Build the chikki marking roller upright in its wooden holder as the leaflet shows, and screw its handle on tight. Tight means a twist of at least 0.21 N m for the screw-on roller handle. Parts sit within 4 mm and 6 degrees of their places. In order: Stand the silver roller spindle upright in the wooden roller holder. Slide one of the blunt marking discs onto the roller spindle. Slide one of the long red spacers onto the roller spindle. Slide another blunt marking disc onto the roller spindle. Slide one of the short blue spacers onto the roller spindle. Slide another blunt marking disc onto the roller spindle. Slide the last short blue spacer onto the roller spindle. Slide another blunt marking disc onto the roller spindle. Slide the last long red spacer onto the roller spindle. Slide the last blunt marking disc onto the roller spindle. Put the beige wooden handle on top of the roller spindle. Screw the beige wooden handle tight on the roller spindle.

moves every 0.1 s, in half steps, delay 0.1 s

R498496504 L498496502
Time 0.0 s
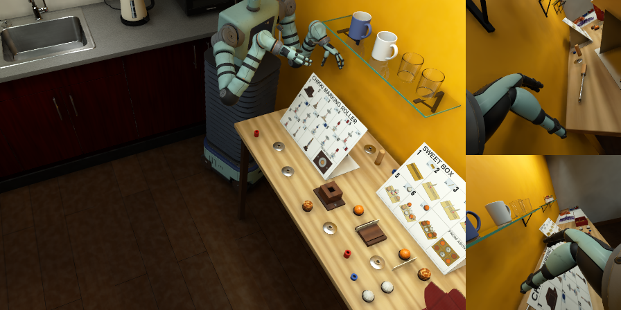C548 R588761634589539524529491405081t513490603i518589604m503589605e505802614 L636812689506594467418524552080t513510603i518411604m503411605e600843745

B499495502
R500498502 B498483507
L496496500 B496469513
B494457518
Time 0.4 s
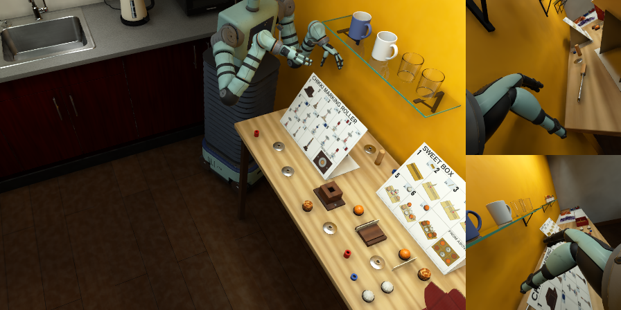C548 R588761633588539525531491405081t513490603i518589604m503589605e503802612 L634813689506594466417524551080t513510603i518411604m503411605e597843743

B494449521
B494447522
B494450520
B495459517
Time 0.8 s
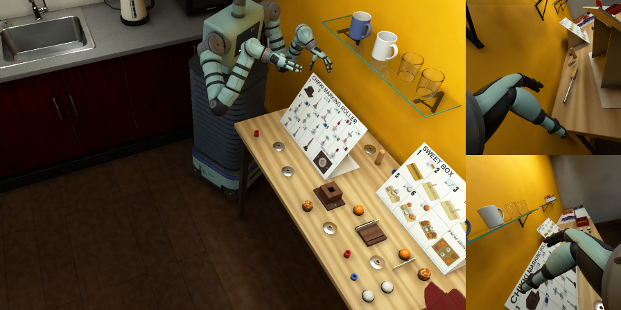C548 R574761620587538531537491407081t513490603i518589604m503589605e495802597 L618812679509594467414524546080t513510603i518411604m503411605e581843734

B496473511
B498487505
hold
hold
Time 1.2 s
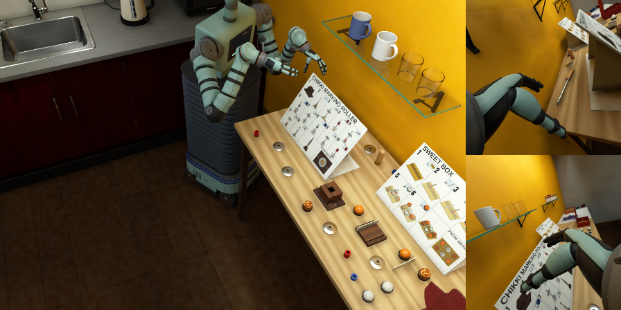C548 R570761615586539534540491409081t513490603i518589604m503589605e491802587 L612812676510594468413524543080t513510603i518411604m503411605e571843728

hold
hold
hold
hold
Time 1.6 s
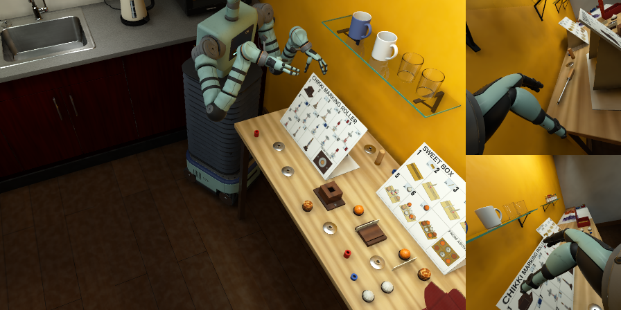C548 R571761616586539533539491409081t513490603i518589604m503589605e490802587 L613812676510594468413524543080t513510603i518411604m503411605e571843727

hold
hold
hold
hold
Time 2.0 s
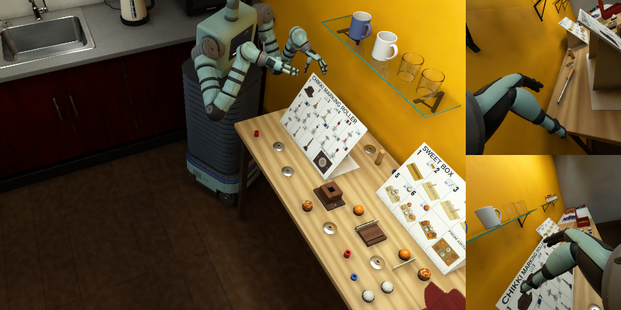C548 R571761616586539533539491409081t513490603i518589604m503589605e490802587 L613812676510594468413524543080t513510603i518411604m503411605e571843727

hold
Li501500500
Li502500500m501500500
Lm502500500
hold
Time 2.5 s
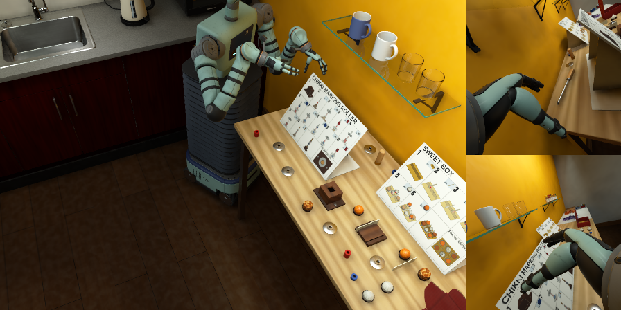C548 R571761616586539533539491409081t513490603i518589604m503589605e490802587 L613812676510594468413524543080t513510603i520411604m505411605e571843727

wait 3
R501498488502498504500 L504504508504500496500t500498501i500505501m500502500
R507500472503498510500 L513512515509498489500t500493501i500510501m500508500
R509504447505498518500 L519518521517498483500t500488501i500514501m500512500
R506508430507498522500 L526526529523500479500t500489501i500512500m500512500e506512544
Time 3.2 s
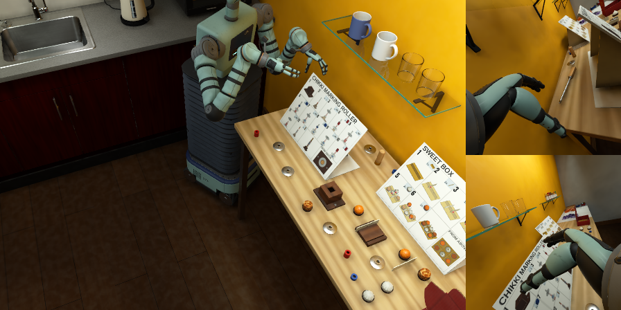C548 R572762612584541535541494409081t513490603i518589604m503589605e489801587 L615814678513595471414526543080t513509604i520417605m505414605e570843729

R492516422505500524500 L530530532527500475500t500491500i500510500m500512500e505514556
R478524423503502522500 L532532536529500470500t500495499i500503500m500505500e493514554
R458528432501506518500 L528532537530504468500t500496498i500503500m500505500e487514555
R443534439497510516500e442510501 L526532537532506468500t500502500i500501500m500501500e487514557
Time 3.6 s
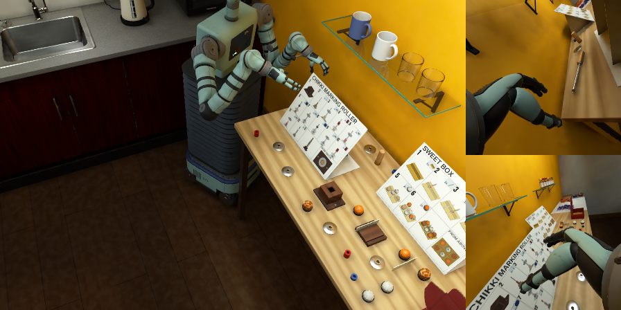C548 R570766595575554538542505409081t513490603i518589604m503589605e482799585 L622821685532594490419533549054t513496605i520430606m505428605e570846739

R435536447497512514500e438516505 L522528535532508468500t500494500i500506499m500506499e489510561
R432538455497514512500e433520512 L518528531532512466500t500498500i500501500m500502500e489506565
R430540460497514510500e433524516 L515530527534514466500t500497500e490502569
R430540462497514510500e437526521 L509530526534516468500t500497500i500501500m500502500e492498571
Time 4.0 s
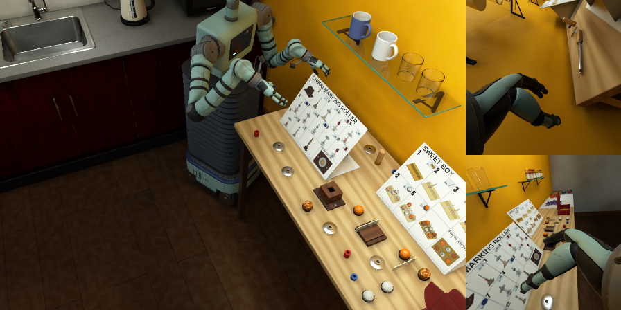C548 R556775582572562531533508406081t513490603i518589604m503589605e467802586 L628828693555583510432537563047t513492605i520433605m505432605e567849753

R432540461497516510500e443524523 L503530520532520468500t501487499i500506500m500507499e490494573
R436542459495518512500e447522523 L497532516532524468500t500499500i501500500m500501500e490490573
R440544459495518514500e455522524 L489534513531526470500i500497500m500497501e492486573
R442544461495518514500e461524526 L482534509529528472500i500496500m500496501
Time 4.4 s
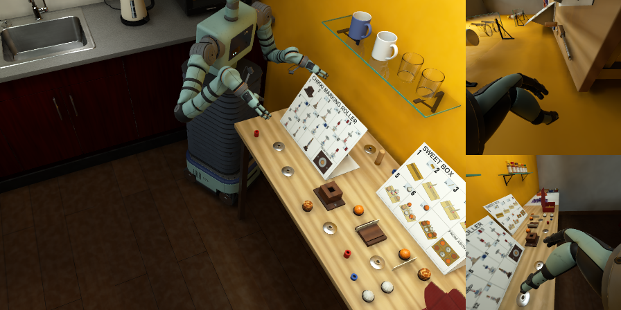C548 R541785572570568521521507403081t513490603i518589604m503589605e454808591 L629834697576562519452533582037t513485605i520436605m505436605e565847769

R444546467493518512500e466530530 L474536505529530474500m500498500
R449548475491518511500e470536534 L468538504527532477500
R459538486490516509500e477532529 L464538502521532481500
R474524495492512504500 L464532502517528485500
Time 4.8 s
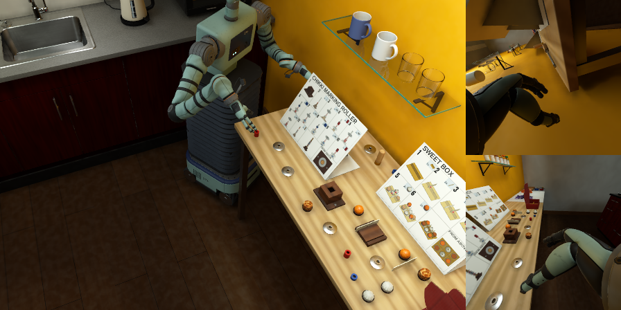C548 R528796564566575508508504400081t513490603i518589604m503589605e446815598 L624842698590541512478520596046t513490605i520432605m505432605e563843784

R486510499494506502500 L470524502513522489500
L480514501508514494500
R500498502 L490506503502506498500
L498500502500502500500
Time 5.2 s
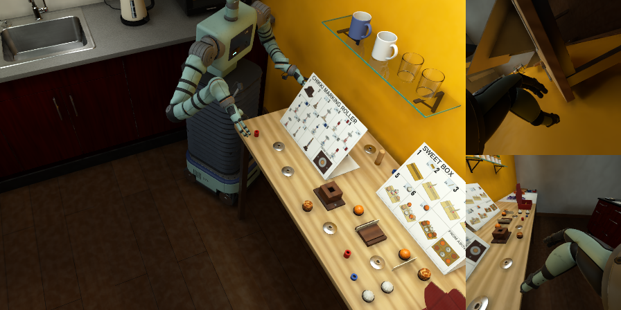C548 R524800563564576502503500400081t513490603i518589604m503589605e444818601 L618848697595532500496511599046t513490605i520432605m505432605e561840792

hold
hold
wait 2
L498496502
R498494504 L498494504
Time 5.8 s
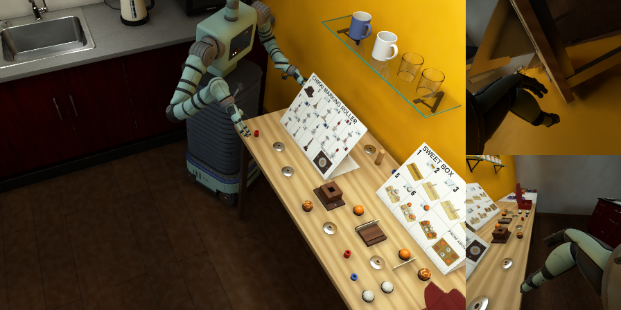C548 R525800563564577502503500400081t513490603i518589604m503589605e444818601 L618848697595532499497511599046t513490605i520432605m505432605e561839792

hold
hold
hold
L502494500500500498500
L510482491499504488500
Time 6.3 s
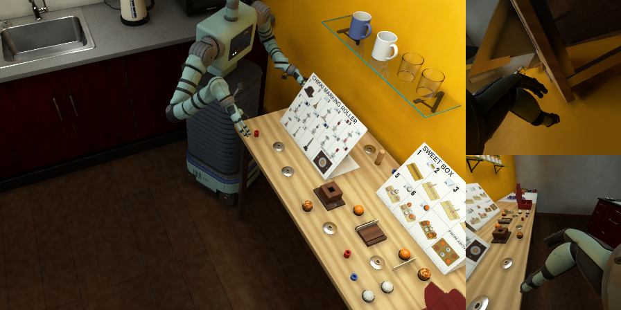C548 R524800563564577502503500400081t513490603i518589604m503589605e444818601 L618848697595532499497511599046t513490605i520432605m505432605e561839792

L521456477500508470500e509506484
L530428462503514448500e511512471
L533404448508518427500e518516461
L527386435515520411500e523518449
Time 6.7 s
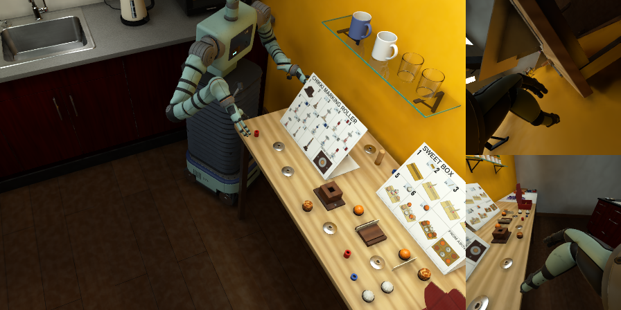C548 R524800563564577501503500400081t513490603i518589604m503589605e444818601 L622838692599510493506509599046t513490605i520432605m505432605e564841789

L512380423527522396500e527516439
L496392414536522388500e529514432
L485416407546518383500e530512424
L483448405556512387500e530508420
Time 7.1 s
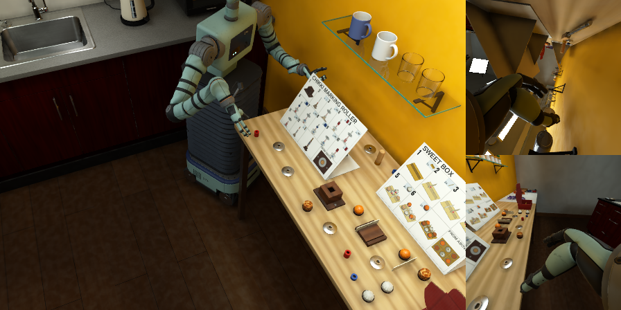C548 R524800563564577502503500400081t513490603i518589604m503589605e444818601 L624809671570435469517473595046t513490605i520432605m505432605e571845771

L491480408565506396500e530502422
L504506416567502408500e530496426
L518528429566498422500e526494431
L527536447561496437500e519492439
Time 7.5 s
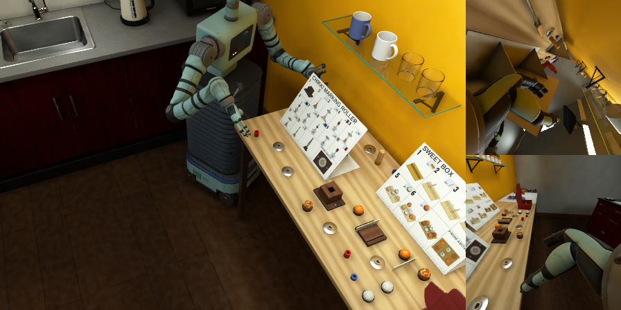C548 R524800563564577502503500400081t513490603i518589604m503589605e443818601 L621806652517425436487434574046t513490605i520432605m505432605e576845758

L528534462554494451500e513492447
L525526477542494466500e510492459
L517516489527496481500e507496474
L508506498512498493500
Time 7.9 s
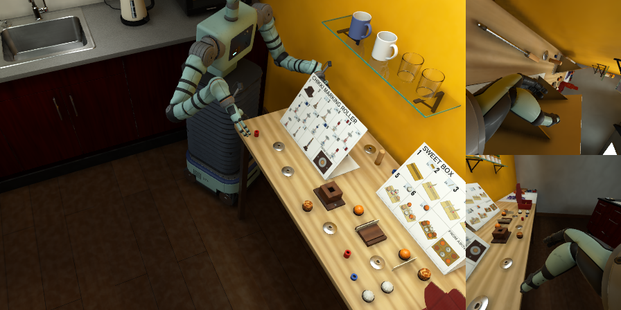C548 R524800563564577502503500400081t513490603i518589604m503589605e443818601 L627815641495456410455421541046t513490605i520432605m505431605e580843746

L502498502
hold
hold
L504500498504498494500
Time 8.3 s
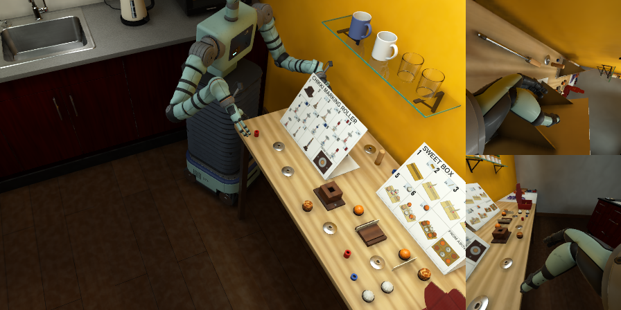C548 R524800563564577502503500400081t513490603i518589604m503589605e443818601 L628816641495459409453421539046t513490605i520432605m505431605e580843746

L512506493511498487500
L519512487517496479500
L527516483523494473500
L531518480531494470500
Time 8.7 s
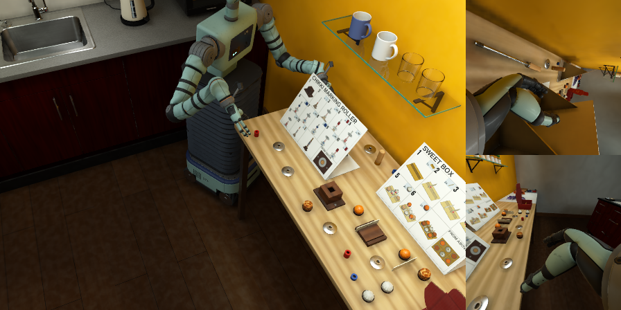C548 R524800563564577502503500400081t513490603i518589604m503589605e443818601 L630818638493466406445423532046t513490605i520432605m505431605e582842744

L531520480534494468500
L533522480536494466500
L533522482538494466500
L531520484540496468500
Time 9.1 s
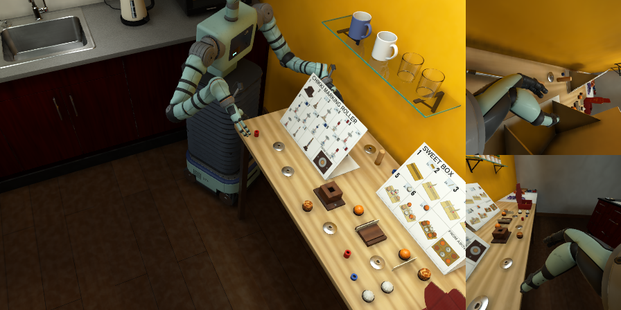C548 R524800563564577502503500400081t513490603i518589604m503589605e443818601 L638824633492493401426434511046t513490605i520432605m505431605e587838738

L529520486540496470500
L525520489543498472500
L524518491545498474500e527466471
L522518493545500474500
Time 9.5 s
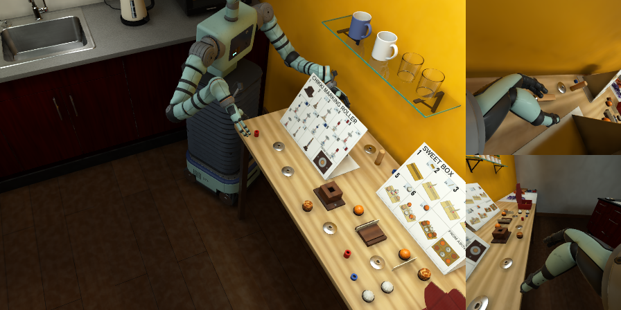C548 R524800563564577502503500400081t513490603i518589604m503589605e443818601 L644831629496526404412453491046t513490605i520432605m505431605e592832732

L520514495547500474500
L516512497549500475500
L512510499549502477500
L510506503547502480500
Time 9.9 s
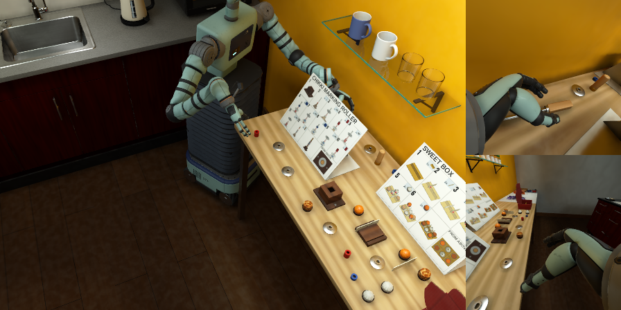C548 R524800563564577502503500400081t513490603i518589604m503589605e443818601 L649836628505559419405478478046t513490605i520432605m505431605e597825725

L506502506541502484500e513470471
L504498506531502488500
L502496504520502493500
L500496502510502497500
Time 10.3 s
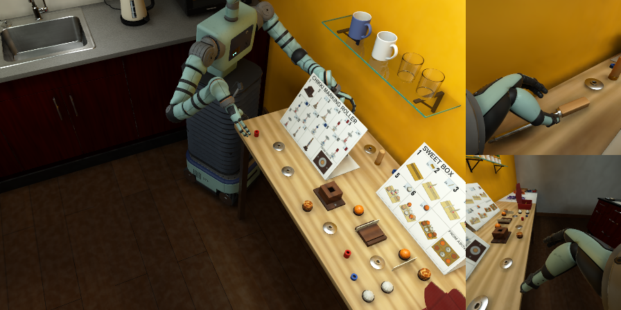C548 R524800563564577502503500400081t513490603i518589604m503589605e443818601 L651838629512580441403498476046t513490605i520432605m505431605e599819719

hold
hold
hold
hold
L500504498
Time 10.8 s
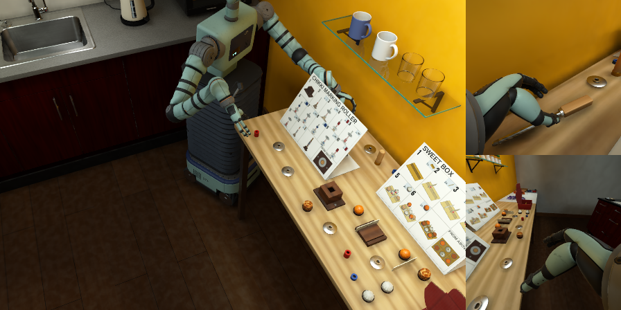C548 R524800563564577502503500400081t513490603i518589604m503589605e443818601 L652838629513582444403500477046t513490605i520432605m505431605e599818718

L503510490
L509522478
L510532467
L510536469498502498500
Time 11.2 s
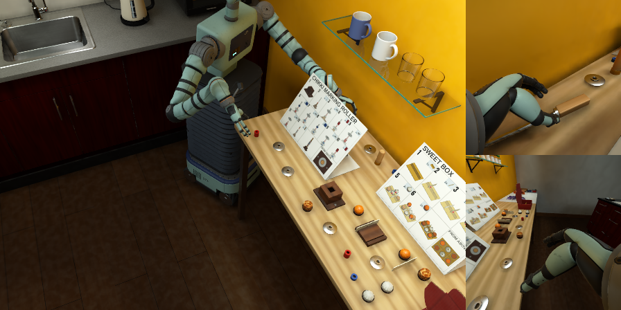C548 R524800563564577502503500400081t513490603i518589604m503589605e443818601 L653843625513582445403500477046t513490605i520432605m505431605e598816715

L509536474
L505532486
L502528496
L500518500
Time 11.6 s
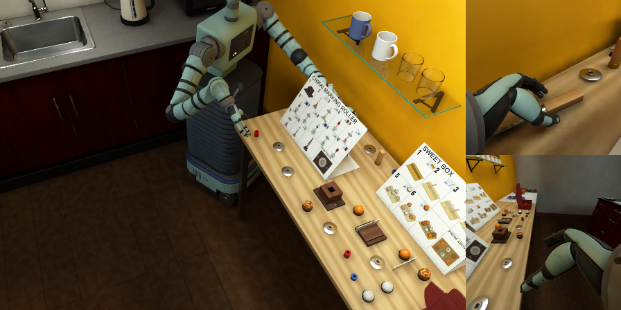C548 R524800563564577502503500400081t513490603i518589604m503589605e443818601 L655851620513582444402500478046t513490605i520432605m505431605e596813708

L498510502
hold
hold
Lt500497500i500503500m500503500
Lt500495500i500505500m500505500
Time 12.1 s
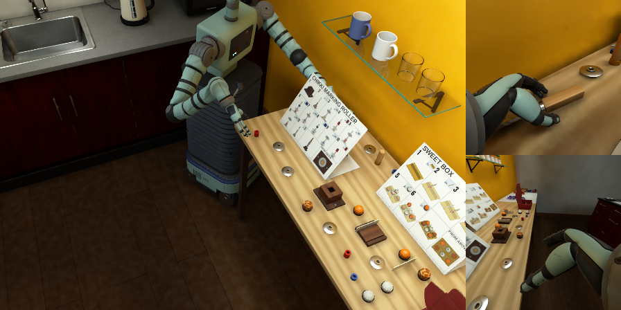C548 R524800563564577502503500400081t513490603i518589604m503589605e443818601 L655854619513582444402500478046t513490605i520432605m505431605e595813707

Li500505500
Lt500495500i500505500m500505500
Lt500495500i500505500m500505500
Lt500495500i500505500m500505500
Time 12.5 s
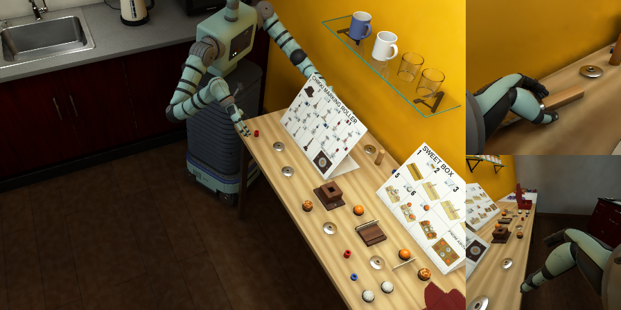C548 R524800563564577502503500400081t513490603i518589604m503589605e443818601 L655854619513582444402500478034t513485605i520438605m505437605e595813707

Lt500495500i500505500m500505500
Lt500495500i500505500m500505500
Lt500494500i500506500m500505500
Lt500494500i500506500m500505500
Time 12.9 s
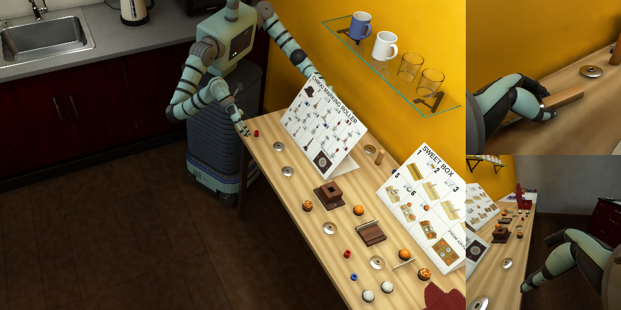C548 R524800563564577502503500400081t513490603i518589604m503589605e443818601 L655854619513582444402500478023t513479605i520444606m506443605e595813707

Lt500499500i500502500m500505500
Li500500499m500503500
Lt500492498i499504499m500501499
Lt501487496i499506498m499503498
Lt501486496i499507498m499504498
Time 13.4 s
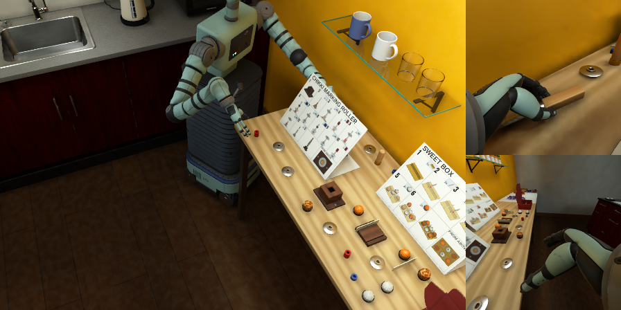C548 R524800563564577502503500400081t513490603i518589604m503589605e443818601 L655854619513582444402500478019t513477605i520446606m506446605e595813707

hold
Li499507498m500505498
hold
hold
Lt501487496i499508498
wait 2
Lt501486496
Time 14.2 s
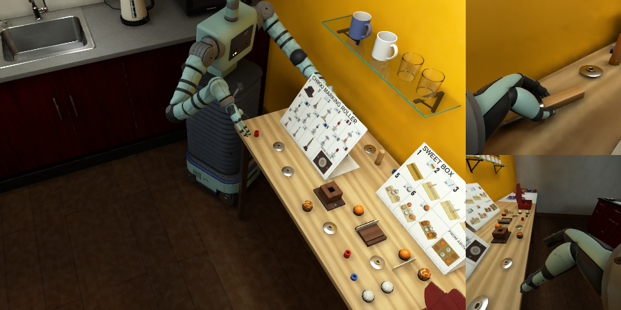C548 R524800563564577502503500400081t513490603i518589604m503589605e443818601 L655854619513582444402500478017t513476604i520447606m506446605e595813707

L500492504
L500484504
L498470502
L498460502
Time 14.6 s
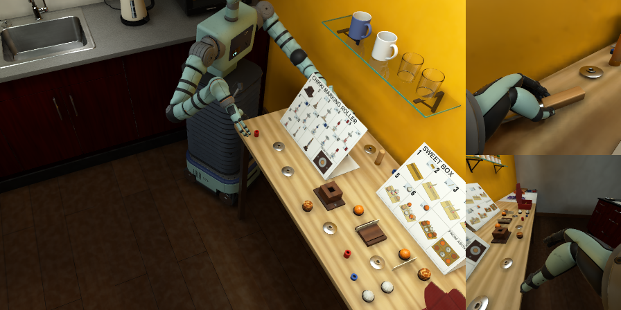C548 R524800563564577502503500400081t513490603i518589604m503589605e443818601 L655853619513582444402500478017t512476604i520447606m506446605e596813708

L498460504
L498468504
L500482504t503487497m499506498
hold
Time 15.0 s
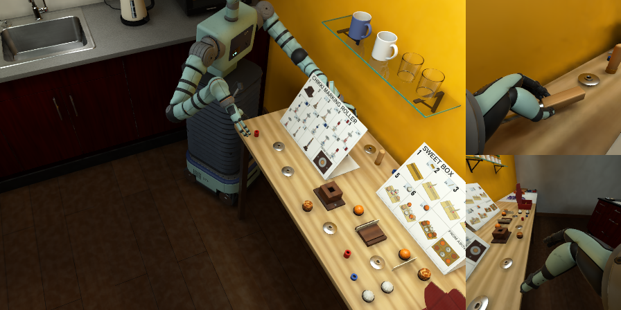C548 R524800563564577502503500400081t513490603i518589604m503589605e443818601 L655845619513582444402500478017t512476604i520447606m506446605e597812708

hold
hold
L494494508502502500500
L491494515502504498500
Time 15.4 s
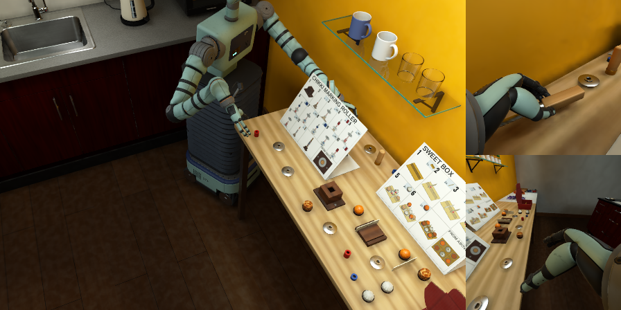C548 R524800563564577502503500400081t513490603i518589604m503589605e443818601 L655845619513582444402500478017t513476605i520447606m505446605e597812708

L485494525502506496500e510518530
L476494533504510494500
L470492544508514494500
L465490552510516491500
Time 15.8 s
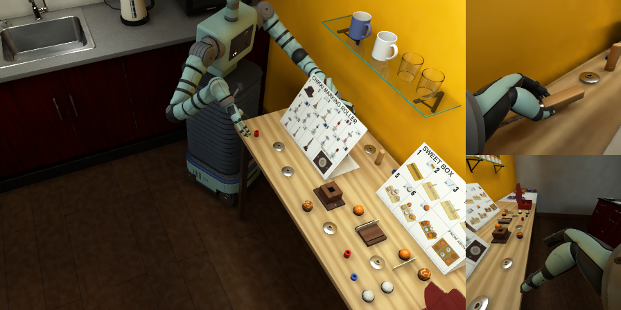C548 R524800563564577502503500400081t513490603i518589604m503589605e443818601 L652844624513583445402504483017t513476605i520447606m505446605e598817715

L457488556510520491500
L453490557511520489500e503528564
L453488555511520489500e505522562
L451488553511520489500e501520558
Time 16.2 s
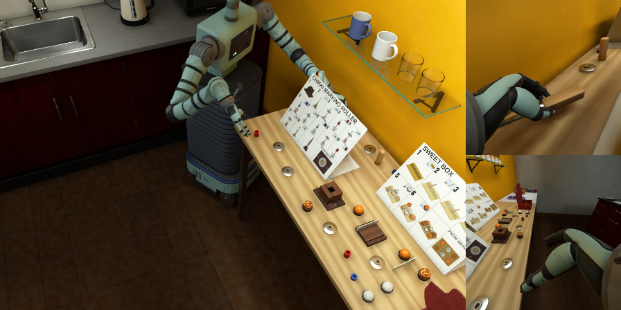C548 R524800563564577502503500400081t513490603i518589604m503589605e443818601 L643843636512586450401512497017t513476605i520447606m505446605e599825729

L451488551513522487500e499516552
L448486547513522487500e499512548
L446486545513520487500e500510544
L444484543513520487500e500506538
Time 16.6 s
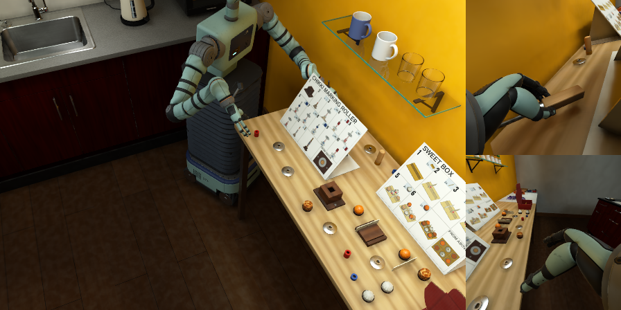C548 R524800563564577502503500400081t513490603i518589604m503589605e443818601 L631841647513589456403521514017t513476605i520447606m505446605e599829741

L442484537515522487500e500504532
L440482533515522485500e499504524
L439480529515520485500e497504516
L439478523515520485500e496502506
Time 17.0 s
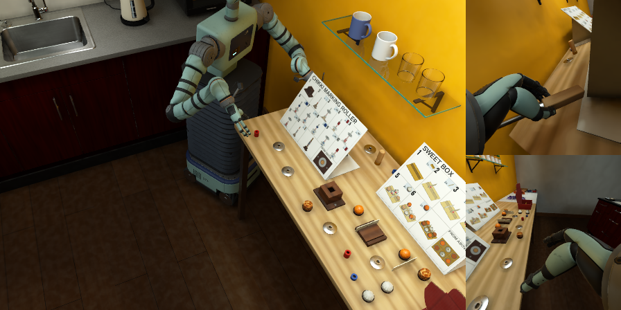C548 R524800563564577502503500400081t513490603i518589604m503589605e443818601 L619838655517592463410529532017t513477605i520447606m505446605e598830749

L439478517515522483500e498502498
L438478511515522483500e497504488
L438476505517520483500e493504474
L438472499517520483500t501486496e490504464
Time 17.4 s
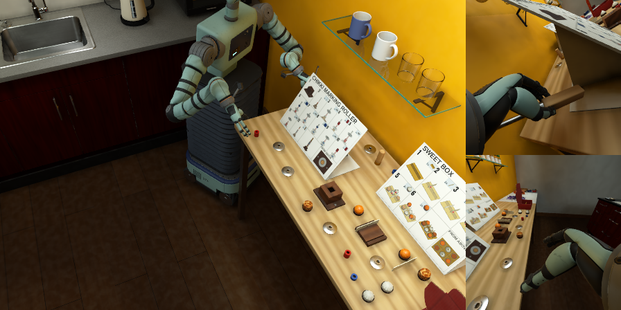C548 R524800563564577502503500400081t513490603i518589604m503589605e443818601 L606834659523593471421535549017t513477605i520447606m505446605e597831749

L438470493517520483500e488504455
L437470489517520483500e485506447
L439470483515520483500
L443468479515520483500
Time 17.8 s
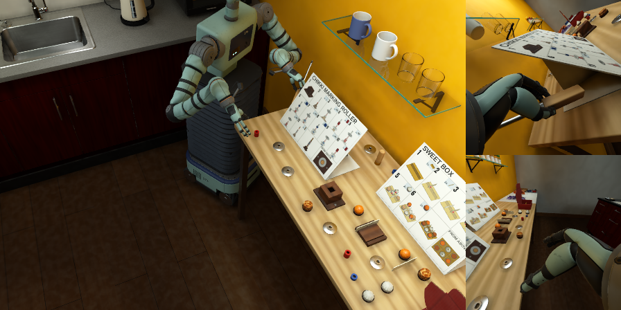C548 R524800563564577502503500400081t513490603i518589604m503589605e443818601 L592828658532592479434538565017t513477605i520447606m505446605e594832740

L445468473515520483500
L446468469515520485500
L450466465513518485500e476486433
L454466462513518485500e483478435
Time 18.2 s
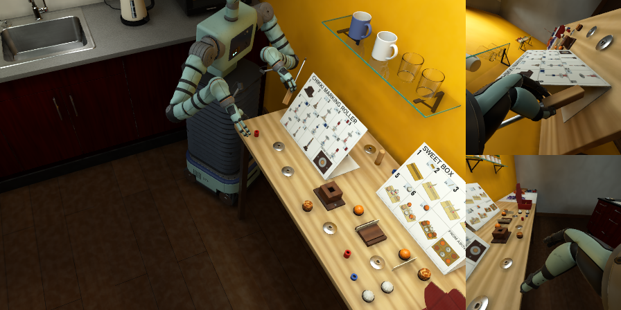C548 R524800563564577502503500400081t513490603i518589604m503589605e443818601 L580821651541590484450536579017t513477605i520447606m505446605e588833725

L456466458513518485500e483474437
L460466456511518485500
L462466454511518485500
L465468452511518485500
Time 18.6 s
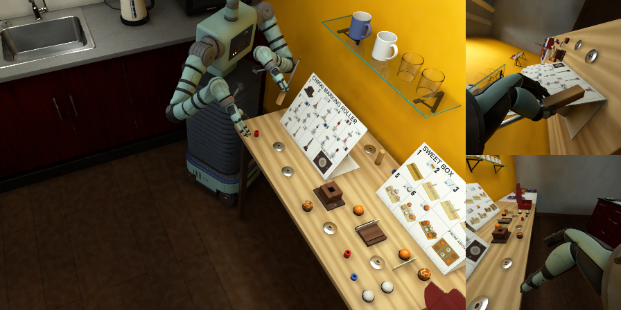C548 R524800563564577502503500400081t513490603i518589604m503589605e443818601 L571815642549586487466533588017t513477605i520447606m505446605e583827711

L469468448509518485500e503446448
L471468445509518487500t500486496m501505498e511436449
L475470445509518487500e521420451
L481470445507516488500e524414457
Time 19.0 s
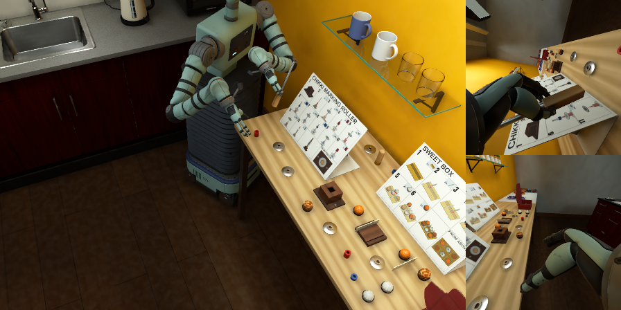C548 R524800563564577502503500400081t513490603i518589604m503590605e443818601 L564808629557581488482527594017t513476605i520447606m505446605e582816699

L487470445505516488500e516420463
L487474445505518488500e508428470
L493476442505518488500
L497476440505518490500
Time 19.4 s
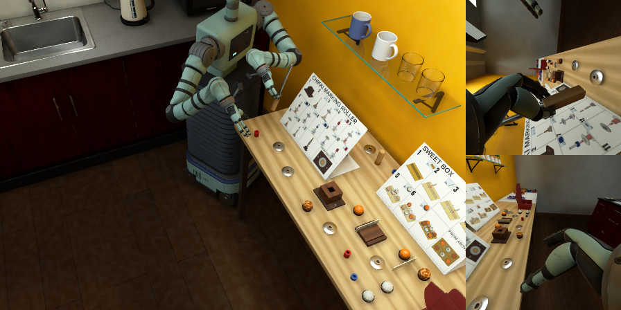C548 R524800563564577502503500400081t513490603i518589604m503589605e443818601 L560803616564575485496522597017t513476605i520447606m506446605e585799690

L503480440503518490500
L507484440503520488500
L513488441503520488500e499434486
L517490445501518488500e497436488
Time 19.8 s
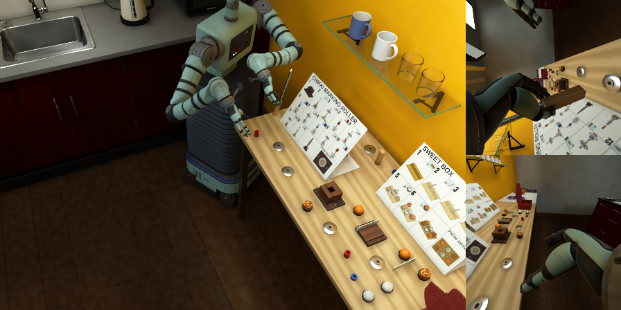C548 R524800563564577502503500400081t513490603i518589604m503589605e443818601 L560799601569570480511517598017t513476605i520447606m506446605e583786685

L518490455501514490500
L514494465502512492500
L511496477500510494500e496484496
L509496487498506498500e500482498
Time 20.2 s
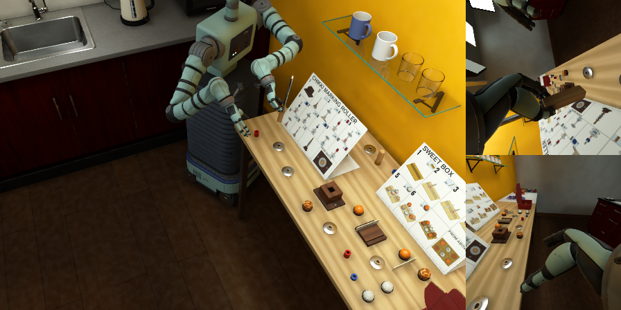C548 R524800563564577502503500400081t513490603i518589604m503590605e443818601 L564798590572564475523512597017t512476605i520447606m506446605e581777683

hold
hold
L500496504500502500500
hold
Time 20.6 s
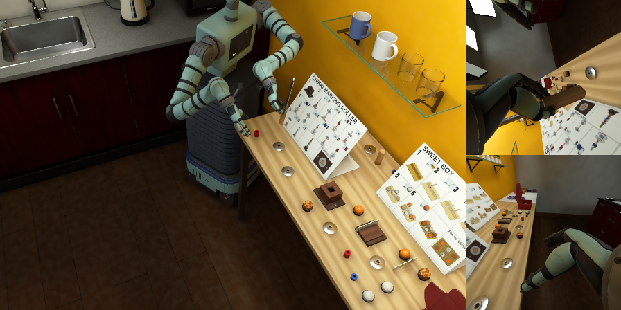C548 R524800563564577502503500400081t513490603i518589604m503589605e443818601 L565798588572563473525513596017t512476605i520447606m506446605e582775683

Lt502486496m499505498
hold
hold
hold
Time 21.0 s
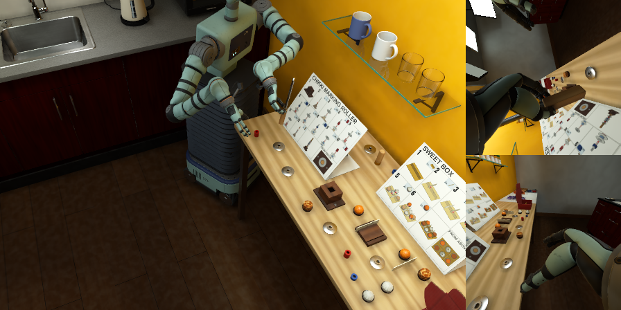C548 R524800563564577502503500400081t513490603i518589604m503590605e443818601 L565798588572563472526512596017t513476605i520447606m506446605e582775683

hold
hold
B499497501
B497489506
B495478512
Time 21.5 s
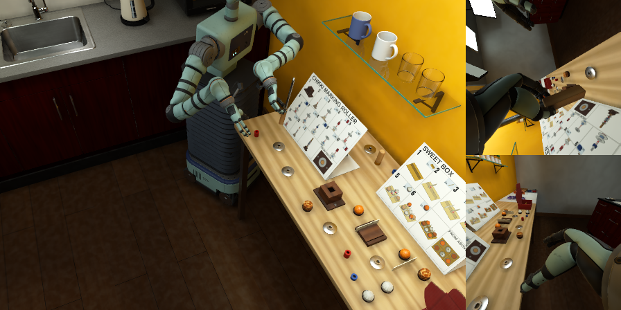C548 R524800563564577502503500400081t513490603i518589604m503589605e443818601 L565798588572564472526512596017t513476605i520447606m506446605e582775683

B493468518
L490498497 B490458523
B488449528
L494496498 B488444531
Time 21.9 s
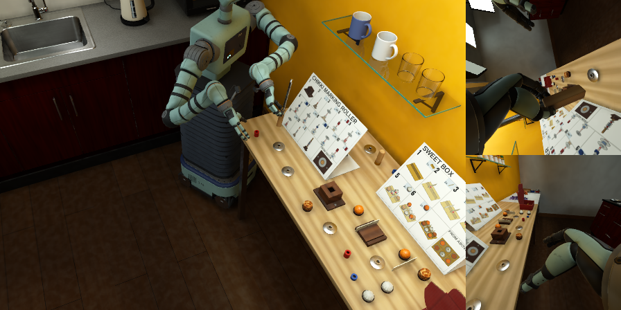C548 R522800555564577505508500400081t513490603i518589604m503589605e438818589 L561798583573564476521513597017t513476605i520447606m506446605e572775678

B487441533
B486440533
B487440533
B488443531
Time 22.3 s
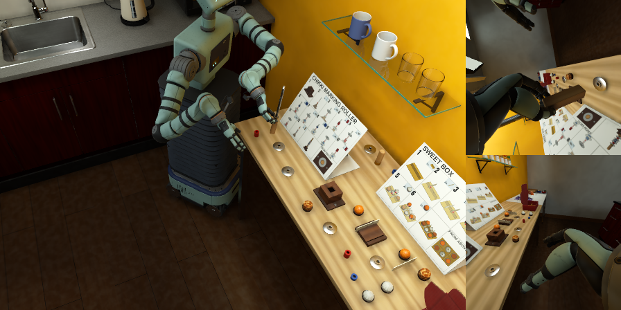C548 R517800540563577512518500402081t513490603i518589604m503589605e431818566 L553798571576563484511512599017t513476605i520447606m506446605e555775668

B489449528
B490457524
B492467518
B494477513
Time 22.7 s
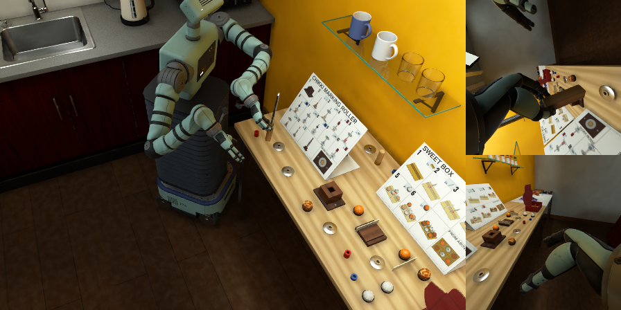C548 R514800526562576517527500404081t513490603i518589604m503590605e427818545 L547799560577563491502512599017t513476605i520447606m506446605e542775658

B497488507
B500495503
B502493504
B503485509
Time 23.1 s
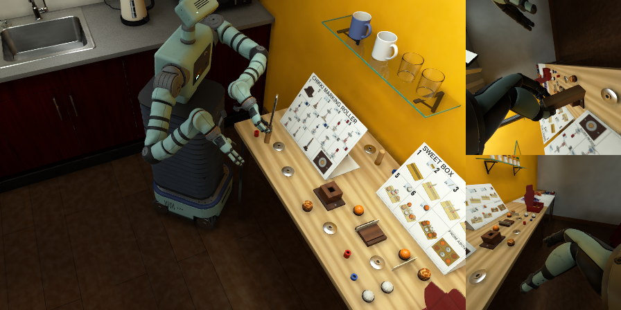C548 R514800523562577519529500404081t513490603i518589604m503590605e426817538 L547798558577563492500512599017t513476605i520447606m506446605e539775655

B505477514
B506470518
B508463522
B510457526
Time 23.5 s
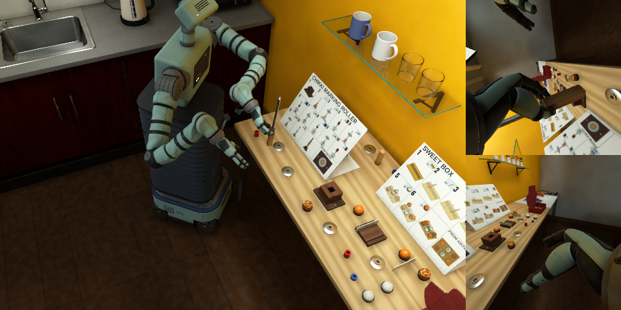C548 R518800516561577521533500406081t513490603i518589604m503589605e429818528 L549798553577563495496512599017t513476605i520447606m506446605e536775648

B511452530
B511447533
B513442536
B514439537
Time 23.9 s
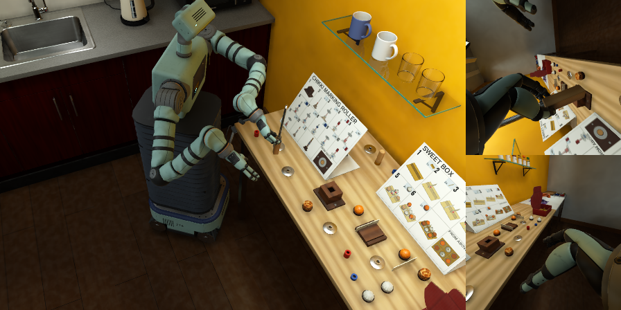C548 R528800502559577526541500409081t513490603i518589604m503589605e439818505 L556798540577564503487512598017t513476605i520447606m506446605e534775634

B514437538
B515436540
B515435540
B515435539
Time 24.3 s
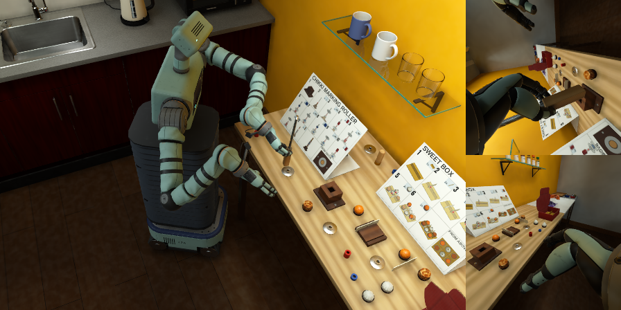C548 R543800483555576534552500415081t513490603i518589604m503589605e454818476 L565798525576563512475512596017t513476605i520447606m506446605e533775616

B514437539
B514439538
B513442536
B512446533
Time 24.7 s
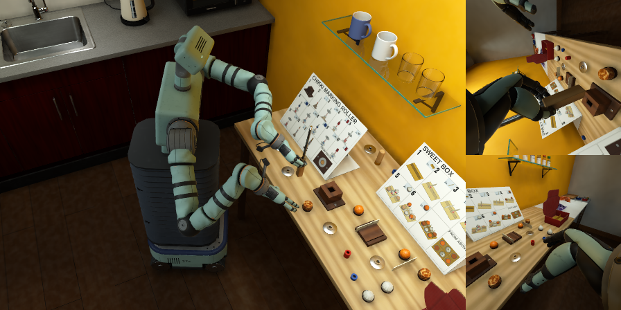C548 R560800467551577540562500422081t513490603i518589604m503589605e473818449 L578798511574563521463512592017t513476605i520447606m506446605e535775598

B511451530
B510456527
B508462523
B506469519
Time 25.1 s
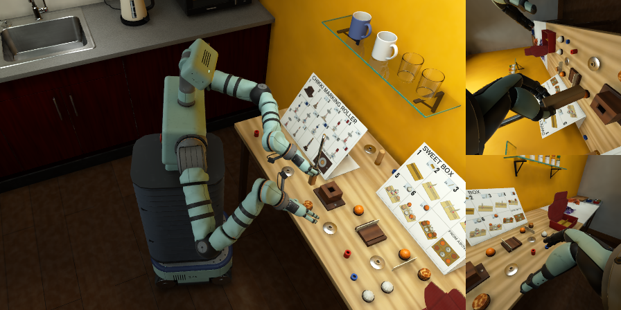C548 R575800455546577545569500428081t513490603i518589604m503589605e490818430 L588799501572563528455512588017t513476605i520447606m506446605e537775584

B505476515
B504483510
B502491506
hold
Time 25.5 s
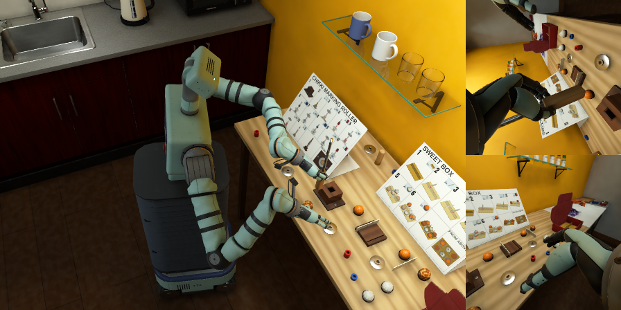C548 R583800450544577547573500431081t513490603i518589604m503589605e499817420 L594798496571563532451512586017t513476605i520447606m506446605e539775577

hold
hold
hold
hold
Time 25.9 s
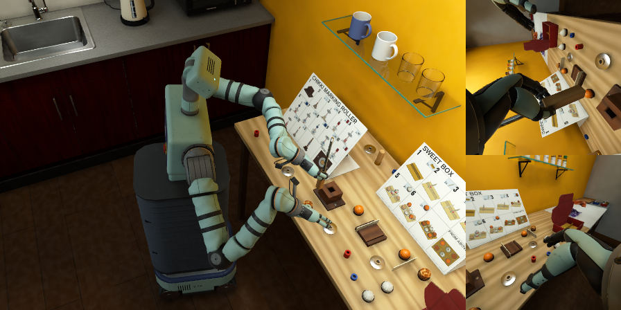C548 R583799451544577547573500432081t513490603i518589604m503589605e499818420 L594798497570564532450512586017t513476605i520447606m506446605e539775576

hold
hold
hold
L500498506
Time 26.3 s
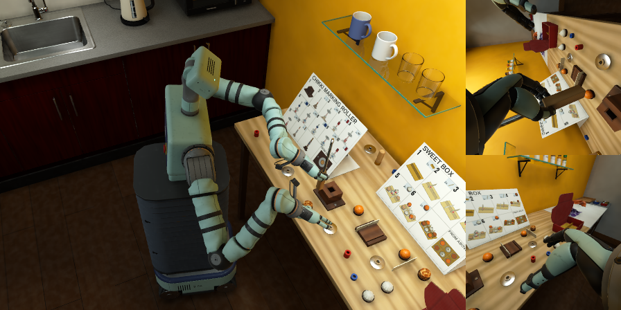C548 R584800450544577547573500432081t513490603i518589604m503589605e499818420 L594798496570563532450512586017t513476605i520447606m506446605e539775576

L504502508502502498500
L511508513504504498500
L519516519504504500500
L527524527504504498500
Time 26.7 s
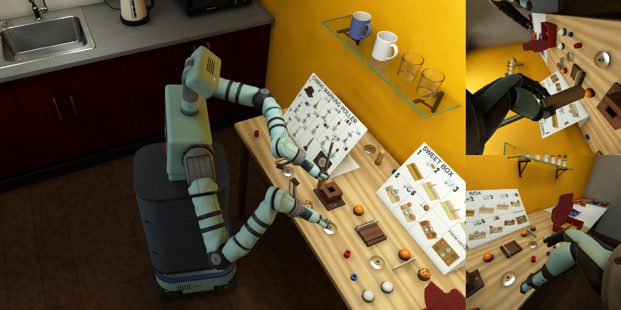C548 R584800450544577547573500432081t513490603i518589604m503589605e499818420 L596800498571562532452511587017t513476605i520447606m506446605e539775577

L534530532504506498500
L536536534506506498500
L534540534506506498500
L532540532504506500500
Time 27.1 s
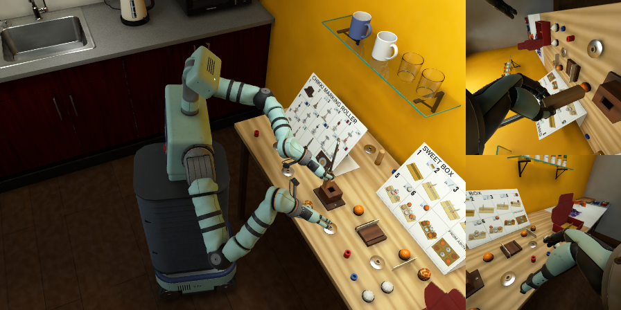C548 R584800451544577547573500432081t513490603i518589604m503589605e499818420 L604807504573560531455509589017t513476605i520447606m506446605e540778582

L528540529504504500500
L523534525504504498500
L517526519
L511518515502502500500
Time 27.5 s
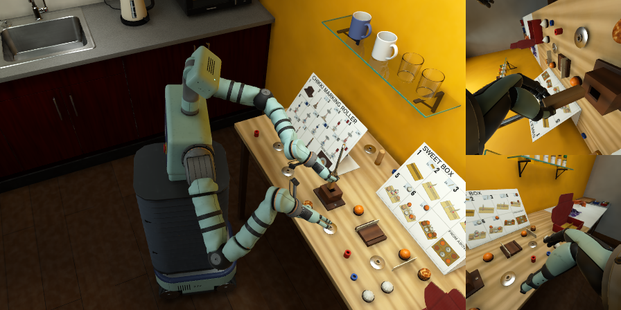C548 R584800450544577547573500432081t513490603i518589604m503589605e499818420 L611817510575559531459506591017t513476605i520447606m506446605e540782586

L505510510
hold
hold
hold
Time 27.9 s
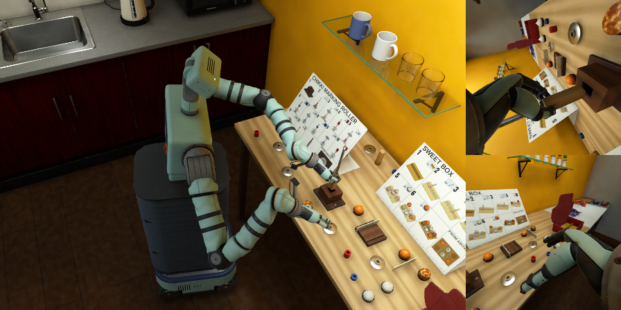C548 R584800450544577547573500432081t513490603i518589604m503589605e499818420 L613820512575558530459505591017t513476605i520447606m506446605e540784586

hold
hold
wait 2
L498500502
L498504502502500498500
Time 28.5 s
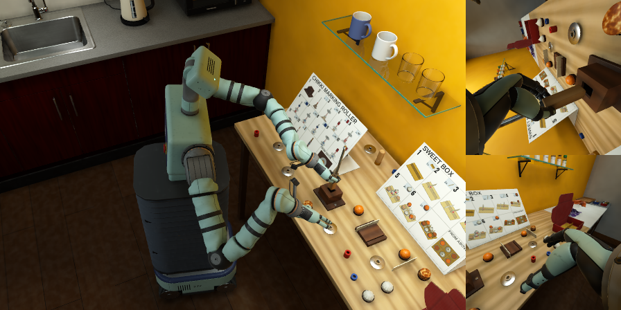C548 R584800450544577547573500432081t513490603i518589604m503589605e499818420 L613820512575558530459505591017t513476605i520447606m506446605e540784586

L498508500504500498500
L498512500504500498500
L498514502e498504492
L496516502e498504492
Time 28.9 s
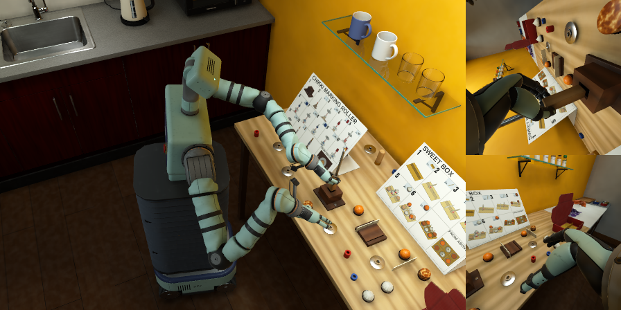C548 R584800450544577547573500432081t513490603i518589604m503589605e499818420 L614823512576557532459503591017t513476605i520447606m506446605e540785585

L496520502
L496526502
L496530500
L496530502
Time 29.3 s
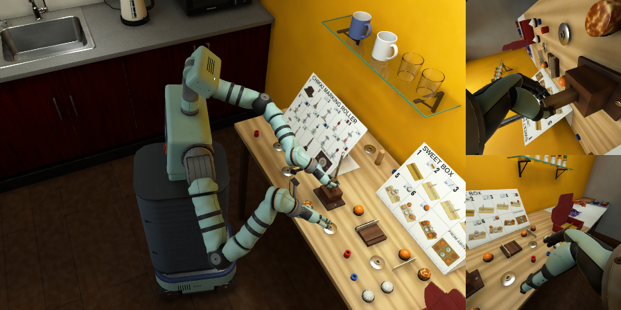C548 R584800450544577547573500432081t513490603i518589604m503589605e499818420 L614829512576556532459503591017t513476605i520447606m506446605e539788584

L496522502
L496518502
L496510502
L498502502
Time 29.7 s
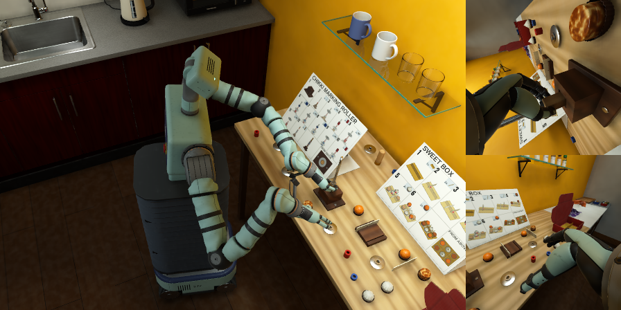C548 R584800450544577547573500432081t513490603i518589604m503589605e499818420 L613835512576557532459503591017t513476605i520447606m506446605e538791583

hold
L498498502
hold
hold
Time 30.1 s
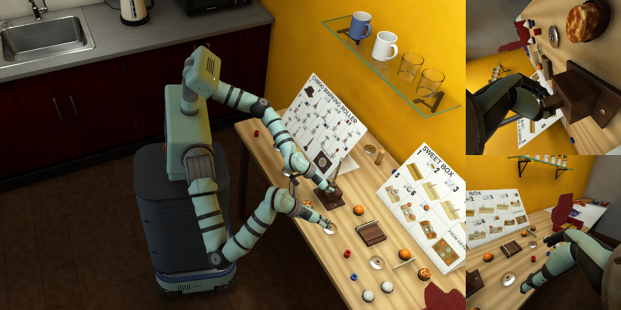C548 R584800450544577547573500432081t513490603i518589604m503589605e499818420 L614836512576556532459503591017t513476605i520447606m506446605e538792583

Rm500499500
Ri498500500m500487500
Ri497500500m500460488
Ri496500500m501454471
Ri497500500m502466461
Rm502485470
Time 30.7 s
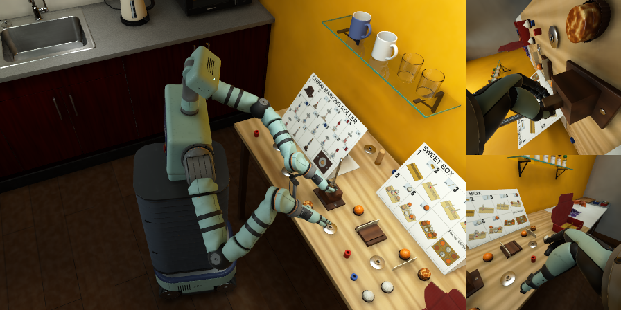C548 R584800450544577547573500432068t513490603i515589604m504551593e499818420 L614836512576557532459503591017t513476605i520447606m506446605e538792583

hold
Rm500499495
Rm500500498
R500502504t500505501i500496501 Lt501493498i499504499m500503499
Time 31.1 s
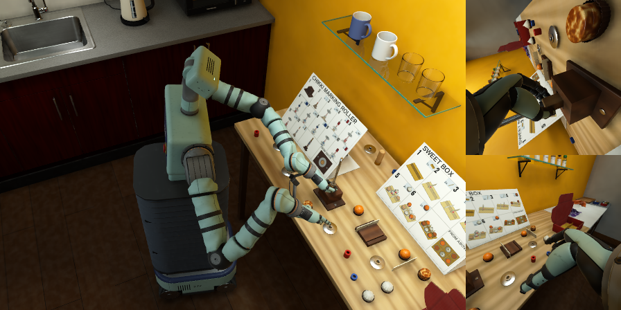C548 R584800450544577547573500432061t513489603i513589604m505537563e499818420 L614836512576557532459503591017t513476605i520447606m506446605e538792583

R507512510498502500500t500508502i500492502m500500499 Lt501500500i500501500m500501500
R515530519498504502500t500501500i500499500 Lt500501500i500499500m500499500
R522548529498506504500t500501500i499500500 L498496502t500501500i500498500m500498500
R526562533496508504500t500499500 L494494500t500501500i500497500m500497500
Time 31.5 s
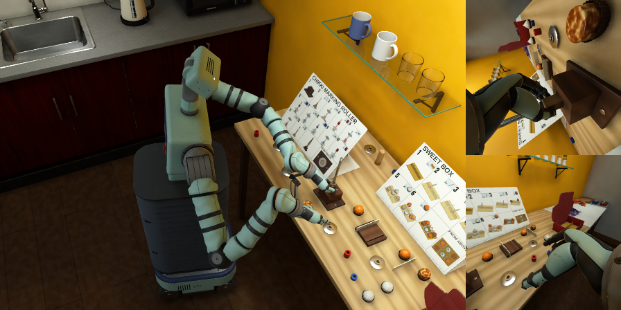C548 R586804452544577546572500430053t513495605i513583605m505537562e500820422 L613836512576557532459503591020t513478605i520446606m506446605e538792583

R528572535496508502500 L486490499t500502500i500497500m500497500
R528578535496508502500 L472484491t500507500i500492500m500492500
R526580533496508504500 L453474482t500512499i500487499m500487500
R524578529496508504500 L445470487498498500500m500490500e505496510
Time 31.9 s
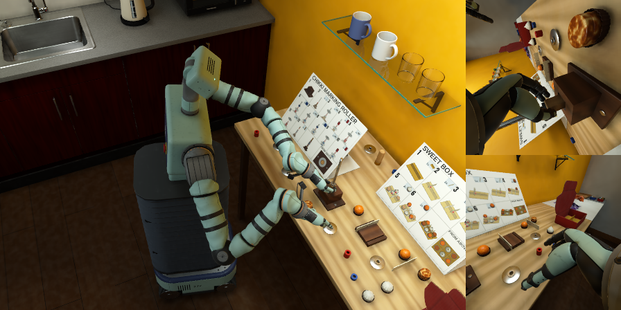C548 R593821459544580541568500426055t513494604i512585605m505537562e502827429 L611834511576557532459503591027t513481605i520441606m506441605e538792583

R521574527496508502500 L446470499494496500500t500507500e505498520
R517560521 L453474522488492501500t500503500
R509538514498504500500 L465480554482486503500
R502518508 L476484575476482503500
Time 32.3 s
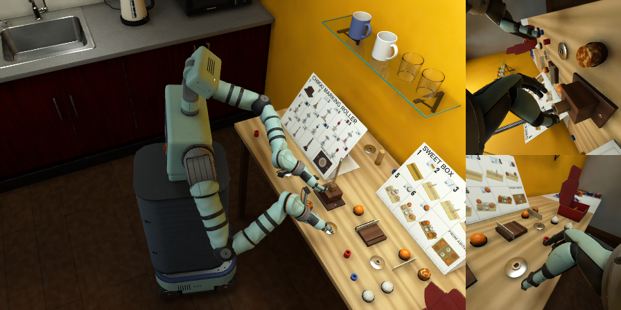C548 R598837465545582537564500423054t513494605i512585605m505537562e502834436 L599829511575558531457508590048t512491604i520431605m506431605e539793589

R500504506 L482486585474480503500e492524579
R498498502 L487484589476480503500
L488484587476480503500
L490484587474480501500
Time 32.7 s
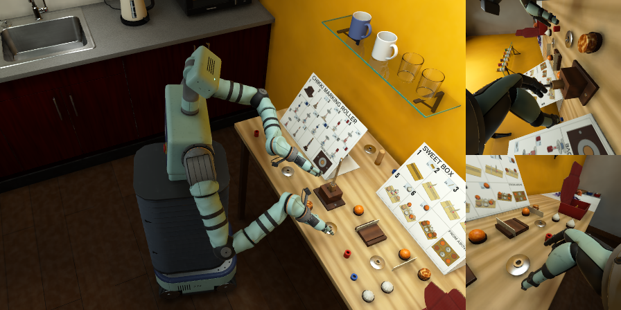C548 R599840466545582536563500422054t513494605i512585605m505537562e502835438 L595826528569566529445522580048t512491604i520430605m506431605e537798607

L491482589476480501500e474518573
L491482589476480503500e472512570
L493482589476480503500e469512568
L493480589476480501500e465510566
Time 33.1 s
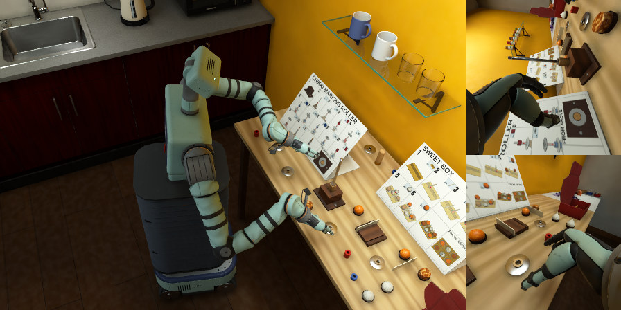C548 R599840465545582536563500422054t513494605i512585605m505537562e502834438 L593822547564573525433535566048t512491604i520430605m506431605e531802623

L492480587474480501500e463508562
L492478587474478503500e461504560
L492478587476478503500e459500558
L492476587476480501500e457496556
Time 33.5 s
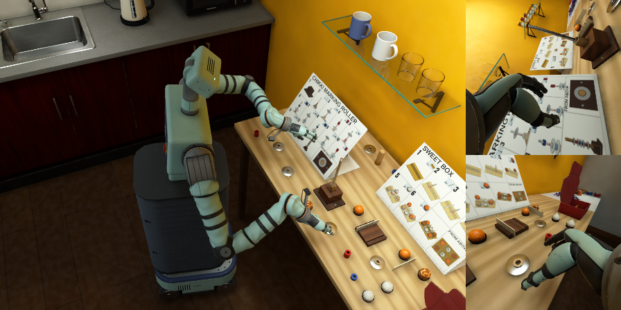C548 R599840465545582536563500422054t513494605i512585605m505537562e502835438 L592819566559579520424545547048t512491604i520430605m506431605e523804638

L490476587474480503500e455494554
L490478585474478503500e455492550
L490476585474478503500
L488476583474478503500
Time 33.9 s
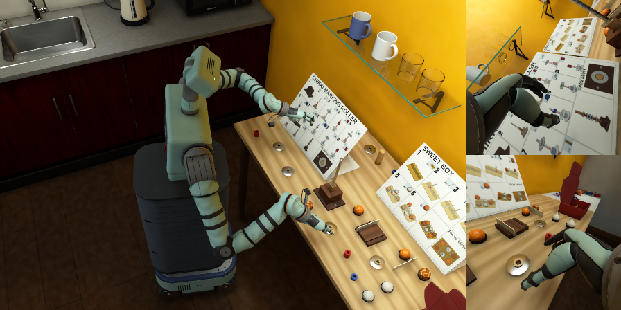C548 R599840466545582536563500422054t513494605i512585605m505537562e502834438 L590814585554583512417550525048t512491604i520430605m506431605e513802651

L486476583474478503500
L484476583472478503500
L484478581472478503500e450474539
L482478575474478503500
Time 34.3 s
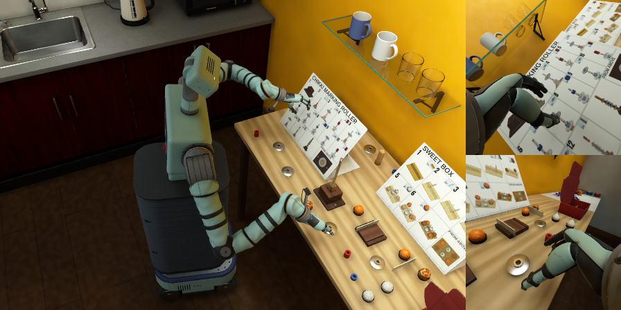C548 R599840466545582536563500422054t513494605i512585605m505537562e502834438 L587809603550586502414550500048t512491604i520430605m506431605e501799661

L480478571476478505500
L480480569476478505500
L477482565476478503500
L475484563478478503500
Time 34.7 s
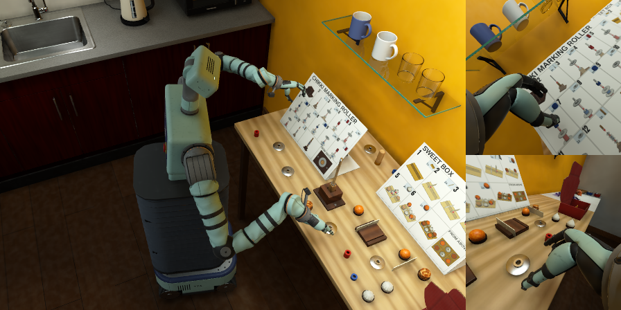C548 R599840466545582536563500422054t513494605i512585605m505537562e502834438 L583805619547588493414545476048t512491604i520430605m506431605e490793668

L473484561478478503500
L469484560476478503500
L467486558476478503500
L465488558476478503500e446450511
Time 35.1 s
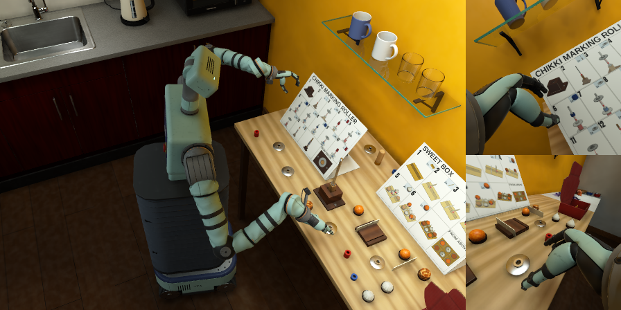C548 R598840466545582536563500422054t513494605i512585605m505537562e502834438 L577802633547587484419536454048t512491604i520430605m506431605e478786673

L461488554476476503500
L459490550476476503500
L456492546476476503500
L454494542476476503500e446470497
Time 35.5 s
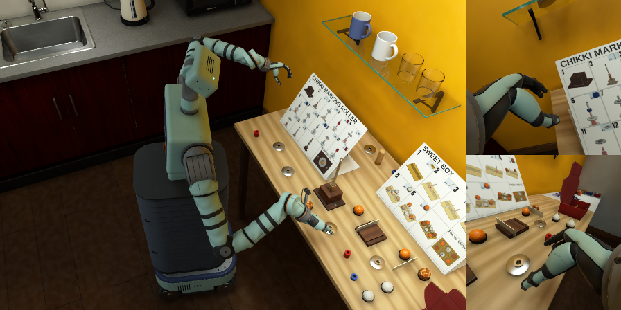C548 R598840466545582536563500422054t513494605i512585605m505537562e502834438 L569800645549584476428523434048t512491604i520430605m506431605e465774674

L454496536478476501500e450512497
Re504504500 L452498533478478501500e454538498
L452500531478478501500
L457498526484480501500
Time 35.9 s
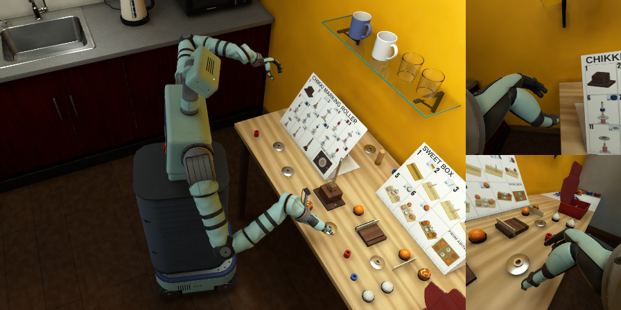C548 R598840466545582536563500422054t513494605i512585605m505537562e502835438 L559800653552580470441509420048t512491604i520430605m506431605e453774674

L467500516490486501500
L480500507494492500500
L492498502
hold
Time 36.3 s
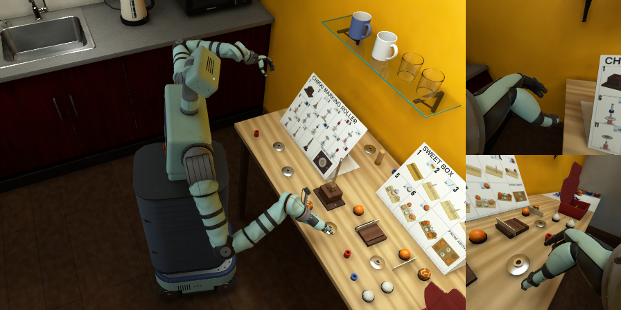C548 R598840466545582536563500422054t513494605i512585605m505537562e502835438 L553800658556577468450501413048t512491604i520430605m506431605e446781673

hold
hold
hold
R498498496 L498496496
hold
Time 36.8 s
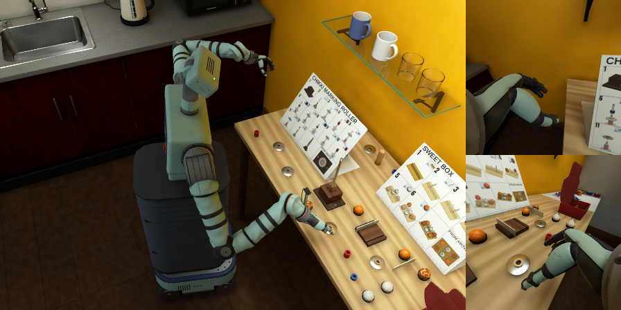C548 R598840466545582536563500422054t513494605i512585605m505537562e502835438 L553800658556577468450500413048t512491604i520430605m506431605e446781673

hold
hold
R506504504
R515514511
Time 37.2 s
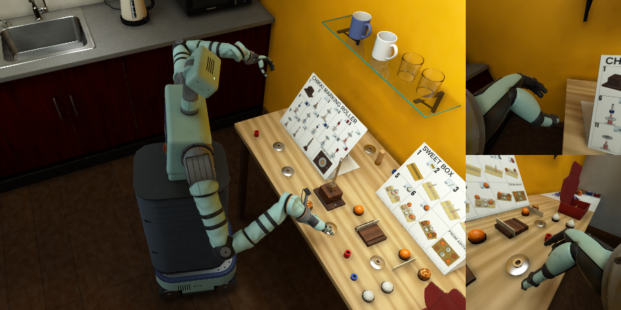C548 R599840465545582536563500422054t513494605i512585605m505537562e502835437 L553800657556577468450500413048t512491604i520430605m506431605e446781673

R527526519 L498498498
R537536524
R535540522
R527538519502500500500
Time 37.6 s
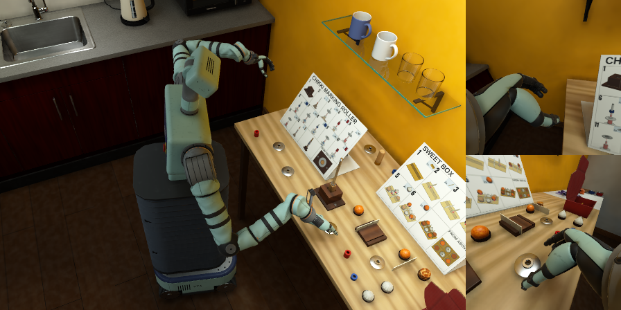C548 R606848470545582536563500422054t513494605i512585605m505537562e506836441 L553800657556577468450500413048t512491604i520430605m506431605e446781673

R517532511
R506524506500500500500
R502516502
R500510500
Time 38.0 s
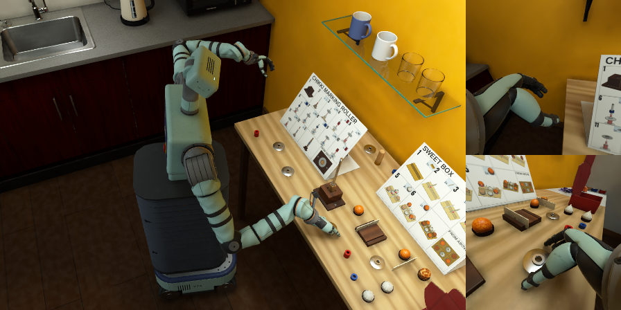C548 R609855473544582536563500422054t513494605i512585605m505537562e509837445 L553800657556577468450500413048t512491604i520430605m506431605e446781673

hold
Rt499503500i500497500
R498506498t499505499i500494498
R498510498t499506497i500491494
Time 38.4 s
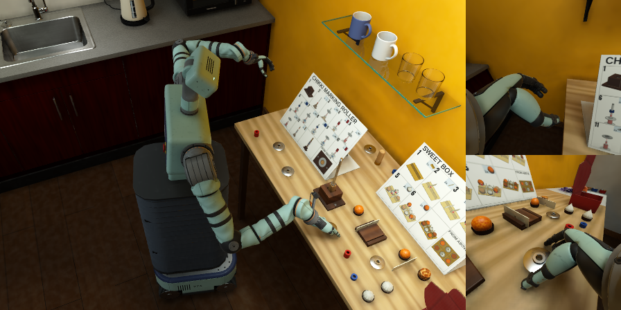C548 R609855473545582536563500422055t514494604i513585605m505537562e508837445 L552800657556577468450500413048t512491604i520430605m506431605e446781673

R500514500t499509495
R500516500t498509495i499493495e500498498
R502516498t496508494i499494494
R500516496t496508493i499492494
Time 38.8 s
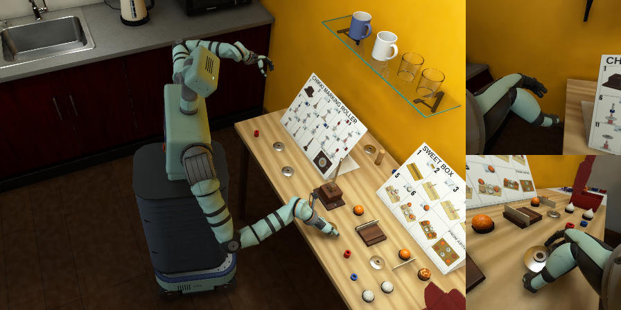C548 R609857473545582536563500422045t517500599i514578598m505537562e508837445 L552800658556577468450500413048t512491604i520430605m506431605e446781673

R500516496t495508493i499492494
R500516496t495507495i499493497
Rt496503500i499497501
Rt496504502i499494501
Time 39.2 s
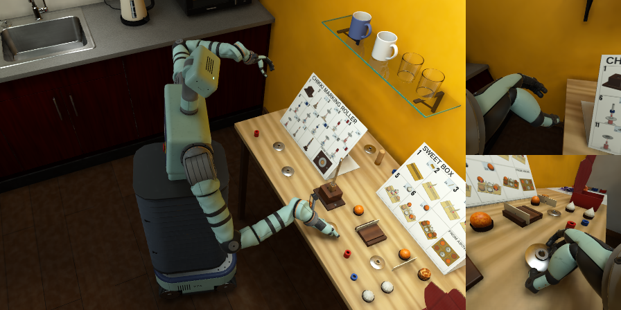C548 R610858473545582536563500422035t517507592i514572591m505537562e508837445 L552800658556577468450500413048t512491604i520430605m506431605e446781673

R496508498t497508502i500490500m500500497
R498502498t497510501i500487499
R498490498
R498476498t497511498i500487497m500500497
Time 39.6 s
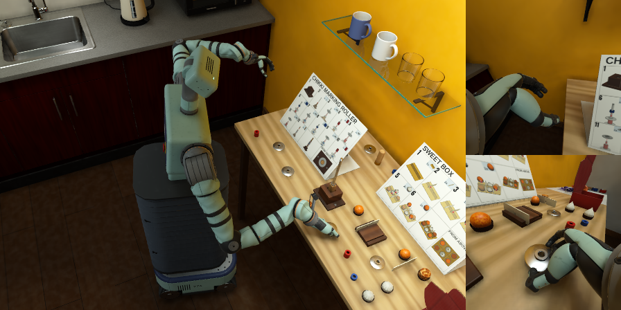C548 R609858473544582536563500422034t516507594i513571592m505537559e508837445 L553800657556577468450500413048t512491604i520430605m506431605e446781673

R498458498
R496450498
R498458500t502512498i502489497m500500497
R500472500
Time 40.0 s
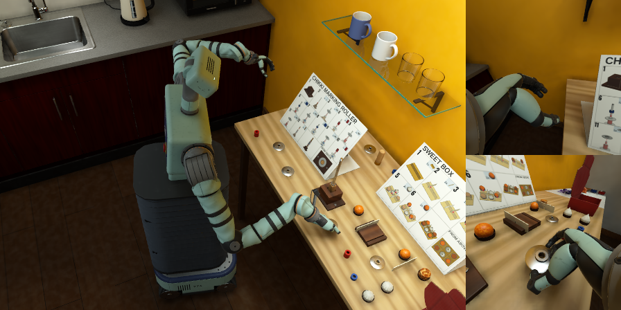C548 R609850473544582536563500422034t513507593i513570592m505537557e510836445 L553800657556577468450501413048t512491604i520430605m506431605e446781673

R500486498
R498494498m500500498
hold
hold
R498494502500500498500e502496498
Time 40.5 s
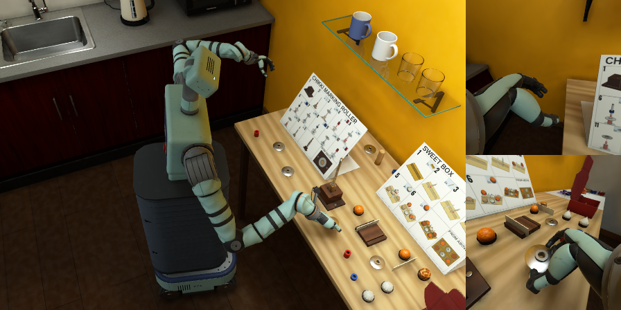C548 R609847473544582536563500422034t515507593i513570592m505537553e511836445 L553800657556577468450500413048t512491604i520430605m506431605e446781673

R498490508500502496500e504498502
R497484514498504494500
R495478522496506494500
R494466530496508492500
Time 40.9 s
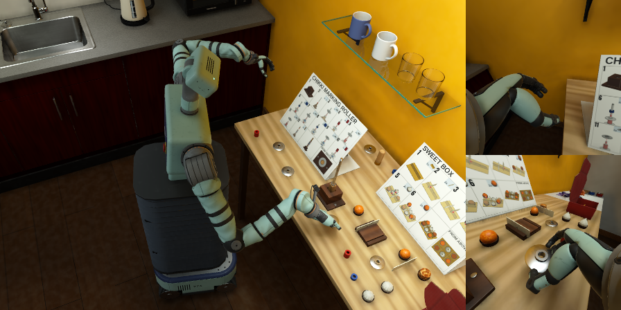C548 R609845474547581535562498421034t515507593i513570592m505537553e511836446 L553800657556577468450500413048t512491604i520430605m506431605e446781673

R494458538493510490500
R492452540493512490500
R490448541496512492500
R490446541496510494500e529504553
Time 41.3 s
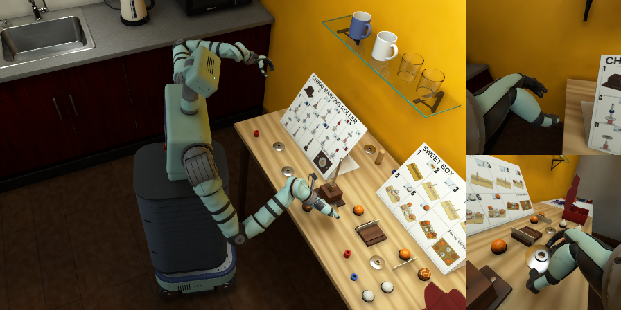C548 R608837482555579527555490417034t515507593i513570592m505537553e514839455 L553800657556577468450500413048t512491604i520430605m506431605e446781673

R490442537496510496500e531498554
R488440531496508500500e531496560
R487440529498506502500e531492560
R489440527498504502500e533488560
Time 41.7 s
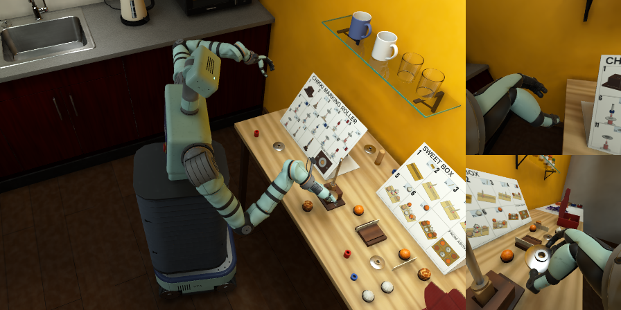C548 R606823491558579520548487413034t515507593i513570592m505537553e522839471 L553800657556577468450500413048t512491604i520430605m506431605e446781673

R491438524500502504500e533484562
R493438524502500506500e533478564
R493438524502500506500e533472566
R495436524504500506500e534466568
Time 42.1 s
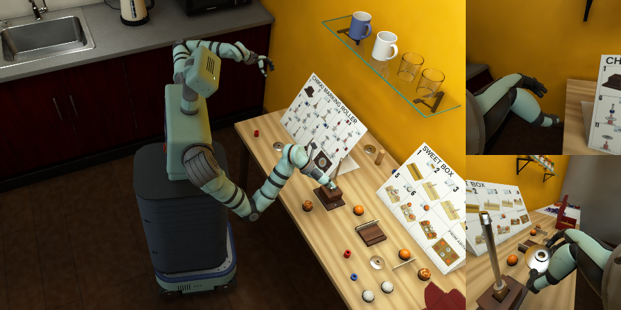C548 R605811497556580520548489413034t515507593i513570592m505537553e528835482 L553800657556577468450500413048t512491604i520430605m506431605e446781673

R499438526504500508500
R501442526504500508500
R501448526506500508500e529454555
R501456522506500506500t502512499i501489498m500501499e526460535
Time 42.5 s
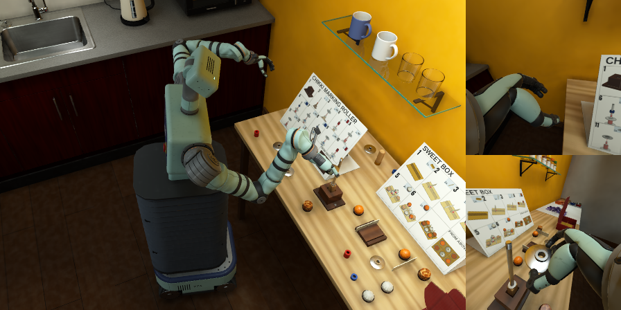C548 R604798503551583523548494413034t515507593i513570592m505537553e535827498 L553800657556577468450500413048t512491604i520430605m506431605e446781673

R503466514504500504500e519468523
R500478508502500504500e513478513
R500484504e508486506
R500490500502500500500e506492500
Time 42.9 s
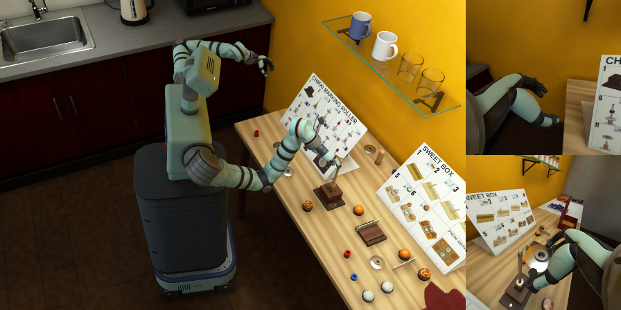C548 R605791507548584526549499413035t516507593i513570592m505538552e539820504 L553800657556577468450500413048t512491604i520430605m506431605e446781673

R498496498
hold
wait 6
R498498496
hold
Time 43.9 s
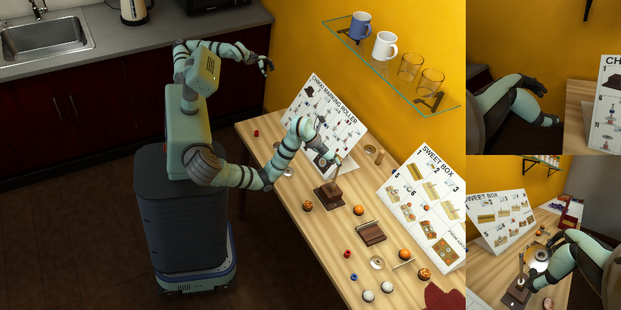C548 R605790508548584527549500413035t517507593i513570592m505538552e540819504 L553800657556577468450500413048t512491604i520430605m506431605e446781673

hold
R504498500
R512498503
R520498507500500498500
R529500511498500498500
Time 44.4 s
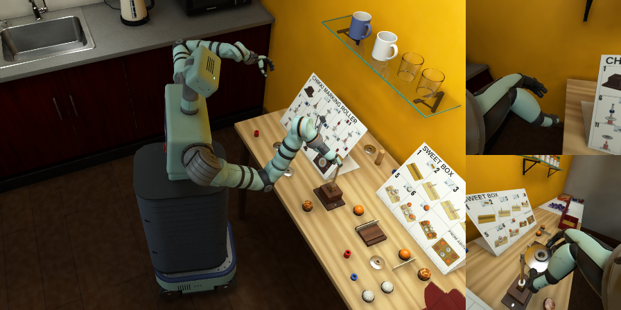C548 R607791509548584526549500413035t517507593i513570592m505538552e541818502 L553800657556577468450500413048t512491604i520430605m506431605e446781673

R531502512498500498500
R525502511t499513499
R516504505500500498500
R508508502
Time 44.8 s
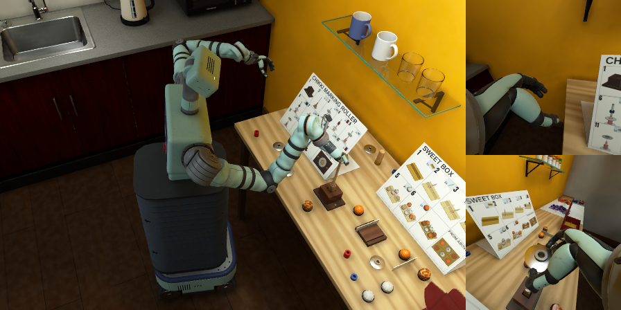C548 R613792511548584525548498412035t516507593i513570592m505538552e543816500 L553800657556577468450500413048t512491604i520430605m506431605e446781673

R502512500
R498514498e497510482
R498524498
R498538498
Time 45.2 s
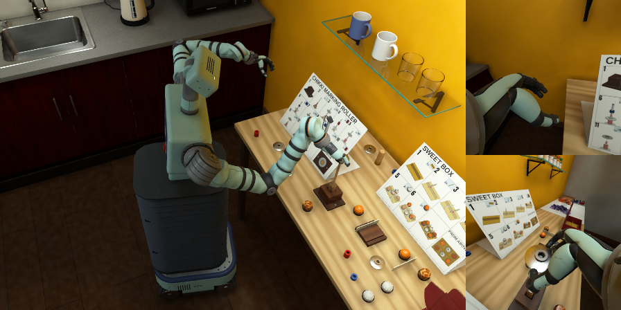C548 R615795512549584525548498412034t515507593i513570592m505538552e543817497 L553800657556577468450500413048t512491604i520430605m506431605e446781673

R498552496
R498560496
R498564496e480530461
R498566496e482528459
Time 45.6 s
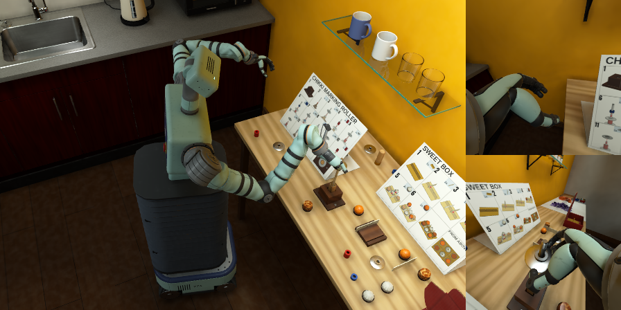C548 R615806512549583525548498412034t515507593i513570592m505538552e539824492 L553800657556577468450500413048t512491604i520430605m506431605e446781673

R498566498e480526465
R498564498
R498560496
R498556498
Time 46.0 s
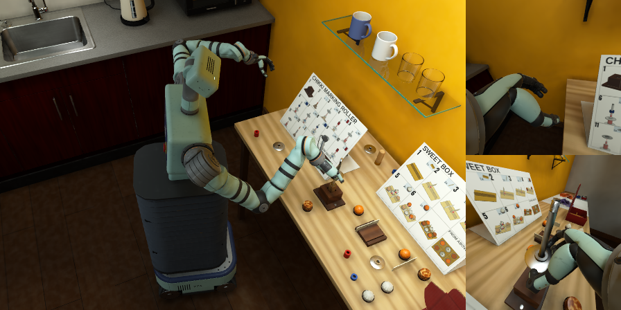C548 R615822512549583525548498412034t515507593i513570592m505538552e534830484 L553800657556577468450500413048t512491604i520430605m506431605e446781673

R498542498
R498528496
R498516498e497502486
R498506498
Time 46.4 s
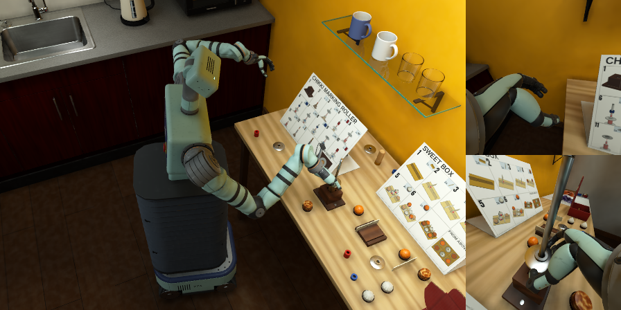C548 R615832512549583525548498412034t515507593i513570592m505538552e531833480 L553800657556577468450500413048t512491604i520430605m506431605e446781673

hold
hold
hold
Rt500506500i500495499
Rt499500500i500499500
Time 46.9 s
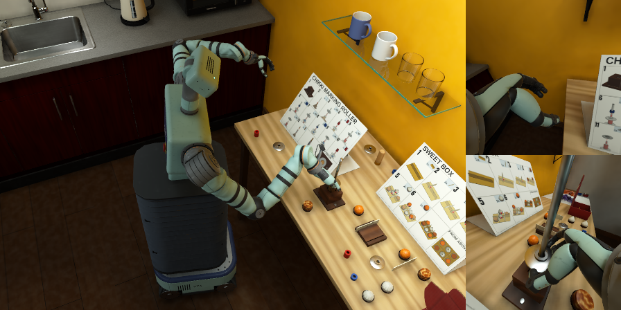C548 R615833512549584525548498413034t516507593i513570592m505538552e531833479 L553800657556577468450500413048t512491604i520430605m506431605e446781673

Rt501499501i500501502
Rt501498502i500501503
Rt500498503i500502503
Rt499498503i500502504
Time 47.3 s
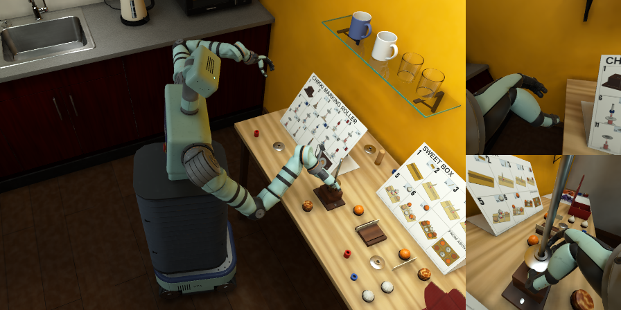C548 R615833512549584525548498413038t517505594i512572593m505538552e531833479 L553800657556577468450500413048t512491604i520430605m506431605e446781673

Rt499495507i500508510m500499504
Rt499492508i500507510
Rt498494506m500499509
Rt499498503i501502502
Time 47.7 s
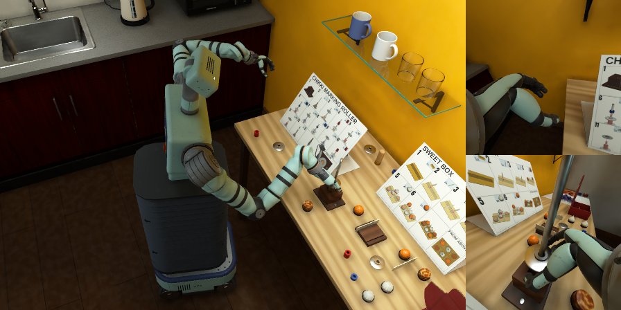C548 R615833512549584525548498412047t516499602i512581604m505537555e531833479 L553800657556577468450500413048t512491604i520430605m506431605e446781673

Rt498501501
Rt498500500
hold
hold
R494496494
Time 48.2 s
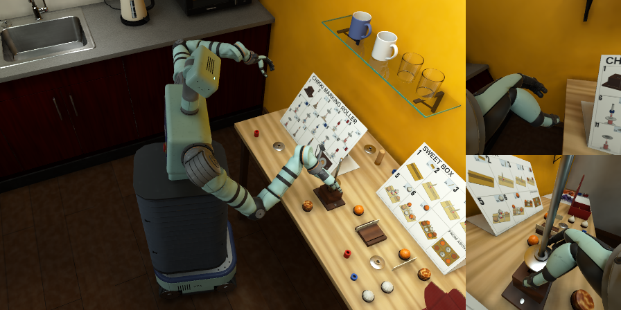C548 R615833512549584525548498412051t513496604i513583606m505537562e531833479 L553800657556577468450500413048t512491604i520430605m506431605e446781673

R485492489
R469484480
R452476468
R453474450t501504498i500496497
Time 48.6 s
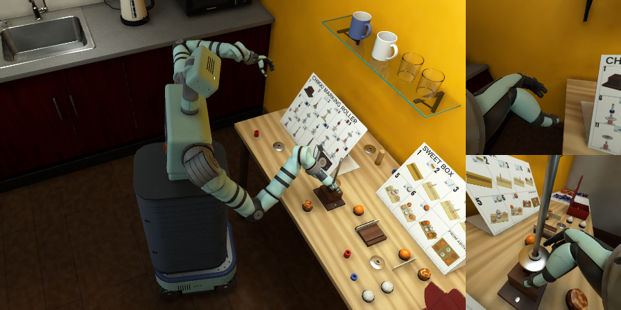C548 R611832510549583525548498413051t512496604i513583606m505537562e529835479 L553800657556577468450500413048t512491604i520430605m506431605e446781673

R467480434500502500500t501509493i500490490e476514465
R484490417502504500500t500512487i500489486e483506449
R499498406502504500500t500510489i500491489e485502439
R507504400500504500500t500509493i501491495e484496431
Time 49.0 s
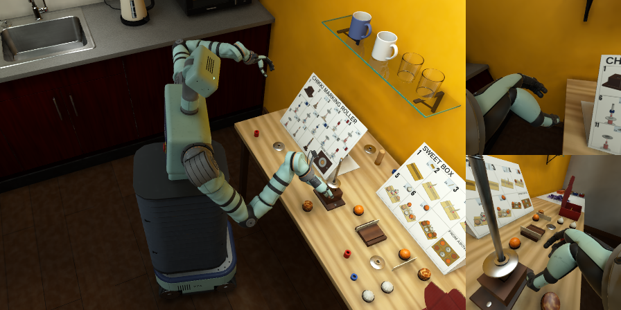C548 R604828496550583526547499412036t514506598i513571597m505537562e523838472 L552800657556577468450500413048t512491604i520430605m506431605e446781673

R509508397500504500500t500499501i499500500e480492427
R509510397502504498500t500506498i501494498m500500499e478488427
R509514399502504498500t500502498i500498499m500500501e474486427
R509518397500504500500t500506497i501495498m500500499e472482431 L498496498
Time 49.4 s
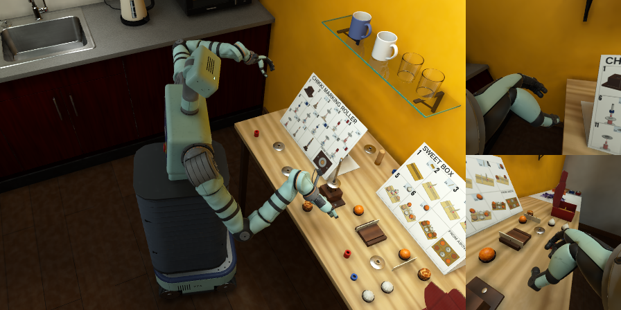C548 R606830474551583525545499411027t513512593i513566592m505537562e519837456 L553800657556577468450500413048t512491604i520430605m506431605e446781673

R509520397500504500500t500500499i500500501m500500501e473480437
R507522402500504498500i500498500e471480441
R507526404502504498500t500503500i500495499m500500499e473482449
R506524418502504500500t500499500i500499500m500500501e478484461
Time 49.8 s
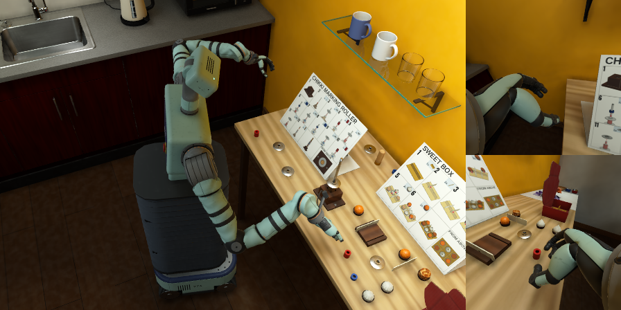C548 R609835451551582524543500409022t513515590i514562591m505536562e512832441 L553800657556577468450500413048t512491604i520430605m506431605e446781673

R503516444t500500501i500502501m500500501
R500508468500502498500m500500501
R499502488
hold
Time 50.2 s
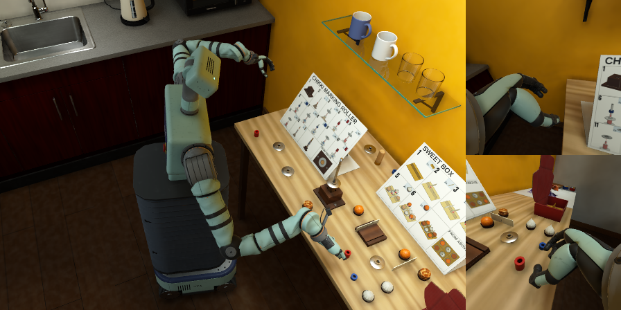C548 R610839438552582524541501409021t513516591i514562592m505536563e508830435 L553800657556577468450501413048t512491604i520430605m506431605e446781673

hold
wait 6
R498496500
hold
hold
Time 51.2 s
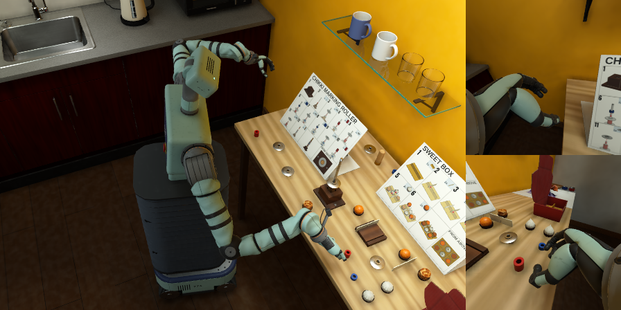C548 R610840438553582523541500409021t513516591i514562592m505536563e508830435 L553800657556577468450500413048t512491604i520430605m506431605e446781673

R508504504
R518514509
R531526512
R539536516
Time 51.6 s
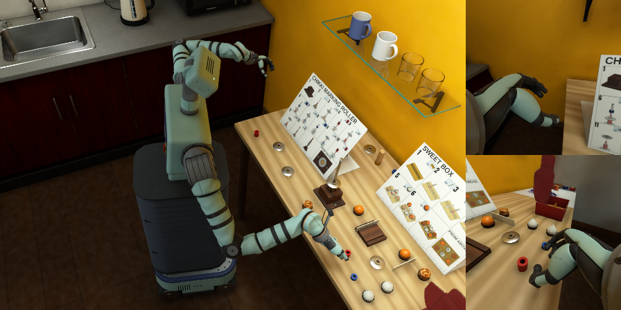C548 R613842439552582524541500409021t513516591i514562592m505536563e510830436 L553800657556577468450501413048t512491604i520430605m506431605e446781673

R539538518498500500500
R533538514
R520532509
R508526506
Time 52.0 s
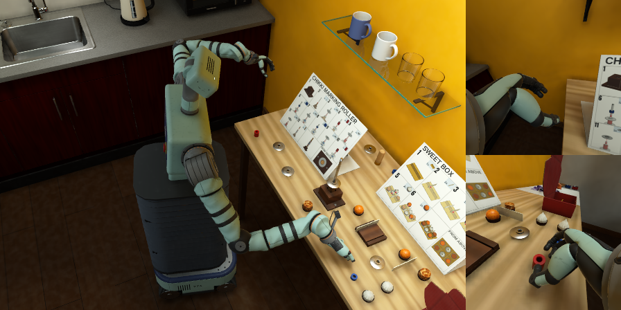C548 R622851443552582523541500409021t513516591i514562592m505536563e516830441 L553800657556577468450500413048t512491604i520430605m506431605e446781673

R502516502e504498500
R500508498
R500502498
hold
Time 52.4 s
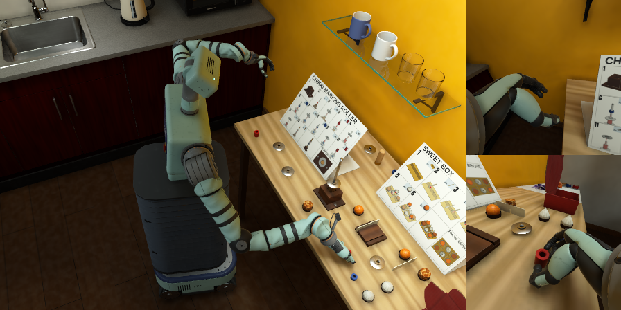C548 R623855443552582523540500409021t513516591i514562592m505536563e517830442 L553800657556577468450500413048t512491604i520430605m506431605e446781673

R498498500
Rt501503500i500497500
Rt501506500i500495500
Ri501495500
Ri500495500
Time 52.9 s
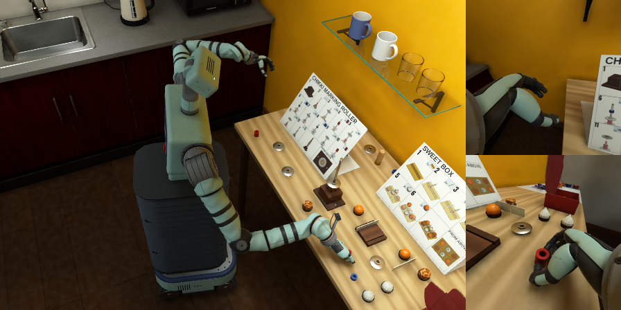C548 R623855443552582523540500409017t514518591i514560592m505536563e517830442 L553800657556577468450500413048t512491604i520430605m506431605e446781673

Ri501495500
Rt500502500i501495500
Rt500500499i500499499
Rt500501498i500498498m500500499
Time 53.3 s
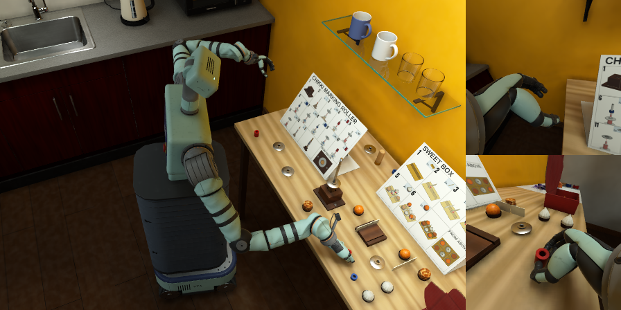C548 R623855443552582523540500409011t514521591i515554592m505536563e517830442 L553800657556577468450500413048t512491604i520430605m506431605e446781673

Rt500504497i500495497m500500497
Rt500507497i501493497
Rm500500497
Rt500507498i501492497m500500497
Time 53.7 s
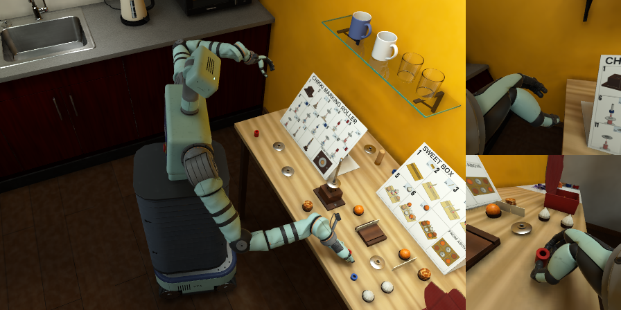C548 R623855443552582523540500409010t514523590i515554591m505537560e517830442 L553800657556577468450500413048t512491604i520430605m506431605e446781673

hold
Rm500500497
hold
R498492500
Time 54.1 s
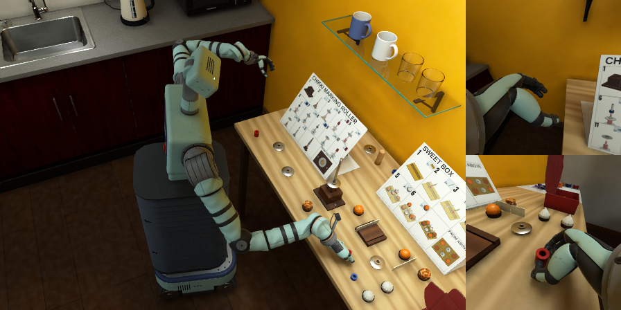C548 R623855443552582523541500409010t514523591i515554591m505537557e517830442 L553800657556577468450500413048t512491604i520430605m506431605e446781673

R498484500m500500498
R498472498
R498462498
R498464500m500501498
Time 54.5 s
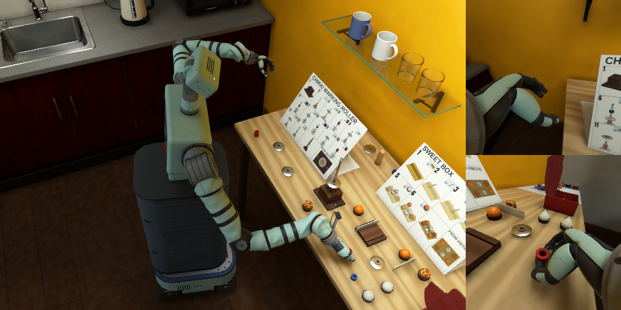C548 R623852443552582523540500409010t514523591i515554591m505537555e517830442 L553800657556577468450500413048t512491604i520430605m506431605e446781673

R498472500
R498484498
R498492498
hold
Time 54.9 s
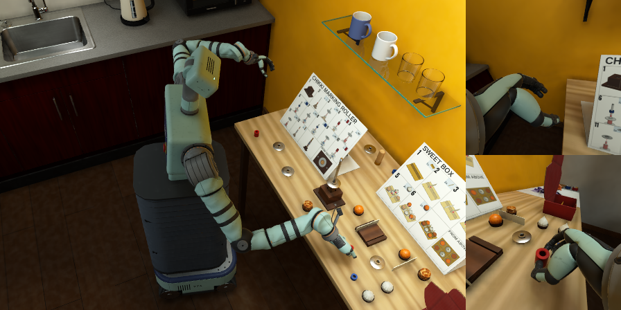C548 R622847443552582523540500409010t514523591i515554591m505538553e518829442 L553800657556577468450500413048t512491604i520430605m506431605e446781673

hold
R498492504
R497484510500498500500
R493474520500494500500
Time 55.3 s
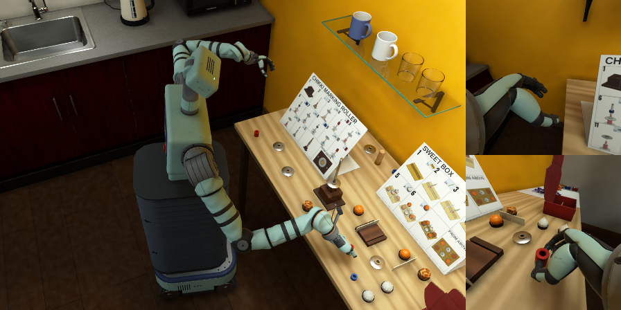C548 R622845444552582523541500409010t514523591i515554591m505538553e518829442 L553800657556577468450500413048t512491604i520430605m506431605e446781673

R491464528502492500500
R490450539502490500500e510494503
R487440551500488500500e514492505
R485434559500486500500
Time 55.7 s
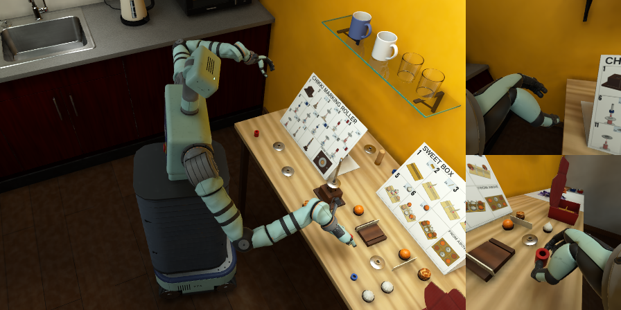C548 R621837452551582527547500412010t514523591i515554591m505538553e519829442 L553800657556577468450501413048t512491604i520430605m506431605e446781673

R485430563500484500500
R485426565500482500500
R483426567500482502500
R484428569500482502500
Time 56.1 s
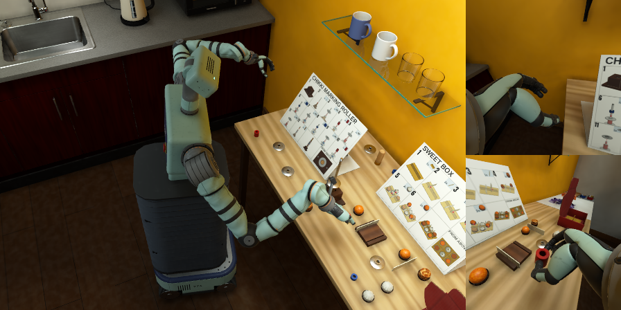C548 R617821466547582533557500418010t514523591i515554591m505538553e524827446 L553800657556577468450500413048t512491604i520430605m506431605e446781673

R484430571500482500500e540482532
R484432569500482500500
R484432569502482500500
R484434569502482500500
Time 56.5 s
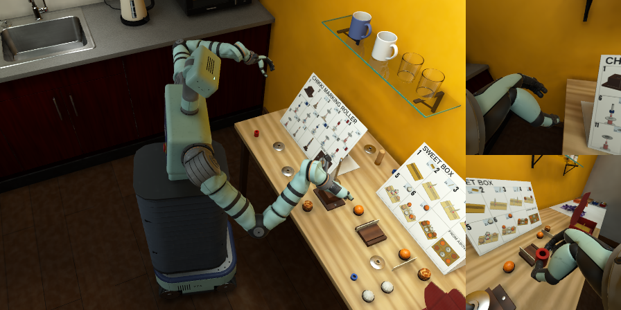C548 R614806482542582538568499427010t514523591i515553591m505538553e533824454 L553800657556577469450500413048t512491604i520430605m506431605e446781673

R483438567500482502500
R483442565500484502500
R485448559500486500500
R486458547500488500500e524478533
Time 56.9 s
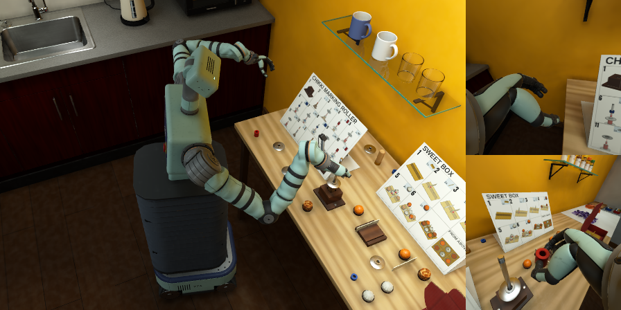C548 R611793498537582544577500436010t514523591i515553591m505538553e542819466 L553800657556577468450500413048t512491604i520430605m506431605e446781673

R490468533500490500500
R493478520
R495486512502496500500
hold
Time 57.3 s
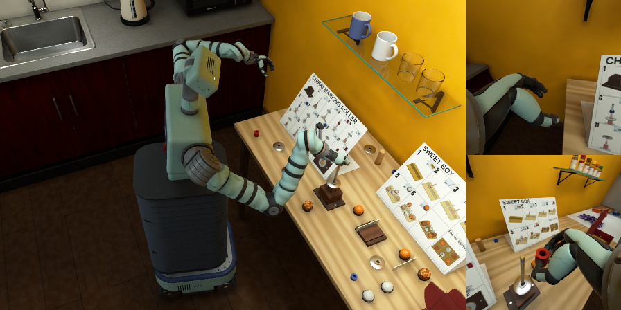C548 R609788505534582546580500440010t514523591i515554591m505538553e546815473 L553800657556577468450500413048t512491604i520430605m506431605e446781673

hold
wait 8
R496496496
hold
R498498496
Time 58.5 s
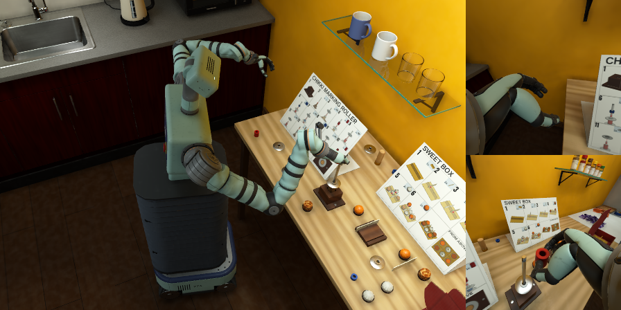C548 R609787505534582546581500441010t514523591i515554592m505538553e546815473 L553800657556577468450500413048t512491604i520430605m506431605e446781673

hold
hold
R502498502
R509498510500500498500
R515498519500500496500
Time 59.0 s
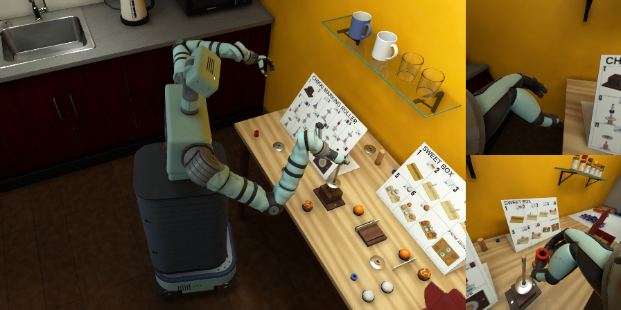C548 R610788506534582546581500441010t514523591i515554592m505538553e546815473 L553800657556577468450500413048t512491604i520430605m506431605e446781673

R521500525502500496500
R519504523502500496500
R515506515502500496500
R508508508
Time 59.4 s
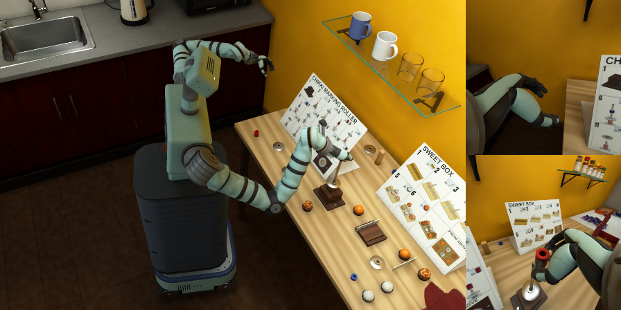C548 R614788511535581546581498441010t514523591i515554592m505538553e547813473 L553800657556577468450500413048t512491604i520430605m506431605e446781673

R502510502
R498514500
R498522498
R498536498
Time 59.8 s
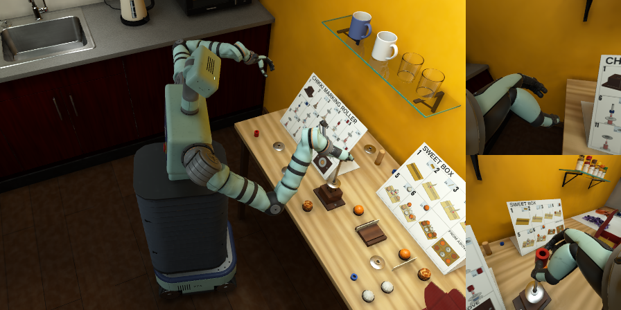C548 R615792512536581547581498441010t514523591i515554592m505538553e546814472 L553800657556577468450500413048t512491604i520430605m506431605e446781673

R498552498
R498562498
R498566496e470528471
R498568496e470526469
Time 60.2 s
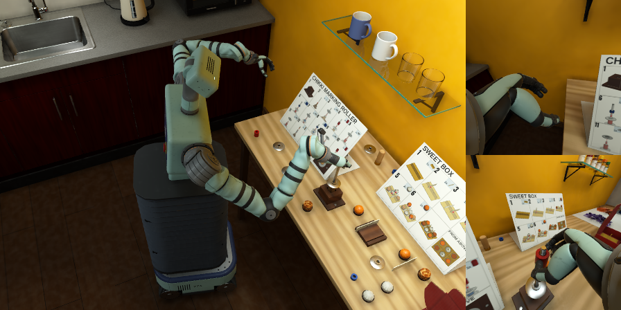C548 R615805513536580547581498441010t514523591i515554592m505538553e540822467 L553800657556577468450500413048t512491604i520430605m506431605e446781673

R498568498e471526475
R498564498e473524481
R498558496t501506497e475520483
R498546498e481516487
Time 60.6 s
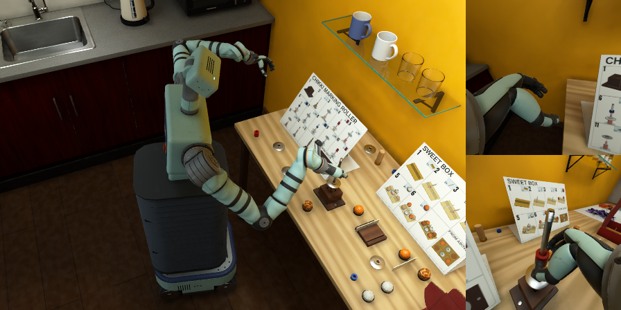C548 R615819513536581547581498441010t514523591i515553591m505538553e535826463 L553800657556577468450500413048t512491604i520430605m506431605e446781673

R498532498
R498518496
R498508498
hold
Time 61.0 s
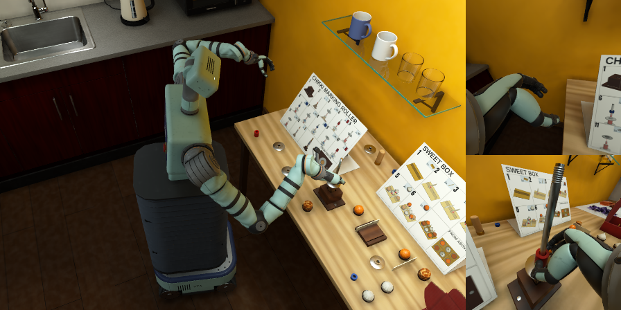C548 R615827512536580547581498441010t515523591i515553591m505538553e532829461 L553800657556577468450500413048t512491604i520430605m506431605e446781673

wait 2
Rt500505498i501494498
Rt500502499i500498499
Rt500499500i500501500
Rt500498500i500501500
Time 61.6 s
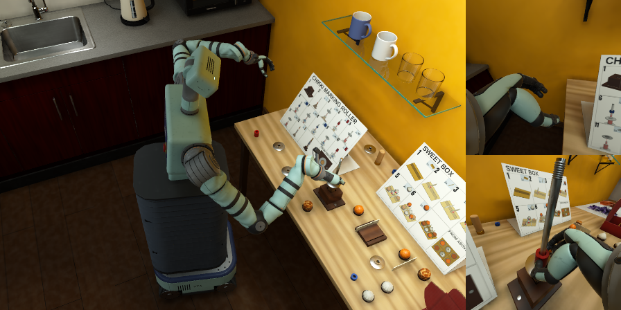C548 R615827513536581547581498441010t515523591i515554592m505538553e532829461 L553800657556577468450500413048t512491604i520430605m506431605e446781673

Rt500497500i500502500
Rt500497500i500502500
Rt499494500i499506499m500500501
Rt498492500i498510500m500499505
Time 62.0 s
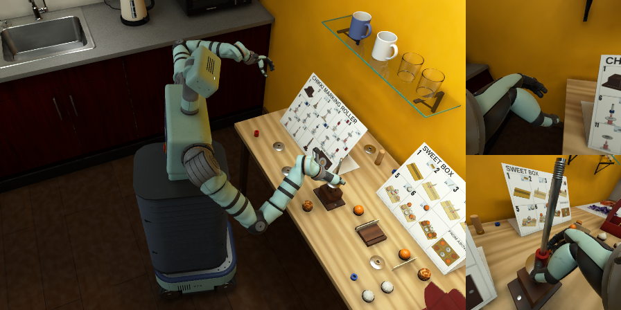C548 R615827513536580547581498441014t515520591i515556592m505538553e532829461 L553800657556577468450500413048t512491604i520430605m506431605e446781673

Ri499508500m500498506
Rt499497500m500499506
Rm500500505
hold
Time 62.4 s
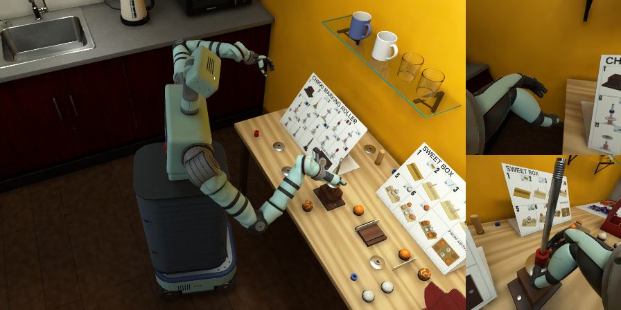C548 R615827513536580547581498441025t513513591i513565591m505536559e532829461 L553800657556577468450500413048t512491604i520430605m506431605e446781673

R498496496
R491492488
R485488479m500500501
R474480459
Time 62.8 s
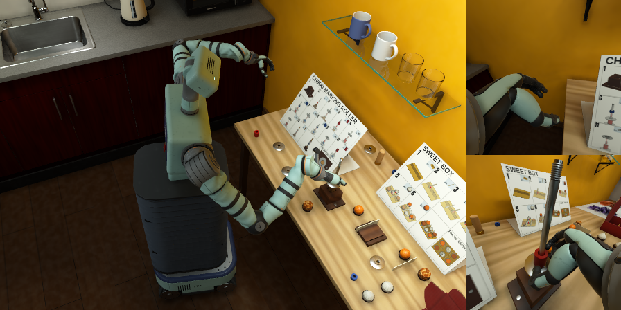C548 R615827512536580547581498441026t513513591i513565591m505536562e531829461 L553800657556577468450500413048t512491604i520430605m506431605e446781673

R469474442500502500500t499498500i499503500
R480480429500508500500t499492504i499508505
R500488418500512500500t500489510i500513512e484492459
R517498413500514502500t500486513i500513513e490486458
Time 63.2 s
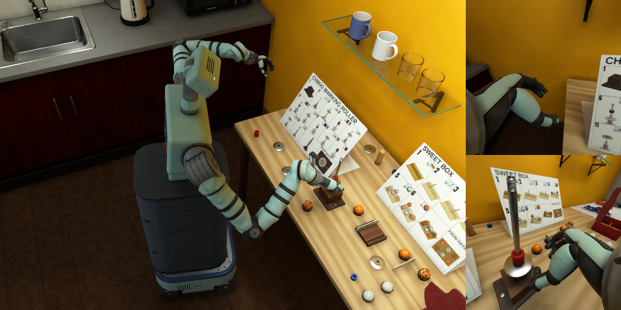C548 R610823500538580546579498439030t513510592i513569593m505536562e527830454 L553800657556577468450500413048t512491604i520430605m506431605e446781673

R529506410500518502500t500489509e492486466
R535512410500520500500t501493504i500503502e495486472
R535514408498520500500t500498501i500501500
R535516408498520500500t500499500
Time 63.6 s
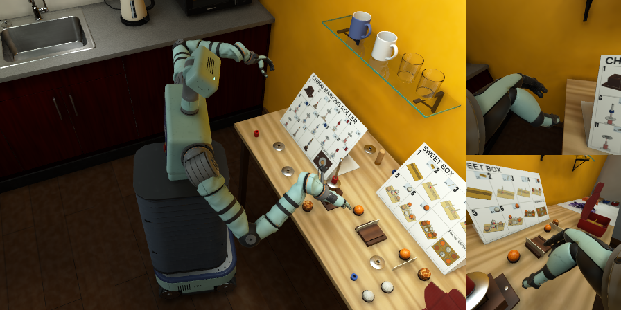C548 R616824481542581541571499429052t513495605i512583606m505536563e525827446 L553800657556577468450500413048t512491604i520430605m506431605e446781673

R535520410500520500500
R535522410500520502500
R535524410500520502500
R535526410498520500500e509480485
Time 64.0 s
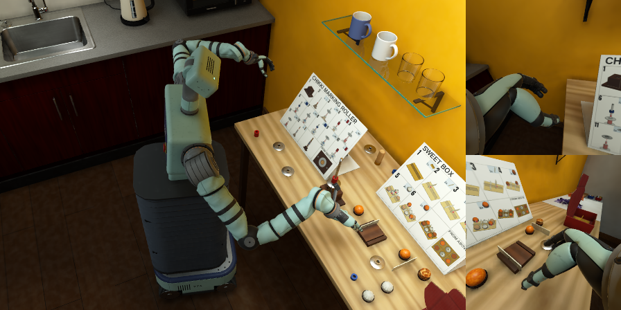C548 R624829460547581535560500420054t513494605i512584605m505536563e525824442 L553800657556577468450500413048t512491604i520430605m506431605e446781673

R535528410498520500500e513478487
R535530412498520500500e518478495
R532530418500518500500
R523524437500514500500
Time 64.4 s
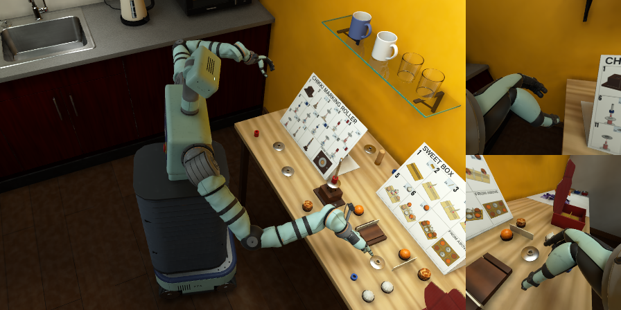C548 R633836440550582527547500412054t513494605i512584605m505536563e528819439 L553800657556577468450501413048t512491604i520430605m506431605e446781673

R514514461498510498500
R507506482
hold
hold
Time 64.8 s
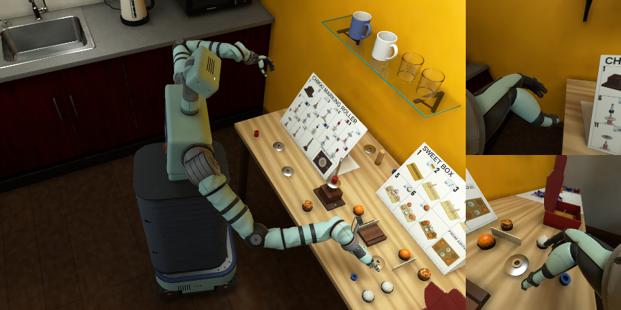C548 R637841430552582523541500409054t513494605i512584605m505536563e530817440 L553800657556577469450501413048t512491604i520430605m506431605e446781673

hold
hold
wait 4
R498496502
hold
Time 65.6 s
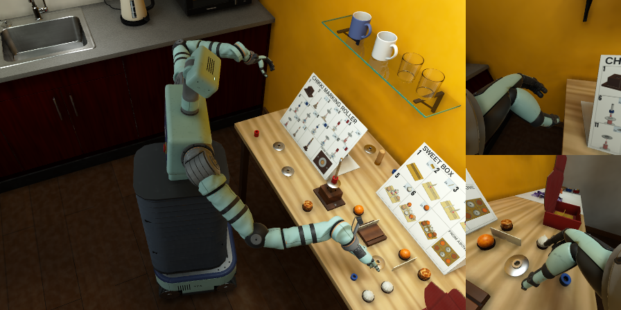C548 R637841430553582523541499409054t513494605i512584605m505536563e530817440 L553800657556577468450501413048t512491604i520430605m506431605e446781673

hold
hold
R506504504
R516512507
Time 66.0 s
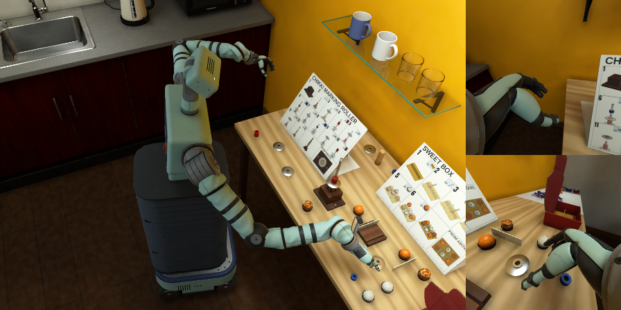C548 R637841430553582523541499409054t513494605i512584605m505536563e530817440 L553800657556577468450501413048t512491604i520430605m506431605e446781673

R531526512
R541536518
R539538520502500500500
R531536516
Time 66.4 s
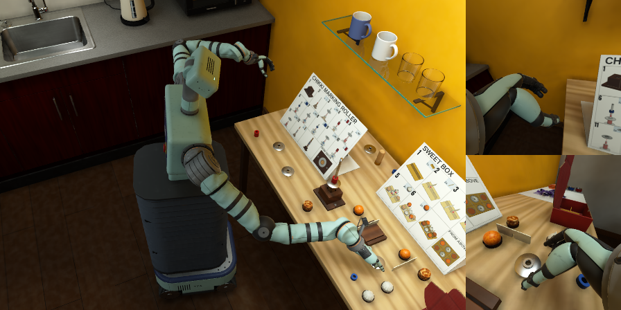C548 R645848434552582523541500409054t513494605i512584605m505536563e536815446 L553800657556577469450501413048t512491604i520430605m506431605e446781673

R518532509
R508524504
R502516500
R498508500
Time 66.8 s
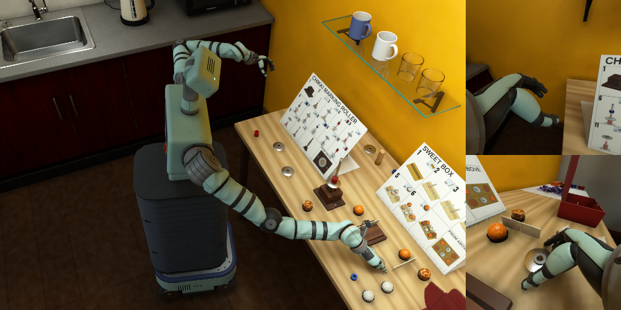C548 R649855436552582524541500409054t513494605i512584605m505536563e542811453 L553800657556577468450501413048t512491604i520430605m506431605e446781673

hold
Rt499503500i500499500
R498504500t499505498i500496499
R498510500t499506497i500493496
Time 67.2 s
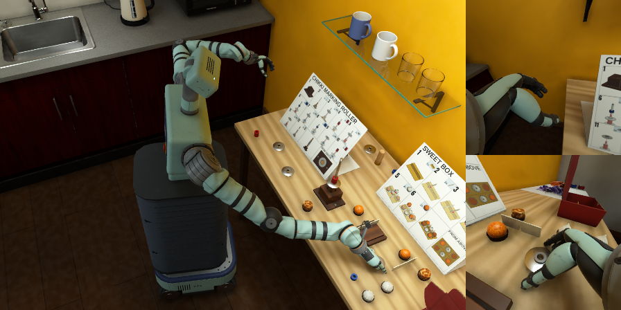C548 R649855436553582524541500409054t513494604i513584605m505536563e543811453 L553800657556577468450500413048t512491604i520430605m506431605e446781673

R498514498t499508495i500491493
R498516498t498508495
R500516498t497507494i499493495
R500514498t496507493i499493494
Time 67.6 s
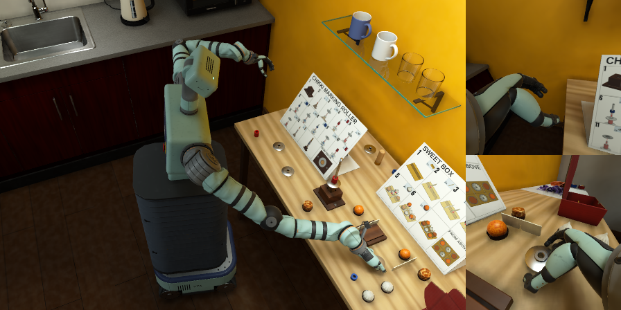C548 R649857436553581524541500409044t517501599i514578598m505536563e543811454 L552800658556577468450500413048t512491604i520430605m506431605e446781673

R498516498t497507493i499492494
R496516498t497506495i499492496
R496514498t497504499i499498501
Rt497504502i499494501m500500499
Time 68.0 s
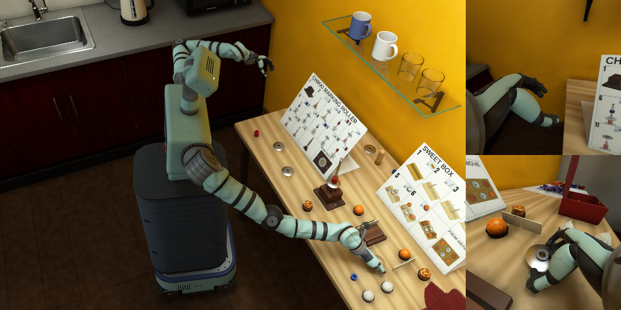C548 R650858436553582523541500409035t516507592i514573592m505536562e544811455 L552800657556577468450500413048t512491604i520430605m506431605e446781673

R496508498t498507502i500490501m500500497
R498502498t498510501i500487499
R498490498m500500497
R498476498t498511498i500487497m500500497
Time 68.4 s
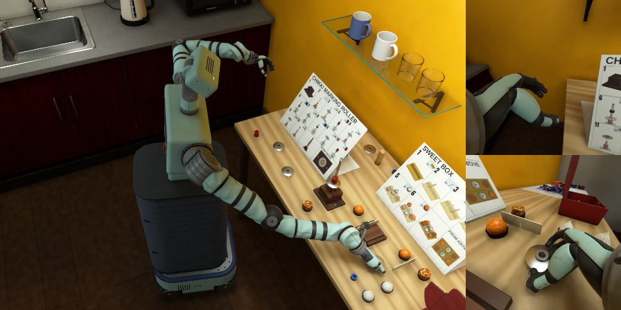C548 R649858436552582523541500409034t515508594i514571593m505536560e544811455 L553800657556577468450500413048t512491604i520430605m506431605e446781673

R498456498i501488497
R494448500500500500500
R494458500t501512498m500500497
R498470498
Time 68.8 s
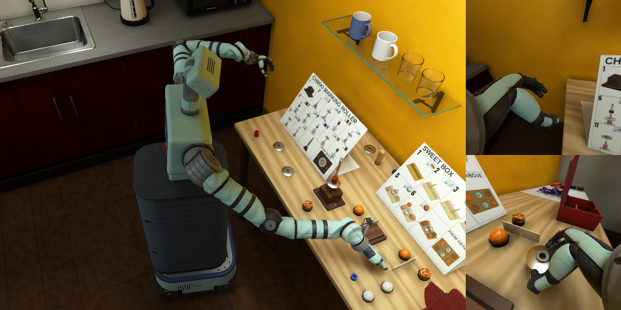C548 R649849436552582523541500409034t514507593i513570592m505536557e542811452 L553800657556577469450501413048t512491604i520430605m506431605e446781673

hold
R500494500m500501498
hold
hold
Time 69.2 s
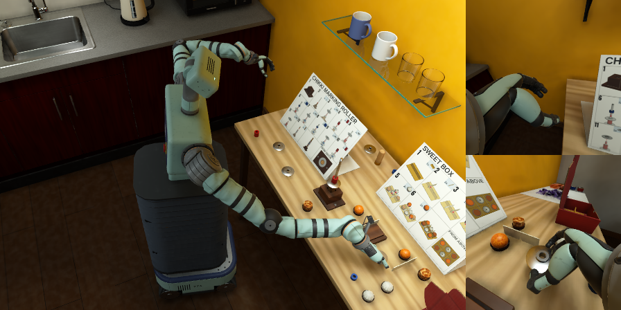C548 R649847436552582524541500409034t514507593i513570592m505537554e542811451 L553800657556577468450500413048t512491604i520430605m506431605e446781673

R494494504
R492492508500502498500
R489486517498502496500
R485482525e486514493
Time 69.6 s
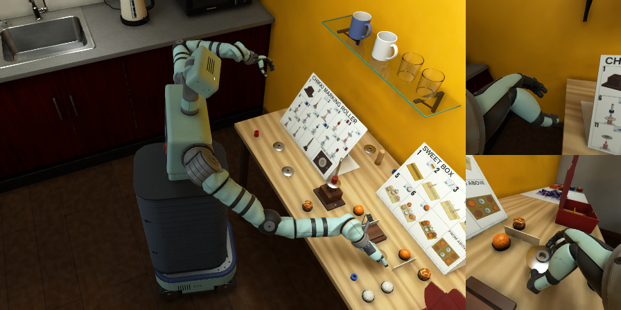C548 R649846437553582523540500408034t514507593i513570592m505537553e541812451 L553800657556577468450501413048t512491604i520430605m506431605e446781673

R482476533498502496500
R478472541496502496500
R474468547496500496500
R473468551498500496500
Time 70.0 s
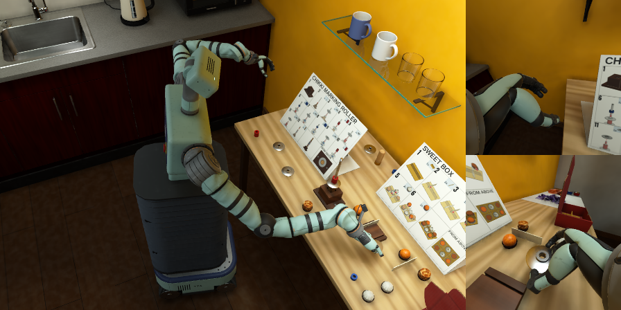C548 R645841445556581520539496408034t514507593i513570592m505537553e538816450 L553800657556577468450500413048t512491604i520430605m506431605e446781673

R473468553498502496500
R473466551498502496500
R471466552
R471464552e497512520
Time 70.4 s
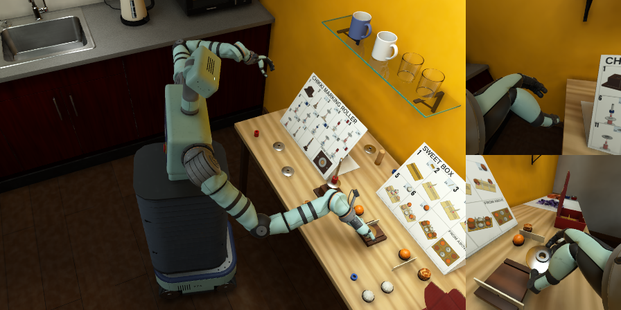C548 R639834457558579518538493408034t514507593i513570592m505537553e535822453 L553800657556577468450500413048t512491604i520430605m506431605e446781673

R471462550498500500500e499510520
R468464548
R468464544500500500500
R468462542
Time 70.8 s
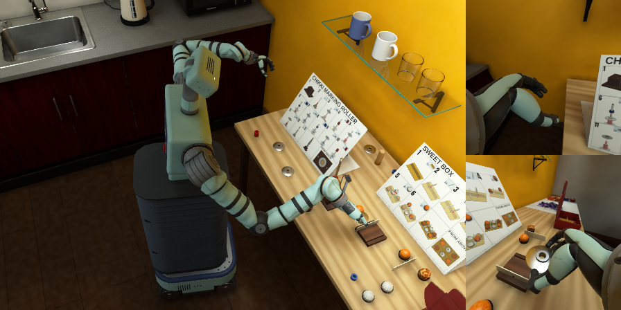C548 R632826468559579517538492408034t514507593i513570592m505537553e534825458 L553800657556577468450500413048t512491604i520430605m506431605e446781673

R468462540
R468460538
R466460538
R466458538e506502536
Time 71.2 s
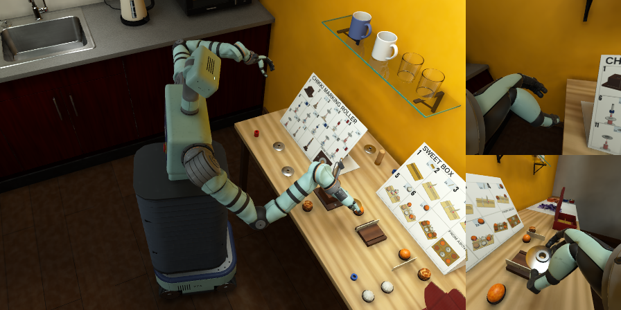C548 R625818477559579517538492408034t514507593i513570592m505537553e534828465 L553800657556577468450500413048t512491604i520430605m506431605e446781673

R466458538500500502500
R468458538
R468456538502498502500
R468456538502498504500
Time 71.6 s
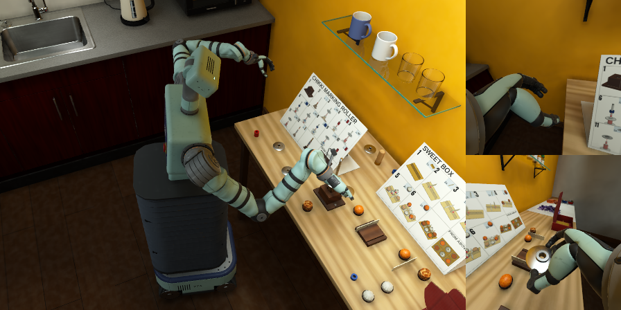C548 R618809485559579517538492408034t514507593i513570592m505537553e535829475 L553800657556577468450500413048t512491604i520430605m506431605e446781673

R468456540
R470458542502500504500
R472458544504498504500e511480562
R474458545502498504500e509476560
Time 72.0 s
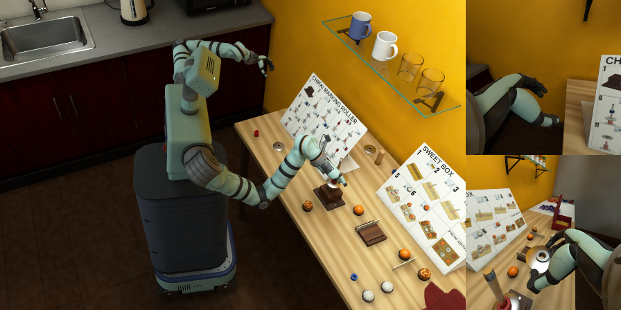C548 R611800495556580520539495408034t514507593i513570592m505537553e537827489 L553800657556577468450500413048t512491604i520430605m506431605e446781673

R476462545502498504500e507474560
R480466543502498504500e507476550
R484472533502500504500e508478534
R487478525502500504500e505482522
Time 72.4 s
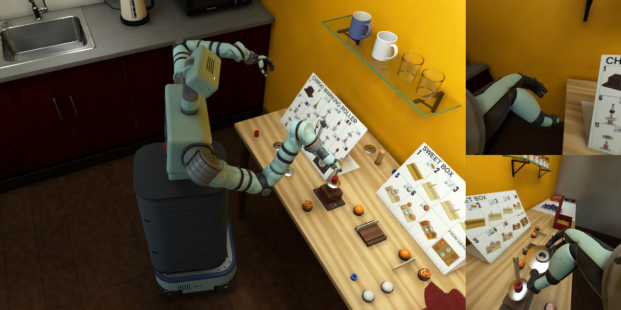C548 R606793505554581522540498408034t514507593i513570592m505537553e538822501 L553800657556577468450500413048t512491604i520430605m506431605e446781673

R491486516e505488514
R494490508e502494506
Re502496502
hold
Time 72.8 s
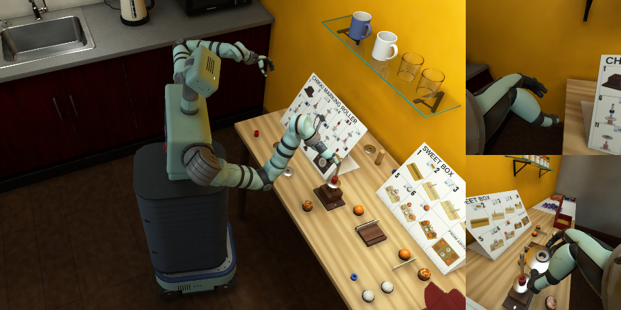C548 R605790509553582522540499408034t514507593i513570592m505537553e539819505 L553800657556577468450500413048t512491604i520430605m506431605e446780673

R498498498
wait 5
R498498496
hold
R498498496
hold
hold
R506498500
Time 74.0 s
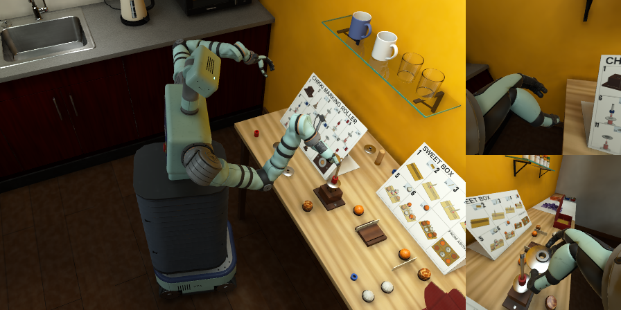C548 R605790509553582522540499409034t514507593i513570592m505537553e539819504 L553800657556577468450500413048t512491604i520430605m506431605e446781673

R514498501
R524498505500500498500
R534500508
R532502508500500496500
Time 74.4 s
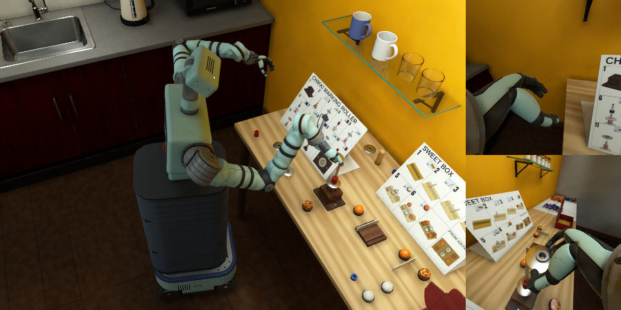C548 R611791510553582522540499408034t514507593i513570592m505537553e542817502 L553800657556577468450500413048t512491604i520430605m506431605e446781673

R526504509
R516508503e509498480
R506510500
R500514498
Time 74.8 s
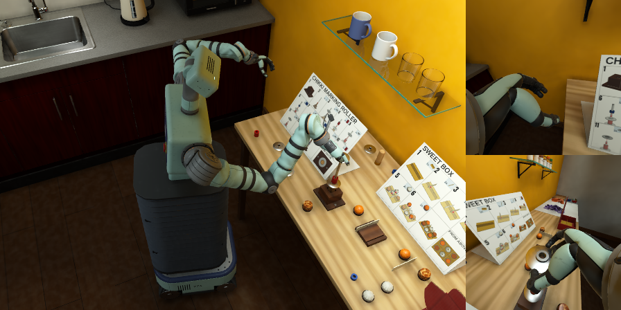C548 R615793512554581522540498408034t514507593i513570592m505537553e543816499 L553800657556577468450500413048t512491604i520430605m506431605e446781673

R498522498t502512499m500500499
R498536498
R498552498
R498562496e482532463
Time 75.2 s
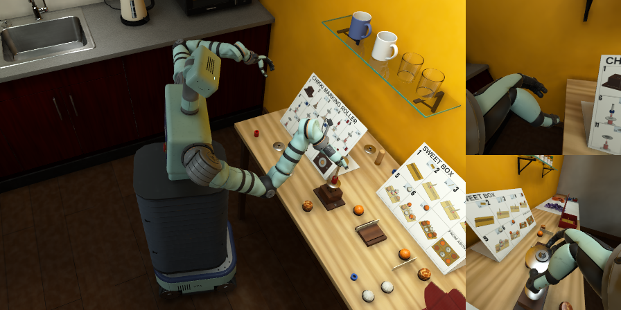C548 R615800512554581522540498408034t515507593i513570592m505537553e542820496 L553800657556577468450500413048t512491604i520430605m506431605e446781673

R498568496
R498568496
R498562498
R498550498
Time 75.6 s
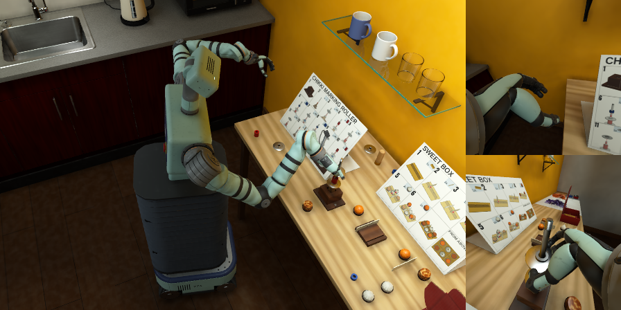C548 R615816512554581522540498408034t516507593i513570592m505537552e537827489 L553800657556577468450500413048t512491604i520430605m506431605e446781673

R498536498e491510476
R498520498
R498508496
hold
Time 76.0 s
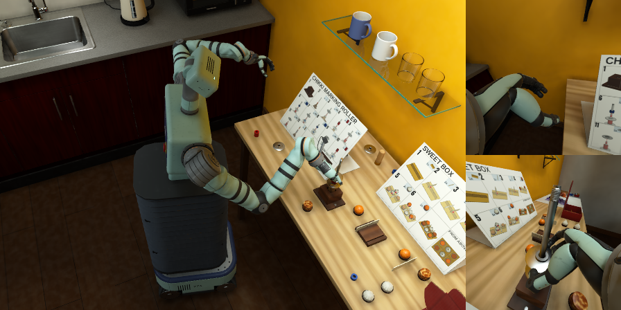C548 R615823512554581522540498408034t516507593i513570592m505537552e534830484 L553800657556577468450500413048t512491604i520430605m506431605e446781673

hold
Rt499512499i501490498
hold
Rt499509499i501492499
Rt500503500i501497500
Rt500499501i500500501
Rt501499502i500501502
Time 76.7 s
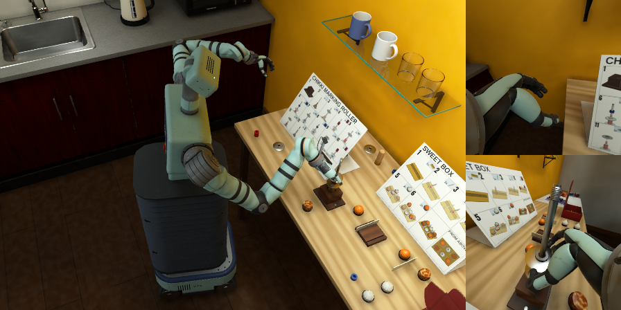C548 R615823512554581522540498408035t516506593i513571592m505537552e534830484 L553800657556577468450500413048t512491604i520430605m506431605e446781673

Rt500498502i500502503
Rt500498503i500502504
Rt499495506i500505507m500500502
Rt499492509i500507510
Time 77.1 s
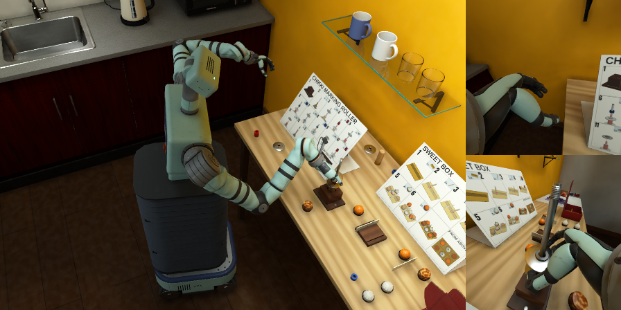C548 R615823512554581522540498408040t517503596i513574597m505537552e534830484 L553800657556577468450500413048t512491604i520430605m506431605e446781673

Rt499494507m500500506
Rt498497503i500502503m500498508
Rt497500501i500501500m500499507
Rm500500504
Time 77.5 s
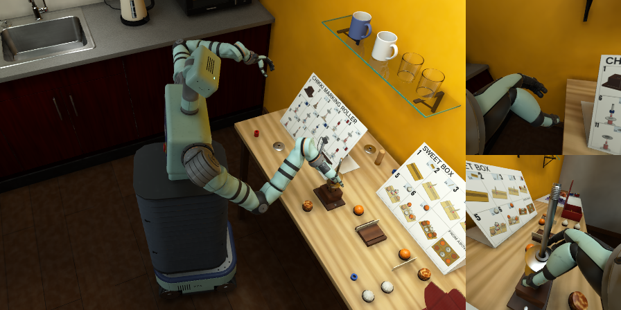C548 R615823512554581522540498408049t515496604i513581605m505536560e534830484 L553800657556577468450500413048t512491604i520430605m506431605e446781673

hold
Ri500501500
Rt500499500
R490492493
R477488487
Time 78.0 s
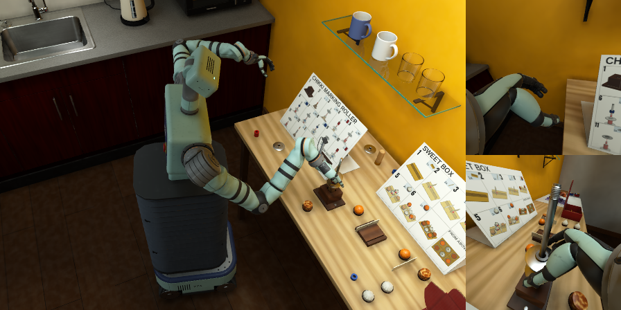C548 R615823512554581522540498408051t513496605i512583605m505536562e534830484 L553800657556577468450500413048t512491604i520430605m506431605e446781673

R459480476
R448476465t500502500i500497499
R455480446500502500500t500506496i500491491
R472490429500506500500t500510490i500488486e482516469
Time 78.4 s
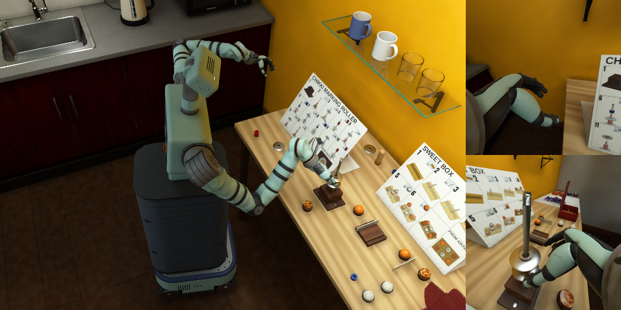C548 R607820507554581522540498409050t513496605i513582605m505536562e529834485 L553800657556577468450500413048t512491604i520430605m506431605e446781673

R492502414500508500500t500511486i501490488e487508449
R503512404500508502500t500510489i501491494e489504438
R507516400500508502500t500509495i500497499e486502433
R507516400500510500500t500504498i500496500e484500429
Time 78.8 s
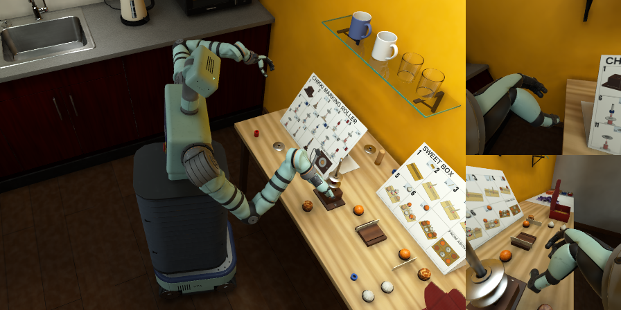C548 R605820489555581520536499407030t513509592i513567591m505536562e526836474 L553800657556577468450500413048t512491604i520430605m506431605e446780673

R507518400500510500500i500499500e482496429
R507522400500508500500t500502499i500496499m500500499e478494431
R509524399500508500500t500501500i500499500m500500501e476490431
R509524401502508500500i500498500m500500501e477486435
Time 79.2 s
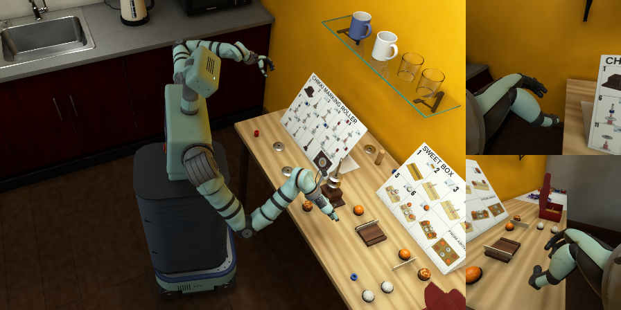C548 R607825467556581517530499405023t513514590i513563591m505536562e521836459 L553800657556577468450500413048t512491604i520430605m506431605e446781673

R507526402502508500500t501504500i501495499m500500498e477484437
R507528402500510500500t501500500i500499500m500500499e475482441
R507528400500510500500t501500500i500502500m500500501e477480449
R507530402500508500500t500499500m500500501e480480453
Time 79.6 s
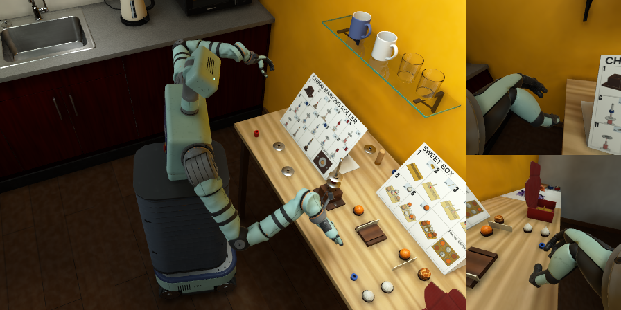C548 R609831445556581514523500403019t514517590i514559591m505536561e516833444 L553800657556577468450500413048t512491604i520430605m506431605e446781673

R507532406500508500500e482480459
R505532412500508500500e486480467
R504524432500506500500
R502516456500504500500
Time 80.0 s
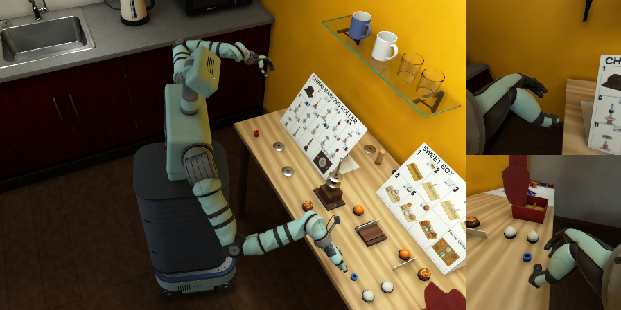C548 R611839424557582510517501402021t514516590i514563591m505536562e512828435 L553800657556577468450500413048t512491604i520430605m506431605e446781673

R499506480
R498500496
hold
hold
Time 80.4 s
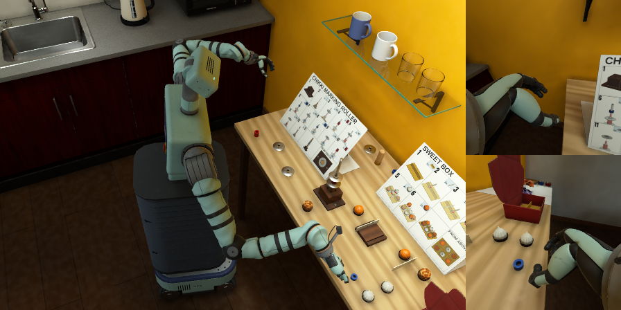C548 R612841418557582509516501401021t514516590i514563591m505536562e511827433 L553800657556577468450500413048t512491604i520430605m506431605e446781673

hold
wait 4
R500498502
hold
hold
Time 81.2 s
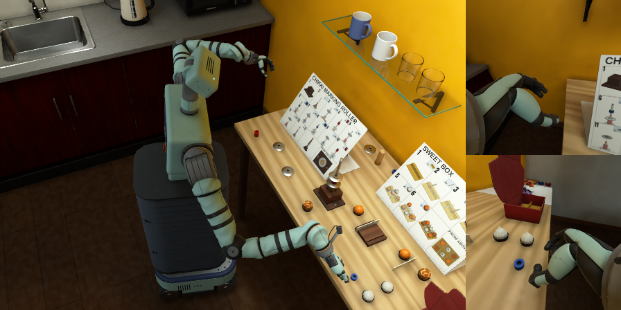C548 R612842418557582509516500401021t514516590i514563591m505536562e511827434 L553800657556577468450501413048t512491604i520430605m506431605e446781673

R498496500
hold
R498498500
R506504502
R518514503
R532526504
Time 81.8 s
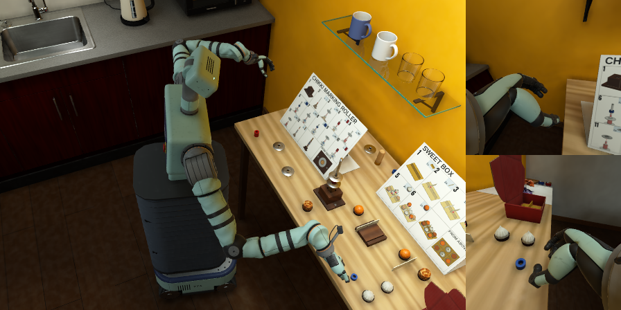C548 R613843419557582510516501401021t514516590i514563591m505536562e512827434 L553800657556577468450501413048t512491604i520430605m506431605e446781673

R542534506
R542538504
R534538504498500500500
R520532503
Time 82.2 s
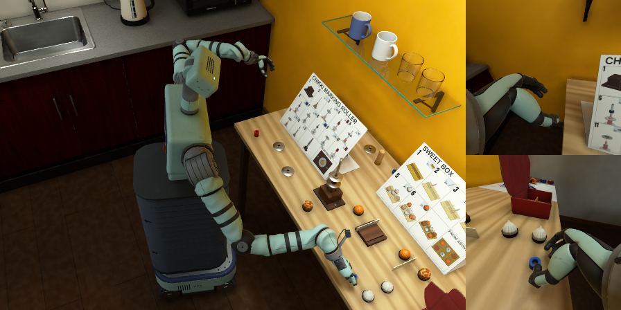C548 R622851419556582509516500401021t514516590i514563591m505536562e519826438 L553800657556577469450500413048t512491604i520430605m506431605e446780673

R508524502
R502514500
R500506498
R500502498
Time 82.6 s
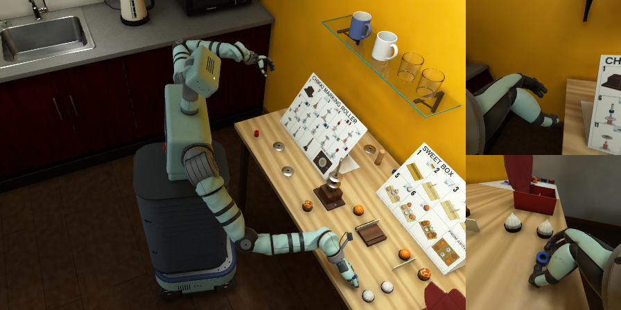C548 R625857420556582509516500401021t514516590i514563591m505536562e521825440 L553800657556577468450501413048t512491604i520430605m506431605e446781673

R498500500
hold
Rt500503500i500498500
Rt500505500i500495500
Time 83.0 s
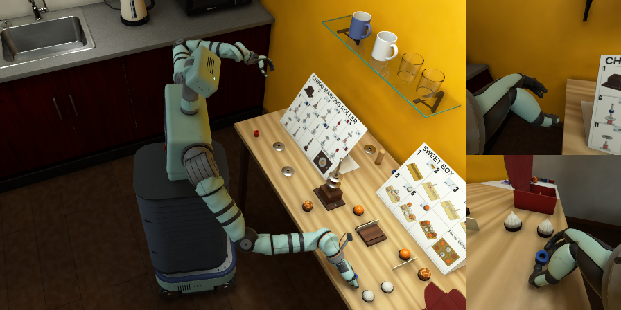C548 R625857420556582509516500401021t514516590i514563591m505536562e521826441 L553800657556577468450500413048t512491604i520430605m506431605e446781673

hold
Ri500496500
Rt500502500i500496500
Ri501496500
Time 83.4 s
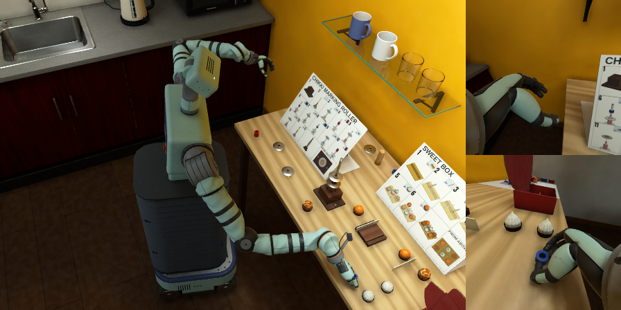C548 R625857420556582509516500401014t514521590i514557591m505536562e521826440 L553800657556577468450500413048t512491604i520430605m506431605e446781673

Rt501502500i501496500
Rt501500500i500500501
Rt500502499i500498499m500500499
Rt500505498i500495497m500500497
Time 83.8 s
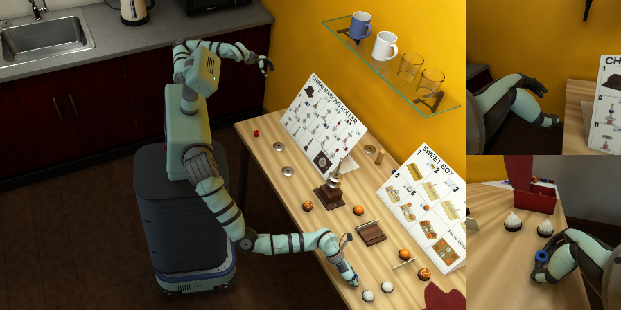C548 R625857420556582509516500401012t514521591i515555592m505536562e521826440 L553800657556577468450501413048t512491604i520430605m506431605e446781673

Rt500507498i501493497
Rm500500497
Rt501507498i501492497m500500497
hold
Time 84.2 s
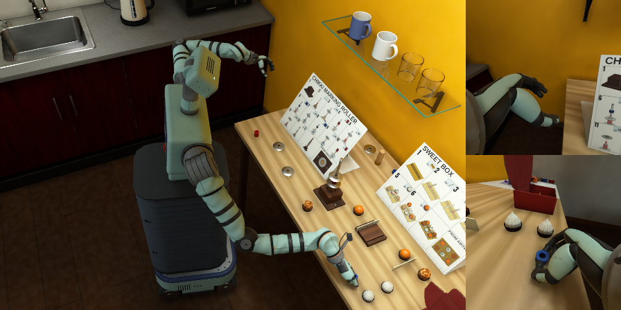C548 R625857420556582509516500401010t514523590i515554591m505537558e521826440 L553800657556577468450500413048t512491604i520430605m506431605e446781673

Rm500500497
hold
hold
Rt501507497m500500498
hold
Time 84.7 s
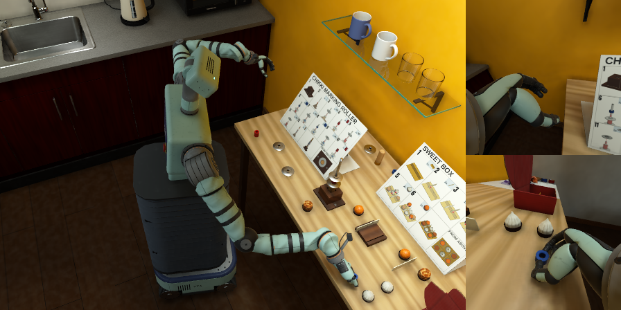C548 R625857420556582509516500401010t514523590i515554591m505537555e521826440 L553800657556577468450500413048t512491604i520430605m506431605e446781673

R498492500
R498484500m500501499e502494494
R498470498e504492492
R498462498e504492494
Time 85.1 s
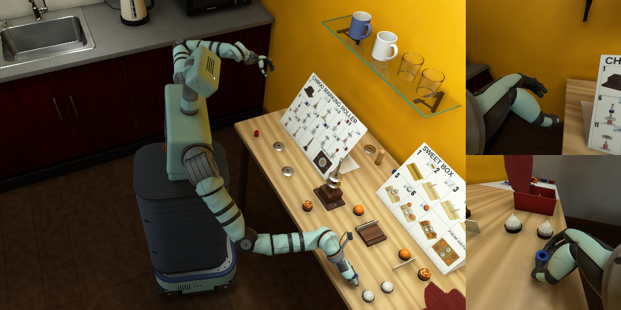C548 R625855420557582509516500401010t514524590i515554591m505537553e521825440 L553800657556577468450500413048t512491604i520430605m506431605e446781673

R498464500
R498470500
hold
R500494498
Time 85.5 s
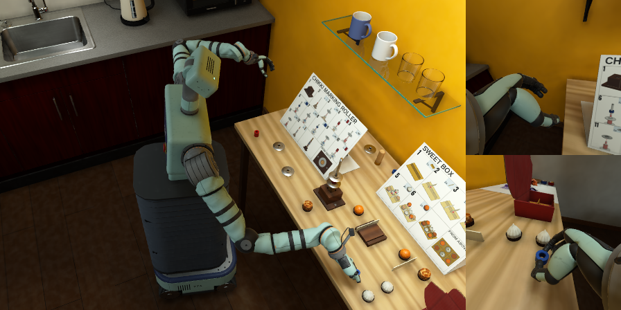C548 R625848420557582509516500401010t514524590i515554591m505538553e522824439 L553800657556577468450500413048t512491604i520430605m506431605e446781673

hold
hold
R496492506
R495484514500498500500
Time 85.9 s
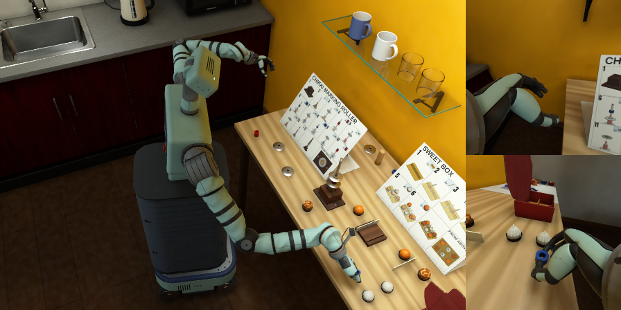C548 R625848420556582509516500401010t514524590i515554592m505538553e522824439 L553800657556577468450501413048t512491604i520430605m506431605e446781673

R493476524500494500500
R490466537500490498500
R489456551500486498500
R487446561500482500500e500502502
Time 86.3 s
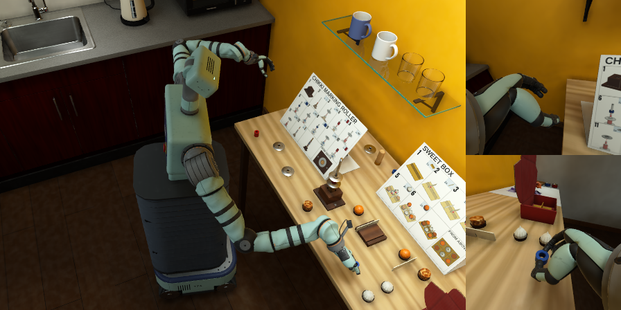C548 R623842427556582512521499402010t515524590i515554592m505538553e521825439 L553800657556577468450500413048t512491604i520430605m506431605e446781673

R486442569500480502500e504500504
R486440573502480500500e511502509
R486438573502480500500e515500515
R484438575500480500500e519498519
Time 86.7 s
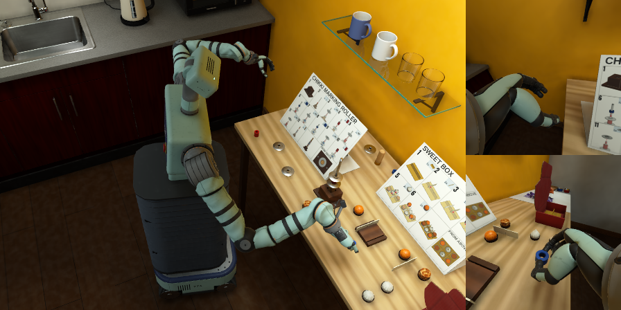C548 R620830443554582520535500406010t515524590i515554592m505538553e521826440 L553800657556577468450500413048t512491604i520430605m506431605e446781673

R484440575500478500500
R486442575500478500500
R486444575502478502500t500506498i502491496
R484446575502478502500
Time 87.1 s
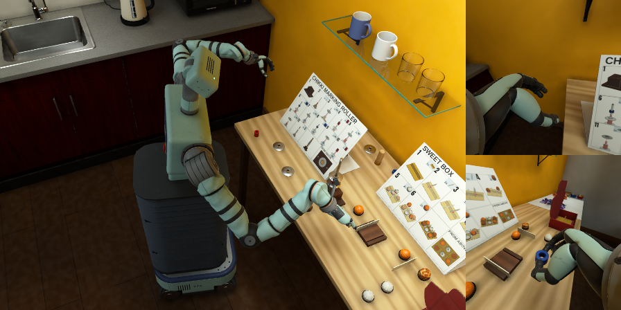C548 R617817460550582528550499413010t515524590i515554592m505538553e526826445 L553800657556577469450501413048t512491604i520430605m506431605e446781673

R484446575500480500500e532490530
R486446575500480500500
R486448575502478500500
R484448573500480500500
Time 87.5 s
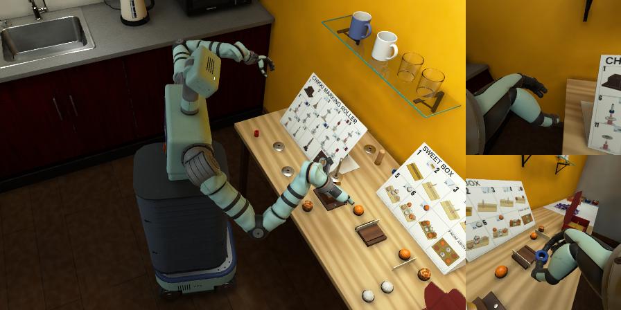C548 R614806477545582536563500422010t514524590i515554592m505538553e533824453 L553800657556577469450500413048t512491604i520430605m506431605e446781673

R484450573500480500500
R484452573500480500500e532480544
R485456567500480500500e528478541
R487462559502482500500e524480539
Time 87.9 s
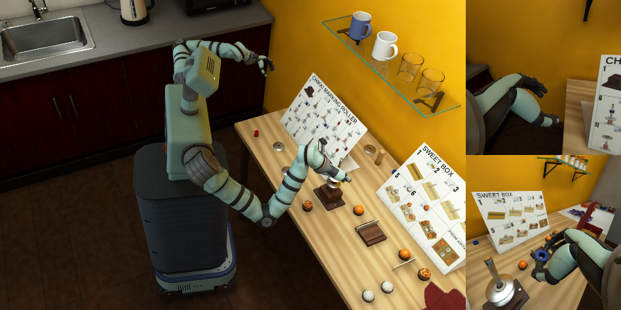C548 R611796494539582542574499433009t514524590i515554592m505538553e540820463 L553800657556577468450500413048t512491604i520430605m506431605e446781673

R489468549502486500500e520484533
R492476536500490500500e515486525
R493484520500494500500
R495490510502496500500
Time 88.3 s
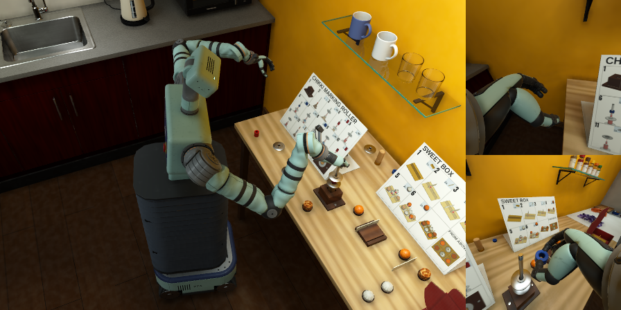C548 R609790504535582545580499440010t514524590i515554592m505538553e544817471 L553800657556577468450500413048t512491604i520430605m506431605e446781673

hold
R498496498
hold
hold
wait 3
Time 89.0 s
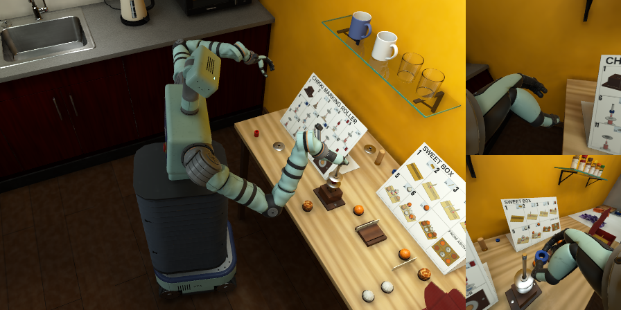C548 R609789506534582547581500441010t514523591i515554592m505538553e545816472 L553800657556577468450500413048t512491604i520430605m506431605e446781673

hold
hold
R498498494
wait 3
R500496502
R507498510498500500500
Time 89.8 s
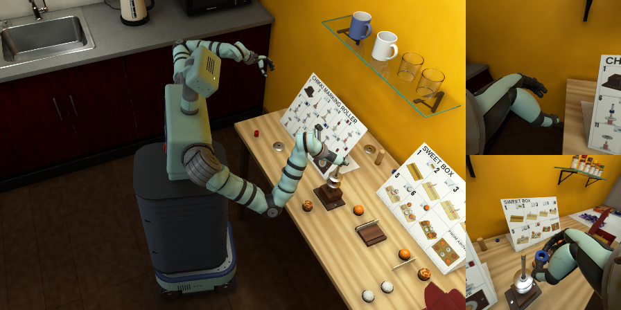C548 R609789505534582547581500441010t514523591i515554592m505538553e545817471 L553800657556577468450500413048t512491604i520430605m506431605e446781673

R515500517
R521500523498500498500
R519502521
R515504517
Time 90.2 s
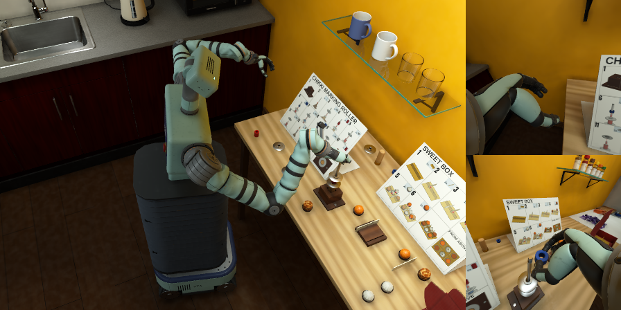C548 R612790509534582545581499441010t514523591i515554592m505538553e546814473 L553800657556577468450500413048t512491604i520430605m506431605e446781673

R509508510
R502510502
R500512498
R498518498
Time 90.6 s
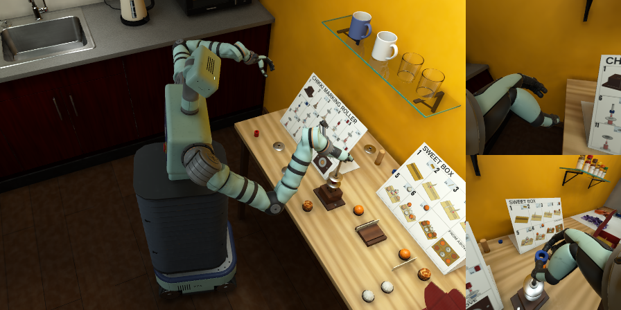C548 R615792512535582545581498441010t514523591i515554592m505538553e546814473 L553800657556577468450500413048t512491604i520430605m506431605e446781673

R498532498
R498548498
R498558498
R498562496e474526471
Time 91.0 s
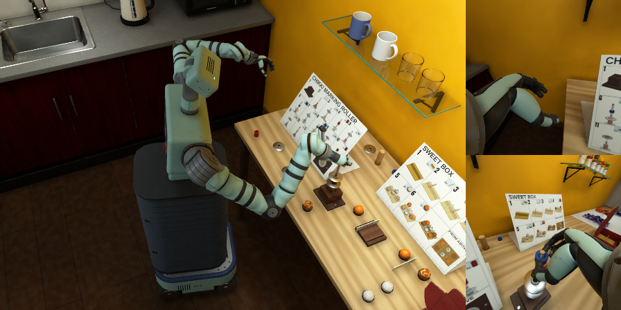C548 R615800512535582545581498441010t514523591i515554592m505538553e543818470 L553800657556577468450500413048t512491604i520430605m506431605e446781673

R498562496e474524471
R498558496e475522479
R498544498e481516485
R498530498
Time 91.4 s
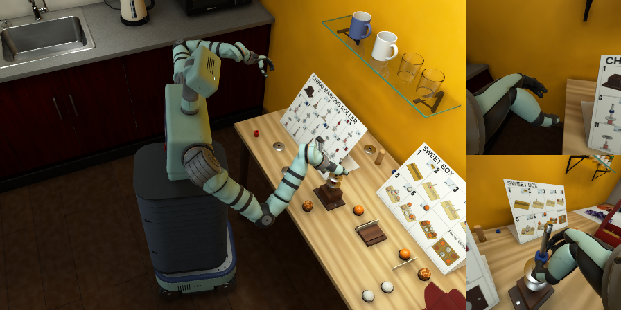C548 R615814512535582545581498441010t514523591i515554592m505538553e537824465 L553800657556577468450500413048t512491604i520430605m506431605e446781673

R498516498
R498506496
hold
R498498498
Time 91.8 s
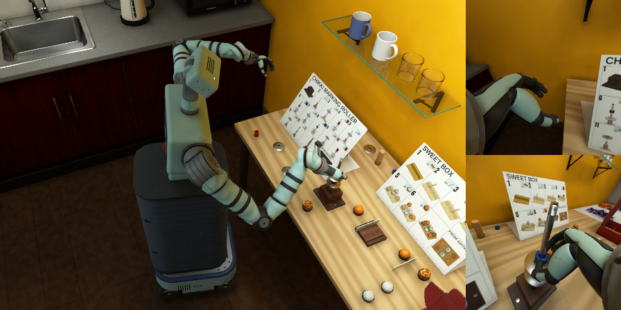C548 R615819512535582545581498441010t514523591i515554592m505538553e535826463 L553800657556577468450500413048t512491604i520430605m506431605e446781673

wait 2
Li500499501
Lt500505501i498494502m499508498
Lt500511501i496488501m498525483
Lt500516499i495484498m499530468
Lt501514498i495488497m501522465
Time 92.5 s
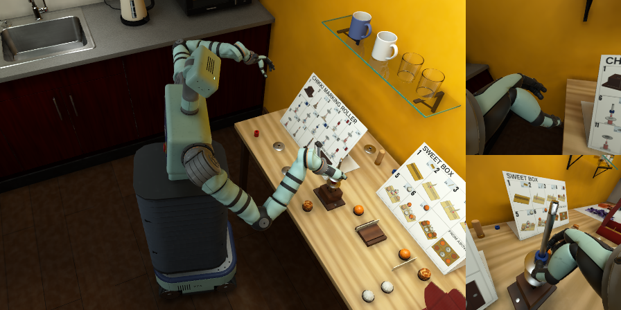C548 R615819512535582545581498441010t514523591i515554592m505538553e535826463 L553800657556577468450500413051t512496605i518423607m504442600e446781673

Lt500509498
hold
Lm500500495
Lm500499496
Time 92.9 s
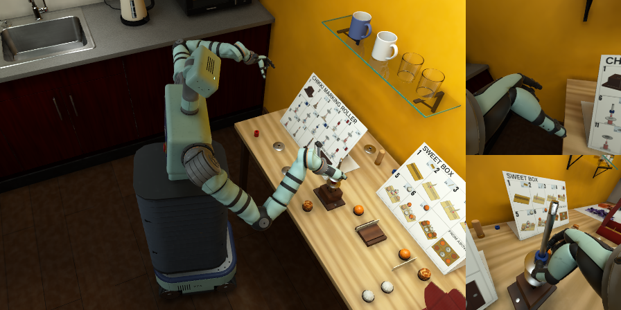C548 R615819512535582545581498441010t514523591i515554592m505538553e535826463 L553800657556577468450500413059t513510603i513412604m505464566e446781673

hold
Rt501505498i501494497 L496498500t500496501i499504501m500500499
Rt500502499i500498499 L492504508498496502500
Rt500499500i500501500 L485514521496490504500
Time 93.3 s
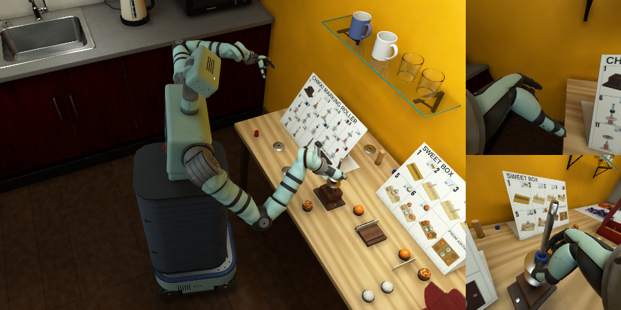C548 R615819512535582545581498441010t514523591i515554592m505538553e535826463 L552800658556577469451500413057t512508604i513413604m505463562e446781673

Rt500498500i500501500 L472530540496484504500i500501501
R496496496t500497500i500502500 L461544554496478506500
R491492490t500497501i500502500 L451554559496472506500
R485486479t499494500i499506499m500500501 L447558559498466506500
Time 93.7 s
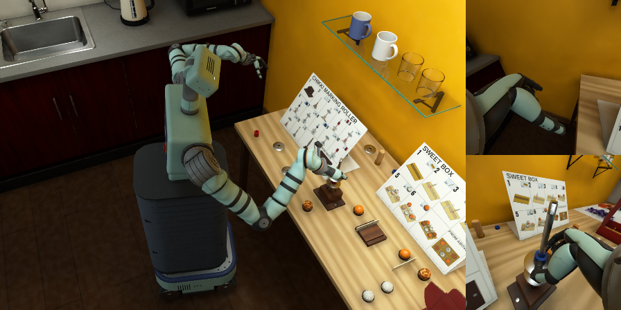C548 R614819512535582545581498441013t514521591i515556592m505538553e535826463 L546809668557578474463495407054t513506604i512415605m505463562e441786671

R472480459t499492500i499509500m500499505 L443558557500466506500
R459474440i498508500m500499506 L439560553500466506500
R454470426500502500500m500499506 L434558547502466506500
R454470418502504498500m500500504 L428558542504466508500
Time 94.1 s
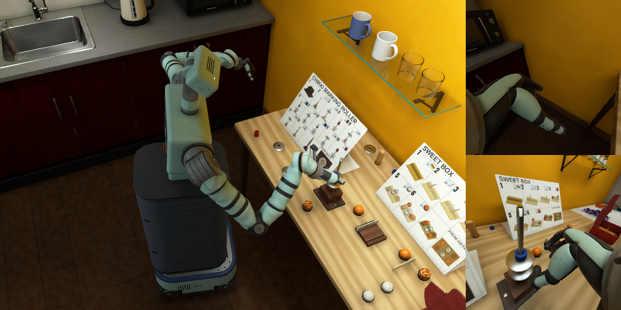C548 R608814502535582545581498441025t514513591i514565592m505536558e532827458 L533823682559580488488493401054t512506604i513415605m505463562e431794666

R455470410504506498500m500500503e465502446 L423556526504464506500
R455472406504506500500 L420552510506464504500
R455474404504508500500 L419544488506466504500e456530460
R455474402504508500500 L425536474506470502500
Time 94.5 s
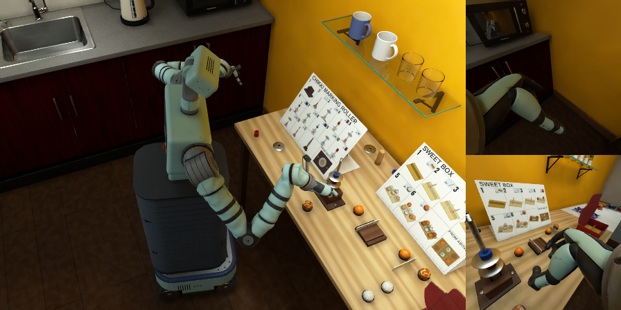C548 R598808482538580546578499437026t513512591i513566592m505536562e524829447 L516835687557582506515497401054t512506604i513415605m505463562e421802658

R455474402504508498500 L445524473506478500500e472542453
R455474404504508498500 L467512478504486500500e486548457
R455476408502506500500 L483504487e497530474
R460478416502506500500
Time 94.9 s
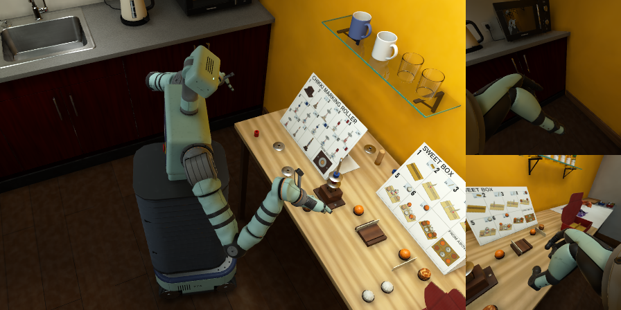C548 R588803461542578547574500433026t513512591i513566592m505536562e513828436 L505840682555582517529500404054t512506604i513415605m505463562e414810648

R469480436502506500500
R480486457502504500500 L500498500
R489492479
hold
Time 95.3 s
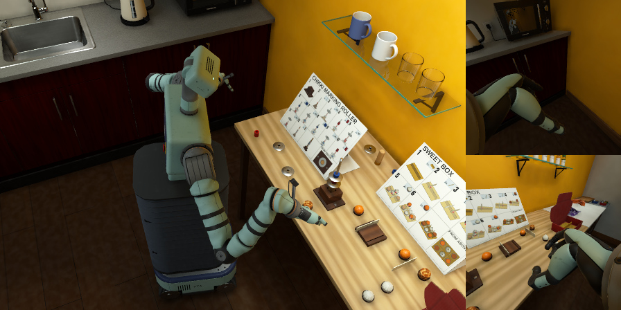C548 R582800449544577547572501431026t513512591i513566592m505536562e505826429 L505841682555582517529500404054t512506604i513415605m505463562e414811647

hold
R500498500
hold
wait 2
R500498502e504506508
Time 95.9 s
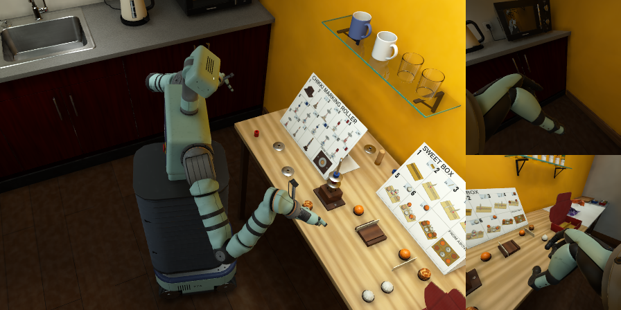C548 R582800449544577546572501431026t513512591i513566592m505536562e504826429 L505841682555582517529500404054t512506604i513415605m505463562e414811647

hold
hold
hold
B499501498
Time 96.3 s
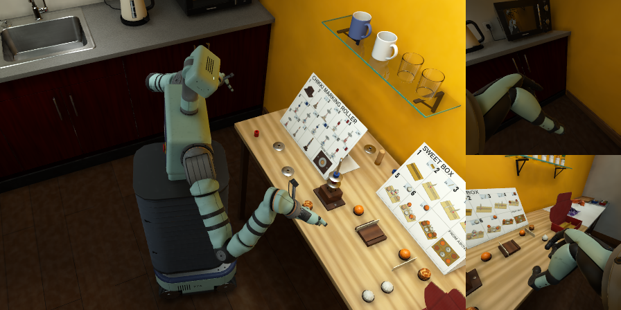C548 R582800449544577546572500431026t513512591i513566592m505536562e505827430 L505841682555582517529500404054t512506604i513415605m505463562e414811647

B497505493
B494512486
B491518478
B489524470
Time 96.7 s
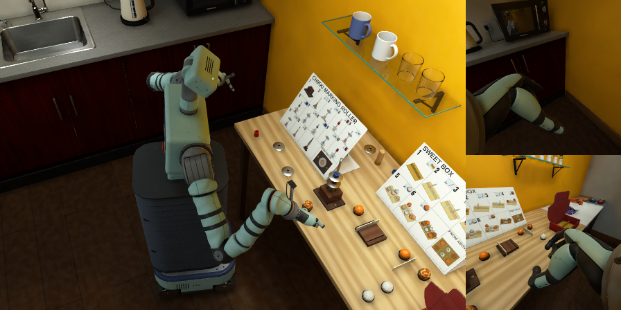C548 R579801447545577546571501429026t513512591i513566592m505536562e501826431 L507840683555582516527500404054t512506604i513415605m505463562e415811651

B486530463
B483535456
B481540450
B479544444
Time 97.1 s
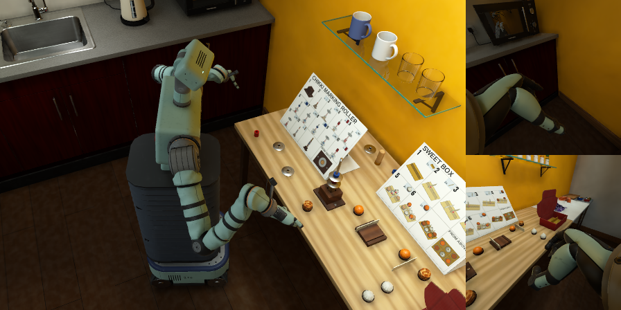C548 R560800447550577540562501422026t513512591i513566592m505536562e481826439 L515840689557582509516500401054t512506604i513415605m505463562e420811667

B477549439
B476553435
B475557430
B473560426
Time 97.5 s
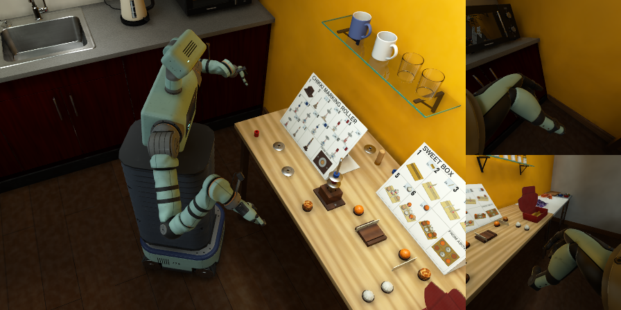C548 R529800450557577530546501411026t513512591i513566592m505536562e450826457 L530840696557582499498500400054t512506604i513415605m505463562e433811693

B472562424
B472563422
B472563421
B472565420
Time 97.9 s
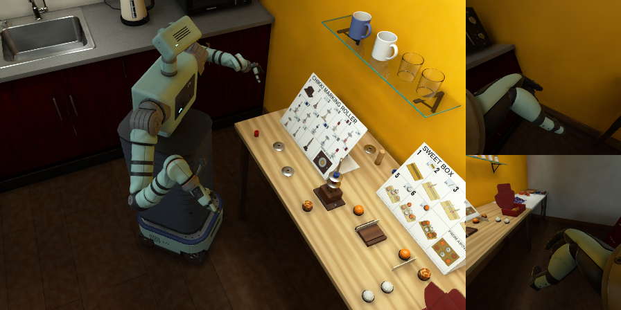C548 R492800463562577516524500403026t513512591i513566592m505536562e416827488 L550840702556582485474500403054t512506604i513415605m505463562e455811721

B472564421
B472563422
B473562425
B474560427
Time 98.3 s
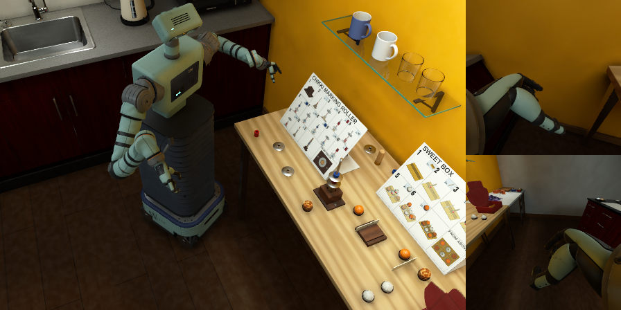C548 R457800485564577500500500400026t513512591i513566592m505536562e390827527 L572840702550582472451500413054t512506604i513415605m505463562e485811743

B475556430
B476553434
B477550439
B479545444
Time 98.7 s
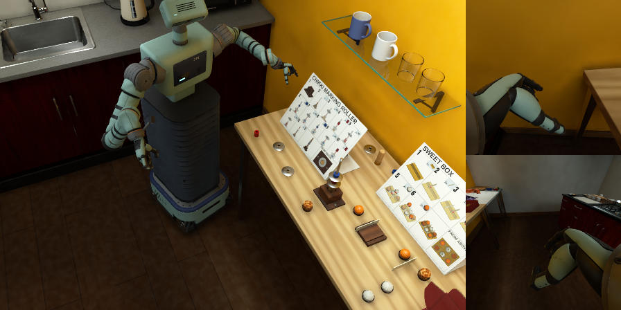C548 R432800511563577486478500402026t513512591i513566592m505536562e376827567 L592841697543582462433500426054t512506604i513415605m505463562e515811757

B481540449
B483535456
B486530463
B489524470
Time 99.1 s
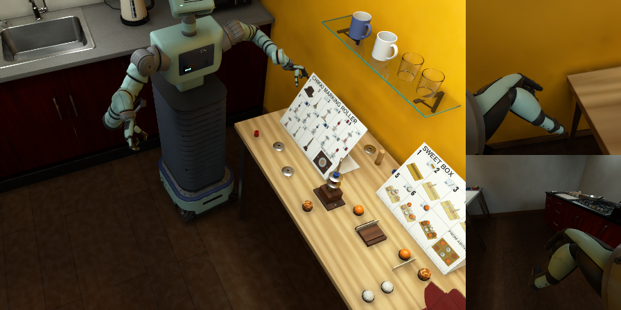C548 R418799533559577476463500407026t513512591i513566592m505536562e371827597 L605841692536582455422500437054t512506604i513415605m505463562e539811763

R498500496 B491518477
B494512484
B497506492
B500506493
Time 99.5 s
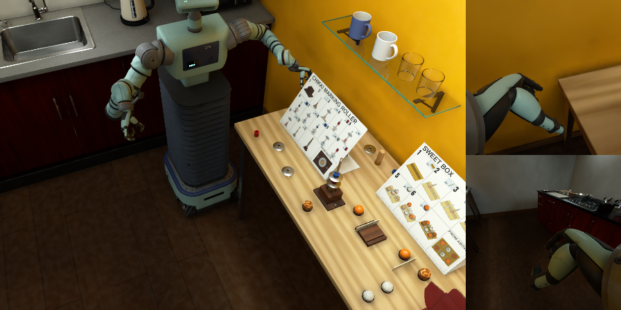C548 R412799544557577472456500410026t513512591i513566592m505536562e370826612 L611841688532582453418500443054t512506604i513415605m505463562e550811764

B504516481
B508529463
B510539450
B512543444
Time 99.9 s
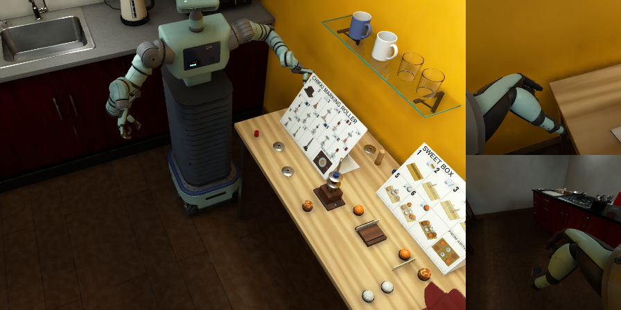C548 R407801548556576469450501413026t513512591i513566592m505536562e372826619 L616839679530582451414501449054t512506604i513415605m505463562e562811760

B512542445
B509535454
B506523470
B502510488
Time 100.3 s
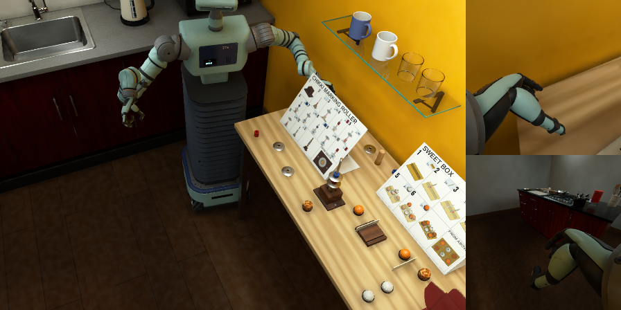C548 R408799562549577460437500423026t513512591i513566592m505536562e381826637 L634842657521582447407499463054t512506604i513415605m505463562e591811745

hold
hold
hold
hold
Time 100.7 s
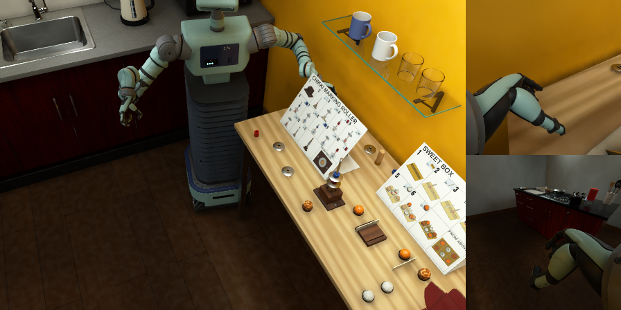C548 R405800564549577459435501424026t513512591i513566592m505536562e382827640 L634840654520582446406500465054t512506604i513415605m505463562e594811743

hold
hold
hold
hold
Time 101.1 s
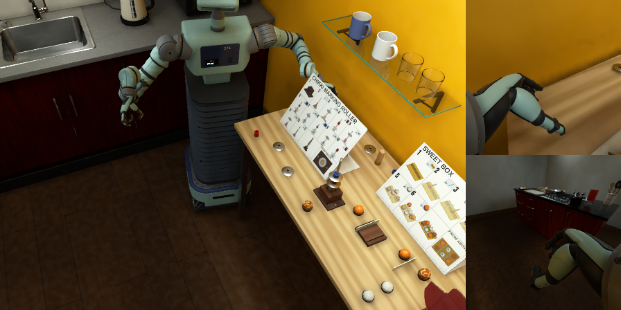C548 R407800563549577459435500424026t513512591i513566592m505536562e382826640 L635841654520582446406500465054t512506604i513415605m505463562e594811743

hold
L512500493
L525502481
L542506464
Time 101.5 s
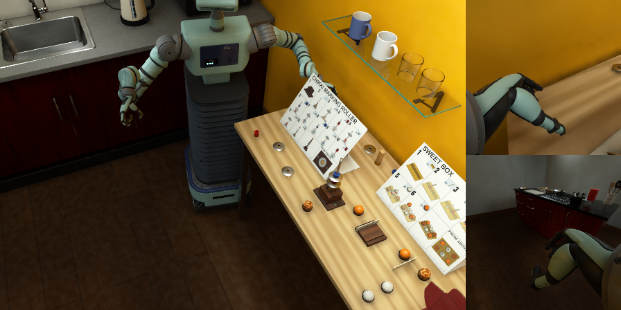C548 R406800563549577459435501424026t513512591i513566592m505536562e382826640 L636841653520582446406500465054t512506604i513415605m505463562e596812741

L557508447500498500500e541508444
L561506437e547506431
L556504429e542506426
L550502421e538508418
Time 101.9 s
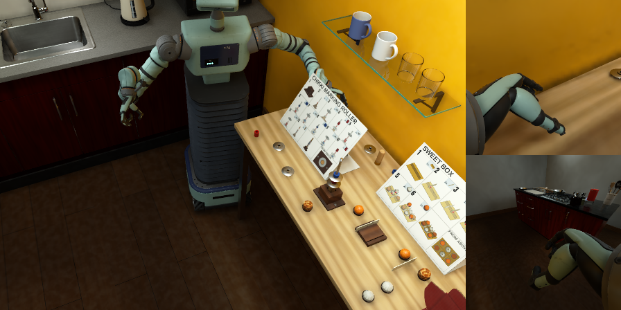C548 R406800563549577459435501424026t513512591i513566592m505536562e382826639 L647843642520582447407500464054t512506604i513415605m505463562e603813730

L546500418e533508412
L544498414e529506410
L539496412e523504409
L540496414e515502407
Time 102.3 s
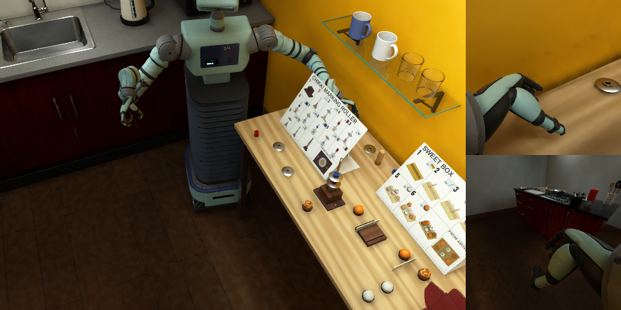C548 R406800563549577459435501424026t513512591i513566592m505536562e382826639 L658844623520582447407500464054t512506604i513415605m505463562e611815711

L540496414e511500407
L534496422e505496412
L531496432e500496424
L520496455e499494446
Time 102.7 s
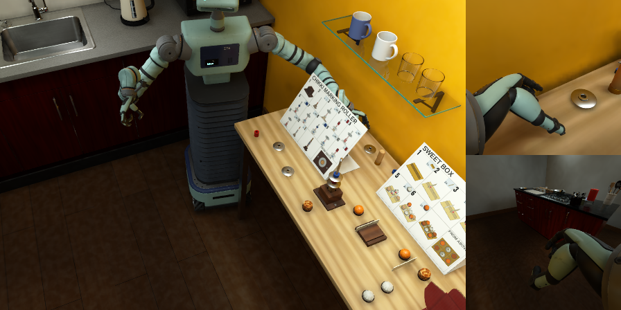C548 R406800563549577459435501424026t513512591i513566592m505536562e382826640 L667844604520582447407500464054t512506604i513415605m505463562e614815690

L509498478
L502496492
hold
hold
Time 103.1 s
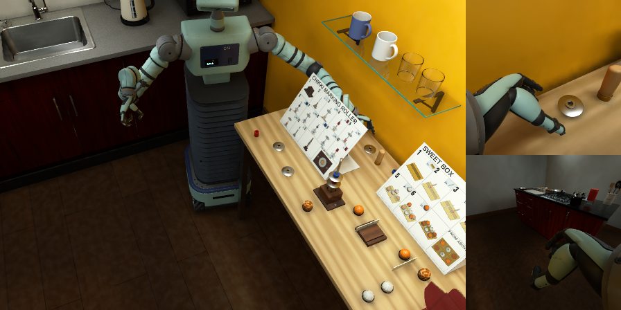C548 R406800563549577459435501424026t513512591i513566592m505536562e382826640 L670844597520582447407500464054t512506604i513415605m505463562e613814683

L500496500
hold
hold
hold
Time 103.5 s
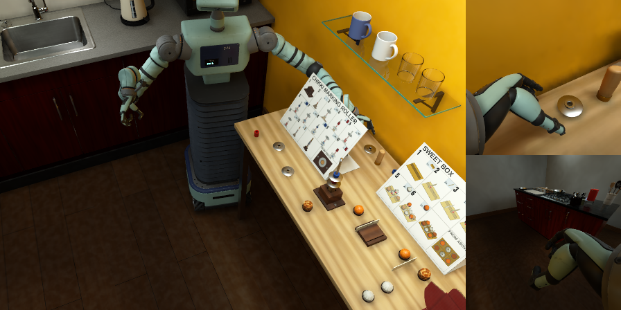C548 R406800563549577459435501424026t513512591i513566592m505536562e382826640 L670844597520582447407500464054t512506604i513415605m505463562e613814682

L502502494
L507508484
L514516469
L518522457
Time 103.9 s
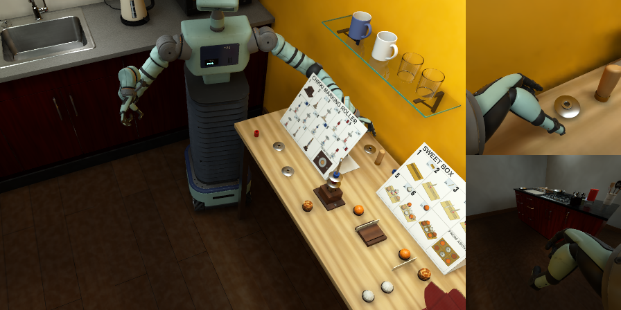C548 R406800563549577459435500424026t513512591i513566592m505536562e382826640 L671846594520582447407500464054t512506604i513415605m505463562e613814680

L516524459
L512526467
L507524482
L504518494
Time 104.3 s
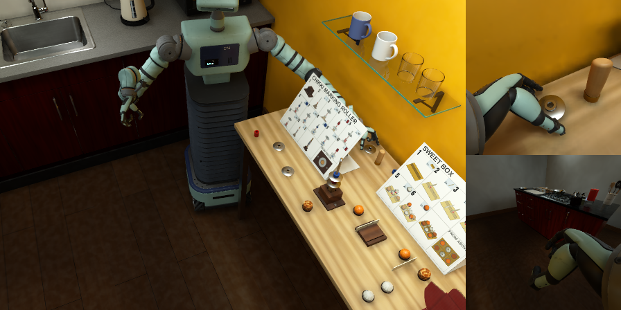C548 R406800563549577459435501424026t513512591i513566592m505536562e382826640 L675853586520582447407500464054t512506604i513415605m505463562e610813668

L500512498
L500508500
hold
Lt500496500i500502500
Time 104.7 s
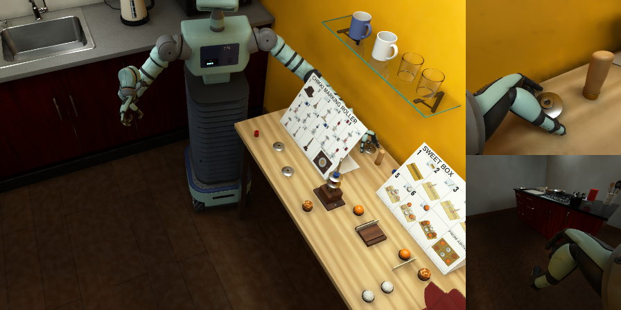C548 R406800563549577459435500424026t513512591i513566592m505536562e382826640 L675855585520582446407500464055t513507604i513415605m505463562e609814666

L500506500t499494497i500504499
L500510502t499492496i500507496
L500514502t499492495i500508496
L500516502t498493494i499509494
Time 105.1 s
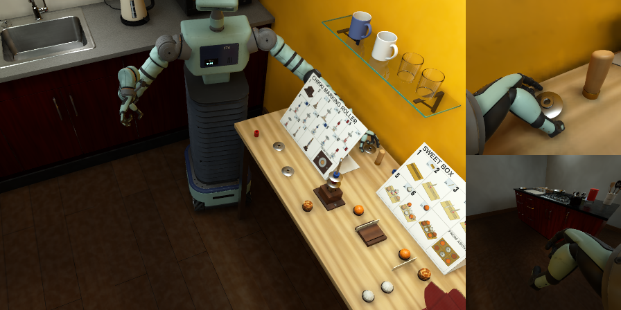C548 R406800563549577459435501424026t513512591i513566592m505536562e382826640 L675856585521582446407500464049t515502601i514417602m505463562e609814666

L500516500t497493493i499509495
L500516500t497493493i498509495
L500516502t497493495i498509495
L498516502t499494496i498510495
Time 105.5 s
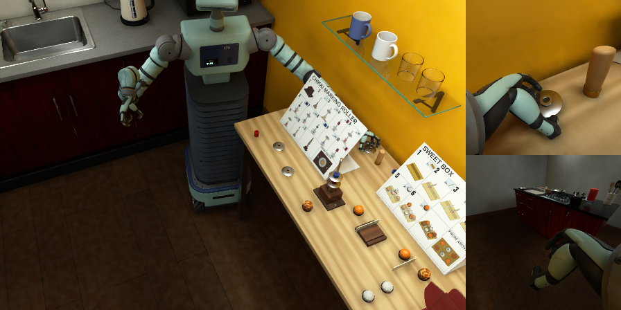C548 R406800563549577459435501424026t513512591i513566592m505536562e382826640 L675857585521582446407501464038t514494593i515422595m505463562e609814665

L498514502t499495498i498509497
L498512502t498499501i498505501
L498508502t498496501i499509502m500500498
L500502502t498492500i500513500m500500497
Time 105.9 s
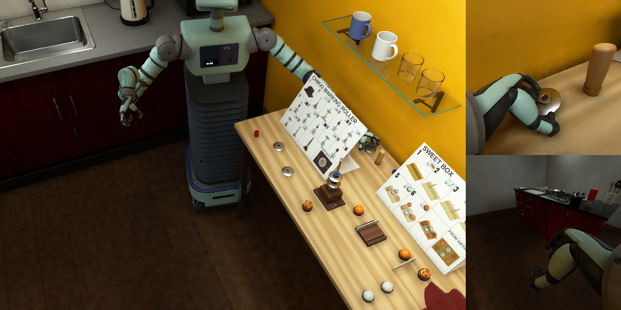C548 R406800563549577459435501424026t513512591i513566592m505536562e382826640 L675858585521582446407501464033t515490591i514426592m505463562e608814665

L500490502t498490499i500514499
L498476500m500500497
L498458500t501490498
L498450504m500500497e515484509
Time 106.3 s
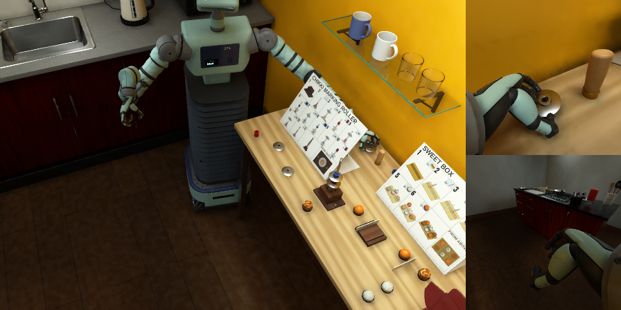C548 R406800563549577459435501424026t513512591i513566592m505536562e382826640 L675855584520582447407500464032t512491592i513428593m505463558e609814666

L498458504
L498472502
L500484502t499491499m500500498
hold
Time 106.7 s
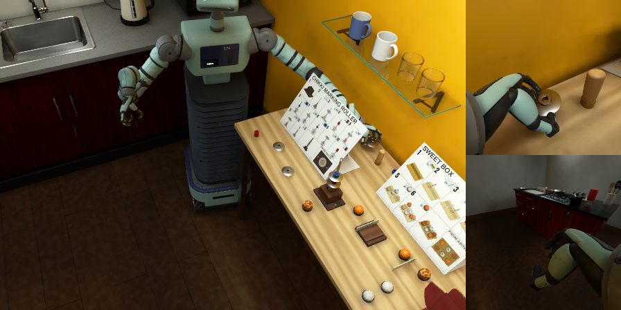C548 R406800563549577459435500424026t513512591i513566592m505536562e382826640 L675847585521582447407500464032t514490592i513427593m505463556e611812667

hold
Lt500490499m500499498
hold
L496496506
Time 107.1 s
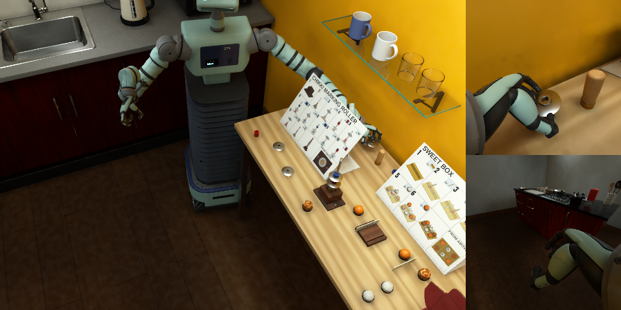C548 R406800563549577459435501424026t513512591i513566592m505536562e382826640 L675847585520582447407500464033t512491592i513428593m505463554e611811667

L493496514
L487494527
L484494537
L479494549
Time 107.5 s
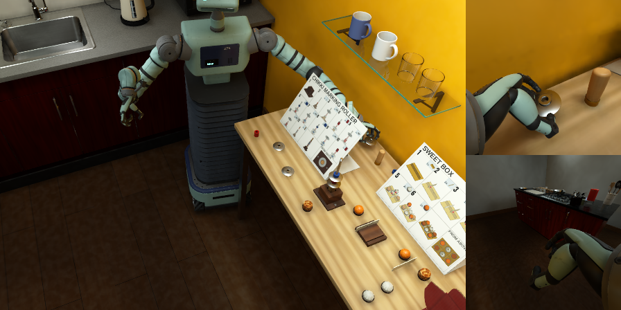C548 R406800563549577459435501424026t513512591i513566592m505536562e382826640 L673847589521582447407500464033t512491592i513428593m505462553e612813671

L475494557
L471494564
L469494568e504502574
L469494568
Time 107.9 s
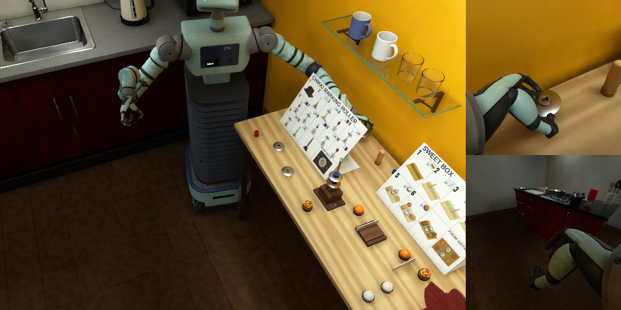C548 R406800563549577459435501424026t513512591i513566592m505536562e382826640 L666846604521582446407500464033t512491592i513428593m505462553e613815690

L469494568
L469496568
L469496568e494494570
L470494570
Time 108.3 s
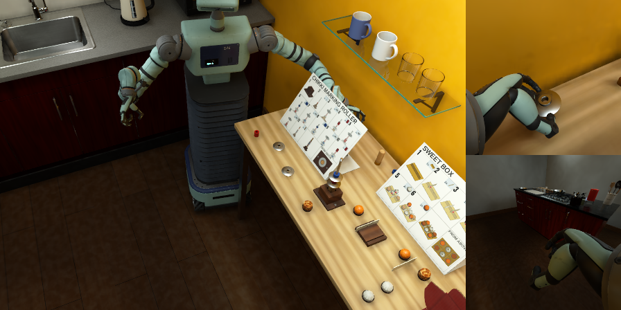C548 R406800563549577459435501424026t513512591i513566592m505536562e382826640 L661845617521582446407500464033t512491592i513428593m505462553e612816702

L469494568
L469494566
L467492566e479490565
L465492564e479486563
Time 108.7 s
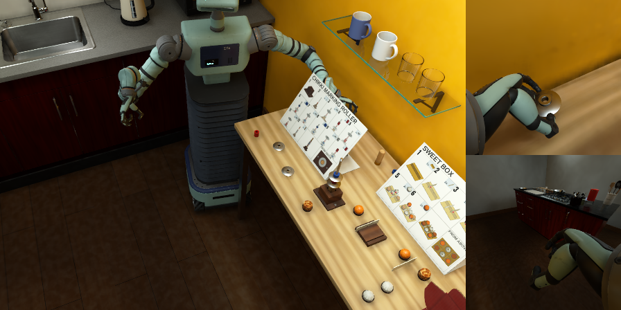C548 R406800563549577459435501424026t513512591i513566592m505536562e382826639 L654844631521582446407500464033t512491592i513428593m505462553e609814718

L465492562e475488561
L463490558e471492560
L461488556e469490556
L461486552e469490552
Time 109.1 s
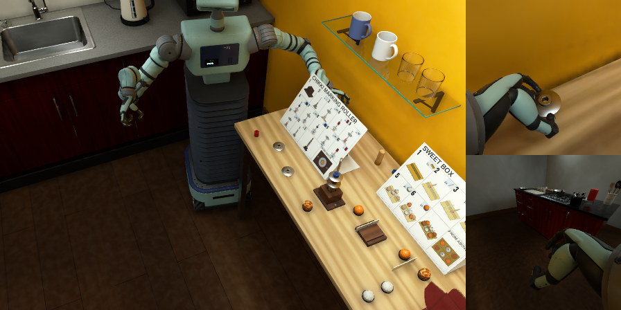C548 R406800563549577459435501424026t513512591i513566592m505536562e382826640 L646843645521582446407500464033t512491592i513428593m505462553e603812732

L464486548e470490546
L468488540e474490537
L473490529e479492529
L483494519e487494519
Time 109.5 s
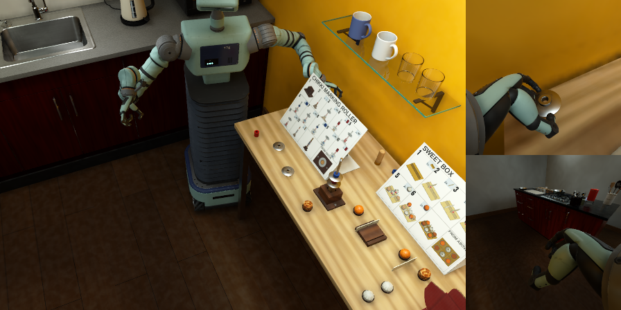C548 R406800563549577459435501424026t513512591i513566592m505536562e382826640 L637840655521582446407500464033t512491592i513428593m505462553e596809743

L491496513
L496496506
hold
hold
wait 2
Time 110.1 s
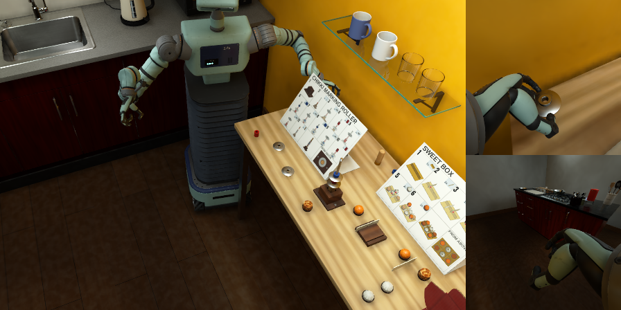C548 R406800563549577459435501424026t513512591i513566592m505536562e382826639 L636840656520582447407500464033t512491592i513428593m505462553e595808745

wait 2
B500496504
B498484514
B497469526
B496458535
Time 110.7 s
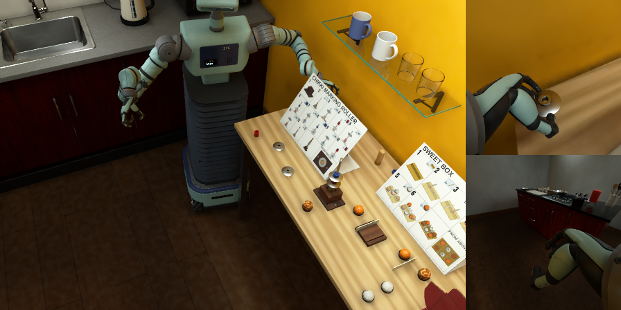C548 R407799561549577460438500422026t513512591i513566592m505536562e380826637 L634841660521582447408499461033t512491592i513428593m505462553e591808747

B496454538
B496458534
L506502500 B497470525
B499486512
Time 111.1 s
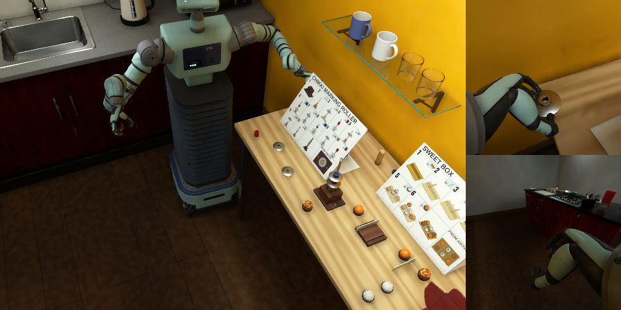C548 R399801550555576466446501416026t513512591i513566592m505536562e368827623 L614838673528582450412501452033t512491592i513428593m505462553e565808755

B501493503
B504488502
B507478504
B509468505
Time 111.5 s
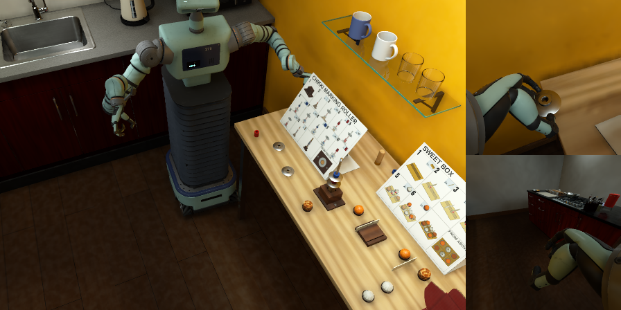C548 R401798547554577466448499415026t513512591i513566592m505536562e364826618 L614841674528582450413499450033t512491592i513428593m505462553e558808755

B511458506
B514451508
B516446510
B517442510
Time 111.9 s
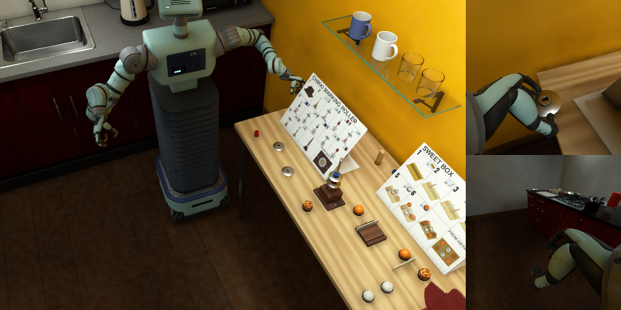C548 R384800533556577468449501414026t513512591i513566592m505536562e351827606 L595839664530582451414500449033t512491592i513428593m505462553e542808746

B518439511
B518437511
B518437511
B518439511
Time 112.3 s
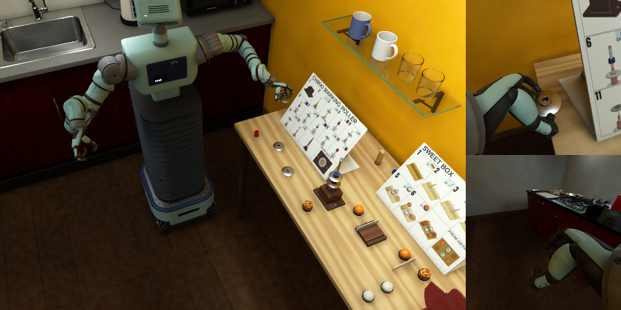C548 R368800513556577470452500412026t513512591i513566592m505536562e331826585 L573840652531582452416500446033t512491592i513428593m505462553e517808732

B517443510
B515448509
B513454508
B511462507
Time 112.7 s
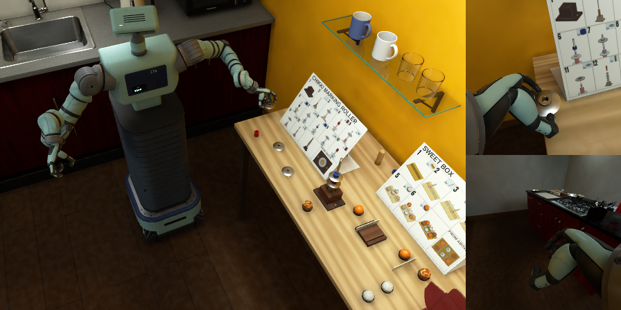C548 R352800494557577472455501411026t513512591i513566592m505536562e313826565 L553839639533582453418500443033t512491592i513428593m505462553e494808717

B508471505
B505480503
B503489502
B504497500
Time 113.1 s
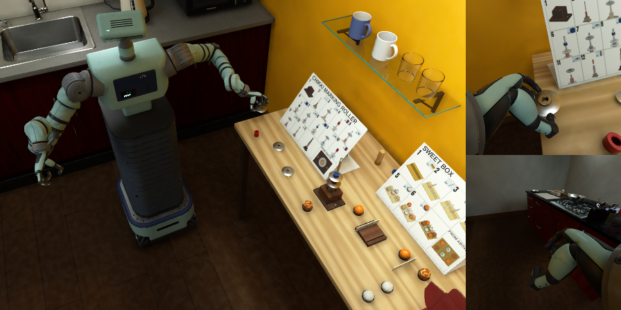C548 R345800485558577473456501410026t513512591i513566592m505536562e303826554 L544839633534582454419500442033t512491592i513428593m505462553e482808710

B510500498
B520500496
B531500494
B541500493
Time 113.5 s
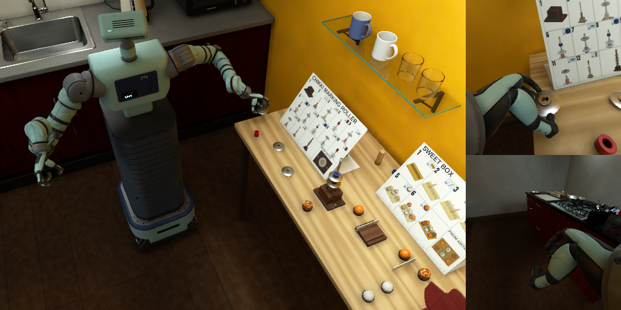C548 R346799482558577471456500410026t513512591i513566592m505536562e304826550 L547840628533582453418500443033t512491592i513428593m505462553e484808704

B548499491
B554498490
B560498489
B564498488
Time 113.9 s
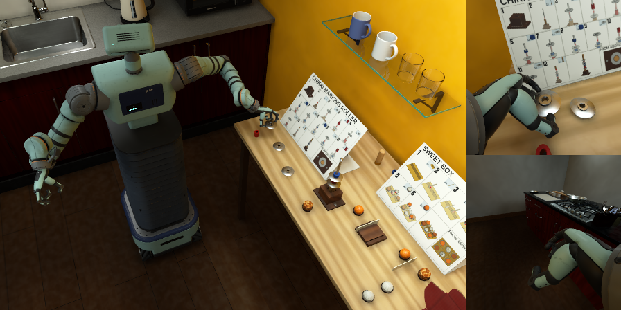C548 R352800461557577470453500412026t513512591i513566592m505536562e311826533 L556840602532582452417500445033t512491592i513428593m505462553e495808683

B565498488
B565498488
B564498488
B561498489
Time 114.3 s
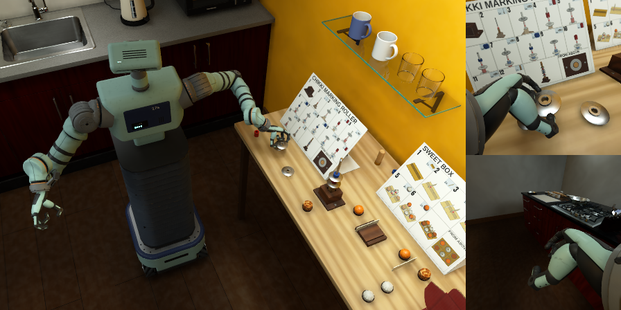C548 R357800436555577468450501413026t513512591i513566592m505536562e319826510 L567840569530582451414500448033t512491592i513428593m505462553e509808652

B555499490
B548499491
B540499493
B532499495
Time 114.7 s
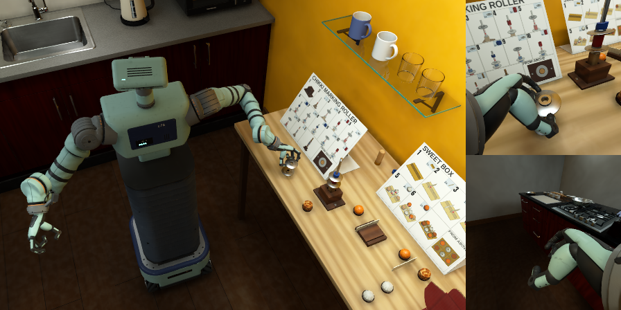C548 R361800415554577467447501415026t513512591i513566592m505536562e325826490 L575840542528582450413500451033t512491592i513428593m505462553e519808626

B522499496
B511500497
hold
hold
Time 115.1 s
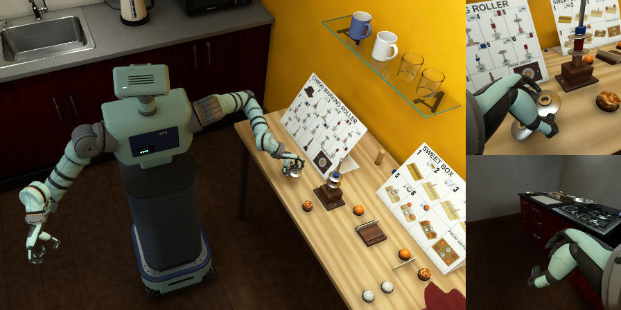C548 R362800408554577466446501416026t513512591i513566592m505536562e328826481 L577840532528582450412500452033t512491592i513428593m505462553e523808615

hold
hold
L502498496500500500500
L500498498
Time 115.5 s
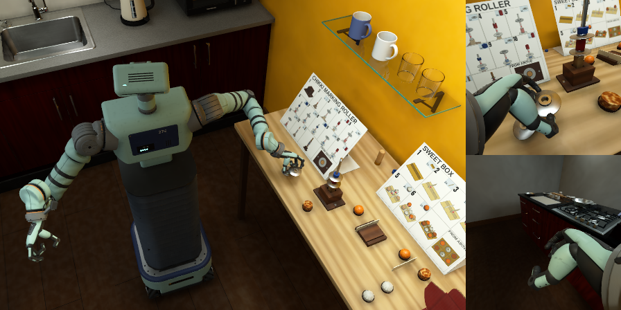C548 R362800409554577466446500416026t513512591i513566592m505536562e328826481 L577840533528582450412500452033t512491592i513428593m505462553e524808615

hold
hold
L504494502
L510490499
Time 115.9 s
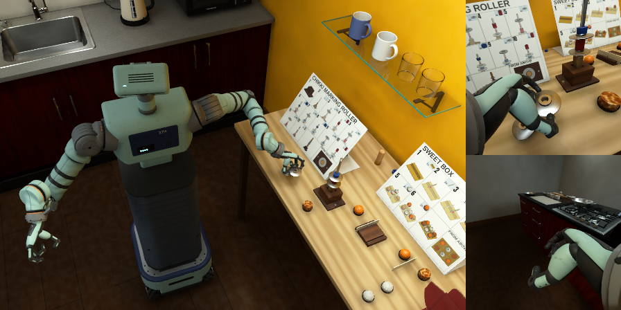C548 R362800409554577466446500416026t513512591i513566592m505536562e328826481 L578840533528582450412500452033t512491592i513428593m505462553e524808615

L520486495
L530480490
L540472490
L546464490
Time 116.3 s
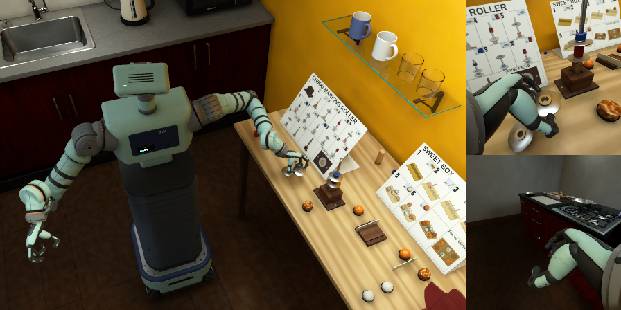C548 R362800409554577466446501416026t513512591i513566592m505536562e328826481 L583837531528582450412500452033t512491592i513428593m505462553e527807613

L547458488e535476484
L545452488e535472484
L541446488498500498500e531474482
L535440488
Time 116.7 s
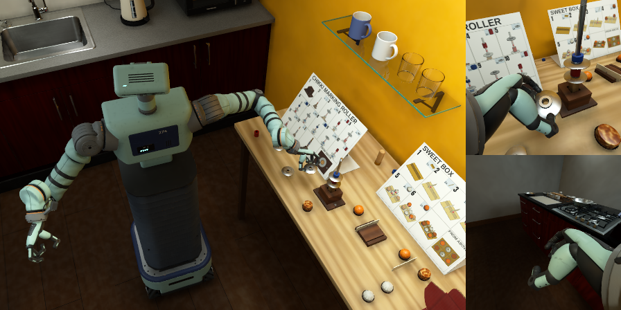C548 R362800409554577466446500416026t513512591i513566592m505536562e328826481 L594827528528582450412500452032t512490592i513429593m505462553e534803609

L528438491t502489498
L524436491500500496500
L522432491498500496500
L518432491498500496500
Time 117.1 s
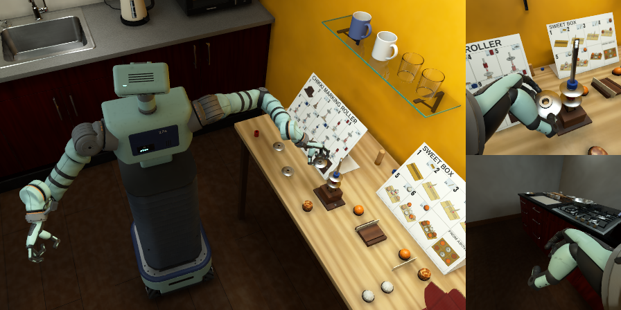C548 R362800409554577466446501416026t513512591i513566592m505536562e328826481 L600814526529581449412501452032t513491592i513430593m505462553e540797605

L518434491
L520436491498500496500
L520438491
L518442493498500496500
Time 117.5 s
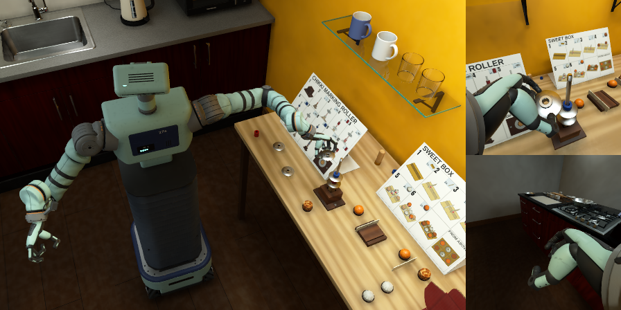C548 R362800409554577466446501416026t513512591i513566592m505536562e328826481 L605800523530580448412502452032t513491592i513430593m505462553e545791602

L516452495
L514464497500498496500
L508474498
L504482500498500498500
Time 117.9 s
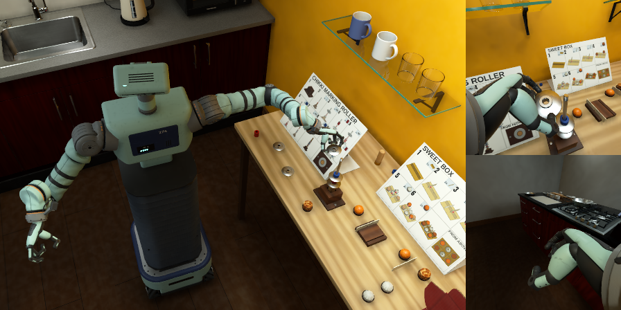C548 R362800409554577466446501416026t513512591i513566592m505536562e328826481 L609791522532579447413503451032t513491592i513429593m505462553e549786598

hold
hold
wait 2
L498496500
Lt499489497
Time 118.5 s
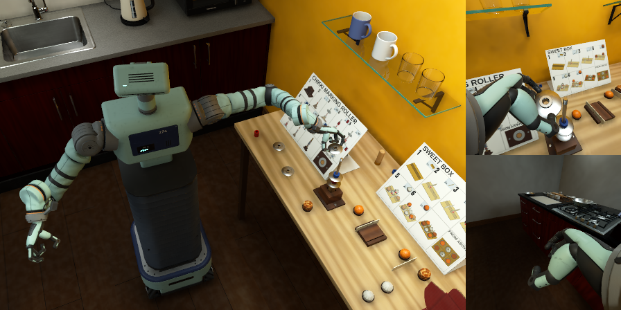C548 R362800409554577466446501416026t513512591i513566592m505536562e328826481 L609790522533578447413503452032t514491593i513429593m505462553e549786598

hold
hold
hold
hold
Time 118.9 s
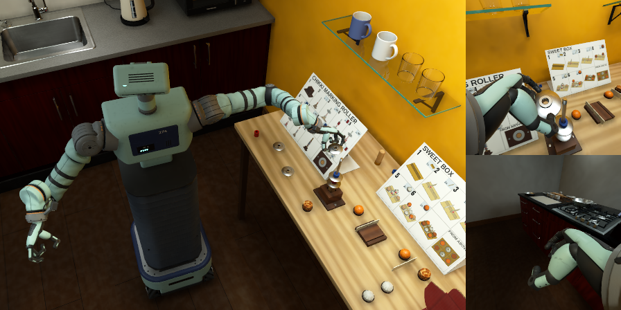C548 R362800409554577466446501416026t513512591i513566592m505536562e328826481 L609790521533578447413503452032t512490592i513429593m505462553e549786598

L496496502
hold
hold
L502496498500500502500
L506496492500500504500e508480492
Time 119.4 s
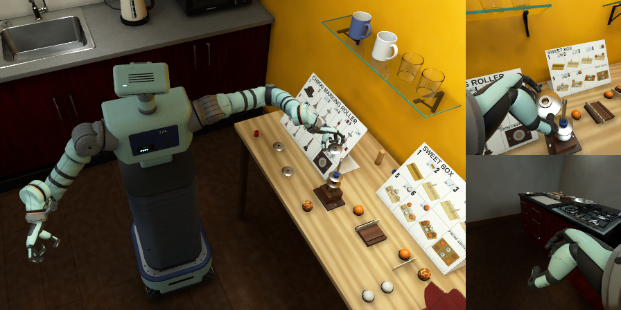C548 R362800409554577466446501416026t513512591i513566592m505536562e328826481 L609790521533578447413503452032t512490592i513429593m505462553e549786598

L513496481498500508500
L517496473497500510500
L519498471497500510500
L517500475498500508500
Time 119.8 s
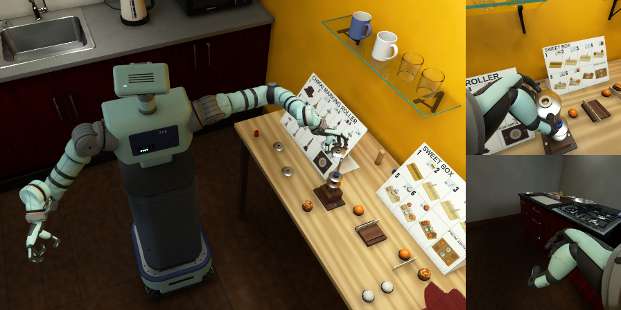C548 R362800409554577466446500416026t513512591i513566592m505536562e328826481 L612790517528579446413498452032t512490592i513429593m505462553e551781594

L511502483498500506500
L506506492
L500508498
L498510500
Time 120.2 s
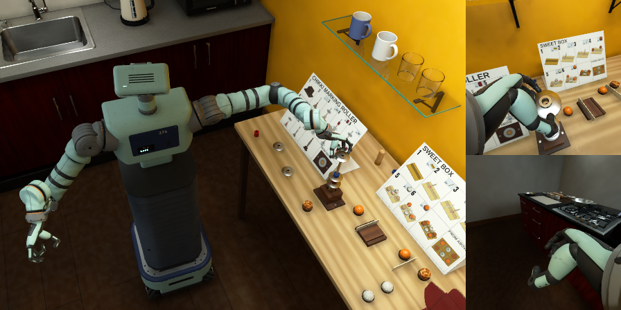C548 R362800409554577466446500416026t513512591i513566592m505536562e328826481 L615792512524580445413493452032t512490592i513429593m505462553e554777590

L498522502
L498534502
L498548502
L498558502
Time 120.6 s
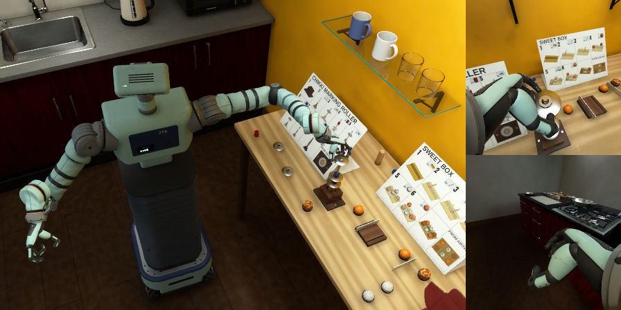C548 R362800409554577466446501416026t513512591i513566592m505536562e328826481 L615797512524580445413493452032t512490592i513429593m505462553e553779591

L498558502
L498554502
L498542502
L498528502
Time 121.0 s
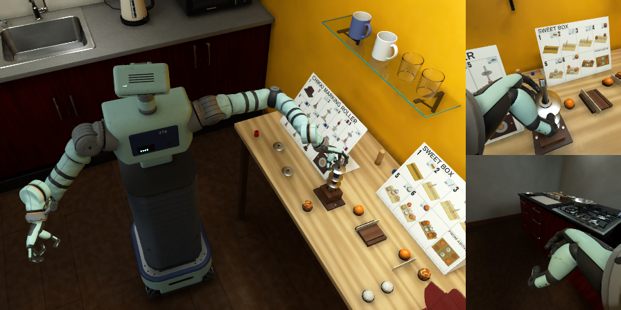C548 R362800409554577466446500416026t513512591i513566592m505536562e328826481 L615811512524580445413493452032t512490592i513429593m505462553e552785592

L498516502
L498506502
hold
hold
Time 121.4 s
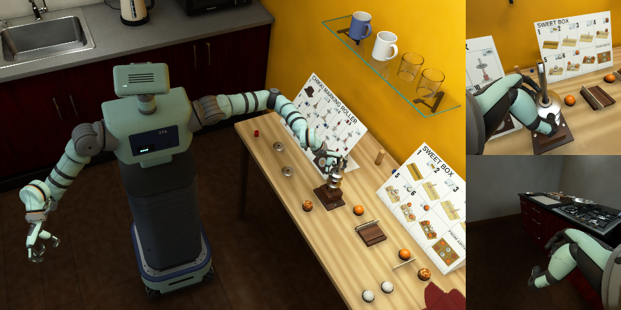C548 R362800409554577466446501416026t513512591i513566592m505536562e328826481 L615815512524580445413493452032t513490592i513429593m505462553e552787592

hold
R490498495502500502500t500501500i500499500 Lt500495499i501506500
R477498483t500504499i501497499 Lt499500500i500501500
R460498470504500504500t500502500i500498500 Lt500501500i500499501
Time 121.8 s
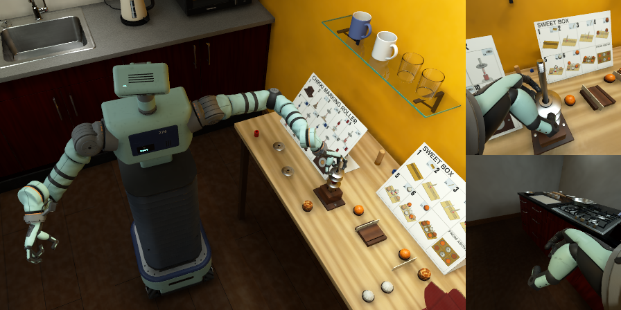C548 R361800408554578467446501416025t513513591i513565592m505536562e328826481 L615815512524580445413493452032t514491592i513429593m505462553e552787592

R446498459508502506500i500498500e497480480 L498498502t499501500i500498502
R437498453508502506500t500504499i500496499m500500498e499478474 L493494510t499502501i500497504
R440498455508502506500t500499500i500499500m500500501e497476474 L487488523t500503502i500497504
R452498466506502506500t500502500i500497500m500501500e497480480 L476480539t500507507i500493509m500501503
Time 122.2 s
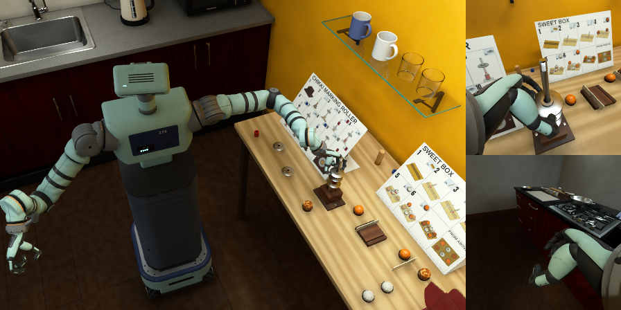C548 R349801398551581472446505416020t513516590i514561591m505536561e327822477 L614815514524580445413493452036t513493593i513425597m505462553e551787593

R469496480t500500501i500501501m500500501 L464472548500504500500t500510510i500491508m500501506
R484498493500500502500 L456472534500510500500t501509509i500495505m500501506
Rt500499500 L448476511498516500500t502504505m500500505
L445482485500522500500t500500502m500500504
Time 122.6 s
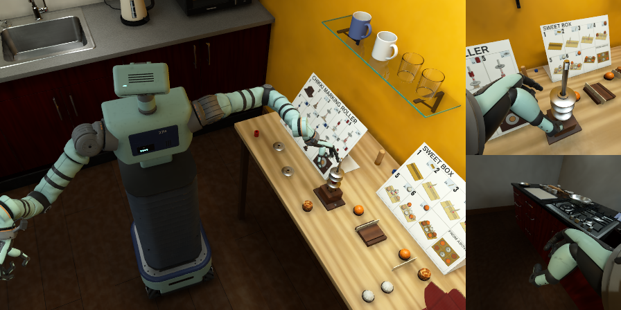C548 R343801394549583474446505416020t513517591i514562592m505536562e326819474 L605810521521580443410493456051t514504603i513416605m505464559e546789601

L442486465500528500500t499500500
L442488459500530500500t498501500
L444488463500528500500
L457488474498520500500
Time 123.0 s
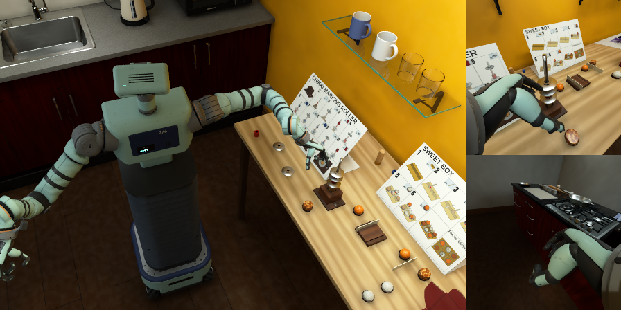C548 R343801394549583474446505416021t513516591i514562592m505536562e327819474 L593807514510580441403494475051t513504604i513417605m505464562e544790603

L471492485498514500500
L486496493
hold
hold
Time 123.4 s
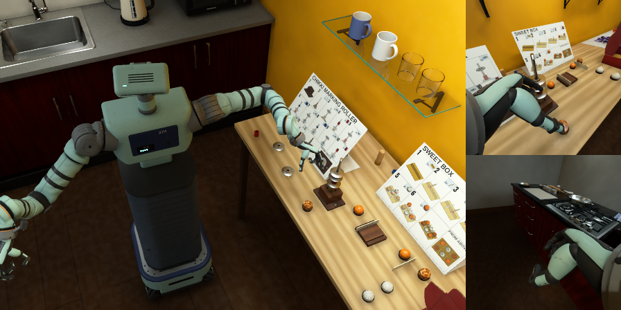C548 R343801394549583474446505416021t513516591i514562592m505536562e326819474 L587806510505579439402494483051t513504604i513417605m505464562e544790603

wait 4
R498496502
hold
hold
hold
B501499502
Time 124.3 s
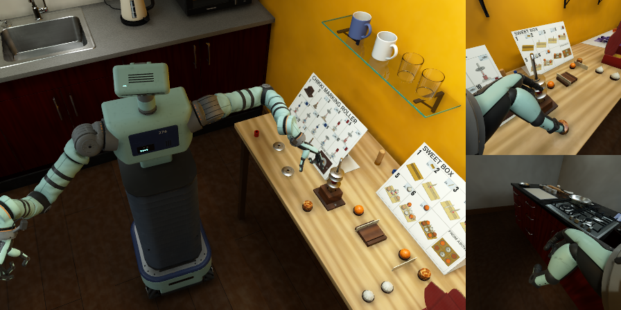C548 R343801394549583474446505416021t513516591i514562592m505536562e326819474 L587806510505579439402494484051t513504604i513417605m505464562e544790603

B502498506
B503497511
B505495516
B507493520
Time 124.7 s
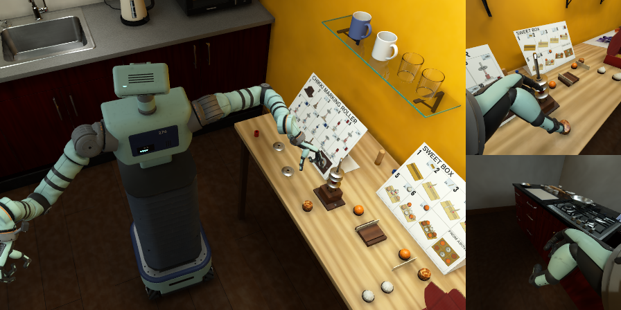C548 R345801392549583474447505415021t513516591i514562592m505536562e327819471 L587806512506579439402494482051t513504604i513417605m505464562e543790604

B508492525
R498498500 B509491529
B510490533
B512489537
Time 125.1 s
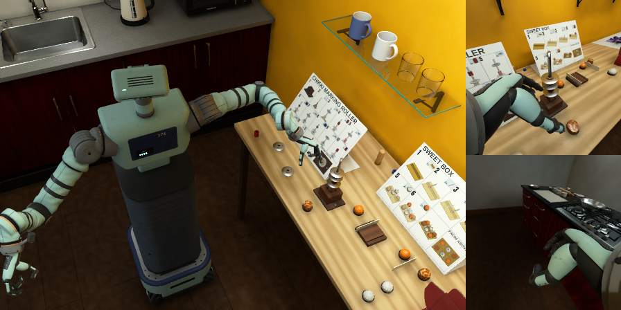C548 R355801382551583478454505411021t513516591i514562592m505536562e331819459 L588806520511579440404494474051t513504604i513417605m505464562e536790609

B513487542
B514486546
L498496500 B516485550
B517484553
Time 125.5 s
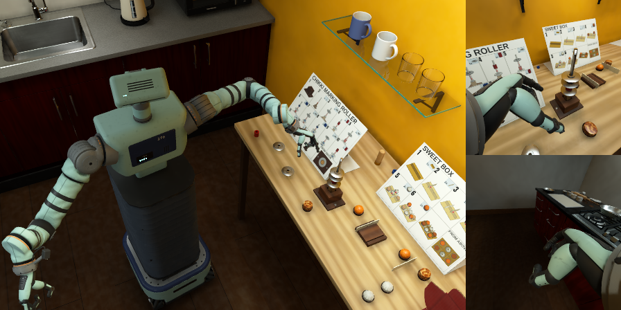C548 R374800367553583485466505406021t513516591i514562592m505536562e340819441 L587806534518579442408493462051t513504604i513417605m505464562e524790615

B518483556
B519482560
B520481563
B522480566
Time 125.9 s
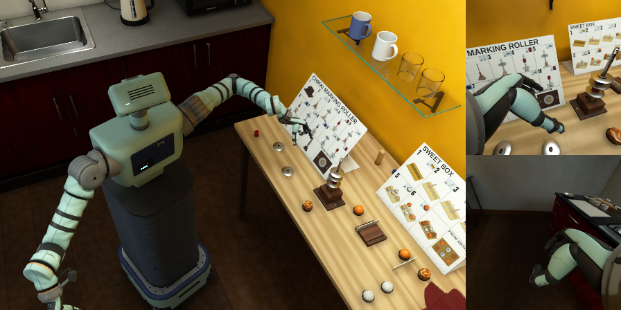C548 R402801350555583495482505402021t513516591i514562592m505536562e356819417 L582806552528579446416494447051t513504604i513417605m505464562e507790621

B523480569
B523479571
B523478573
B525478576
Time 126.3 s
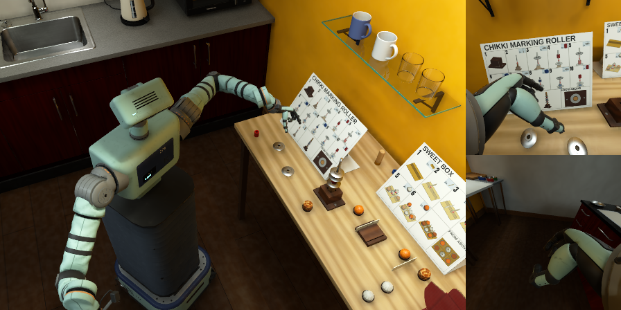C548 R440801337555583506504505400021t513516591i514562592m505536562e381819393 L573806572539579453429494430051t513504604i513417605m505464562e485790624

B526477578
B526477579
B526477580
B527476582
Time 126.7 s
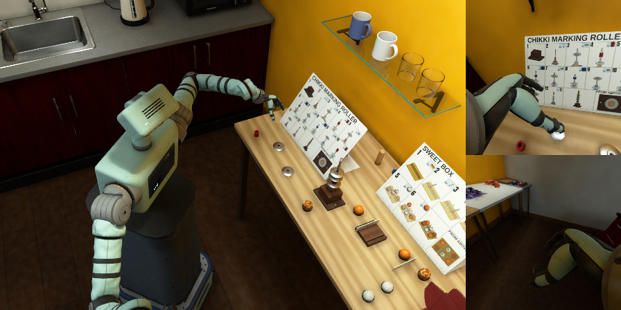C548 R485801332552583519528505404021t513516591i514562592m505536562e414819372 L557806593549579464448494415051t513504604i513417605m505464562e459790622

B527475583
B527475584
B527476584
B528475585
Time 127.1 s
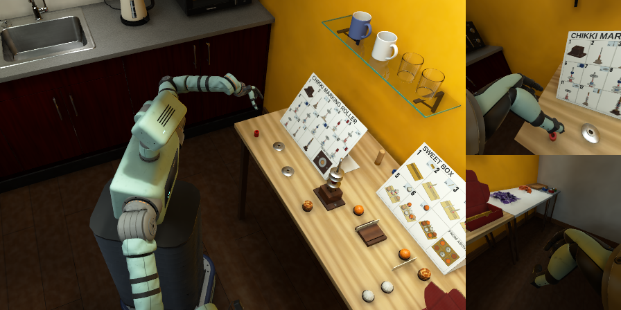C548 R533801340545583532551505414021t513516591i514562592m505536562e454819360 L536806610557579478471494404051t513504604i513417605m505464562e434790612

B528475585
B528476584
B527476583
B527475583
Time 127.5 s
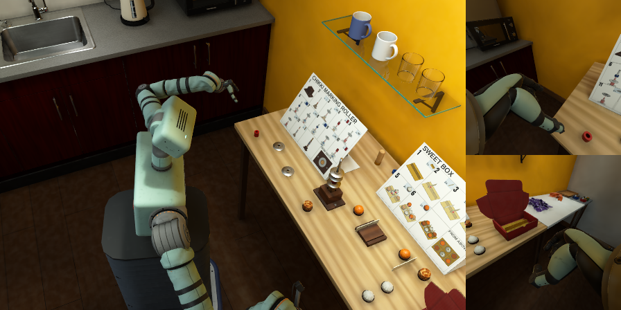C548 R578801359535583543572505431021t513516591i514562592m505536562e497819358 L510806621561579493498494400051t513504604i513417605m505464562e411790597

B527476582
B526476581
B526477579
B526477577
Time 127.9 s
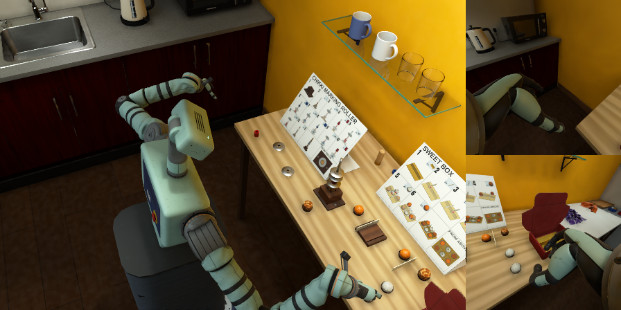C548 R619801393521583551589505454021t513516591i514562592m505536562e546819371 L480806625560579511526494404051t513504604i513417605m505464562e390790570

B524478575
B523479573
B523479571
B522479568
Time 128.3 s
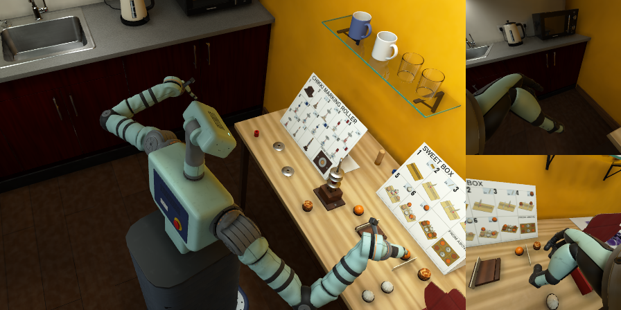C548 R642801424510583554596505473021t513516591i514562592m505536562e571819385 L458806622556579523545494411051t513504604i513417605m505464562e382790554

B521480565
B521482563
B519483560
B518483556
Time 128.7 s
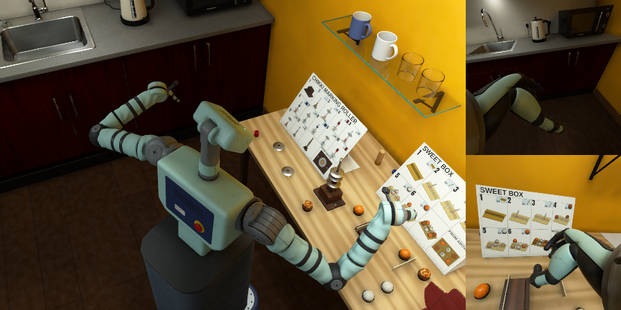C548 R658801459499583555600505494021t513516591i514562592m505536562e597819406 L438806615551579534562494422051t513504604i513417605m505464562e377790533

B517484551
B515485548
B514487545
B513488541
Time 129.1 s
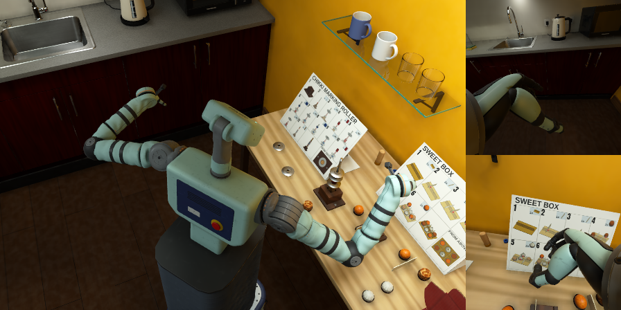C548 R666801489490583554599505510021t513516591i514562592m505536562e614819426 L422806607544579542574494433051t513504604i513417605m505464562e377790515

B511489536
B510490532
B509491528
B507492523
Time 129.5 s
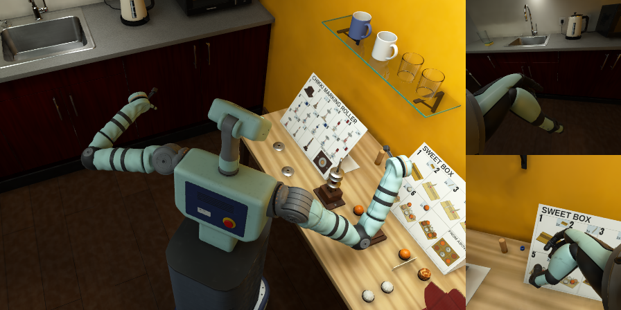C548 R668801511484583553598505521021t513516591i514562592m505536562e624819442 L412806600539579547582494443051t513504604i513417605m505464562e378790503

B506494519
B505496515
B503497510
B501498505
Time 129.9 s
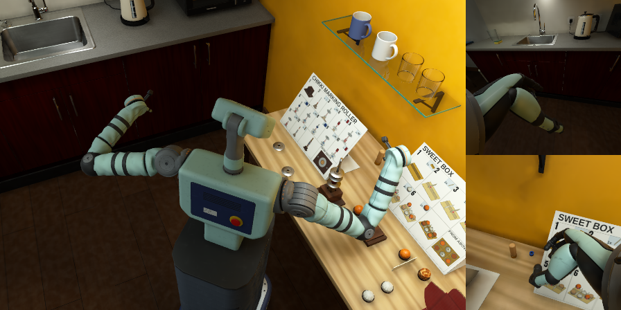C548 R668801522481583552596505527021t513516591i514562592m505536562e628819451 L408806595536579549585494448051t513504604i513417605m505464562e379790497

hold
hold
hold
hold
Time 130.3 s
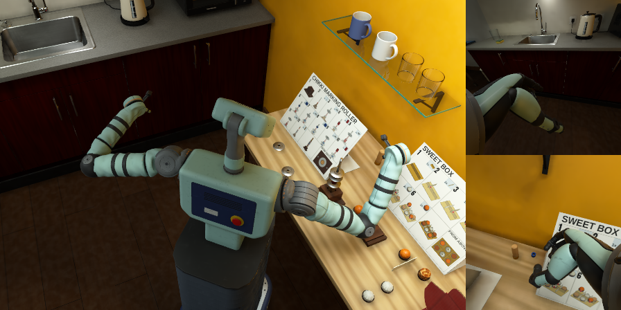C548 R668800524480583552596505528021t513516591i514562592m505536562e629819452 L407806594536579549586494449051t513504604i513417605m505464562e379790496

R496492506496502502500
R495486512490506505500
R491482520484512507500
R486478531478518507500
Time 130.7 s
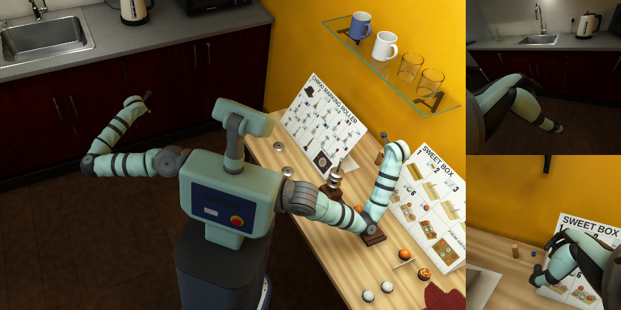C548 R667800525480585549596508526021t513516591i514562592m505536562e631816453 L407806594536579549586494449051t513504604i513417605m505464562e379790496

R486482537476522507500
R488488539476524505500
R496502540478524501500e514450545
R506516542482524499500
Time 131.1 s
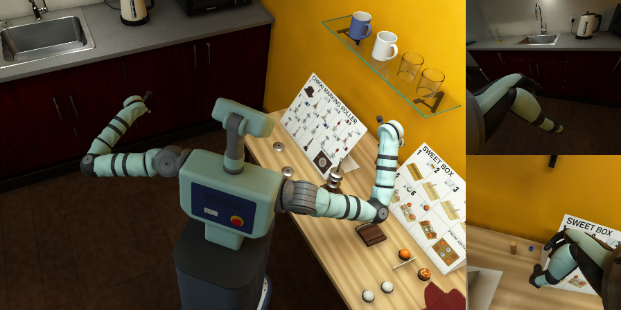C548 R665797534483592534599516505021t513516591i514562592m505536562e638798462 L407806594536579549586494449051t513504604i513417605m505464562e379790496

R514532541486524497500
R524544539490522497500
R534552534494518496500
R540558528496516496500
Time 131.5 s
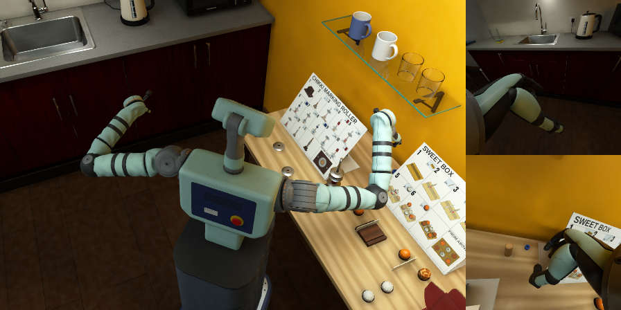C548 R668804542489596527598515488021t513516591i514562592m505536562e637797470 L407806594536579549586494449051t513504604i513417605m505464562e379790496

R543564520498514496500
R547566516500512496500
R549568509502512496500
R548570503502510494500
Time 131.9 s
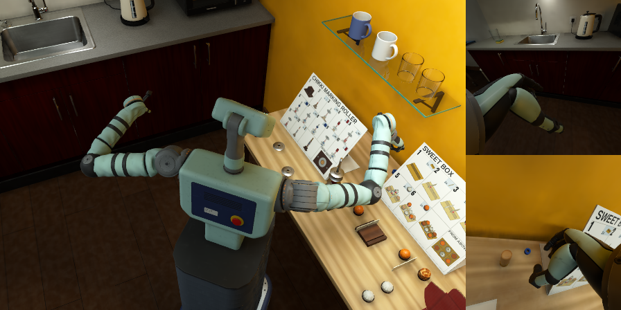C548 R678818548494597525596512476021t513516591i514562592m505536562e634800477 L407806594536579549585494449051t513504604i513417605m505464562e379790496

R546570496502510492500
R542570490503512490500
R535568486503512488500
R531564482501512486500
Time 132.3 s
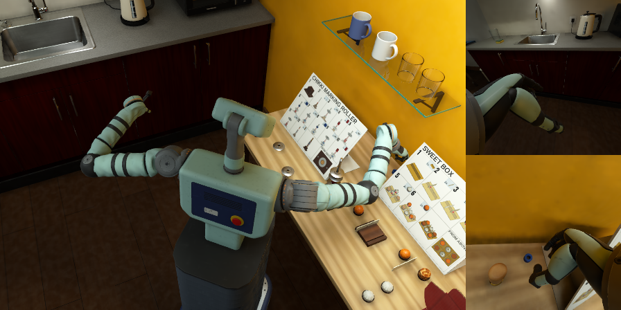C548 R689834548501597525594508467021t513516591i514562592m505536562e633803478 L407806594536579549585494449051t513504604i513417605m505464562e379790496

R521548483501508488500
R513530487502504492500
R506514494500502496500
hold
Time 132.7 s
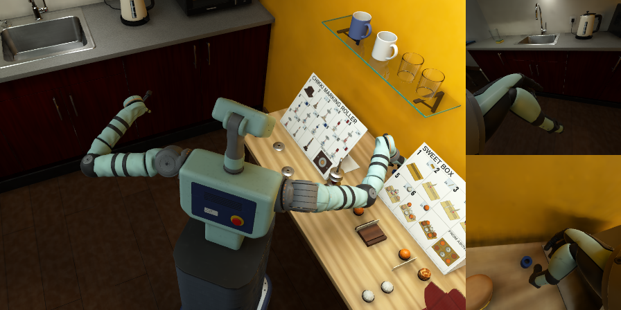C548 R694845545510596525592501461021t513516591i514562592m505536562e632806477 L407806594536579549585494449051t513504604i513417605m505464562e379790496

hold
hold
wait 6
R498498500
hold
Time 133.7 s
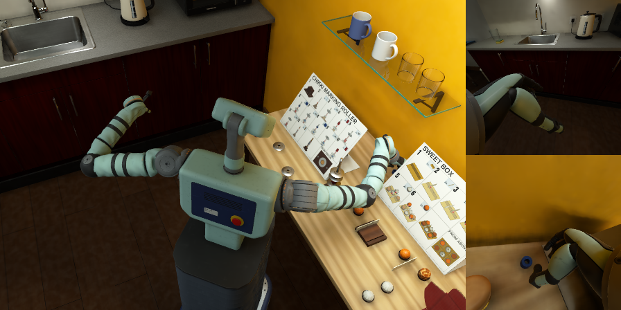C548 R695846545511596525592500461021t513516591i514562592m505536562e631806477 L407806594536579549585494449051t513504604i513417605m505464562e379790496

R500498498
hold
R500498498
R502506502
R504514508
R505526514
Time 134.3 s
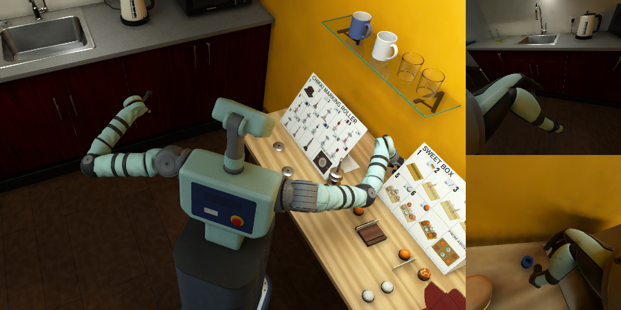C548 R695847545511596525592500461021t513516591i514562592m505536562e631806478 L407806594536579549586494449051t513504604i513417605m505464562e379790496

R507534516
R505532512
R502526504502502498500
R500518500
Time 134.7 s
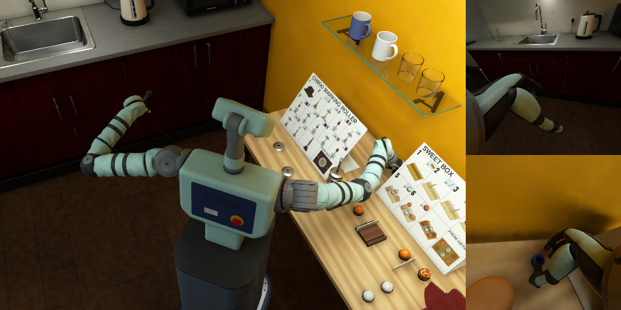C548 R696854549511596525592500461021t513516591i514562592m505536562e629806484 L407806595536579549586494449051t513504604i513417605m505464562e379790496

R500508498
R500502498
hold
hold
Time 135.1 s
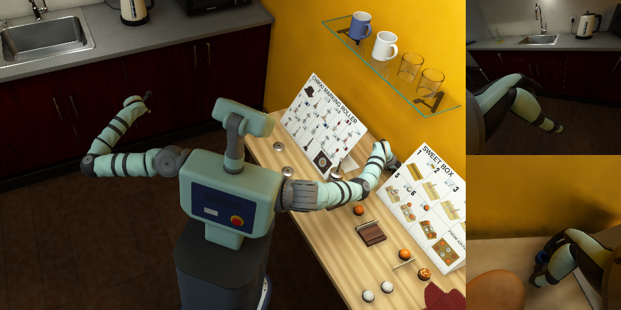C548 R696857549511596526592500460021t513516591i514562592m505536562e628807485 L407806594536579549585494449051t513504604i513417605m505464562e379790496

Rt500503500i500497500
Rt501505500i501495500
Ri501495500
Rt501503500i501495500
Rt500502500i500495500
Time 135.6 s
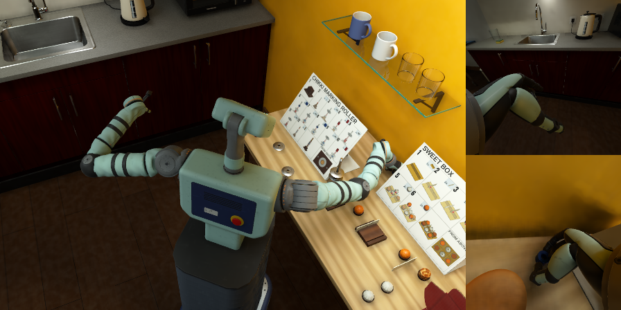C548 R696857549511596526592500460015t514520591i515558592m505536562e628807485 L407806594536579549585494449051t513504604i513417605m505464562e379790496

Rt500502500i500495500
Rt500503500i500495500
Rt500500499i500498499
Rt500503498i501496497m500500498
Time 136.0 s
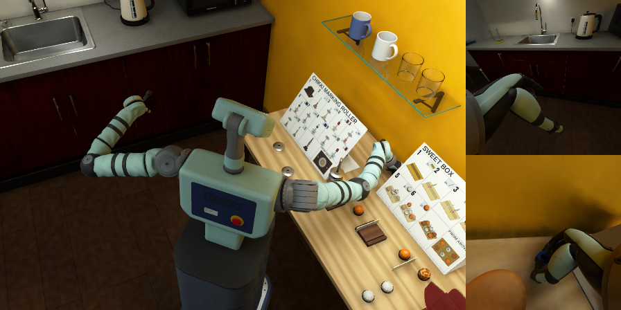C548 R696857549511596526592500460011t514522591i515553592m505536562e628807485 L407806594536579549586494449051t513504604i513417605m505464562e379790496

Rt500506497i501494496m500500497
Rt501507498i501494497
Rt501507498i502492497m500500497
hold
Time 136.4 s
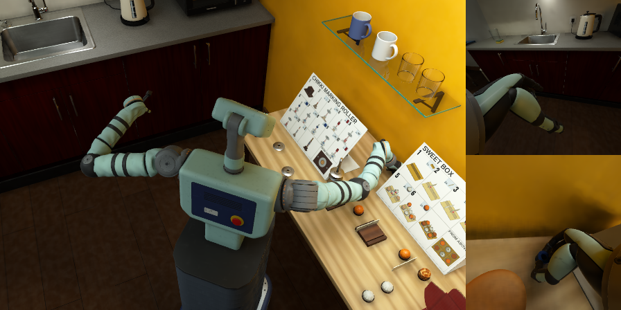C548 R696857549511596526592500460010t514523590i515553591m505536560e628807485 L407806594536579549586494449051t513504604i513417605m505464562e379790496

Rt500507497i501491496m500500497
hold
hold
Rm500500498
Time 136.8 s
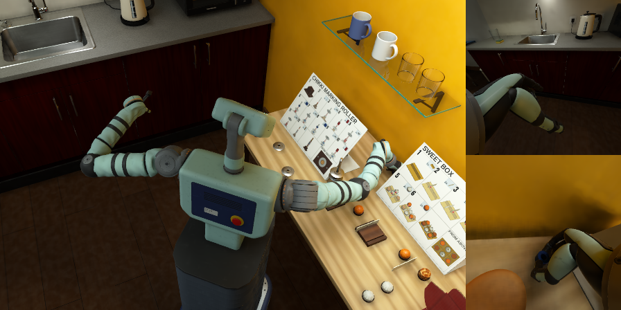C548 R696857549511596526592500460009t515523591i515553592m505536556e628807485 L407806594536579549585494449051t513504604i513417605m505464562e379790496

hold
hold
R500492498m500501498
R500486498
R500472496
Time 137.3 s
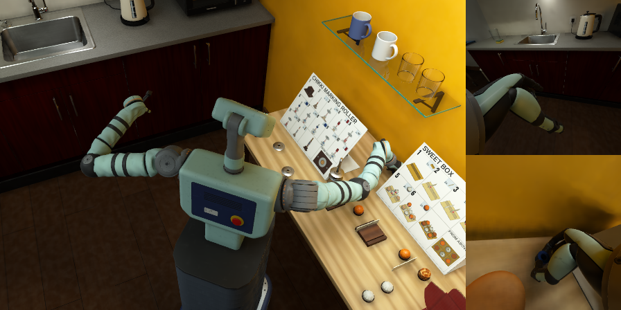C548 R696856549511596526592500460010t515523591i515553592m505537554e628807485 L407806594536579549585494449051t513504604i513417605m505464562e379790496

R500460496
R500462498
R498472498
R498484498
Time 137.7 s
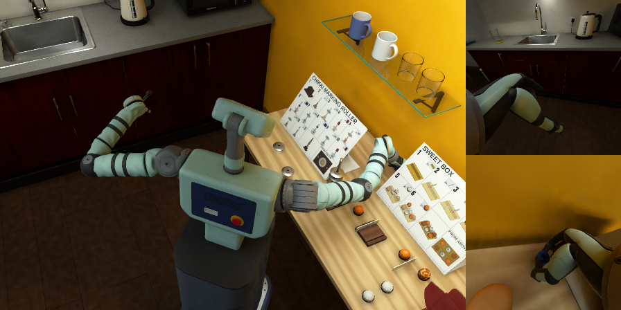C548 R696849549512596526592500460010t515523591i515553592m505537553e629805484 L407806594536579549586494449051t513504604i513417605m505464562e379790496

hold
hold
hold
R498496498500496500500
R494494498500490500500
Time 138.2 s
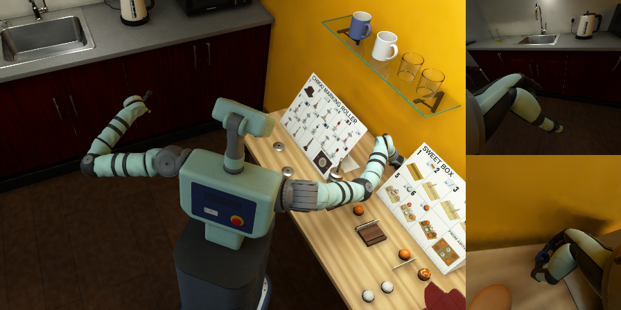C548 R696849549511596526592500460010t515523591i515553592m505537553e629805483 L407806594536579549585494449051t513504604i513417605m505464562e379790496

R488492499500484500500e509500478
R482488501500478500500
R478486501500472502500
R474486499500466502500
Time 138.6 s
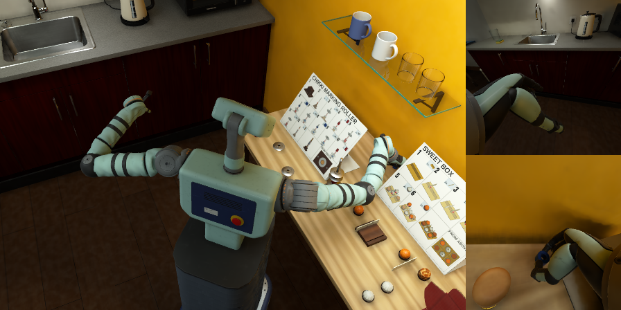C548 R694847549509596526596499471010t515523591i515553592m505537553e631806478 L407806594536579549585494449051t513504604i513417605m505464562e379790496

R474484497500464500500
R472482497500464500500
R470480496500464502500
R470480492500466502500
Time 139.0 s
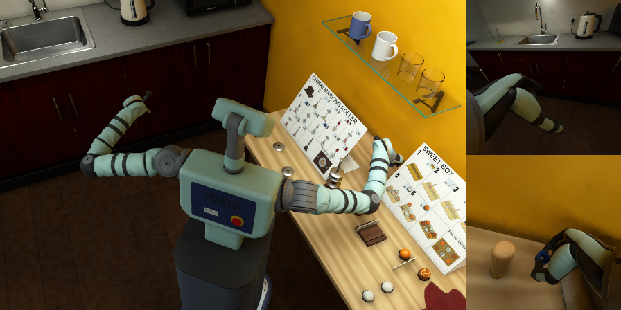C548 R688844550501596527600499497010t515523591i515553592m505537553e634806469 L407806594536579549585494449051t513504604i513417605m505464562e379790496

R469478488502466500500
R467476486502466500500
R467472482500466502500
R465470478500466502500e514476453
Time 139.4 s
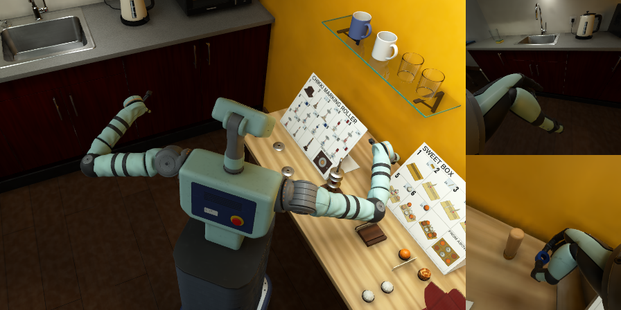C548 R680840548495596527597499524010t515523591i515553592m505537553e636805459 L407806594536579549585494449051t513504604i513417605m505464562e379790496

R461468474500466502500
R458464472500466502500
R456460468502464502500
R454456464502464502500
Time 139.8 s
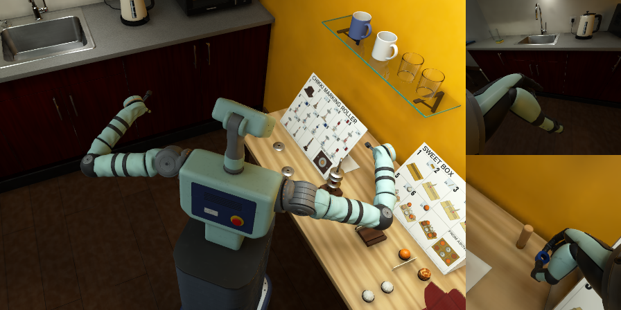C548 R671834542487596524588499548010t515523591i515553592m505537553e639799448 L407806594536579549585494449051t513504604i513417605m505464562e379790496

R452452460500466500500
R450450461500466500500
R450448461500466502500
R450446461498468502500
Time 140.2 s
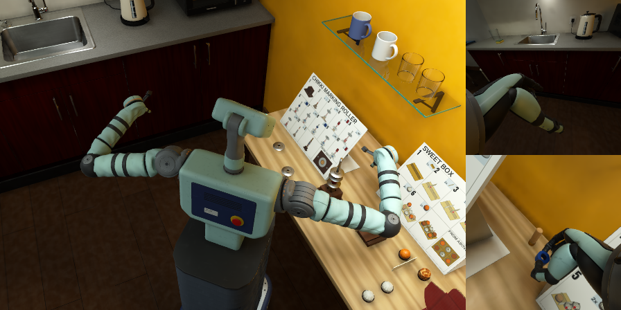C548 R660824534482596521572498569010t515523591i515553592m505537553e639791436 L407806594536579549585494449051t513504604i513417605m505464562e379790496

R450446461498468502500
R450446463500470502500
R450446463500472502500e490494468
R450444463500470502500
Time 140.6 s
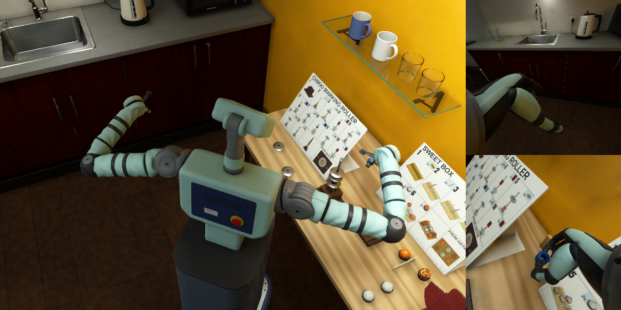C548 R649813526478596516554499584010t515523591i515553592m505537553e638783427 L407806594536579549585494449051t513504604i513417605m505464562e379790496

R450444465498470502500
R448444467498470502500
R446444469498468502500
R446446471498468502500
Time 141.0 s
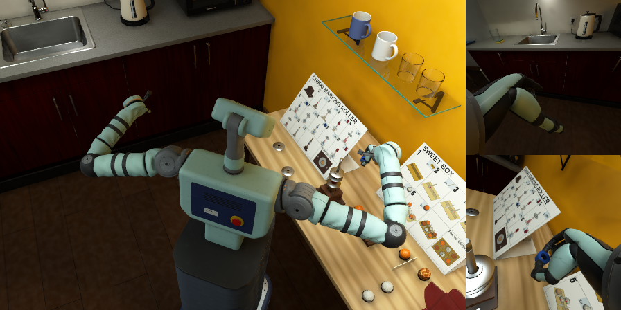C548 R637801518474596510533499594010t515523591i515553592m505537553e636782422 L407806594536579549586494449051t513504604i513417605m505464562e379790496

R451452475500472502500
R459460480500476502500
R473472485498482502500
R484480491500490500500
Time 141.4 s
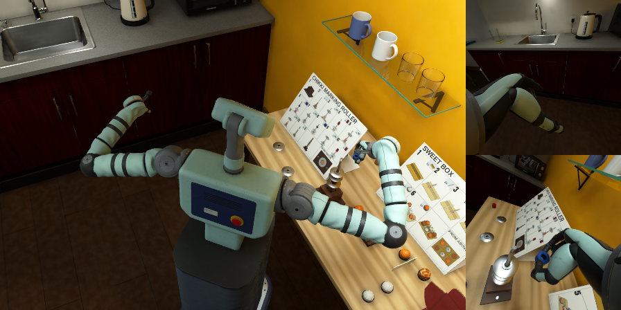C548 R626792513473596504512500599010t515523591i515553592m505537553e636780421 L407806594536579549586494449051t513504604i513417605m505464562e379790496

R492490496500496500500
hold
hold
hold
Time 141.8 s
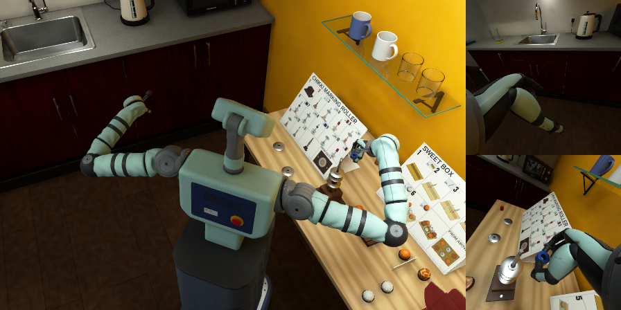C548 R624790512473596502508500600010t515523591i515553592m505537553e636778421 L407806594536579549585494449051t513504604i513417605m505464562e379790496

R500496498
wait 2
R494498498
R486498501502500500500
R474500501504500500500
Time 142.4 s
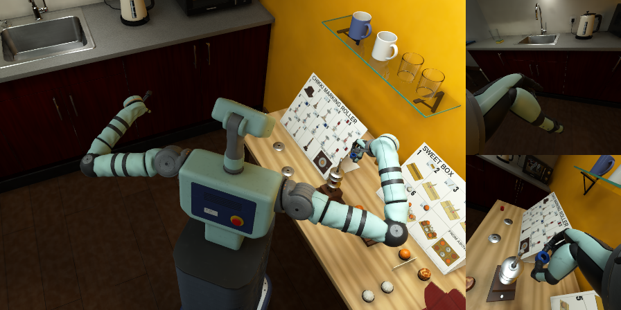C548 R623790512472596502508500600010t515523591i515553592m505537553e636778421 L407806594536579549586494449051t513504604i513417605m505464562e379790496

R464500502504500500500
R464502502504500500500
R470504502504500500500
R480506499
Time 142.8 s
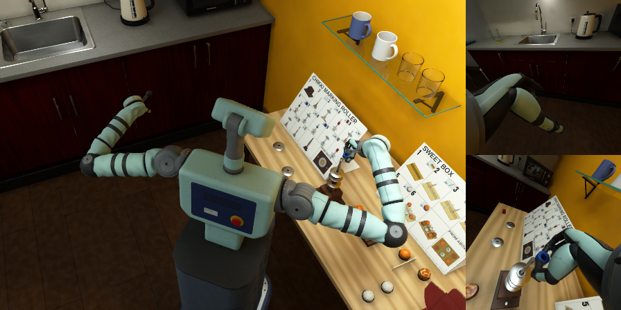C548 R616791513473596505508497600010t515523591i515553592m505537553e636779421 L407806594536579549586494449051t513504604i513417605m505464562e379790496

R490508499
R498512498
R500516498502500504500
R500520498503500512500
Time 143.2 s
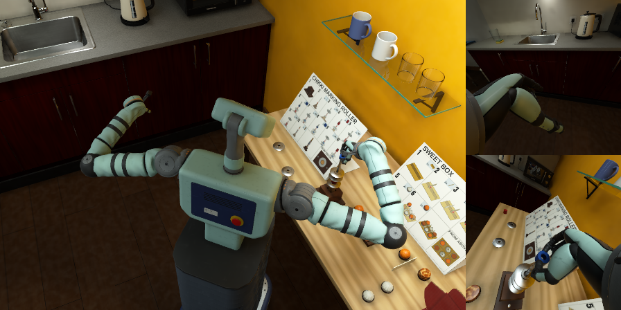C548 R614794513473596506508496600010t515523591i515553592m505537553e636781420 L407806594536579549585494449051t513504604i513417605m505464562e379790496

R502528498501500520500
R502536498501500524500t499507497i502491496
R500542500501500524500e488556495
R500548500501500518500e488550497
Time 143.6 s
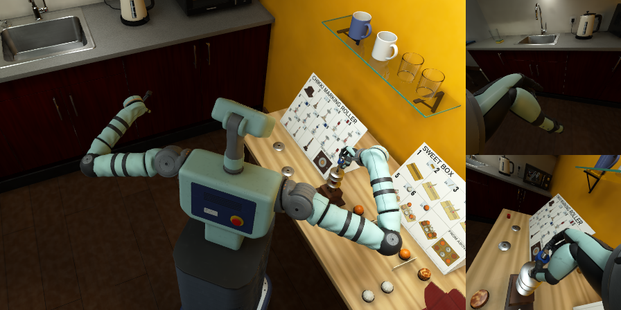C548 R614801513458591507508496600010t514523591i515553592m505537553e634788419 L407806594536579549585494449051t513504604i513417605m505464562e379790496

R502548498501500510500e486542493
R500540498e488532495
R498528498e492520496
R500516498500500500500e496512496
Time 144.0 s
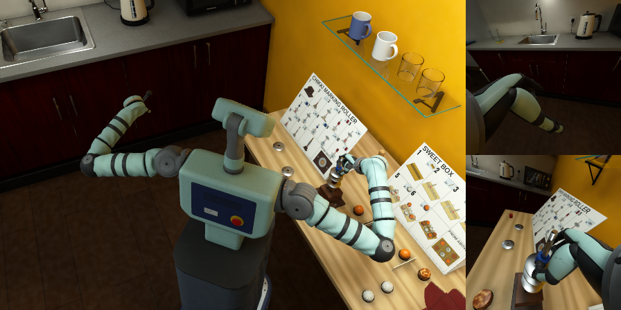C548 R614811513452587507509496600010t513523591i515553592m505537553e631798418 L407806594536579549585494449051t513504604i513417605m505464562e379790496

R500506498
R500502500
hold
R500498498
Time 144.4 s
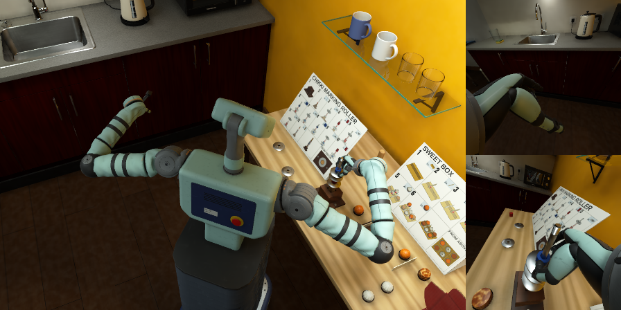C548 R614813513452587507509496600010t513523591i515553592m505537553e631799418 L407806594536579549585494449051t513504604i513417605m505464562e379790496

hold
hold
hold
hold
Rt500503499i500495498 L512502501500504500500t500502500i500498500
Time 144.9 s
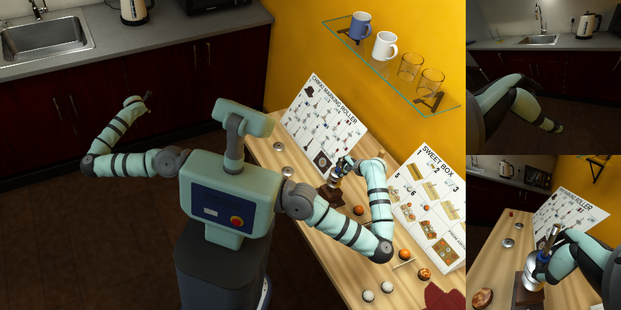C548 R614813513452587507509497600010t513523591i515553592m505537553e631799417 L407806594536579549585494449051t513504604i513417605m505464562e379790496

Rt500500499i500499500 L530510502498510500500
Rt500499500i500501500 L550518507496518498500
R502498500t500498500i501502500 L569526510496526496500
R510494499t499497500i500502499 L581530512496530496500
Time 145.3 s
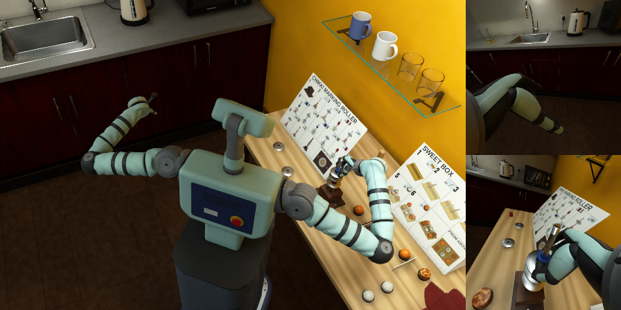C548 R614813513452587507509496600011t513522591i515555592m505537553e631799417 L416810596541580544580492440054t512506604i513415605m505464562e379790498

R520488497t500497501i500503500 L585532510496532496500
R538482494t499492500i498509499m500499503 L589532507498532496500
R556476491502502500500t500492501i498510500m500500505 L591530507498532494500
R559474487502510502500t500495500m500500505 L590528505500534494500
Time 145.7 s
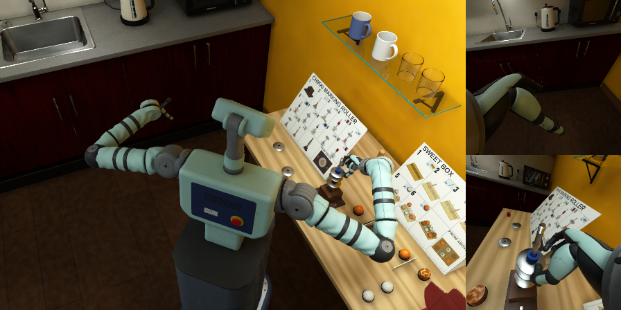C548 R620810512452587508509496600020t513516591i514561592m505537554e631798418 L435818598552580531563488423054t512506604i513415605m505464562e381790507

R555478481502518502500t500498499i499503500m500500505 L588526501500534496500
R547482474502524502500m500500504 L588524497500532494500
R536488470502530504500m500500504 L588522493502532494500
R531490470502532504500 L588520491504532496500e526536541
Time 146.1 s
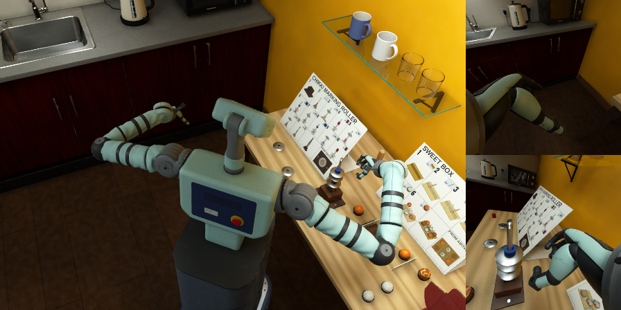C548 R632806508452586516524495597026t513513590i513566592m505537561e630797414 L455825598560578516542486410054t512506604i513415605m505464562e384791517

R529490470502532504500 L588518489504532496500e530544538
R529492472502534506500 L587516485504530496500
R529492472502534506500 L589516481504530496500
R527490471504532504500e477514477 L589514479504530498500
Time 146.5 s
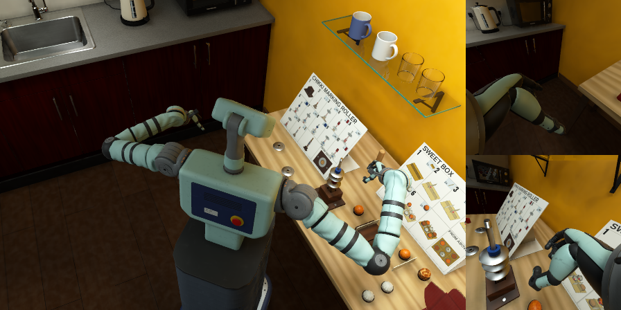C548 R639805503454584530549495587026t513513590i513566592m505537562e625799407 L475829595564577504520488403054t512506604i513415605m505464562e390800526

R527492471502532504500 L589512475504530500500
R529492472502532504500 L589512471506528500500
R527490473502532504500 L590510467506528498500
R527492471502534504500 L590508463506528500500
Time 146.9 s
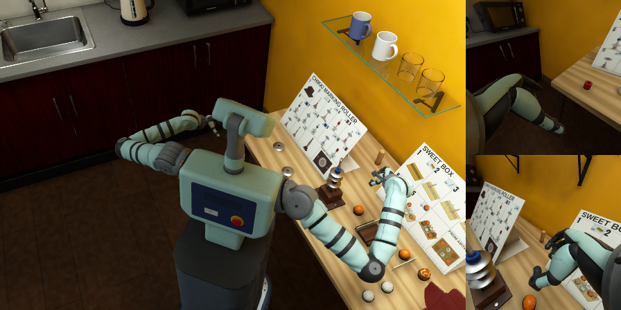C548 R646803497461581543569495572026t513513590i513566592m505537562e620800401 L495833589563577493498492400054t512506604i513415605m505464562e400809534

R527492471504534504500 L590506461506526502500
R527490473504532504500 L590506459506524502500
R527490473502532504500 L590506457506524502500
R527492473502532504500 L590506453504522502500
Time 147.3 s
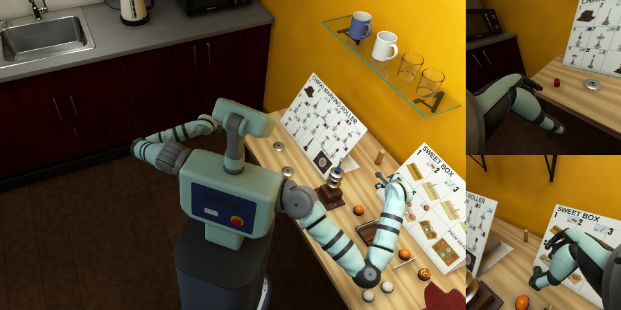C548 R653802491471579554585496552026t513513590i513566592m505537563e615800396 L516835580560579484479497402054t512506604i513415605m505464562e413817542

R527490473502532504500 L589506449504520502500
R527490471502534506500e489500491 L589506449504518502500
R525490473504532504500e490504493 L587504447504516502500
R519492481502524502500 L585506445502514502500
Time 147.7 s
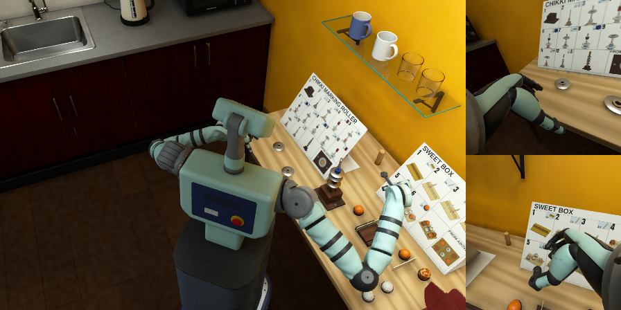C548 R660800486482577561596499529026t513513590i513566592m505537563e612800393 L536838569555580478465499406054t512506604i513415605m505464562e430824547

R511494487500514502500 L583506446502512502500
R504496492500506500500 L579506446502508502500
L572506450502506500500
L548502463502504500500
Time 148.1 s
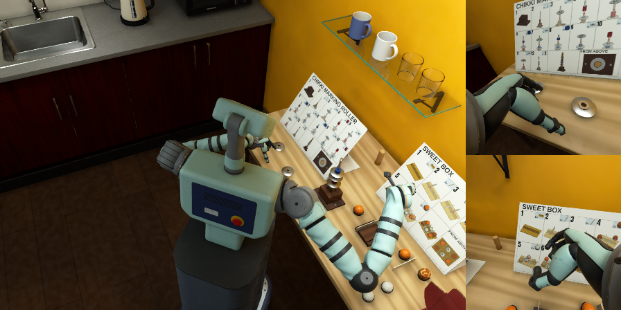C548 R663800483488576563598500520026t513513590i513566592m505537563e611799392 L557840556552582475457500410054t512506604i513415605m505464562e453830548

R496496500500500500500 L525500479
L509498489
hold
hold
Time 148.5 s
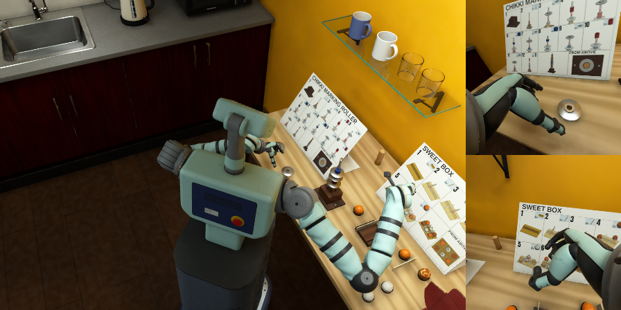C548 R663800483488576563598500519026t513513590i513566592m505537563e611799392 L561840553551582475456500410054t512506604i513415605m505464562e457831547

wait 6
R496496498 L496498500
R494496500
L496498500
hold
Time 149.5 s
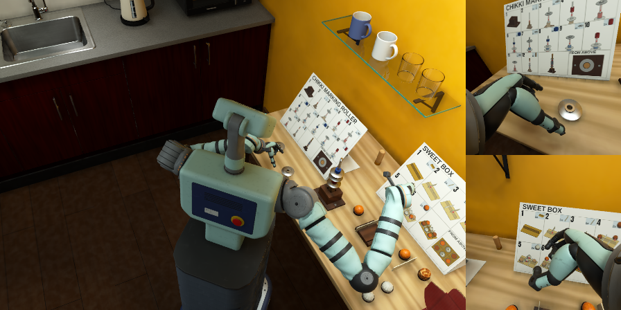C548 R662800484488576563598500520026t513513590i513566592m505537563e611799392 L561841554552582475456500410054t512506604i513415605m505464562e457831547

R498496498
L500498498
L506504496
L516512491
L529524484
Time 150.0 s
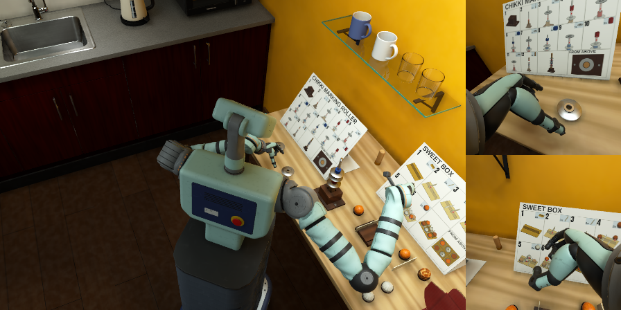C548 R662800484488576563598500520026t513513590i513566592m505537563e611799392 L562842553552582475456500410054t512506604i513415605m505464562e458831546

L539534480
L539538480
L531538482
L519530489
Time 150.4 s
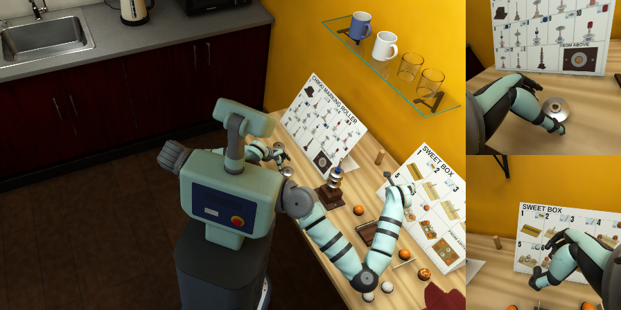C548 R662800484488577563598500520026t513513590i513566592m505537563e611799392 L570850549551582475456500410054t512506604i513415605m505464562e464834543

L508524494
L502516498
L498508500
L498502498
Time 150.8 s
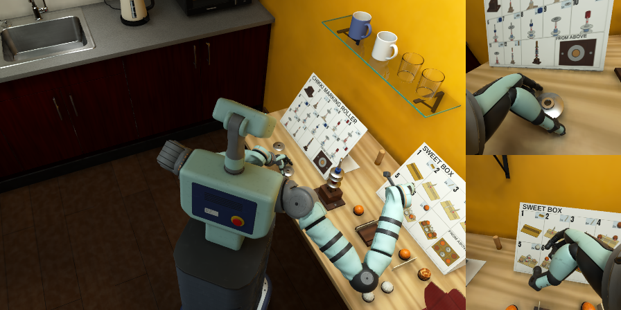C548 R662800484488577563598500520026t513513590i513566592m505537563e611799392 L573855548552582475456500410055t513507604i513415605m505464562e466835540

Lt499496500i499502500
L500506498t499494498i500504499e500496504
L498510498t499492496i500507496e498498504
L498514498t499491495i500509495e498502498
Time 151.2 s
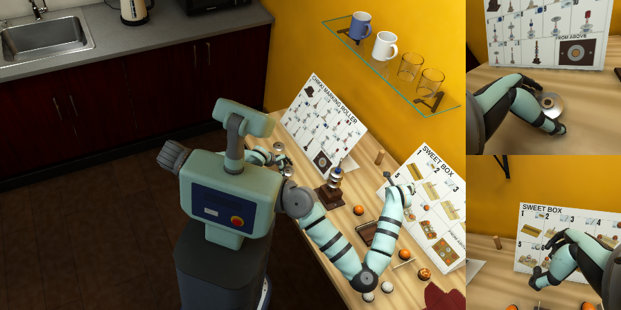C548 R662800483488576563598500520026t513513590i513566592m505537563e611799392 L573855548552582475456500410054t515506603i513415604m505464562e466835541

L500516500t497492495i499509495e500504496
L500516500t496493494i498509495e500504496
L498514500t495492493i498510495e500504496
L496516500t495493494i498511495e500504496
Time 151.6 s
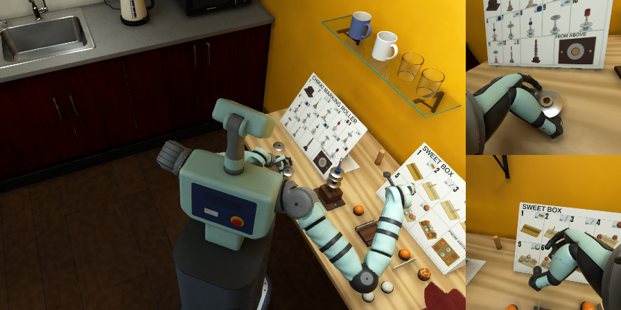C548 R662800483488576563598500520026t513513590i513566592m505537563e611799392 L573857548552582475456501410043t517497596i515420597m505464562e466835541

L496516500t497494496i498510496e500504496
L496514498t498494498i498509498e500502496
L496512498t497498501i498505501e500502496
L496508500t497496501i499509501m500500499e500502498
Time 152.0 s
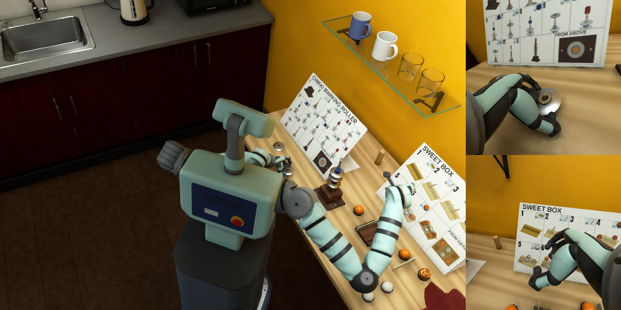C548 R662800483488576563598500520026t513513590i513566592m505537563e611799392 L573858548552582476456501410033t516490591i515426592m505464562e466835540

L496502500t497492500i499513500m500500497e502500500
L498490500t498490499i500514499e504498502
L498474498i500514498m500500497
L498458498m500500497
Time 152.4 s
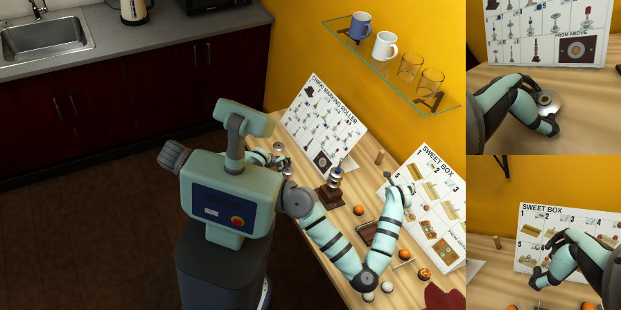C548 R662800484488577563598500520026t513513590i513566592m505537563e612799392 L573857548552582475456500410033t514491592i513428593m505464560e466835541

L496452498
L496460498i501512498m500500497
L498470500
L498484500
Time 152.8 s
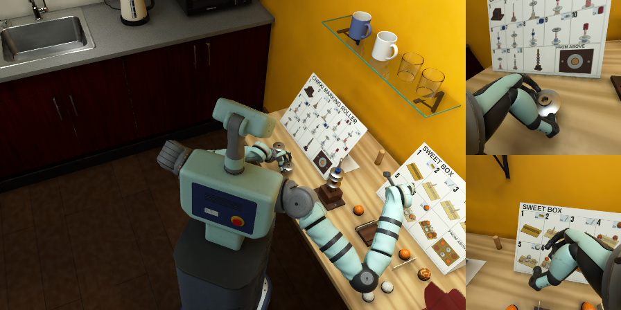C548 R662800483488576563598500520026t513513590i513566592m505537563e611799392 L573848548552582475456500410033t514491592i513428593m505463556e467834542

Lm500500498
hold
hold
L500492496m500499499
L504484494500502500500
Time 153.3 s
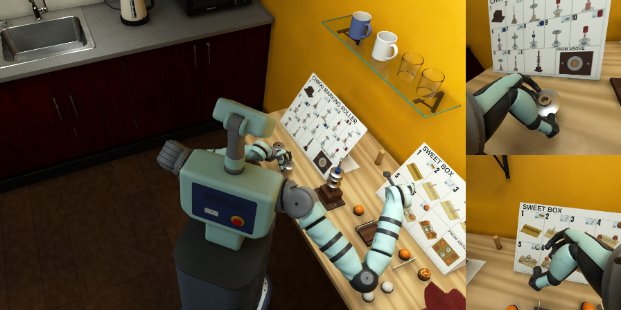C548 R662800484488576563598500520026t513513590i513566592m505537563e611799392 L573847548552582475456500410033t514491592i513428593m505463554e468833542

L509476489e516488509
L513466485500502500500e521476521
L517456481500504500500e527468527
L521448477500504500500e534458532
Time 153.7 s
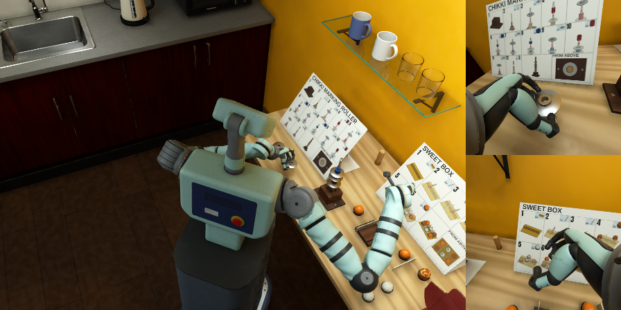C548 R662800484488576563598500520026t513513590i513566592m505537563e611799392 L575841546551582474455500411033t514491592i513428593m505462553e471830545

L525442475500504500500e540452532
L527442475500504500500e543458522
L527442475500506498500e543452522
L529440472502506498500e543448520
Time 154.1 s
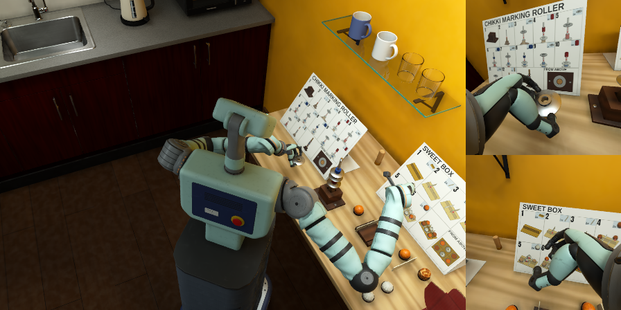C548 R662800484488576563598500520026t513513590i513566592m505537563e611799392 L582829540550582473452500412033t514491592i513428593m505462553e479821551

L529440470502504500500e547448514
L529440470500504500500e545440516
L529440470500506500500e545442510
L529442470502506500500e544452500
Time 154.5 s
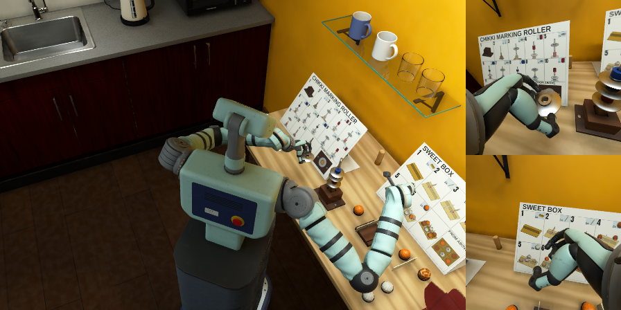C548 R662800484488576563598500520026t513513590i513566592m505537563e611799392 L589816534549582472449501414033t514491592i513428593m505462553e489809555

L528444468502506498500e542440504
L529444470e540436502
L529444470500504498500e542448490
L531446470500506500500e539454486
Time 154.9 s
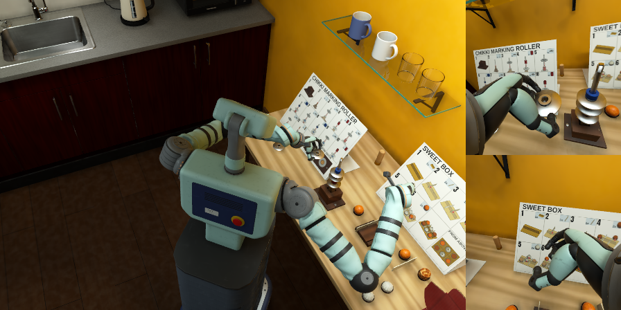C548 R662800484488577563598500520026t513513590i513566592m505537563e611799392 L596805527548582471446502416033t514491592i513428593m505462553e499796555

L531448470500506500500e535442488
L527452471502504498500e531440488
L523460475502504498500
L517468481
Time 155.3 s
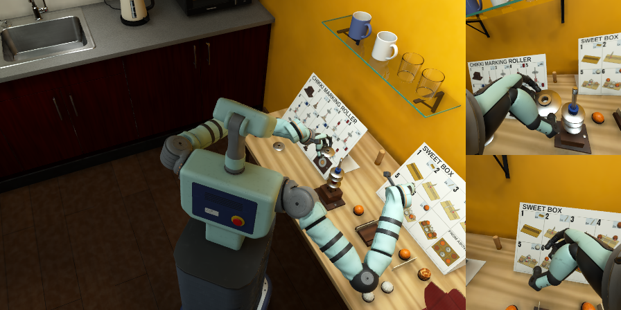C548 R662800484488577563598500520026t513513590i513566592m505537563e611799392 L603794521547583469442503418033t514491592i513428593m505462553e507783552

L511476485500502498500
L506484492
Lt501489499
hold
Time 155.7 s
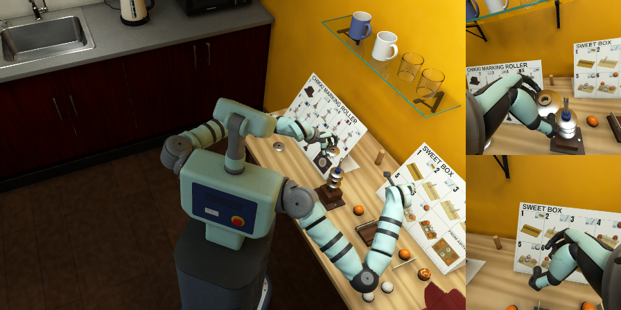C548 R662800484488576563598500520026t513513590i513566592m505537563e611799392 L606790519547582469441503419033t514491592i513428593m505462553e510780550

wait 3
L498496498
hold
hold
L502498494e504492498
L509498489e510482493
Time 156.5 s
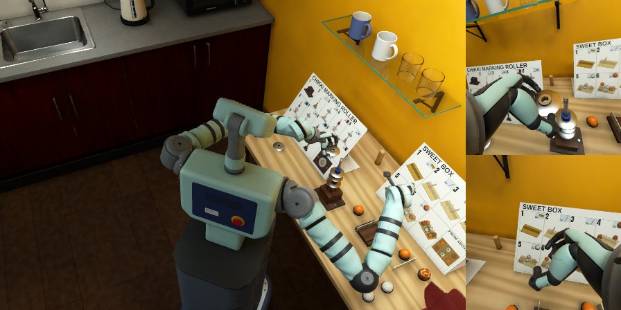C548 R662800484488576563598500520026t513513590i513566592m505537563e611799392 L606790518547582469441503419033t514491592i513428593m505462553e510779550

L519498483500500498500e515476487
L525500479502500498500e519466483
L527500479502500496500e519464481
L525502481e517470481
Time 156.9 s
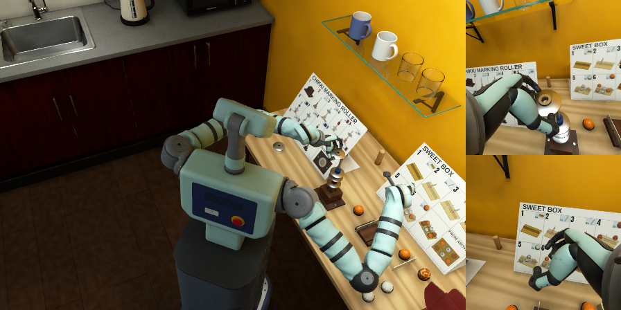C548 R662800484488577563598500520026t513513590i513566592m505537563e611799392 L611791515548582469441504419033t514491592i513428593m505462553e513774548

L515504487e509478487
L506508494e508486492
L500510496500500498500e504490496
L498512498e502494498
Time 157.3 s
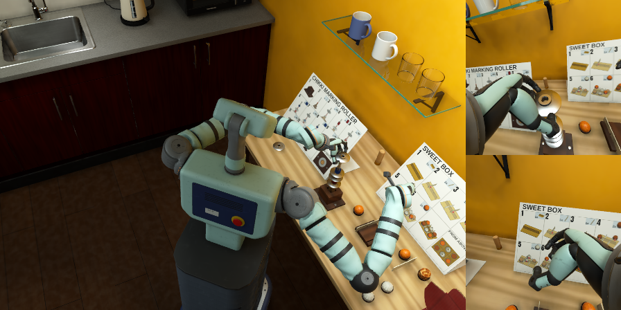C548 R662800484488576563598500520026t513513590i513566592m505537563e611799392 L615793512549581469441505419033t514491592i513428593m505462553e515769545

L498524498e498494500
L498536498e502492498
L496546498e504488496
L496550500e504484494
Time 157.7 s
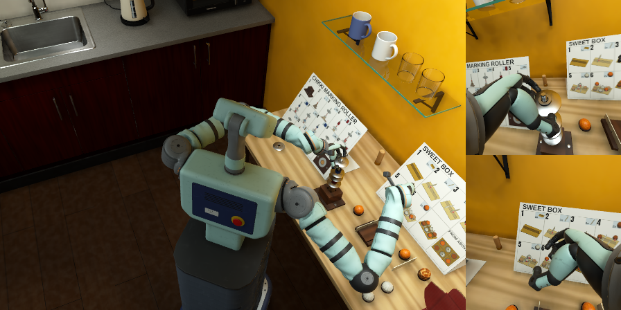C548 R662800484488576563598500520026t513513590i513566592m505537563e611799392 L615801512550581469441505419033t514491592i513428593m505462553e515767545

L496542500e506484492
L496530500e506484492
L496516498e506486492
L496506498e506488492
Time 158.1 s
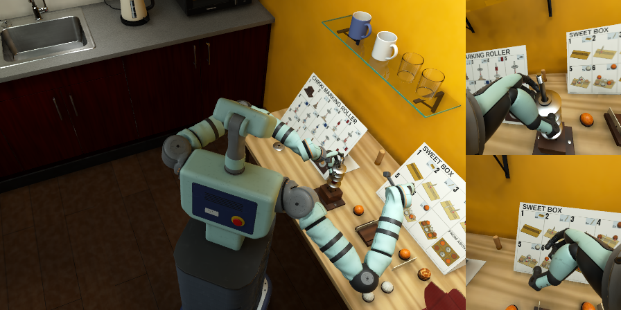C548 R662800484488576563598500520026t513513590i513566592m505537563e611799392 L615810512550581469441505419033t514491592i513428593m505462553e516763544

hold
hold
hold
Lt500492499i501509498
Lt500497500i500503500e506496494
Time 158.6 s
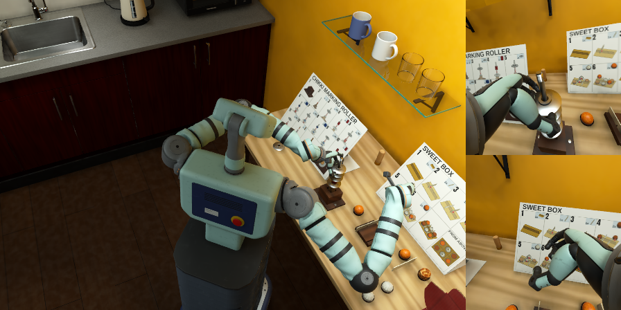C548 R662800484488576563598500520026t513513590i513566592m505537563e611799392 L615810512550581469441505419033t515491592i513428593m505462553e516762543

Lt500501501i500500501
Lt500501502i500499502
Lt501502503i500498503
Lt500501503i500498504
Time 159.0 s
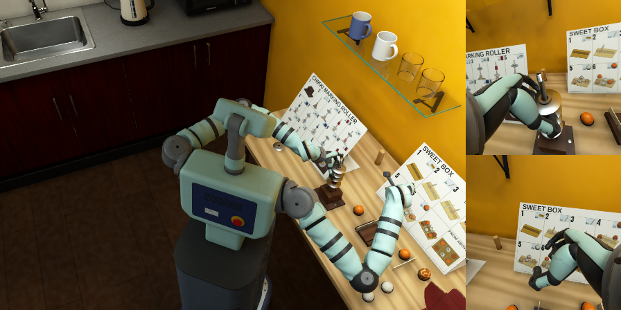C548 R662800484488576563598500520026t513513590i513566592m505537563e611799392 L615810512549581469441505419036t515493593i513426594m505462553e516761543

L498496500t499504505i500495506m500500502
Lt499507509i500493509m500501505e502494496
Lt500508508
Lt499506505m500500506
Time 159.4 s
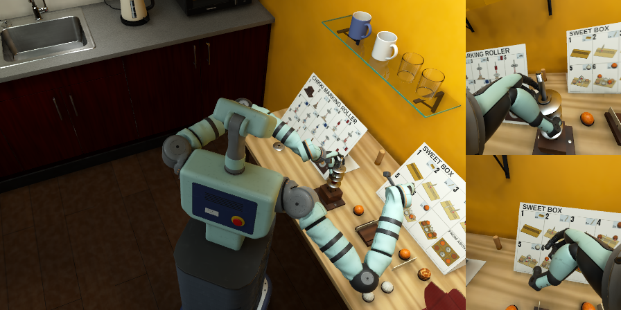C548 R662800484488576563598500520026t513513590i513566592m505537563e611799392 L615810513549581469441505419046t515499602i512418603m505463556e516760543

Lt498502502m500500505
Lt498501500
Lt499501500m500500502
hold
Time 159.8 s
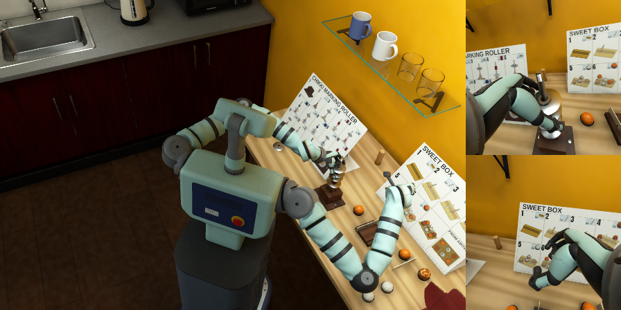C548 R662800484488576563598500520026t513513590i513566592m505537563e611799392 L615810513549581469441505419049t513503605i512418605m505464561e516760543

L496496498m500500502
L490494503
L481490511
L463482524
L448476537m500500499
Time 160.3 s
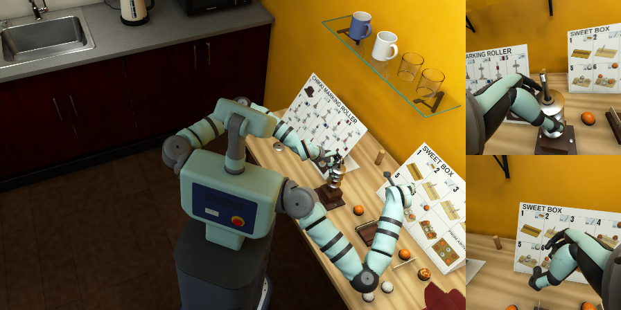C548 R662800483488576563598500520026t513513590i513566592m505537563e611799392 L613809514550581469441505419050t513504605i512418605m505464563e515759545

L438480549500496500500
L433490558500494502500t500498499i500502498e442482545
L431502562500492502500t500494496i500509491e440490543
R498496498 L433512566498490502500t500489489i500512486e440502541
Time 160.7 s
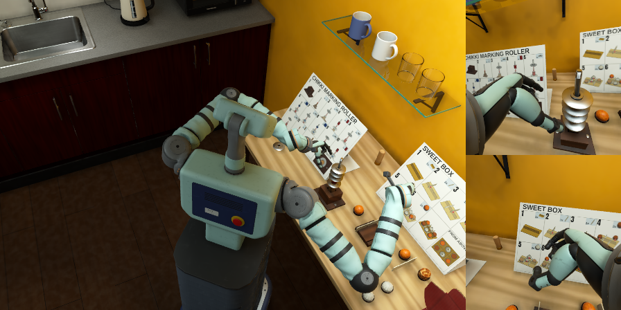C548 R662800484488576563598500520026t513513590i513566592m505537563e611799392 L601806524550581470443505418049t513503604i513419605m505464562e503755555

L434518570498488502500t500489487i501510489e438510539
L434520572500488502500t500491490i501509494e436508535
L434520570500488502500t500492495i500503499
L432522570500486502500t500497499i500504500
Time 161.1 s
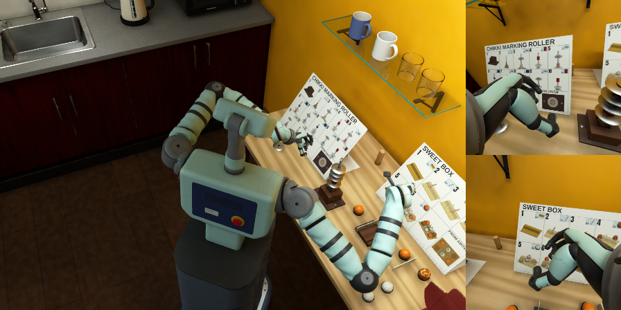C548 R662800484488576563598500520026t513513590i513566592m505537563e611799392 L587810540552581474451504413029t513490592i513433592m505464562e488757564

L432524570498486502500i500501500
L434524570498488502500t500498499i501503499m500500499
L434524570500488502500t500499500i500501500m500499500e433512516
L434526570500488500500t500499500i500502500m500499500e435510511
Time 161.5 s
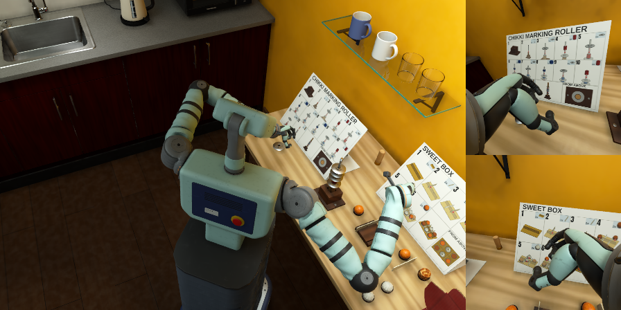C548 R662800484488576563598500520026t513513590i513566592m505537563e611799392 L572816556554581479459503409023t513486591i514437591m505464562e472761570

L436526569500488500500t500496499i500506499m500500498e438514507
L436528569498486502500t500500499i500501500m500501500e436516505
L433528568498486502500t500499500i500498500e440514501
L433530568500488500500m500500501e442514499
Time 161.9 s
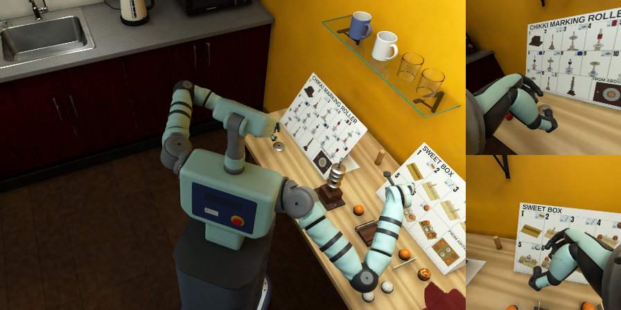C548 R662800484488576563598500520026t513513590i513566592m505537563e611799392 L556823574555582484470501405019t513484590i514440591m505464561e454765572

L434528570500488500500
L434530570500486502500
L433532568500488502500
L435534567500488500500
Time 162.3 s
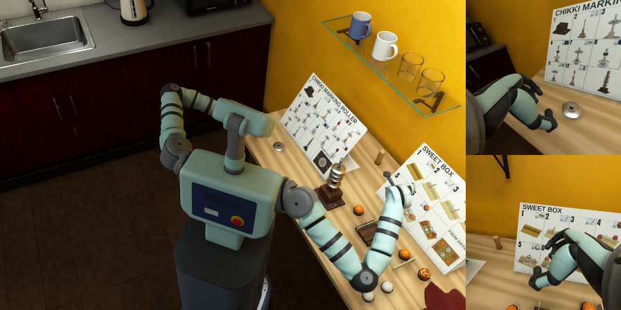C548 R662800484488576563598500520026t513513590i513566592m505537563e611799392 L543830588556582488478501402020t513483591i514437591m505463562e444767571

L437532565500488500500e466512492
L441530561500488500500e476508493
L458522544500490500500
L475514525
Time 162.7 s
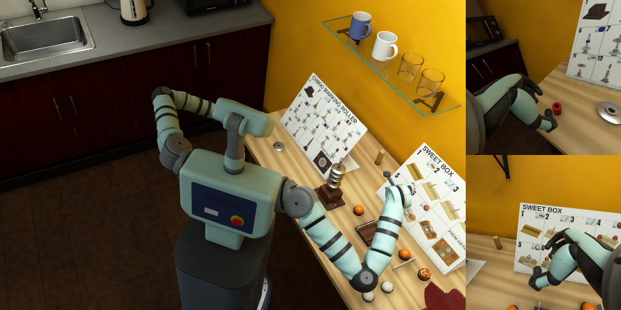C548 R662800484488576563598500520026t513513590i513566592m505537563e611799392 L530837603557582493487501401020t513483591i514437591m505463562e436770569

L487504511
hold
hold
L498498498
hold
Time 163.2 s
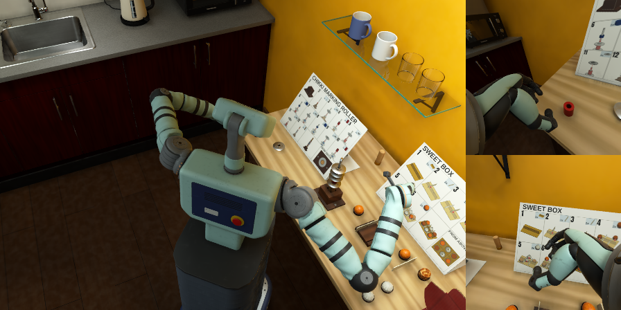C548 R662800484488576563598500520026t513513590i513566592m505537563e611799392 L527840607557582494489500401020t513483591i514437591m505463562e435771569

hold
hold
L508504498
L520512497500498500500
L534524496
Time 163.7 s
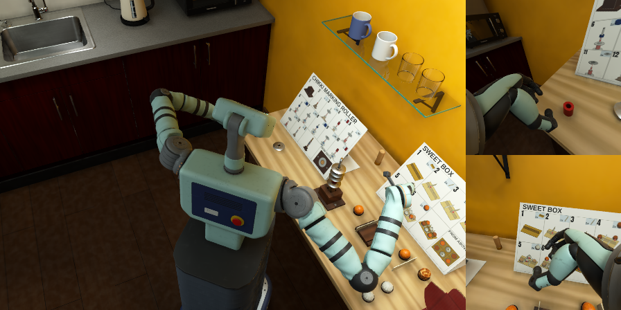C548 R662800484488576563598500520026t513513590i513566592m505537563e611799392 L528840607557582494489500401020t513483591i514437591m505463562e436772569

L546534496
L546540494498500500500
L536538494
L522532497
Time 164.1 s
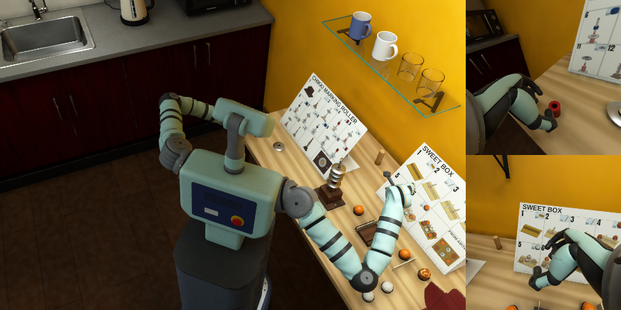C548 R662800484488577563598500520026t513513590i513566592m505537563e611799392 L537848606556582493489499401020t513483591i514437591m505463562e445779571

L510524497e518520499
L502516498e512512499
L500508498
hold
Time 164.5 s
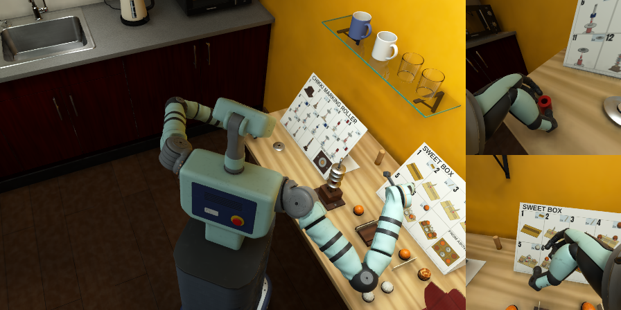C548 R662800484488577563598500520026t513513590i513566592m505537563e611799392 L540854605557582493489499401020t513483591i514437591m505463562e449784571

L498498500
Lt501497500i500502500
Lt501495500i500505500
hold
Li500505500
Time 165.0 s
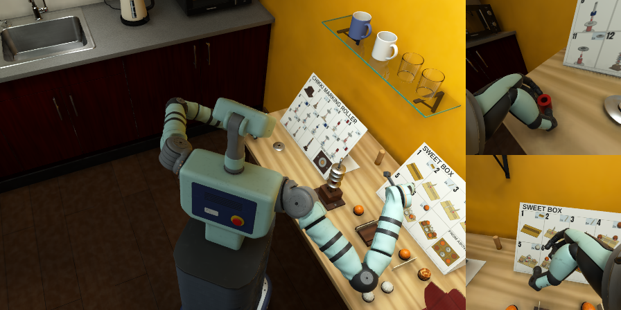C548 R662800484488576563598500520026t513513590i513566592m505537563e611799392 L541855605557582493489499401016t514480591i514441591m505463562e449785571

Li500505500
Lt500499500
Lt500498500i500505500
Lt500500499i500501499
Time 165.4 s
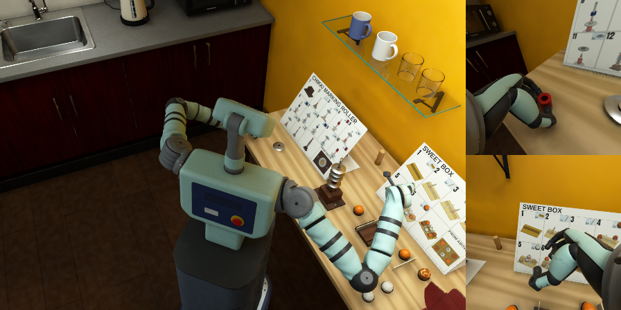C548 R662800484488576563598500520026t513513590i513566592m505537563e611799392 L541855605557582493489499401012t514479591i514445592m505463562e449785571

Lt500497498i500503498m500500498
Lt500494497i501505497m500500497
L498498498
Lt501494498i501507497m500500497
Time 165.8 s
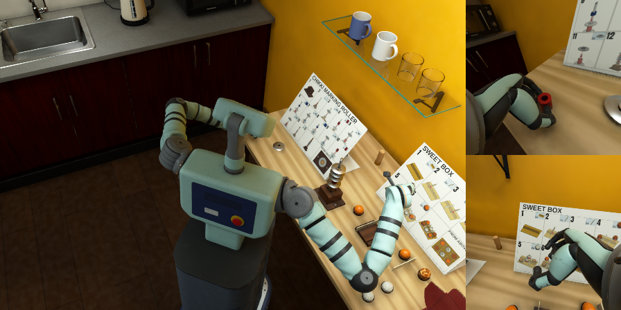C548 R662800484488576563598500520026t513513590i513566592m505537563e611799392 L541855605557582493489499401010t514477590i515445591m505463560e449785571

Li501508497
Lt501494498m500500497
hold
Lm500500497
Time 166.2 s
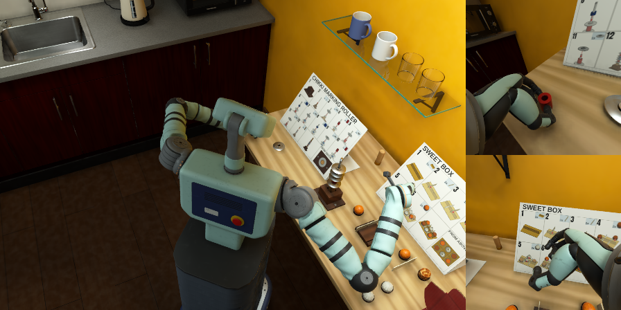C548 R662800484488576563598500520026t513513590i513566592m505537563e611799392 L541855605557582493489499401010t514477590i515446591m505463557e449785571

hold
Lm500500498
hold
L498492500
L498484500m500499499
L498472498
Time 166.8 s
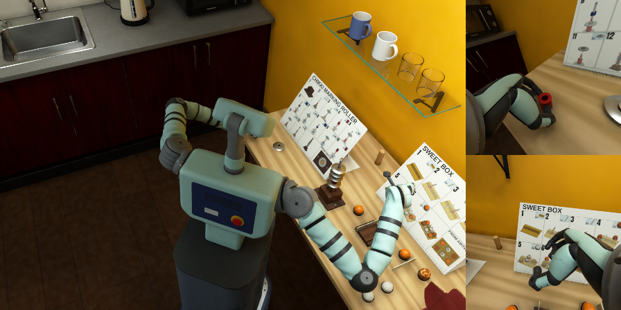C548 R662800484488576563598500520026t513513590i513566592m505537563e611799392 L541855605557582493489499401010t514477590i515446591m505463554e449785571

L498462498
L498464498
L496470500
L498484498
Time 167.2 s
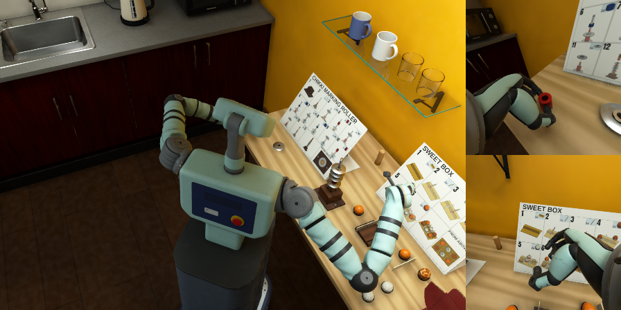C548 R662800484488576563598500520026t513513590i513566592m505537563e611799392 L541848606557582494490499401010t514477590i515446591m505462553e448780571

hold
L498496498
hold
hold
L502492494
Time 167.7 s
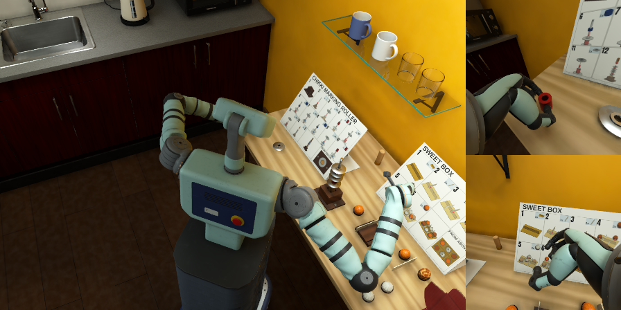C548 R662800484488576563598500520026t513513590i513566592m505537563e611799392 L541846605557582493489499401010t514477590i515446591m505462553e448779571

L505488488
L513480479500504500500e508486502
L522472469500506500500e514480503
L530462456500508500500e518478503
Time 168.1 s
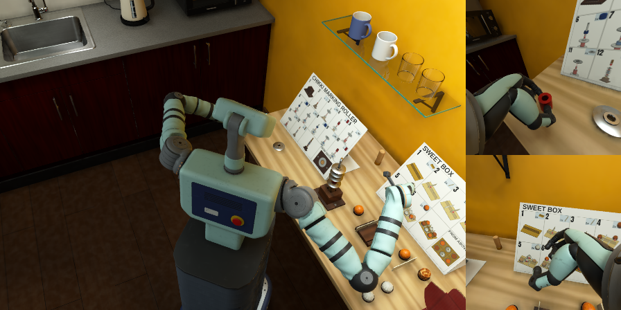C548 R662800484488577563598500520026t513513590i513566592m505537563e611799392 L543844603556582493488499401010t514477590i515446591m505462553e448777572

L537454446500510500500e522474503
L545448440500510500500e530470502
L547448435500510500500e534470502
L548446431500512498500e538468500
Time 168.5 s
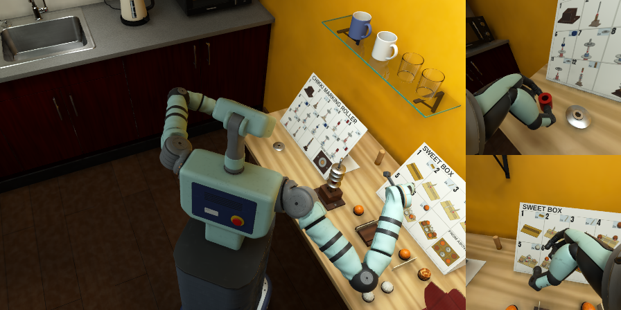C548 R662800484488576563598500520026t513513590i513566592m505537563e611799392 L551835592556582489482500402010t514477590i515446591m505462553e453771572

L550444429500514498500
L552444429500514500500
L552446429500512500500
L550448429498512500500
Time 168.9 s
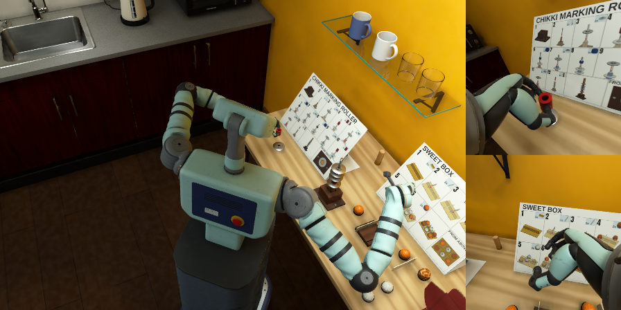C548 R662800484488577563598500520026t513513590i513566592m505537563e611799392 L563823576555582484472500404010t514477590i515446591m505462553e463764572

L550448429498512500500e555462485
L550448429500514500500e557458481
L550450429500514500500
L552452429500512498500
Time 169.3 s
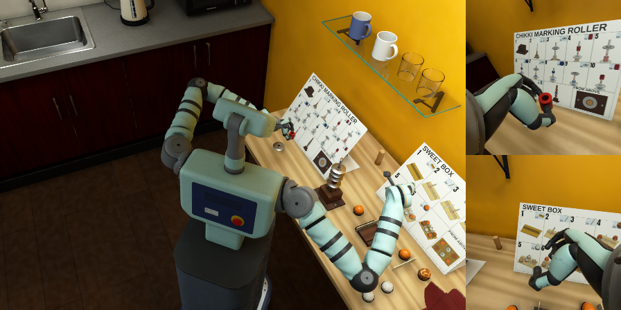C548 R662800484488577563598500520026t513513590i513566592m505537563e611799392 L576811558552582478462499407010t514477590i515446591m505462553e478754567

L552450429500512498500
L550450429500512500500
L550454429500512500500
L550454429500514498500
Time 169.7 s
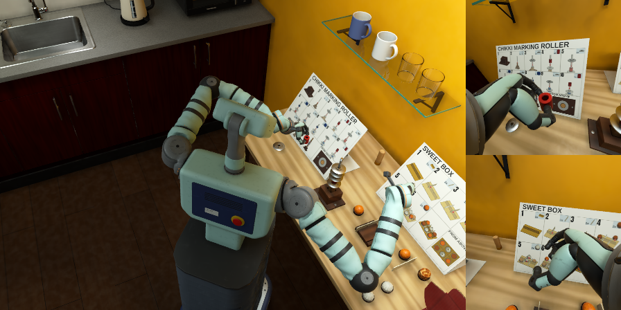C548 R662800484488577563598500520026t513513590i513566592m505537563e611799392 L587802544550582474455499411010t514477590i515446591m505462553e487750563

L548454431500512498500e550474461
L547458433500512498500
L545462436500512498500
L537468446500508500500
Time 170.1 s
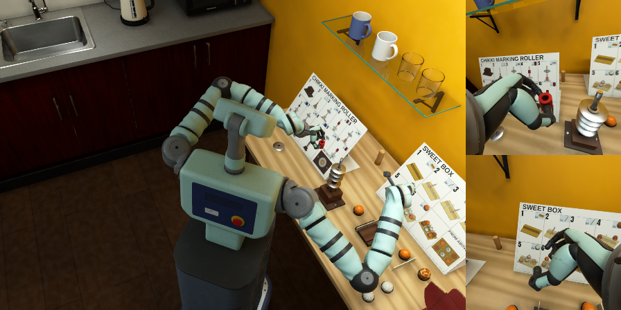C548 R662800484488577563598500520026t513513590i513566592m505537563e611799392 L599793529548582469446499416010t514477590i515446591m505462553e499744554

L528474458500506500500
L519482473500506498500
L509488484
L502492492
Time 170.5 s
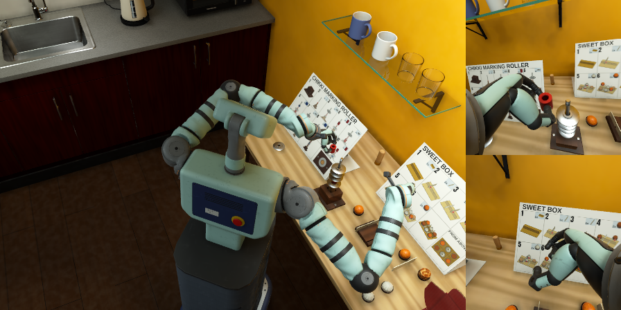C548 R662800483488576563598500520026t513513590i513566592m505537563e611799392 L606788519546582466442499419010t514477590i515446591m505462553e506743548

hold
hold
hold
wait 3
L504496494
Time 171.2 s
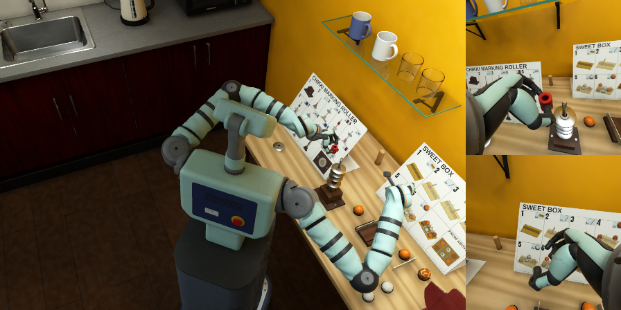C548 R662800484488576563598500520026t513513590i513566592m505537563e611799392 L607787518546582466442499419010t514477590i515446591m505462553e506743547

L509498489500500498500
L519500483
L527500477500500496500
L525502479
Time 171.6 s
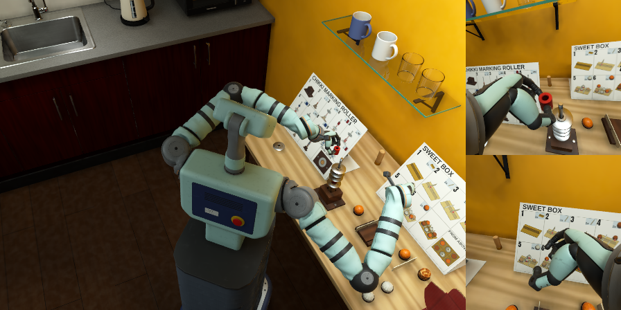C548 R662800484488577563598500520026t513513590i513566592m505537563e611799392 L610788516546582466441499419010t514477590i515446591m505462553e509744545

L519506483e521520485
L509508489500500498500
L502510496
L498516498
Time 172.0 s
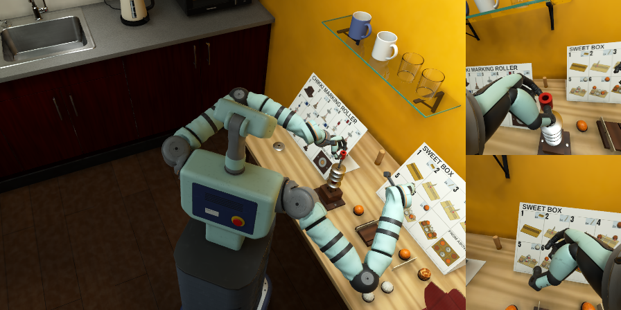C548 R662800483488576563598500520026t513513590i513566592m505537563e611799392 L615790513548581466441500419010t514477590i515446591m505462553e513747542

L496524498
L496536498
L498546498
L498542498
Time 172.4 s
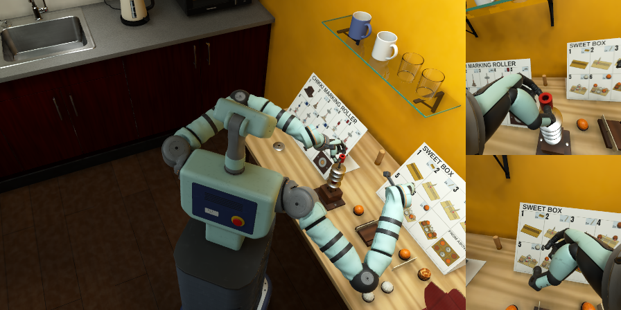C548 R662800484488577563598500520026t513513590i513566592m505537563e611799392 L615796513548581466441500419010t514477590i515446591m505462553e514750542

L496532498
L496518498
L496508498
hold
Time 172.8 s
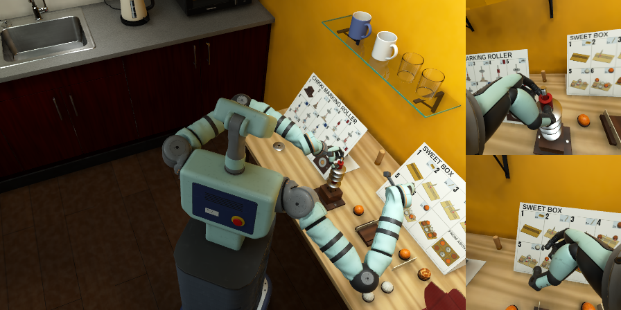C548 R662800484488576563598500520026t513513590i513566592m505537563e611799392 L615804512548581466441500419010t514477590i515446591m505462553e515755543

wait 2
Lt500495498i501506497
Lt500498499i500502499
Lt500501500i500499500
Lt500502500i500499500
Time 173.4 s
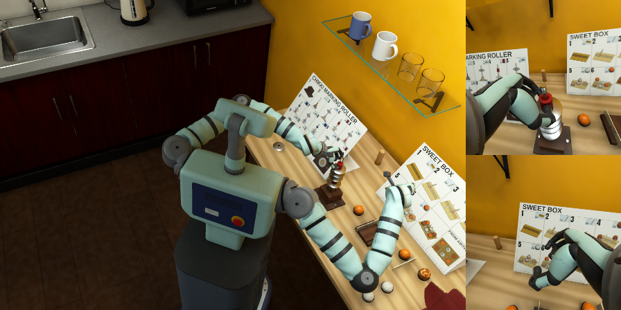C548 R662800484488576563598500520026t513513590i513566592m505537563e611799392 L615804512548581466441500419010t514477590i515446591m505462553e515756543

Lt500503500i500498500
Lt500503501i500497500
Lt499506501i499494500m500500501
Lt499508501i499491500m500501505
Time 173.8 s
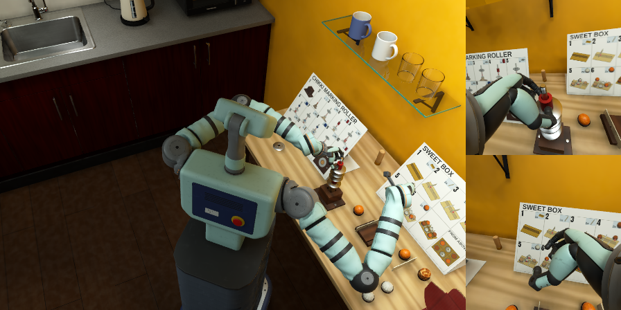C548 R662800484488576563598500520026t513513590i513566592m505537563e611799392 L615804512548581466441500419015t514480591i514442592m505462553e515756543

Lt499506500m500500505
Lt499503499m500500505
Lm500500505
hold
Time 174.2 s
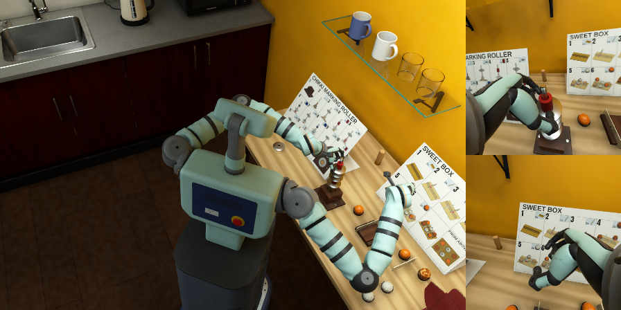C548 R662800484488576563598500520026t513513590i513566592m505537563e611799392 L615804512548581466441500419026t513487591i513434592m505463559e515756543

hold
Lm500500501
L496496500
L490492505
L481488511
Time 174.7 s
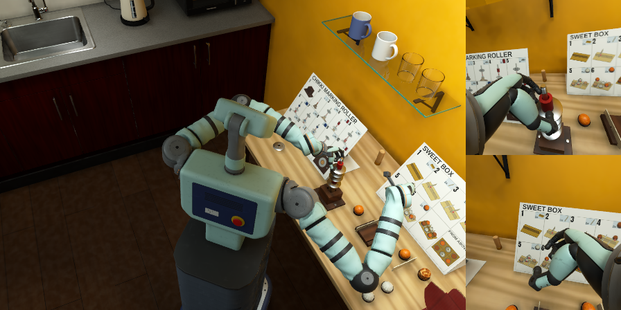C548 R662800484488576563598500520026t513513590i513566592m505537563e611799392 L615804513548581466441500419026t513487590i513434592m505463562e515755543

L463482522
L450478537
L442484547500496500500e450480541
L439494555500494500500t500503500i499497500e448482539
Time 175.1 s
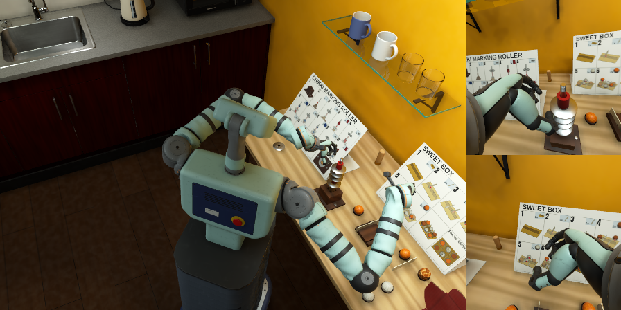C548 R662800484488576563598500520026t513513590i513566592m505537563e611799392 L606801519549581466442501419026t513487590i513434592m505463562e508753549

L441508561500492502500t500508505i499492505e450500539
L443522565500488502500t500511510i499487512e448510539
L443530567500486502500t500513512i500485512
L443532567500486502500t499511509
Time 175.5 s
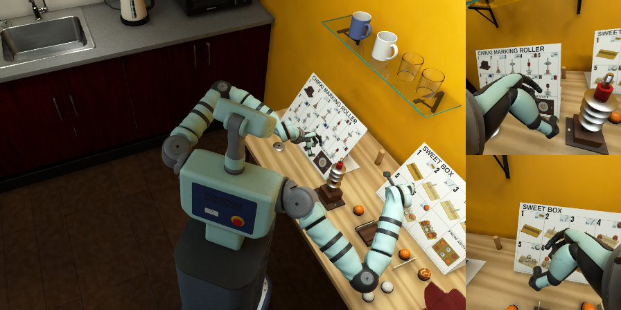C548 R662800484488576563598500520026t513513590i513566592m505537563e611799392 L592805536551581471450501413045t513499600i512419603m505463562e493753561

L445534567500488502500t501507504i501497502
L445536567500488500500t500502501
L443538567500486500500t500501500
L443538567500486502500e449524521
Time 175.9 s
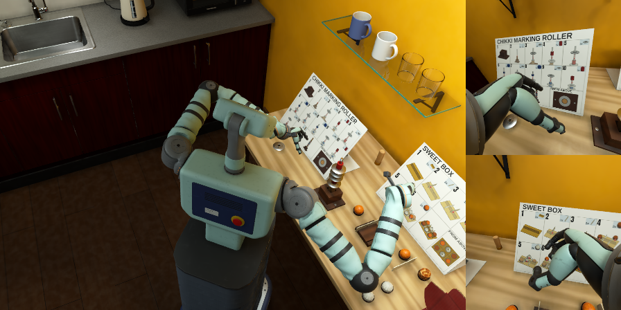C548 R662800484488576563598500520026t513513590i513566592m505537563e611799392 L582813549553581475457500410053t513505605i513416605m505463562e484758566

L445540565502488502500e451520517
L445542567502488502500e451524515
L445542567500486502500e451528513
L445544567500486500500e450530511
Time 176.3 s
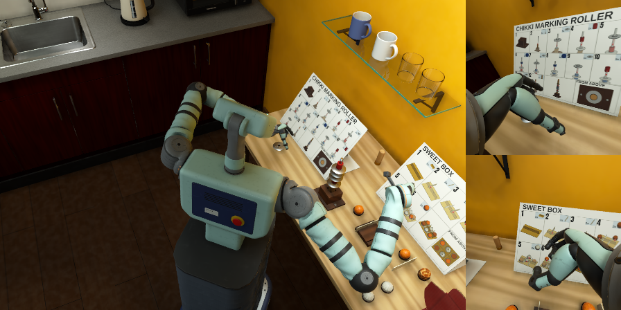C548 R662800484488576563598500520026t513513590i513566592m505537563e611799392 L570823565555582481467500406054t512506605i513416605m505463562e472763570

L445544567500486500500e454530506
L443548567500486502500e456532504
L447548563502488500500e460530502
L453544557500488500500
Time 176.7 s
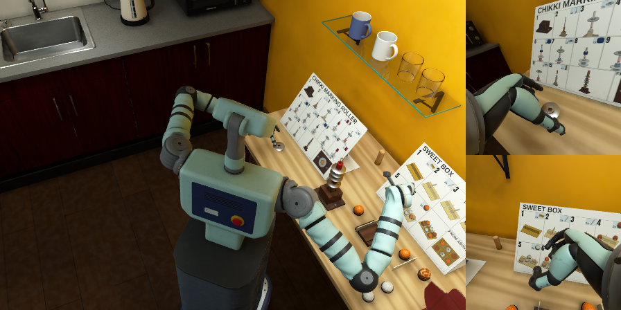C548 R662800484488576563598500520026t513513590i513566592m505537563e611799392 L558834580556582486476500403054t513506605i513416605m505463562e461770572

L464532542500490500500
L477518525
L489506511
L496500500500498500500
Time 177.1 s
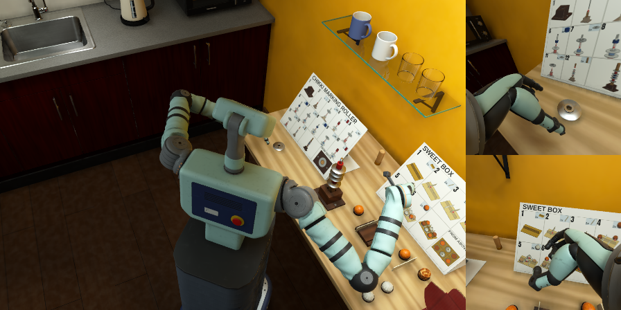C548 R662800484488576563598500520026t513513590i513566592m505537563e611799392 L552840589557582490482500402054t513506605i513416605m505463562e455775572

hold
L498496498
hold
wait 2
L506504498
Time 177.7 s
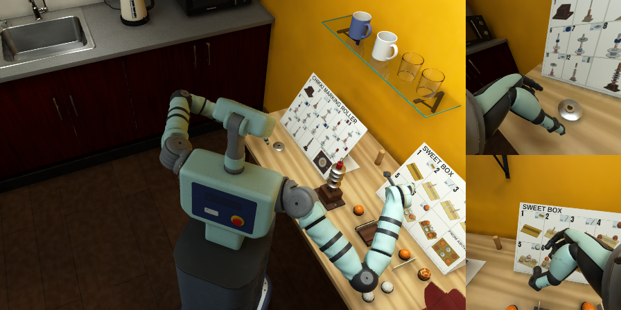C548 R662800484488576563598500520026t513513590i513566592m505537563e611799392 L552840589557582490482500402054t513506605i513416605m505463562e455775572

L518514495
L534526494
L546534494
L544538494e552532493
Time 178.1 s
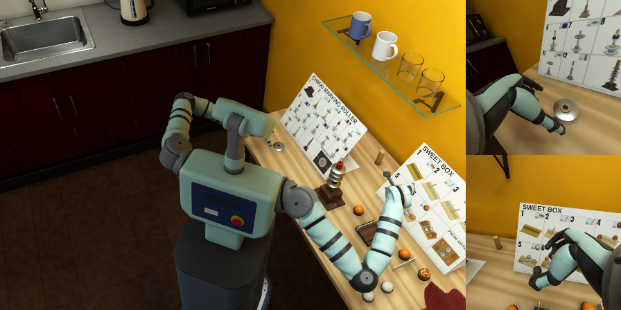C548 R662800484488577563598500520026t513513590i513566592m505537563e611799392 L556844588557582490482500402054t513506605i513416605m505463562e459779572

L536538494
L522532495502500500500
L510524495
L502516496
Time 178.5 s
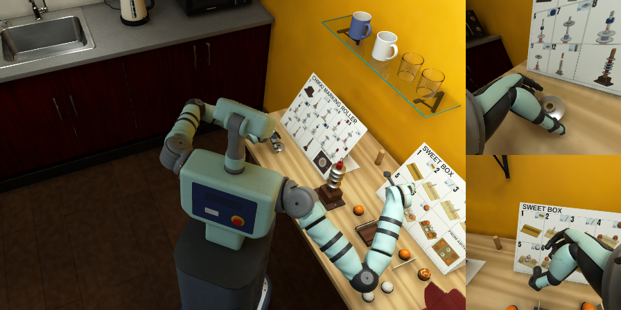C548 R662800484488576563598500520026t513513590i513566592m505537563e611799392 L565853587556582490482500402054t513506605i513416605m505463562e468786570

L498508498
hold
Lt499497500i500503500
L500506498t499495498i500506497
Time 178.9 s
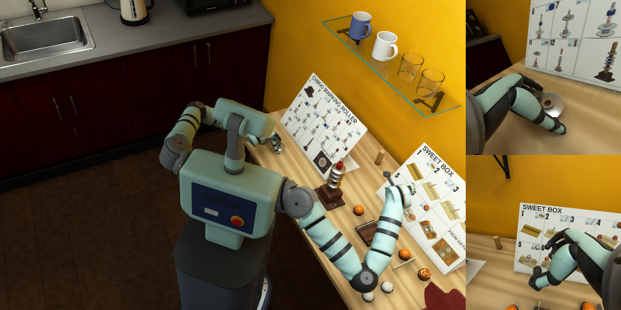C548 R662800483488576563598500520026t513513590i513566592m505537563e611799392 L565855587556582490482500402054t514506605i513416605m505463562e469788570

L500512498t499493496i500506496
L500514498t498492496i499507495
L498516500t497491495i499507495
L498516500t496492494i499508495
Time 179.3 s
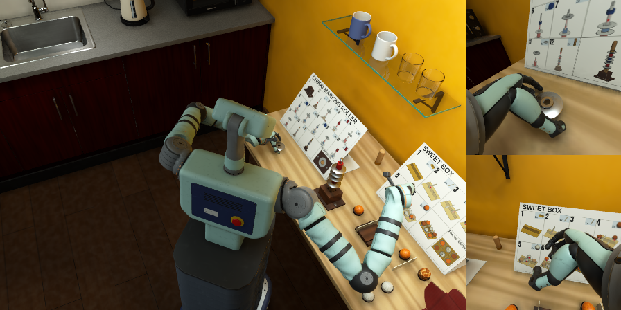C548 R662800483488576563598500520026t513513590i513566592m505537563e611799392 L565856587557582490482500402049t517503601i514419601m505463562e470789569

L498516500t495491493i498508494
L498516498t495492493i498509494
L496516498t495493495i498509496
L496514498t496494498i499508499
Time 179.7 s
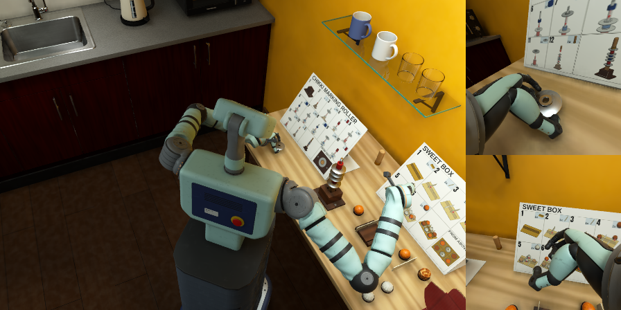C548 R662800483488576563598500520026t513513590i513566592m505537563e612799392 L566858587557582491482501402037t517494593i514426593m505463562e470791569

Lt497497501i499505501
L496508498t497494500i499509500m500500498
L496502498t497490500i500513499m500500497
L496490498e502484504
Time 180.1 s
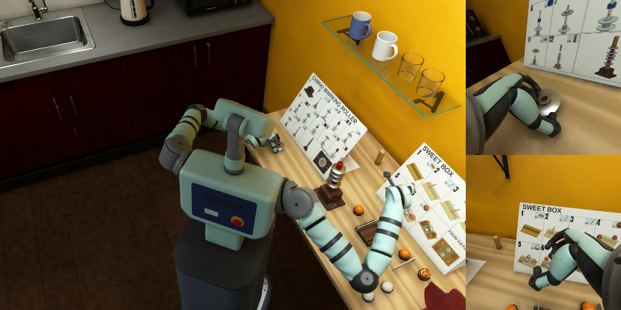C548 R662800483488576563598500520026t513513590i513566592m505537563e612799392 L566858587557582491482501402034t516492592i514427592m505463562e470791569

L496474498t498489499i501513498m500500497
L498456498
L498450496t501488498m500500497
L496458498
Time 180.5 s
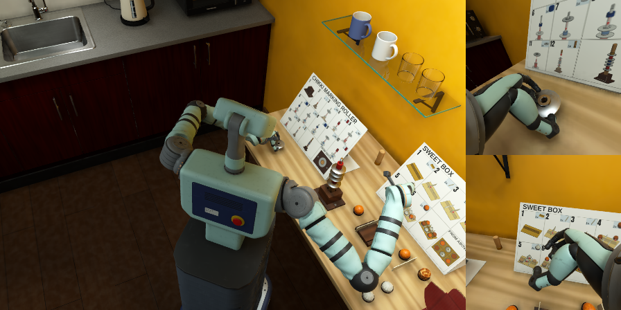C548 R662800484488577563598500520026t513513590i513566592m505537563e611799392 L566853587556582490482501402033t513492592i513429592m505463558e469786570

L498472498
L498486500t501489498i501512498m500500498
L498494500
hold
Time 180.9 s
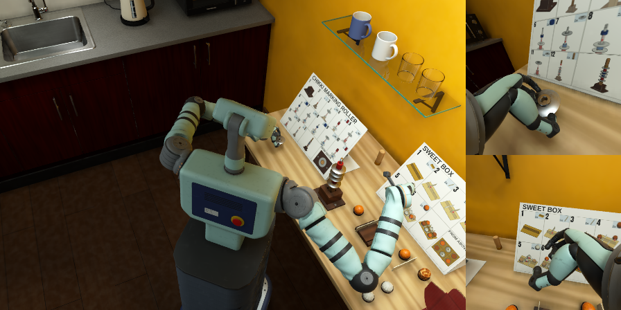C548 R662800484488576563598500520026t513513590i513566592m505537563e611799392 L565847587556582490482501402033t514491592i513428592m505463556e468783571

Lm500499498
hold
L500494496
L502488492
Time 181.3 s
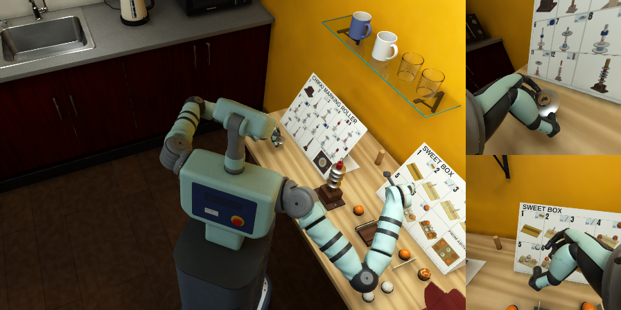C548 R662800484488576563598500520026t513513590i513566592m505537563e611799392 L566847587556582490482501402033t515491592i513428592m505462553e468782571

L505482484500502500500
L511474477500504500500e514480499
L516466469500506500500
L518462463500506502500
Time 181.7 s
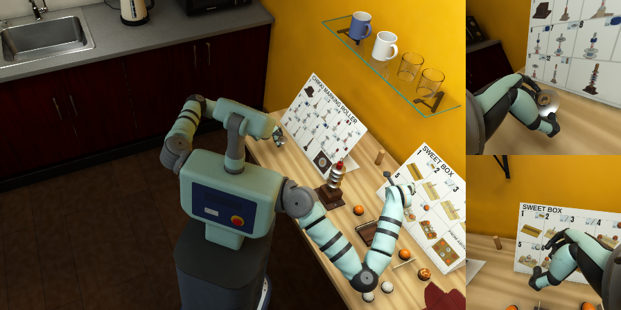C548 R662800484488577563598500520026t513513590i513566592m505537563e611799392 L568843583556582489480501402033t515491592i513428592m505462553e470780571

L522458457500506502500
L524456455500506500500
L522456455500506500500
L522456457500506500500e526468495
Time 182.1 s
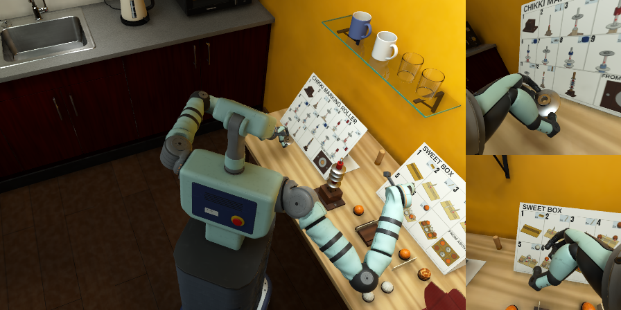C548 R662800484488576563598500520026t513513590i513566592m505537563e611799392 L573834573555583487476501403033t515491592i513428592m505462553e474775570

L524458455500506500500
L524458455500508502500
L524458455500508502500
L524458455500506500500
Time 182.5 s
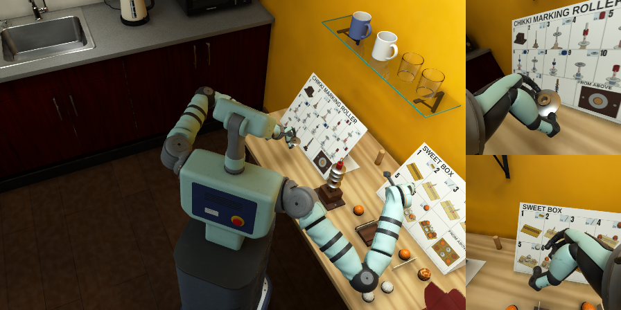C548 R662800484488576563598500520026t513513590i513566592m505537563e611799392 L579825563553583484471501404033t515491592i513428592m505462553e480768569

L524458457502506500500
L524458455500508500500
L524458453500508500500e531468482
L525458451500506500500
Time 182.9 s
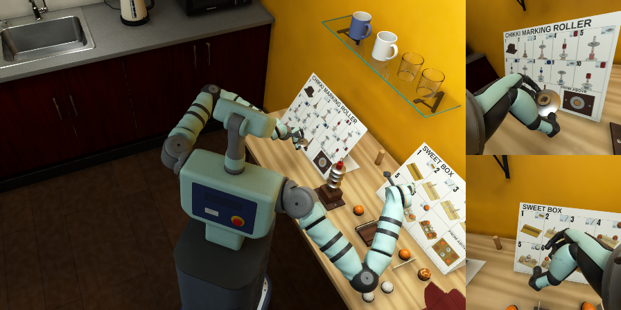C548 R662800484488577563598500520026t513513590i513566592m505537563e611799392 L585817553552583482466501406033t515491592i513428592m505462553e486763566

L525458451500506500500
L525458451500508500500
L525458449500508500500
L525458449502508500500
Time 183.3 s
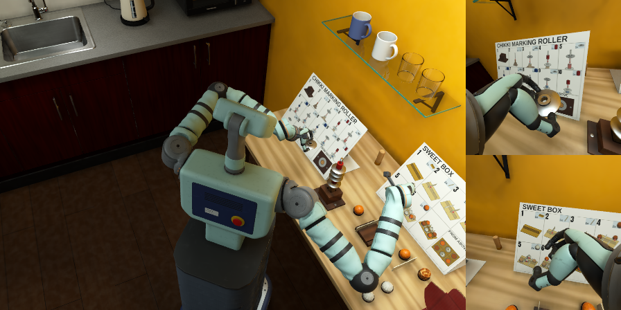C548 R662800484488576563598500520026t513513590i513566592m505537563e611799392 L591808542551584479461501408033t515491592i513428592m505462553e493756562

L525458449502508500500
L525460449500508502500
L527462449500508500500
L525462451500506500500
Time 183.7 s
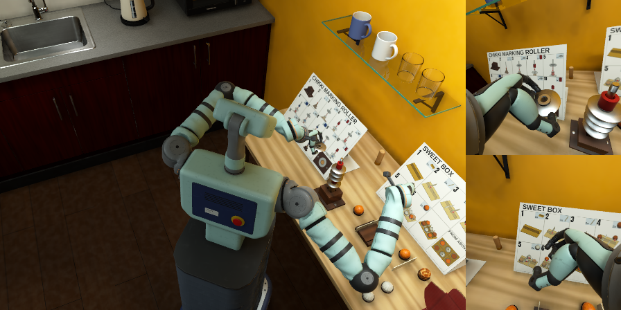C548 R662800484488577563598500520026t513513590i513566592m505537563e611799392 L598799531548584477456501410033t515491592i513428592m505462553e500750556

L524464453500506500500
L522470457500506500500
L516474465500506500500
L513480473
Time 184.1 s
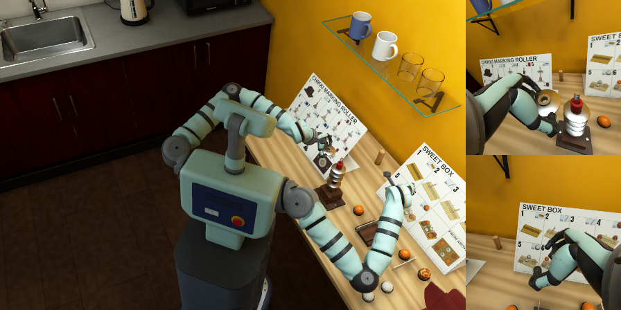C548 R662800483488576563598500520026t513513590i513566592m505537563e611799392 L604792520546585475451501413033t515491592i513428592m505462553e507746548

L507486482500504498500
L501490488
hold
L498496498
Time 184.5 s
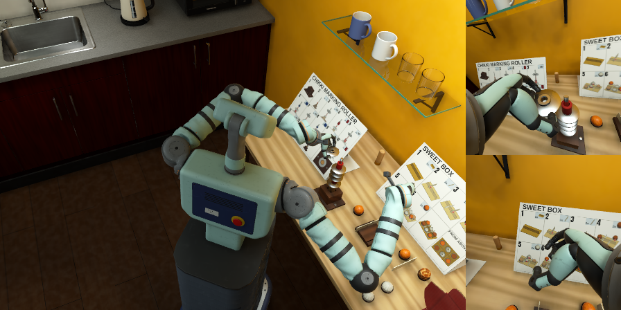C548 R662800484488577563598500520026t513513590i513566592m505537563e611799392 L605791517546585474450501414033t515491592i513428592m505462553e509746546

hold
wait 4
Le506506498
Le508532506
Le511562513
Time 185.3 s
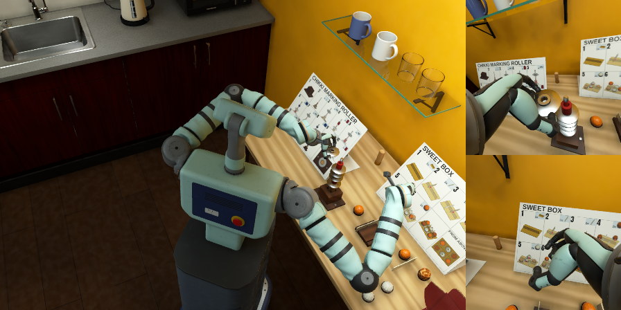C548 R662800484488576563598500520026t513513590i513566592m505537563e611799392 L605791518547585474450501414033t515491592i513428592m505462553e509746546

L498496498502500500500e513586517
L502498498e514552501
L508500494e514520491
L515498487502500498500
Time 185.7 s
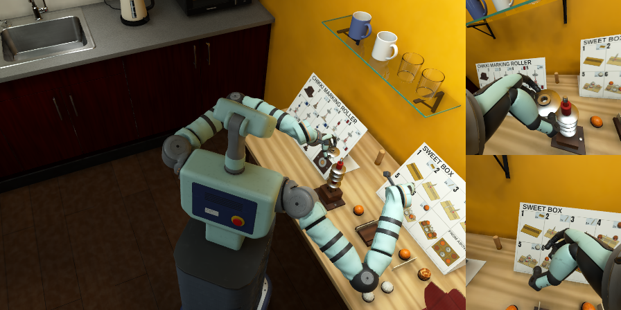C548 R662800484488577563598500520026t513513590i513566592m505537563e611799392 L606791517546585474450501414033t515491592i513428592m505462553e511758549

L525500483504500496500
L529500482504500494500e523496473
L527502483e521494473
L519504487502498496500e517496477
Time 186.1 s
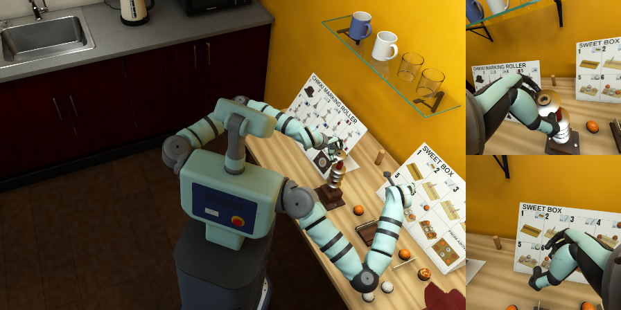C548 R662800483488576563598500520026t513513590i513566592m505537563e611799392 L613792514548584476450504414033t515491592i513428592m505462553e515758544

L512506491e511496483
L504508496502500498500e507498490
L498510498
L496514498
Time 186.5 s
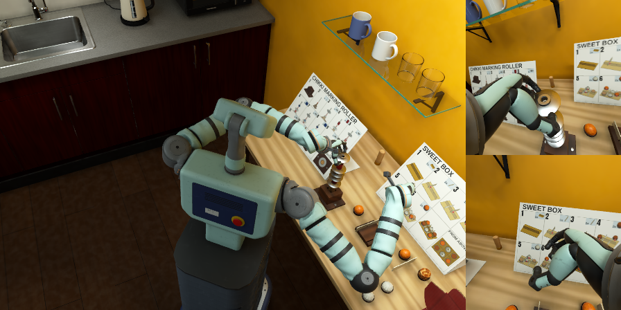C548 R662800484488576563598500520026t513513590i513566592m505537563e611799392 L615794512550584477450506414033t515491592i513428592m505462553e517757541

L498520498
L498522498
L496520498e504502496
L496512500e502494496
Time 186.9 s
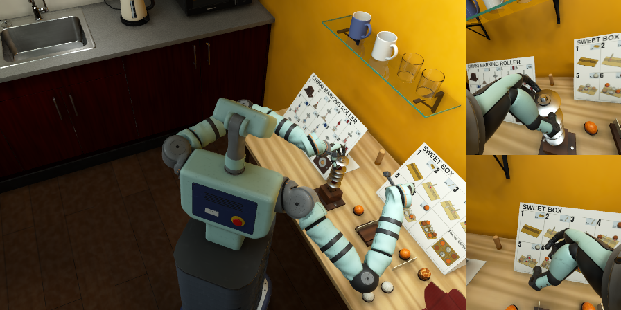C548 R662800484488577563598500520026t513513590i513566592m505537563e611799392 L616799512550584477450506414033t515491592i513428592m505462553e518760541

L496504500
L496502498
hold
hold
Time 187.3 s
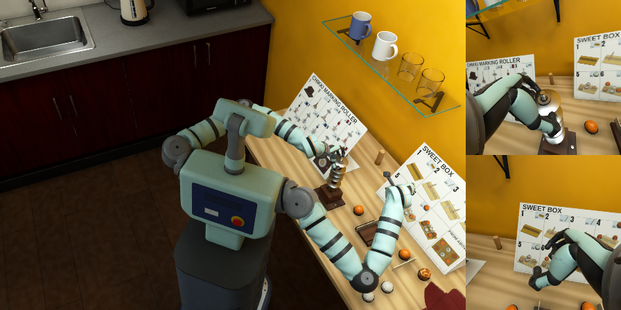C548 R662800483488576563598500520026t513513590i513566592m505537563e611799392 L615800512550584477450506414033t516491592i513428592m505462553e518759541

hold
Rt501500502i500502503m500500502
Rt503495508i501508510m499502515
Rt501488513i503516513m499516533
Rt498480510i506519508m500543538
Rt500483505i505510503m501546526
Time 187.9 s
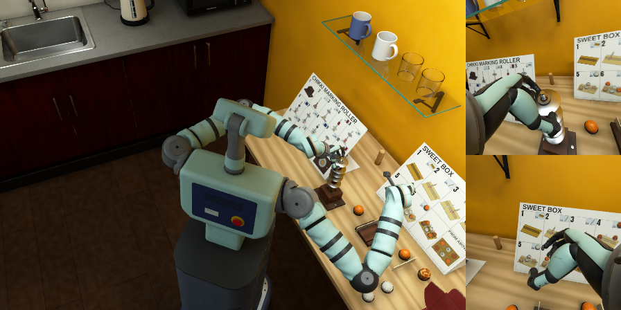C548 R662800484488576563598500520038t515507599i514576602m504539580e612799392 L615800512550584477450506414033t516491592i513428592m505462553e518759541

Rt500489500i504503500
Rt500496499i502502499m501518500
Rm500508499
Rt499499500
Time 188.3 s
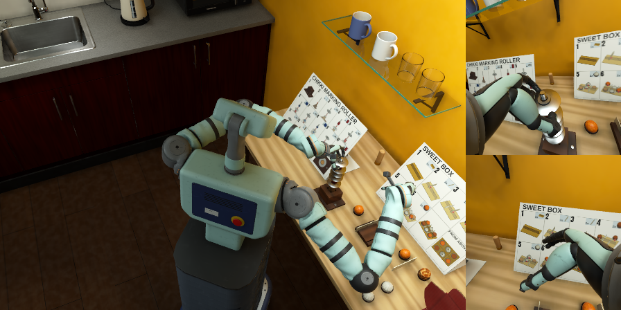C548 R662800484488576563598500520081t514490603i519587605m505585606e612799392 L615800512550584477450506414033t516491592i513428592m505462553e518759541

Ri500501500
R498498502t499509501i500492501m500497500 Lt499493499i501509498
R499502514498498500500t500515501i500486501m500491500 Lt499498500i500503500
R502506530496496498500t500515501i500485501m500488500 Lt501501501i500500501
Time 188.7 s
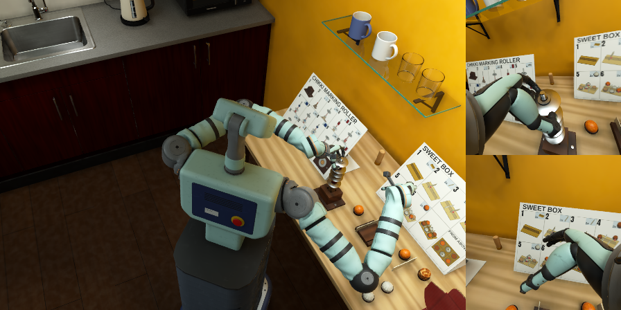C548 R662800484488576563598500520081t513491604i520587605m505589605e612799392 L615800512550584477450506414033t516491592i512428592m505462553e518759541

R505510554494492496500t500512500i500488500m500488500 Lt501502501i500499502
R508516574492488496500t500505500i500494500m500488500 L496498500t500502502i500498503
R506518584490486495500t500504500i500496500m500495500 L490494505t500502504i500498504e496488502
R505518588490488493500m500495500 L479488511t499505507i500495507m500501502e485478513
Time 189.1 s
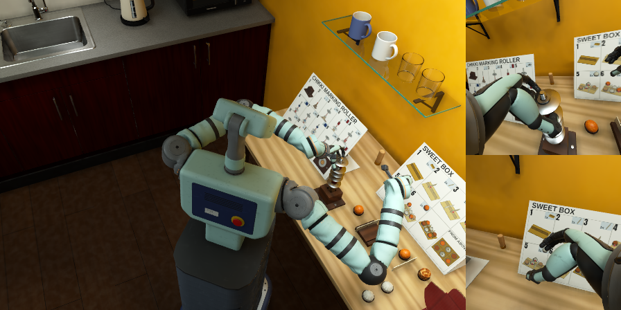C548 R664803495485580559597499526052t513507605i520570605m505574605e620795399 L615800512550584477450506414036t517493593i512426594m505462553e518759541

R503516588490488493500t500504500i500498500m500499500 L457480522t499508510i501492510m500501505e471480530
R503518588490488493500t500509500i500496500m500497500e550466572 L442474533t498508508i501494507m500502506e454478542
R506522586490488493500t500502500i500499500m500499500e544466574 L432476546498496500500m500501506
R512524581490490495500t500498500i500501500m500499500e538466574 L427482554496492502500t497502501i500501501m500500504
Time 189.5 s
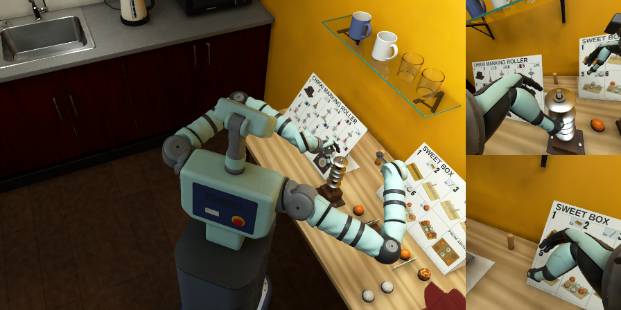C548 R666810517483586548593498537042t513514605i520567605m505569605e634785418 L606797519550583477451506413050t515503604i513416605m505464558e507753550

R520528577490492495500e532480580 L425490560494492504500m500499503
R526532573492492494500 L423496562494492504500
R530536573494492496500 L421498562496490502500m500500501
R532538574494494496500 L421500560496490502500
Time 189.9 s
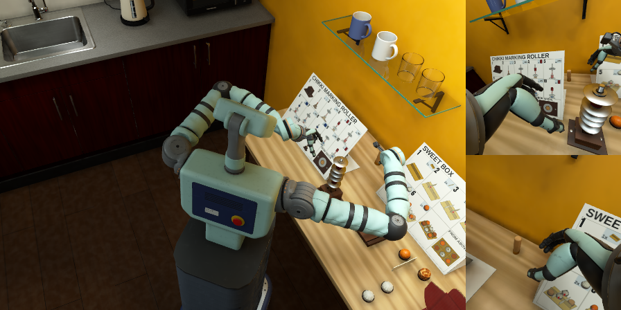C548 R670816532483590541591498542045t513511605i520568605m505569605e639783431 L591795531551583477455503411051t513503604i513417605m505463562e496751559

R530538579494496496500 L423502558496492502500
R528538579494498496500 L423502558496492502500
R524534573494500496500 L425500560496492502500
R519528563494500496500 L427500562498492502500
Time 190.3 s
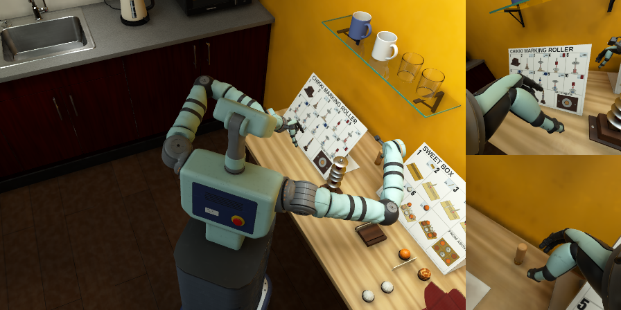C548 R678826549483592535589499546046t513510605i520569605m505569605e640793452 L575796544552583479462500408051t513504604i513417606m505463562e477752567

R512518543496500496500 L429500562498492502500
R503508524498502498500 L431500562496492502500
R498500508 L431500564496490502500
L431500564496490502500
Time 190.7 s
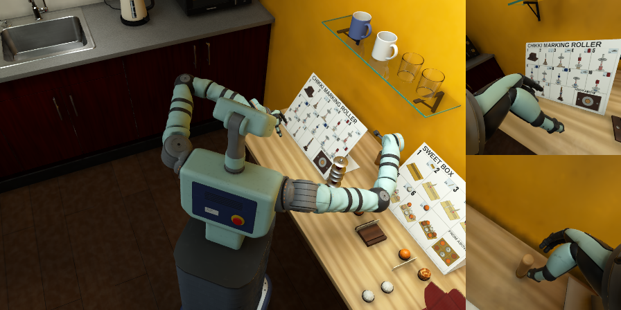C548 R682831559484594531589500545046t513510605i520569605m505569605e638797466 L559797559552583480467497405051t513504604i513417606m505463562e458754570

L429502562498488500500e425502492
L425502560498484498500
R498496500 L417502554500480498500
L412504549500478498500
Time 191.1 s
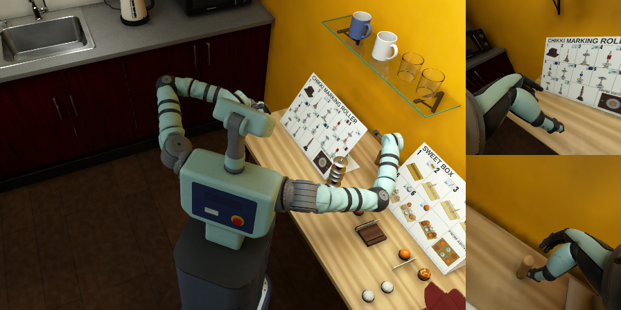C548 R682831560484594531589500545046t513510605i520569605m505569605e638797467 L544797573555582483477495403051t513504604i513417606m505463562e440755568

L410504539502478496500
L407504527504476494500
L409504517506476492500
L418504508506478492500
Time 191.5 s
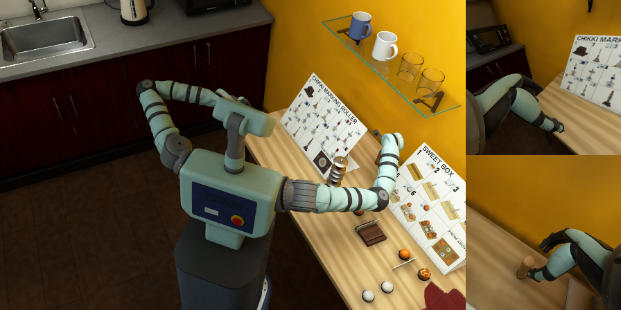C548 R682831560484594531589500545046t513510605i520569605m505569605e638797467 L524799583560580494494497400051t513504604i513417606m505463562e422756562

L438504503504482494500
L460502500502490498500
L482498499500496500500
L496498498500498500500
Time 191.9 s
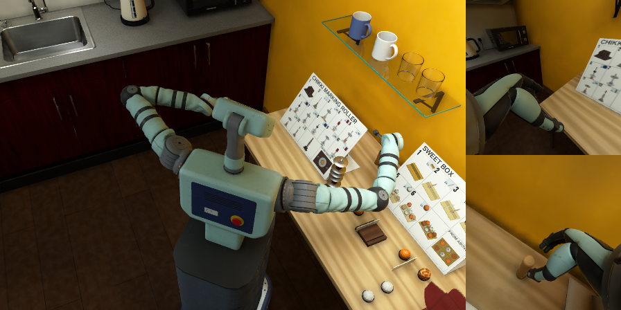C548 R681831560484594531589500545046t513510605i520569605m505569605e638797467 L510800584564577504507500400051t513504604i513417606m505463562e410757554

L500498498
hold
hold
hold
R498496496
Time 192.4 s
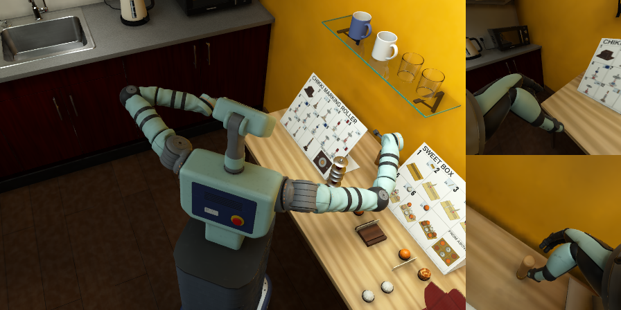C548 R682831560484594531589500545046t513510605i520569605m505569605e638797467 L510800584564577505508500400051t513504604i513417606m505463562e410757554

hold
hold
hold
R496504500
R496514502
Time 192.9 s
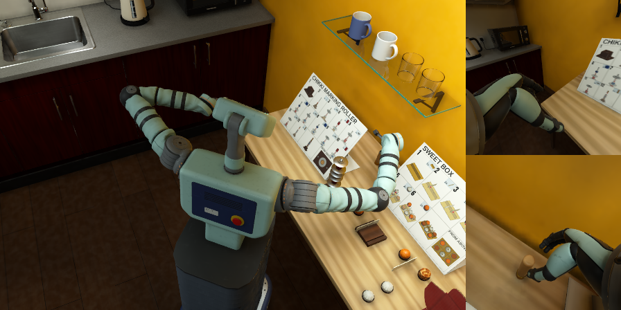C548 R682831559484594531589500545046t513510605i520569605m505569605e638797467 L510800584564577505508500400051t513504604i513417606m505463562e410757554

R494526506
R493536510498498498500
R493538510
R492532508500500500500
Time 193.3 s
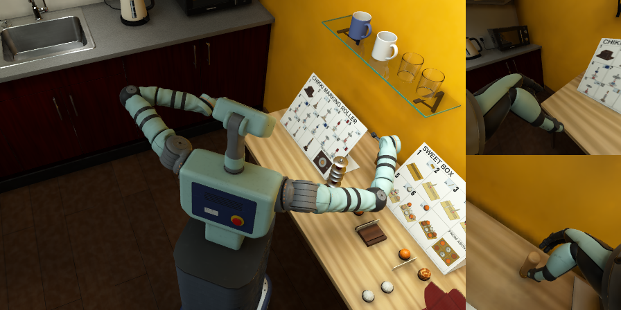C548 R681837561485594530589500546046t513510605i520569605m505569605e637800469 L510800584564577505508500400051t513504604i513417606m505463562e410757554

R494522504
R496512500
hold
hold
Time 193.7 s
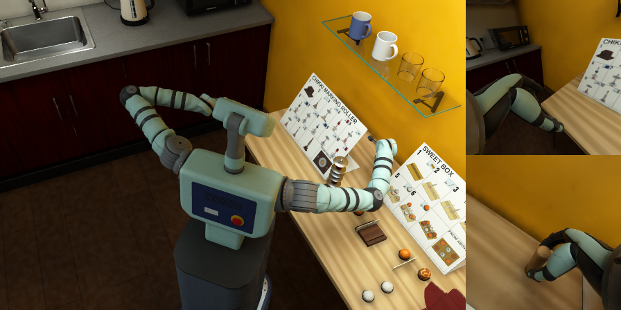C548 R680843563484594530589500546046t513510605i520569605m505569605e635803470 L510800584564577505508500400051t513504604i513417606m505463562e410757554

Rt500503500i500497500m500497500
Rt500505500i500495500m500495500
Ri500495500m500495500
Rt500504500i500495500m500495500
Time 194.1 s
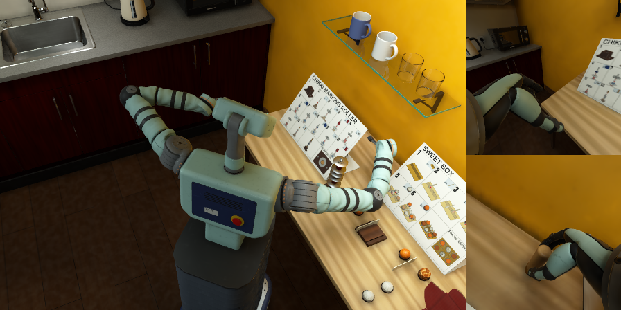C548 R680844563484594530589500546039t513513605i520565605m505565605e635803470 L510800584564577505508500400051t513504604i513417606m505463562e410757554

Rt500504500i500495500m500495500
Rt500504500i500495500m500495500
Rt500504500i500495500m500495500
Rt500504500i500495500m500495500
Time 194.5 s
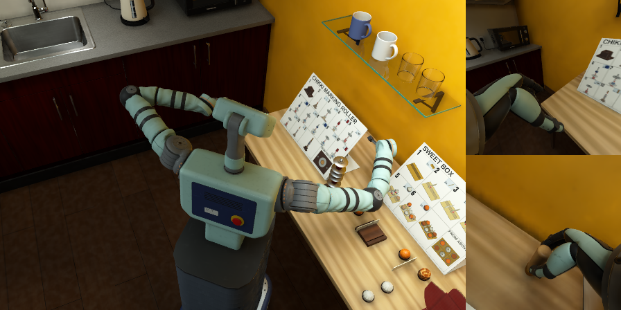C548 R680843563484594530589500546029t513518605i520559605m505559605e635803470 L510800584564577505508500400051t513504604i513417606m505463562e410757554

Rt500505500i500495500m500495500
Rt500505500i500495500m500495500
Rt500501500i500499500m500499500
Rt500508498i500497499m500497498
Rt501514496i499495498m500495497
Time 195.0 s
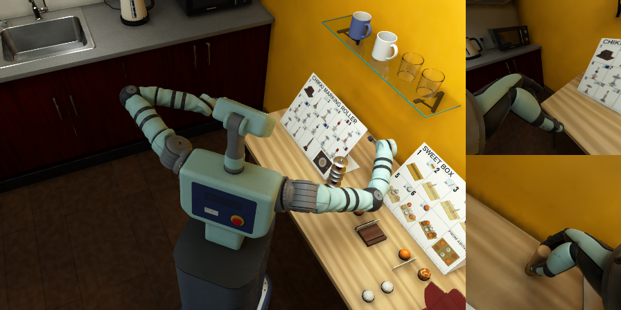C548 R680843563484594530589500546023t513520605i520555606m505555606e635803470 L510800584564577505508500400051t513504604i513417606m505463562e410757554

Rt501518495i499492498m500492497
Rt501516495
Rt501516495i499491497m500491497
hold
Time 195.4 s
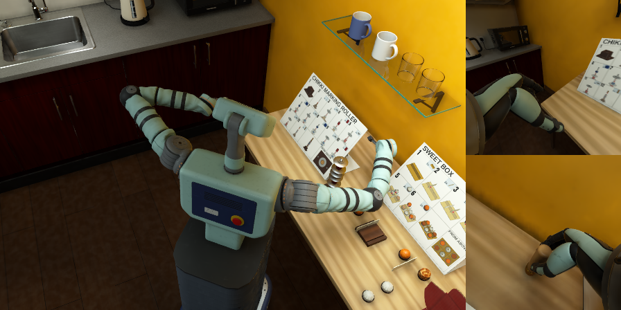C548 R680844563484594530589500546020t513522604i520554606m505555605e635803470 L510800584564577505508500400051t513504604i513417606m505463562e410757554

hold
hold
R498492498
R498484496
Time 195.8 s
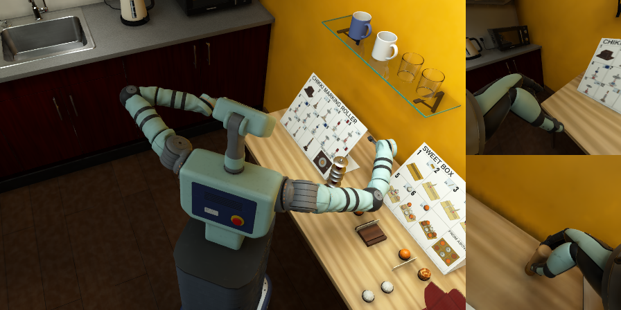C548 R680843563484594530589500546020t513522604i520554605m505555605e635803470 L510800584564577505508500400051t513504604i513417606m505463562e410757554

R502470492
R503462490
R503464490
R501472490
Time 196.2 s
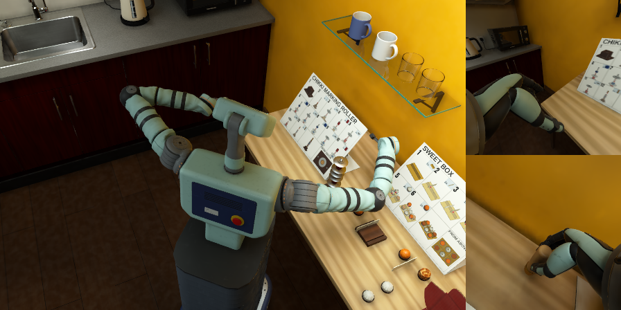C548 R681838561485594530589500546020t513522604i520554605m505555605e636801469 L510800584564577505508500400051t513504604i513417606m505463562e410757554

R500484494
hold
R498496498
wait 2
R496492494500498500500
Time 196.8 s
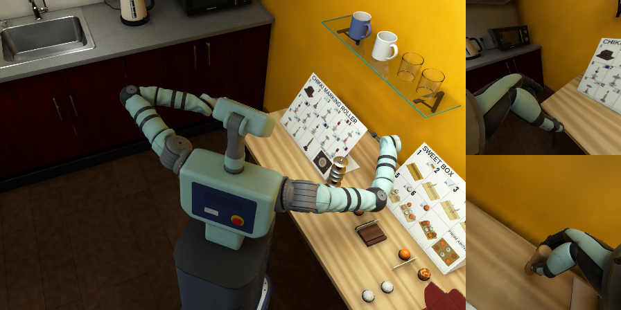C548 R681836561484594530589500546020t513522604i520554605m505555605e637799468 L510800584564577505508500400051t513504604i513417606m505463562e410757554

R493488490500494500500
R489484485500490500500
R485478481498484500500t502517495
R481472473498480500500
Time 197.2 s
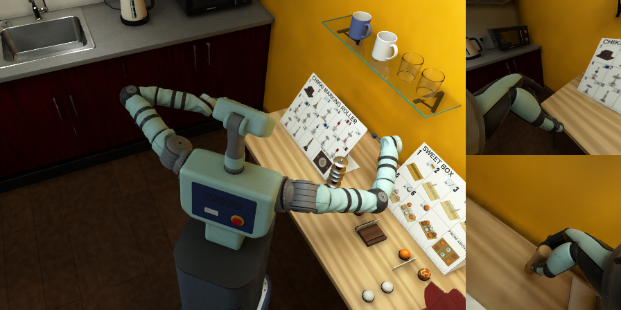C548 R680834559483594529587500550020t513522604i520554605m505555605e638798465 L510800584564577505508500400051t513504604i513417606m505463562e410757554

R474466467498476500500
R466462464498470500500
R460458462498468500500
R454454460496468500500
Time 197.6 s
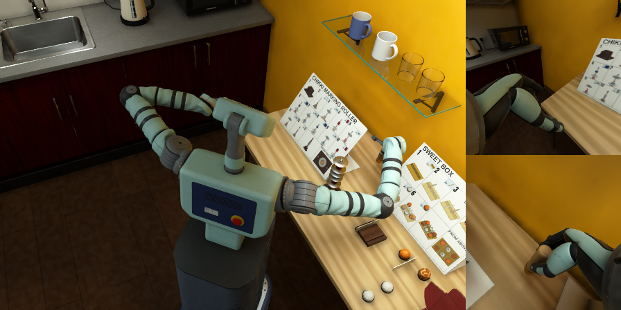C548 R674828552479595524576500565020t513522604i520554605m505554605e640795457 L510800584564577505508500400051t513504604i513417606m505463562e410757554

R452454458496468502500
R450454459496468502500
R448452457496468500500
R448452457496468500500
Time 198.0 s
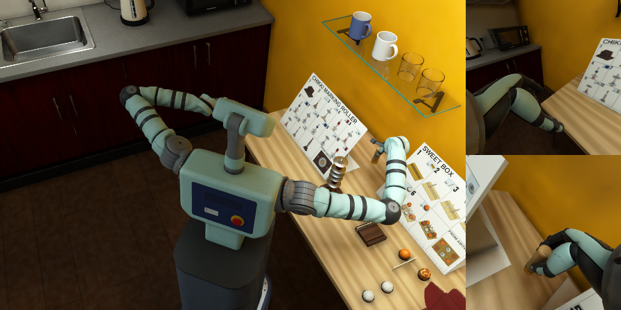C548 R664819543474595516559502581020t513522604i520554605m505554605e641788447 L510800584564577505508500400051t513504604i513417606m505463562e410757554

R452452458496466502500
R458456460496468502500
R464462466498472500500
R473470473498476500500
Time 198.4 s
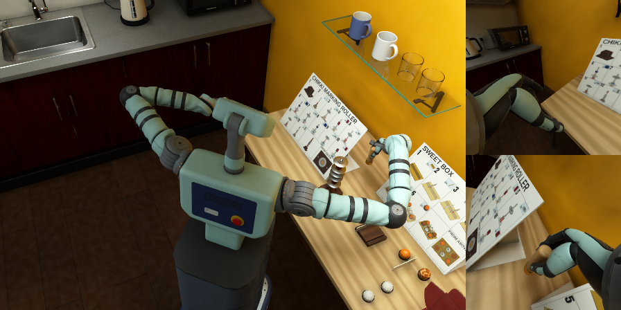C548 R654809534471596507537504593020t514522604i520554605m505554605e641780439 L510800584564577505508500400051t513504604i513417606m505463562e410757554

R479476479498480500500
R485482485498486500500
R491488490498492500500
hold
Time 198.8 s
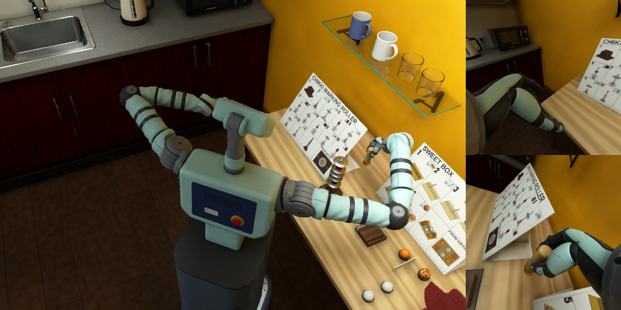C548 R649805530471596502523505597020t514522604i520554605m505555605e641778436 L510800584564577505508500400051t513504604i513417606m505463562e410757554

hold
hold
B497502496
B486507482
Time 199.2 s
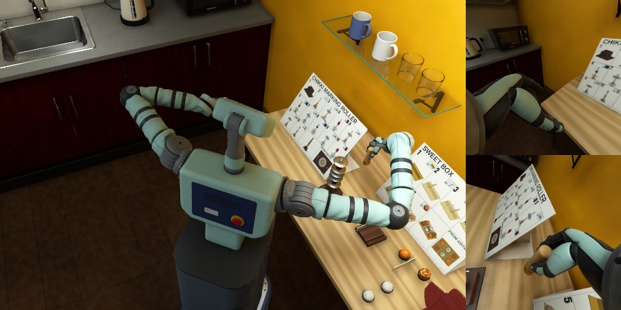C548 R649804529471596501522505597020t514522604i520554605m505555605e641777436 L510800584564577505508500400051t513504604i513417606m505463562e410757554

R494494494 B473514465
B462521451
B456525443
B456525442
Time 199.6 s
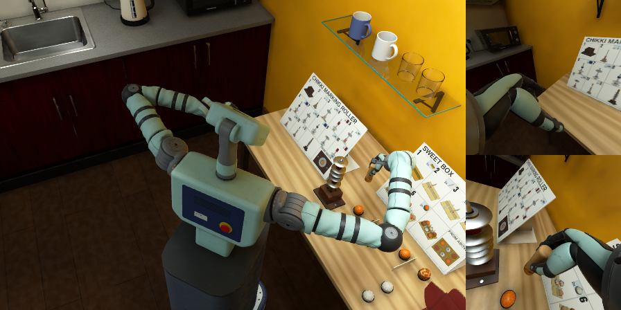C548 R643804496472596505535505593020t514522604i520554605m505555605e621777405 L514799570564577496493500400051t513504604i513417606m505463562e409756555

L498500504 B461522448
B470516460
B483509478
hold
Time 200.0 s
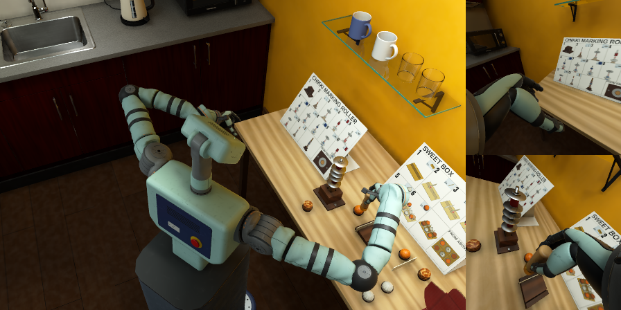C548 R633803470473596509546505588020t514522604i520554605m505555605e604778385 L514799559563577489482501402051t513504604i513417606m505463562e411757557

hold
hold
hold
hold
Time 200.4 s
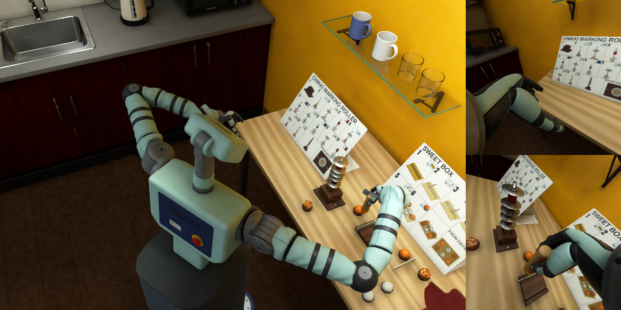C548 R635805471472596509547506588020t514522604i520554605m505555605e602778383 L516800560562577488481500402051t513504604i513417606m505463562e411757557

hold
hold
hold
hold
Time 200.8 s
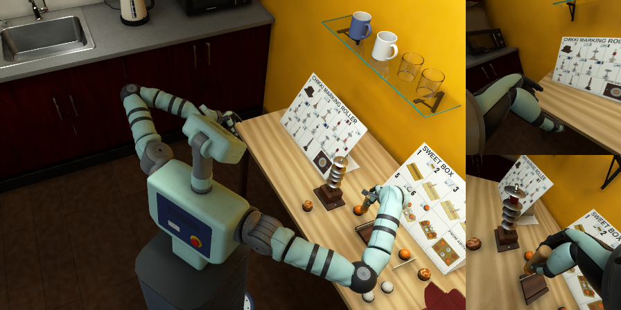C548 R634804470473596509547505588020t514522604i520554605m505555605e602777383 L515800560563577488481500402051t513504604i513417606m505463562e411757557

hold
R494490502500498500500
R492486508500496500500
R491480520502492500500
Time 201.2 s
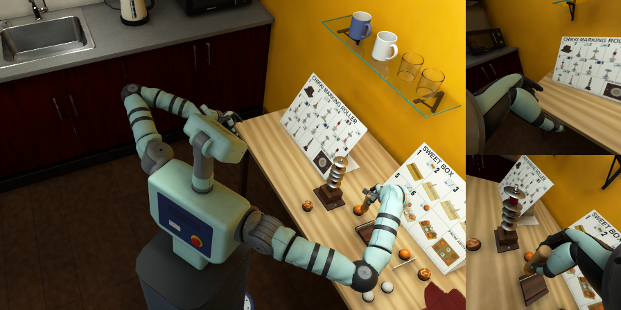C548 R634803471472596508546506589020t514522604i520554605m505555605e603777383 L515800560563577488481500402051t513504604i513417606m505463562e411757557

R490472531502488500500
R488464541502486500500
R485458549502482500500
R481454555502478500500
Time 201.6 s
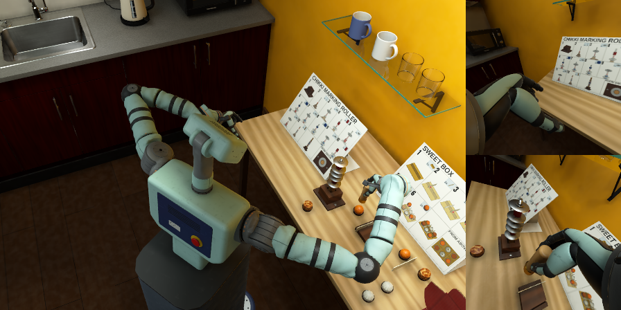C548 R632798479471596507537505593020t514522604i520554605m505555605e606777390 L515800560563577488481500402051t513504604i513417606m505463562e411757557

R477452559504476500500
R477452563504476500500
R475452565504474500500
R475454567504474500500
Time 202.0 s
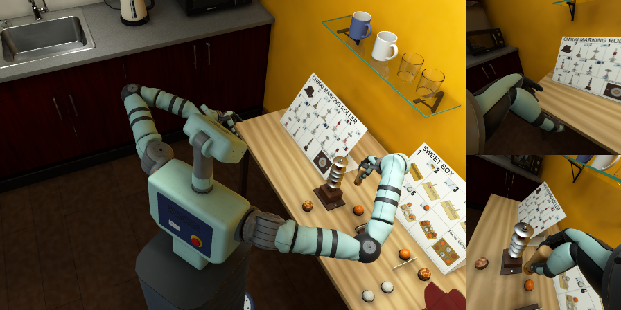C548 R628788493470595503518503598020t514522604i520554605m505555605e610777406 L515800560563577488481500402051t513504604i513417606m505463562e411757557

R475458565504474500500
R475464561504476500500
R479470553502478500500
R482476541502484500500
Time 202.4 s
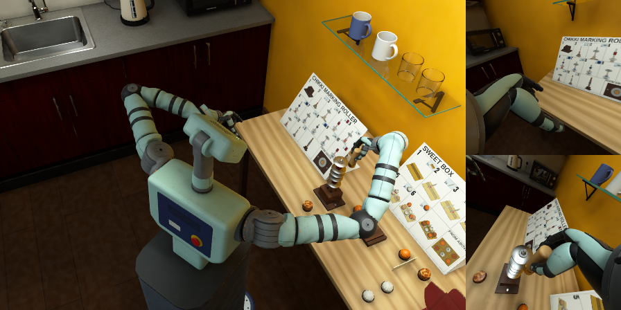C548 R623780507469595498499501600020t514522604i520554605m505555605e611774425 L515800560563577488481500402051t513504604i513417606m505463562e411757557

R488482531504488498500
R491488518502492500500
R494492508
hold
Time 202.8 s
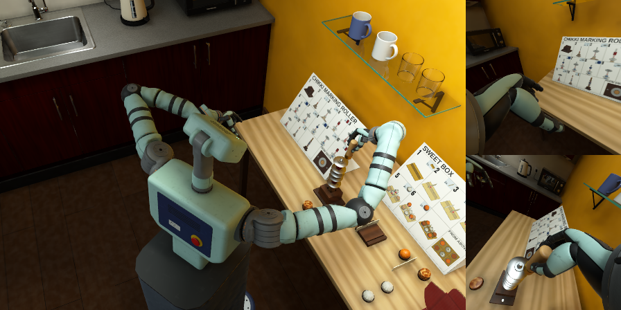C548 R621777513469595496490500599020t514522604i520554605m505555605e610772435 L515800560563577488481500402051t513504604i513417606m505463562e411757557

R498496498502500498500
hold
R498496498500500500500
hold
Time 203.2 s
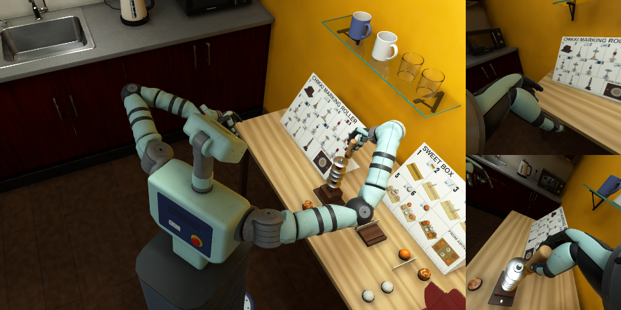C548 R621777514470595497490500599020t514522604i520554605m505555605e610771436 L515800560563577488481500402051t513504604i513417606m505463562e411757557

hold
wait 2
R498496496
R498498496
R498498496
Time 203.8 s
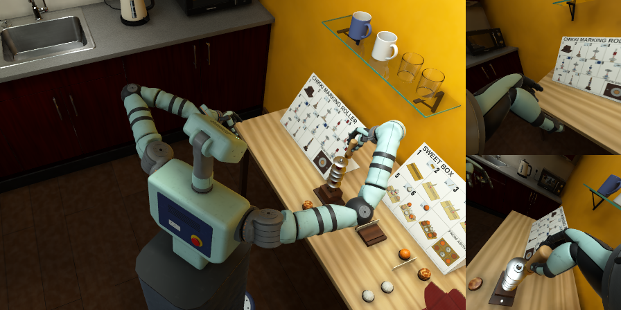C548 R621777513470595497490500599020t514522604i520554605m505555605e610771436 L515800560563577488481500402051t513504604i513417606m505463562e411757557

hold
hold
R494496498
R488496497500500498500
R480498497498500496500
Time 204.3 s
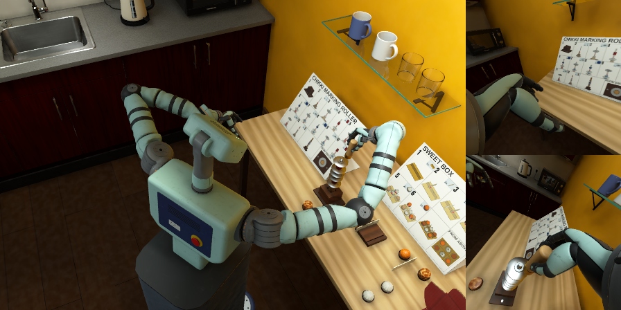C548 R621777513470595497490500599020t514522604i520554605m505555605e610772435 L515800560563577488481500402051t513504604i513417606m505463562e411757557

R476498497498500496500
R476500497498500496500
R480502497
R488502497500500498500
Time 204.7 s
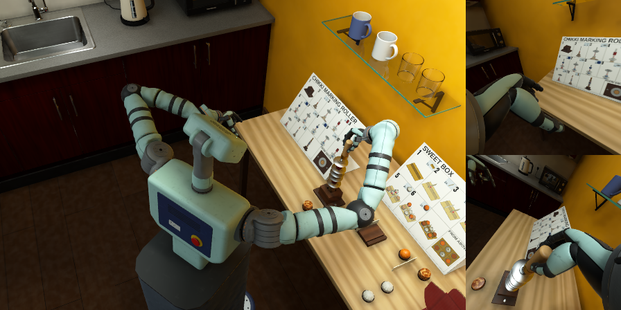C548 R617778513473596495490502599020t514522604i520554605m505555605e610772434 L515800560563577488481500402051t513504604i513417606m505463562e411757557

R494502498
R498504498
R498504498
R498506498
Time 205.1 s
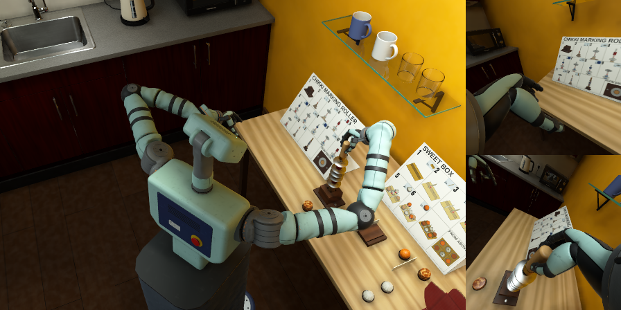C548 R615779513474596495490502599020t514522604i520554605m505555605e610773433 L515800560563577488481500402051t513504604i513417606m505463562e411757557

R498506498
R498504498
R498502498
hold
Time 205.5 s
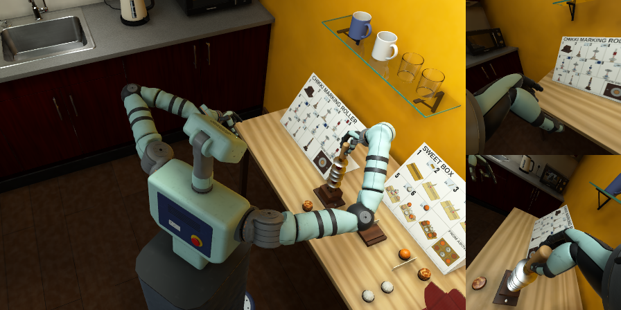C548 R615781513474596495490502599020t514522604i520553605m505555605e610774432 L515800560563577488481500402051t513504604i513417606m505463562e411757557

hold
R500498498500522500500
R500498496500546500500
R500498494500562500500e504502460
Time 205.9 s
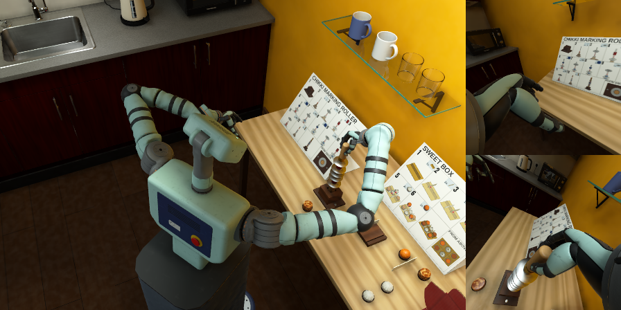C548 R615781513473596497497502600020t514522604i521553605m506555605e611775431 L515800560563577488481500402051t513504604i513417606m505463562e411757557

R500498492500570500500
R500498494500574500500t502516496i498493499
R498498496500574500500
R498498496500574500500
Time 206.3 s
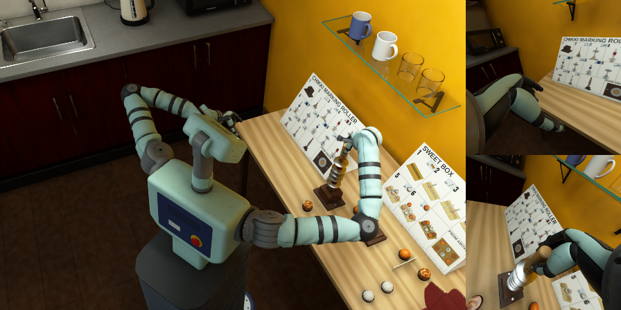C548 R616781513476596511547502588020t513522604i520553605m506555605e611772421 L515800560563577488481500402051t513504604i513417606m505463562e411757557

R498498494500576502500t502514496i499494498m500493497
R496500494500576502500t502512497i499495498m500494498
R496498496500572500500t501511497i499496498m500495498
R496498496500566500500t501510498i499496499
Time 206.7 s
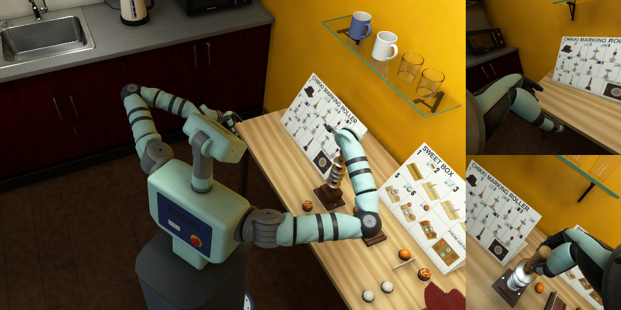C548 R616781512485596523588502548020t514521605i520553605m506554605e611764421 L515800560563577488481500402051t513504604i513417606m505463562e411757557

R496498498500554500500t500508498i499497499m500496499
R498498498500530500500t500503500i500499500m500498500
R500498498500510500500t500499500i500501500m500501500
hold
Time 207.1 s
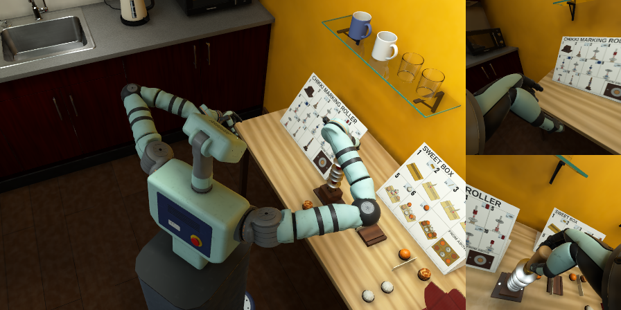C548 R616781512495596527599502511021t513521605i520554605m506555605e610758427 L515800560563577488481500402051t513504604i513417606m505463562e411757557

Rt501499500i500502500m500502500
Rt500498500i500502500m500503500
Rt500495500i500507500m500506500
Rt499494500i500508500m500507500
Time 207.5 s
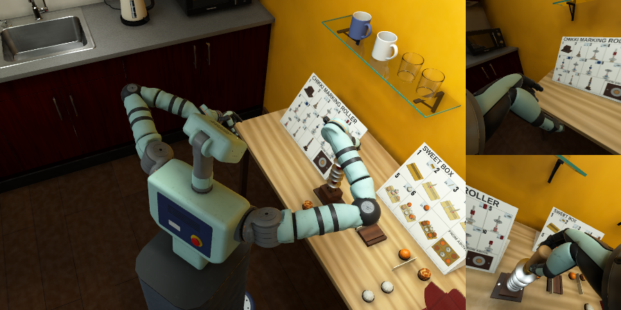C548 R616781512496596527599502510026t514518605i520556605m506557605e610758427 L515800560563577488481500402051t513504604i513417606m505463562e411757557

Rt499496500
Rt499499500
hold
hold
hold
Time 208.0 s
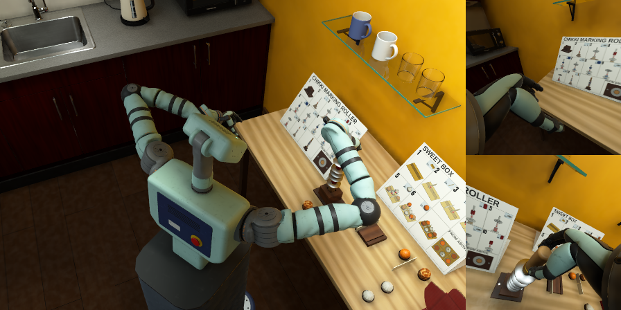C548 R616781512495596527599502510038t513514605i520564605m506564605e610758427 L515800560563577488481500402051t513504604i513417606m505463562e411757557

R498498498500498500500
R498498498500492500500
R498496498496474498500e504522496
R498496500492454496500
R498498502490434495500
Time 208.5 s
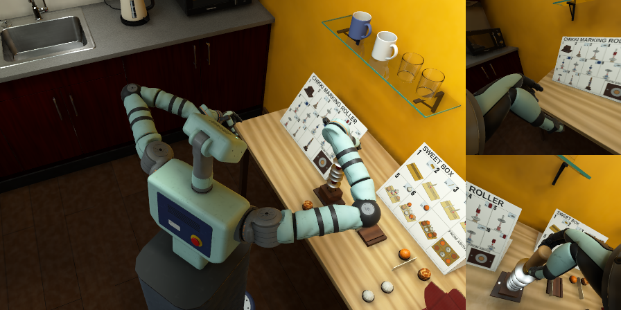C548 R615781512493597524598502520038t513514605i520564605m506564605e610760426 L515800560563577488481500402051t513504604i513417606m505463562e411757557

R498496502488420493500
R498496502489416491500
R498496500491416488500
R496496500493416486500
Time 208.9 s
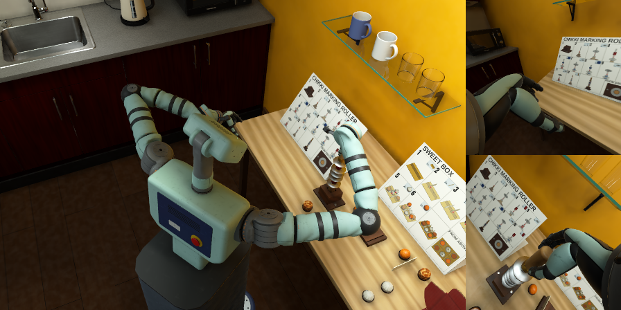C548 R615781513489599510571501570038t513514605i520564605m506564605e611767423 L515800560563577488481500402051t513504604i513417606m505463562e411757557

R494498500495414486500e501534516
R494498498497414486500
R496498498499416486500
R498496498499416490500
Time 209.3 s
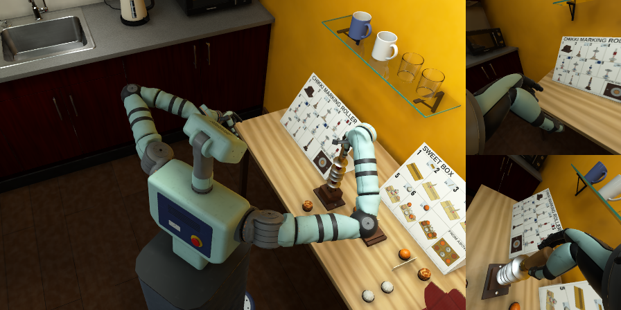C548 R615781512496600501514500599038t513514605i520564605m506564605e611773425 L515800560563577488481500402051t513504604i513417606m505463562e411757557

R498498496500414496500
R498498498500414498500
R498498498500418500500
R498496498500428500500
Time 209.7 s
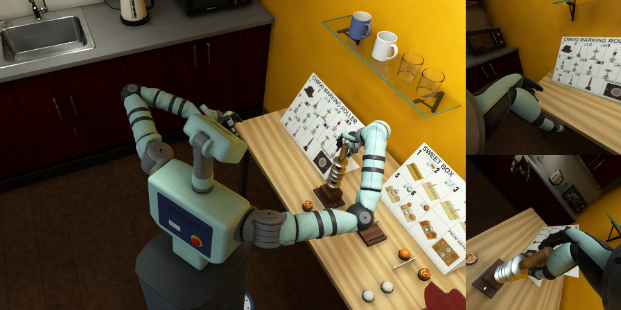C548 R615781512500600500450500586038t513514605i520564605m506564605e610775434 L515800560563577488481500402051t513504604i513417606m505463562e411757557

R498496498500440498500
R498496498500466498500
hold
hold
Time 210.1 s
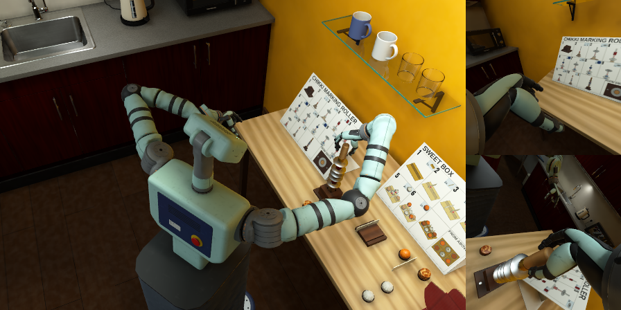C548 R615781512500600500418499557038t513514605i520564605m506564605e608771444 L515800560563577488481500402051t513504604i513417606m505463562e411757557

hold
hold
R498498498500498500500t500507500i500494500m499495500
Ri500490500
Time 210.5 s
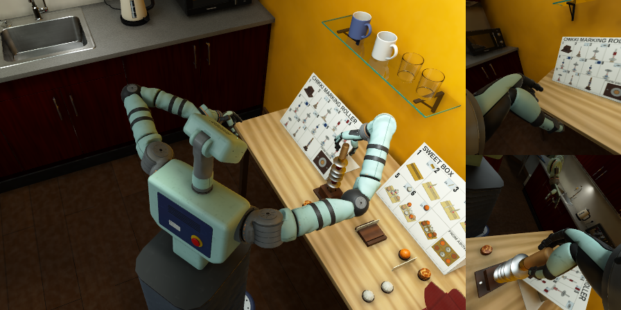C548 R615781512500600500418500557038t513514605i520564605m506564605e608771444 L515800560563577488481500402051t513504604i513417606m505463562e411757557

R498498498500498500500t500506500i500495500m500495500
R498496498500498500500t500506500i500495500m500495500
Rm500495500
Rt500506498i499496499m500498499
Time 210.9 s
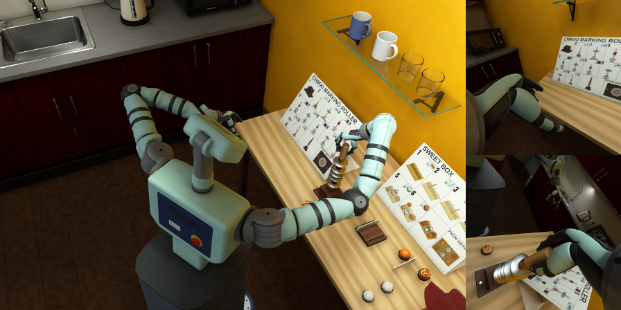C548 R615781512500600500417500555024t513521605i520557605m505558605e608770444 L515800560563577488481500402051t513504604i513417606m505463562e411757557

Rt501512496i499494498m500496498
R498498498500504500500t501515496i499493498m500495498
R498496498500524500500t501515496m500495498
R498496496500550500500i499492498m500494498e508526470
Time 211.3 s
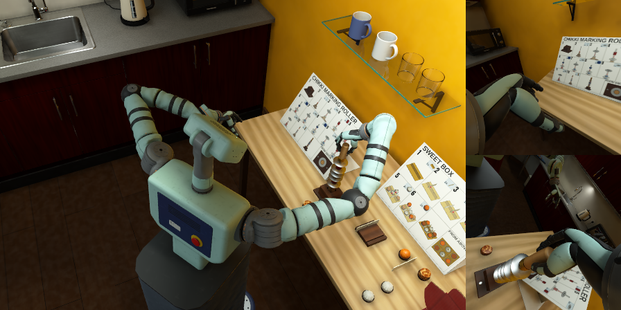C548 R615781512500600500419500558021t512523604i520555605m505557605e608771444 L515800560563577488481500402051t513504604i513417606m505463562e411757557

R498498496500570500500t503516495i498491497m500492497
R498498496500580500500
R498496498500584500500
R498496500500584500500
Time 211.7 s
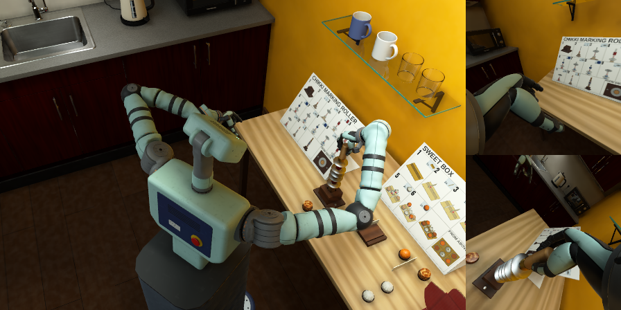C548 R615781512500600499461501592020t512523604i520555605m506557605e610775434 L515800560563577488481500402051t513504604i513417606m505463562e411756557

R498498500502584500500
R498496498502584500500e503482476
R498496498500584500500
R500498498500584500500
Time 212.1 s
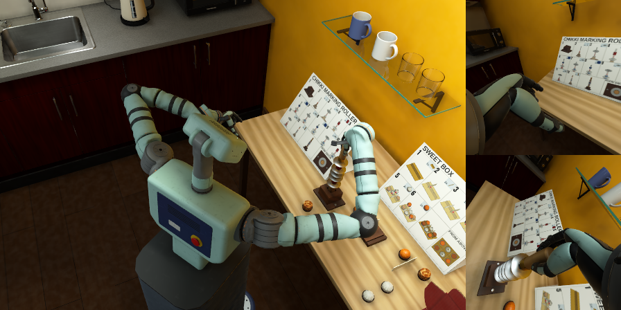C548 R615782512500600500525500597020t512523604i520555605m506556605e611772425 L515800560563577488481500402051t513504604i513417606m505463562e411757557

R500496498502584500500
R498496498500584500500
R498498500500584502500
R498498500500584500500
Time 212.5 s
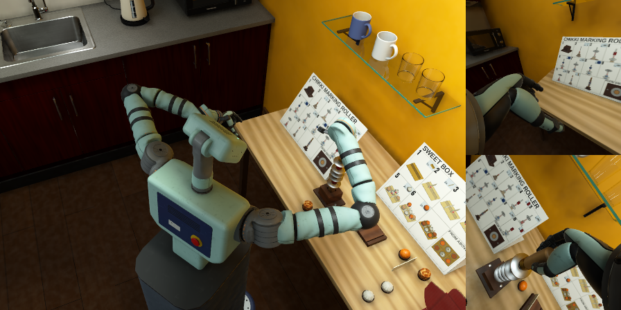C548 R615782512500600500579500562020t512523604i520555605m506556605e611763427 L515800560563577488481500402051t513504604i513417606m505463562e411757557

R498498498500584500500
R500498498500584500500
R498498498500574500500
R498496498500560500500e468440542
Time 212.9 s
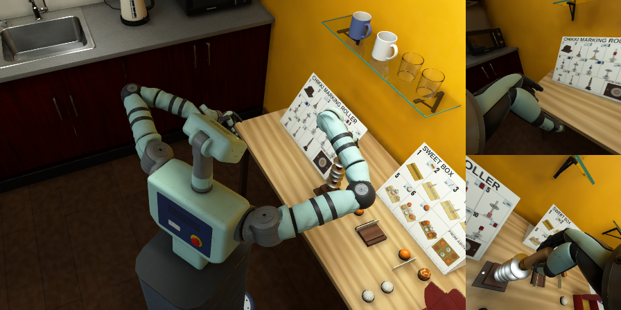C548 R615782512500600500600500503020t512523604i520555605m506556605e606751437 L515800560563577488481500402051t513504604i513417606m505463562e411757557

R500496498500536500500
hold
hold
R500498496500500500500t503512497i499493499m499495499
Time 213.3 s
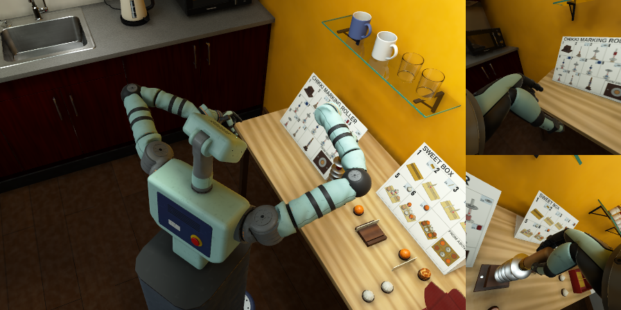C548 R615782513500600500598500481020t512523604i520555605m506556605e602743443 L515800560563577488481500402051t513504604i513417606m505463562e411757557

Rt501504499i500498499m500498499e494488502
R498498498500498500500t500499500i500501500m500501500
R498498498500492500500t500499500
R500498498500468500500t500499500i500502500m500502500
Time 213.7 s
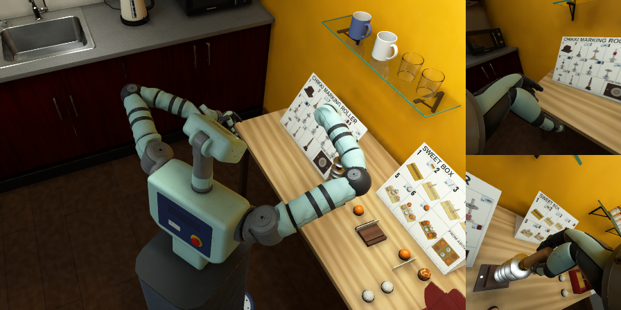C548 R615782513500600500598500482023t512521604i520556605m506557605e601741442 L515800560563577488481500402051t513504604i513417606m505463562e411757557

R500498498500442500500t500498500i500502500m500503500
R498498496500424500500t500494500i500506500m500506500
R500496494500412502500t500494500i500506500
R500496496502406502500
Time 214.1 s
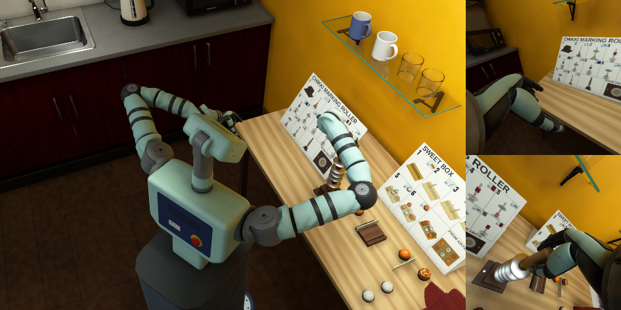C548 R615782513500600499596500530031t512518605i520561605m506562605e606748435 L515800560563577488481500402051t513504604i513417606m505463562e411757557

R498498498502404500500
R498498498502404500500e512548457 Le500502502
R500496498502406500500
R500496498500406500500
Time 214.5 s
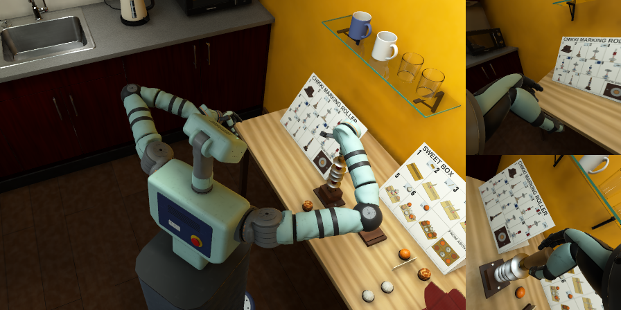C548 R615782512500600499551500586036t512515604i520564605m506564605e610759423 L515800560563577488481500402051t513504604i513417606m505463562e411757557

R500498498500406502500
R498498498500406502500
R498498498500404500500
R498498498500404500500
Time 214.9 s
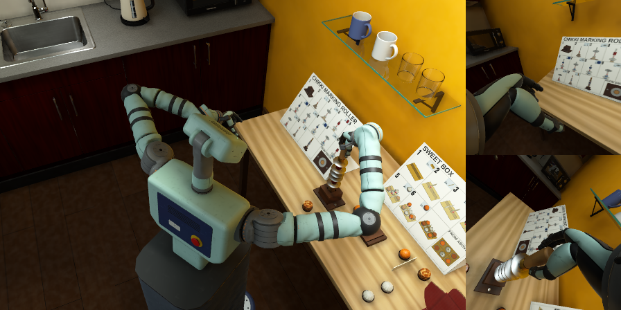C548 R615781512500600499481501598037t512515604i520564605m506564605e611766423 L515800560563577488481500402051t513504604i513417606m505463562e411757557

R498498498500408502500
R496498498500418500500
R496498498500432498500t500503500i500498500m500498500
R498496498500460498500t500506500i500495500m500492500
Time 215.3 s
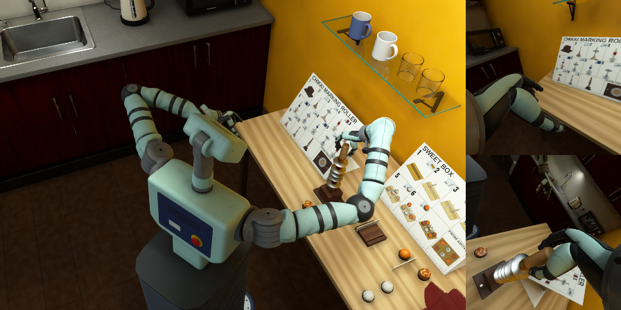C548 R615782512499600500424499565037t512515604i520564605m506564605e610768436 L515800560563577488481500402051t513504604i513417606m505463562e411757557

R498496498498486498500m500493500
R498496496498496498500t500505500i500496500
Rt500504500i500496500m500496500
R498498498t500504500i500496500m499500500
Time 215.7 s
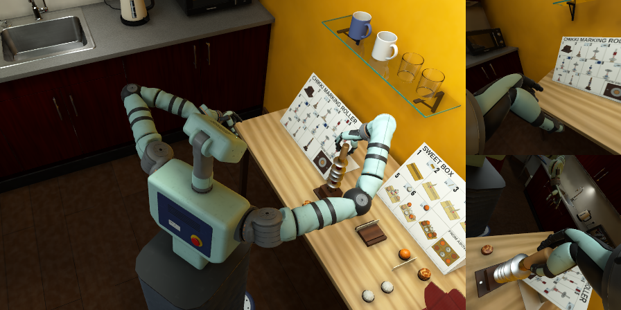C548 R615781512500600500417500555025t513520605i520558605m506557605e608766441 L515800560563577488481500402051t513504604i513417606m505463562e411757557

Rt500503499i500499500m500499499
Rt501509497i499498499m500496498
R498498498500502500500t501511497i499497499m500494498
R498498498500524500500t501509498
R498496498500550500500t501509498i499495499m500494499
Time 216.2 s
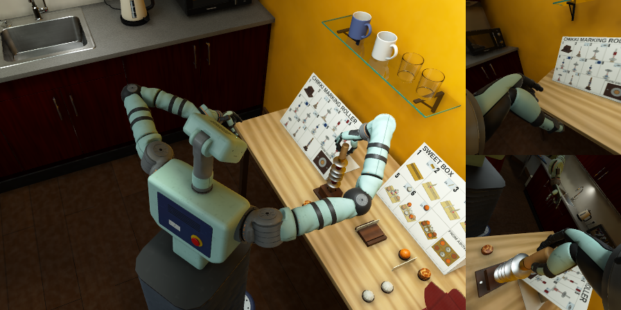C548 R615782512500600500417500556021t513523604i520556605m506557605e608766441 L515800560563577488481500402051t513504604i513417606m505463562e411757557

R498496496500570500500t501510498
R500498496500580500500t501512497m500493498
R500498498502584500500t502514496i500495498m499492497
R498498498502586500500t502515496i500494499
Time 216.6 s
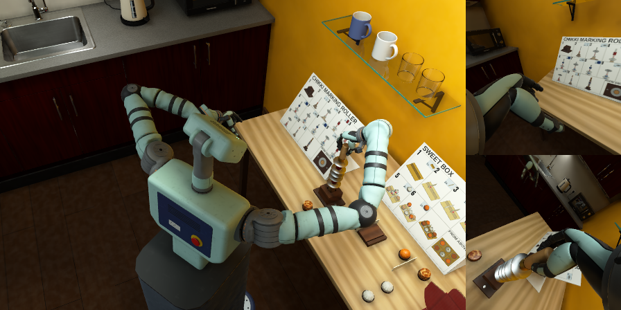C548 R615782512500600499453501588021t512523604i520556605m506556605e611767430 L515800560563577488481500402051t513504604i513417606m505463562e411757557

R498498500502586500500e500484464
R498496500502584500500
R498498498500584500500
R500498498500584500500
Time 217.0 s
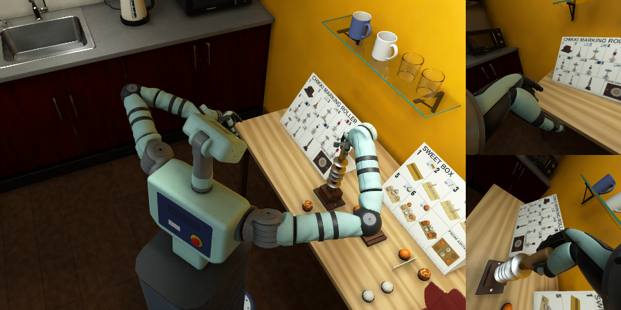C548 R615782512500600500517500599020t512523604i520555605m505556605e611763421 L515800560563577488481500402051t513504604i513417606m505463562e411757557

R500498500502584500500
R498498500502584500500
R498498498500584500500
R498498498500584500500
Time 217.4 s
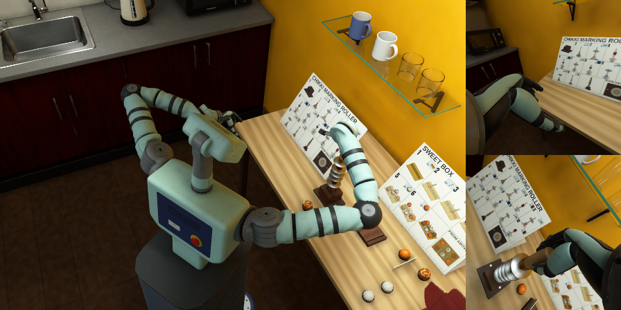C548 R615782512500600500573500568020t512523604i521555605m505556605e610756425 L515800560563577488481500402051t513504604i513417606m505463562e411757557

R500498498500586500500
R500498498498584500500
R498498498498574500500
R498498498500560500500
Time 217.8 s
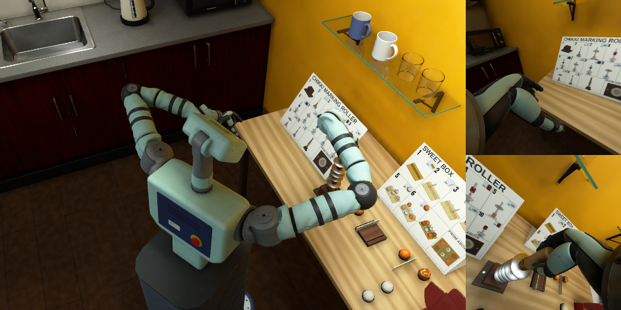C548 R615782512500600500600500509020t512523604i521555605m505556605e605747436 L515800560563577488481500402051t513504604i513417606m505463562e411757557

R500498498500534500500
Rt502512497i498495498m500493498
R498498496500502500500t502509498i499496499m500494498
hold
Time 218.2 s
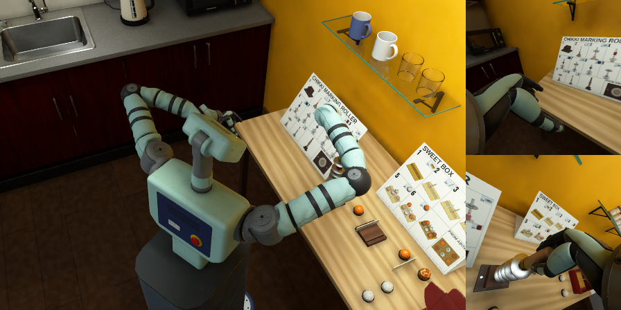C548 R615782513500600500598500481020t512523604i520555605m505556605e602741442 L515800560563577488481500402051t513504604i513417606m505463562e411757557

hold
R500498498i499496499
hold
Rt500505499i499498499m500497499
Rt500501500i501500500m500499500
Rt500499500i500501500m500501500
R498498498500498500500t500499500i500502500m500502500
R498498498500480500500t500498500i500503500m500503500
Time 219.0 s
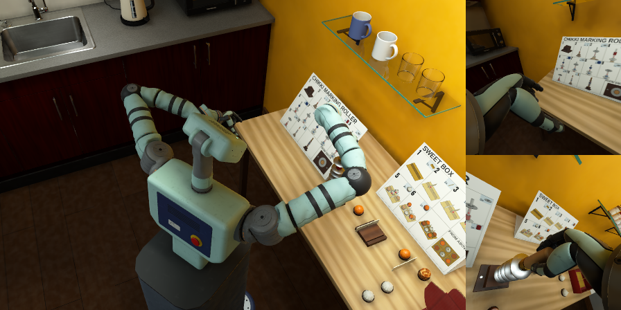C548 R615782512500600500598500481023t512521605i521556605m505557605e602741442 L515800560563577488481500402051t513504604i513417606m505463562e411757557

R500498498500454500500t500497500i500503500m500503500
R500498496500432500500t500494500i500506500m500506500
R500498496500418502500
R500498496502410502500
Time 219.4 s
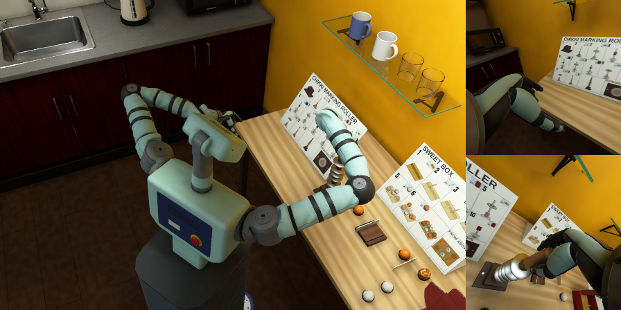C548 R615782513500600500599500513030t512518605i520560605m505561605e606747436 L515800560563577488481500402051t513504604i513417606m505463562e411757557

R500496496502404500500
R500496496502404500500
R498498498502404500500
R498498498500404500500
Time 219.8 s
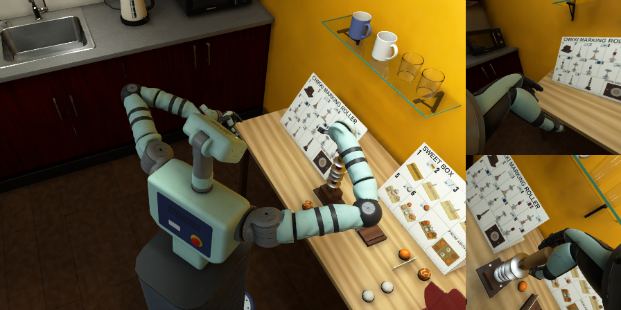C548 R615782512500600500566500575037t512515604i520564605m505564605e610757423 L515800560563577488481500402051t513504604i513417606m505463562e411757557

R500496498500406502500
R500498498500406502500
R498498498502406502500
R498498500502406502500
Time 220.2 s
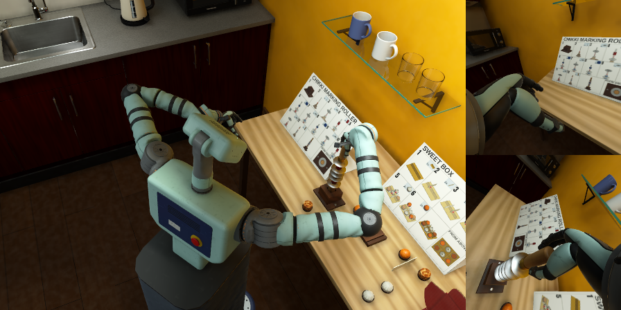C548 R615782512500600499499501600037t512515604i520564605m505564605e611764422 L515800560563577488481500402051t513504604i513417606m505463562e411757557

R498498500500406500500
R496498498500412498500
R496496498500424498500
R498496498500446498500t501506500i500495500m500495500
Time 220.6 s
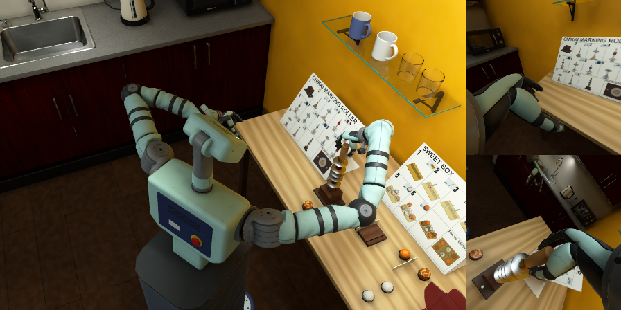C548 R615782512499600500434499575037t512515604i520564605m505564605e610767434 L515800560563577488481500402051t513504604i513417606m505463562e411757557

R498496498498474498500i500490500m500490500
R498496496498492498500t500506500i500496500m500495500
R498498496498496498500t500505500i500495500m500495500
Rt500504500
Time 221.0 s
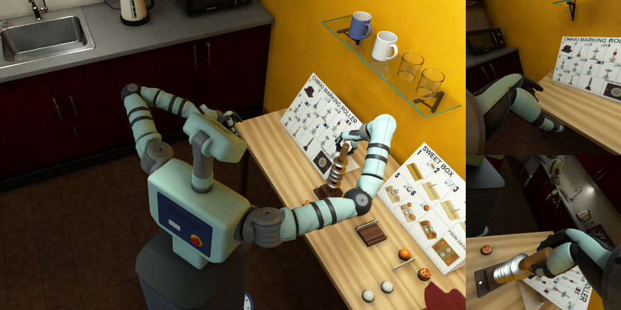C548 R615782512500600500417500555025t513520605i520557605m505557605e608766441 L515800560563577488481500402051t513504604i513417606m505463562e411757557

R498498498500502500500t500502499i499499499m500498499
Rt501509498i499497499m500496498
R498498498500500500500t501515495i499494498m500493497
R498496498500512500500t501515496
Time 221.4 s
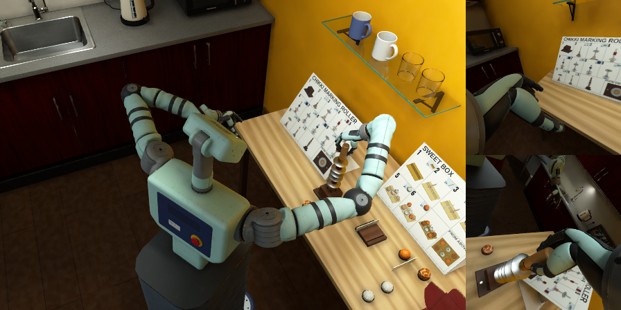C548 R615782512500600500417500555022t513522604i520556605m505556605e608766441 L515800560563577488481500402051t513504604i513417606m505463562e411757557

R498496498500538500500t501515496i499493499m500492498
R498496496500560500500i499493498m500492497
R498496496500576500500
R500496498502584500500i499493498
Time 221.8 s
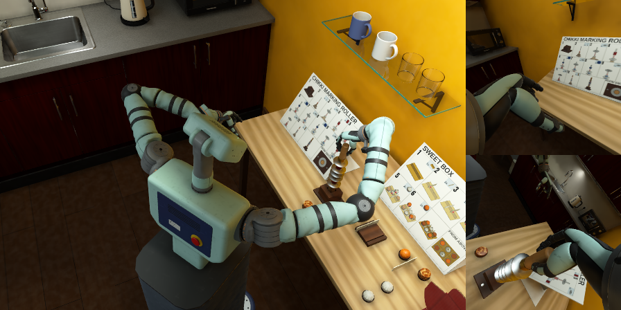C548 R615782512500600499434501575020t512523604i520555605m505556605e610767434 L515800560563577488481500402051t513504604i513417606m505463562e411757557

R500496498502584500500
R498496498502584500500
R498496500502584500500
R498498500500584500500
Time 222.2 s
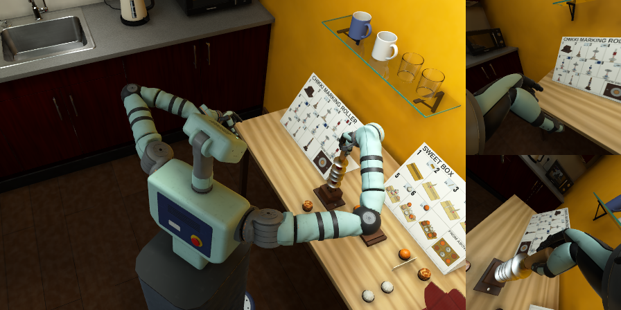C548 R615782512500600500493501600020t512523604i520555605m505556605e611764422 L515800560563577488481500402051t513504604i513417606m505463562e411757557

R498498498500584500500
R498498498502584500500
R498498500502584500500
R500498500500586500500
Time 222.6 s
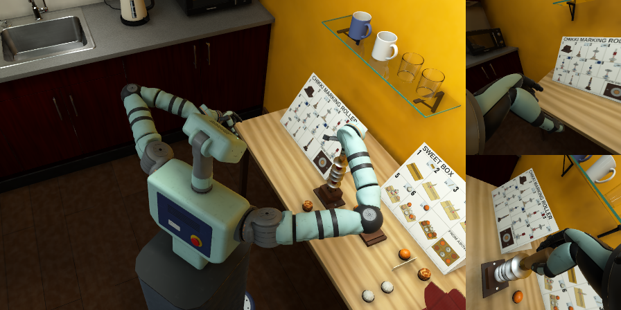C548 R615782512500600500555500584020t512523604i520555605m505556605e610758421 L515800560563577488481500402051t513504604i513417606m505463562e411757557

R500498498500586500500
R498498498500584500500t503515496
R498498498498584500500
R500498498498578500500
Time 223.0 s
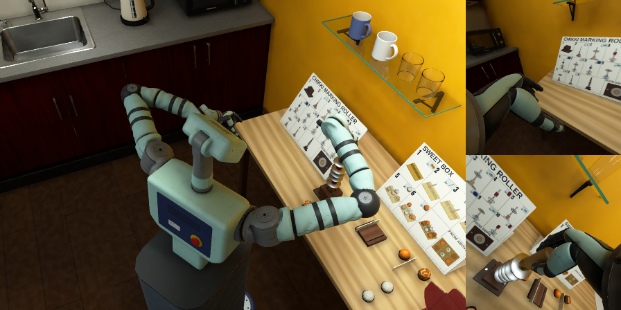C548 R615782512500600501594500533020t512523604i520555605m505556605e607750431 L515800560563577488481500402051t513504604i513417606m505463562e411757557

R500498498500570500500
R498496498500550500500
hold
R500498496500504500500
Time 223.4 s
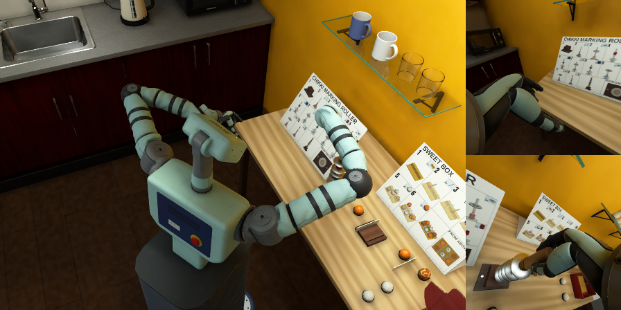C548 R615782512500600500599500483020t513523604i520555605m505556605e602741442 L515800560563577488481500402051t513504604i513417606m505463562e411757557

hold
hold
hold
hold
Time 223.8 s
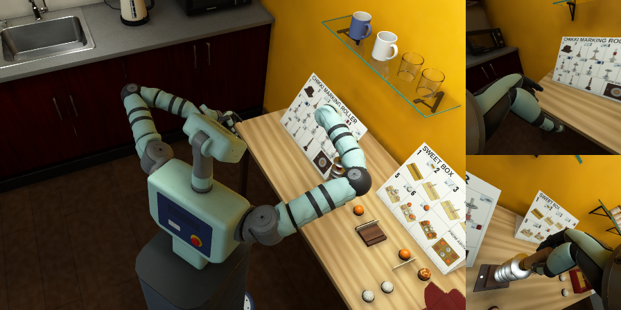C548 R615782512500600500598500481020t513523604i520555605m505556605e601741442 L515800560563577488481500402051t513504604i513417606m505463562e411757557

hold
R500500498
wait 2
R500498498500502500500t501508498i499497499m500496499
Rt499500500i500499500m500499500
R500498498500498500500t500499500i500501500m500501500
R498496498500490500500t500499500i500502500m500502500
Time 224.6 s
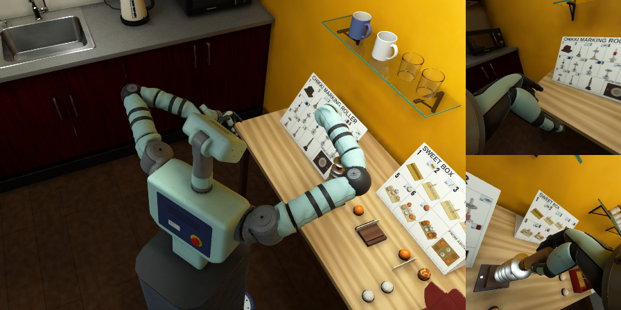C548 R615782512500600500598500480021t513522604i520555605m505556605e601741442 L515800560563577488481500402051t513504604i513417606m505463562e411757557

R498498498500468500500t500499500i500503500m500503500
R500498496500444500500t500498500i500503500m500503500
R500498496500424500500t500493500i500506500m500506500
R500498496500410500500t500494500
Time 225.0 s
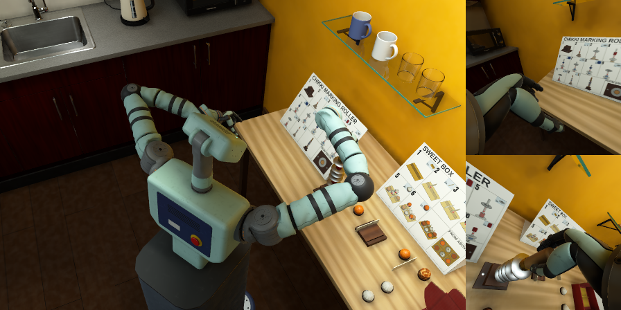C548 R615782513500600500600500505026t513520605i520558605m505559605e604745437 L515800560563577488481500402051t513504604i513417606m505463562e411757557

R500496496502406500500t500496500i500504500
R498496496502406502500t500499500
R498498498500406502500
R498498498502404500500e509546472
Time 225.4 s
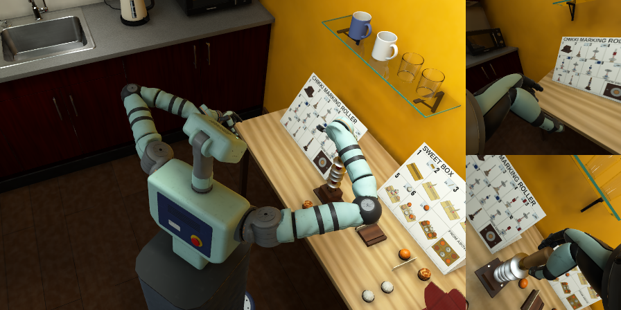C548 R615782512500600499573501569037t513514604i520563605m505564605e609755424 L515800560563577488481500402051t513504604i513417606m505463562e411757557

R500496498502404500500
R500496498500406502500
R498496500500406502500
R498498498502406502500
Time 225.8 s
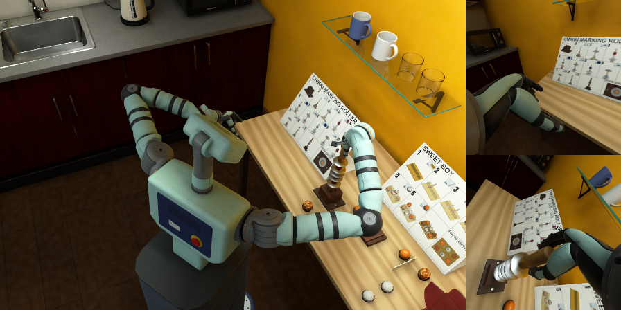C548 R615782512500600499508501600037t513514605i520564605m505564605e611764421 L515800560563577488481500402051t513504604i513417606m505463562e411757557

R498498498502406500500
R498498498500408500500
R496496500498416500500
R496496500500432498500t500503500i500498500m500498500
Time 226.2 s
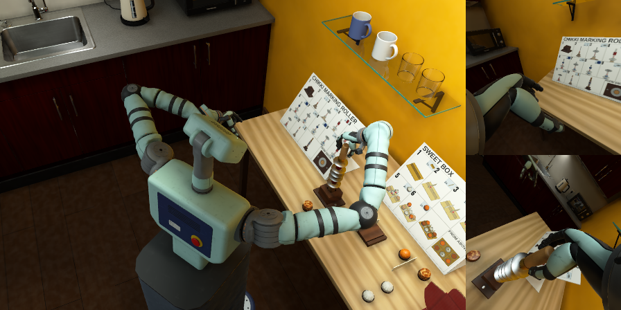C548 R615782512499600500440499580037t513514605i520564605m505564605e610768432 L515800560563577488481500402051t513504604i513417606m505463562e411757557

R496498498500460498500t500506500i500492500m500492500
R498496496498486498500i500496500m500495500
R498496496498496498500t500505500i500496500m500495500
R498498496500498500500t500504500i500496500m500496500
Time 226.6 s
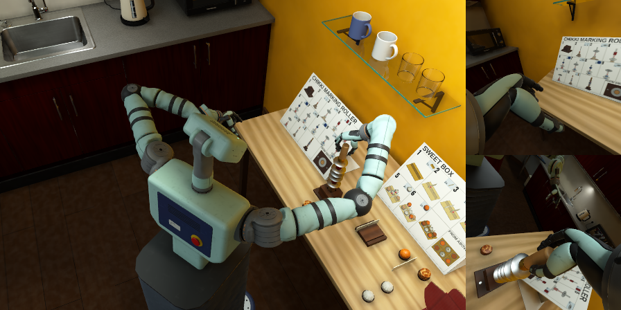C548 R615782512500600500417500556027t513519605i520558605m505558605e608766441 L515800560563577488481500402051t513504604i513417606m505463562e411757557

R498498498500500500500t500504500
Rt500503499i499500500m500499499
Rt501509497i499498499m500497498
R498498498500504500500t501515495i499495498m500494497
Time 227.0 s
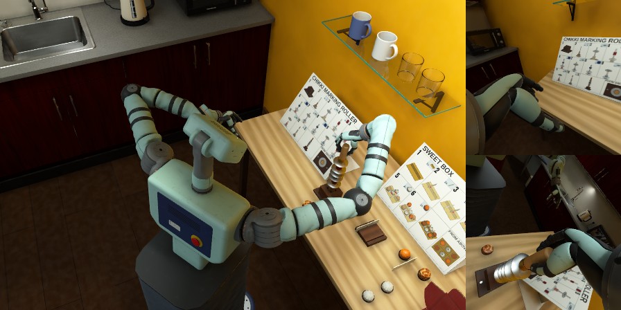C548 R615782512500600500417500555023t513521605i520556605m505557605e608766441 L515800560563577488481500402051t513504604i513417606m505463562e411757557

R498496498500524500500i499494498m500493498
R500496498500550500500t501514496i499493498m500492497
R498496496500570500500
R498496496500580500500
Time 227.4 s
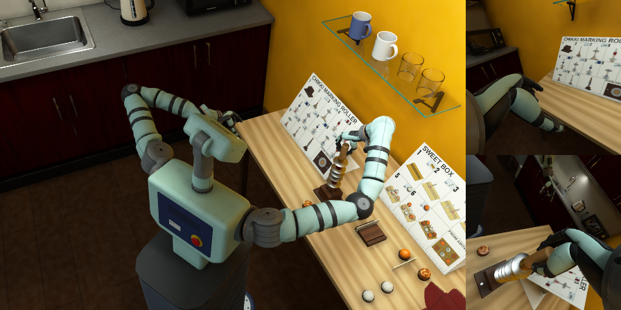C548 R615782512500600499429500570020t512523604i520556605m506557605e610767436 L515800560563577488481500402051t513504604i513417606m505463562e411757557

R498496498502584500500m499492498
R498496500502584500500
R498496498502584500500
R500496498502586500500
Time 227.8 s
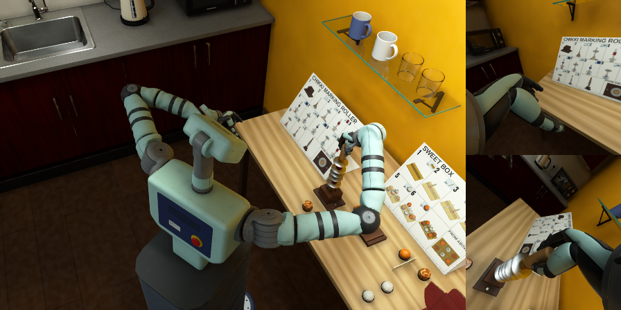C548 R615782512500600499484501599020t512523604i520556605m505556605e611765423 L515800560563577488481500402051t513504604i513417606m505463562e411757557

R498498500500584500500
R498498500500584500500
R498498498500586500500
R498498498500584500500
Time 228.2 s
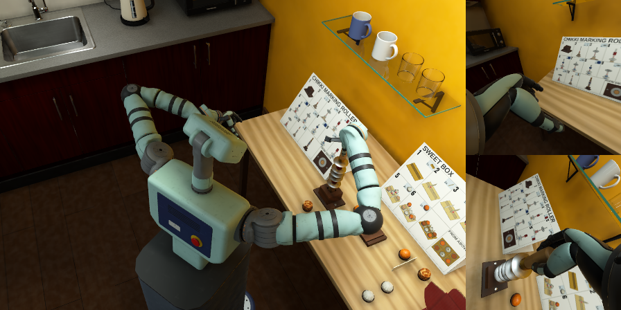C548 R615782512500600499555500584020t512523604i520556605m505556605e610757422 L515800560563577488481500402051t513504604i513417606m505463562e411757557

R500498500500584500500
R500498500500584500500
R500498498500586500500
R498498498500584500500
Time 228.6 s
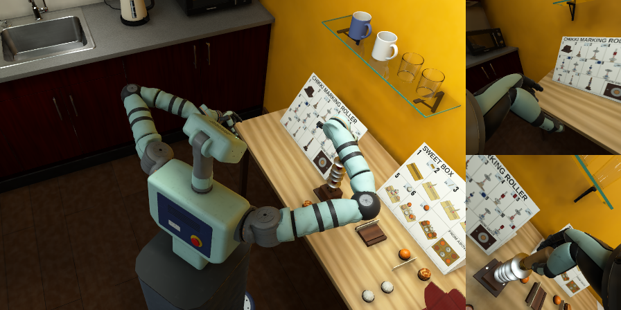C548 R615782512500600500591500541020t512523604i520556605m505556605e608751430 L515800560563577488481500402051t513504604i513417606m505463562e411757557

R498498498498574500500
R500498498498560500500
R498496496500534500500
R498496496
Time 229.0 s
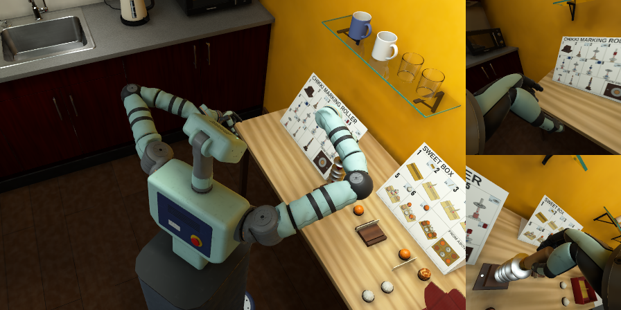C548 R615782513500600500599500486020t512523604i520556605m505556605e602742441 L515800560563577488481500402051t513504604i513417606m505463562e411757557

R500498496500502500500
hold
hold
Rt502511498i499495499m500494498
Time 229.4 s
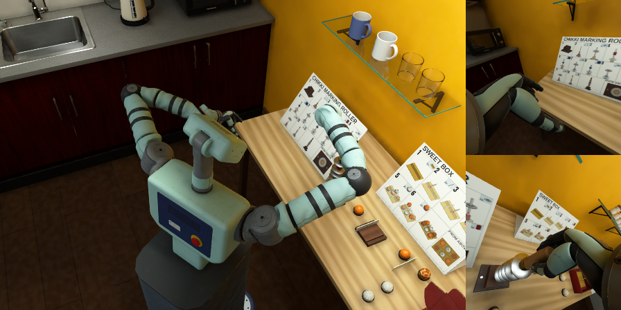C548 R615782512500600500598500481020t512523604i520556605m505556605e601741442 L515800560563577488481500402051t513504604i513417606m505463562e411757557

R500496498t501504499i500498499m500498499
R500496498500498500500t500499500i500501500m500501500
R498496498500492500500
R498496498500468500500t500499500i500502500m500502500
R498498496500444500500t500498500i500503500m500503500
R500498496500424500500t500494500i500506500m500506500
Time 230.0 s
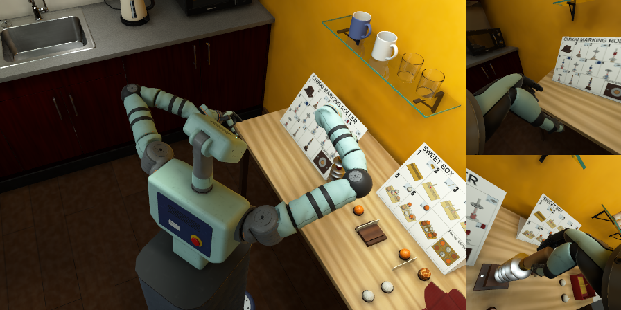C548 R615782513500600500600500492024t512521604i520557605m505558605e603743440 L515800560563577488481500402051t513504604i513417606m505463562e411757557

R500498496500410500500
R500498496502406500500e525558441
R500496496502406502500
R498498498500404502500t501499500
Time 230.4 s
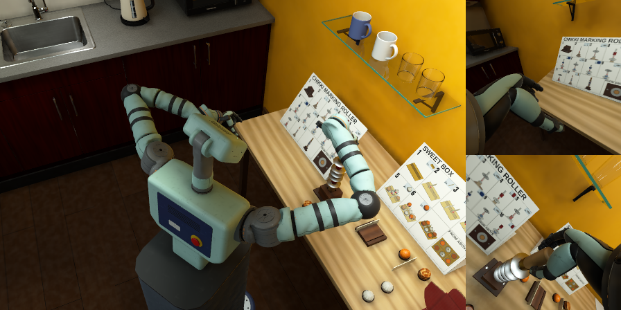C548 R615782512500600500584500554035t512516604i520563605m505563605e609754427 L515800560563577488481500402051t513504604i513417606m505463562e411757557

R498498498500404500500
R500496498502406500500
R498496498502406502500
R498498500500406502500
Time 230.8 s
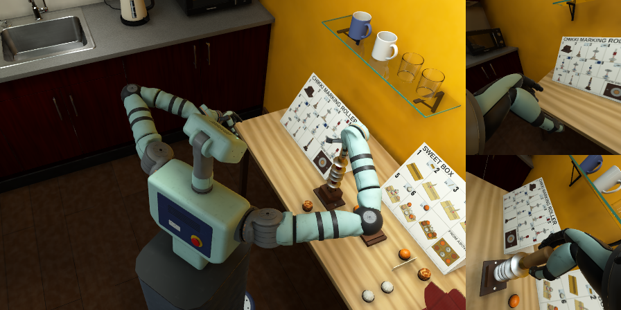C548 R615782512501600499526500596036t513515604i520563605m505564605e611762420 L515800560563577488481500402051t513504604i513417606m505463562e411757557

R500498500500406502500
R498498498500404500500
R496498498500406500500
R496498498500418500500
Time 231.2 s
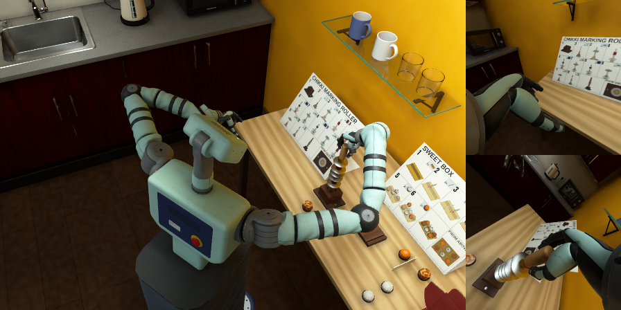C548 R615782512500600500455500589036t513515604i520563605m505564605e611767428 L515800560563577488481500402051t513504604i513417606m505463562e411757557

R498496498500432498500t500502500i500499500m501497500
R498496498500460498500t500505500i500493500m501495500
R496496498498486498500i500491500
R498498496498496498500t500504500i500497500m500495500
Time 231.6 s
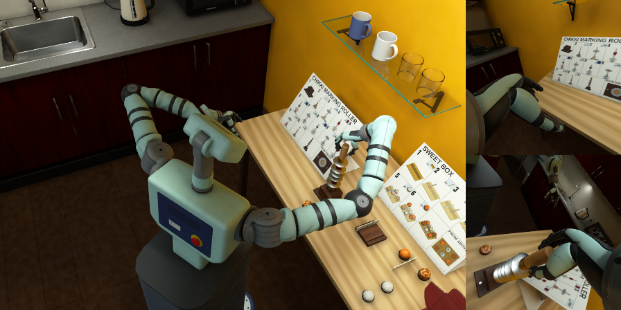C548 R615782512499600501418499557032t513517604i520561605m506561605e609766440 L515800560563577488481500402051t513504604i513417606m505463562e411757557

Rt500503500i500497500m500495500
Rt500503500
Rt500503501m499500500
Rt500503499i499500500m500498499
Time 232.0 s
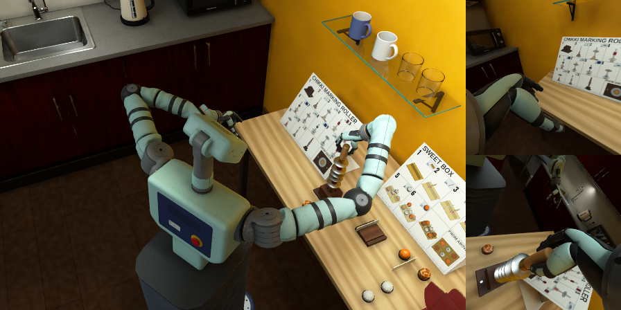C548 R615782512500600500417500555023t513520604i520556605m506556606e608766441 L515800560563577488481500402051t513504604i513417606m505463562e411757557

R498498498500504500500t500509498i499498499m500495498
R498498498500524500500t501510497i499496499m500494498
R498496498500550500500
R498496496500570500500t501511498i500495499m499492498
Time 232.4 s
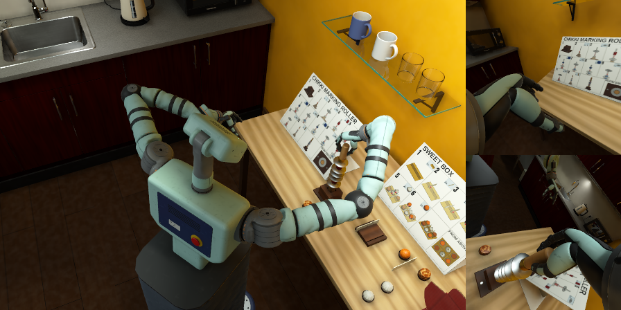C548 R615782512500600499425500566021t513522604i520556605m506556605e609766439 L515800560563577488481500402051t513504604i513417606m505463562e411757557

R498498496500580500500t501512497i499494499
R500498498502584500500t502514496m500491497
R500496500502586500500t502515496i499494499
R498498500502584500500i499494498
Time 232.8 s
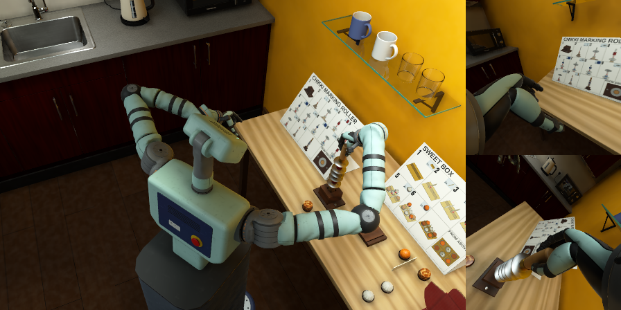C548 R615782512500600499476501597020t513522604i520555605m505555605e611766426 L515800560563577488481500402051t513504604i513417606m505463562e411757557

R498498498502584500500
R498498498500584502500
R498498498500586502500
R500498498500586500500
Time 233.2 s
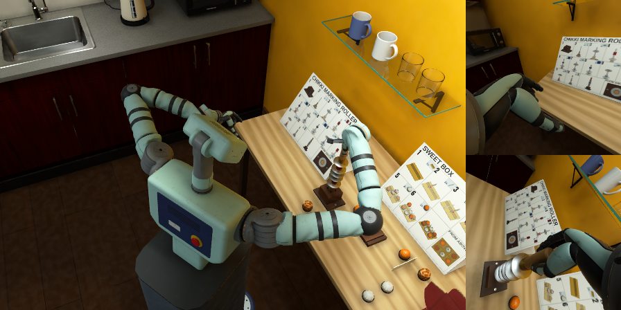C548 R615782512499600499540501592020t513522604i520555605m506555605e610760420 L515800560563577488481500402051t513504604i513417606m505463562e411757557

R500498500500584498500
R500498500500584498500
R498498498500586500500
R498498498500586500500
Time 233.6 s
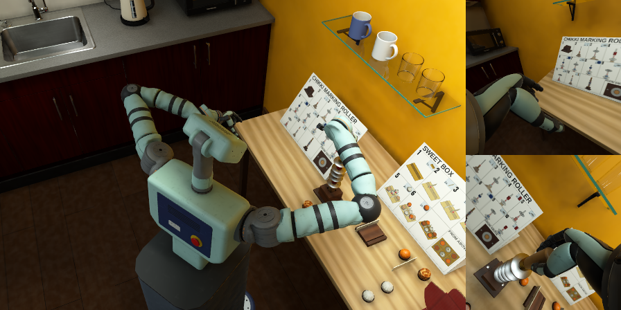C548 R615782512500600500588500548020t513522604i520555605m506555605e609753427 L515800560563577488481500402051t513504604i513417606m505463562e411757557

R500498498500582500500
R500498498500574500500
R498498498498560498500
R498498498498534498500
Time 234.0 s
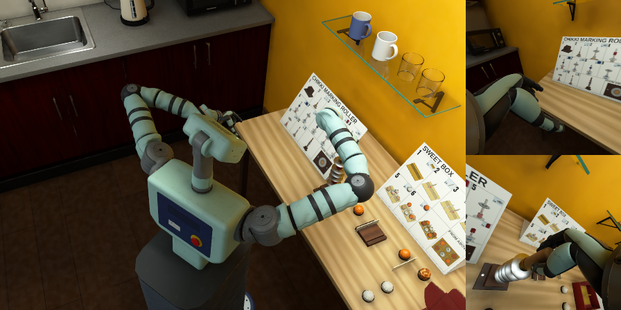C548 R615782512500600501600500491020t513522604i520555605m506555605e604744439 L515800560563577488481500402051t513504604i513417606m505463562e411757557

R498498496500512500500
R500498496t502510498i500497500m499494498
hold
Ri500496499
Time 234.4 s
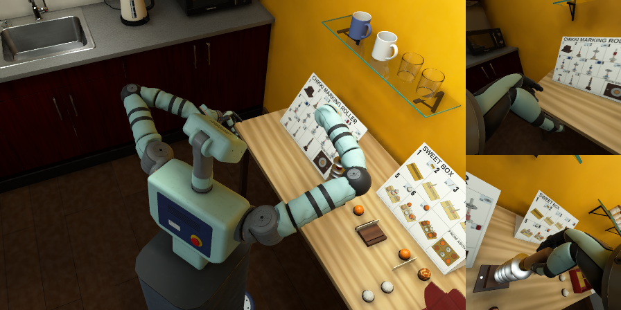C548 R615782512500600500598500481021t513522604i520555605m505555605e601741442 L515800560563577488481500402051t513504604i513417606m505463562e411757557

Rt501508498i499497499m500495498
Rt500503500i500499500m500498500
Rt500499500i500501500m500501500
Rt500499500i500502500
R500498496500492500500t500499500i500502500m500502500
R500498498500468500500t500498500i500503500m500503500
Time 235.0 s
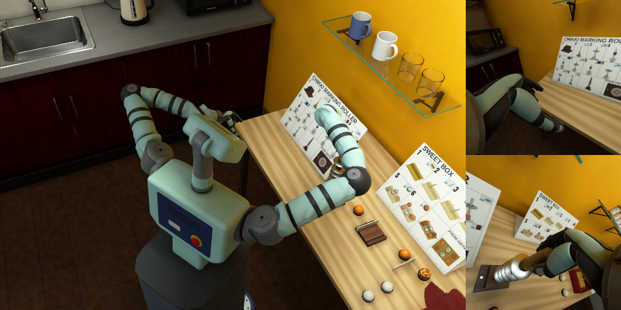C548 R615782512500600500598500481024t513520605i520556605m505556606e601741442 L515800560563577488481500402051t513504604i513417606m505463562e411757557

R498498498500442500500t500495500i500506500m500506500e528546464
R498498496500422500500t500494500i500506500m500506500
R500498496500412502500t500496500i500505500
R500498496500406502500
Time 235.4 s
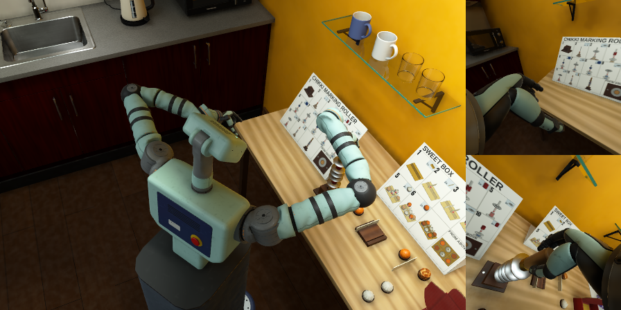C548 R615782513500600500598500521033t513516605i520562605m505562606e606749434 L515800560563577488481500402051t513504604i513417606m505463562e411757557

R500496496502404500500
R498496498502406500500
R498496498502406500500
R498496498502404502500
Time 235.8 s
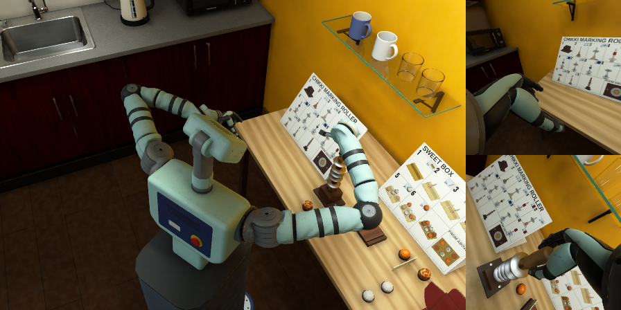C548 R615782512500600499559500581037t513514605i520564605m505564606e610759422 L515800560563577488481500402051t513504604i513417606m505463562e411757557

R500498498500406502500
R500498498500406502500
R498498500500406502500
R498498500500406500500
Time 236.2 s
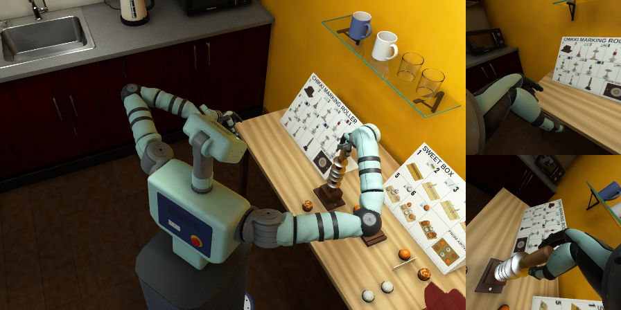C548 R615782512500600499490501599037t513514605i520564605m505564606e611765422 L515800560563577488481500402051t513504604i513417606m505463562e411757557

R496498498500406500500
R496496498500416500500
R496496498500432500500t500505500i500497500m500496500
R496496498500460498500t500507500i500492500m500494500
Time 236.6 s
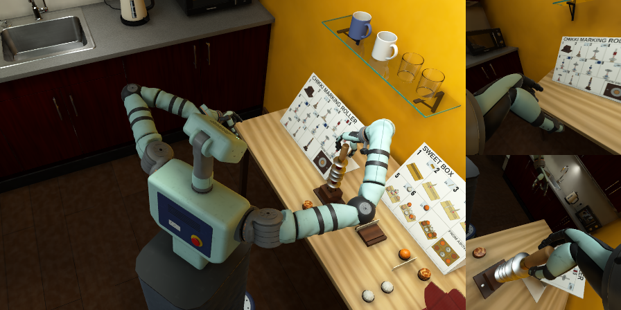C548 R615782512499600500424499565037t513514605i520564605m505564606e609767439 L515800560563577488481500402051t513504604i513417606m505463562e411757557

Ri500495500m500494500
R498498496498496498500t500505500i500495500m500494500
R500498496t500501500i500499500m500499500
Rt500506499i499497500m500497499
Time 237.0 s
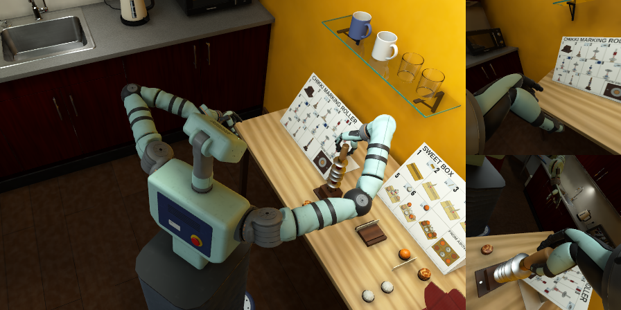C548 R615782512500600500416500555024t513521605i520558605m505557606e608766441 L515800560563577488481500402051t513504604i513417606m505463562e411757557

R498498498500502500500t501511497i499495499m500495498
Rt501509498i499496499m500496498
R498498498500504500500t501509498i500496499m500495498
R498496498500524500500i499495499
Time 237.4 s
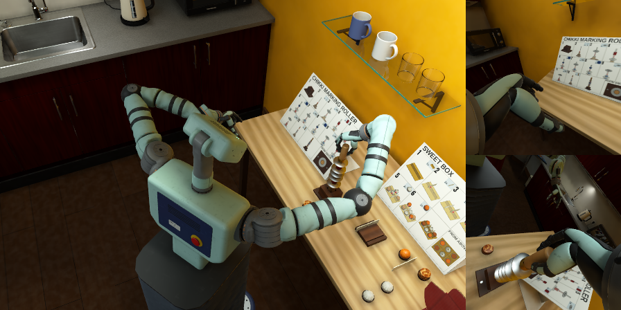C548 R615782512500600500417500555021t513523604i520556605m505557605e608766441 L515800560563577488481500402051t513504604i513417606m505463562e411757557

R500496498500550500500t501511497i499494499m500493498
R498498498500570500500t501513497m500492498
R498498496500580500500t501514496i499493498
R500496498502584500500t502516495i499492498m499491497
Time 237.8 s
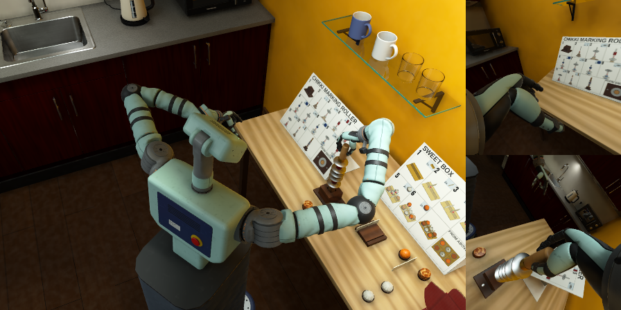C548 R615782512500600499447501585021t512523604i520556605m506556605e611767429 L515800560563577488481500402051t513504604i513417606m505463562e411757557

R500498500502584500500
R498498498502584500500i499493498
R498498498502584500500t502515496m500492497
R498498500500584500500
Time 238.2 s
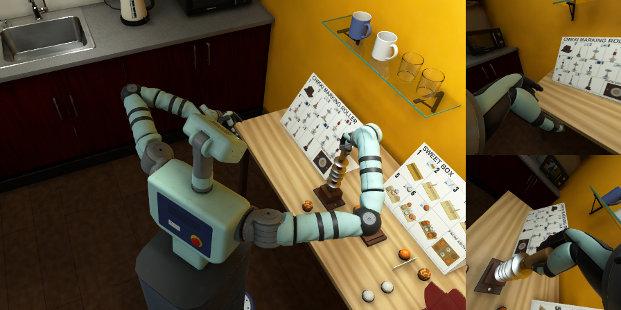C548 R615782512500600500509500600020t512523604i520555605m505556605e611762420 L515800560563577488481500402051t513504604i513417606m505463562e411757557

R498498500500584500500
R500498498502584500500
R500498498502584500500
R498498500500584500500
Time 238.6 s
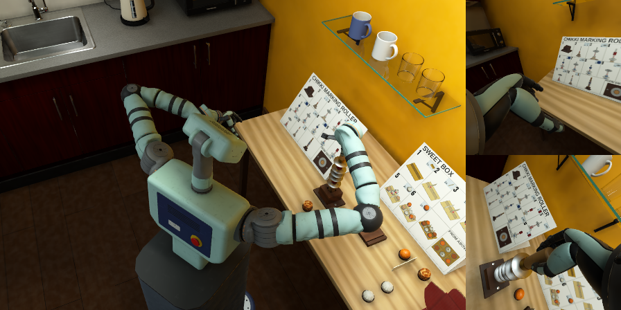C548 R615782512500600500561500579020t512523604i520555605m505556605e610757422 L515800560563577488481500402051t513504604i513417606m505463562e411757557

R498498498500586500500
R500498498500586500500t502514496
R500498498500584500500
R498498498500574500500
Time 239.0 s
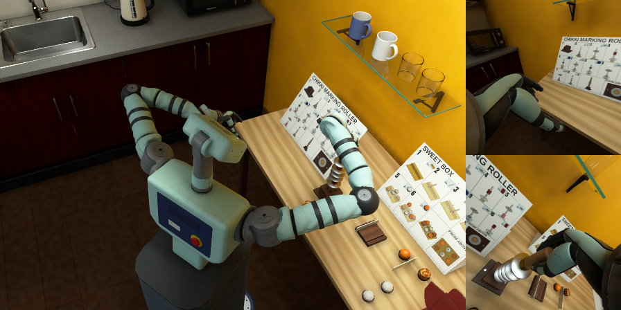C548 R615782512500600501597500525020t512523604i520555605m505556605e607749433 L515800560563577488481500402051t513504604i513417606m505463562e411757557

R498498498498560500500
R500498498498534500500
hold
R500498496500502500500
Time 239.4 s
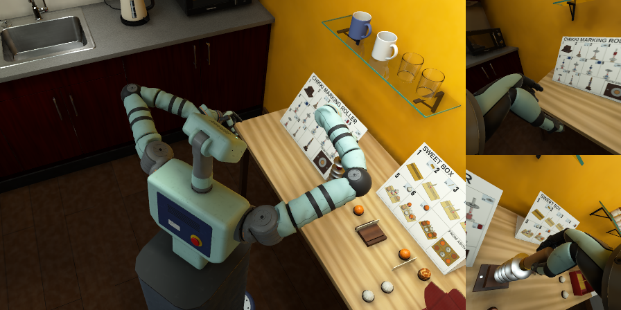C548 R615782512500600500598500482020t512523604i520555605m505556605e602741442 L515800560563577488481500402051t513504604i513417606m505463562e411757557

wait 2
Rt502511497i499495499m500494498
Rt501504499i500498499m500498499
Rt500499500i500501500m500501500
R498498498500492500500t500499500i500501500
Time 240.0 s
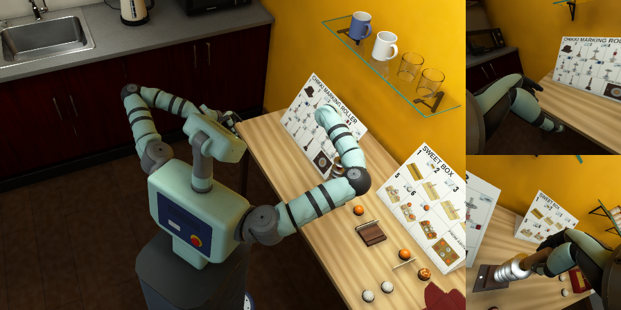C548 R615782512500600500598500481022t512522604i520556605m505556605e601741442 L515800560563577488481500402051t513504604i513417606m505463562e411757557

R498498498500468500500t500499500i500502500m500502500
R500498496500442500500t500498500i500503500m500503500
R500498496500422500500t500495500i500506500m500506500e533560446
R500498496502410502500t500494500i500506500m500506500
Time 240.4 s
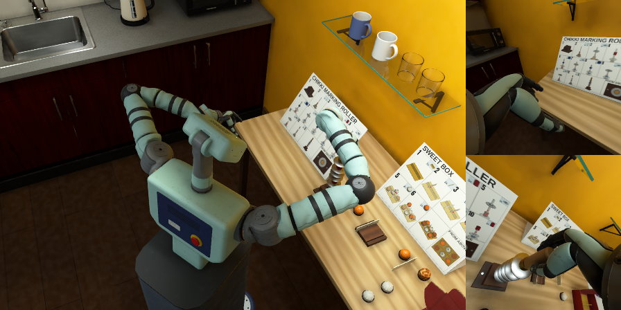C548 R615782513500600499599500513027t512520605i520559605m505559605e605745437 L515800560563577488481500402051t513504604i513417606m505463562e411757557

R500498496502408502500
R500496496502406500500
R498496498500404500500
R498496498500404500500
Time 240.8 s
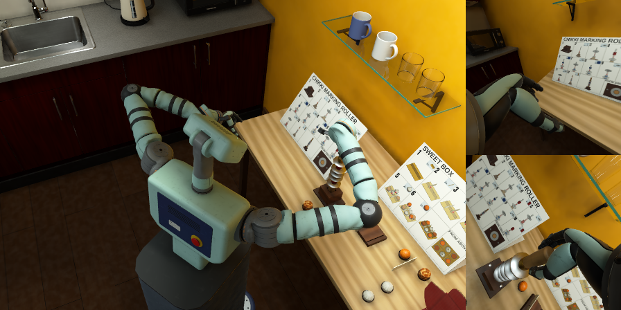C548 R615783512500600499566500575037t512515605i520564605m505564605e610757425 L515800560563577488481500402051t513504604i513417606m505463562e411757557

R498496498502406502500
R500498498502406502500
R500498498500406502500
R498498498500406502500
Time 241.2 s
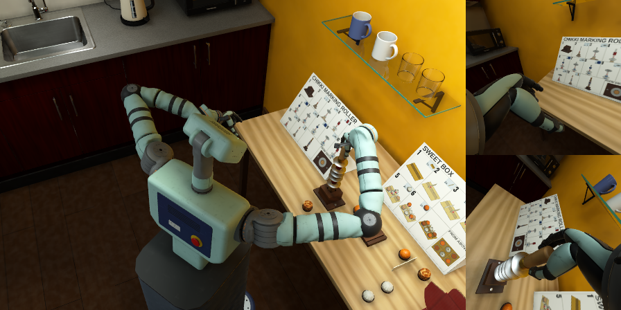C548 R615783512500600499499501600037t512514605i520564605m505564605e611764421 L515800560563577488481500402051t513504604i513417606m505463562e411757557

R498498500500406500500
R496498500500406500500
R496496498500416500500
R498496498500432498500t500504500i500497500m500497500
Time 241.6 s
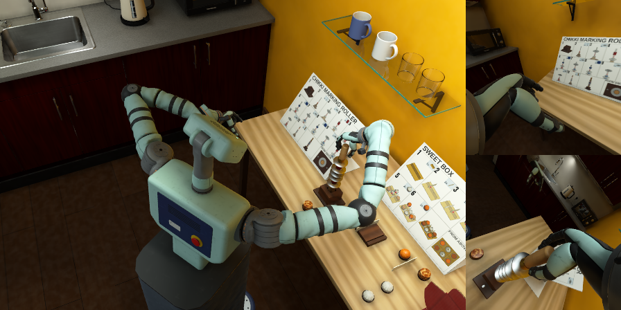C548 R615783512499600500434500575037t512514605i520564605m505565605e610768432 L515800560563577488481500402051t513504604i513417606m505463562e411757557

R498496498500460498500t500506500i500495500m500495500
R496498498498486498500i500495500m500495500
R498498496498496498500t500505500i500495500m500495500
R498498496500498500500t500504500i500495500m500495500
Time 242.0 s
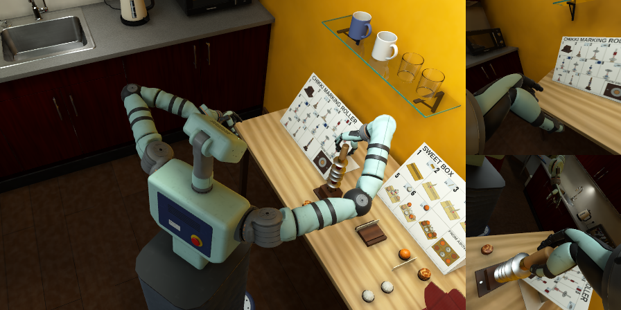C548 R615782512500600500417500555027t512520605i520559605m505560605e608767441 L515800560563577488481500402051t513504604i513417606m505463562e411757557

R498498498500500500500t500504500i500496500m500495500
R498496498500502500500t501504499i500499499m500498499
Rt501510497i499497499m500496498
R500498498500504500500t502516495i499494498m500494497
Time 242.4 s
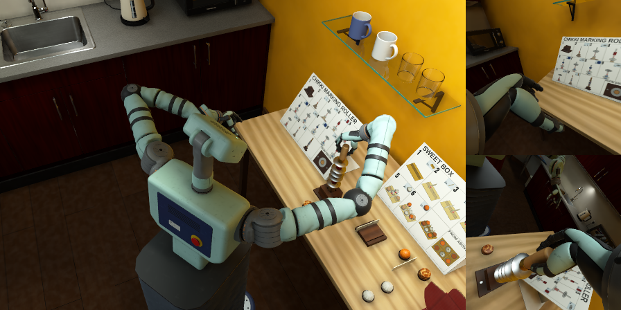C548 R615782512500600500417500555022t513522605i520556605m505557606e608766441 L515800560563577488481500402051t513504604i513417606m505463562e411757557

R500498498500524500500i499493498m500493497
R498496496500550500500i499491498m500492497
R498496496500568500500t501514496i499492498
R498496498500580500500
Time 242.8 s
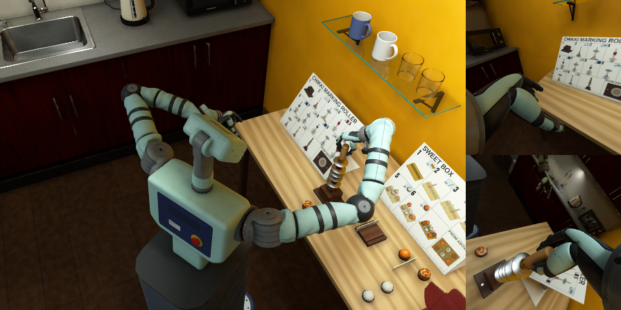C548 R615783512500600499434500575020t513523604i520556605m506557605e610768436 L515800560563577488481500402051t513504604i513417606m505463562e411757557

R498496498500584500500
R498496498502586500500
R498496500502586500500
R498496500502584500500
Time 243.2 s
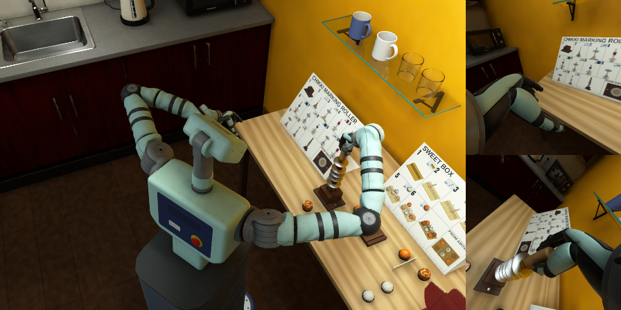C548 R615783512500600499493501600020t512523604i520555605m506557605e611766423 L515800560563577488481500402051t513504604i513417606m505463562e411757557

R498496498500584500500
R498498498500584500500
R498498500500584500500t503515496
R500498500500584500500
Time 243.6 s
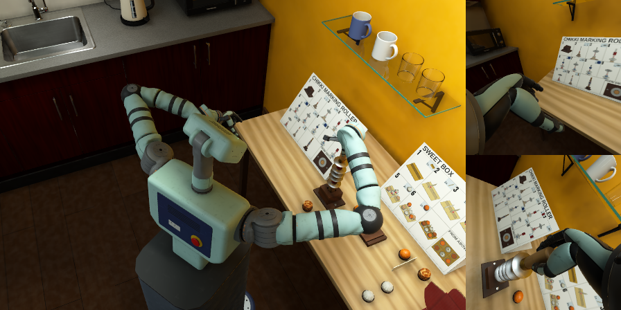C548 R615783512500600500555501584020t512523604i520555605m506557605e610759421 L515800560563577488481500402051t513504604i513417606m505463562e411757557

R500498500500584500500
R498498498500586500500
R498498498500586498500
R500498498498582498500
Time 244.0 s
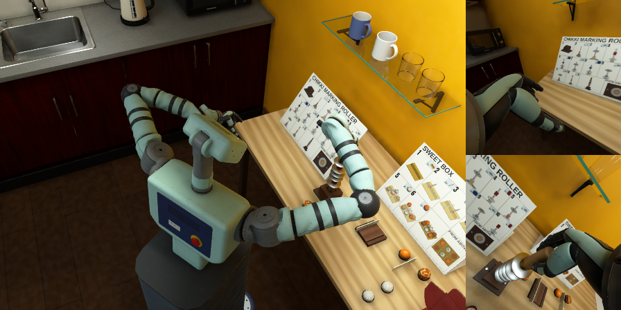C548 R615783512499600501595500533020t512523604i520555605m506557605e608752430 L515800560563577488481500402051t513504604i513417606m505463562e411757557

R500498498498574500500
R498498498500560500500
R498496498500534500500
R500496496500512500500t504515495m499492497
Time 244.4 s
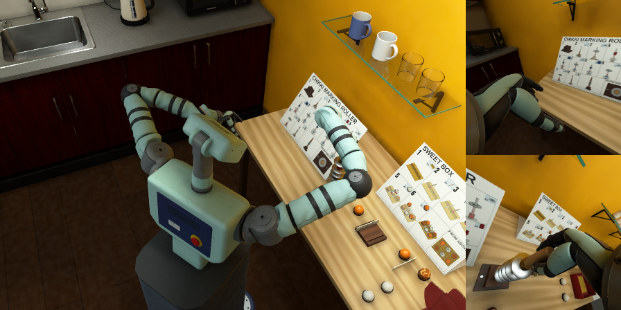C548 R615783512500600500599500483020t512523604i520555605m506557605e602742441 L515800560563577488481500402051t513504604i513417606m505463562e411757557

hold
hold
hold
Rt502512497i499494499m500493498
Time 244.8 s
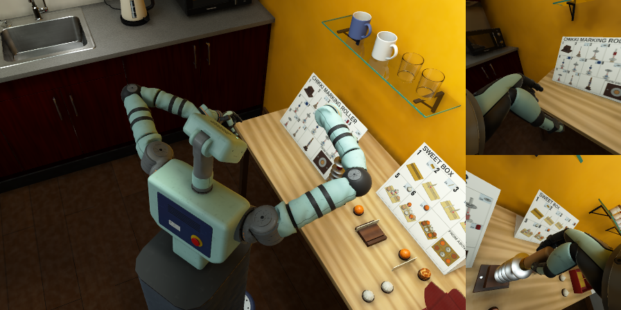C548 R616783512500600500598500481020t513523604i520556605m505556605e602741442 L515800560563577488481500402051t513504604i513417606m505463562e411757557

Rt502510498i499495499m500495499
R498496498
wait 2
Rt501508498i499496499m500496498
Rt500503500i500499500m500499500
Rt500499500i500501500m500501500
R498498498500492500500t500499500i500501500m500501500e500498498
R498498498500468500500t500498500i500502500m500502500
R500498496500442500500t500498500i500503500m500503500
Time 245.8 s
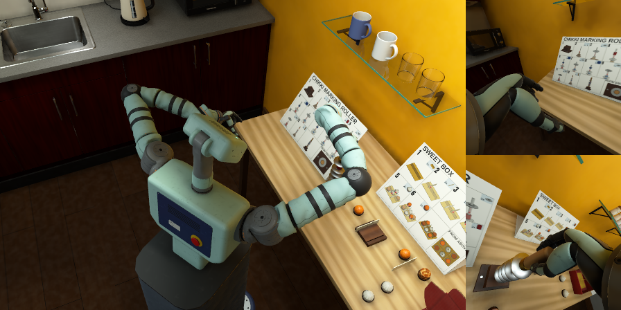C548 R615783512500600500599500483024t513521605i521557605m505558606e602741442 L515800560563577488481500402051t513504604i513417606m505463562e411757557

R500498496500424500500t500495500i500506500m500506500
R500498496500412500500t500494500i500506500e531562442
R500496496500406502500t500496500
R500496496502404502500
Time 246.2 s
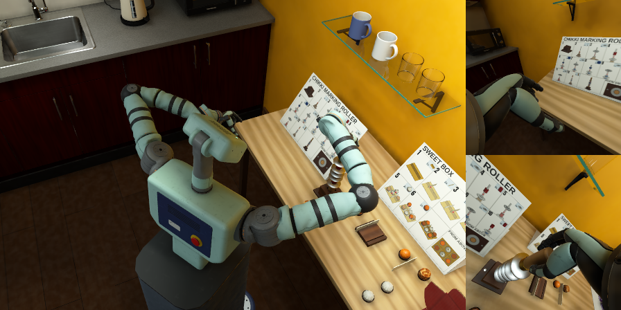C548 R615783512500600499593500538033t513517605i521562605m505563606e608750431 L515800560563577488481500402051t513504604i513417606m505463562e411757557

R498498498502404500500
R498498498502406500500
R498498498502406502500
R500496498500406502500
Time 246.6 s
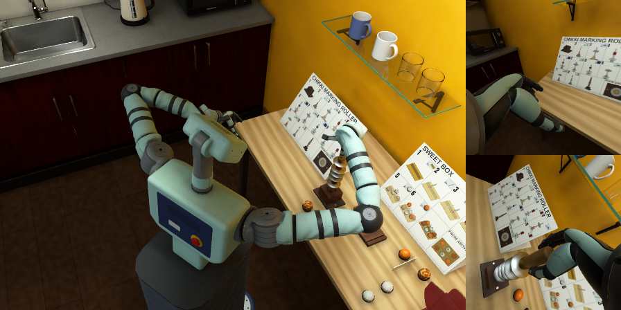C548 R615783512500600499543500590037t513515605i521564605m505564606e610759420 L515800560563577488481500402051t513504604i513417606m505463562e411757557

R500496498500404502500
R498498500502406502500
R498498500502406500500
R498498498500406500500
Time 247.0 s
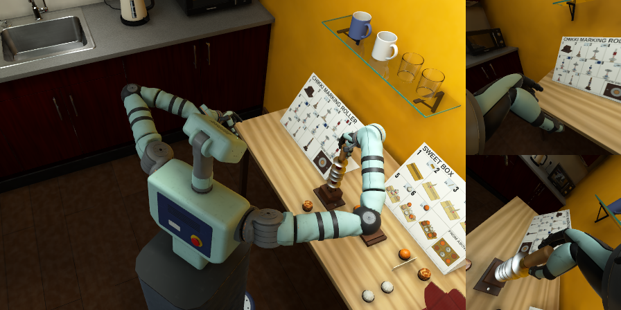C548 R615783512499600500472500596037t513515605i521564605m505564606e611766424 L515800560563577488481500402051t513504604i513417606m505463562e411757557

R496496498500416500500
R496496498500432498500t500504500i499497500m500497500
R496498498498460498500t500506500i499495500m500494500
R498498498498486498500t500506500i500495500
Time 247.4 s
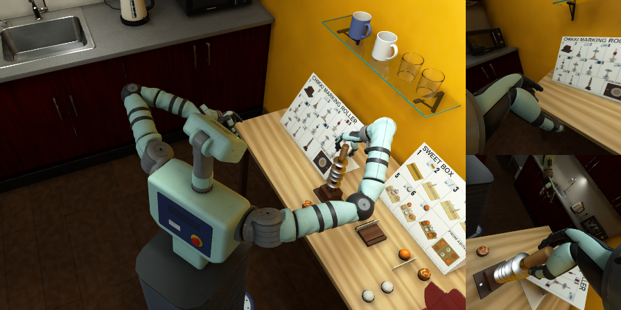C548 R615782512499600501421499561035t513516605i520564605m505563606e609766438 L515800560563577488481500402051t513504604i513417606m505463562e411757557

Rt500505500i500495500m500494500
R498496496500498500500t500505500i500495500m500495500
R498496498500500500500t500502499i500499499m500498499
R498498498t500508498i500497499m500496498
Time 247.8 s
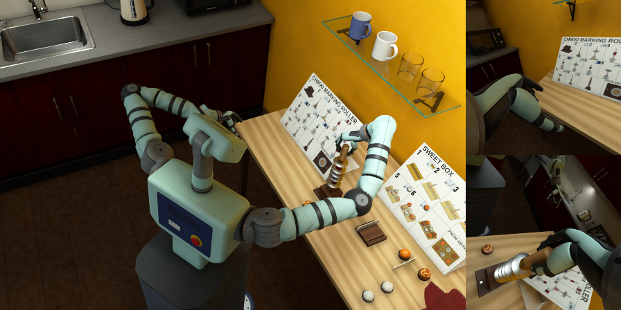C548 R615782512499600500416499555023t513521605i520557606m505557606e608766441 L515800560563577488481500402051t513504604i513417606m505463562e411757557

Rt501514496i499495498m500494497
R498496498500504500500t501516495i499493498m500493497
R498496498500524500500i499493498m499492497
R498496498500550500500
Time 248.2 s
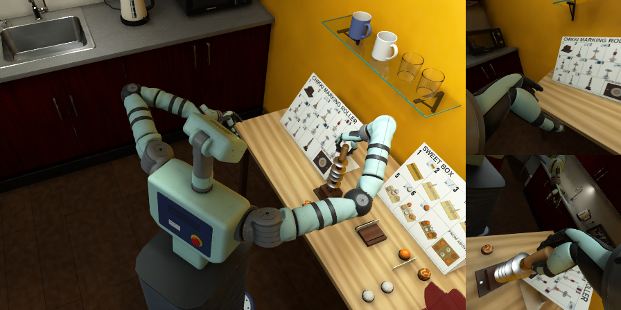C548 R615783512500600500417500556020t513524604i520557605m506557605e608766440 L515800560563577488481500402051t513504604i513417606m505463562e411757557

R498496496500570500500t501512497i499494499m500493498
R498496496500580500500t502513496m500492497
R498496498500584500500t502514496i499493499
R500496500502584500500
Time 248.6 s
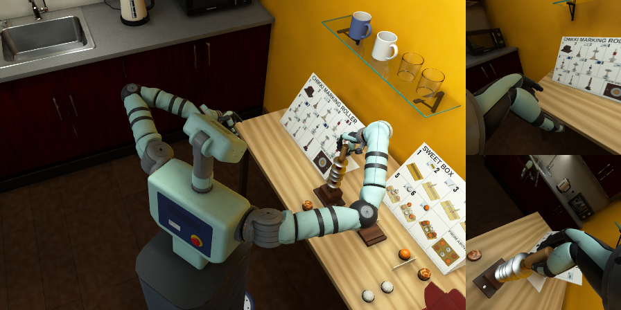C548 R615783512500600499454501589020t512524604i520556605m505557605e611766428 L515800560563577488481500402051t513504604i513417606m505463562e411757557

R500496498502584500500
R498498498500586500500
R498498498500584500500
R498498500502584500500
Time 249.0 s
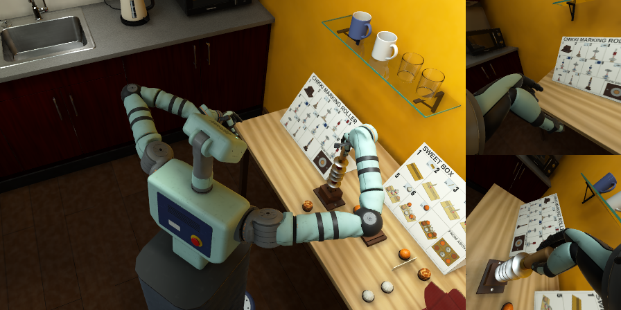C548 R615783512500600499517501598020t513524604i520556605m505556605e611761420 L515800560563577488481500402051t513504604i513417606m505463562e411757557

R498498500502584500500
R500496498500586500500
R500498498498586500500
R498498500500584500500
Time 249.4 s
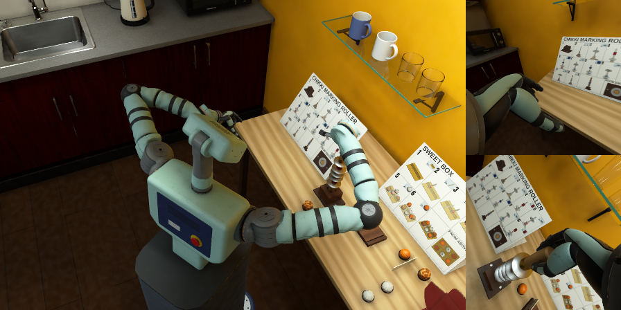C548 R615783512500600500574500568020t513524604i520556605m505556605e609755424 L515800560563577488481500402051t513504604i513417606m505463562e411757557

R498498500500584500500
R498498498498582500500
R500498496498574500500
R500498498498562500500
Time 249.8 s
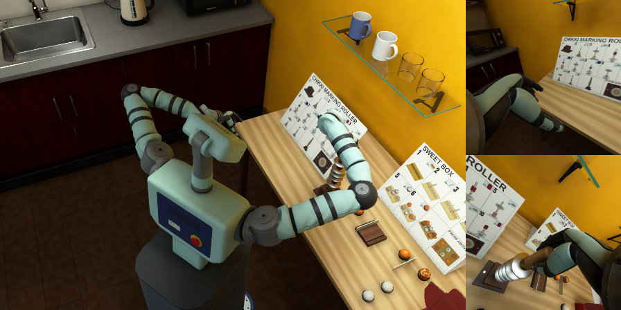C548 R615783512500600501600500510020t513524604i520556605m505556605e605746436 L515800560563577488481500402051t513504604i513417606m505463562e411757557

R498496498498536498500
Rt502512497i499494498m500493498
R500498496t502510498i499495499m500495499
hold
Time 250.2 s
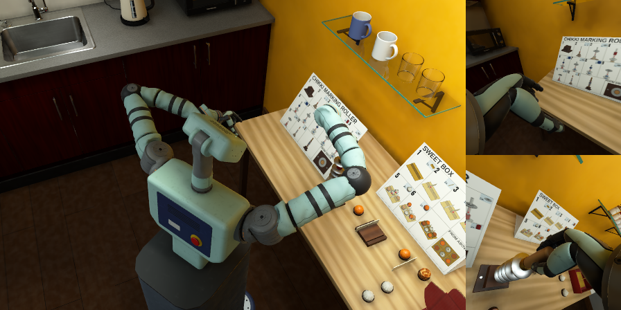C548 R615783512500600500598499481020t513523604i520556605m505556605e601740442 L515800560563577488481500402051t513504604i513417606m505463562e411757557

Ri499496499
hold
hold
R500500498
hold
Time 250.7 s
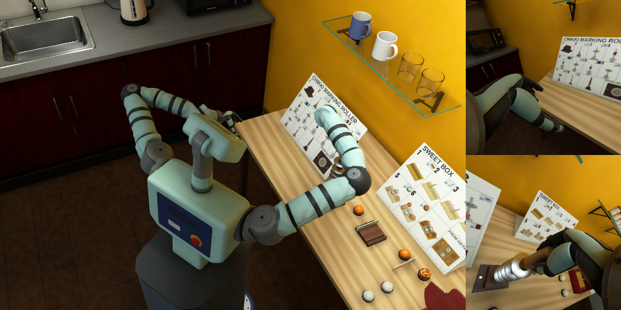C548 R615783512500600500598499481021t513523604i520556605m505556605e601741442 L515800560563577488481500402051t513504604i513417606m505463562e411757557

Rt502511497i499495499m500494498
Rt502513496i499494498m500493497
Rt502515495i499493498
Rt501507498i499497499m500496499
R498500498500502500500t500500501i500501500m500500501
Rt500499500m500501500
R500498498502496500500t500499500i500502500m500502500
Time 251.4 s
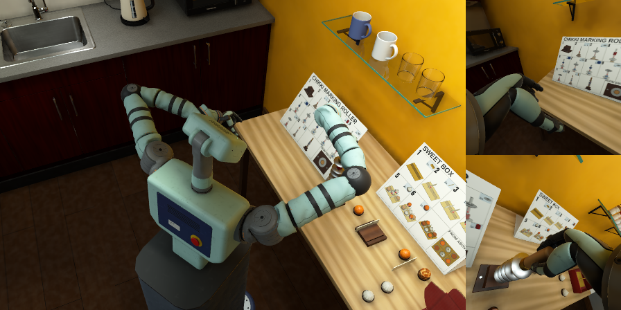C548 R615783512500600500598500480023t513522605i520557605m505557606e601741442 L515800560563577488481500402051t513504604i513417606m505463562e411757557

R500498498502480500500t500498499i500502500m500503499
R500498496500456502500t500498500i500503500m500503500
R500496496500432502500t500493500i500506500m500506500
R500496496500416500500i500505500
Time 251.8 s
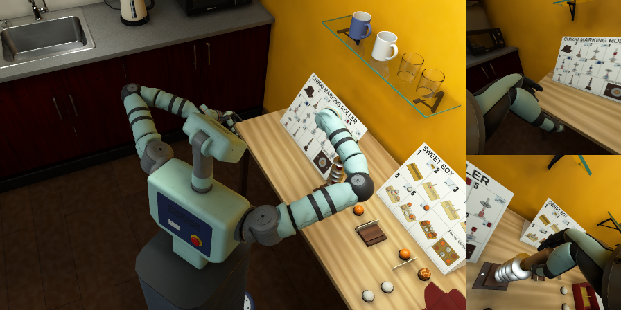C548 R615783513499600500600501505028t513519604i520560605m505560605e604744439 L515800560563577488481500402051t513504604i513417606m505463562e411757557

R500498496500408500500t500496500m500503500
R498498496502406500500
R498496498502406500500
R500496498502404500500
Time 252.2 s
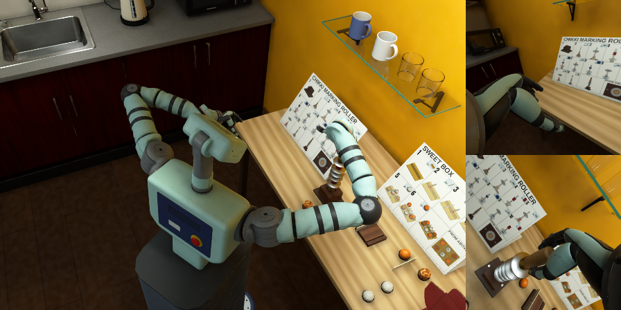C548 R615783512500600499573500568037t513515604i520564605m505564605e609754425 L515800560563577488481500402051t513504604i513417606m505463562e411757557

R500496498502404502500
R498496498500406502500
R500498498500406502500
R498498498502404502500
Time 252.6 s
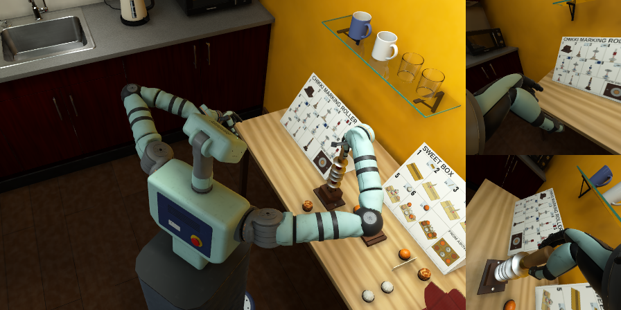C548 R615783512500600499509501600037t513515604i520564605m505564605e611761420 L515800560563577488481500402051t513504604i513417606m505463562e411757557

R498496498502406500500
R498498498500406500500
R498498500500412500500
R496496500500422500500
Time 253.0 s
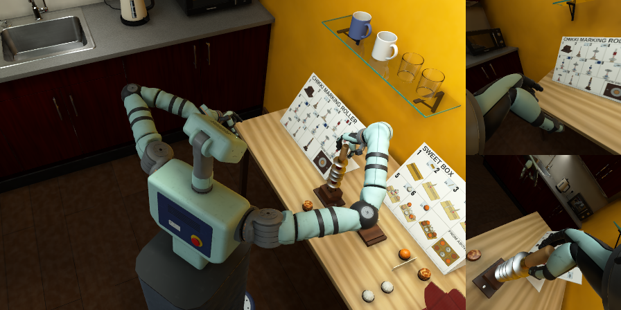C548 R615783512500600500440500580037t513515604i520564605m505564605e611766429 L515800560563577488481500402051t513504604i513417606m505463562e411757557

R496496498498446498500t500506500i500495500m500495500
R496496498498474498500i500490500
Ri500496500m500495500
R498498496500498500500t500504500i500495500m500495500
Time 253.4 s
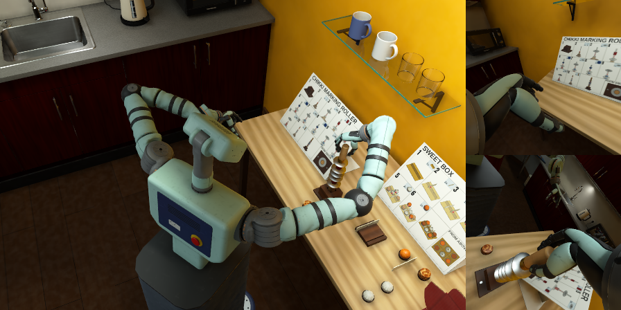C548 R615783512500600500417500556027t513519604i520558605m505560605e608765440 L515800560563577488481500402051t513504604i513417606m505463562e411757557

R500498496500498500500t500504500i500497500m500495500
Rt500502500i500499500m500498500
Rt500506499i500499500m500498499
Rt501512497i499496499m500495498
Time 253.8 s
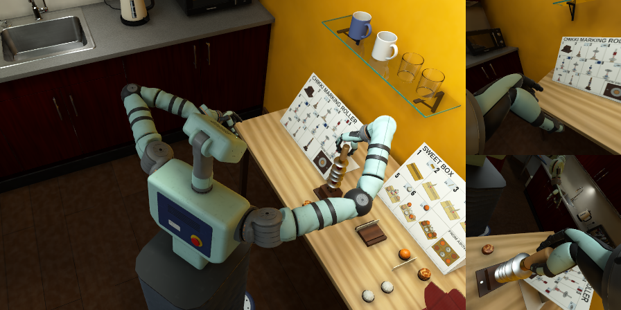C548 R615783512500600500417500555023t513521605i520556605m505557606e608765440 L515800560563577488481500402051t513504604i513417606m505463562e411757557

R498498498500514500500t501516495i499493498m500493497
R498496498500538500500t501514496
R498496496500560500500t501515496i499491498m499491497
R498496496500574500500
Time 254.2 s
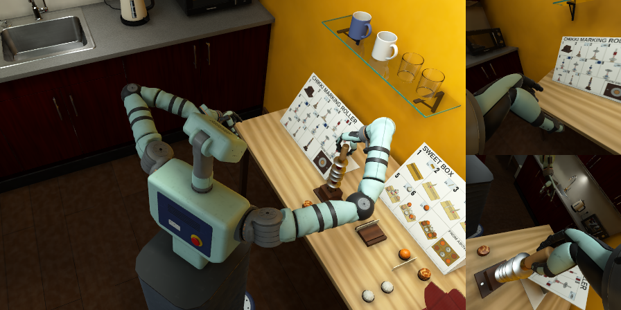C548 R615783512500600499434500575020t512523604i520556605m506557605e610766433 L515800560563577488481500402051t513504604i513417606m505463562e411757557

R500496498500580500500t502515496
R500496498502582500500
R498498500502584500500
R498498500500584500500
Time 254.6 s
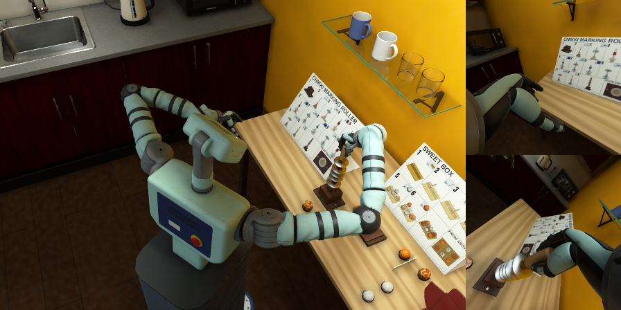C548 R615783512500600499483501599020t512523604i520555605m505556605e611765424 L515800560563577488481500402051t513504604i513417606m505463562e411757557

R498498498500584500500
R500498498502584500500
R500498498502582500500t503514496i499493498m500493498
R500498498500584500500
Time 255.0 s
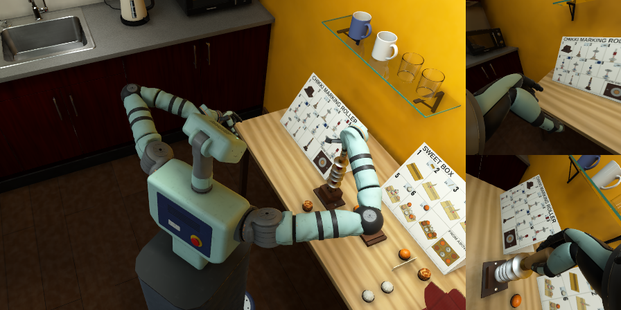C548 R615783512500600500546500589020t512523604i520555605m505556605e610759419 L515800560563577488481500402051t513504604i513417606m505463562e411757557

R500498500500584500500
R498498500500582500500t502514496
R498498498500584500500
R498498498498584500500
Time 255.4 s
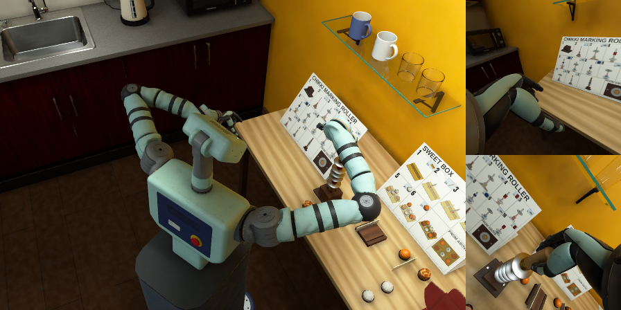C548 R615783512499600501590500544020t512523604i521555605m505556605e608752427 L515800560563577488481500402051t513504604i513417606m505463562e411757557

R500498498498578500500t503513496i498494498
R500498498498568498500
R498498496500546498500t504513497
R498496496500520500500t505514496
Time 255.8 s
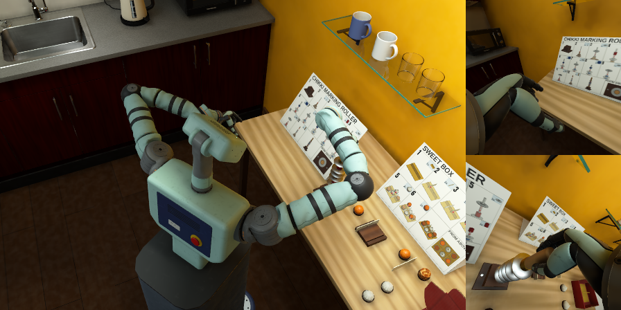C548 R615783513500600500600500490020t511523604i520554605m505556606e603743439 L515800560563577488481500402051t513504604i513417606m505463562e411757557

R500496496500506500500t505516496i499494498m500492497
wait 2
Rt503508498i499497499m500496498
Rt500499500i499500500m499500500
Ri500501500m500501500
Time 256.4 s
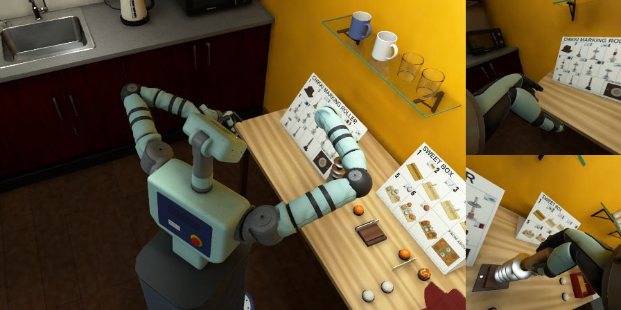C548 R615783512500600500599500485021t511522604i520555605m505557606e602741441 L515800560563577488481500402051t513504604i513417606m505463562e411757557

Rt500499500i500502500m500501500
Rt500499500i500502500m500502500
Rt500498500i500503500m500503500
Rt501491500i500508500m500508500
Rt502487500i500514501m500513500
Ri500512500
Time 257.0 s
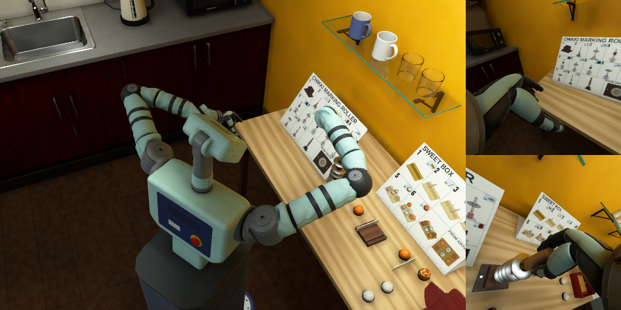C548 R615783512500600500599500485030t511518604i520559605m505561606e602741441 L515800560563577488481500402051t513504604i513417606m505463562e411757557

hold
hold
hold
hold
hold
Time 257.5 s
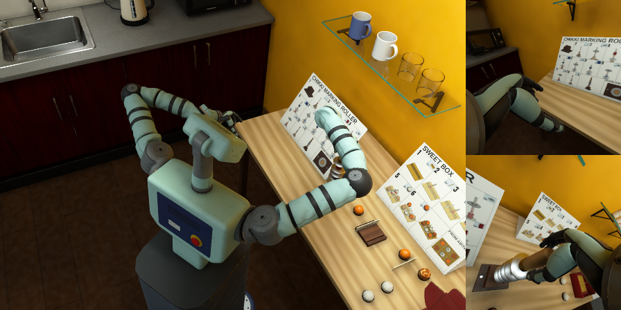C548 R615783512500600500599500485052t512507604i520571605m505572606e602741441 L515800560563577488481500402051t513504604i513417606m505463562e411757557

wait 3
R498492498
R498482498
R500470498
R500458496
R498448496
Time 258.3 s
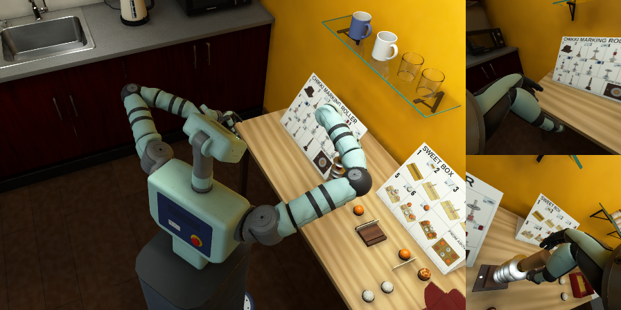C548 R616780512500600500599500485052t512507604i520571605m505572606e601740441 L515800560563577488481500402051t513504604i513417606m505463562e411757557

R498452498
R498464498
R500478498
hold
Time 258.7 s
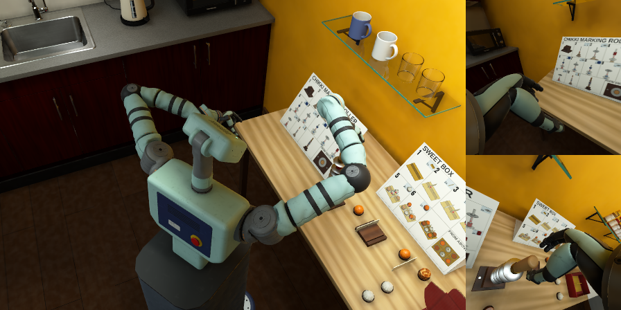C548 R615770512500600500599500485052t512507604i520571605m505572606e599735441 L515800560563577488481500402051t513504604i513417606m505463562e411757557

hold
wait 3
R498496496
hold
hold
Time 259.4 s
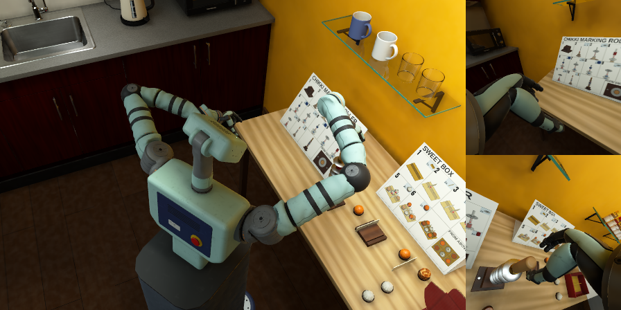C548 R615769512500600500599500485052t512507604i520571605m505572606e599735441 L515800560563577488481500402051t513504604i513417606m505463562e411757557

Ri500501500
Rt514508501i501509499m500503500
Rt536525495i501524495m500513501
Rt545545482i502537485m500534497
Rt531558467i501534482m499547484
Rt498560461i501521486m499540480
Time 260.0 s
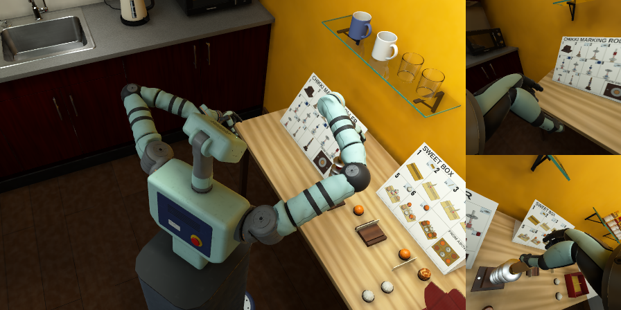C548 R615769512500600500599500485051t547528601i521595600m505588607e599735441 L515800560563577488481500402051t513504604i513417606m505463562e411757557

Rt487540472m499522484
Rt487519487i500506494m499505495
Rt495504498i500497502m500496503
Rt501498502i498478510m500482511
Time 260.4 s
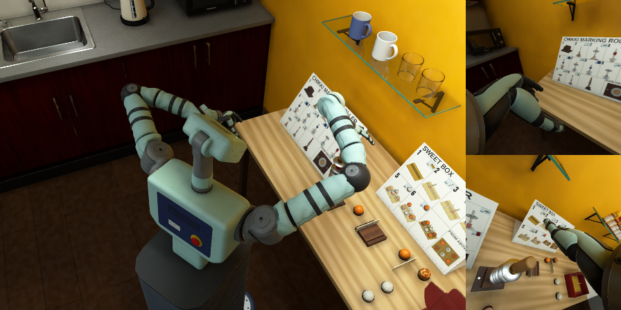C548 R615769512500600500599500485023t550586562i522617585m504626588e599735441 L515800560563577488481500402051t513504604i513417606m505463562e411757557

Rt503496504i497459508m500463511
Rt504496503i498461500m500454502
Ri499474493m500465494
Rt502498500
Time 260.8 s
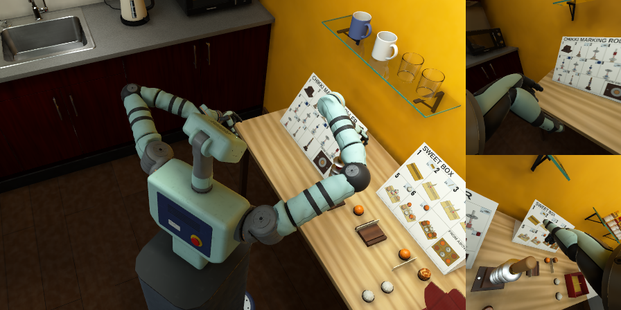C548 R615769512500600500599500485000t552583566i520579594m504588600e599735441 L515800560563577488481500402051t513504604i513417606m505463562e411757557

Rt501498501
hold
R500496498
R502492504502496504500
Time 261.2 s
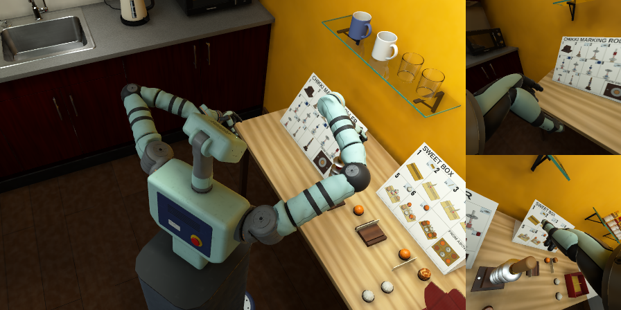C548 R615769512500600500599500485000t553581567i519568588m504571593e599735441 L515800560563577488481500402051t513504604i513417606m505463562e411757557

R507488514506490508500
R515484525513484511500
R520480535517478513500
R520478535519476515500
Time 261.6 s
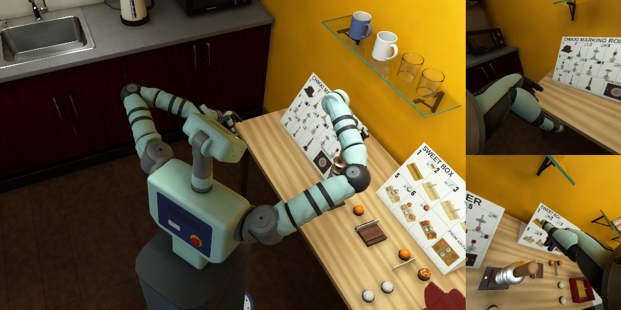C548 R617767516494600505600506492000t554580567i519568588m504571593e600737442 L515800560563577488481500402051t513504604i513417606m505463562e411757557

R518478531519476517500
R517478527521476519500
R513480523523476519500
R511482521523478519500
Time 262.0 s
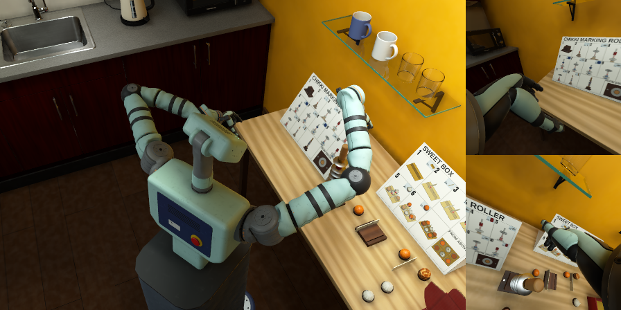C548 R621762525477596518597521515000t554580567i519568588m504571593e602743443 L515800560563577488481500402051t513504604i513417606m505463562e411757557

R511482517521478521500
R509484514521478521500
R507486512523480519500
R505486510523482521500
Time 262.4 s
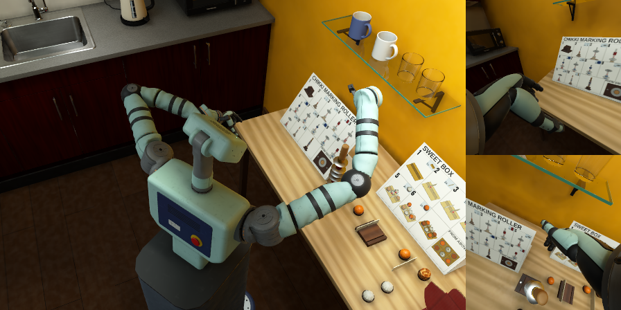C548 R623759529461588526589530533000t554580567i519568588m504571593e603746444 L515800560563577488481500402051t513504604i513417606m505463562e411757557

R502488506521482521500
R500490504523480521500
R500490504523480521500
R498490502521482521500
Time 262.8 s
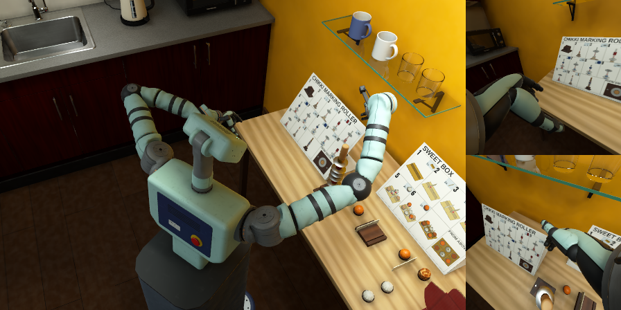C548 R623757532443575533578536551000t554580567i519568588m504571593e604751444 L515800560563577488481500402051t513504604i513417606m505463562e411757557

R496492500521482523500
R496494496523482523500
R494494494523482521500
R492494492521482523500
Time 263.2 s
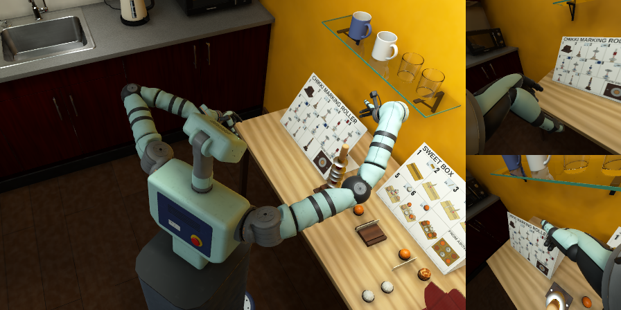C548 R623755532425556535561538570000t554580567i519568588m504571593e606757444 L515800560563577488481500402051t513504604i513417606m505463562e411757557

R489498491521482523500
R489500489523482521500
R487500487523482521500e502544506
R485502483521484521500e504548506
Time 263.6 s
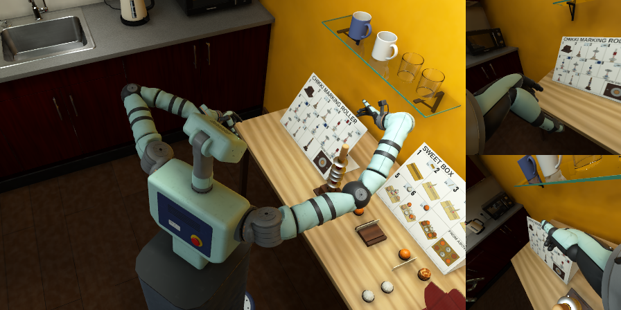C548 R621754531414540532546534582000t554580567i519568588m504571593e607762444 L515800560563577488481500402051t513504604i513417606m505463562e411757557

R481506479521484521500e504554500
R478512471521484521500e504564492
R474518465523486519500e503576484
R470526458525486517500e499588476
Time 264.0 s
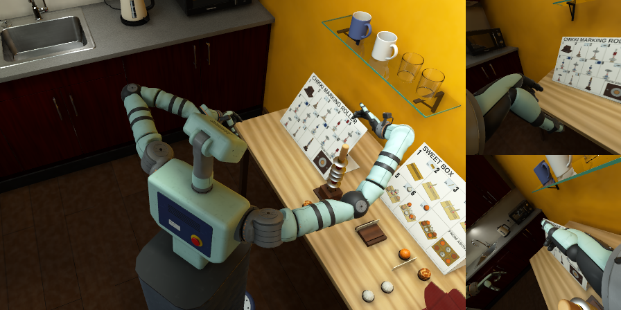C548 R617756526406521526531526592000t554580567i519568588m504571593e608775442 L515800560563577488481500402051t513504604i513417606m505463562e411757557

R465534450525486515500e489600475
R463540446525488513500e481606477
R465542446525492511500e475598475
R474544459518494509500e475576479
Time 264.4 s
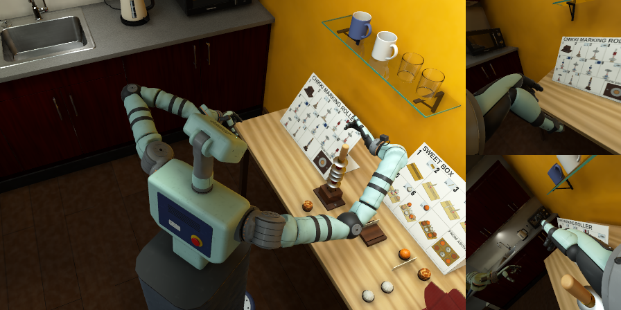C548 R610763516402506520521510597000t554580567i519568588m504571593e606797436 L515800560563577488481500402051t513504604i513417606m505463562e411757557

R483542473512494505500
R489540489506494502500
R494536496
R496534500
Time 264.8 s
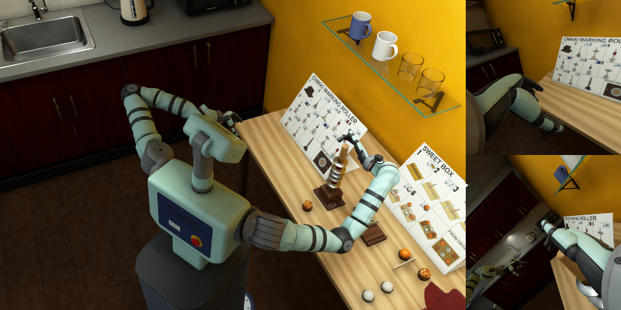C548 R606772509402500517517500598000t554580567i519568588m504571593e602810431 L515800560563577488481500402051t513504604i513417606m505463562e411757557

R498532500500500500500
R498522498
R498512498
R498506498
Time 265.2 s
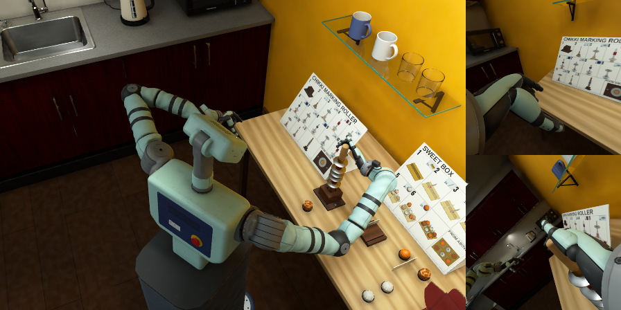C548 R606779509401500517517500599000t554580567i519568588m504571593e600813430 L515800560563577488481500402051t513504604i513417606m505463562e411757557

hold
hold
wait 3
Rt500501499i500506503m500502502
Rt498503498i501524507m500517507
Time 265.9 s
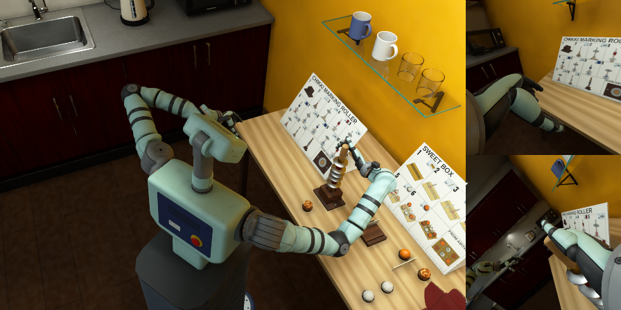C548 R606781509401500517517500599000t554580567i519568588m504571593e600814430 L515800560563577488481500402051t513504604i513417606m505463562e411757557

Rt496505497i502538503m500535506
Rt496504496i503542491m500547494
Rt494504498i502528487m500536488
hold
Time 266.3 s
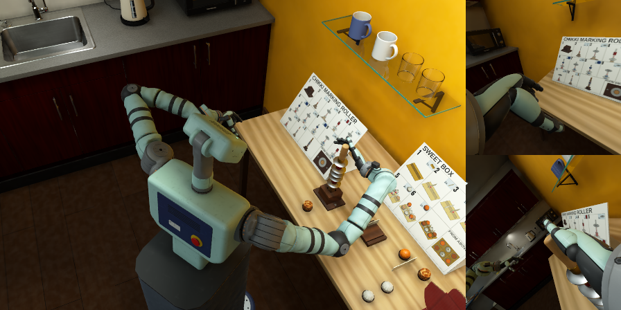C548 R606781509401500517517500599010t551585564i521607592m504607600e600814430 L515800560563577488481500402051t513504604i513417606m505463562e411757557

Rm500507494
Rt501498502i499484511m500497503
Rt502491509i497441514m500458517
Rt498481516i495420486m500418500
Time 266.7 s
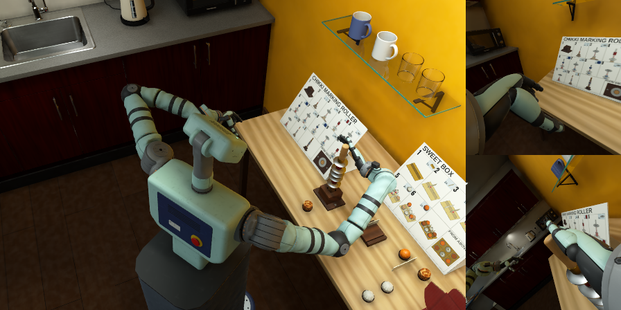C548 R606781509401500517517500599021t547586564i522615587m504625590e600814430 L515800560563577488481500402051t513504604i513417606m505463562e411757557

Rt487475518i496439458m501420464
Rt482478514i498475458m502453452
Ri500496477
Rt492494502i500501486m500499487
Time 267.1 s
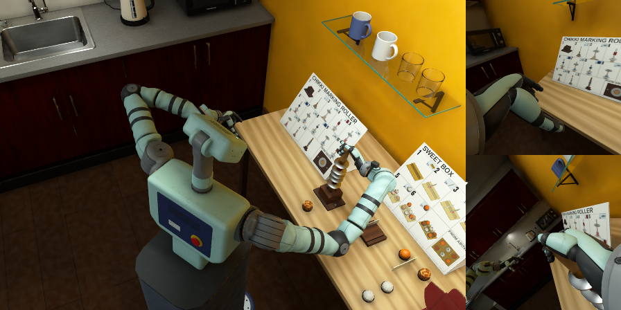C548 R605781510401500516516500599000t537563583i517535566m505535569e600814430 L515800560563577488481500402051t513504604i513417606m505463562e411757557

Rt497496500i500505490m500501492
Ri500505490m500502492
Ri501506490m500502491
R506498492
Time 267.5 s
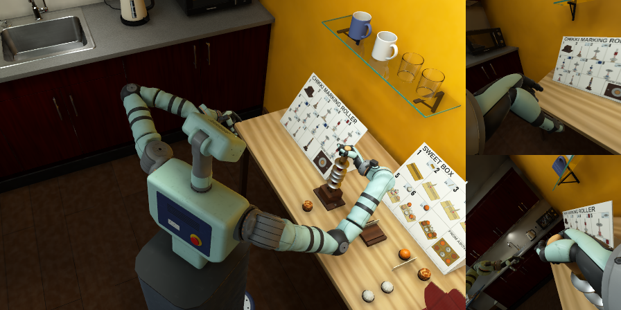C548 R604780510401500516516501599000t529556585i517532560m505531560e600813431 L514800561563577488481500402051t513504604i513417606m505463562e411757557

R502498496i501507489m500503491
R498498504502516500500
R495498510502532500500i501509490m500505492
R497500510502538500500
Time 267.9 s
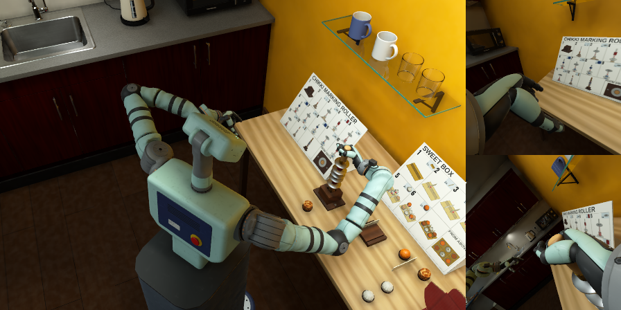C548 R604780512403500523523501597000t530554586i517530557m505529556e598817429 L515800560563577488481500402051t513504604i513417606m505463562e411757557

R498500508500538500500i501510491m500506494
R500498508500538500500m500507494e477534481
R502498508502540500500e475534485
R504498508502540500500m500508495e477530483
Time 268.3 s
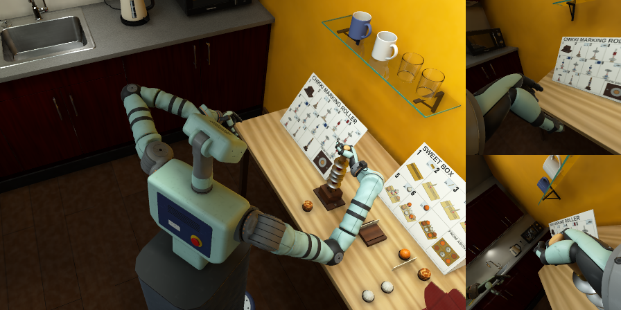C548 R603780515411500545545501589000t530554586i517531556m505529554e595822426 L515800560563577488481500402051t513504604i513417606m505463562e411757557

R504498506502538500500e479526485
R504498506502538500500m500509495
R504498506500538500500
R504498506502538500500i501510492m500509496
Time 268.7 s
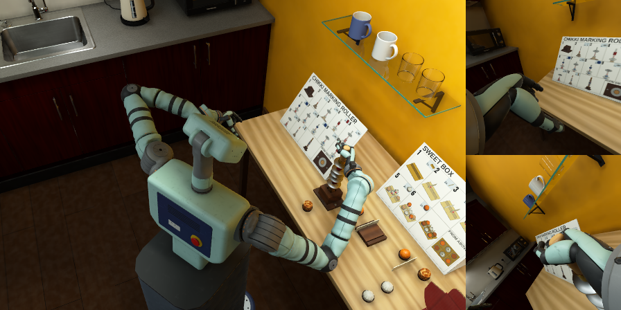C548 R605780518427500569569501573000t530554586i517531556m505529553e590827422 L515800560563577488481500402051t513504604i513417606m505463562e411757557

R504498506502536500500
R506498506502536500500e469528522
R506498506502538498500m500509496
R508498506500538498500
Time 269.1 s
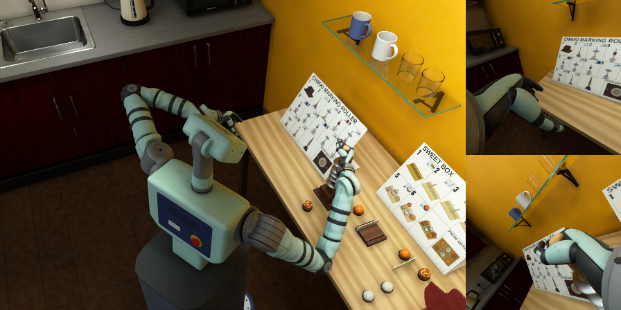C548 R607780521449500586586501551000t529554586i517531556m505530554e586832423 L515800560563577488481500402051t513504604i513417606m505463562e411757557

R508498506502538500500m500510497
R508498504502538500500
R508498504500538500500i502510492
R510498503502538498500m500510497
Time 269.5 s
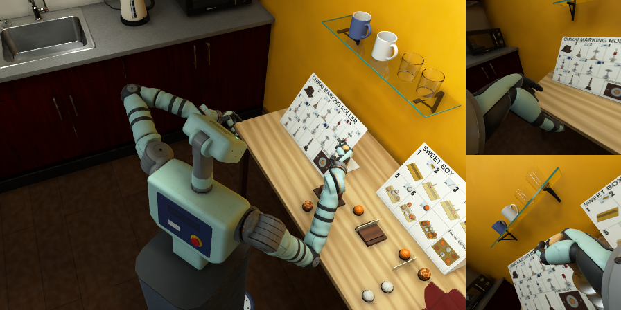C548 R610780523474500597597501526000t529554586i517532556m505530554e577838432 L515800560563577488481500402051t513504604i513417606m505463562e411757557

R510498501502538498500e450512545
R510498499500538500500m500510497e462506536
R510498499500538500500e471502530
R510498499500540498500e477500527
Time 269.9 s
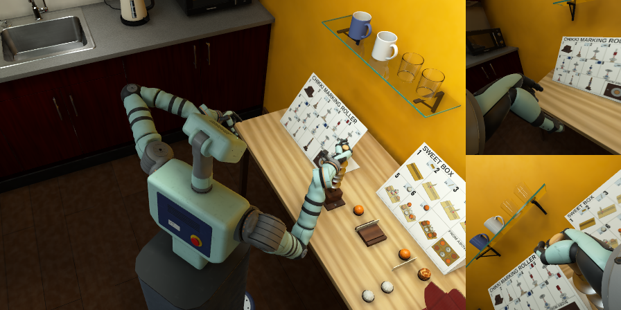C548 R613780524501500600600501499000t529554586i517532556m505531555e567840441 L515800560563577488481500402051t513504604i513417606m505463562e411757557

R510498499502540498500e479498527
R510498497502540498500i501509492e485496527
R510500497500540498500e489492527
R512500497500540498500e493490528
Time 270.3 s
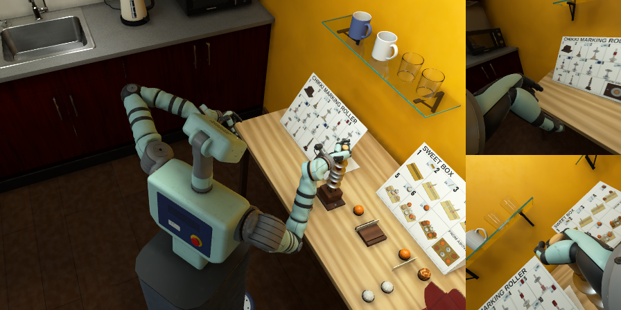C548 R616780524529500596596501471000t529554586i517532556m505531555e564839447 L515800560563577488481500402051t513504604i513417606m505463562e411757557

R510498495500540498500e488488533
R510498493500540498500i500510493m499510497e480488537
R510498493500540498500e478486537
R504498494500530498500
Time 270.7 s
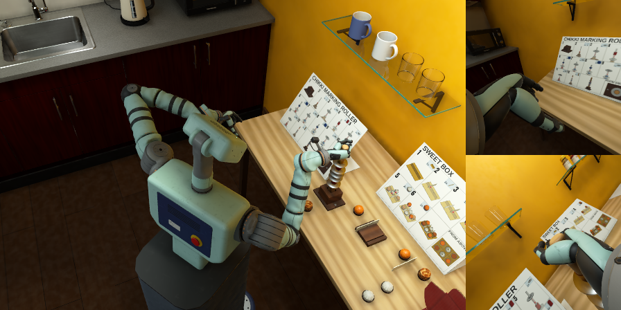C548 R620780523553500585585501447000t529554586i517532556m505530554e561837454 L515800560563577488481500402051t513504604i513417606m505463562e411757557

Rm500511499
R500500496
Ri501509492
Ri501501499m501502501
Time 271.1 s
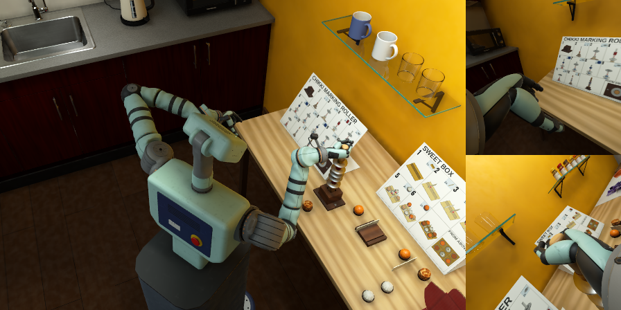C548 R621780523562500579579502438000t529554586i516532556m504531554e559836457 L515800560563577488481500402051t513504604i513417606m505463562e411757557

Rt503503499i501501507
Rt512510496i502513531m500504520
Rt518519489i505552542m499532548
Rt515526482i507580521m499580540
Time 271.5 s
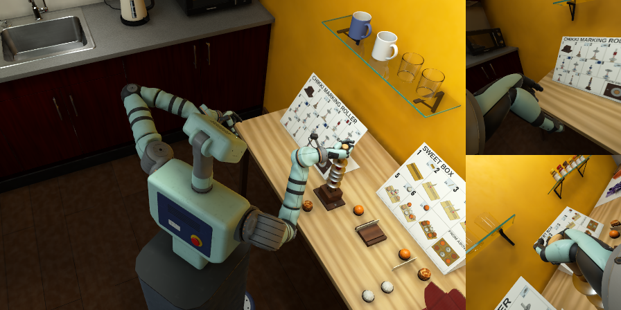C548 R621780522563500578578501437000t537559584i517536578m505531568e559836457 L515800560563577488481500402051t513504604i513417606m505463562e411757557

Rt506524480i504574493m499593508
Ri501537485
Rt497509490i499510492m500519490
Rt498504496i499498501m500501499
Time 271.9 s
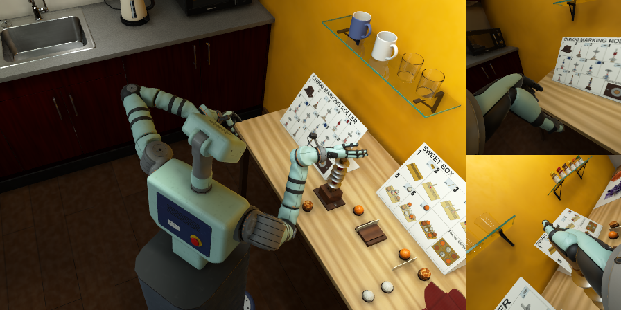C548 R620780523564500577577500436024t551583565i523616587m503623591e559836457 L515800560563577488481500402051t513504604i513417606m505463562e411757557

Rt499501499i498482508m500487508
Rt500499502i498464507m501469508
Rt502497503i498462499m501459503
Rt501497504i499474493m500463494
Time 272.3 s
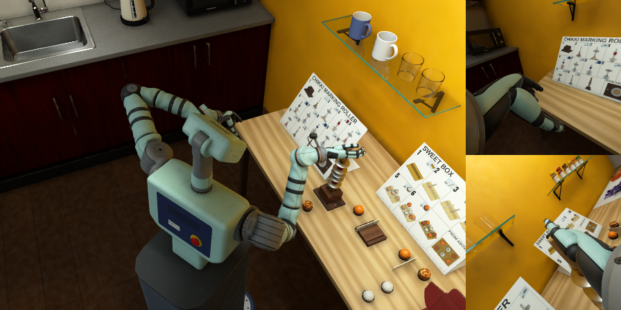C548 R621781523564500577577500436000t551584564i521588595m504599601e559836457 L515800560563577488481500402051t513504604i513417606m505463562e411757557

Rt501498503i499487495
Rt501498502i499494498
hold
Rt501499501
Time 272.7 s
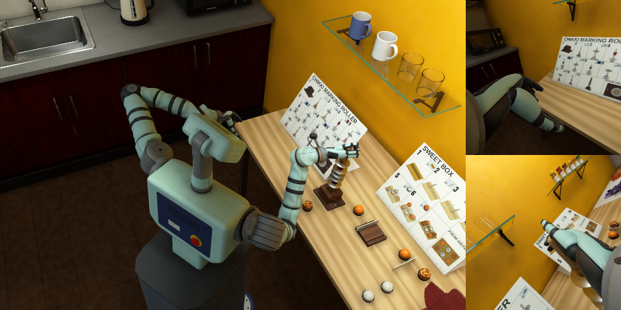C548 R621781523564500577577500436000t554581567i519569588m504571594e559836457 L515800560563577488481500402051t513504604i513417606m505463562e411757557

R498496496t501499500i500499500
R494496494t501499500
R490492495500498500500t499500500
R486486495500496500500
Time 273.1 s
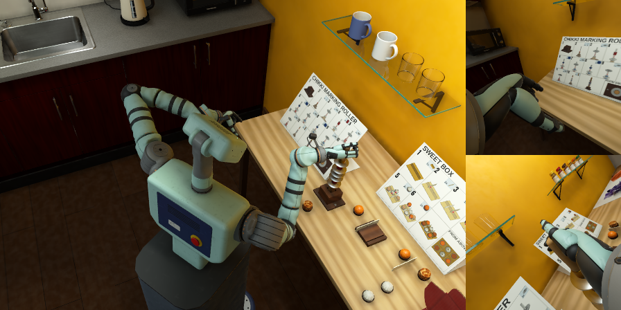C548 R620780522564500577577500436000t555580567i519567588m504571594e558836457 L515800560563577488481500402051t513504604i513417606m505463562e411757557

R488474495
R492458494500498500500
R498450492498498500500t500500499
R503446490498496500500e519474525
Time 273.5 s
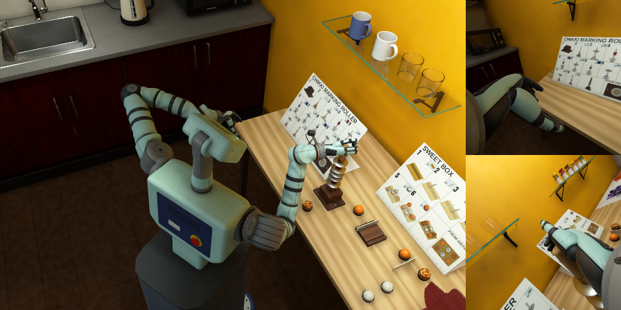C548 R617774522562500579579500438000t554580568i519567588m504571594e558834460 L515800560563577488481500402051t513504604i513417606m505463562e411757557

R513456479492492502500e535478510
R522472465486488505500e546484494
R535484448482484509500e557488477
R543492438476482509500e566486465
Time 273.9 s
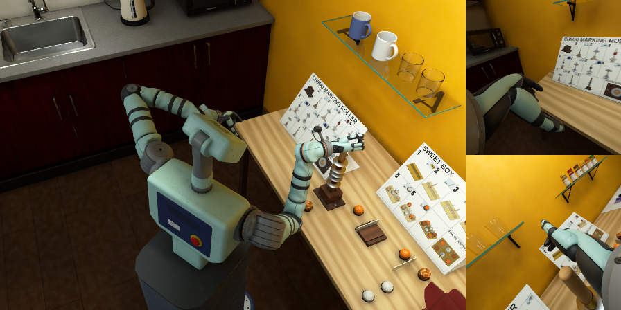C548 R621766517556509583583498444000t554580567i519567588m504571594e564830462 L515800560563577488481500402051t513504604i513417606m505463562e411757557

R539498434474482509500e552488467
R529506436472480509500e531494478
R507518442472480507500e513504481
R485530447474480507500e503514478
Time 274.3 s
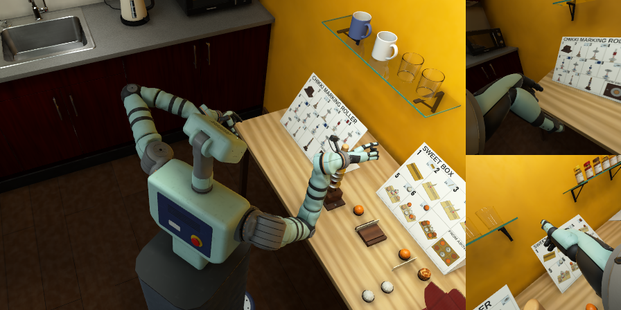C548 R628768503542529586591494458000t554580567i519567588m504571594e575828455 L515800560563577488481500402051t513504604i513417606m505463562e411757557

R478530459480484505500
R480522471488490503500
R487512483492496502500
hold
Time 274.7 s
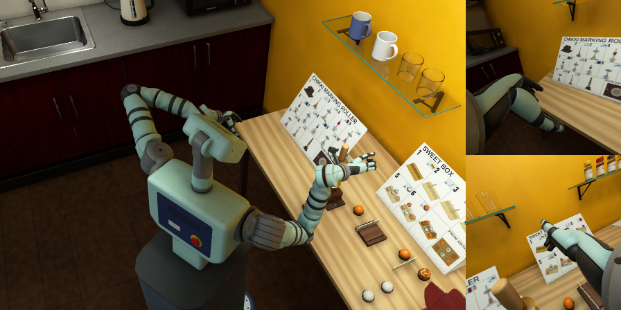C548 R624775495532541585595492469000t554580567i519567588m504571594e574831452 L515800560563577488481500402051t513504604i513417606m505463562e411757557

hold
hold
hold
R509500487500502502500
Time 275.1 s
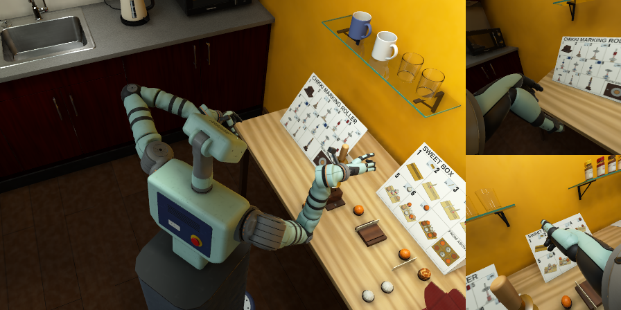C548 R623775495532542585595492469000t554580567i519567588m504571594e574831452 L515800560563577488481500402051t513504604i513417606m505463562e411757557

R521502473500506502500
R536504456500510502500e517502479
R551506441500516504500e523500471
R559508433498518506500e524498469
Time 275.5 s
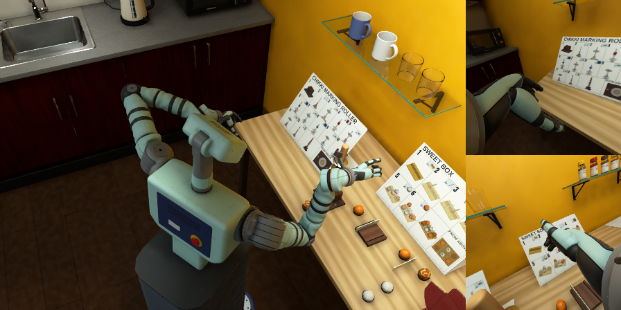C548 R630776488536543583593494463000t554580567i519567588m504571594e575831450 L515800560563577488481500402051t513504604i513417606m505463562e411757557

R560508431498518506500e524498467
R560508429498520504500e524498467
R560508429498520504500e524496465
R560508431498520504500e524494463
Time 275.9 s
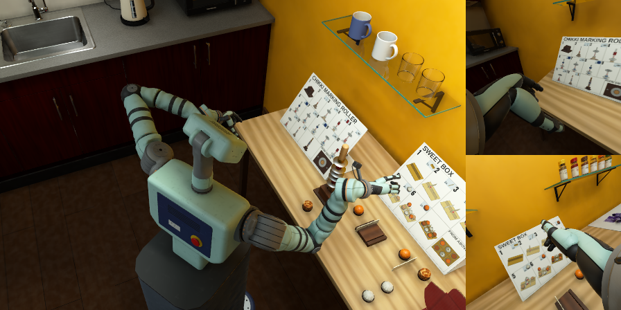C548 R644779472545546577587497451000t554580567i519567588m504571594e581831443 L515800560563577488481500402051t513504604i513417606m505463562e411757557

R560508431498520504500e522494463
R559508433498518504500e522492463
R553508437498518504500e520492465
R540506452498514504500e515492473
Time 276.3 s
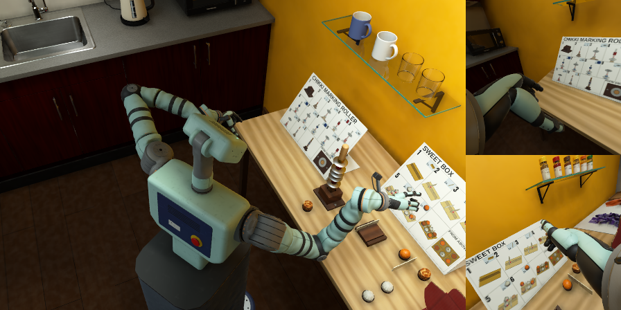C548 R658781457553549569579500439000t554580567i519567588m504571594e586829435 L515800560563577488481500402051t513504604i513417606m505463562e411757557

R524502469500510502500
R509498485
R500496496
hold
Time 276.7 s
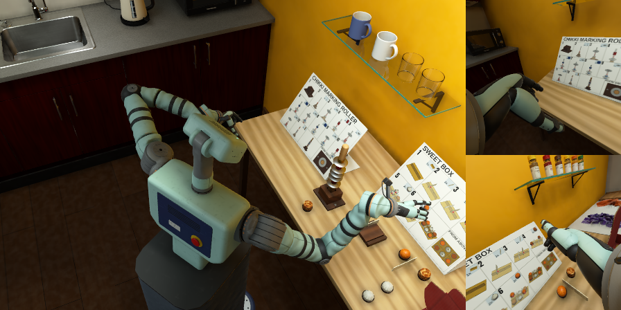C548 R663782452556550566576501435000t554580567i519567588m504571594e588828431 L515800560563577488481500402051t513504604i513417606m505463562e411757557

hold
hold
hold
hold
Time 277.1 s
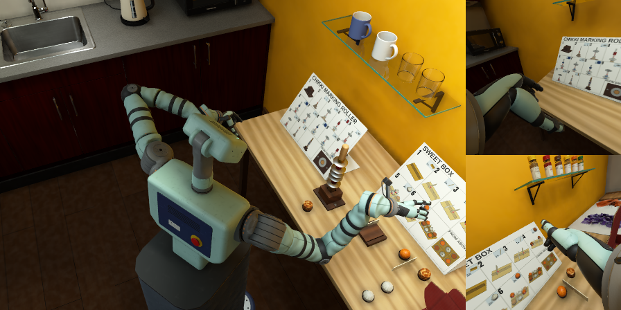C548 R663782452557550566576501435000t554580567i519567588m504571594e588828431 L515800560563577488481500402051t513504604i513417606m505463562e411757557

hold
hold
hold
hold
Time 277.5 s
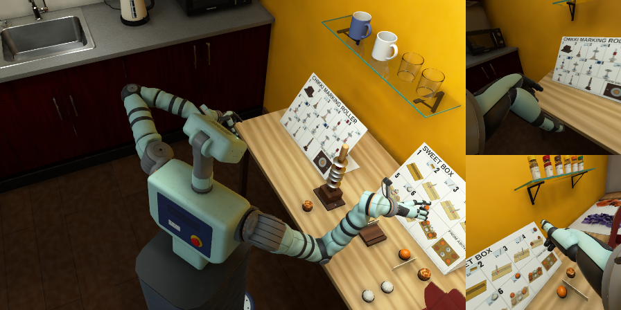C548 R663782452557550566576501435000t554580567i519567588m504571594e588828431 L515800560563577488481500402051t513504604i513417606m505463562e411757557

done
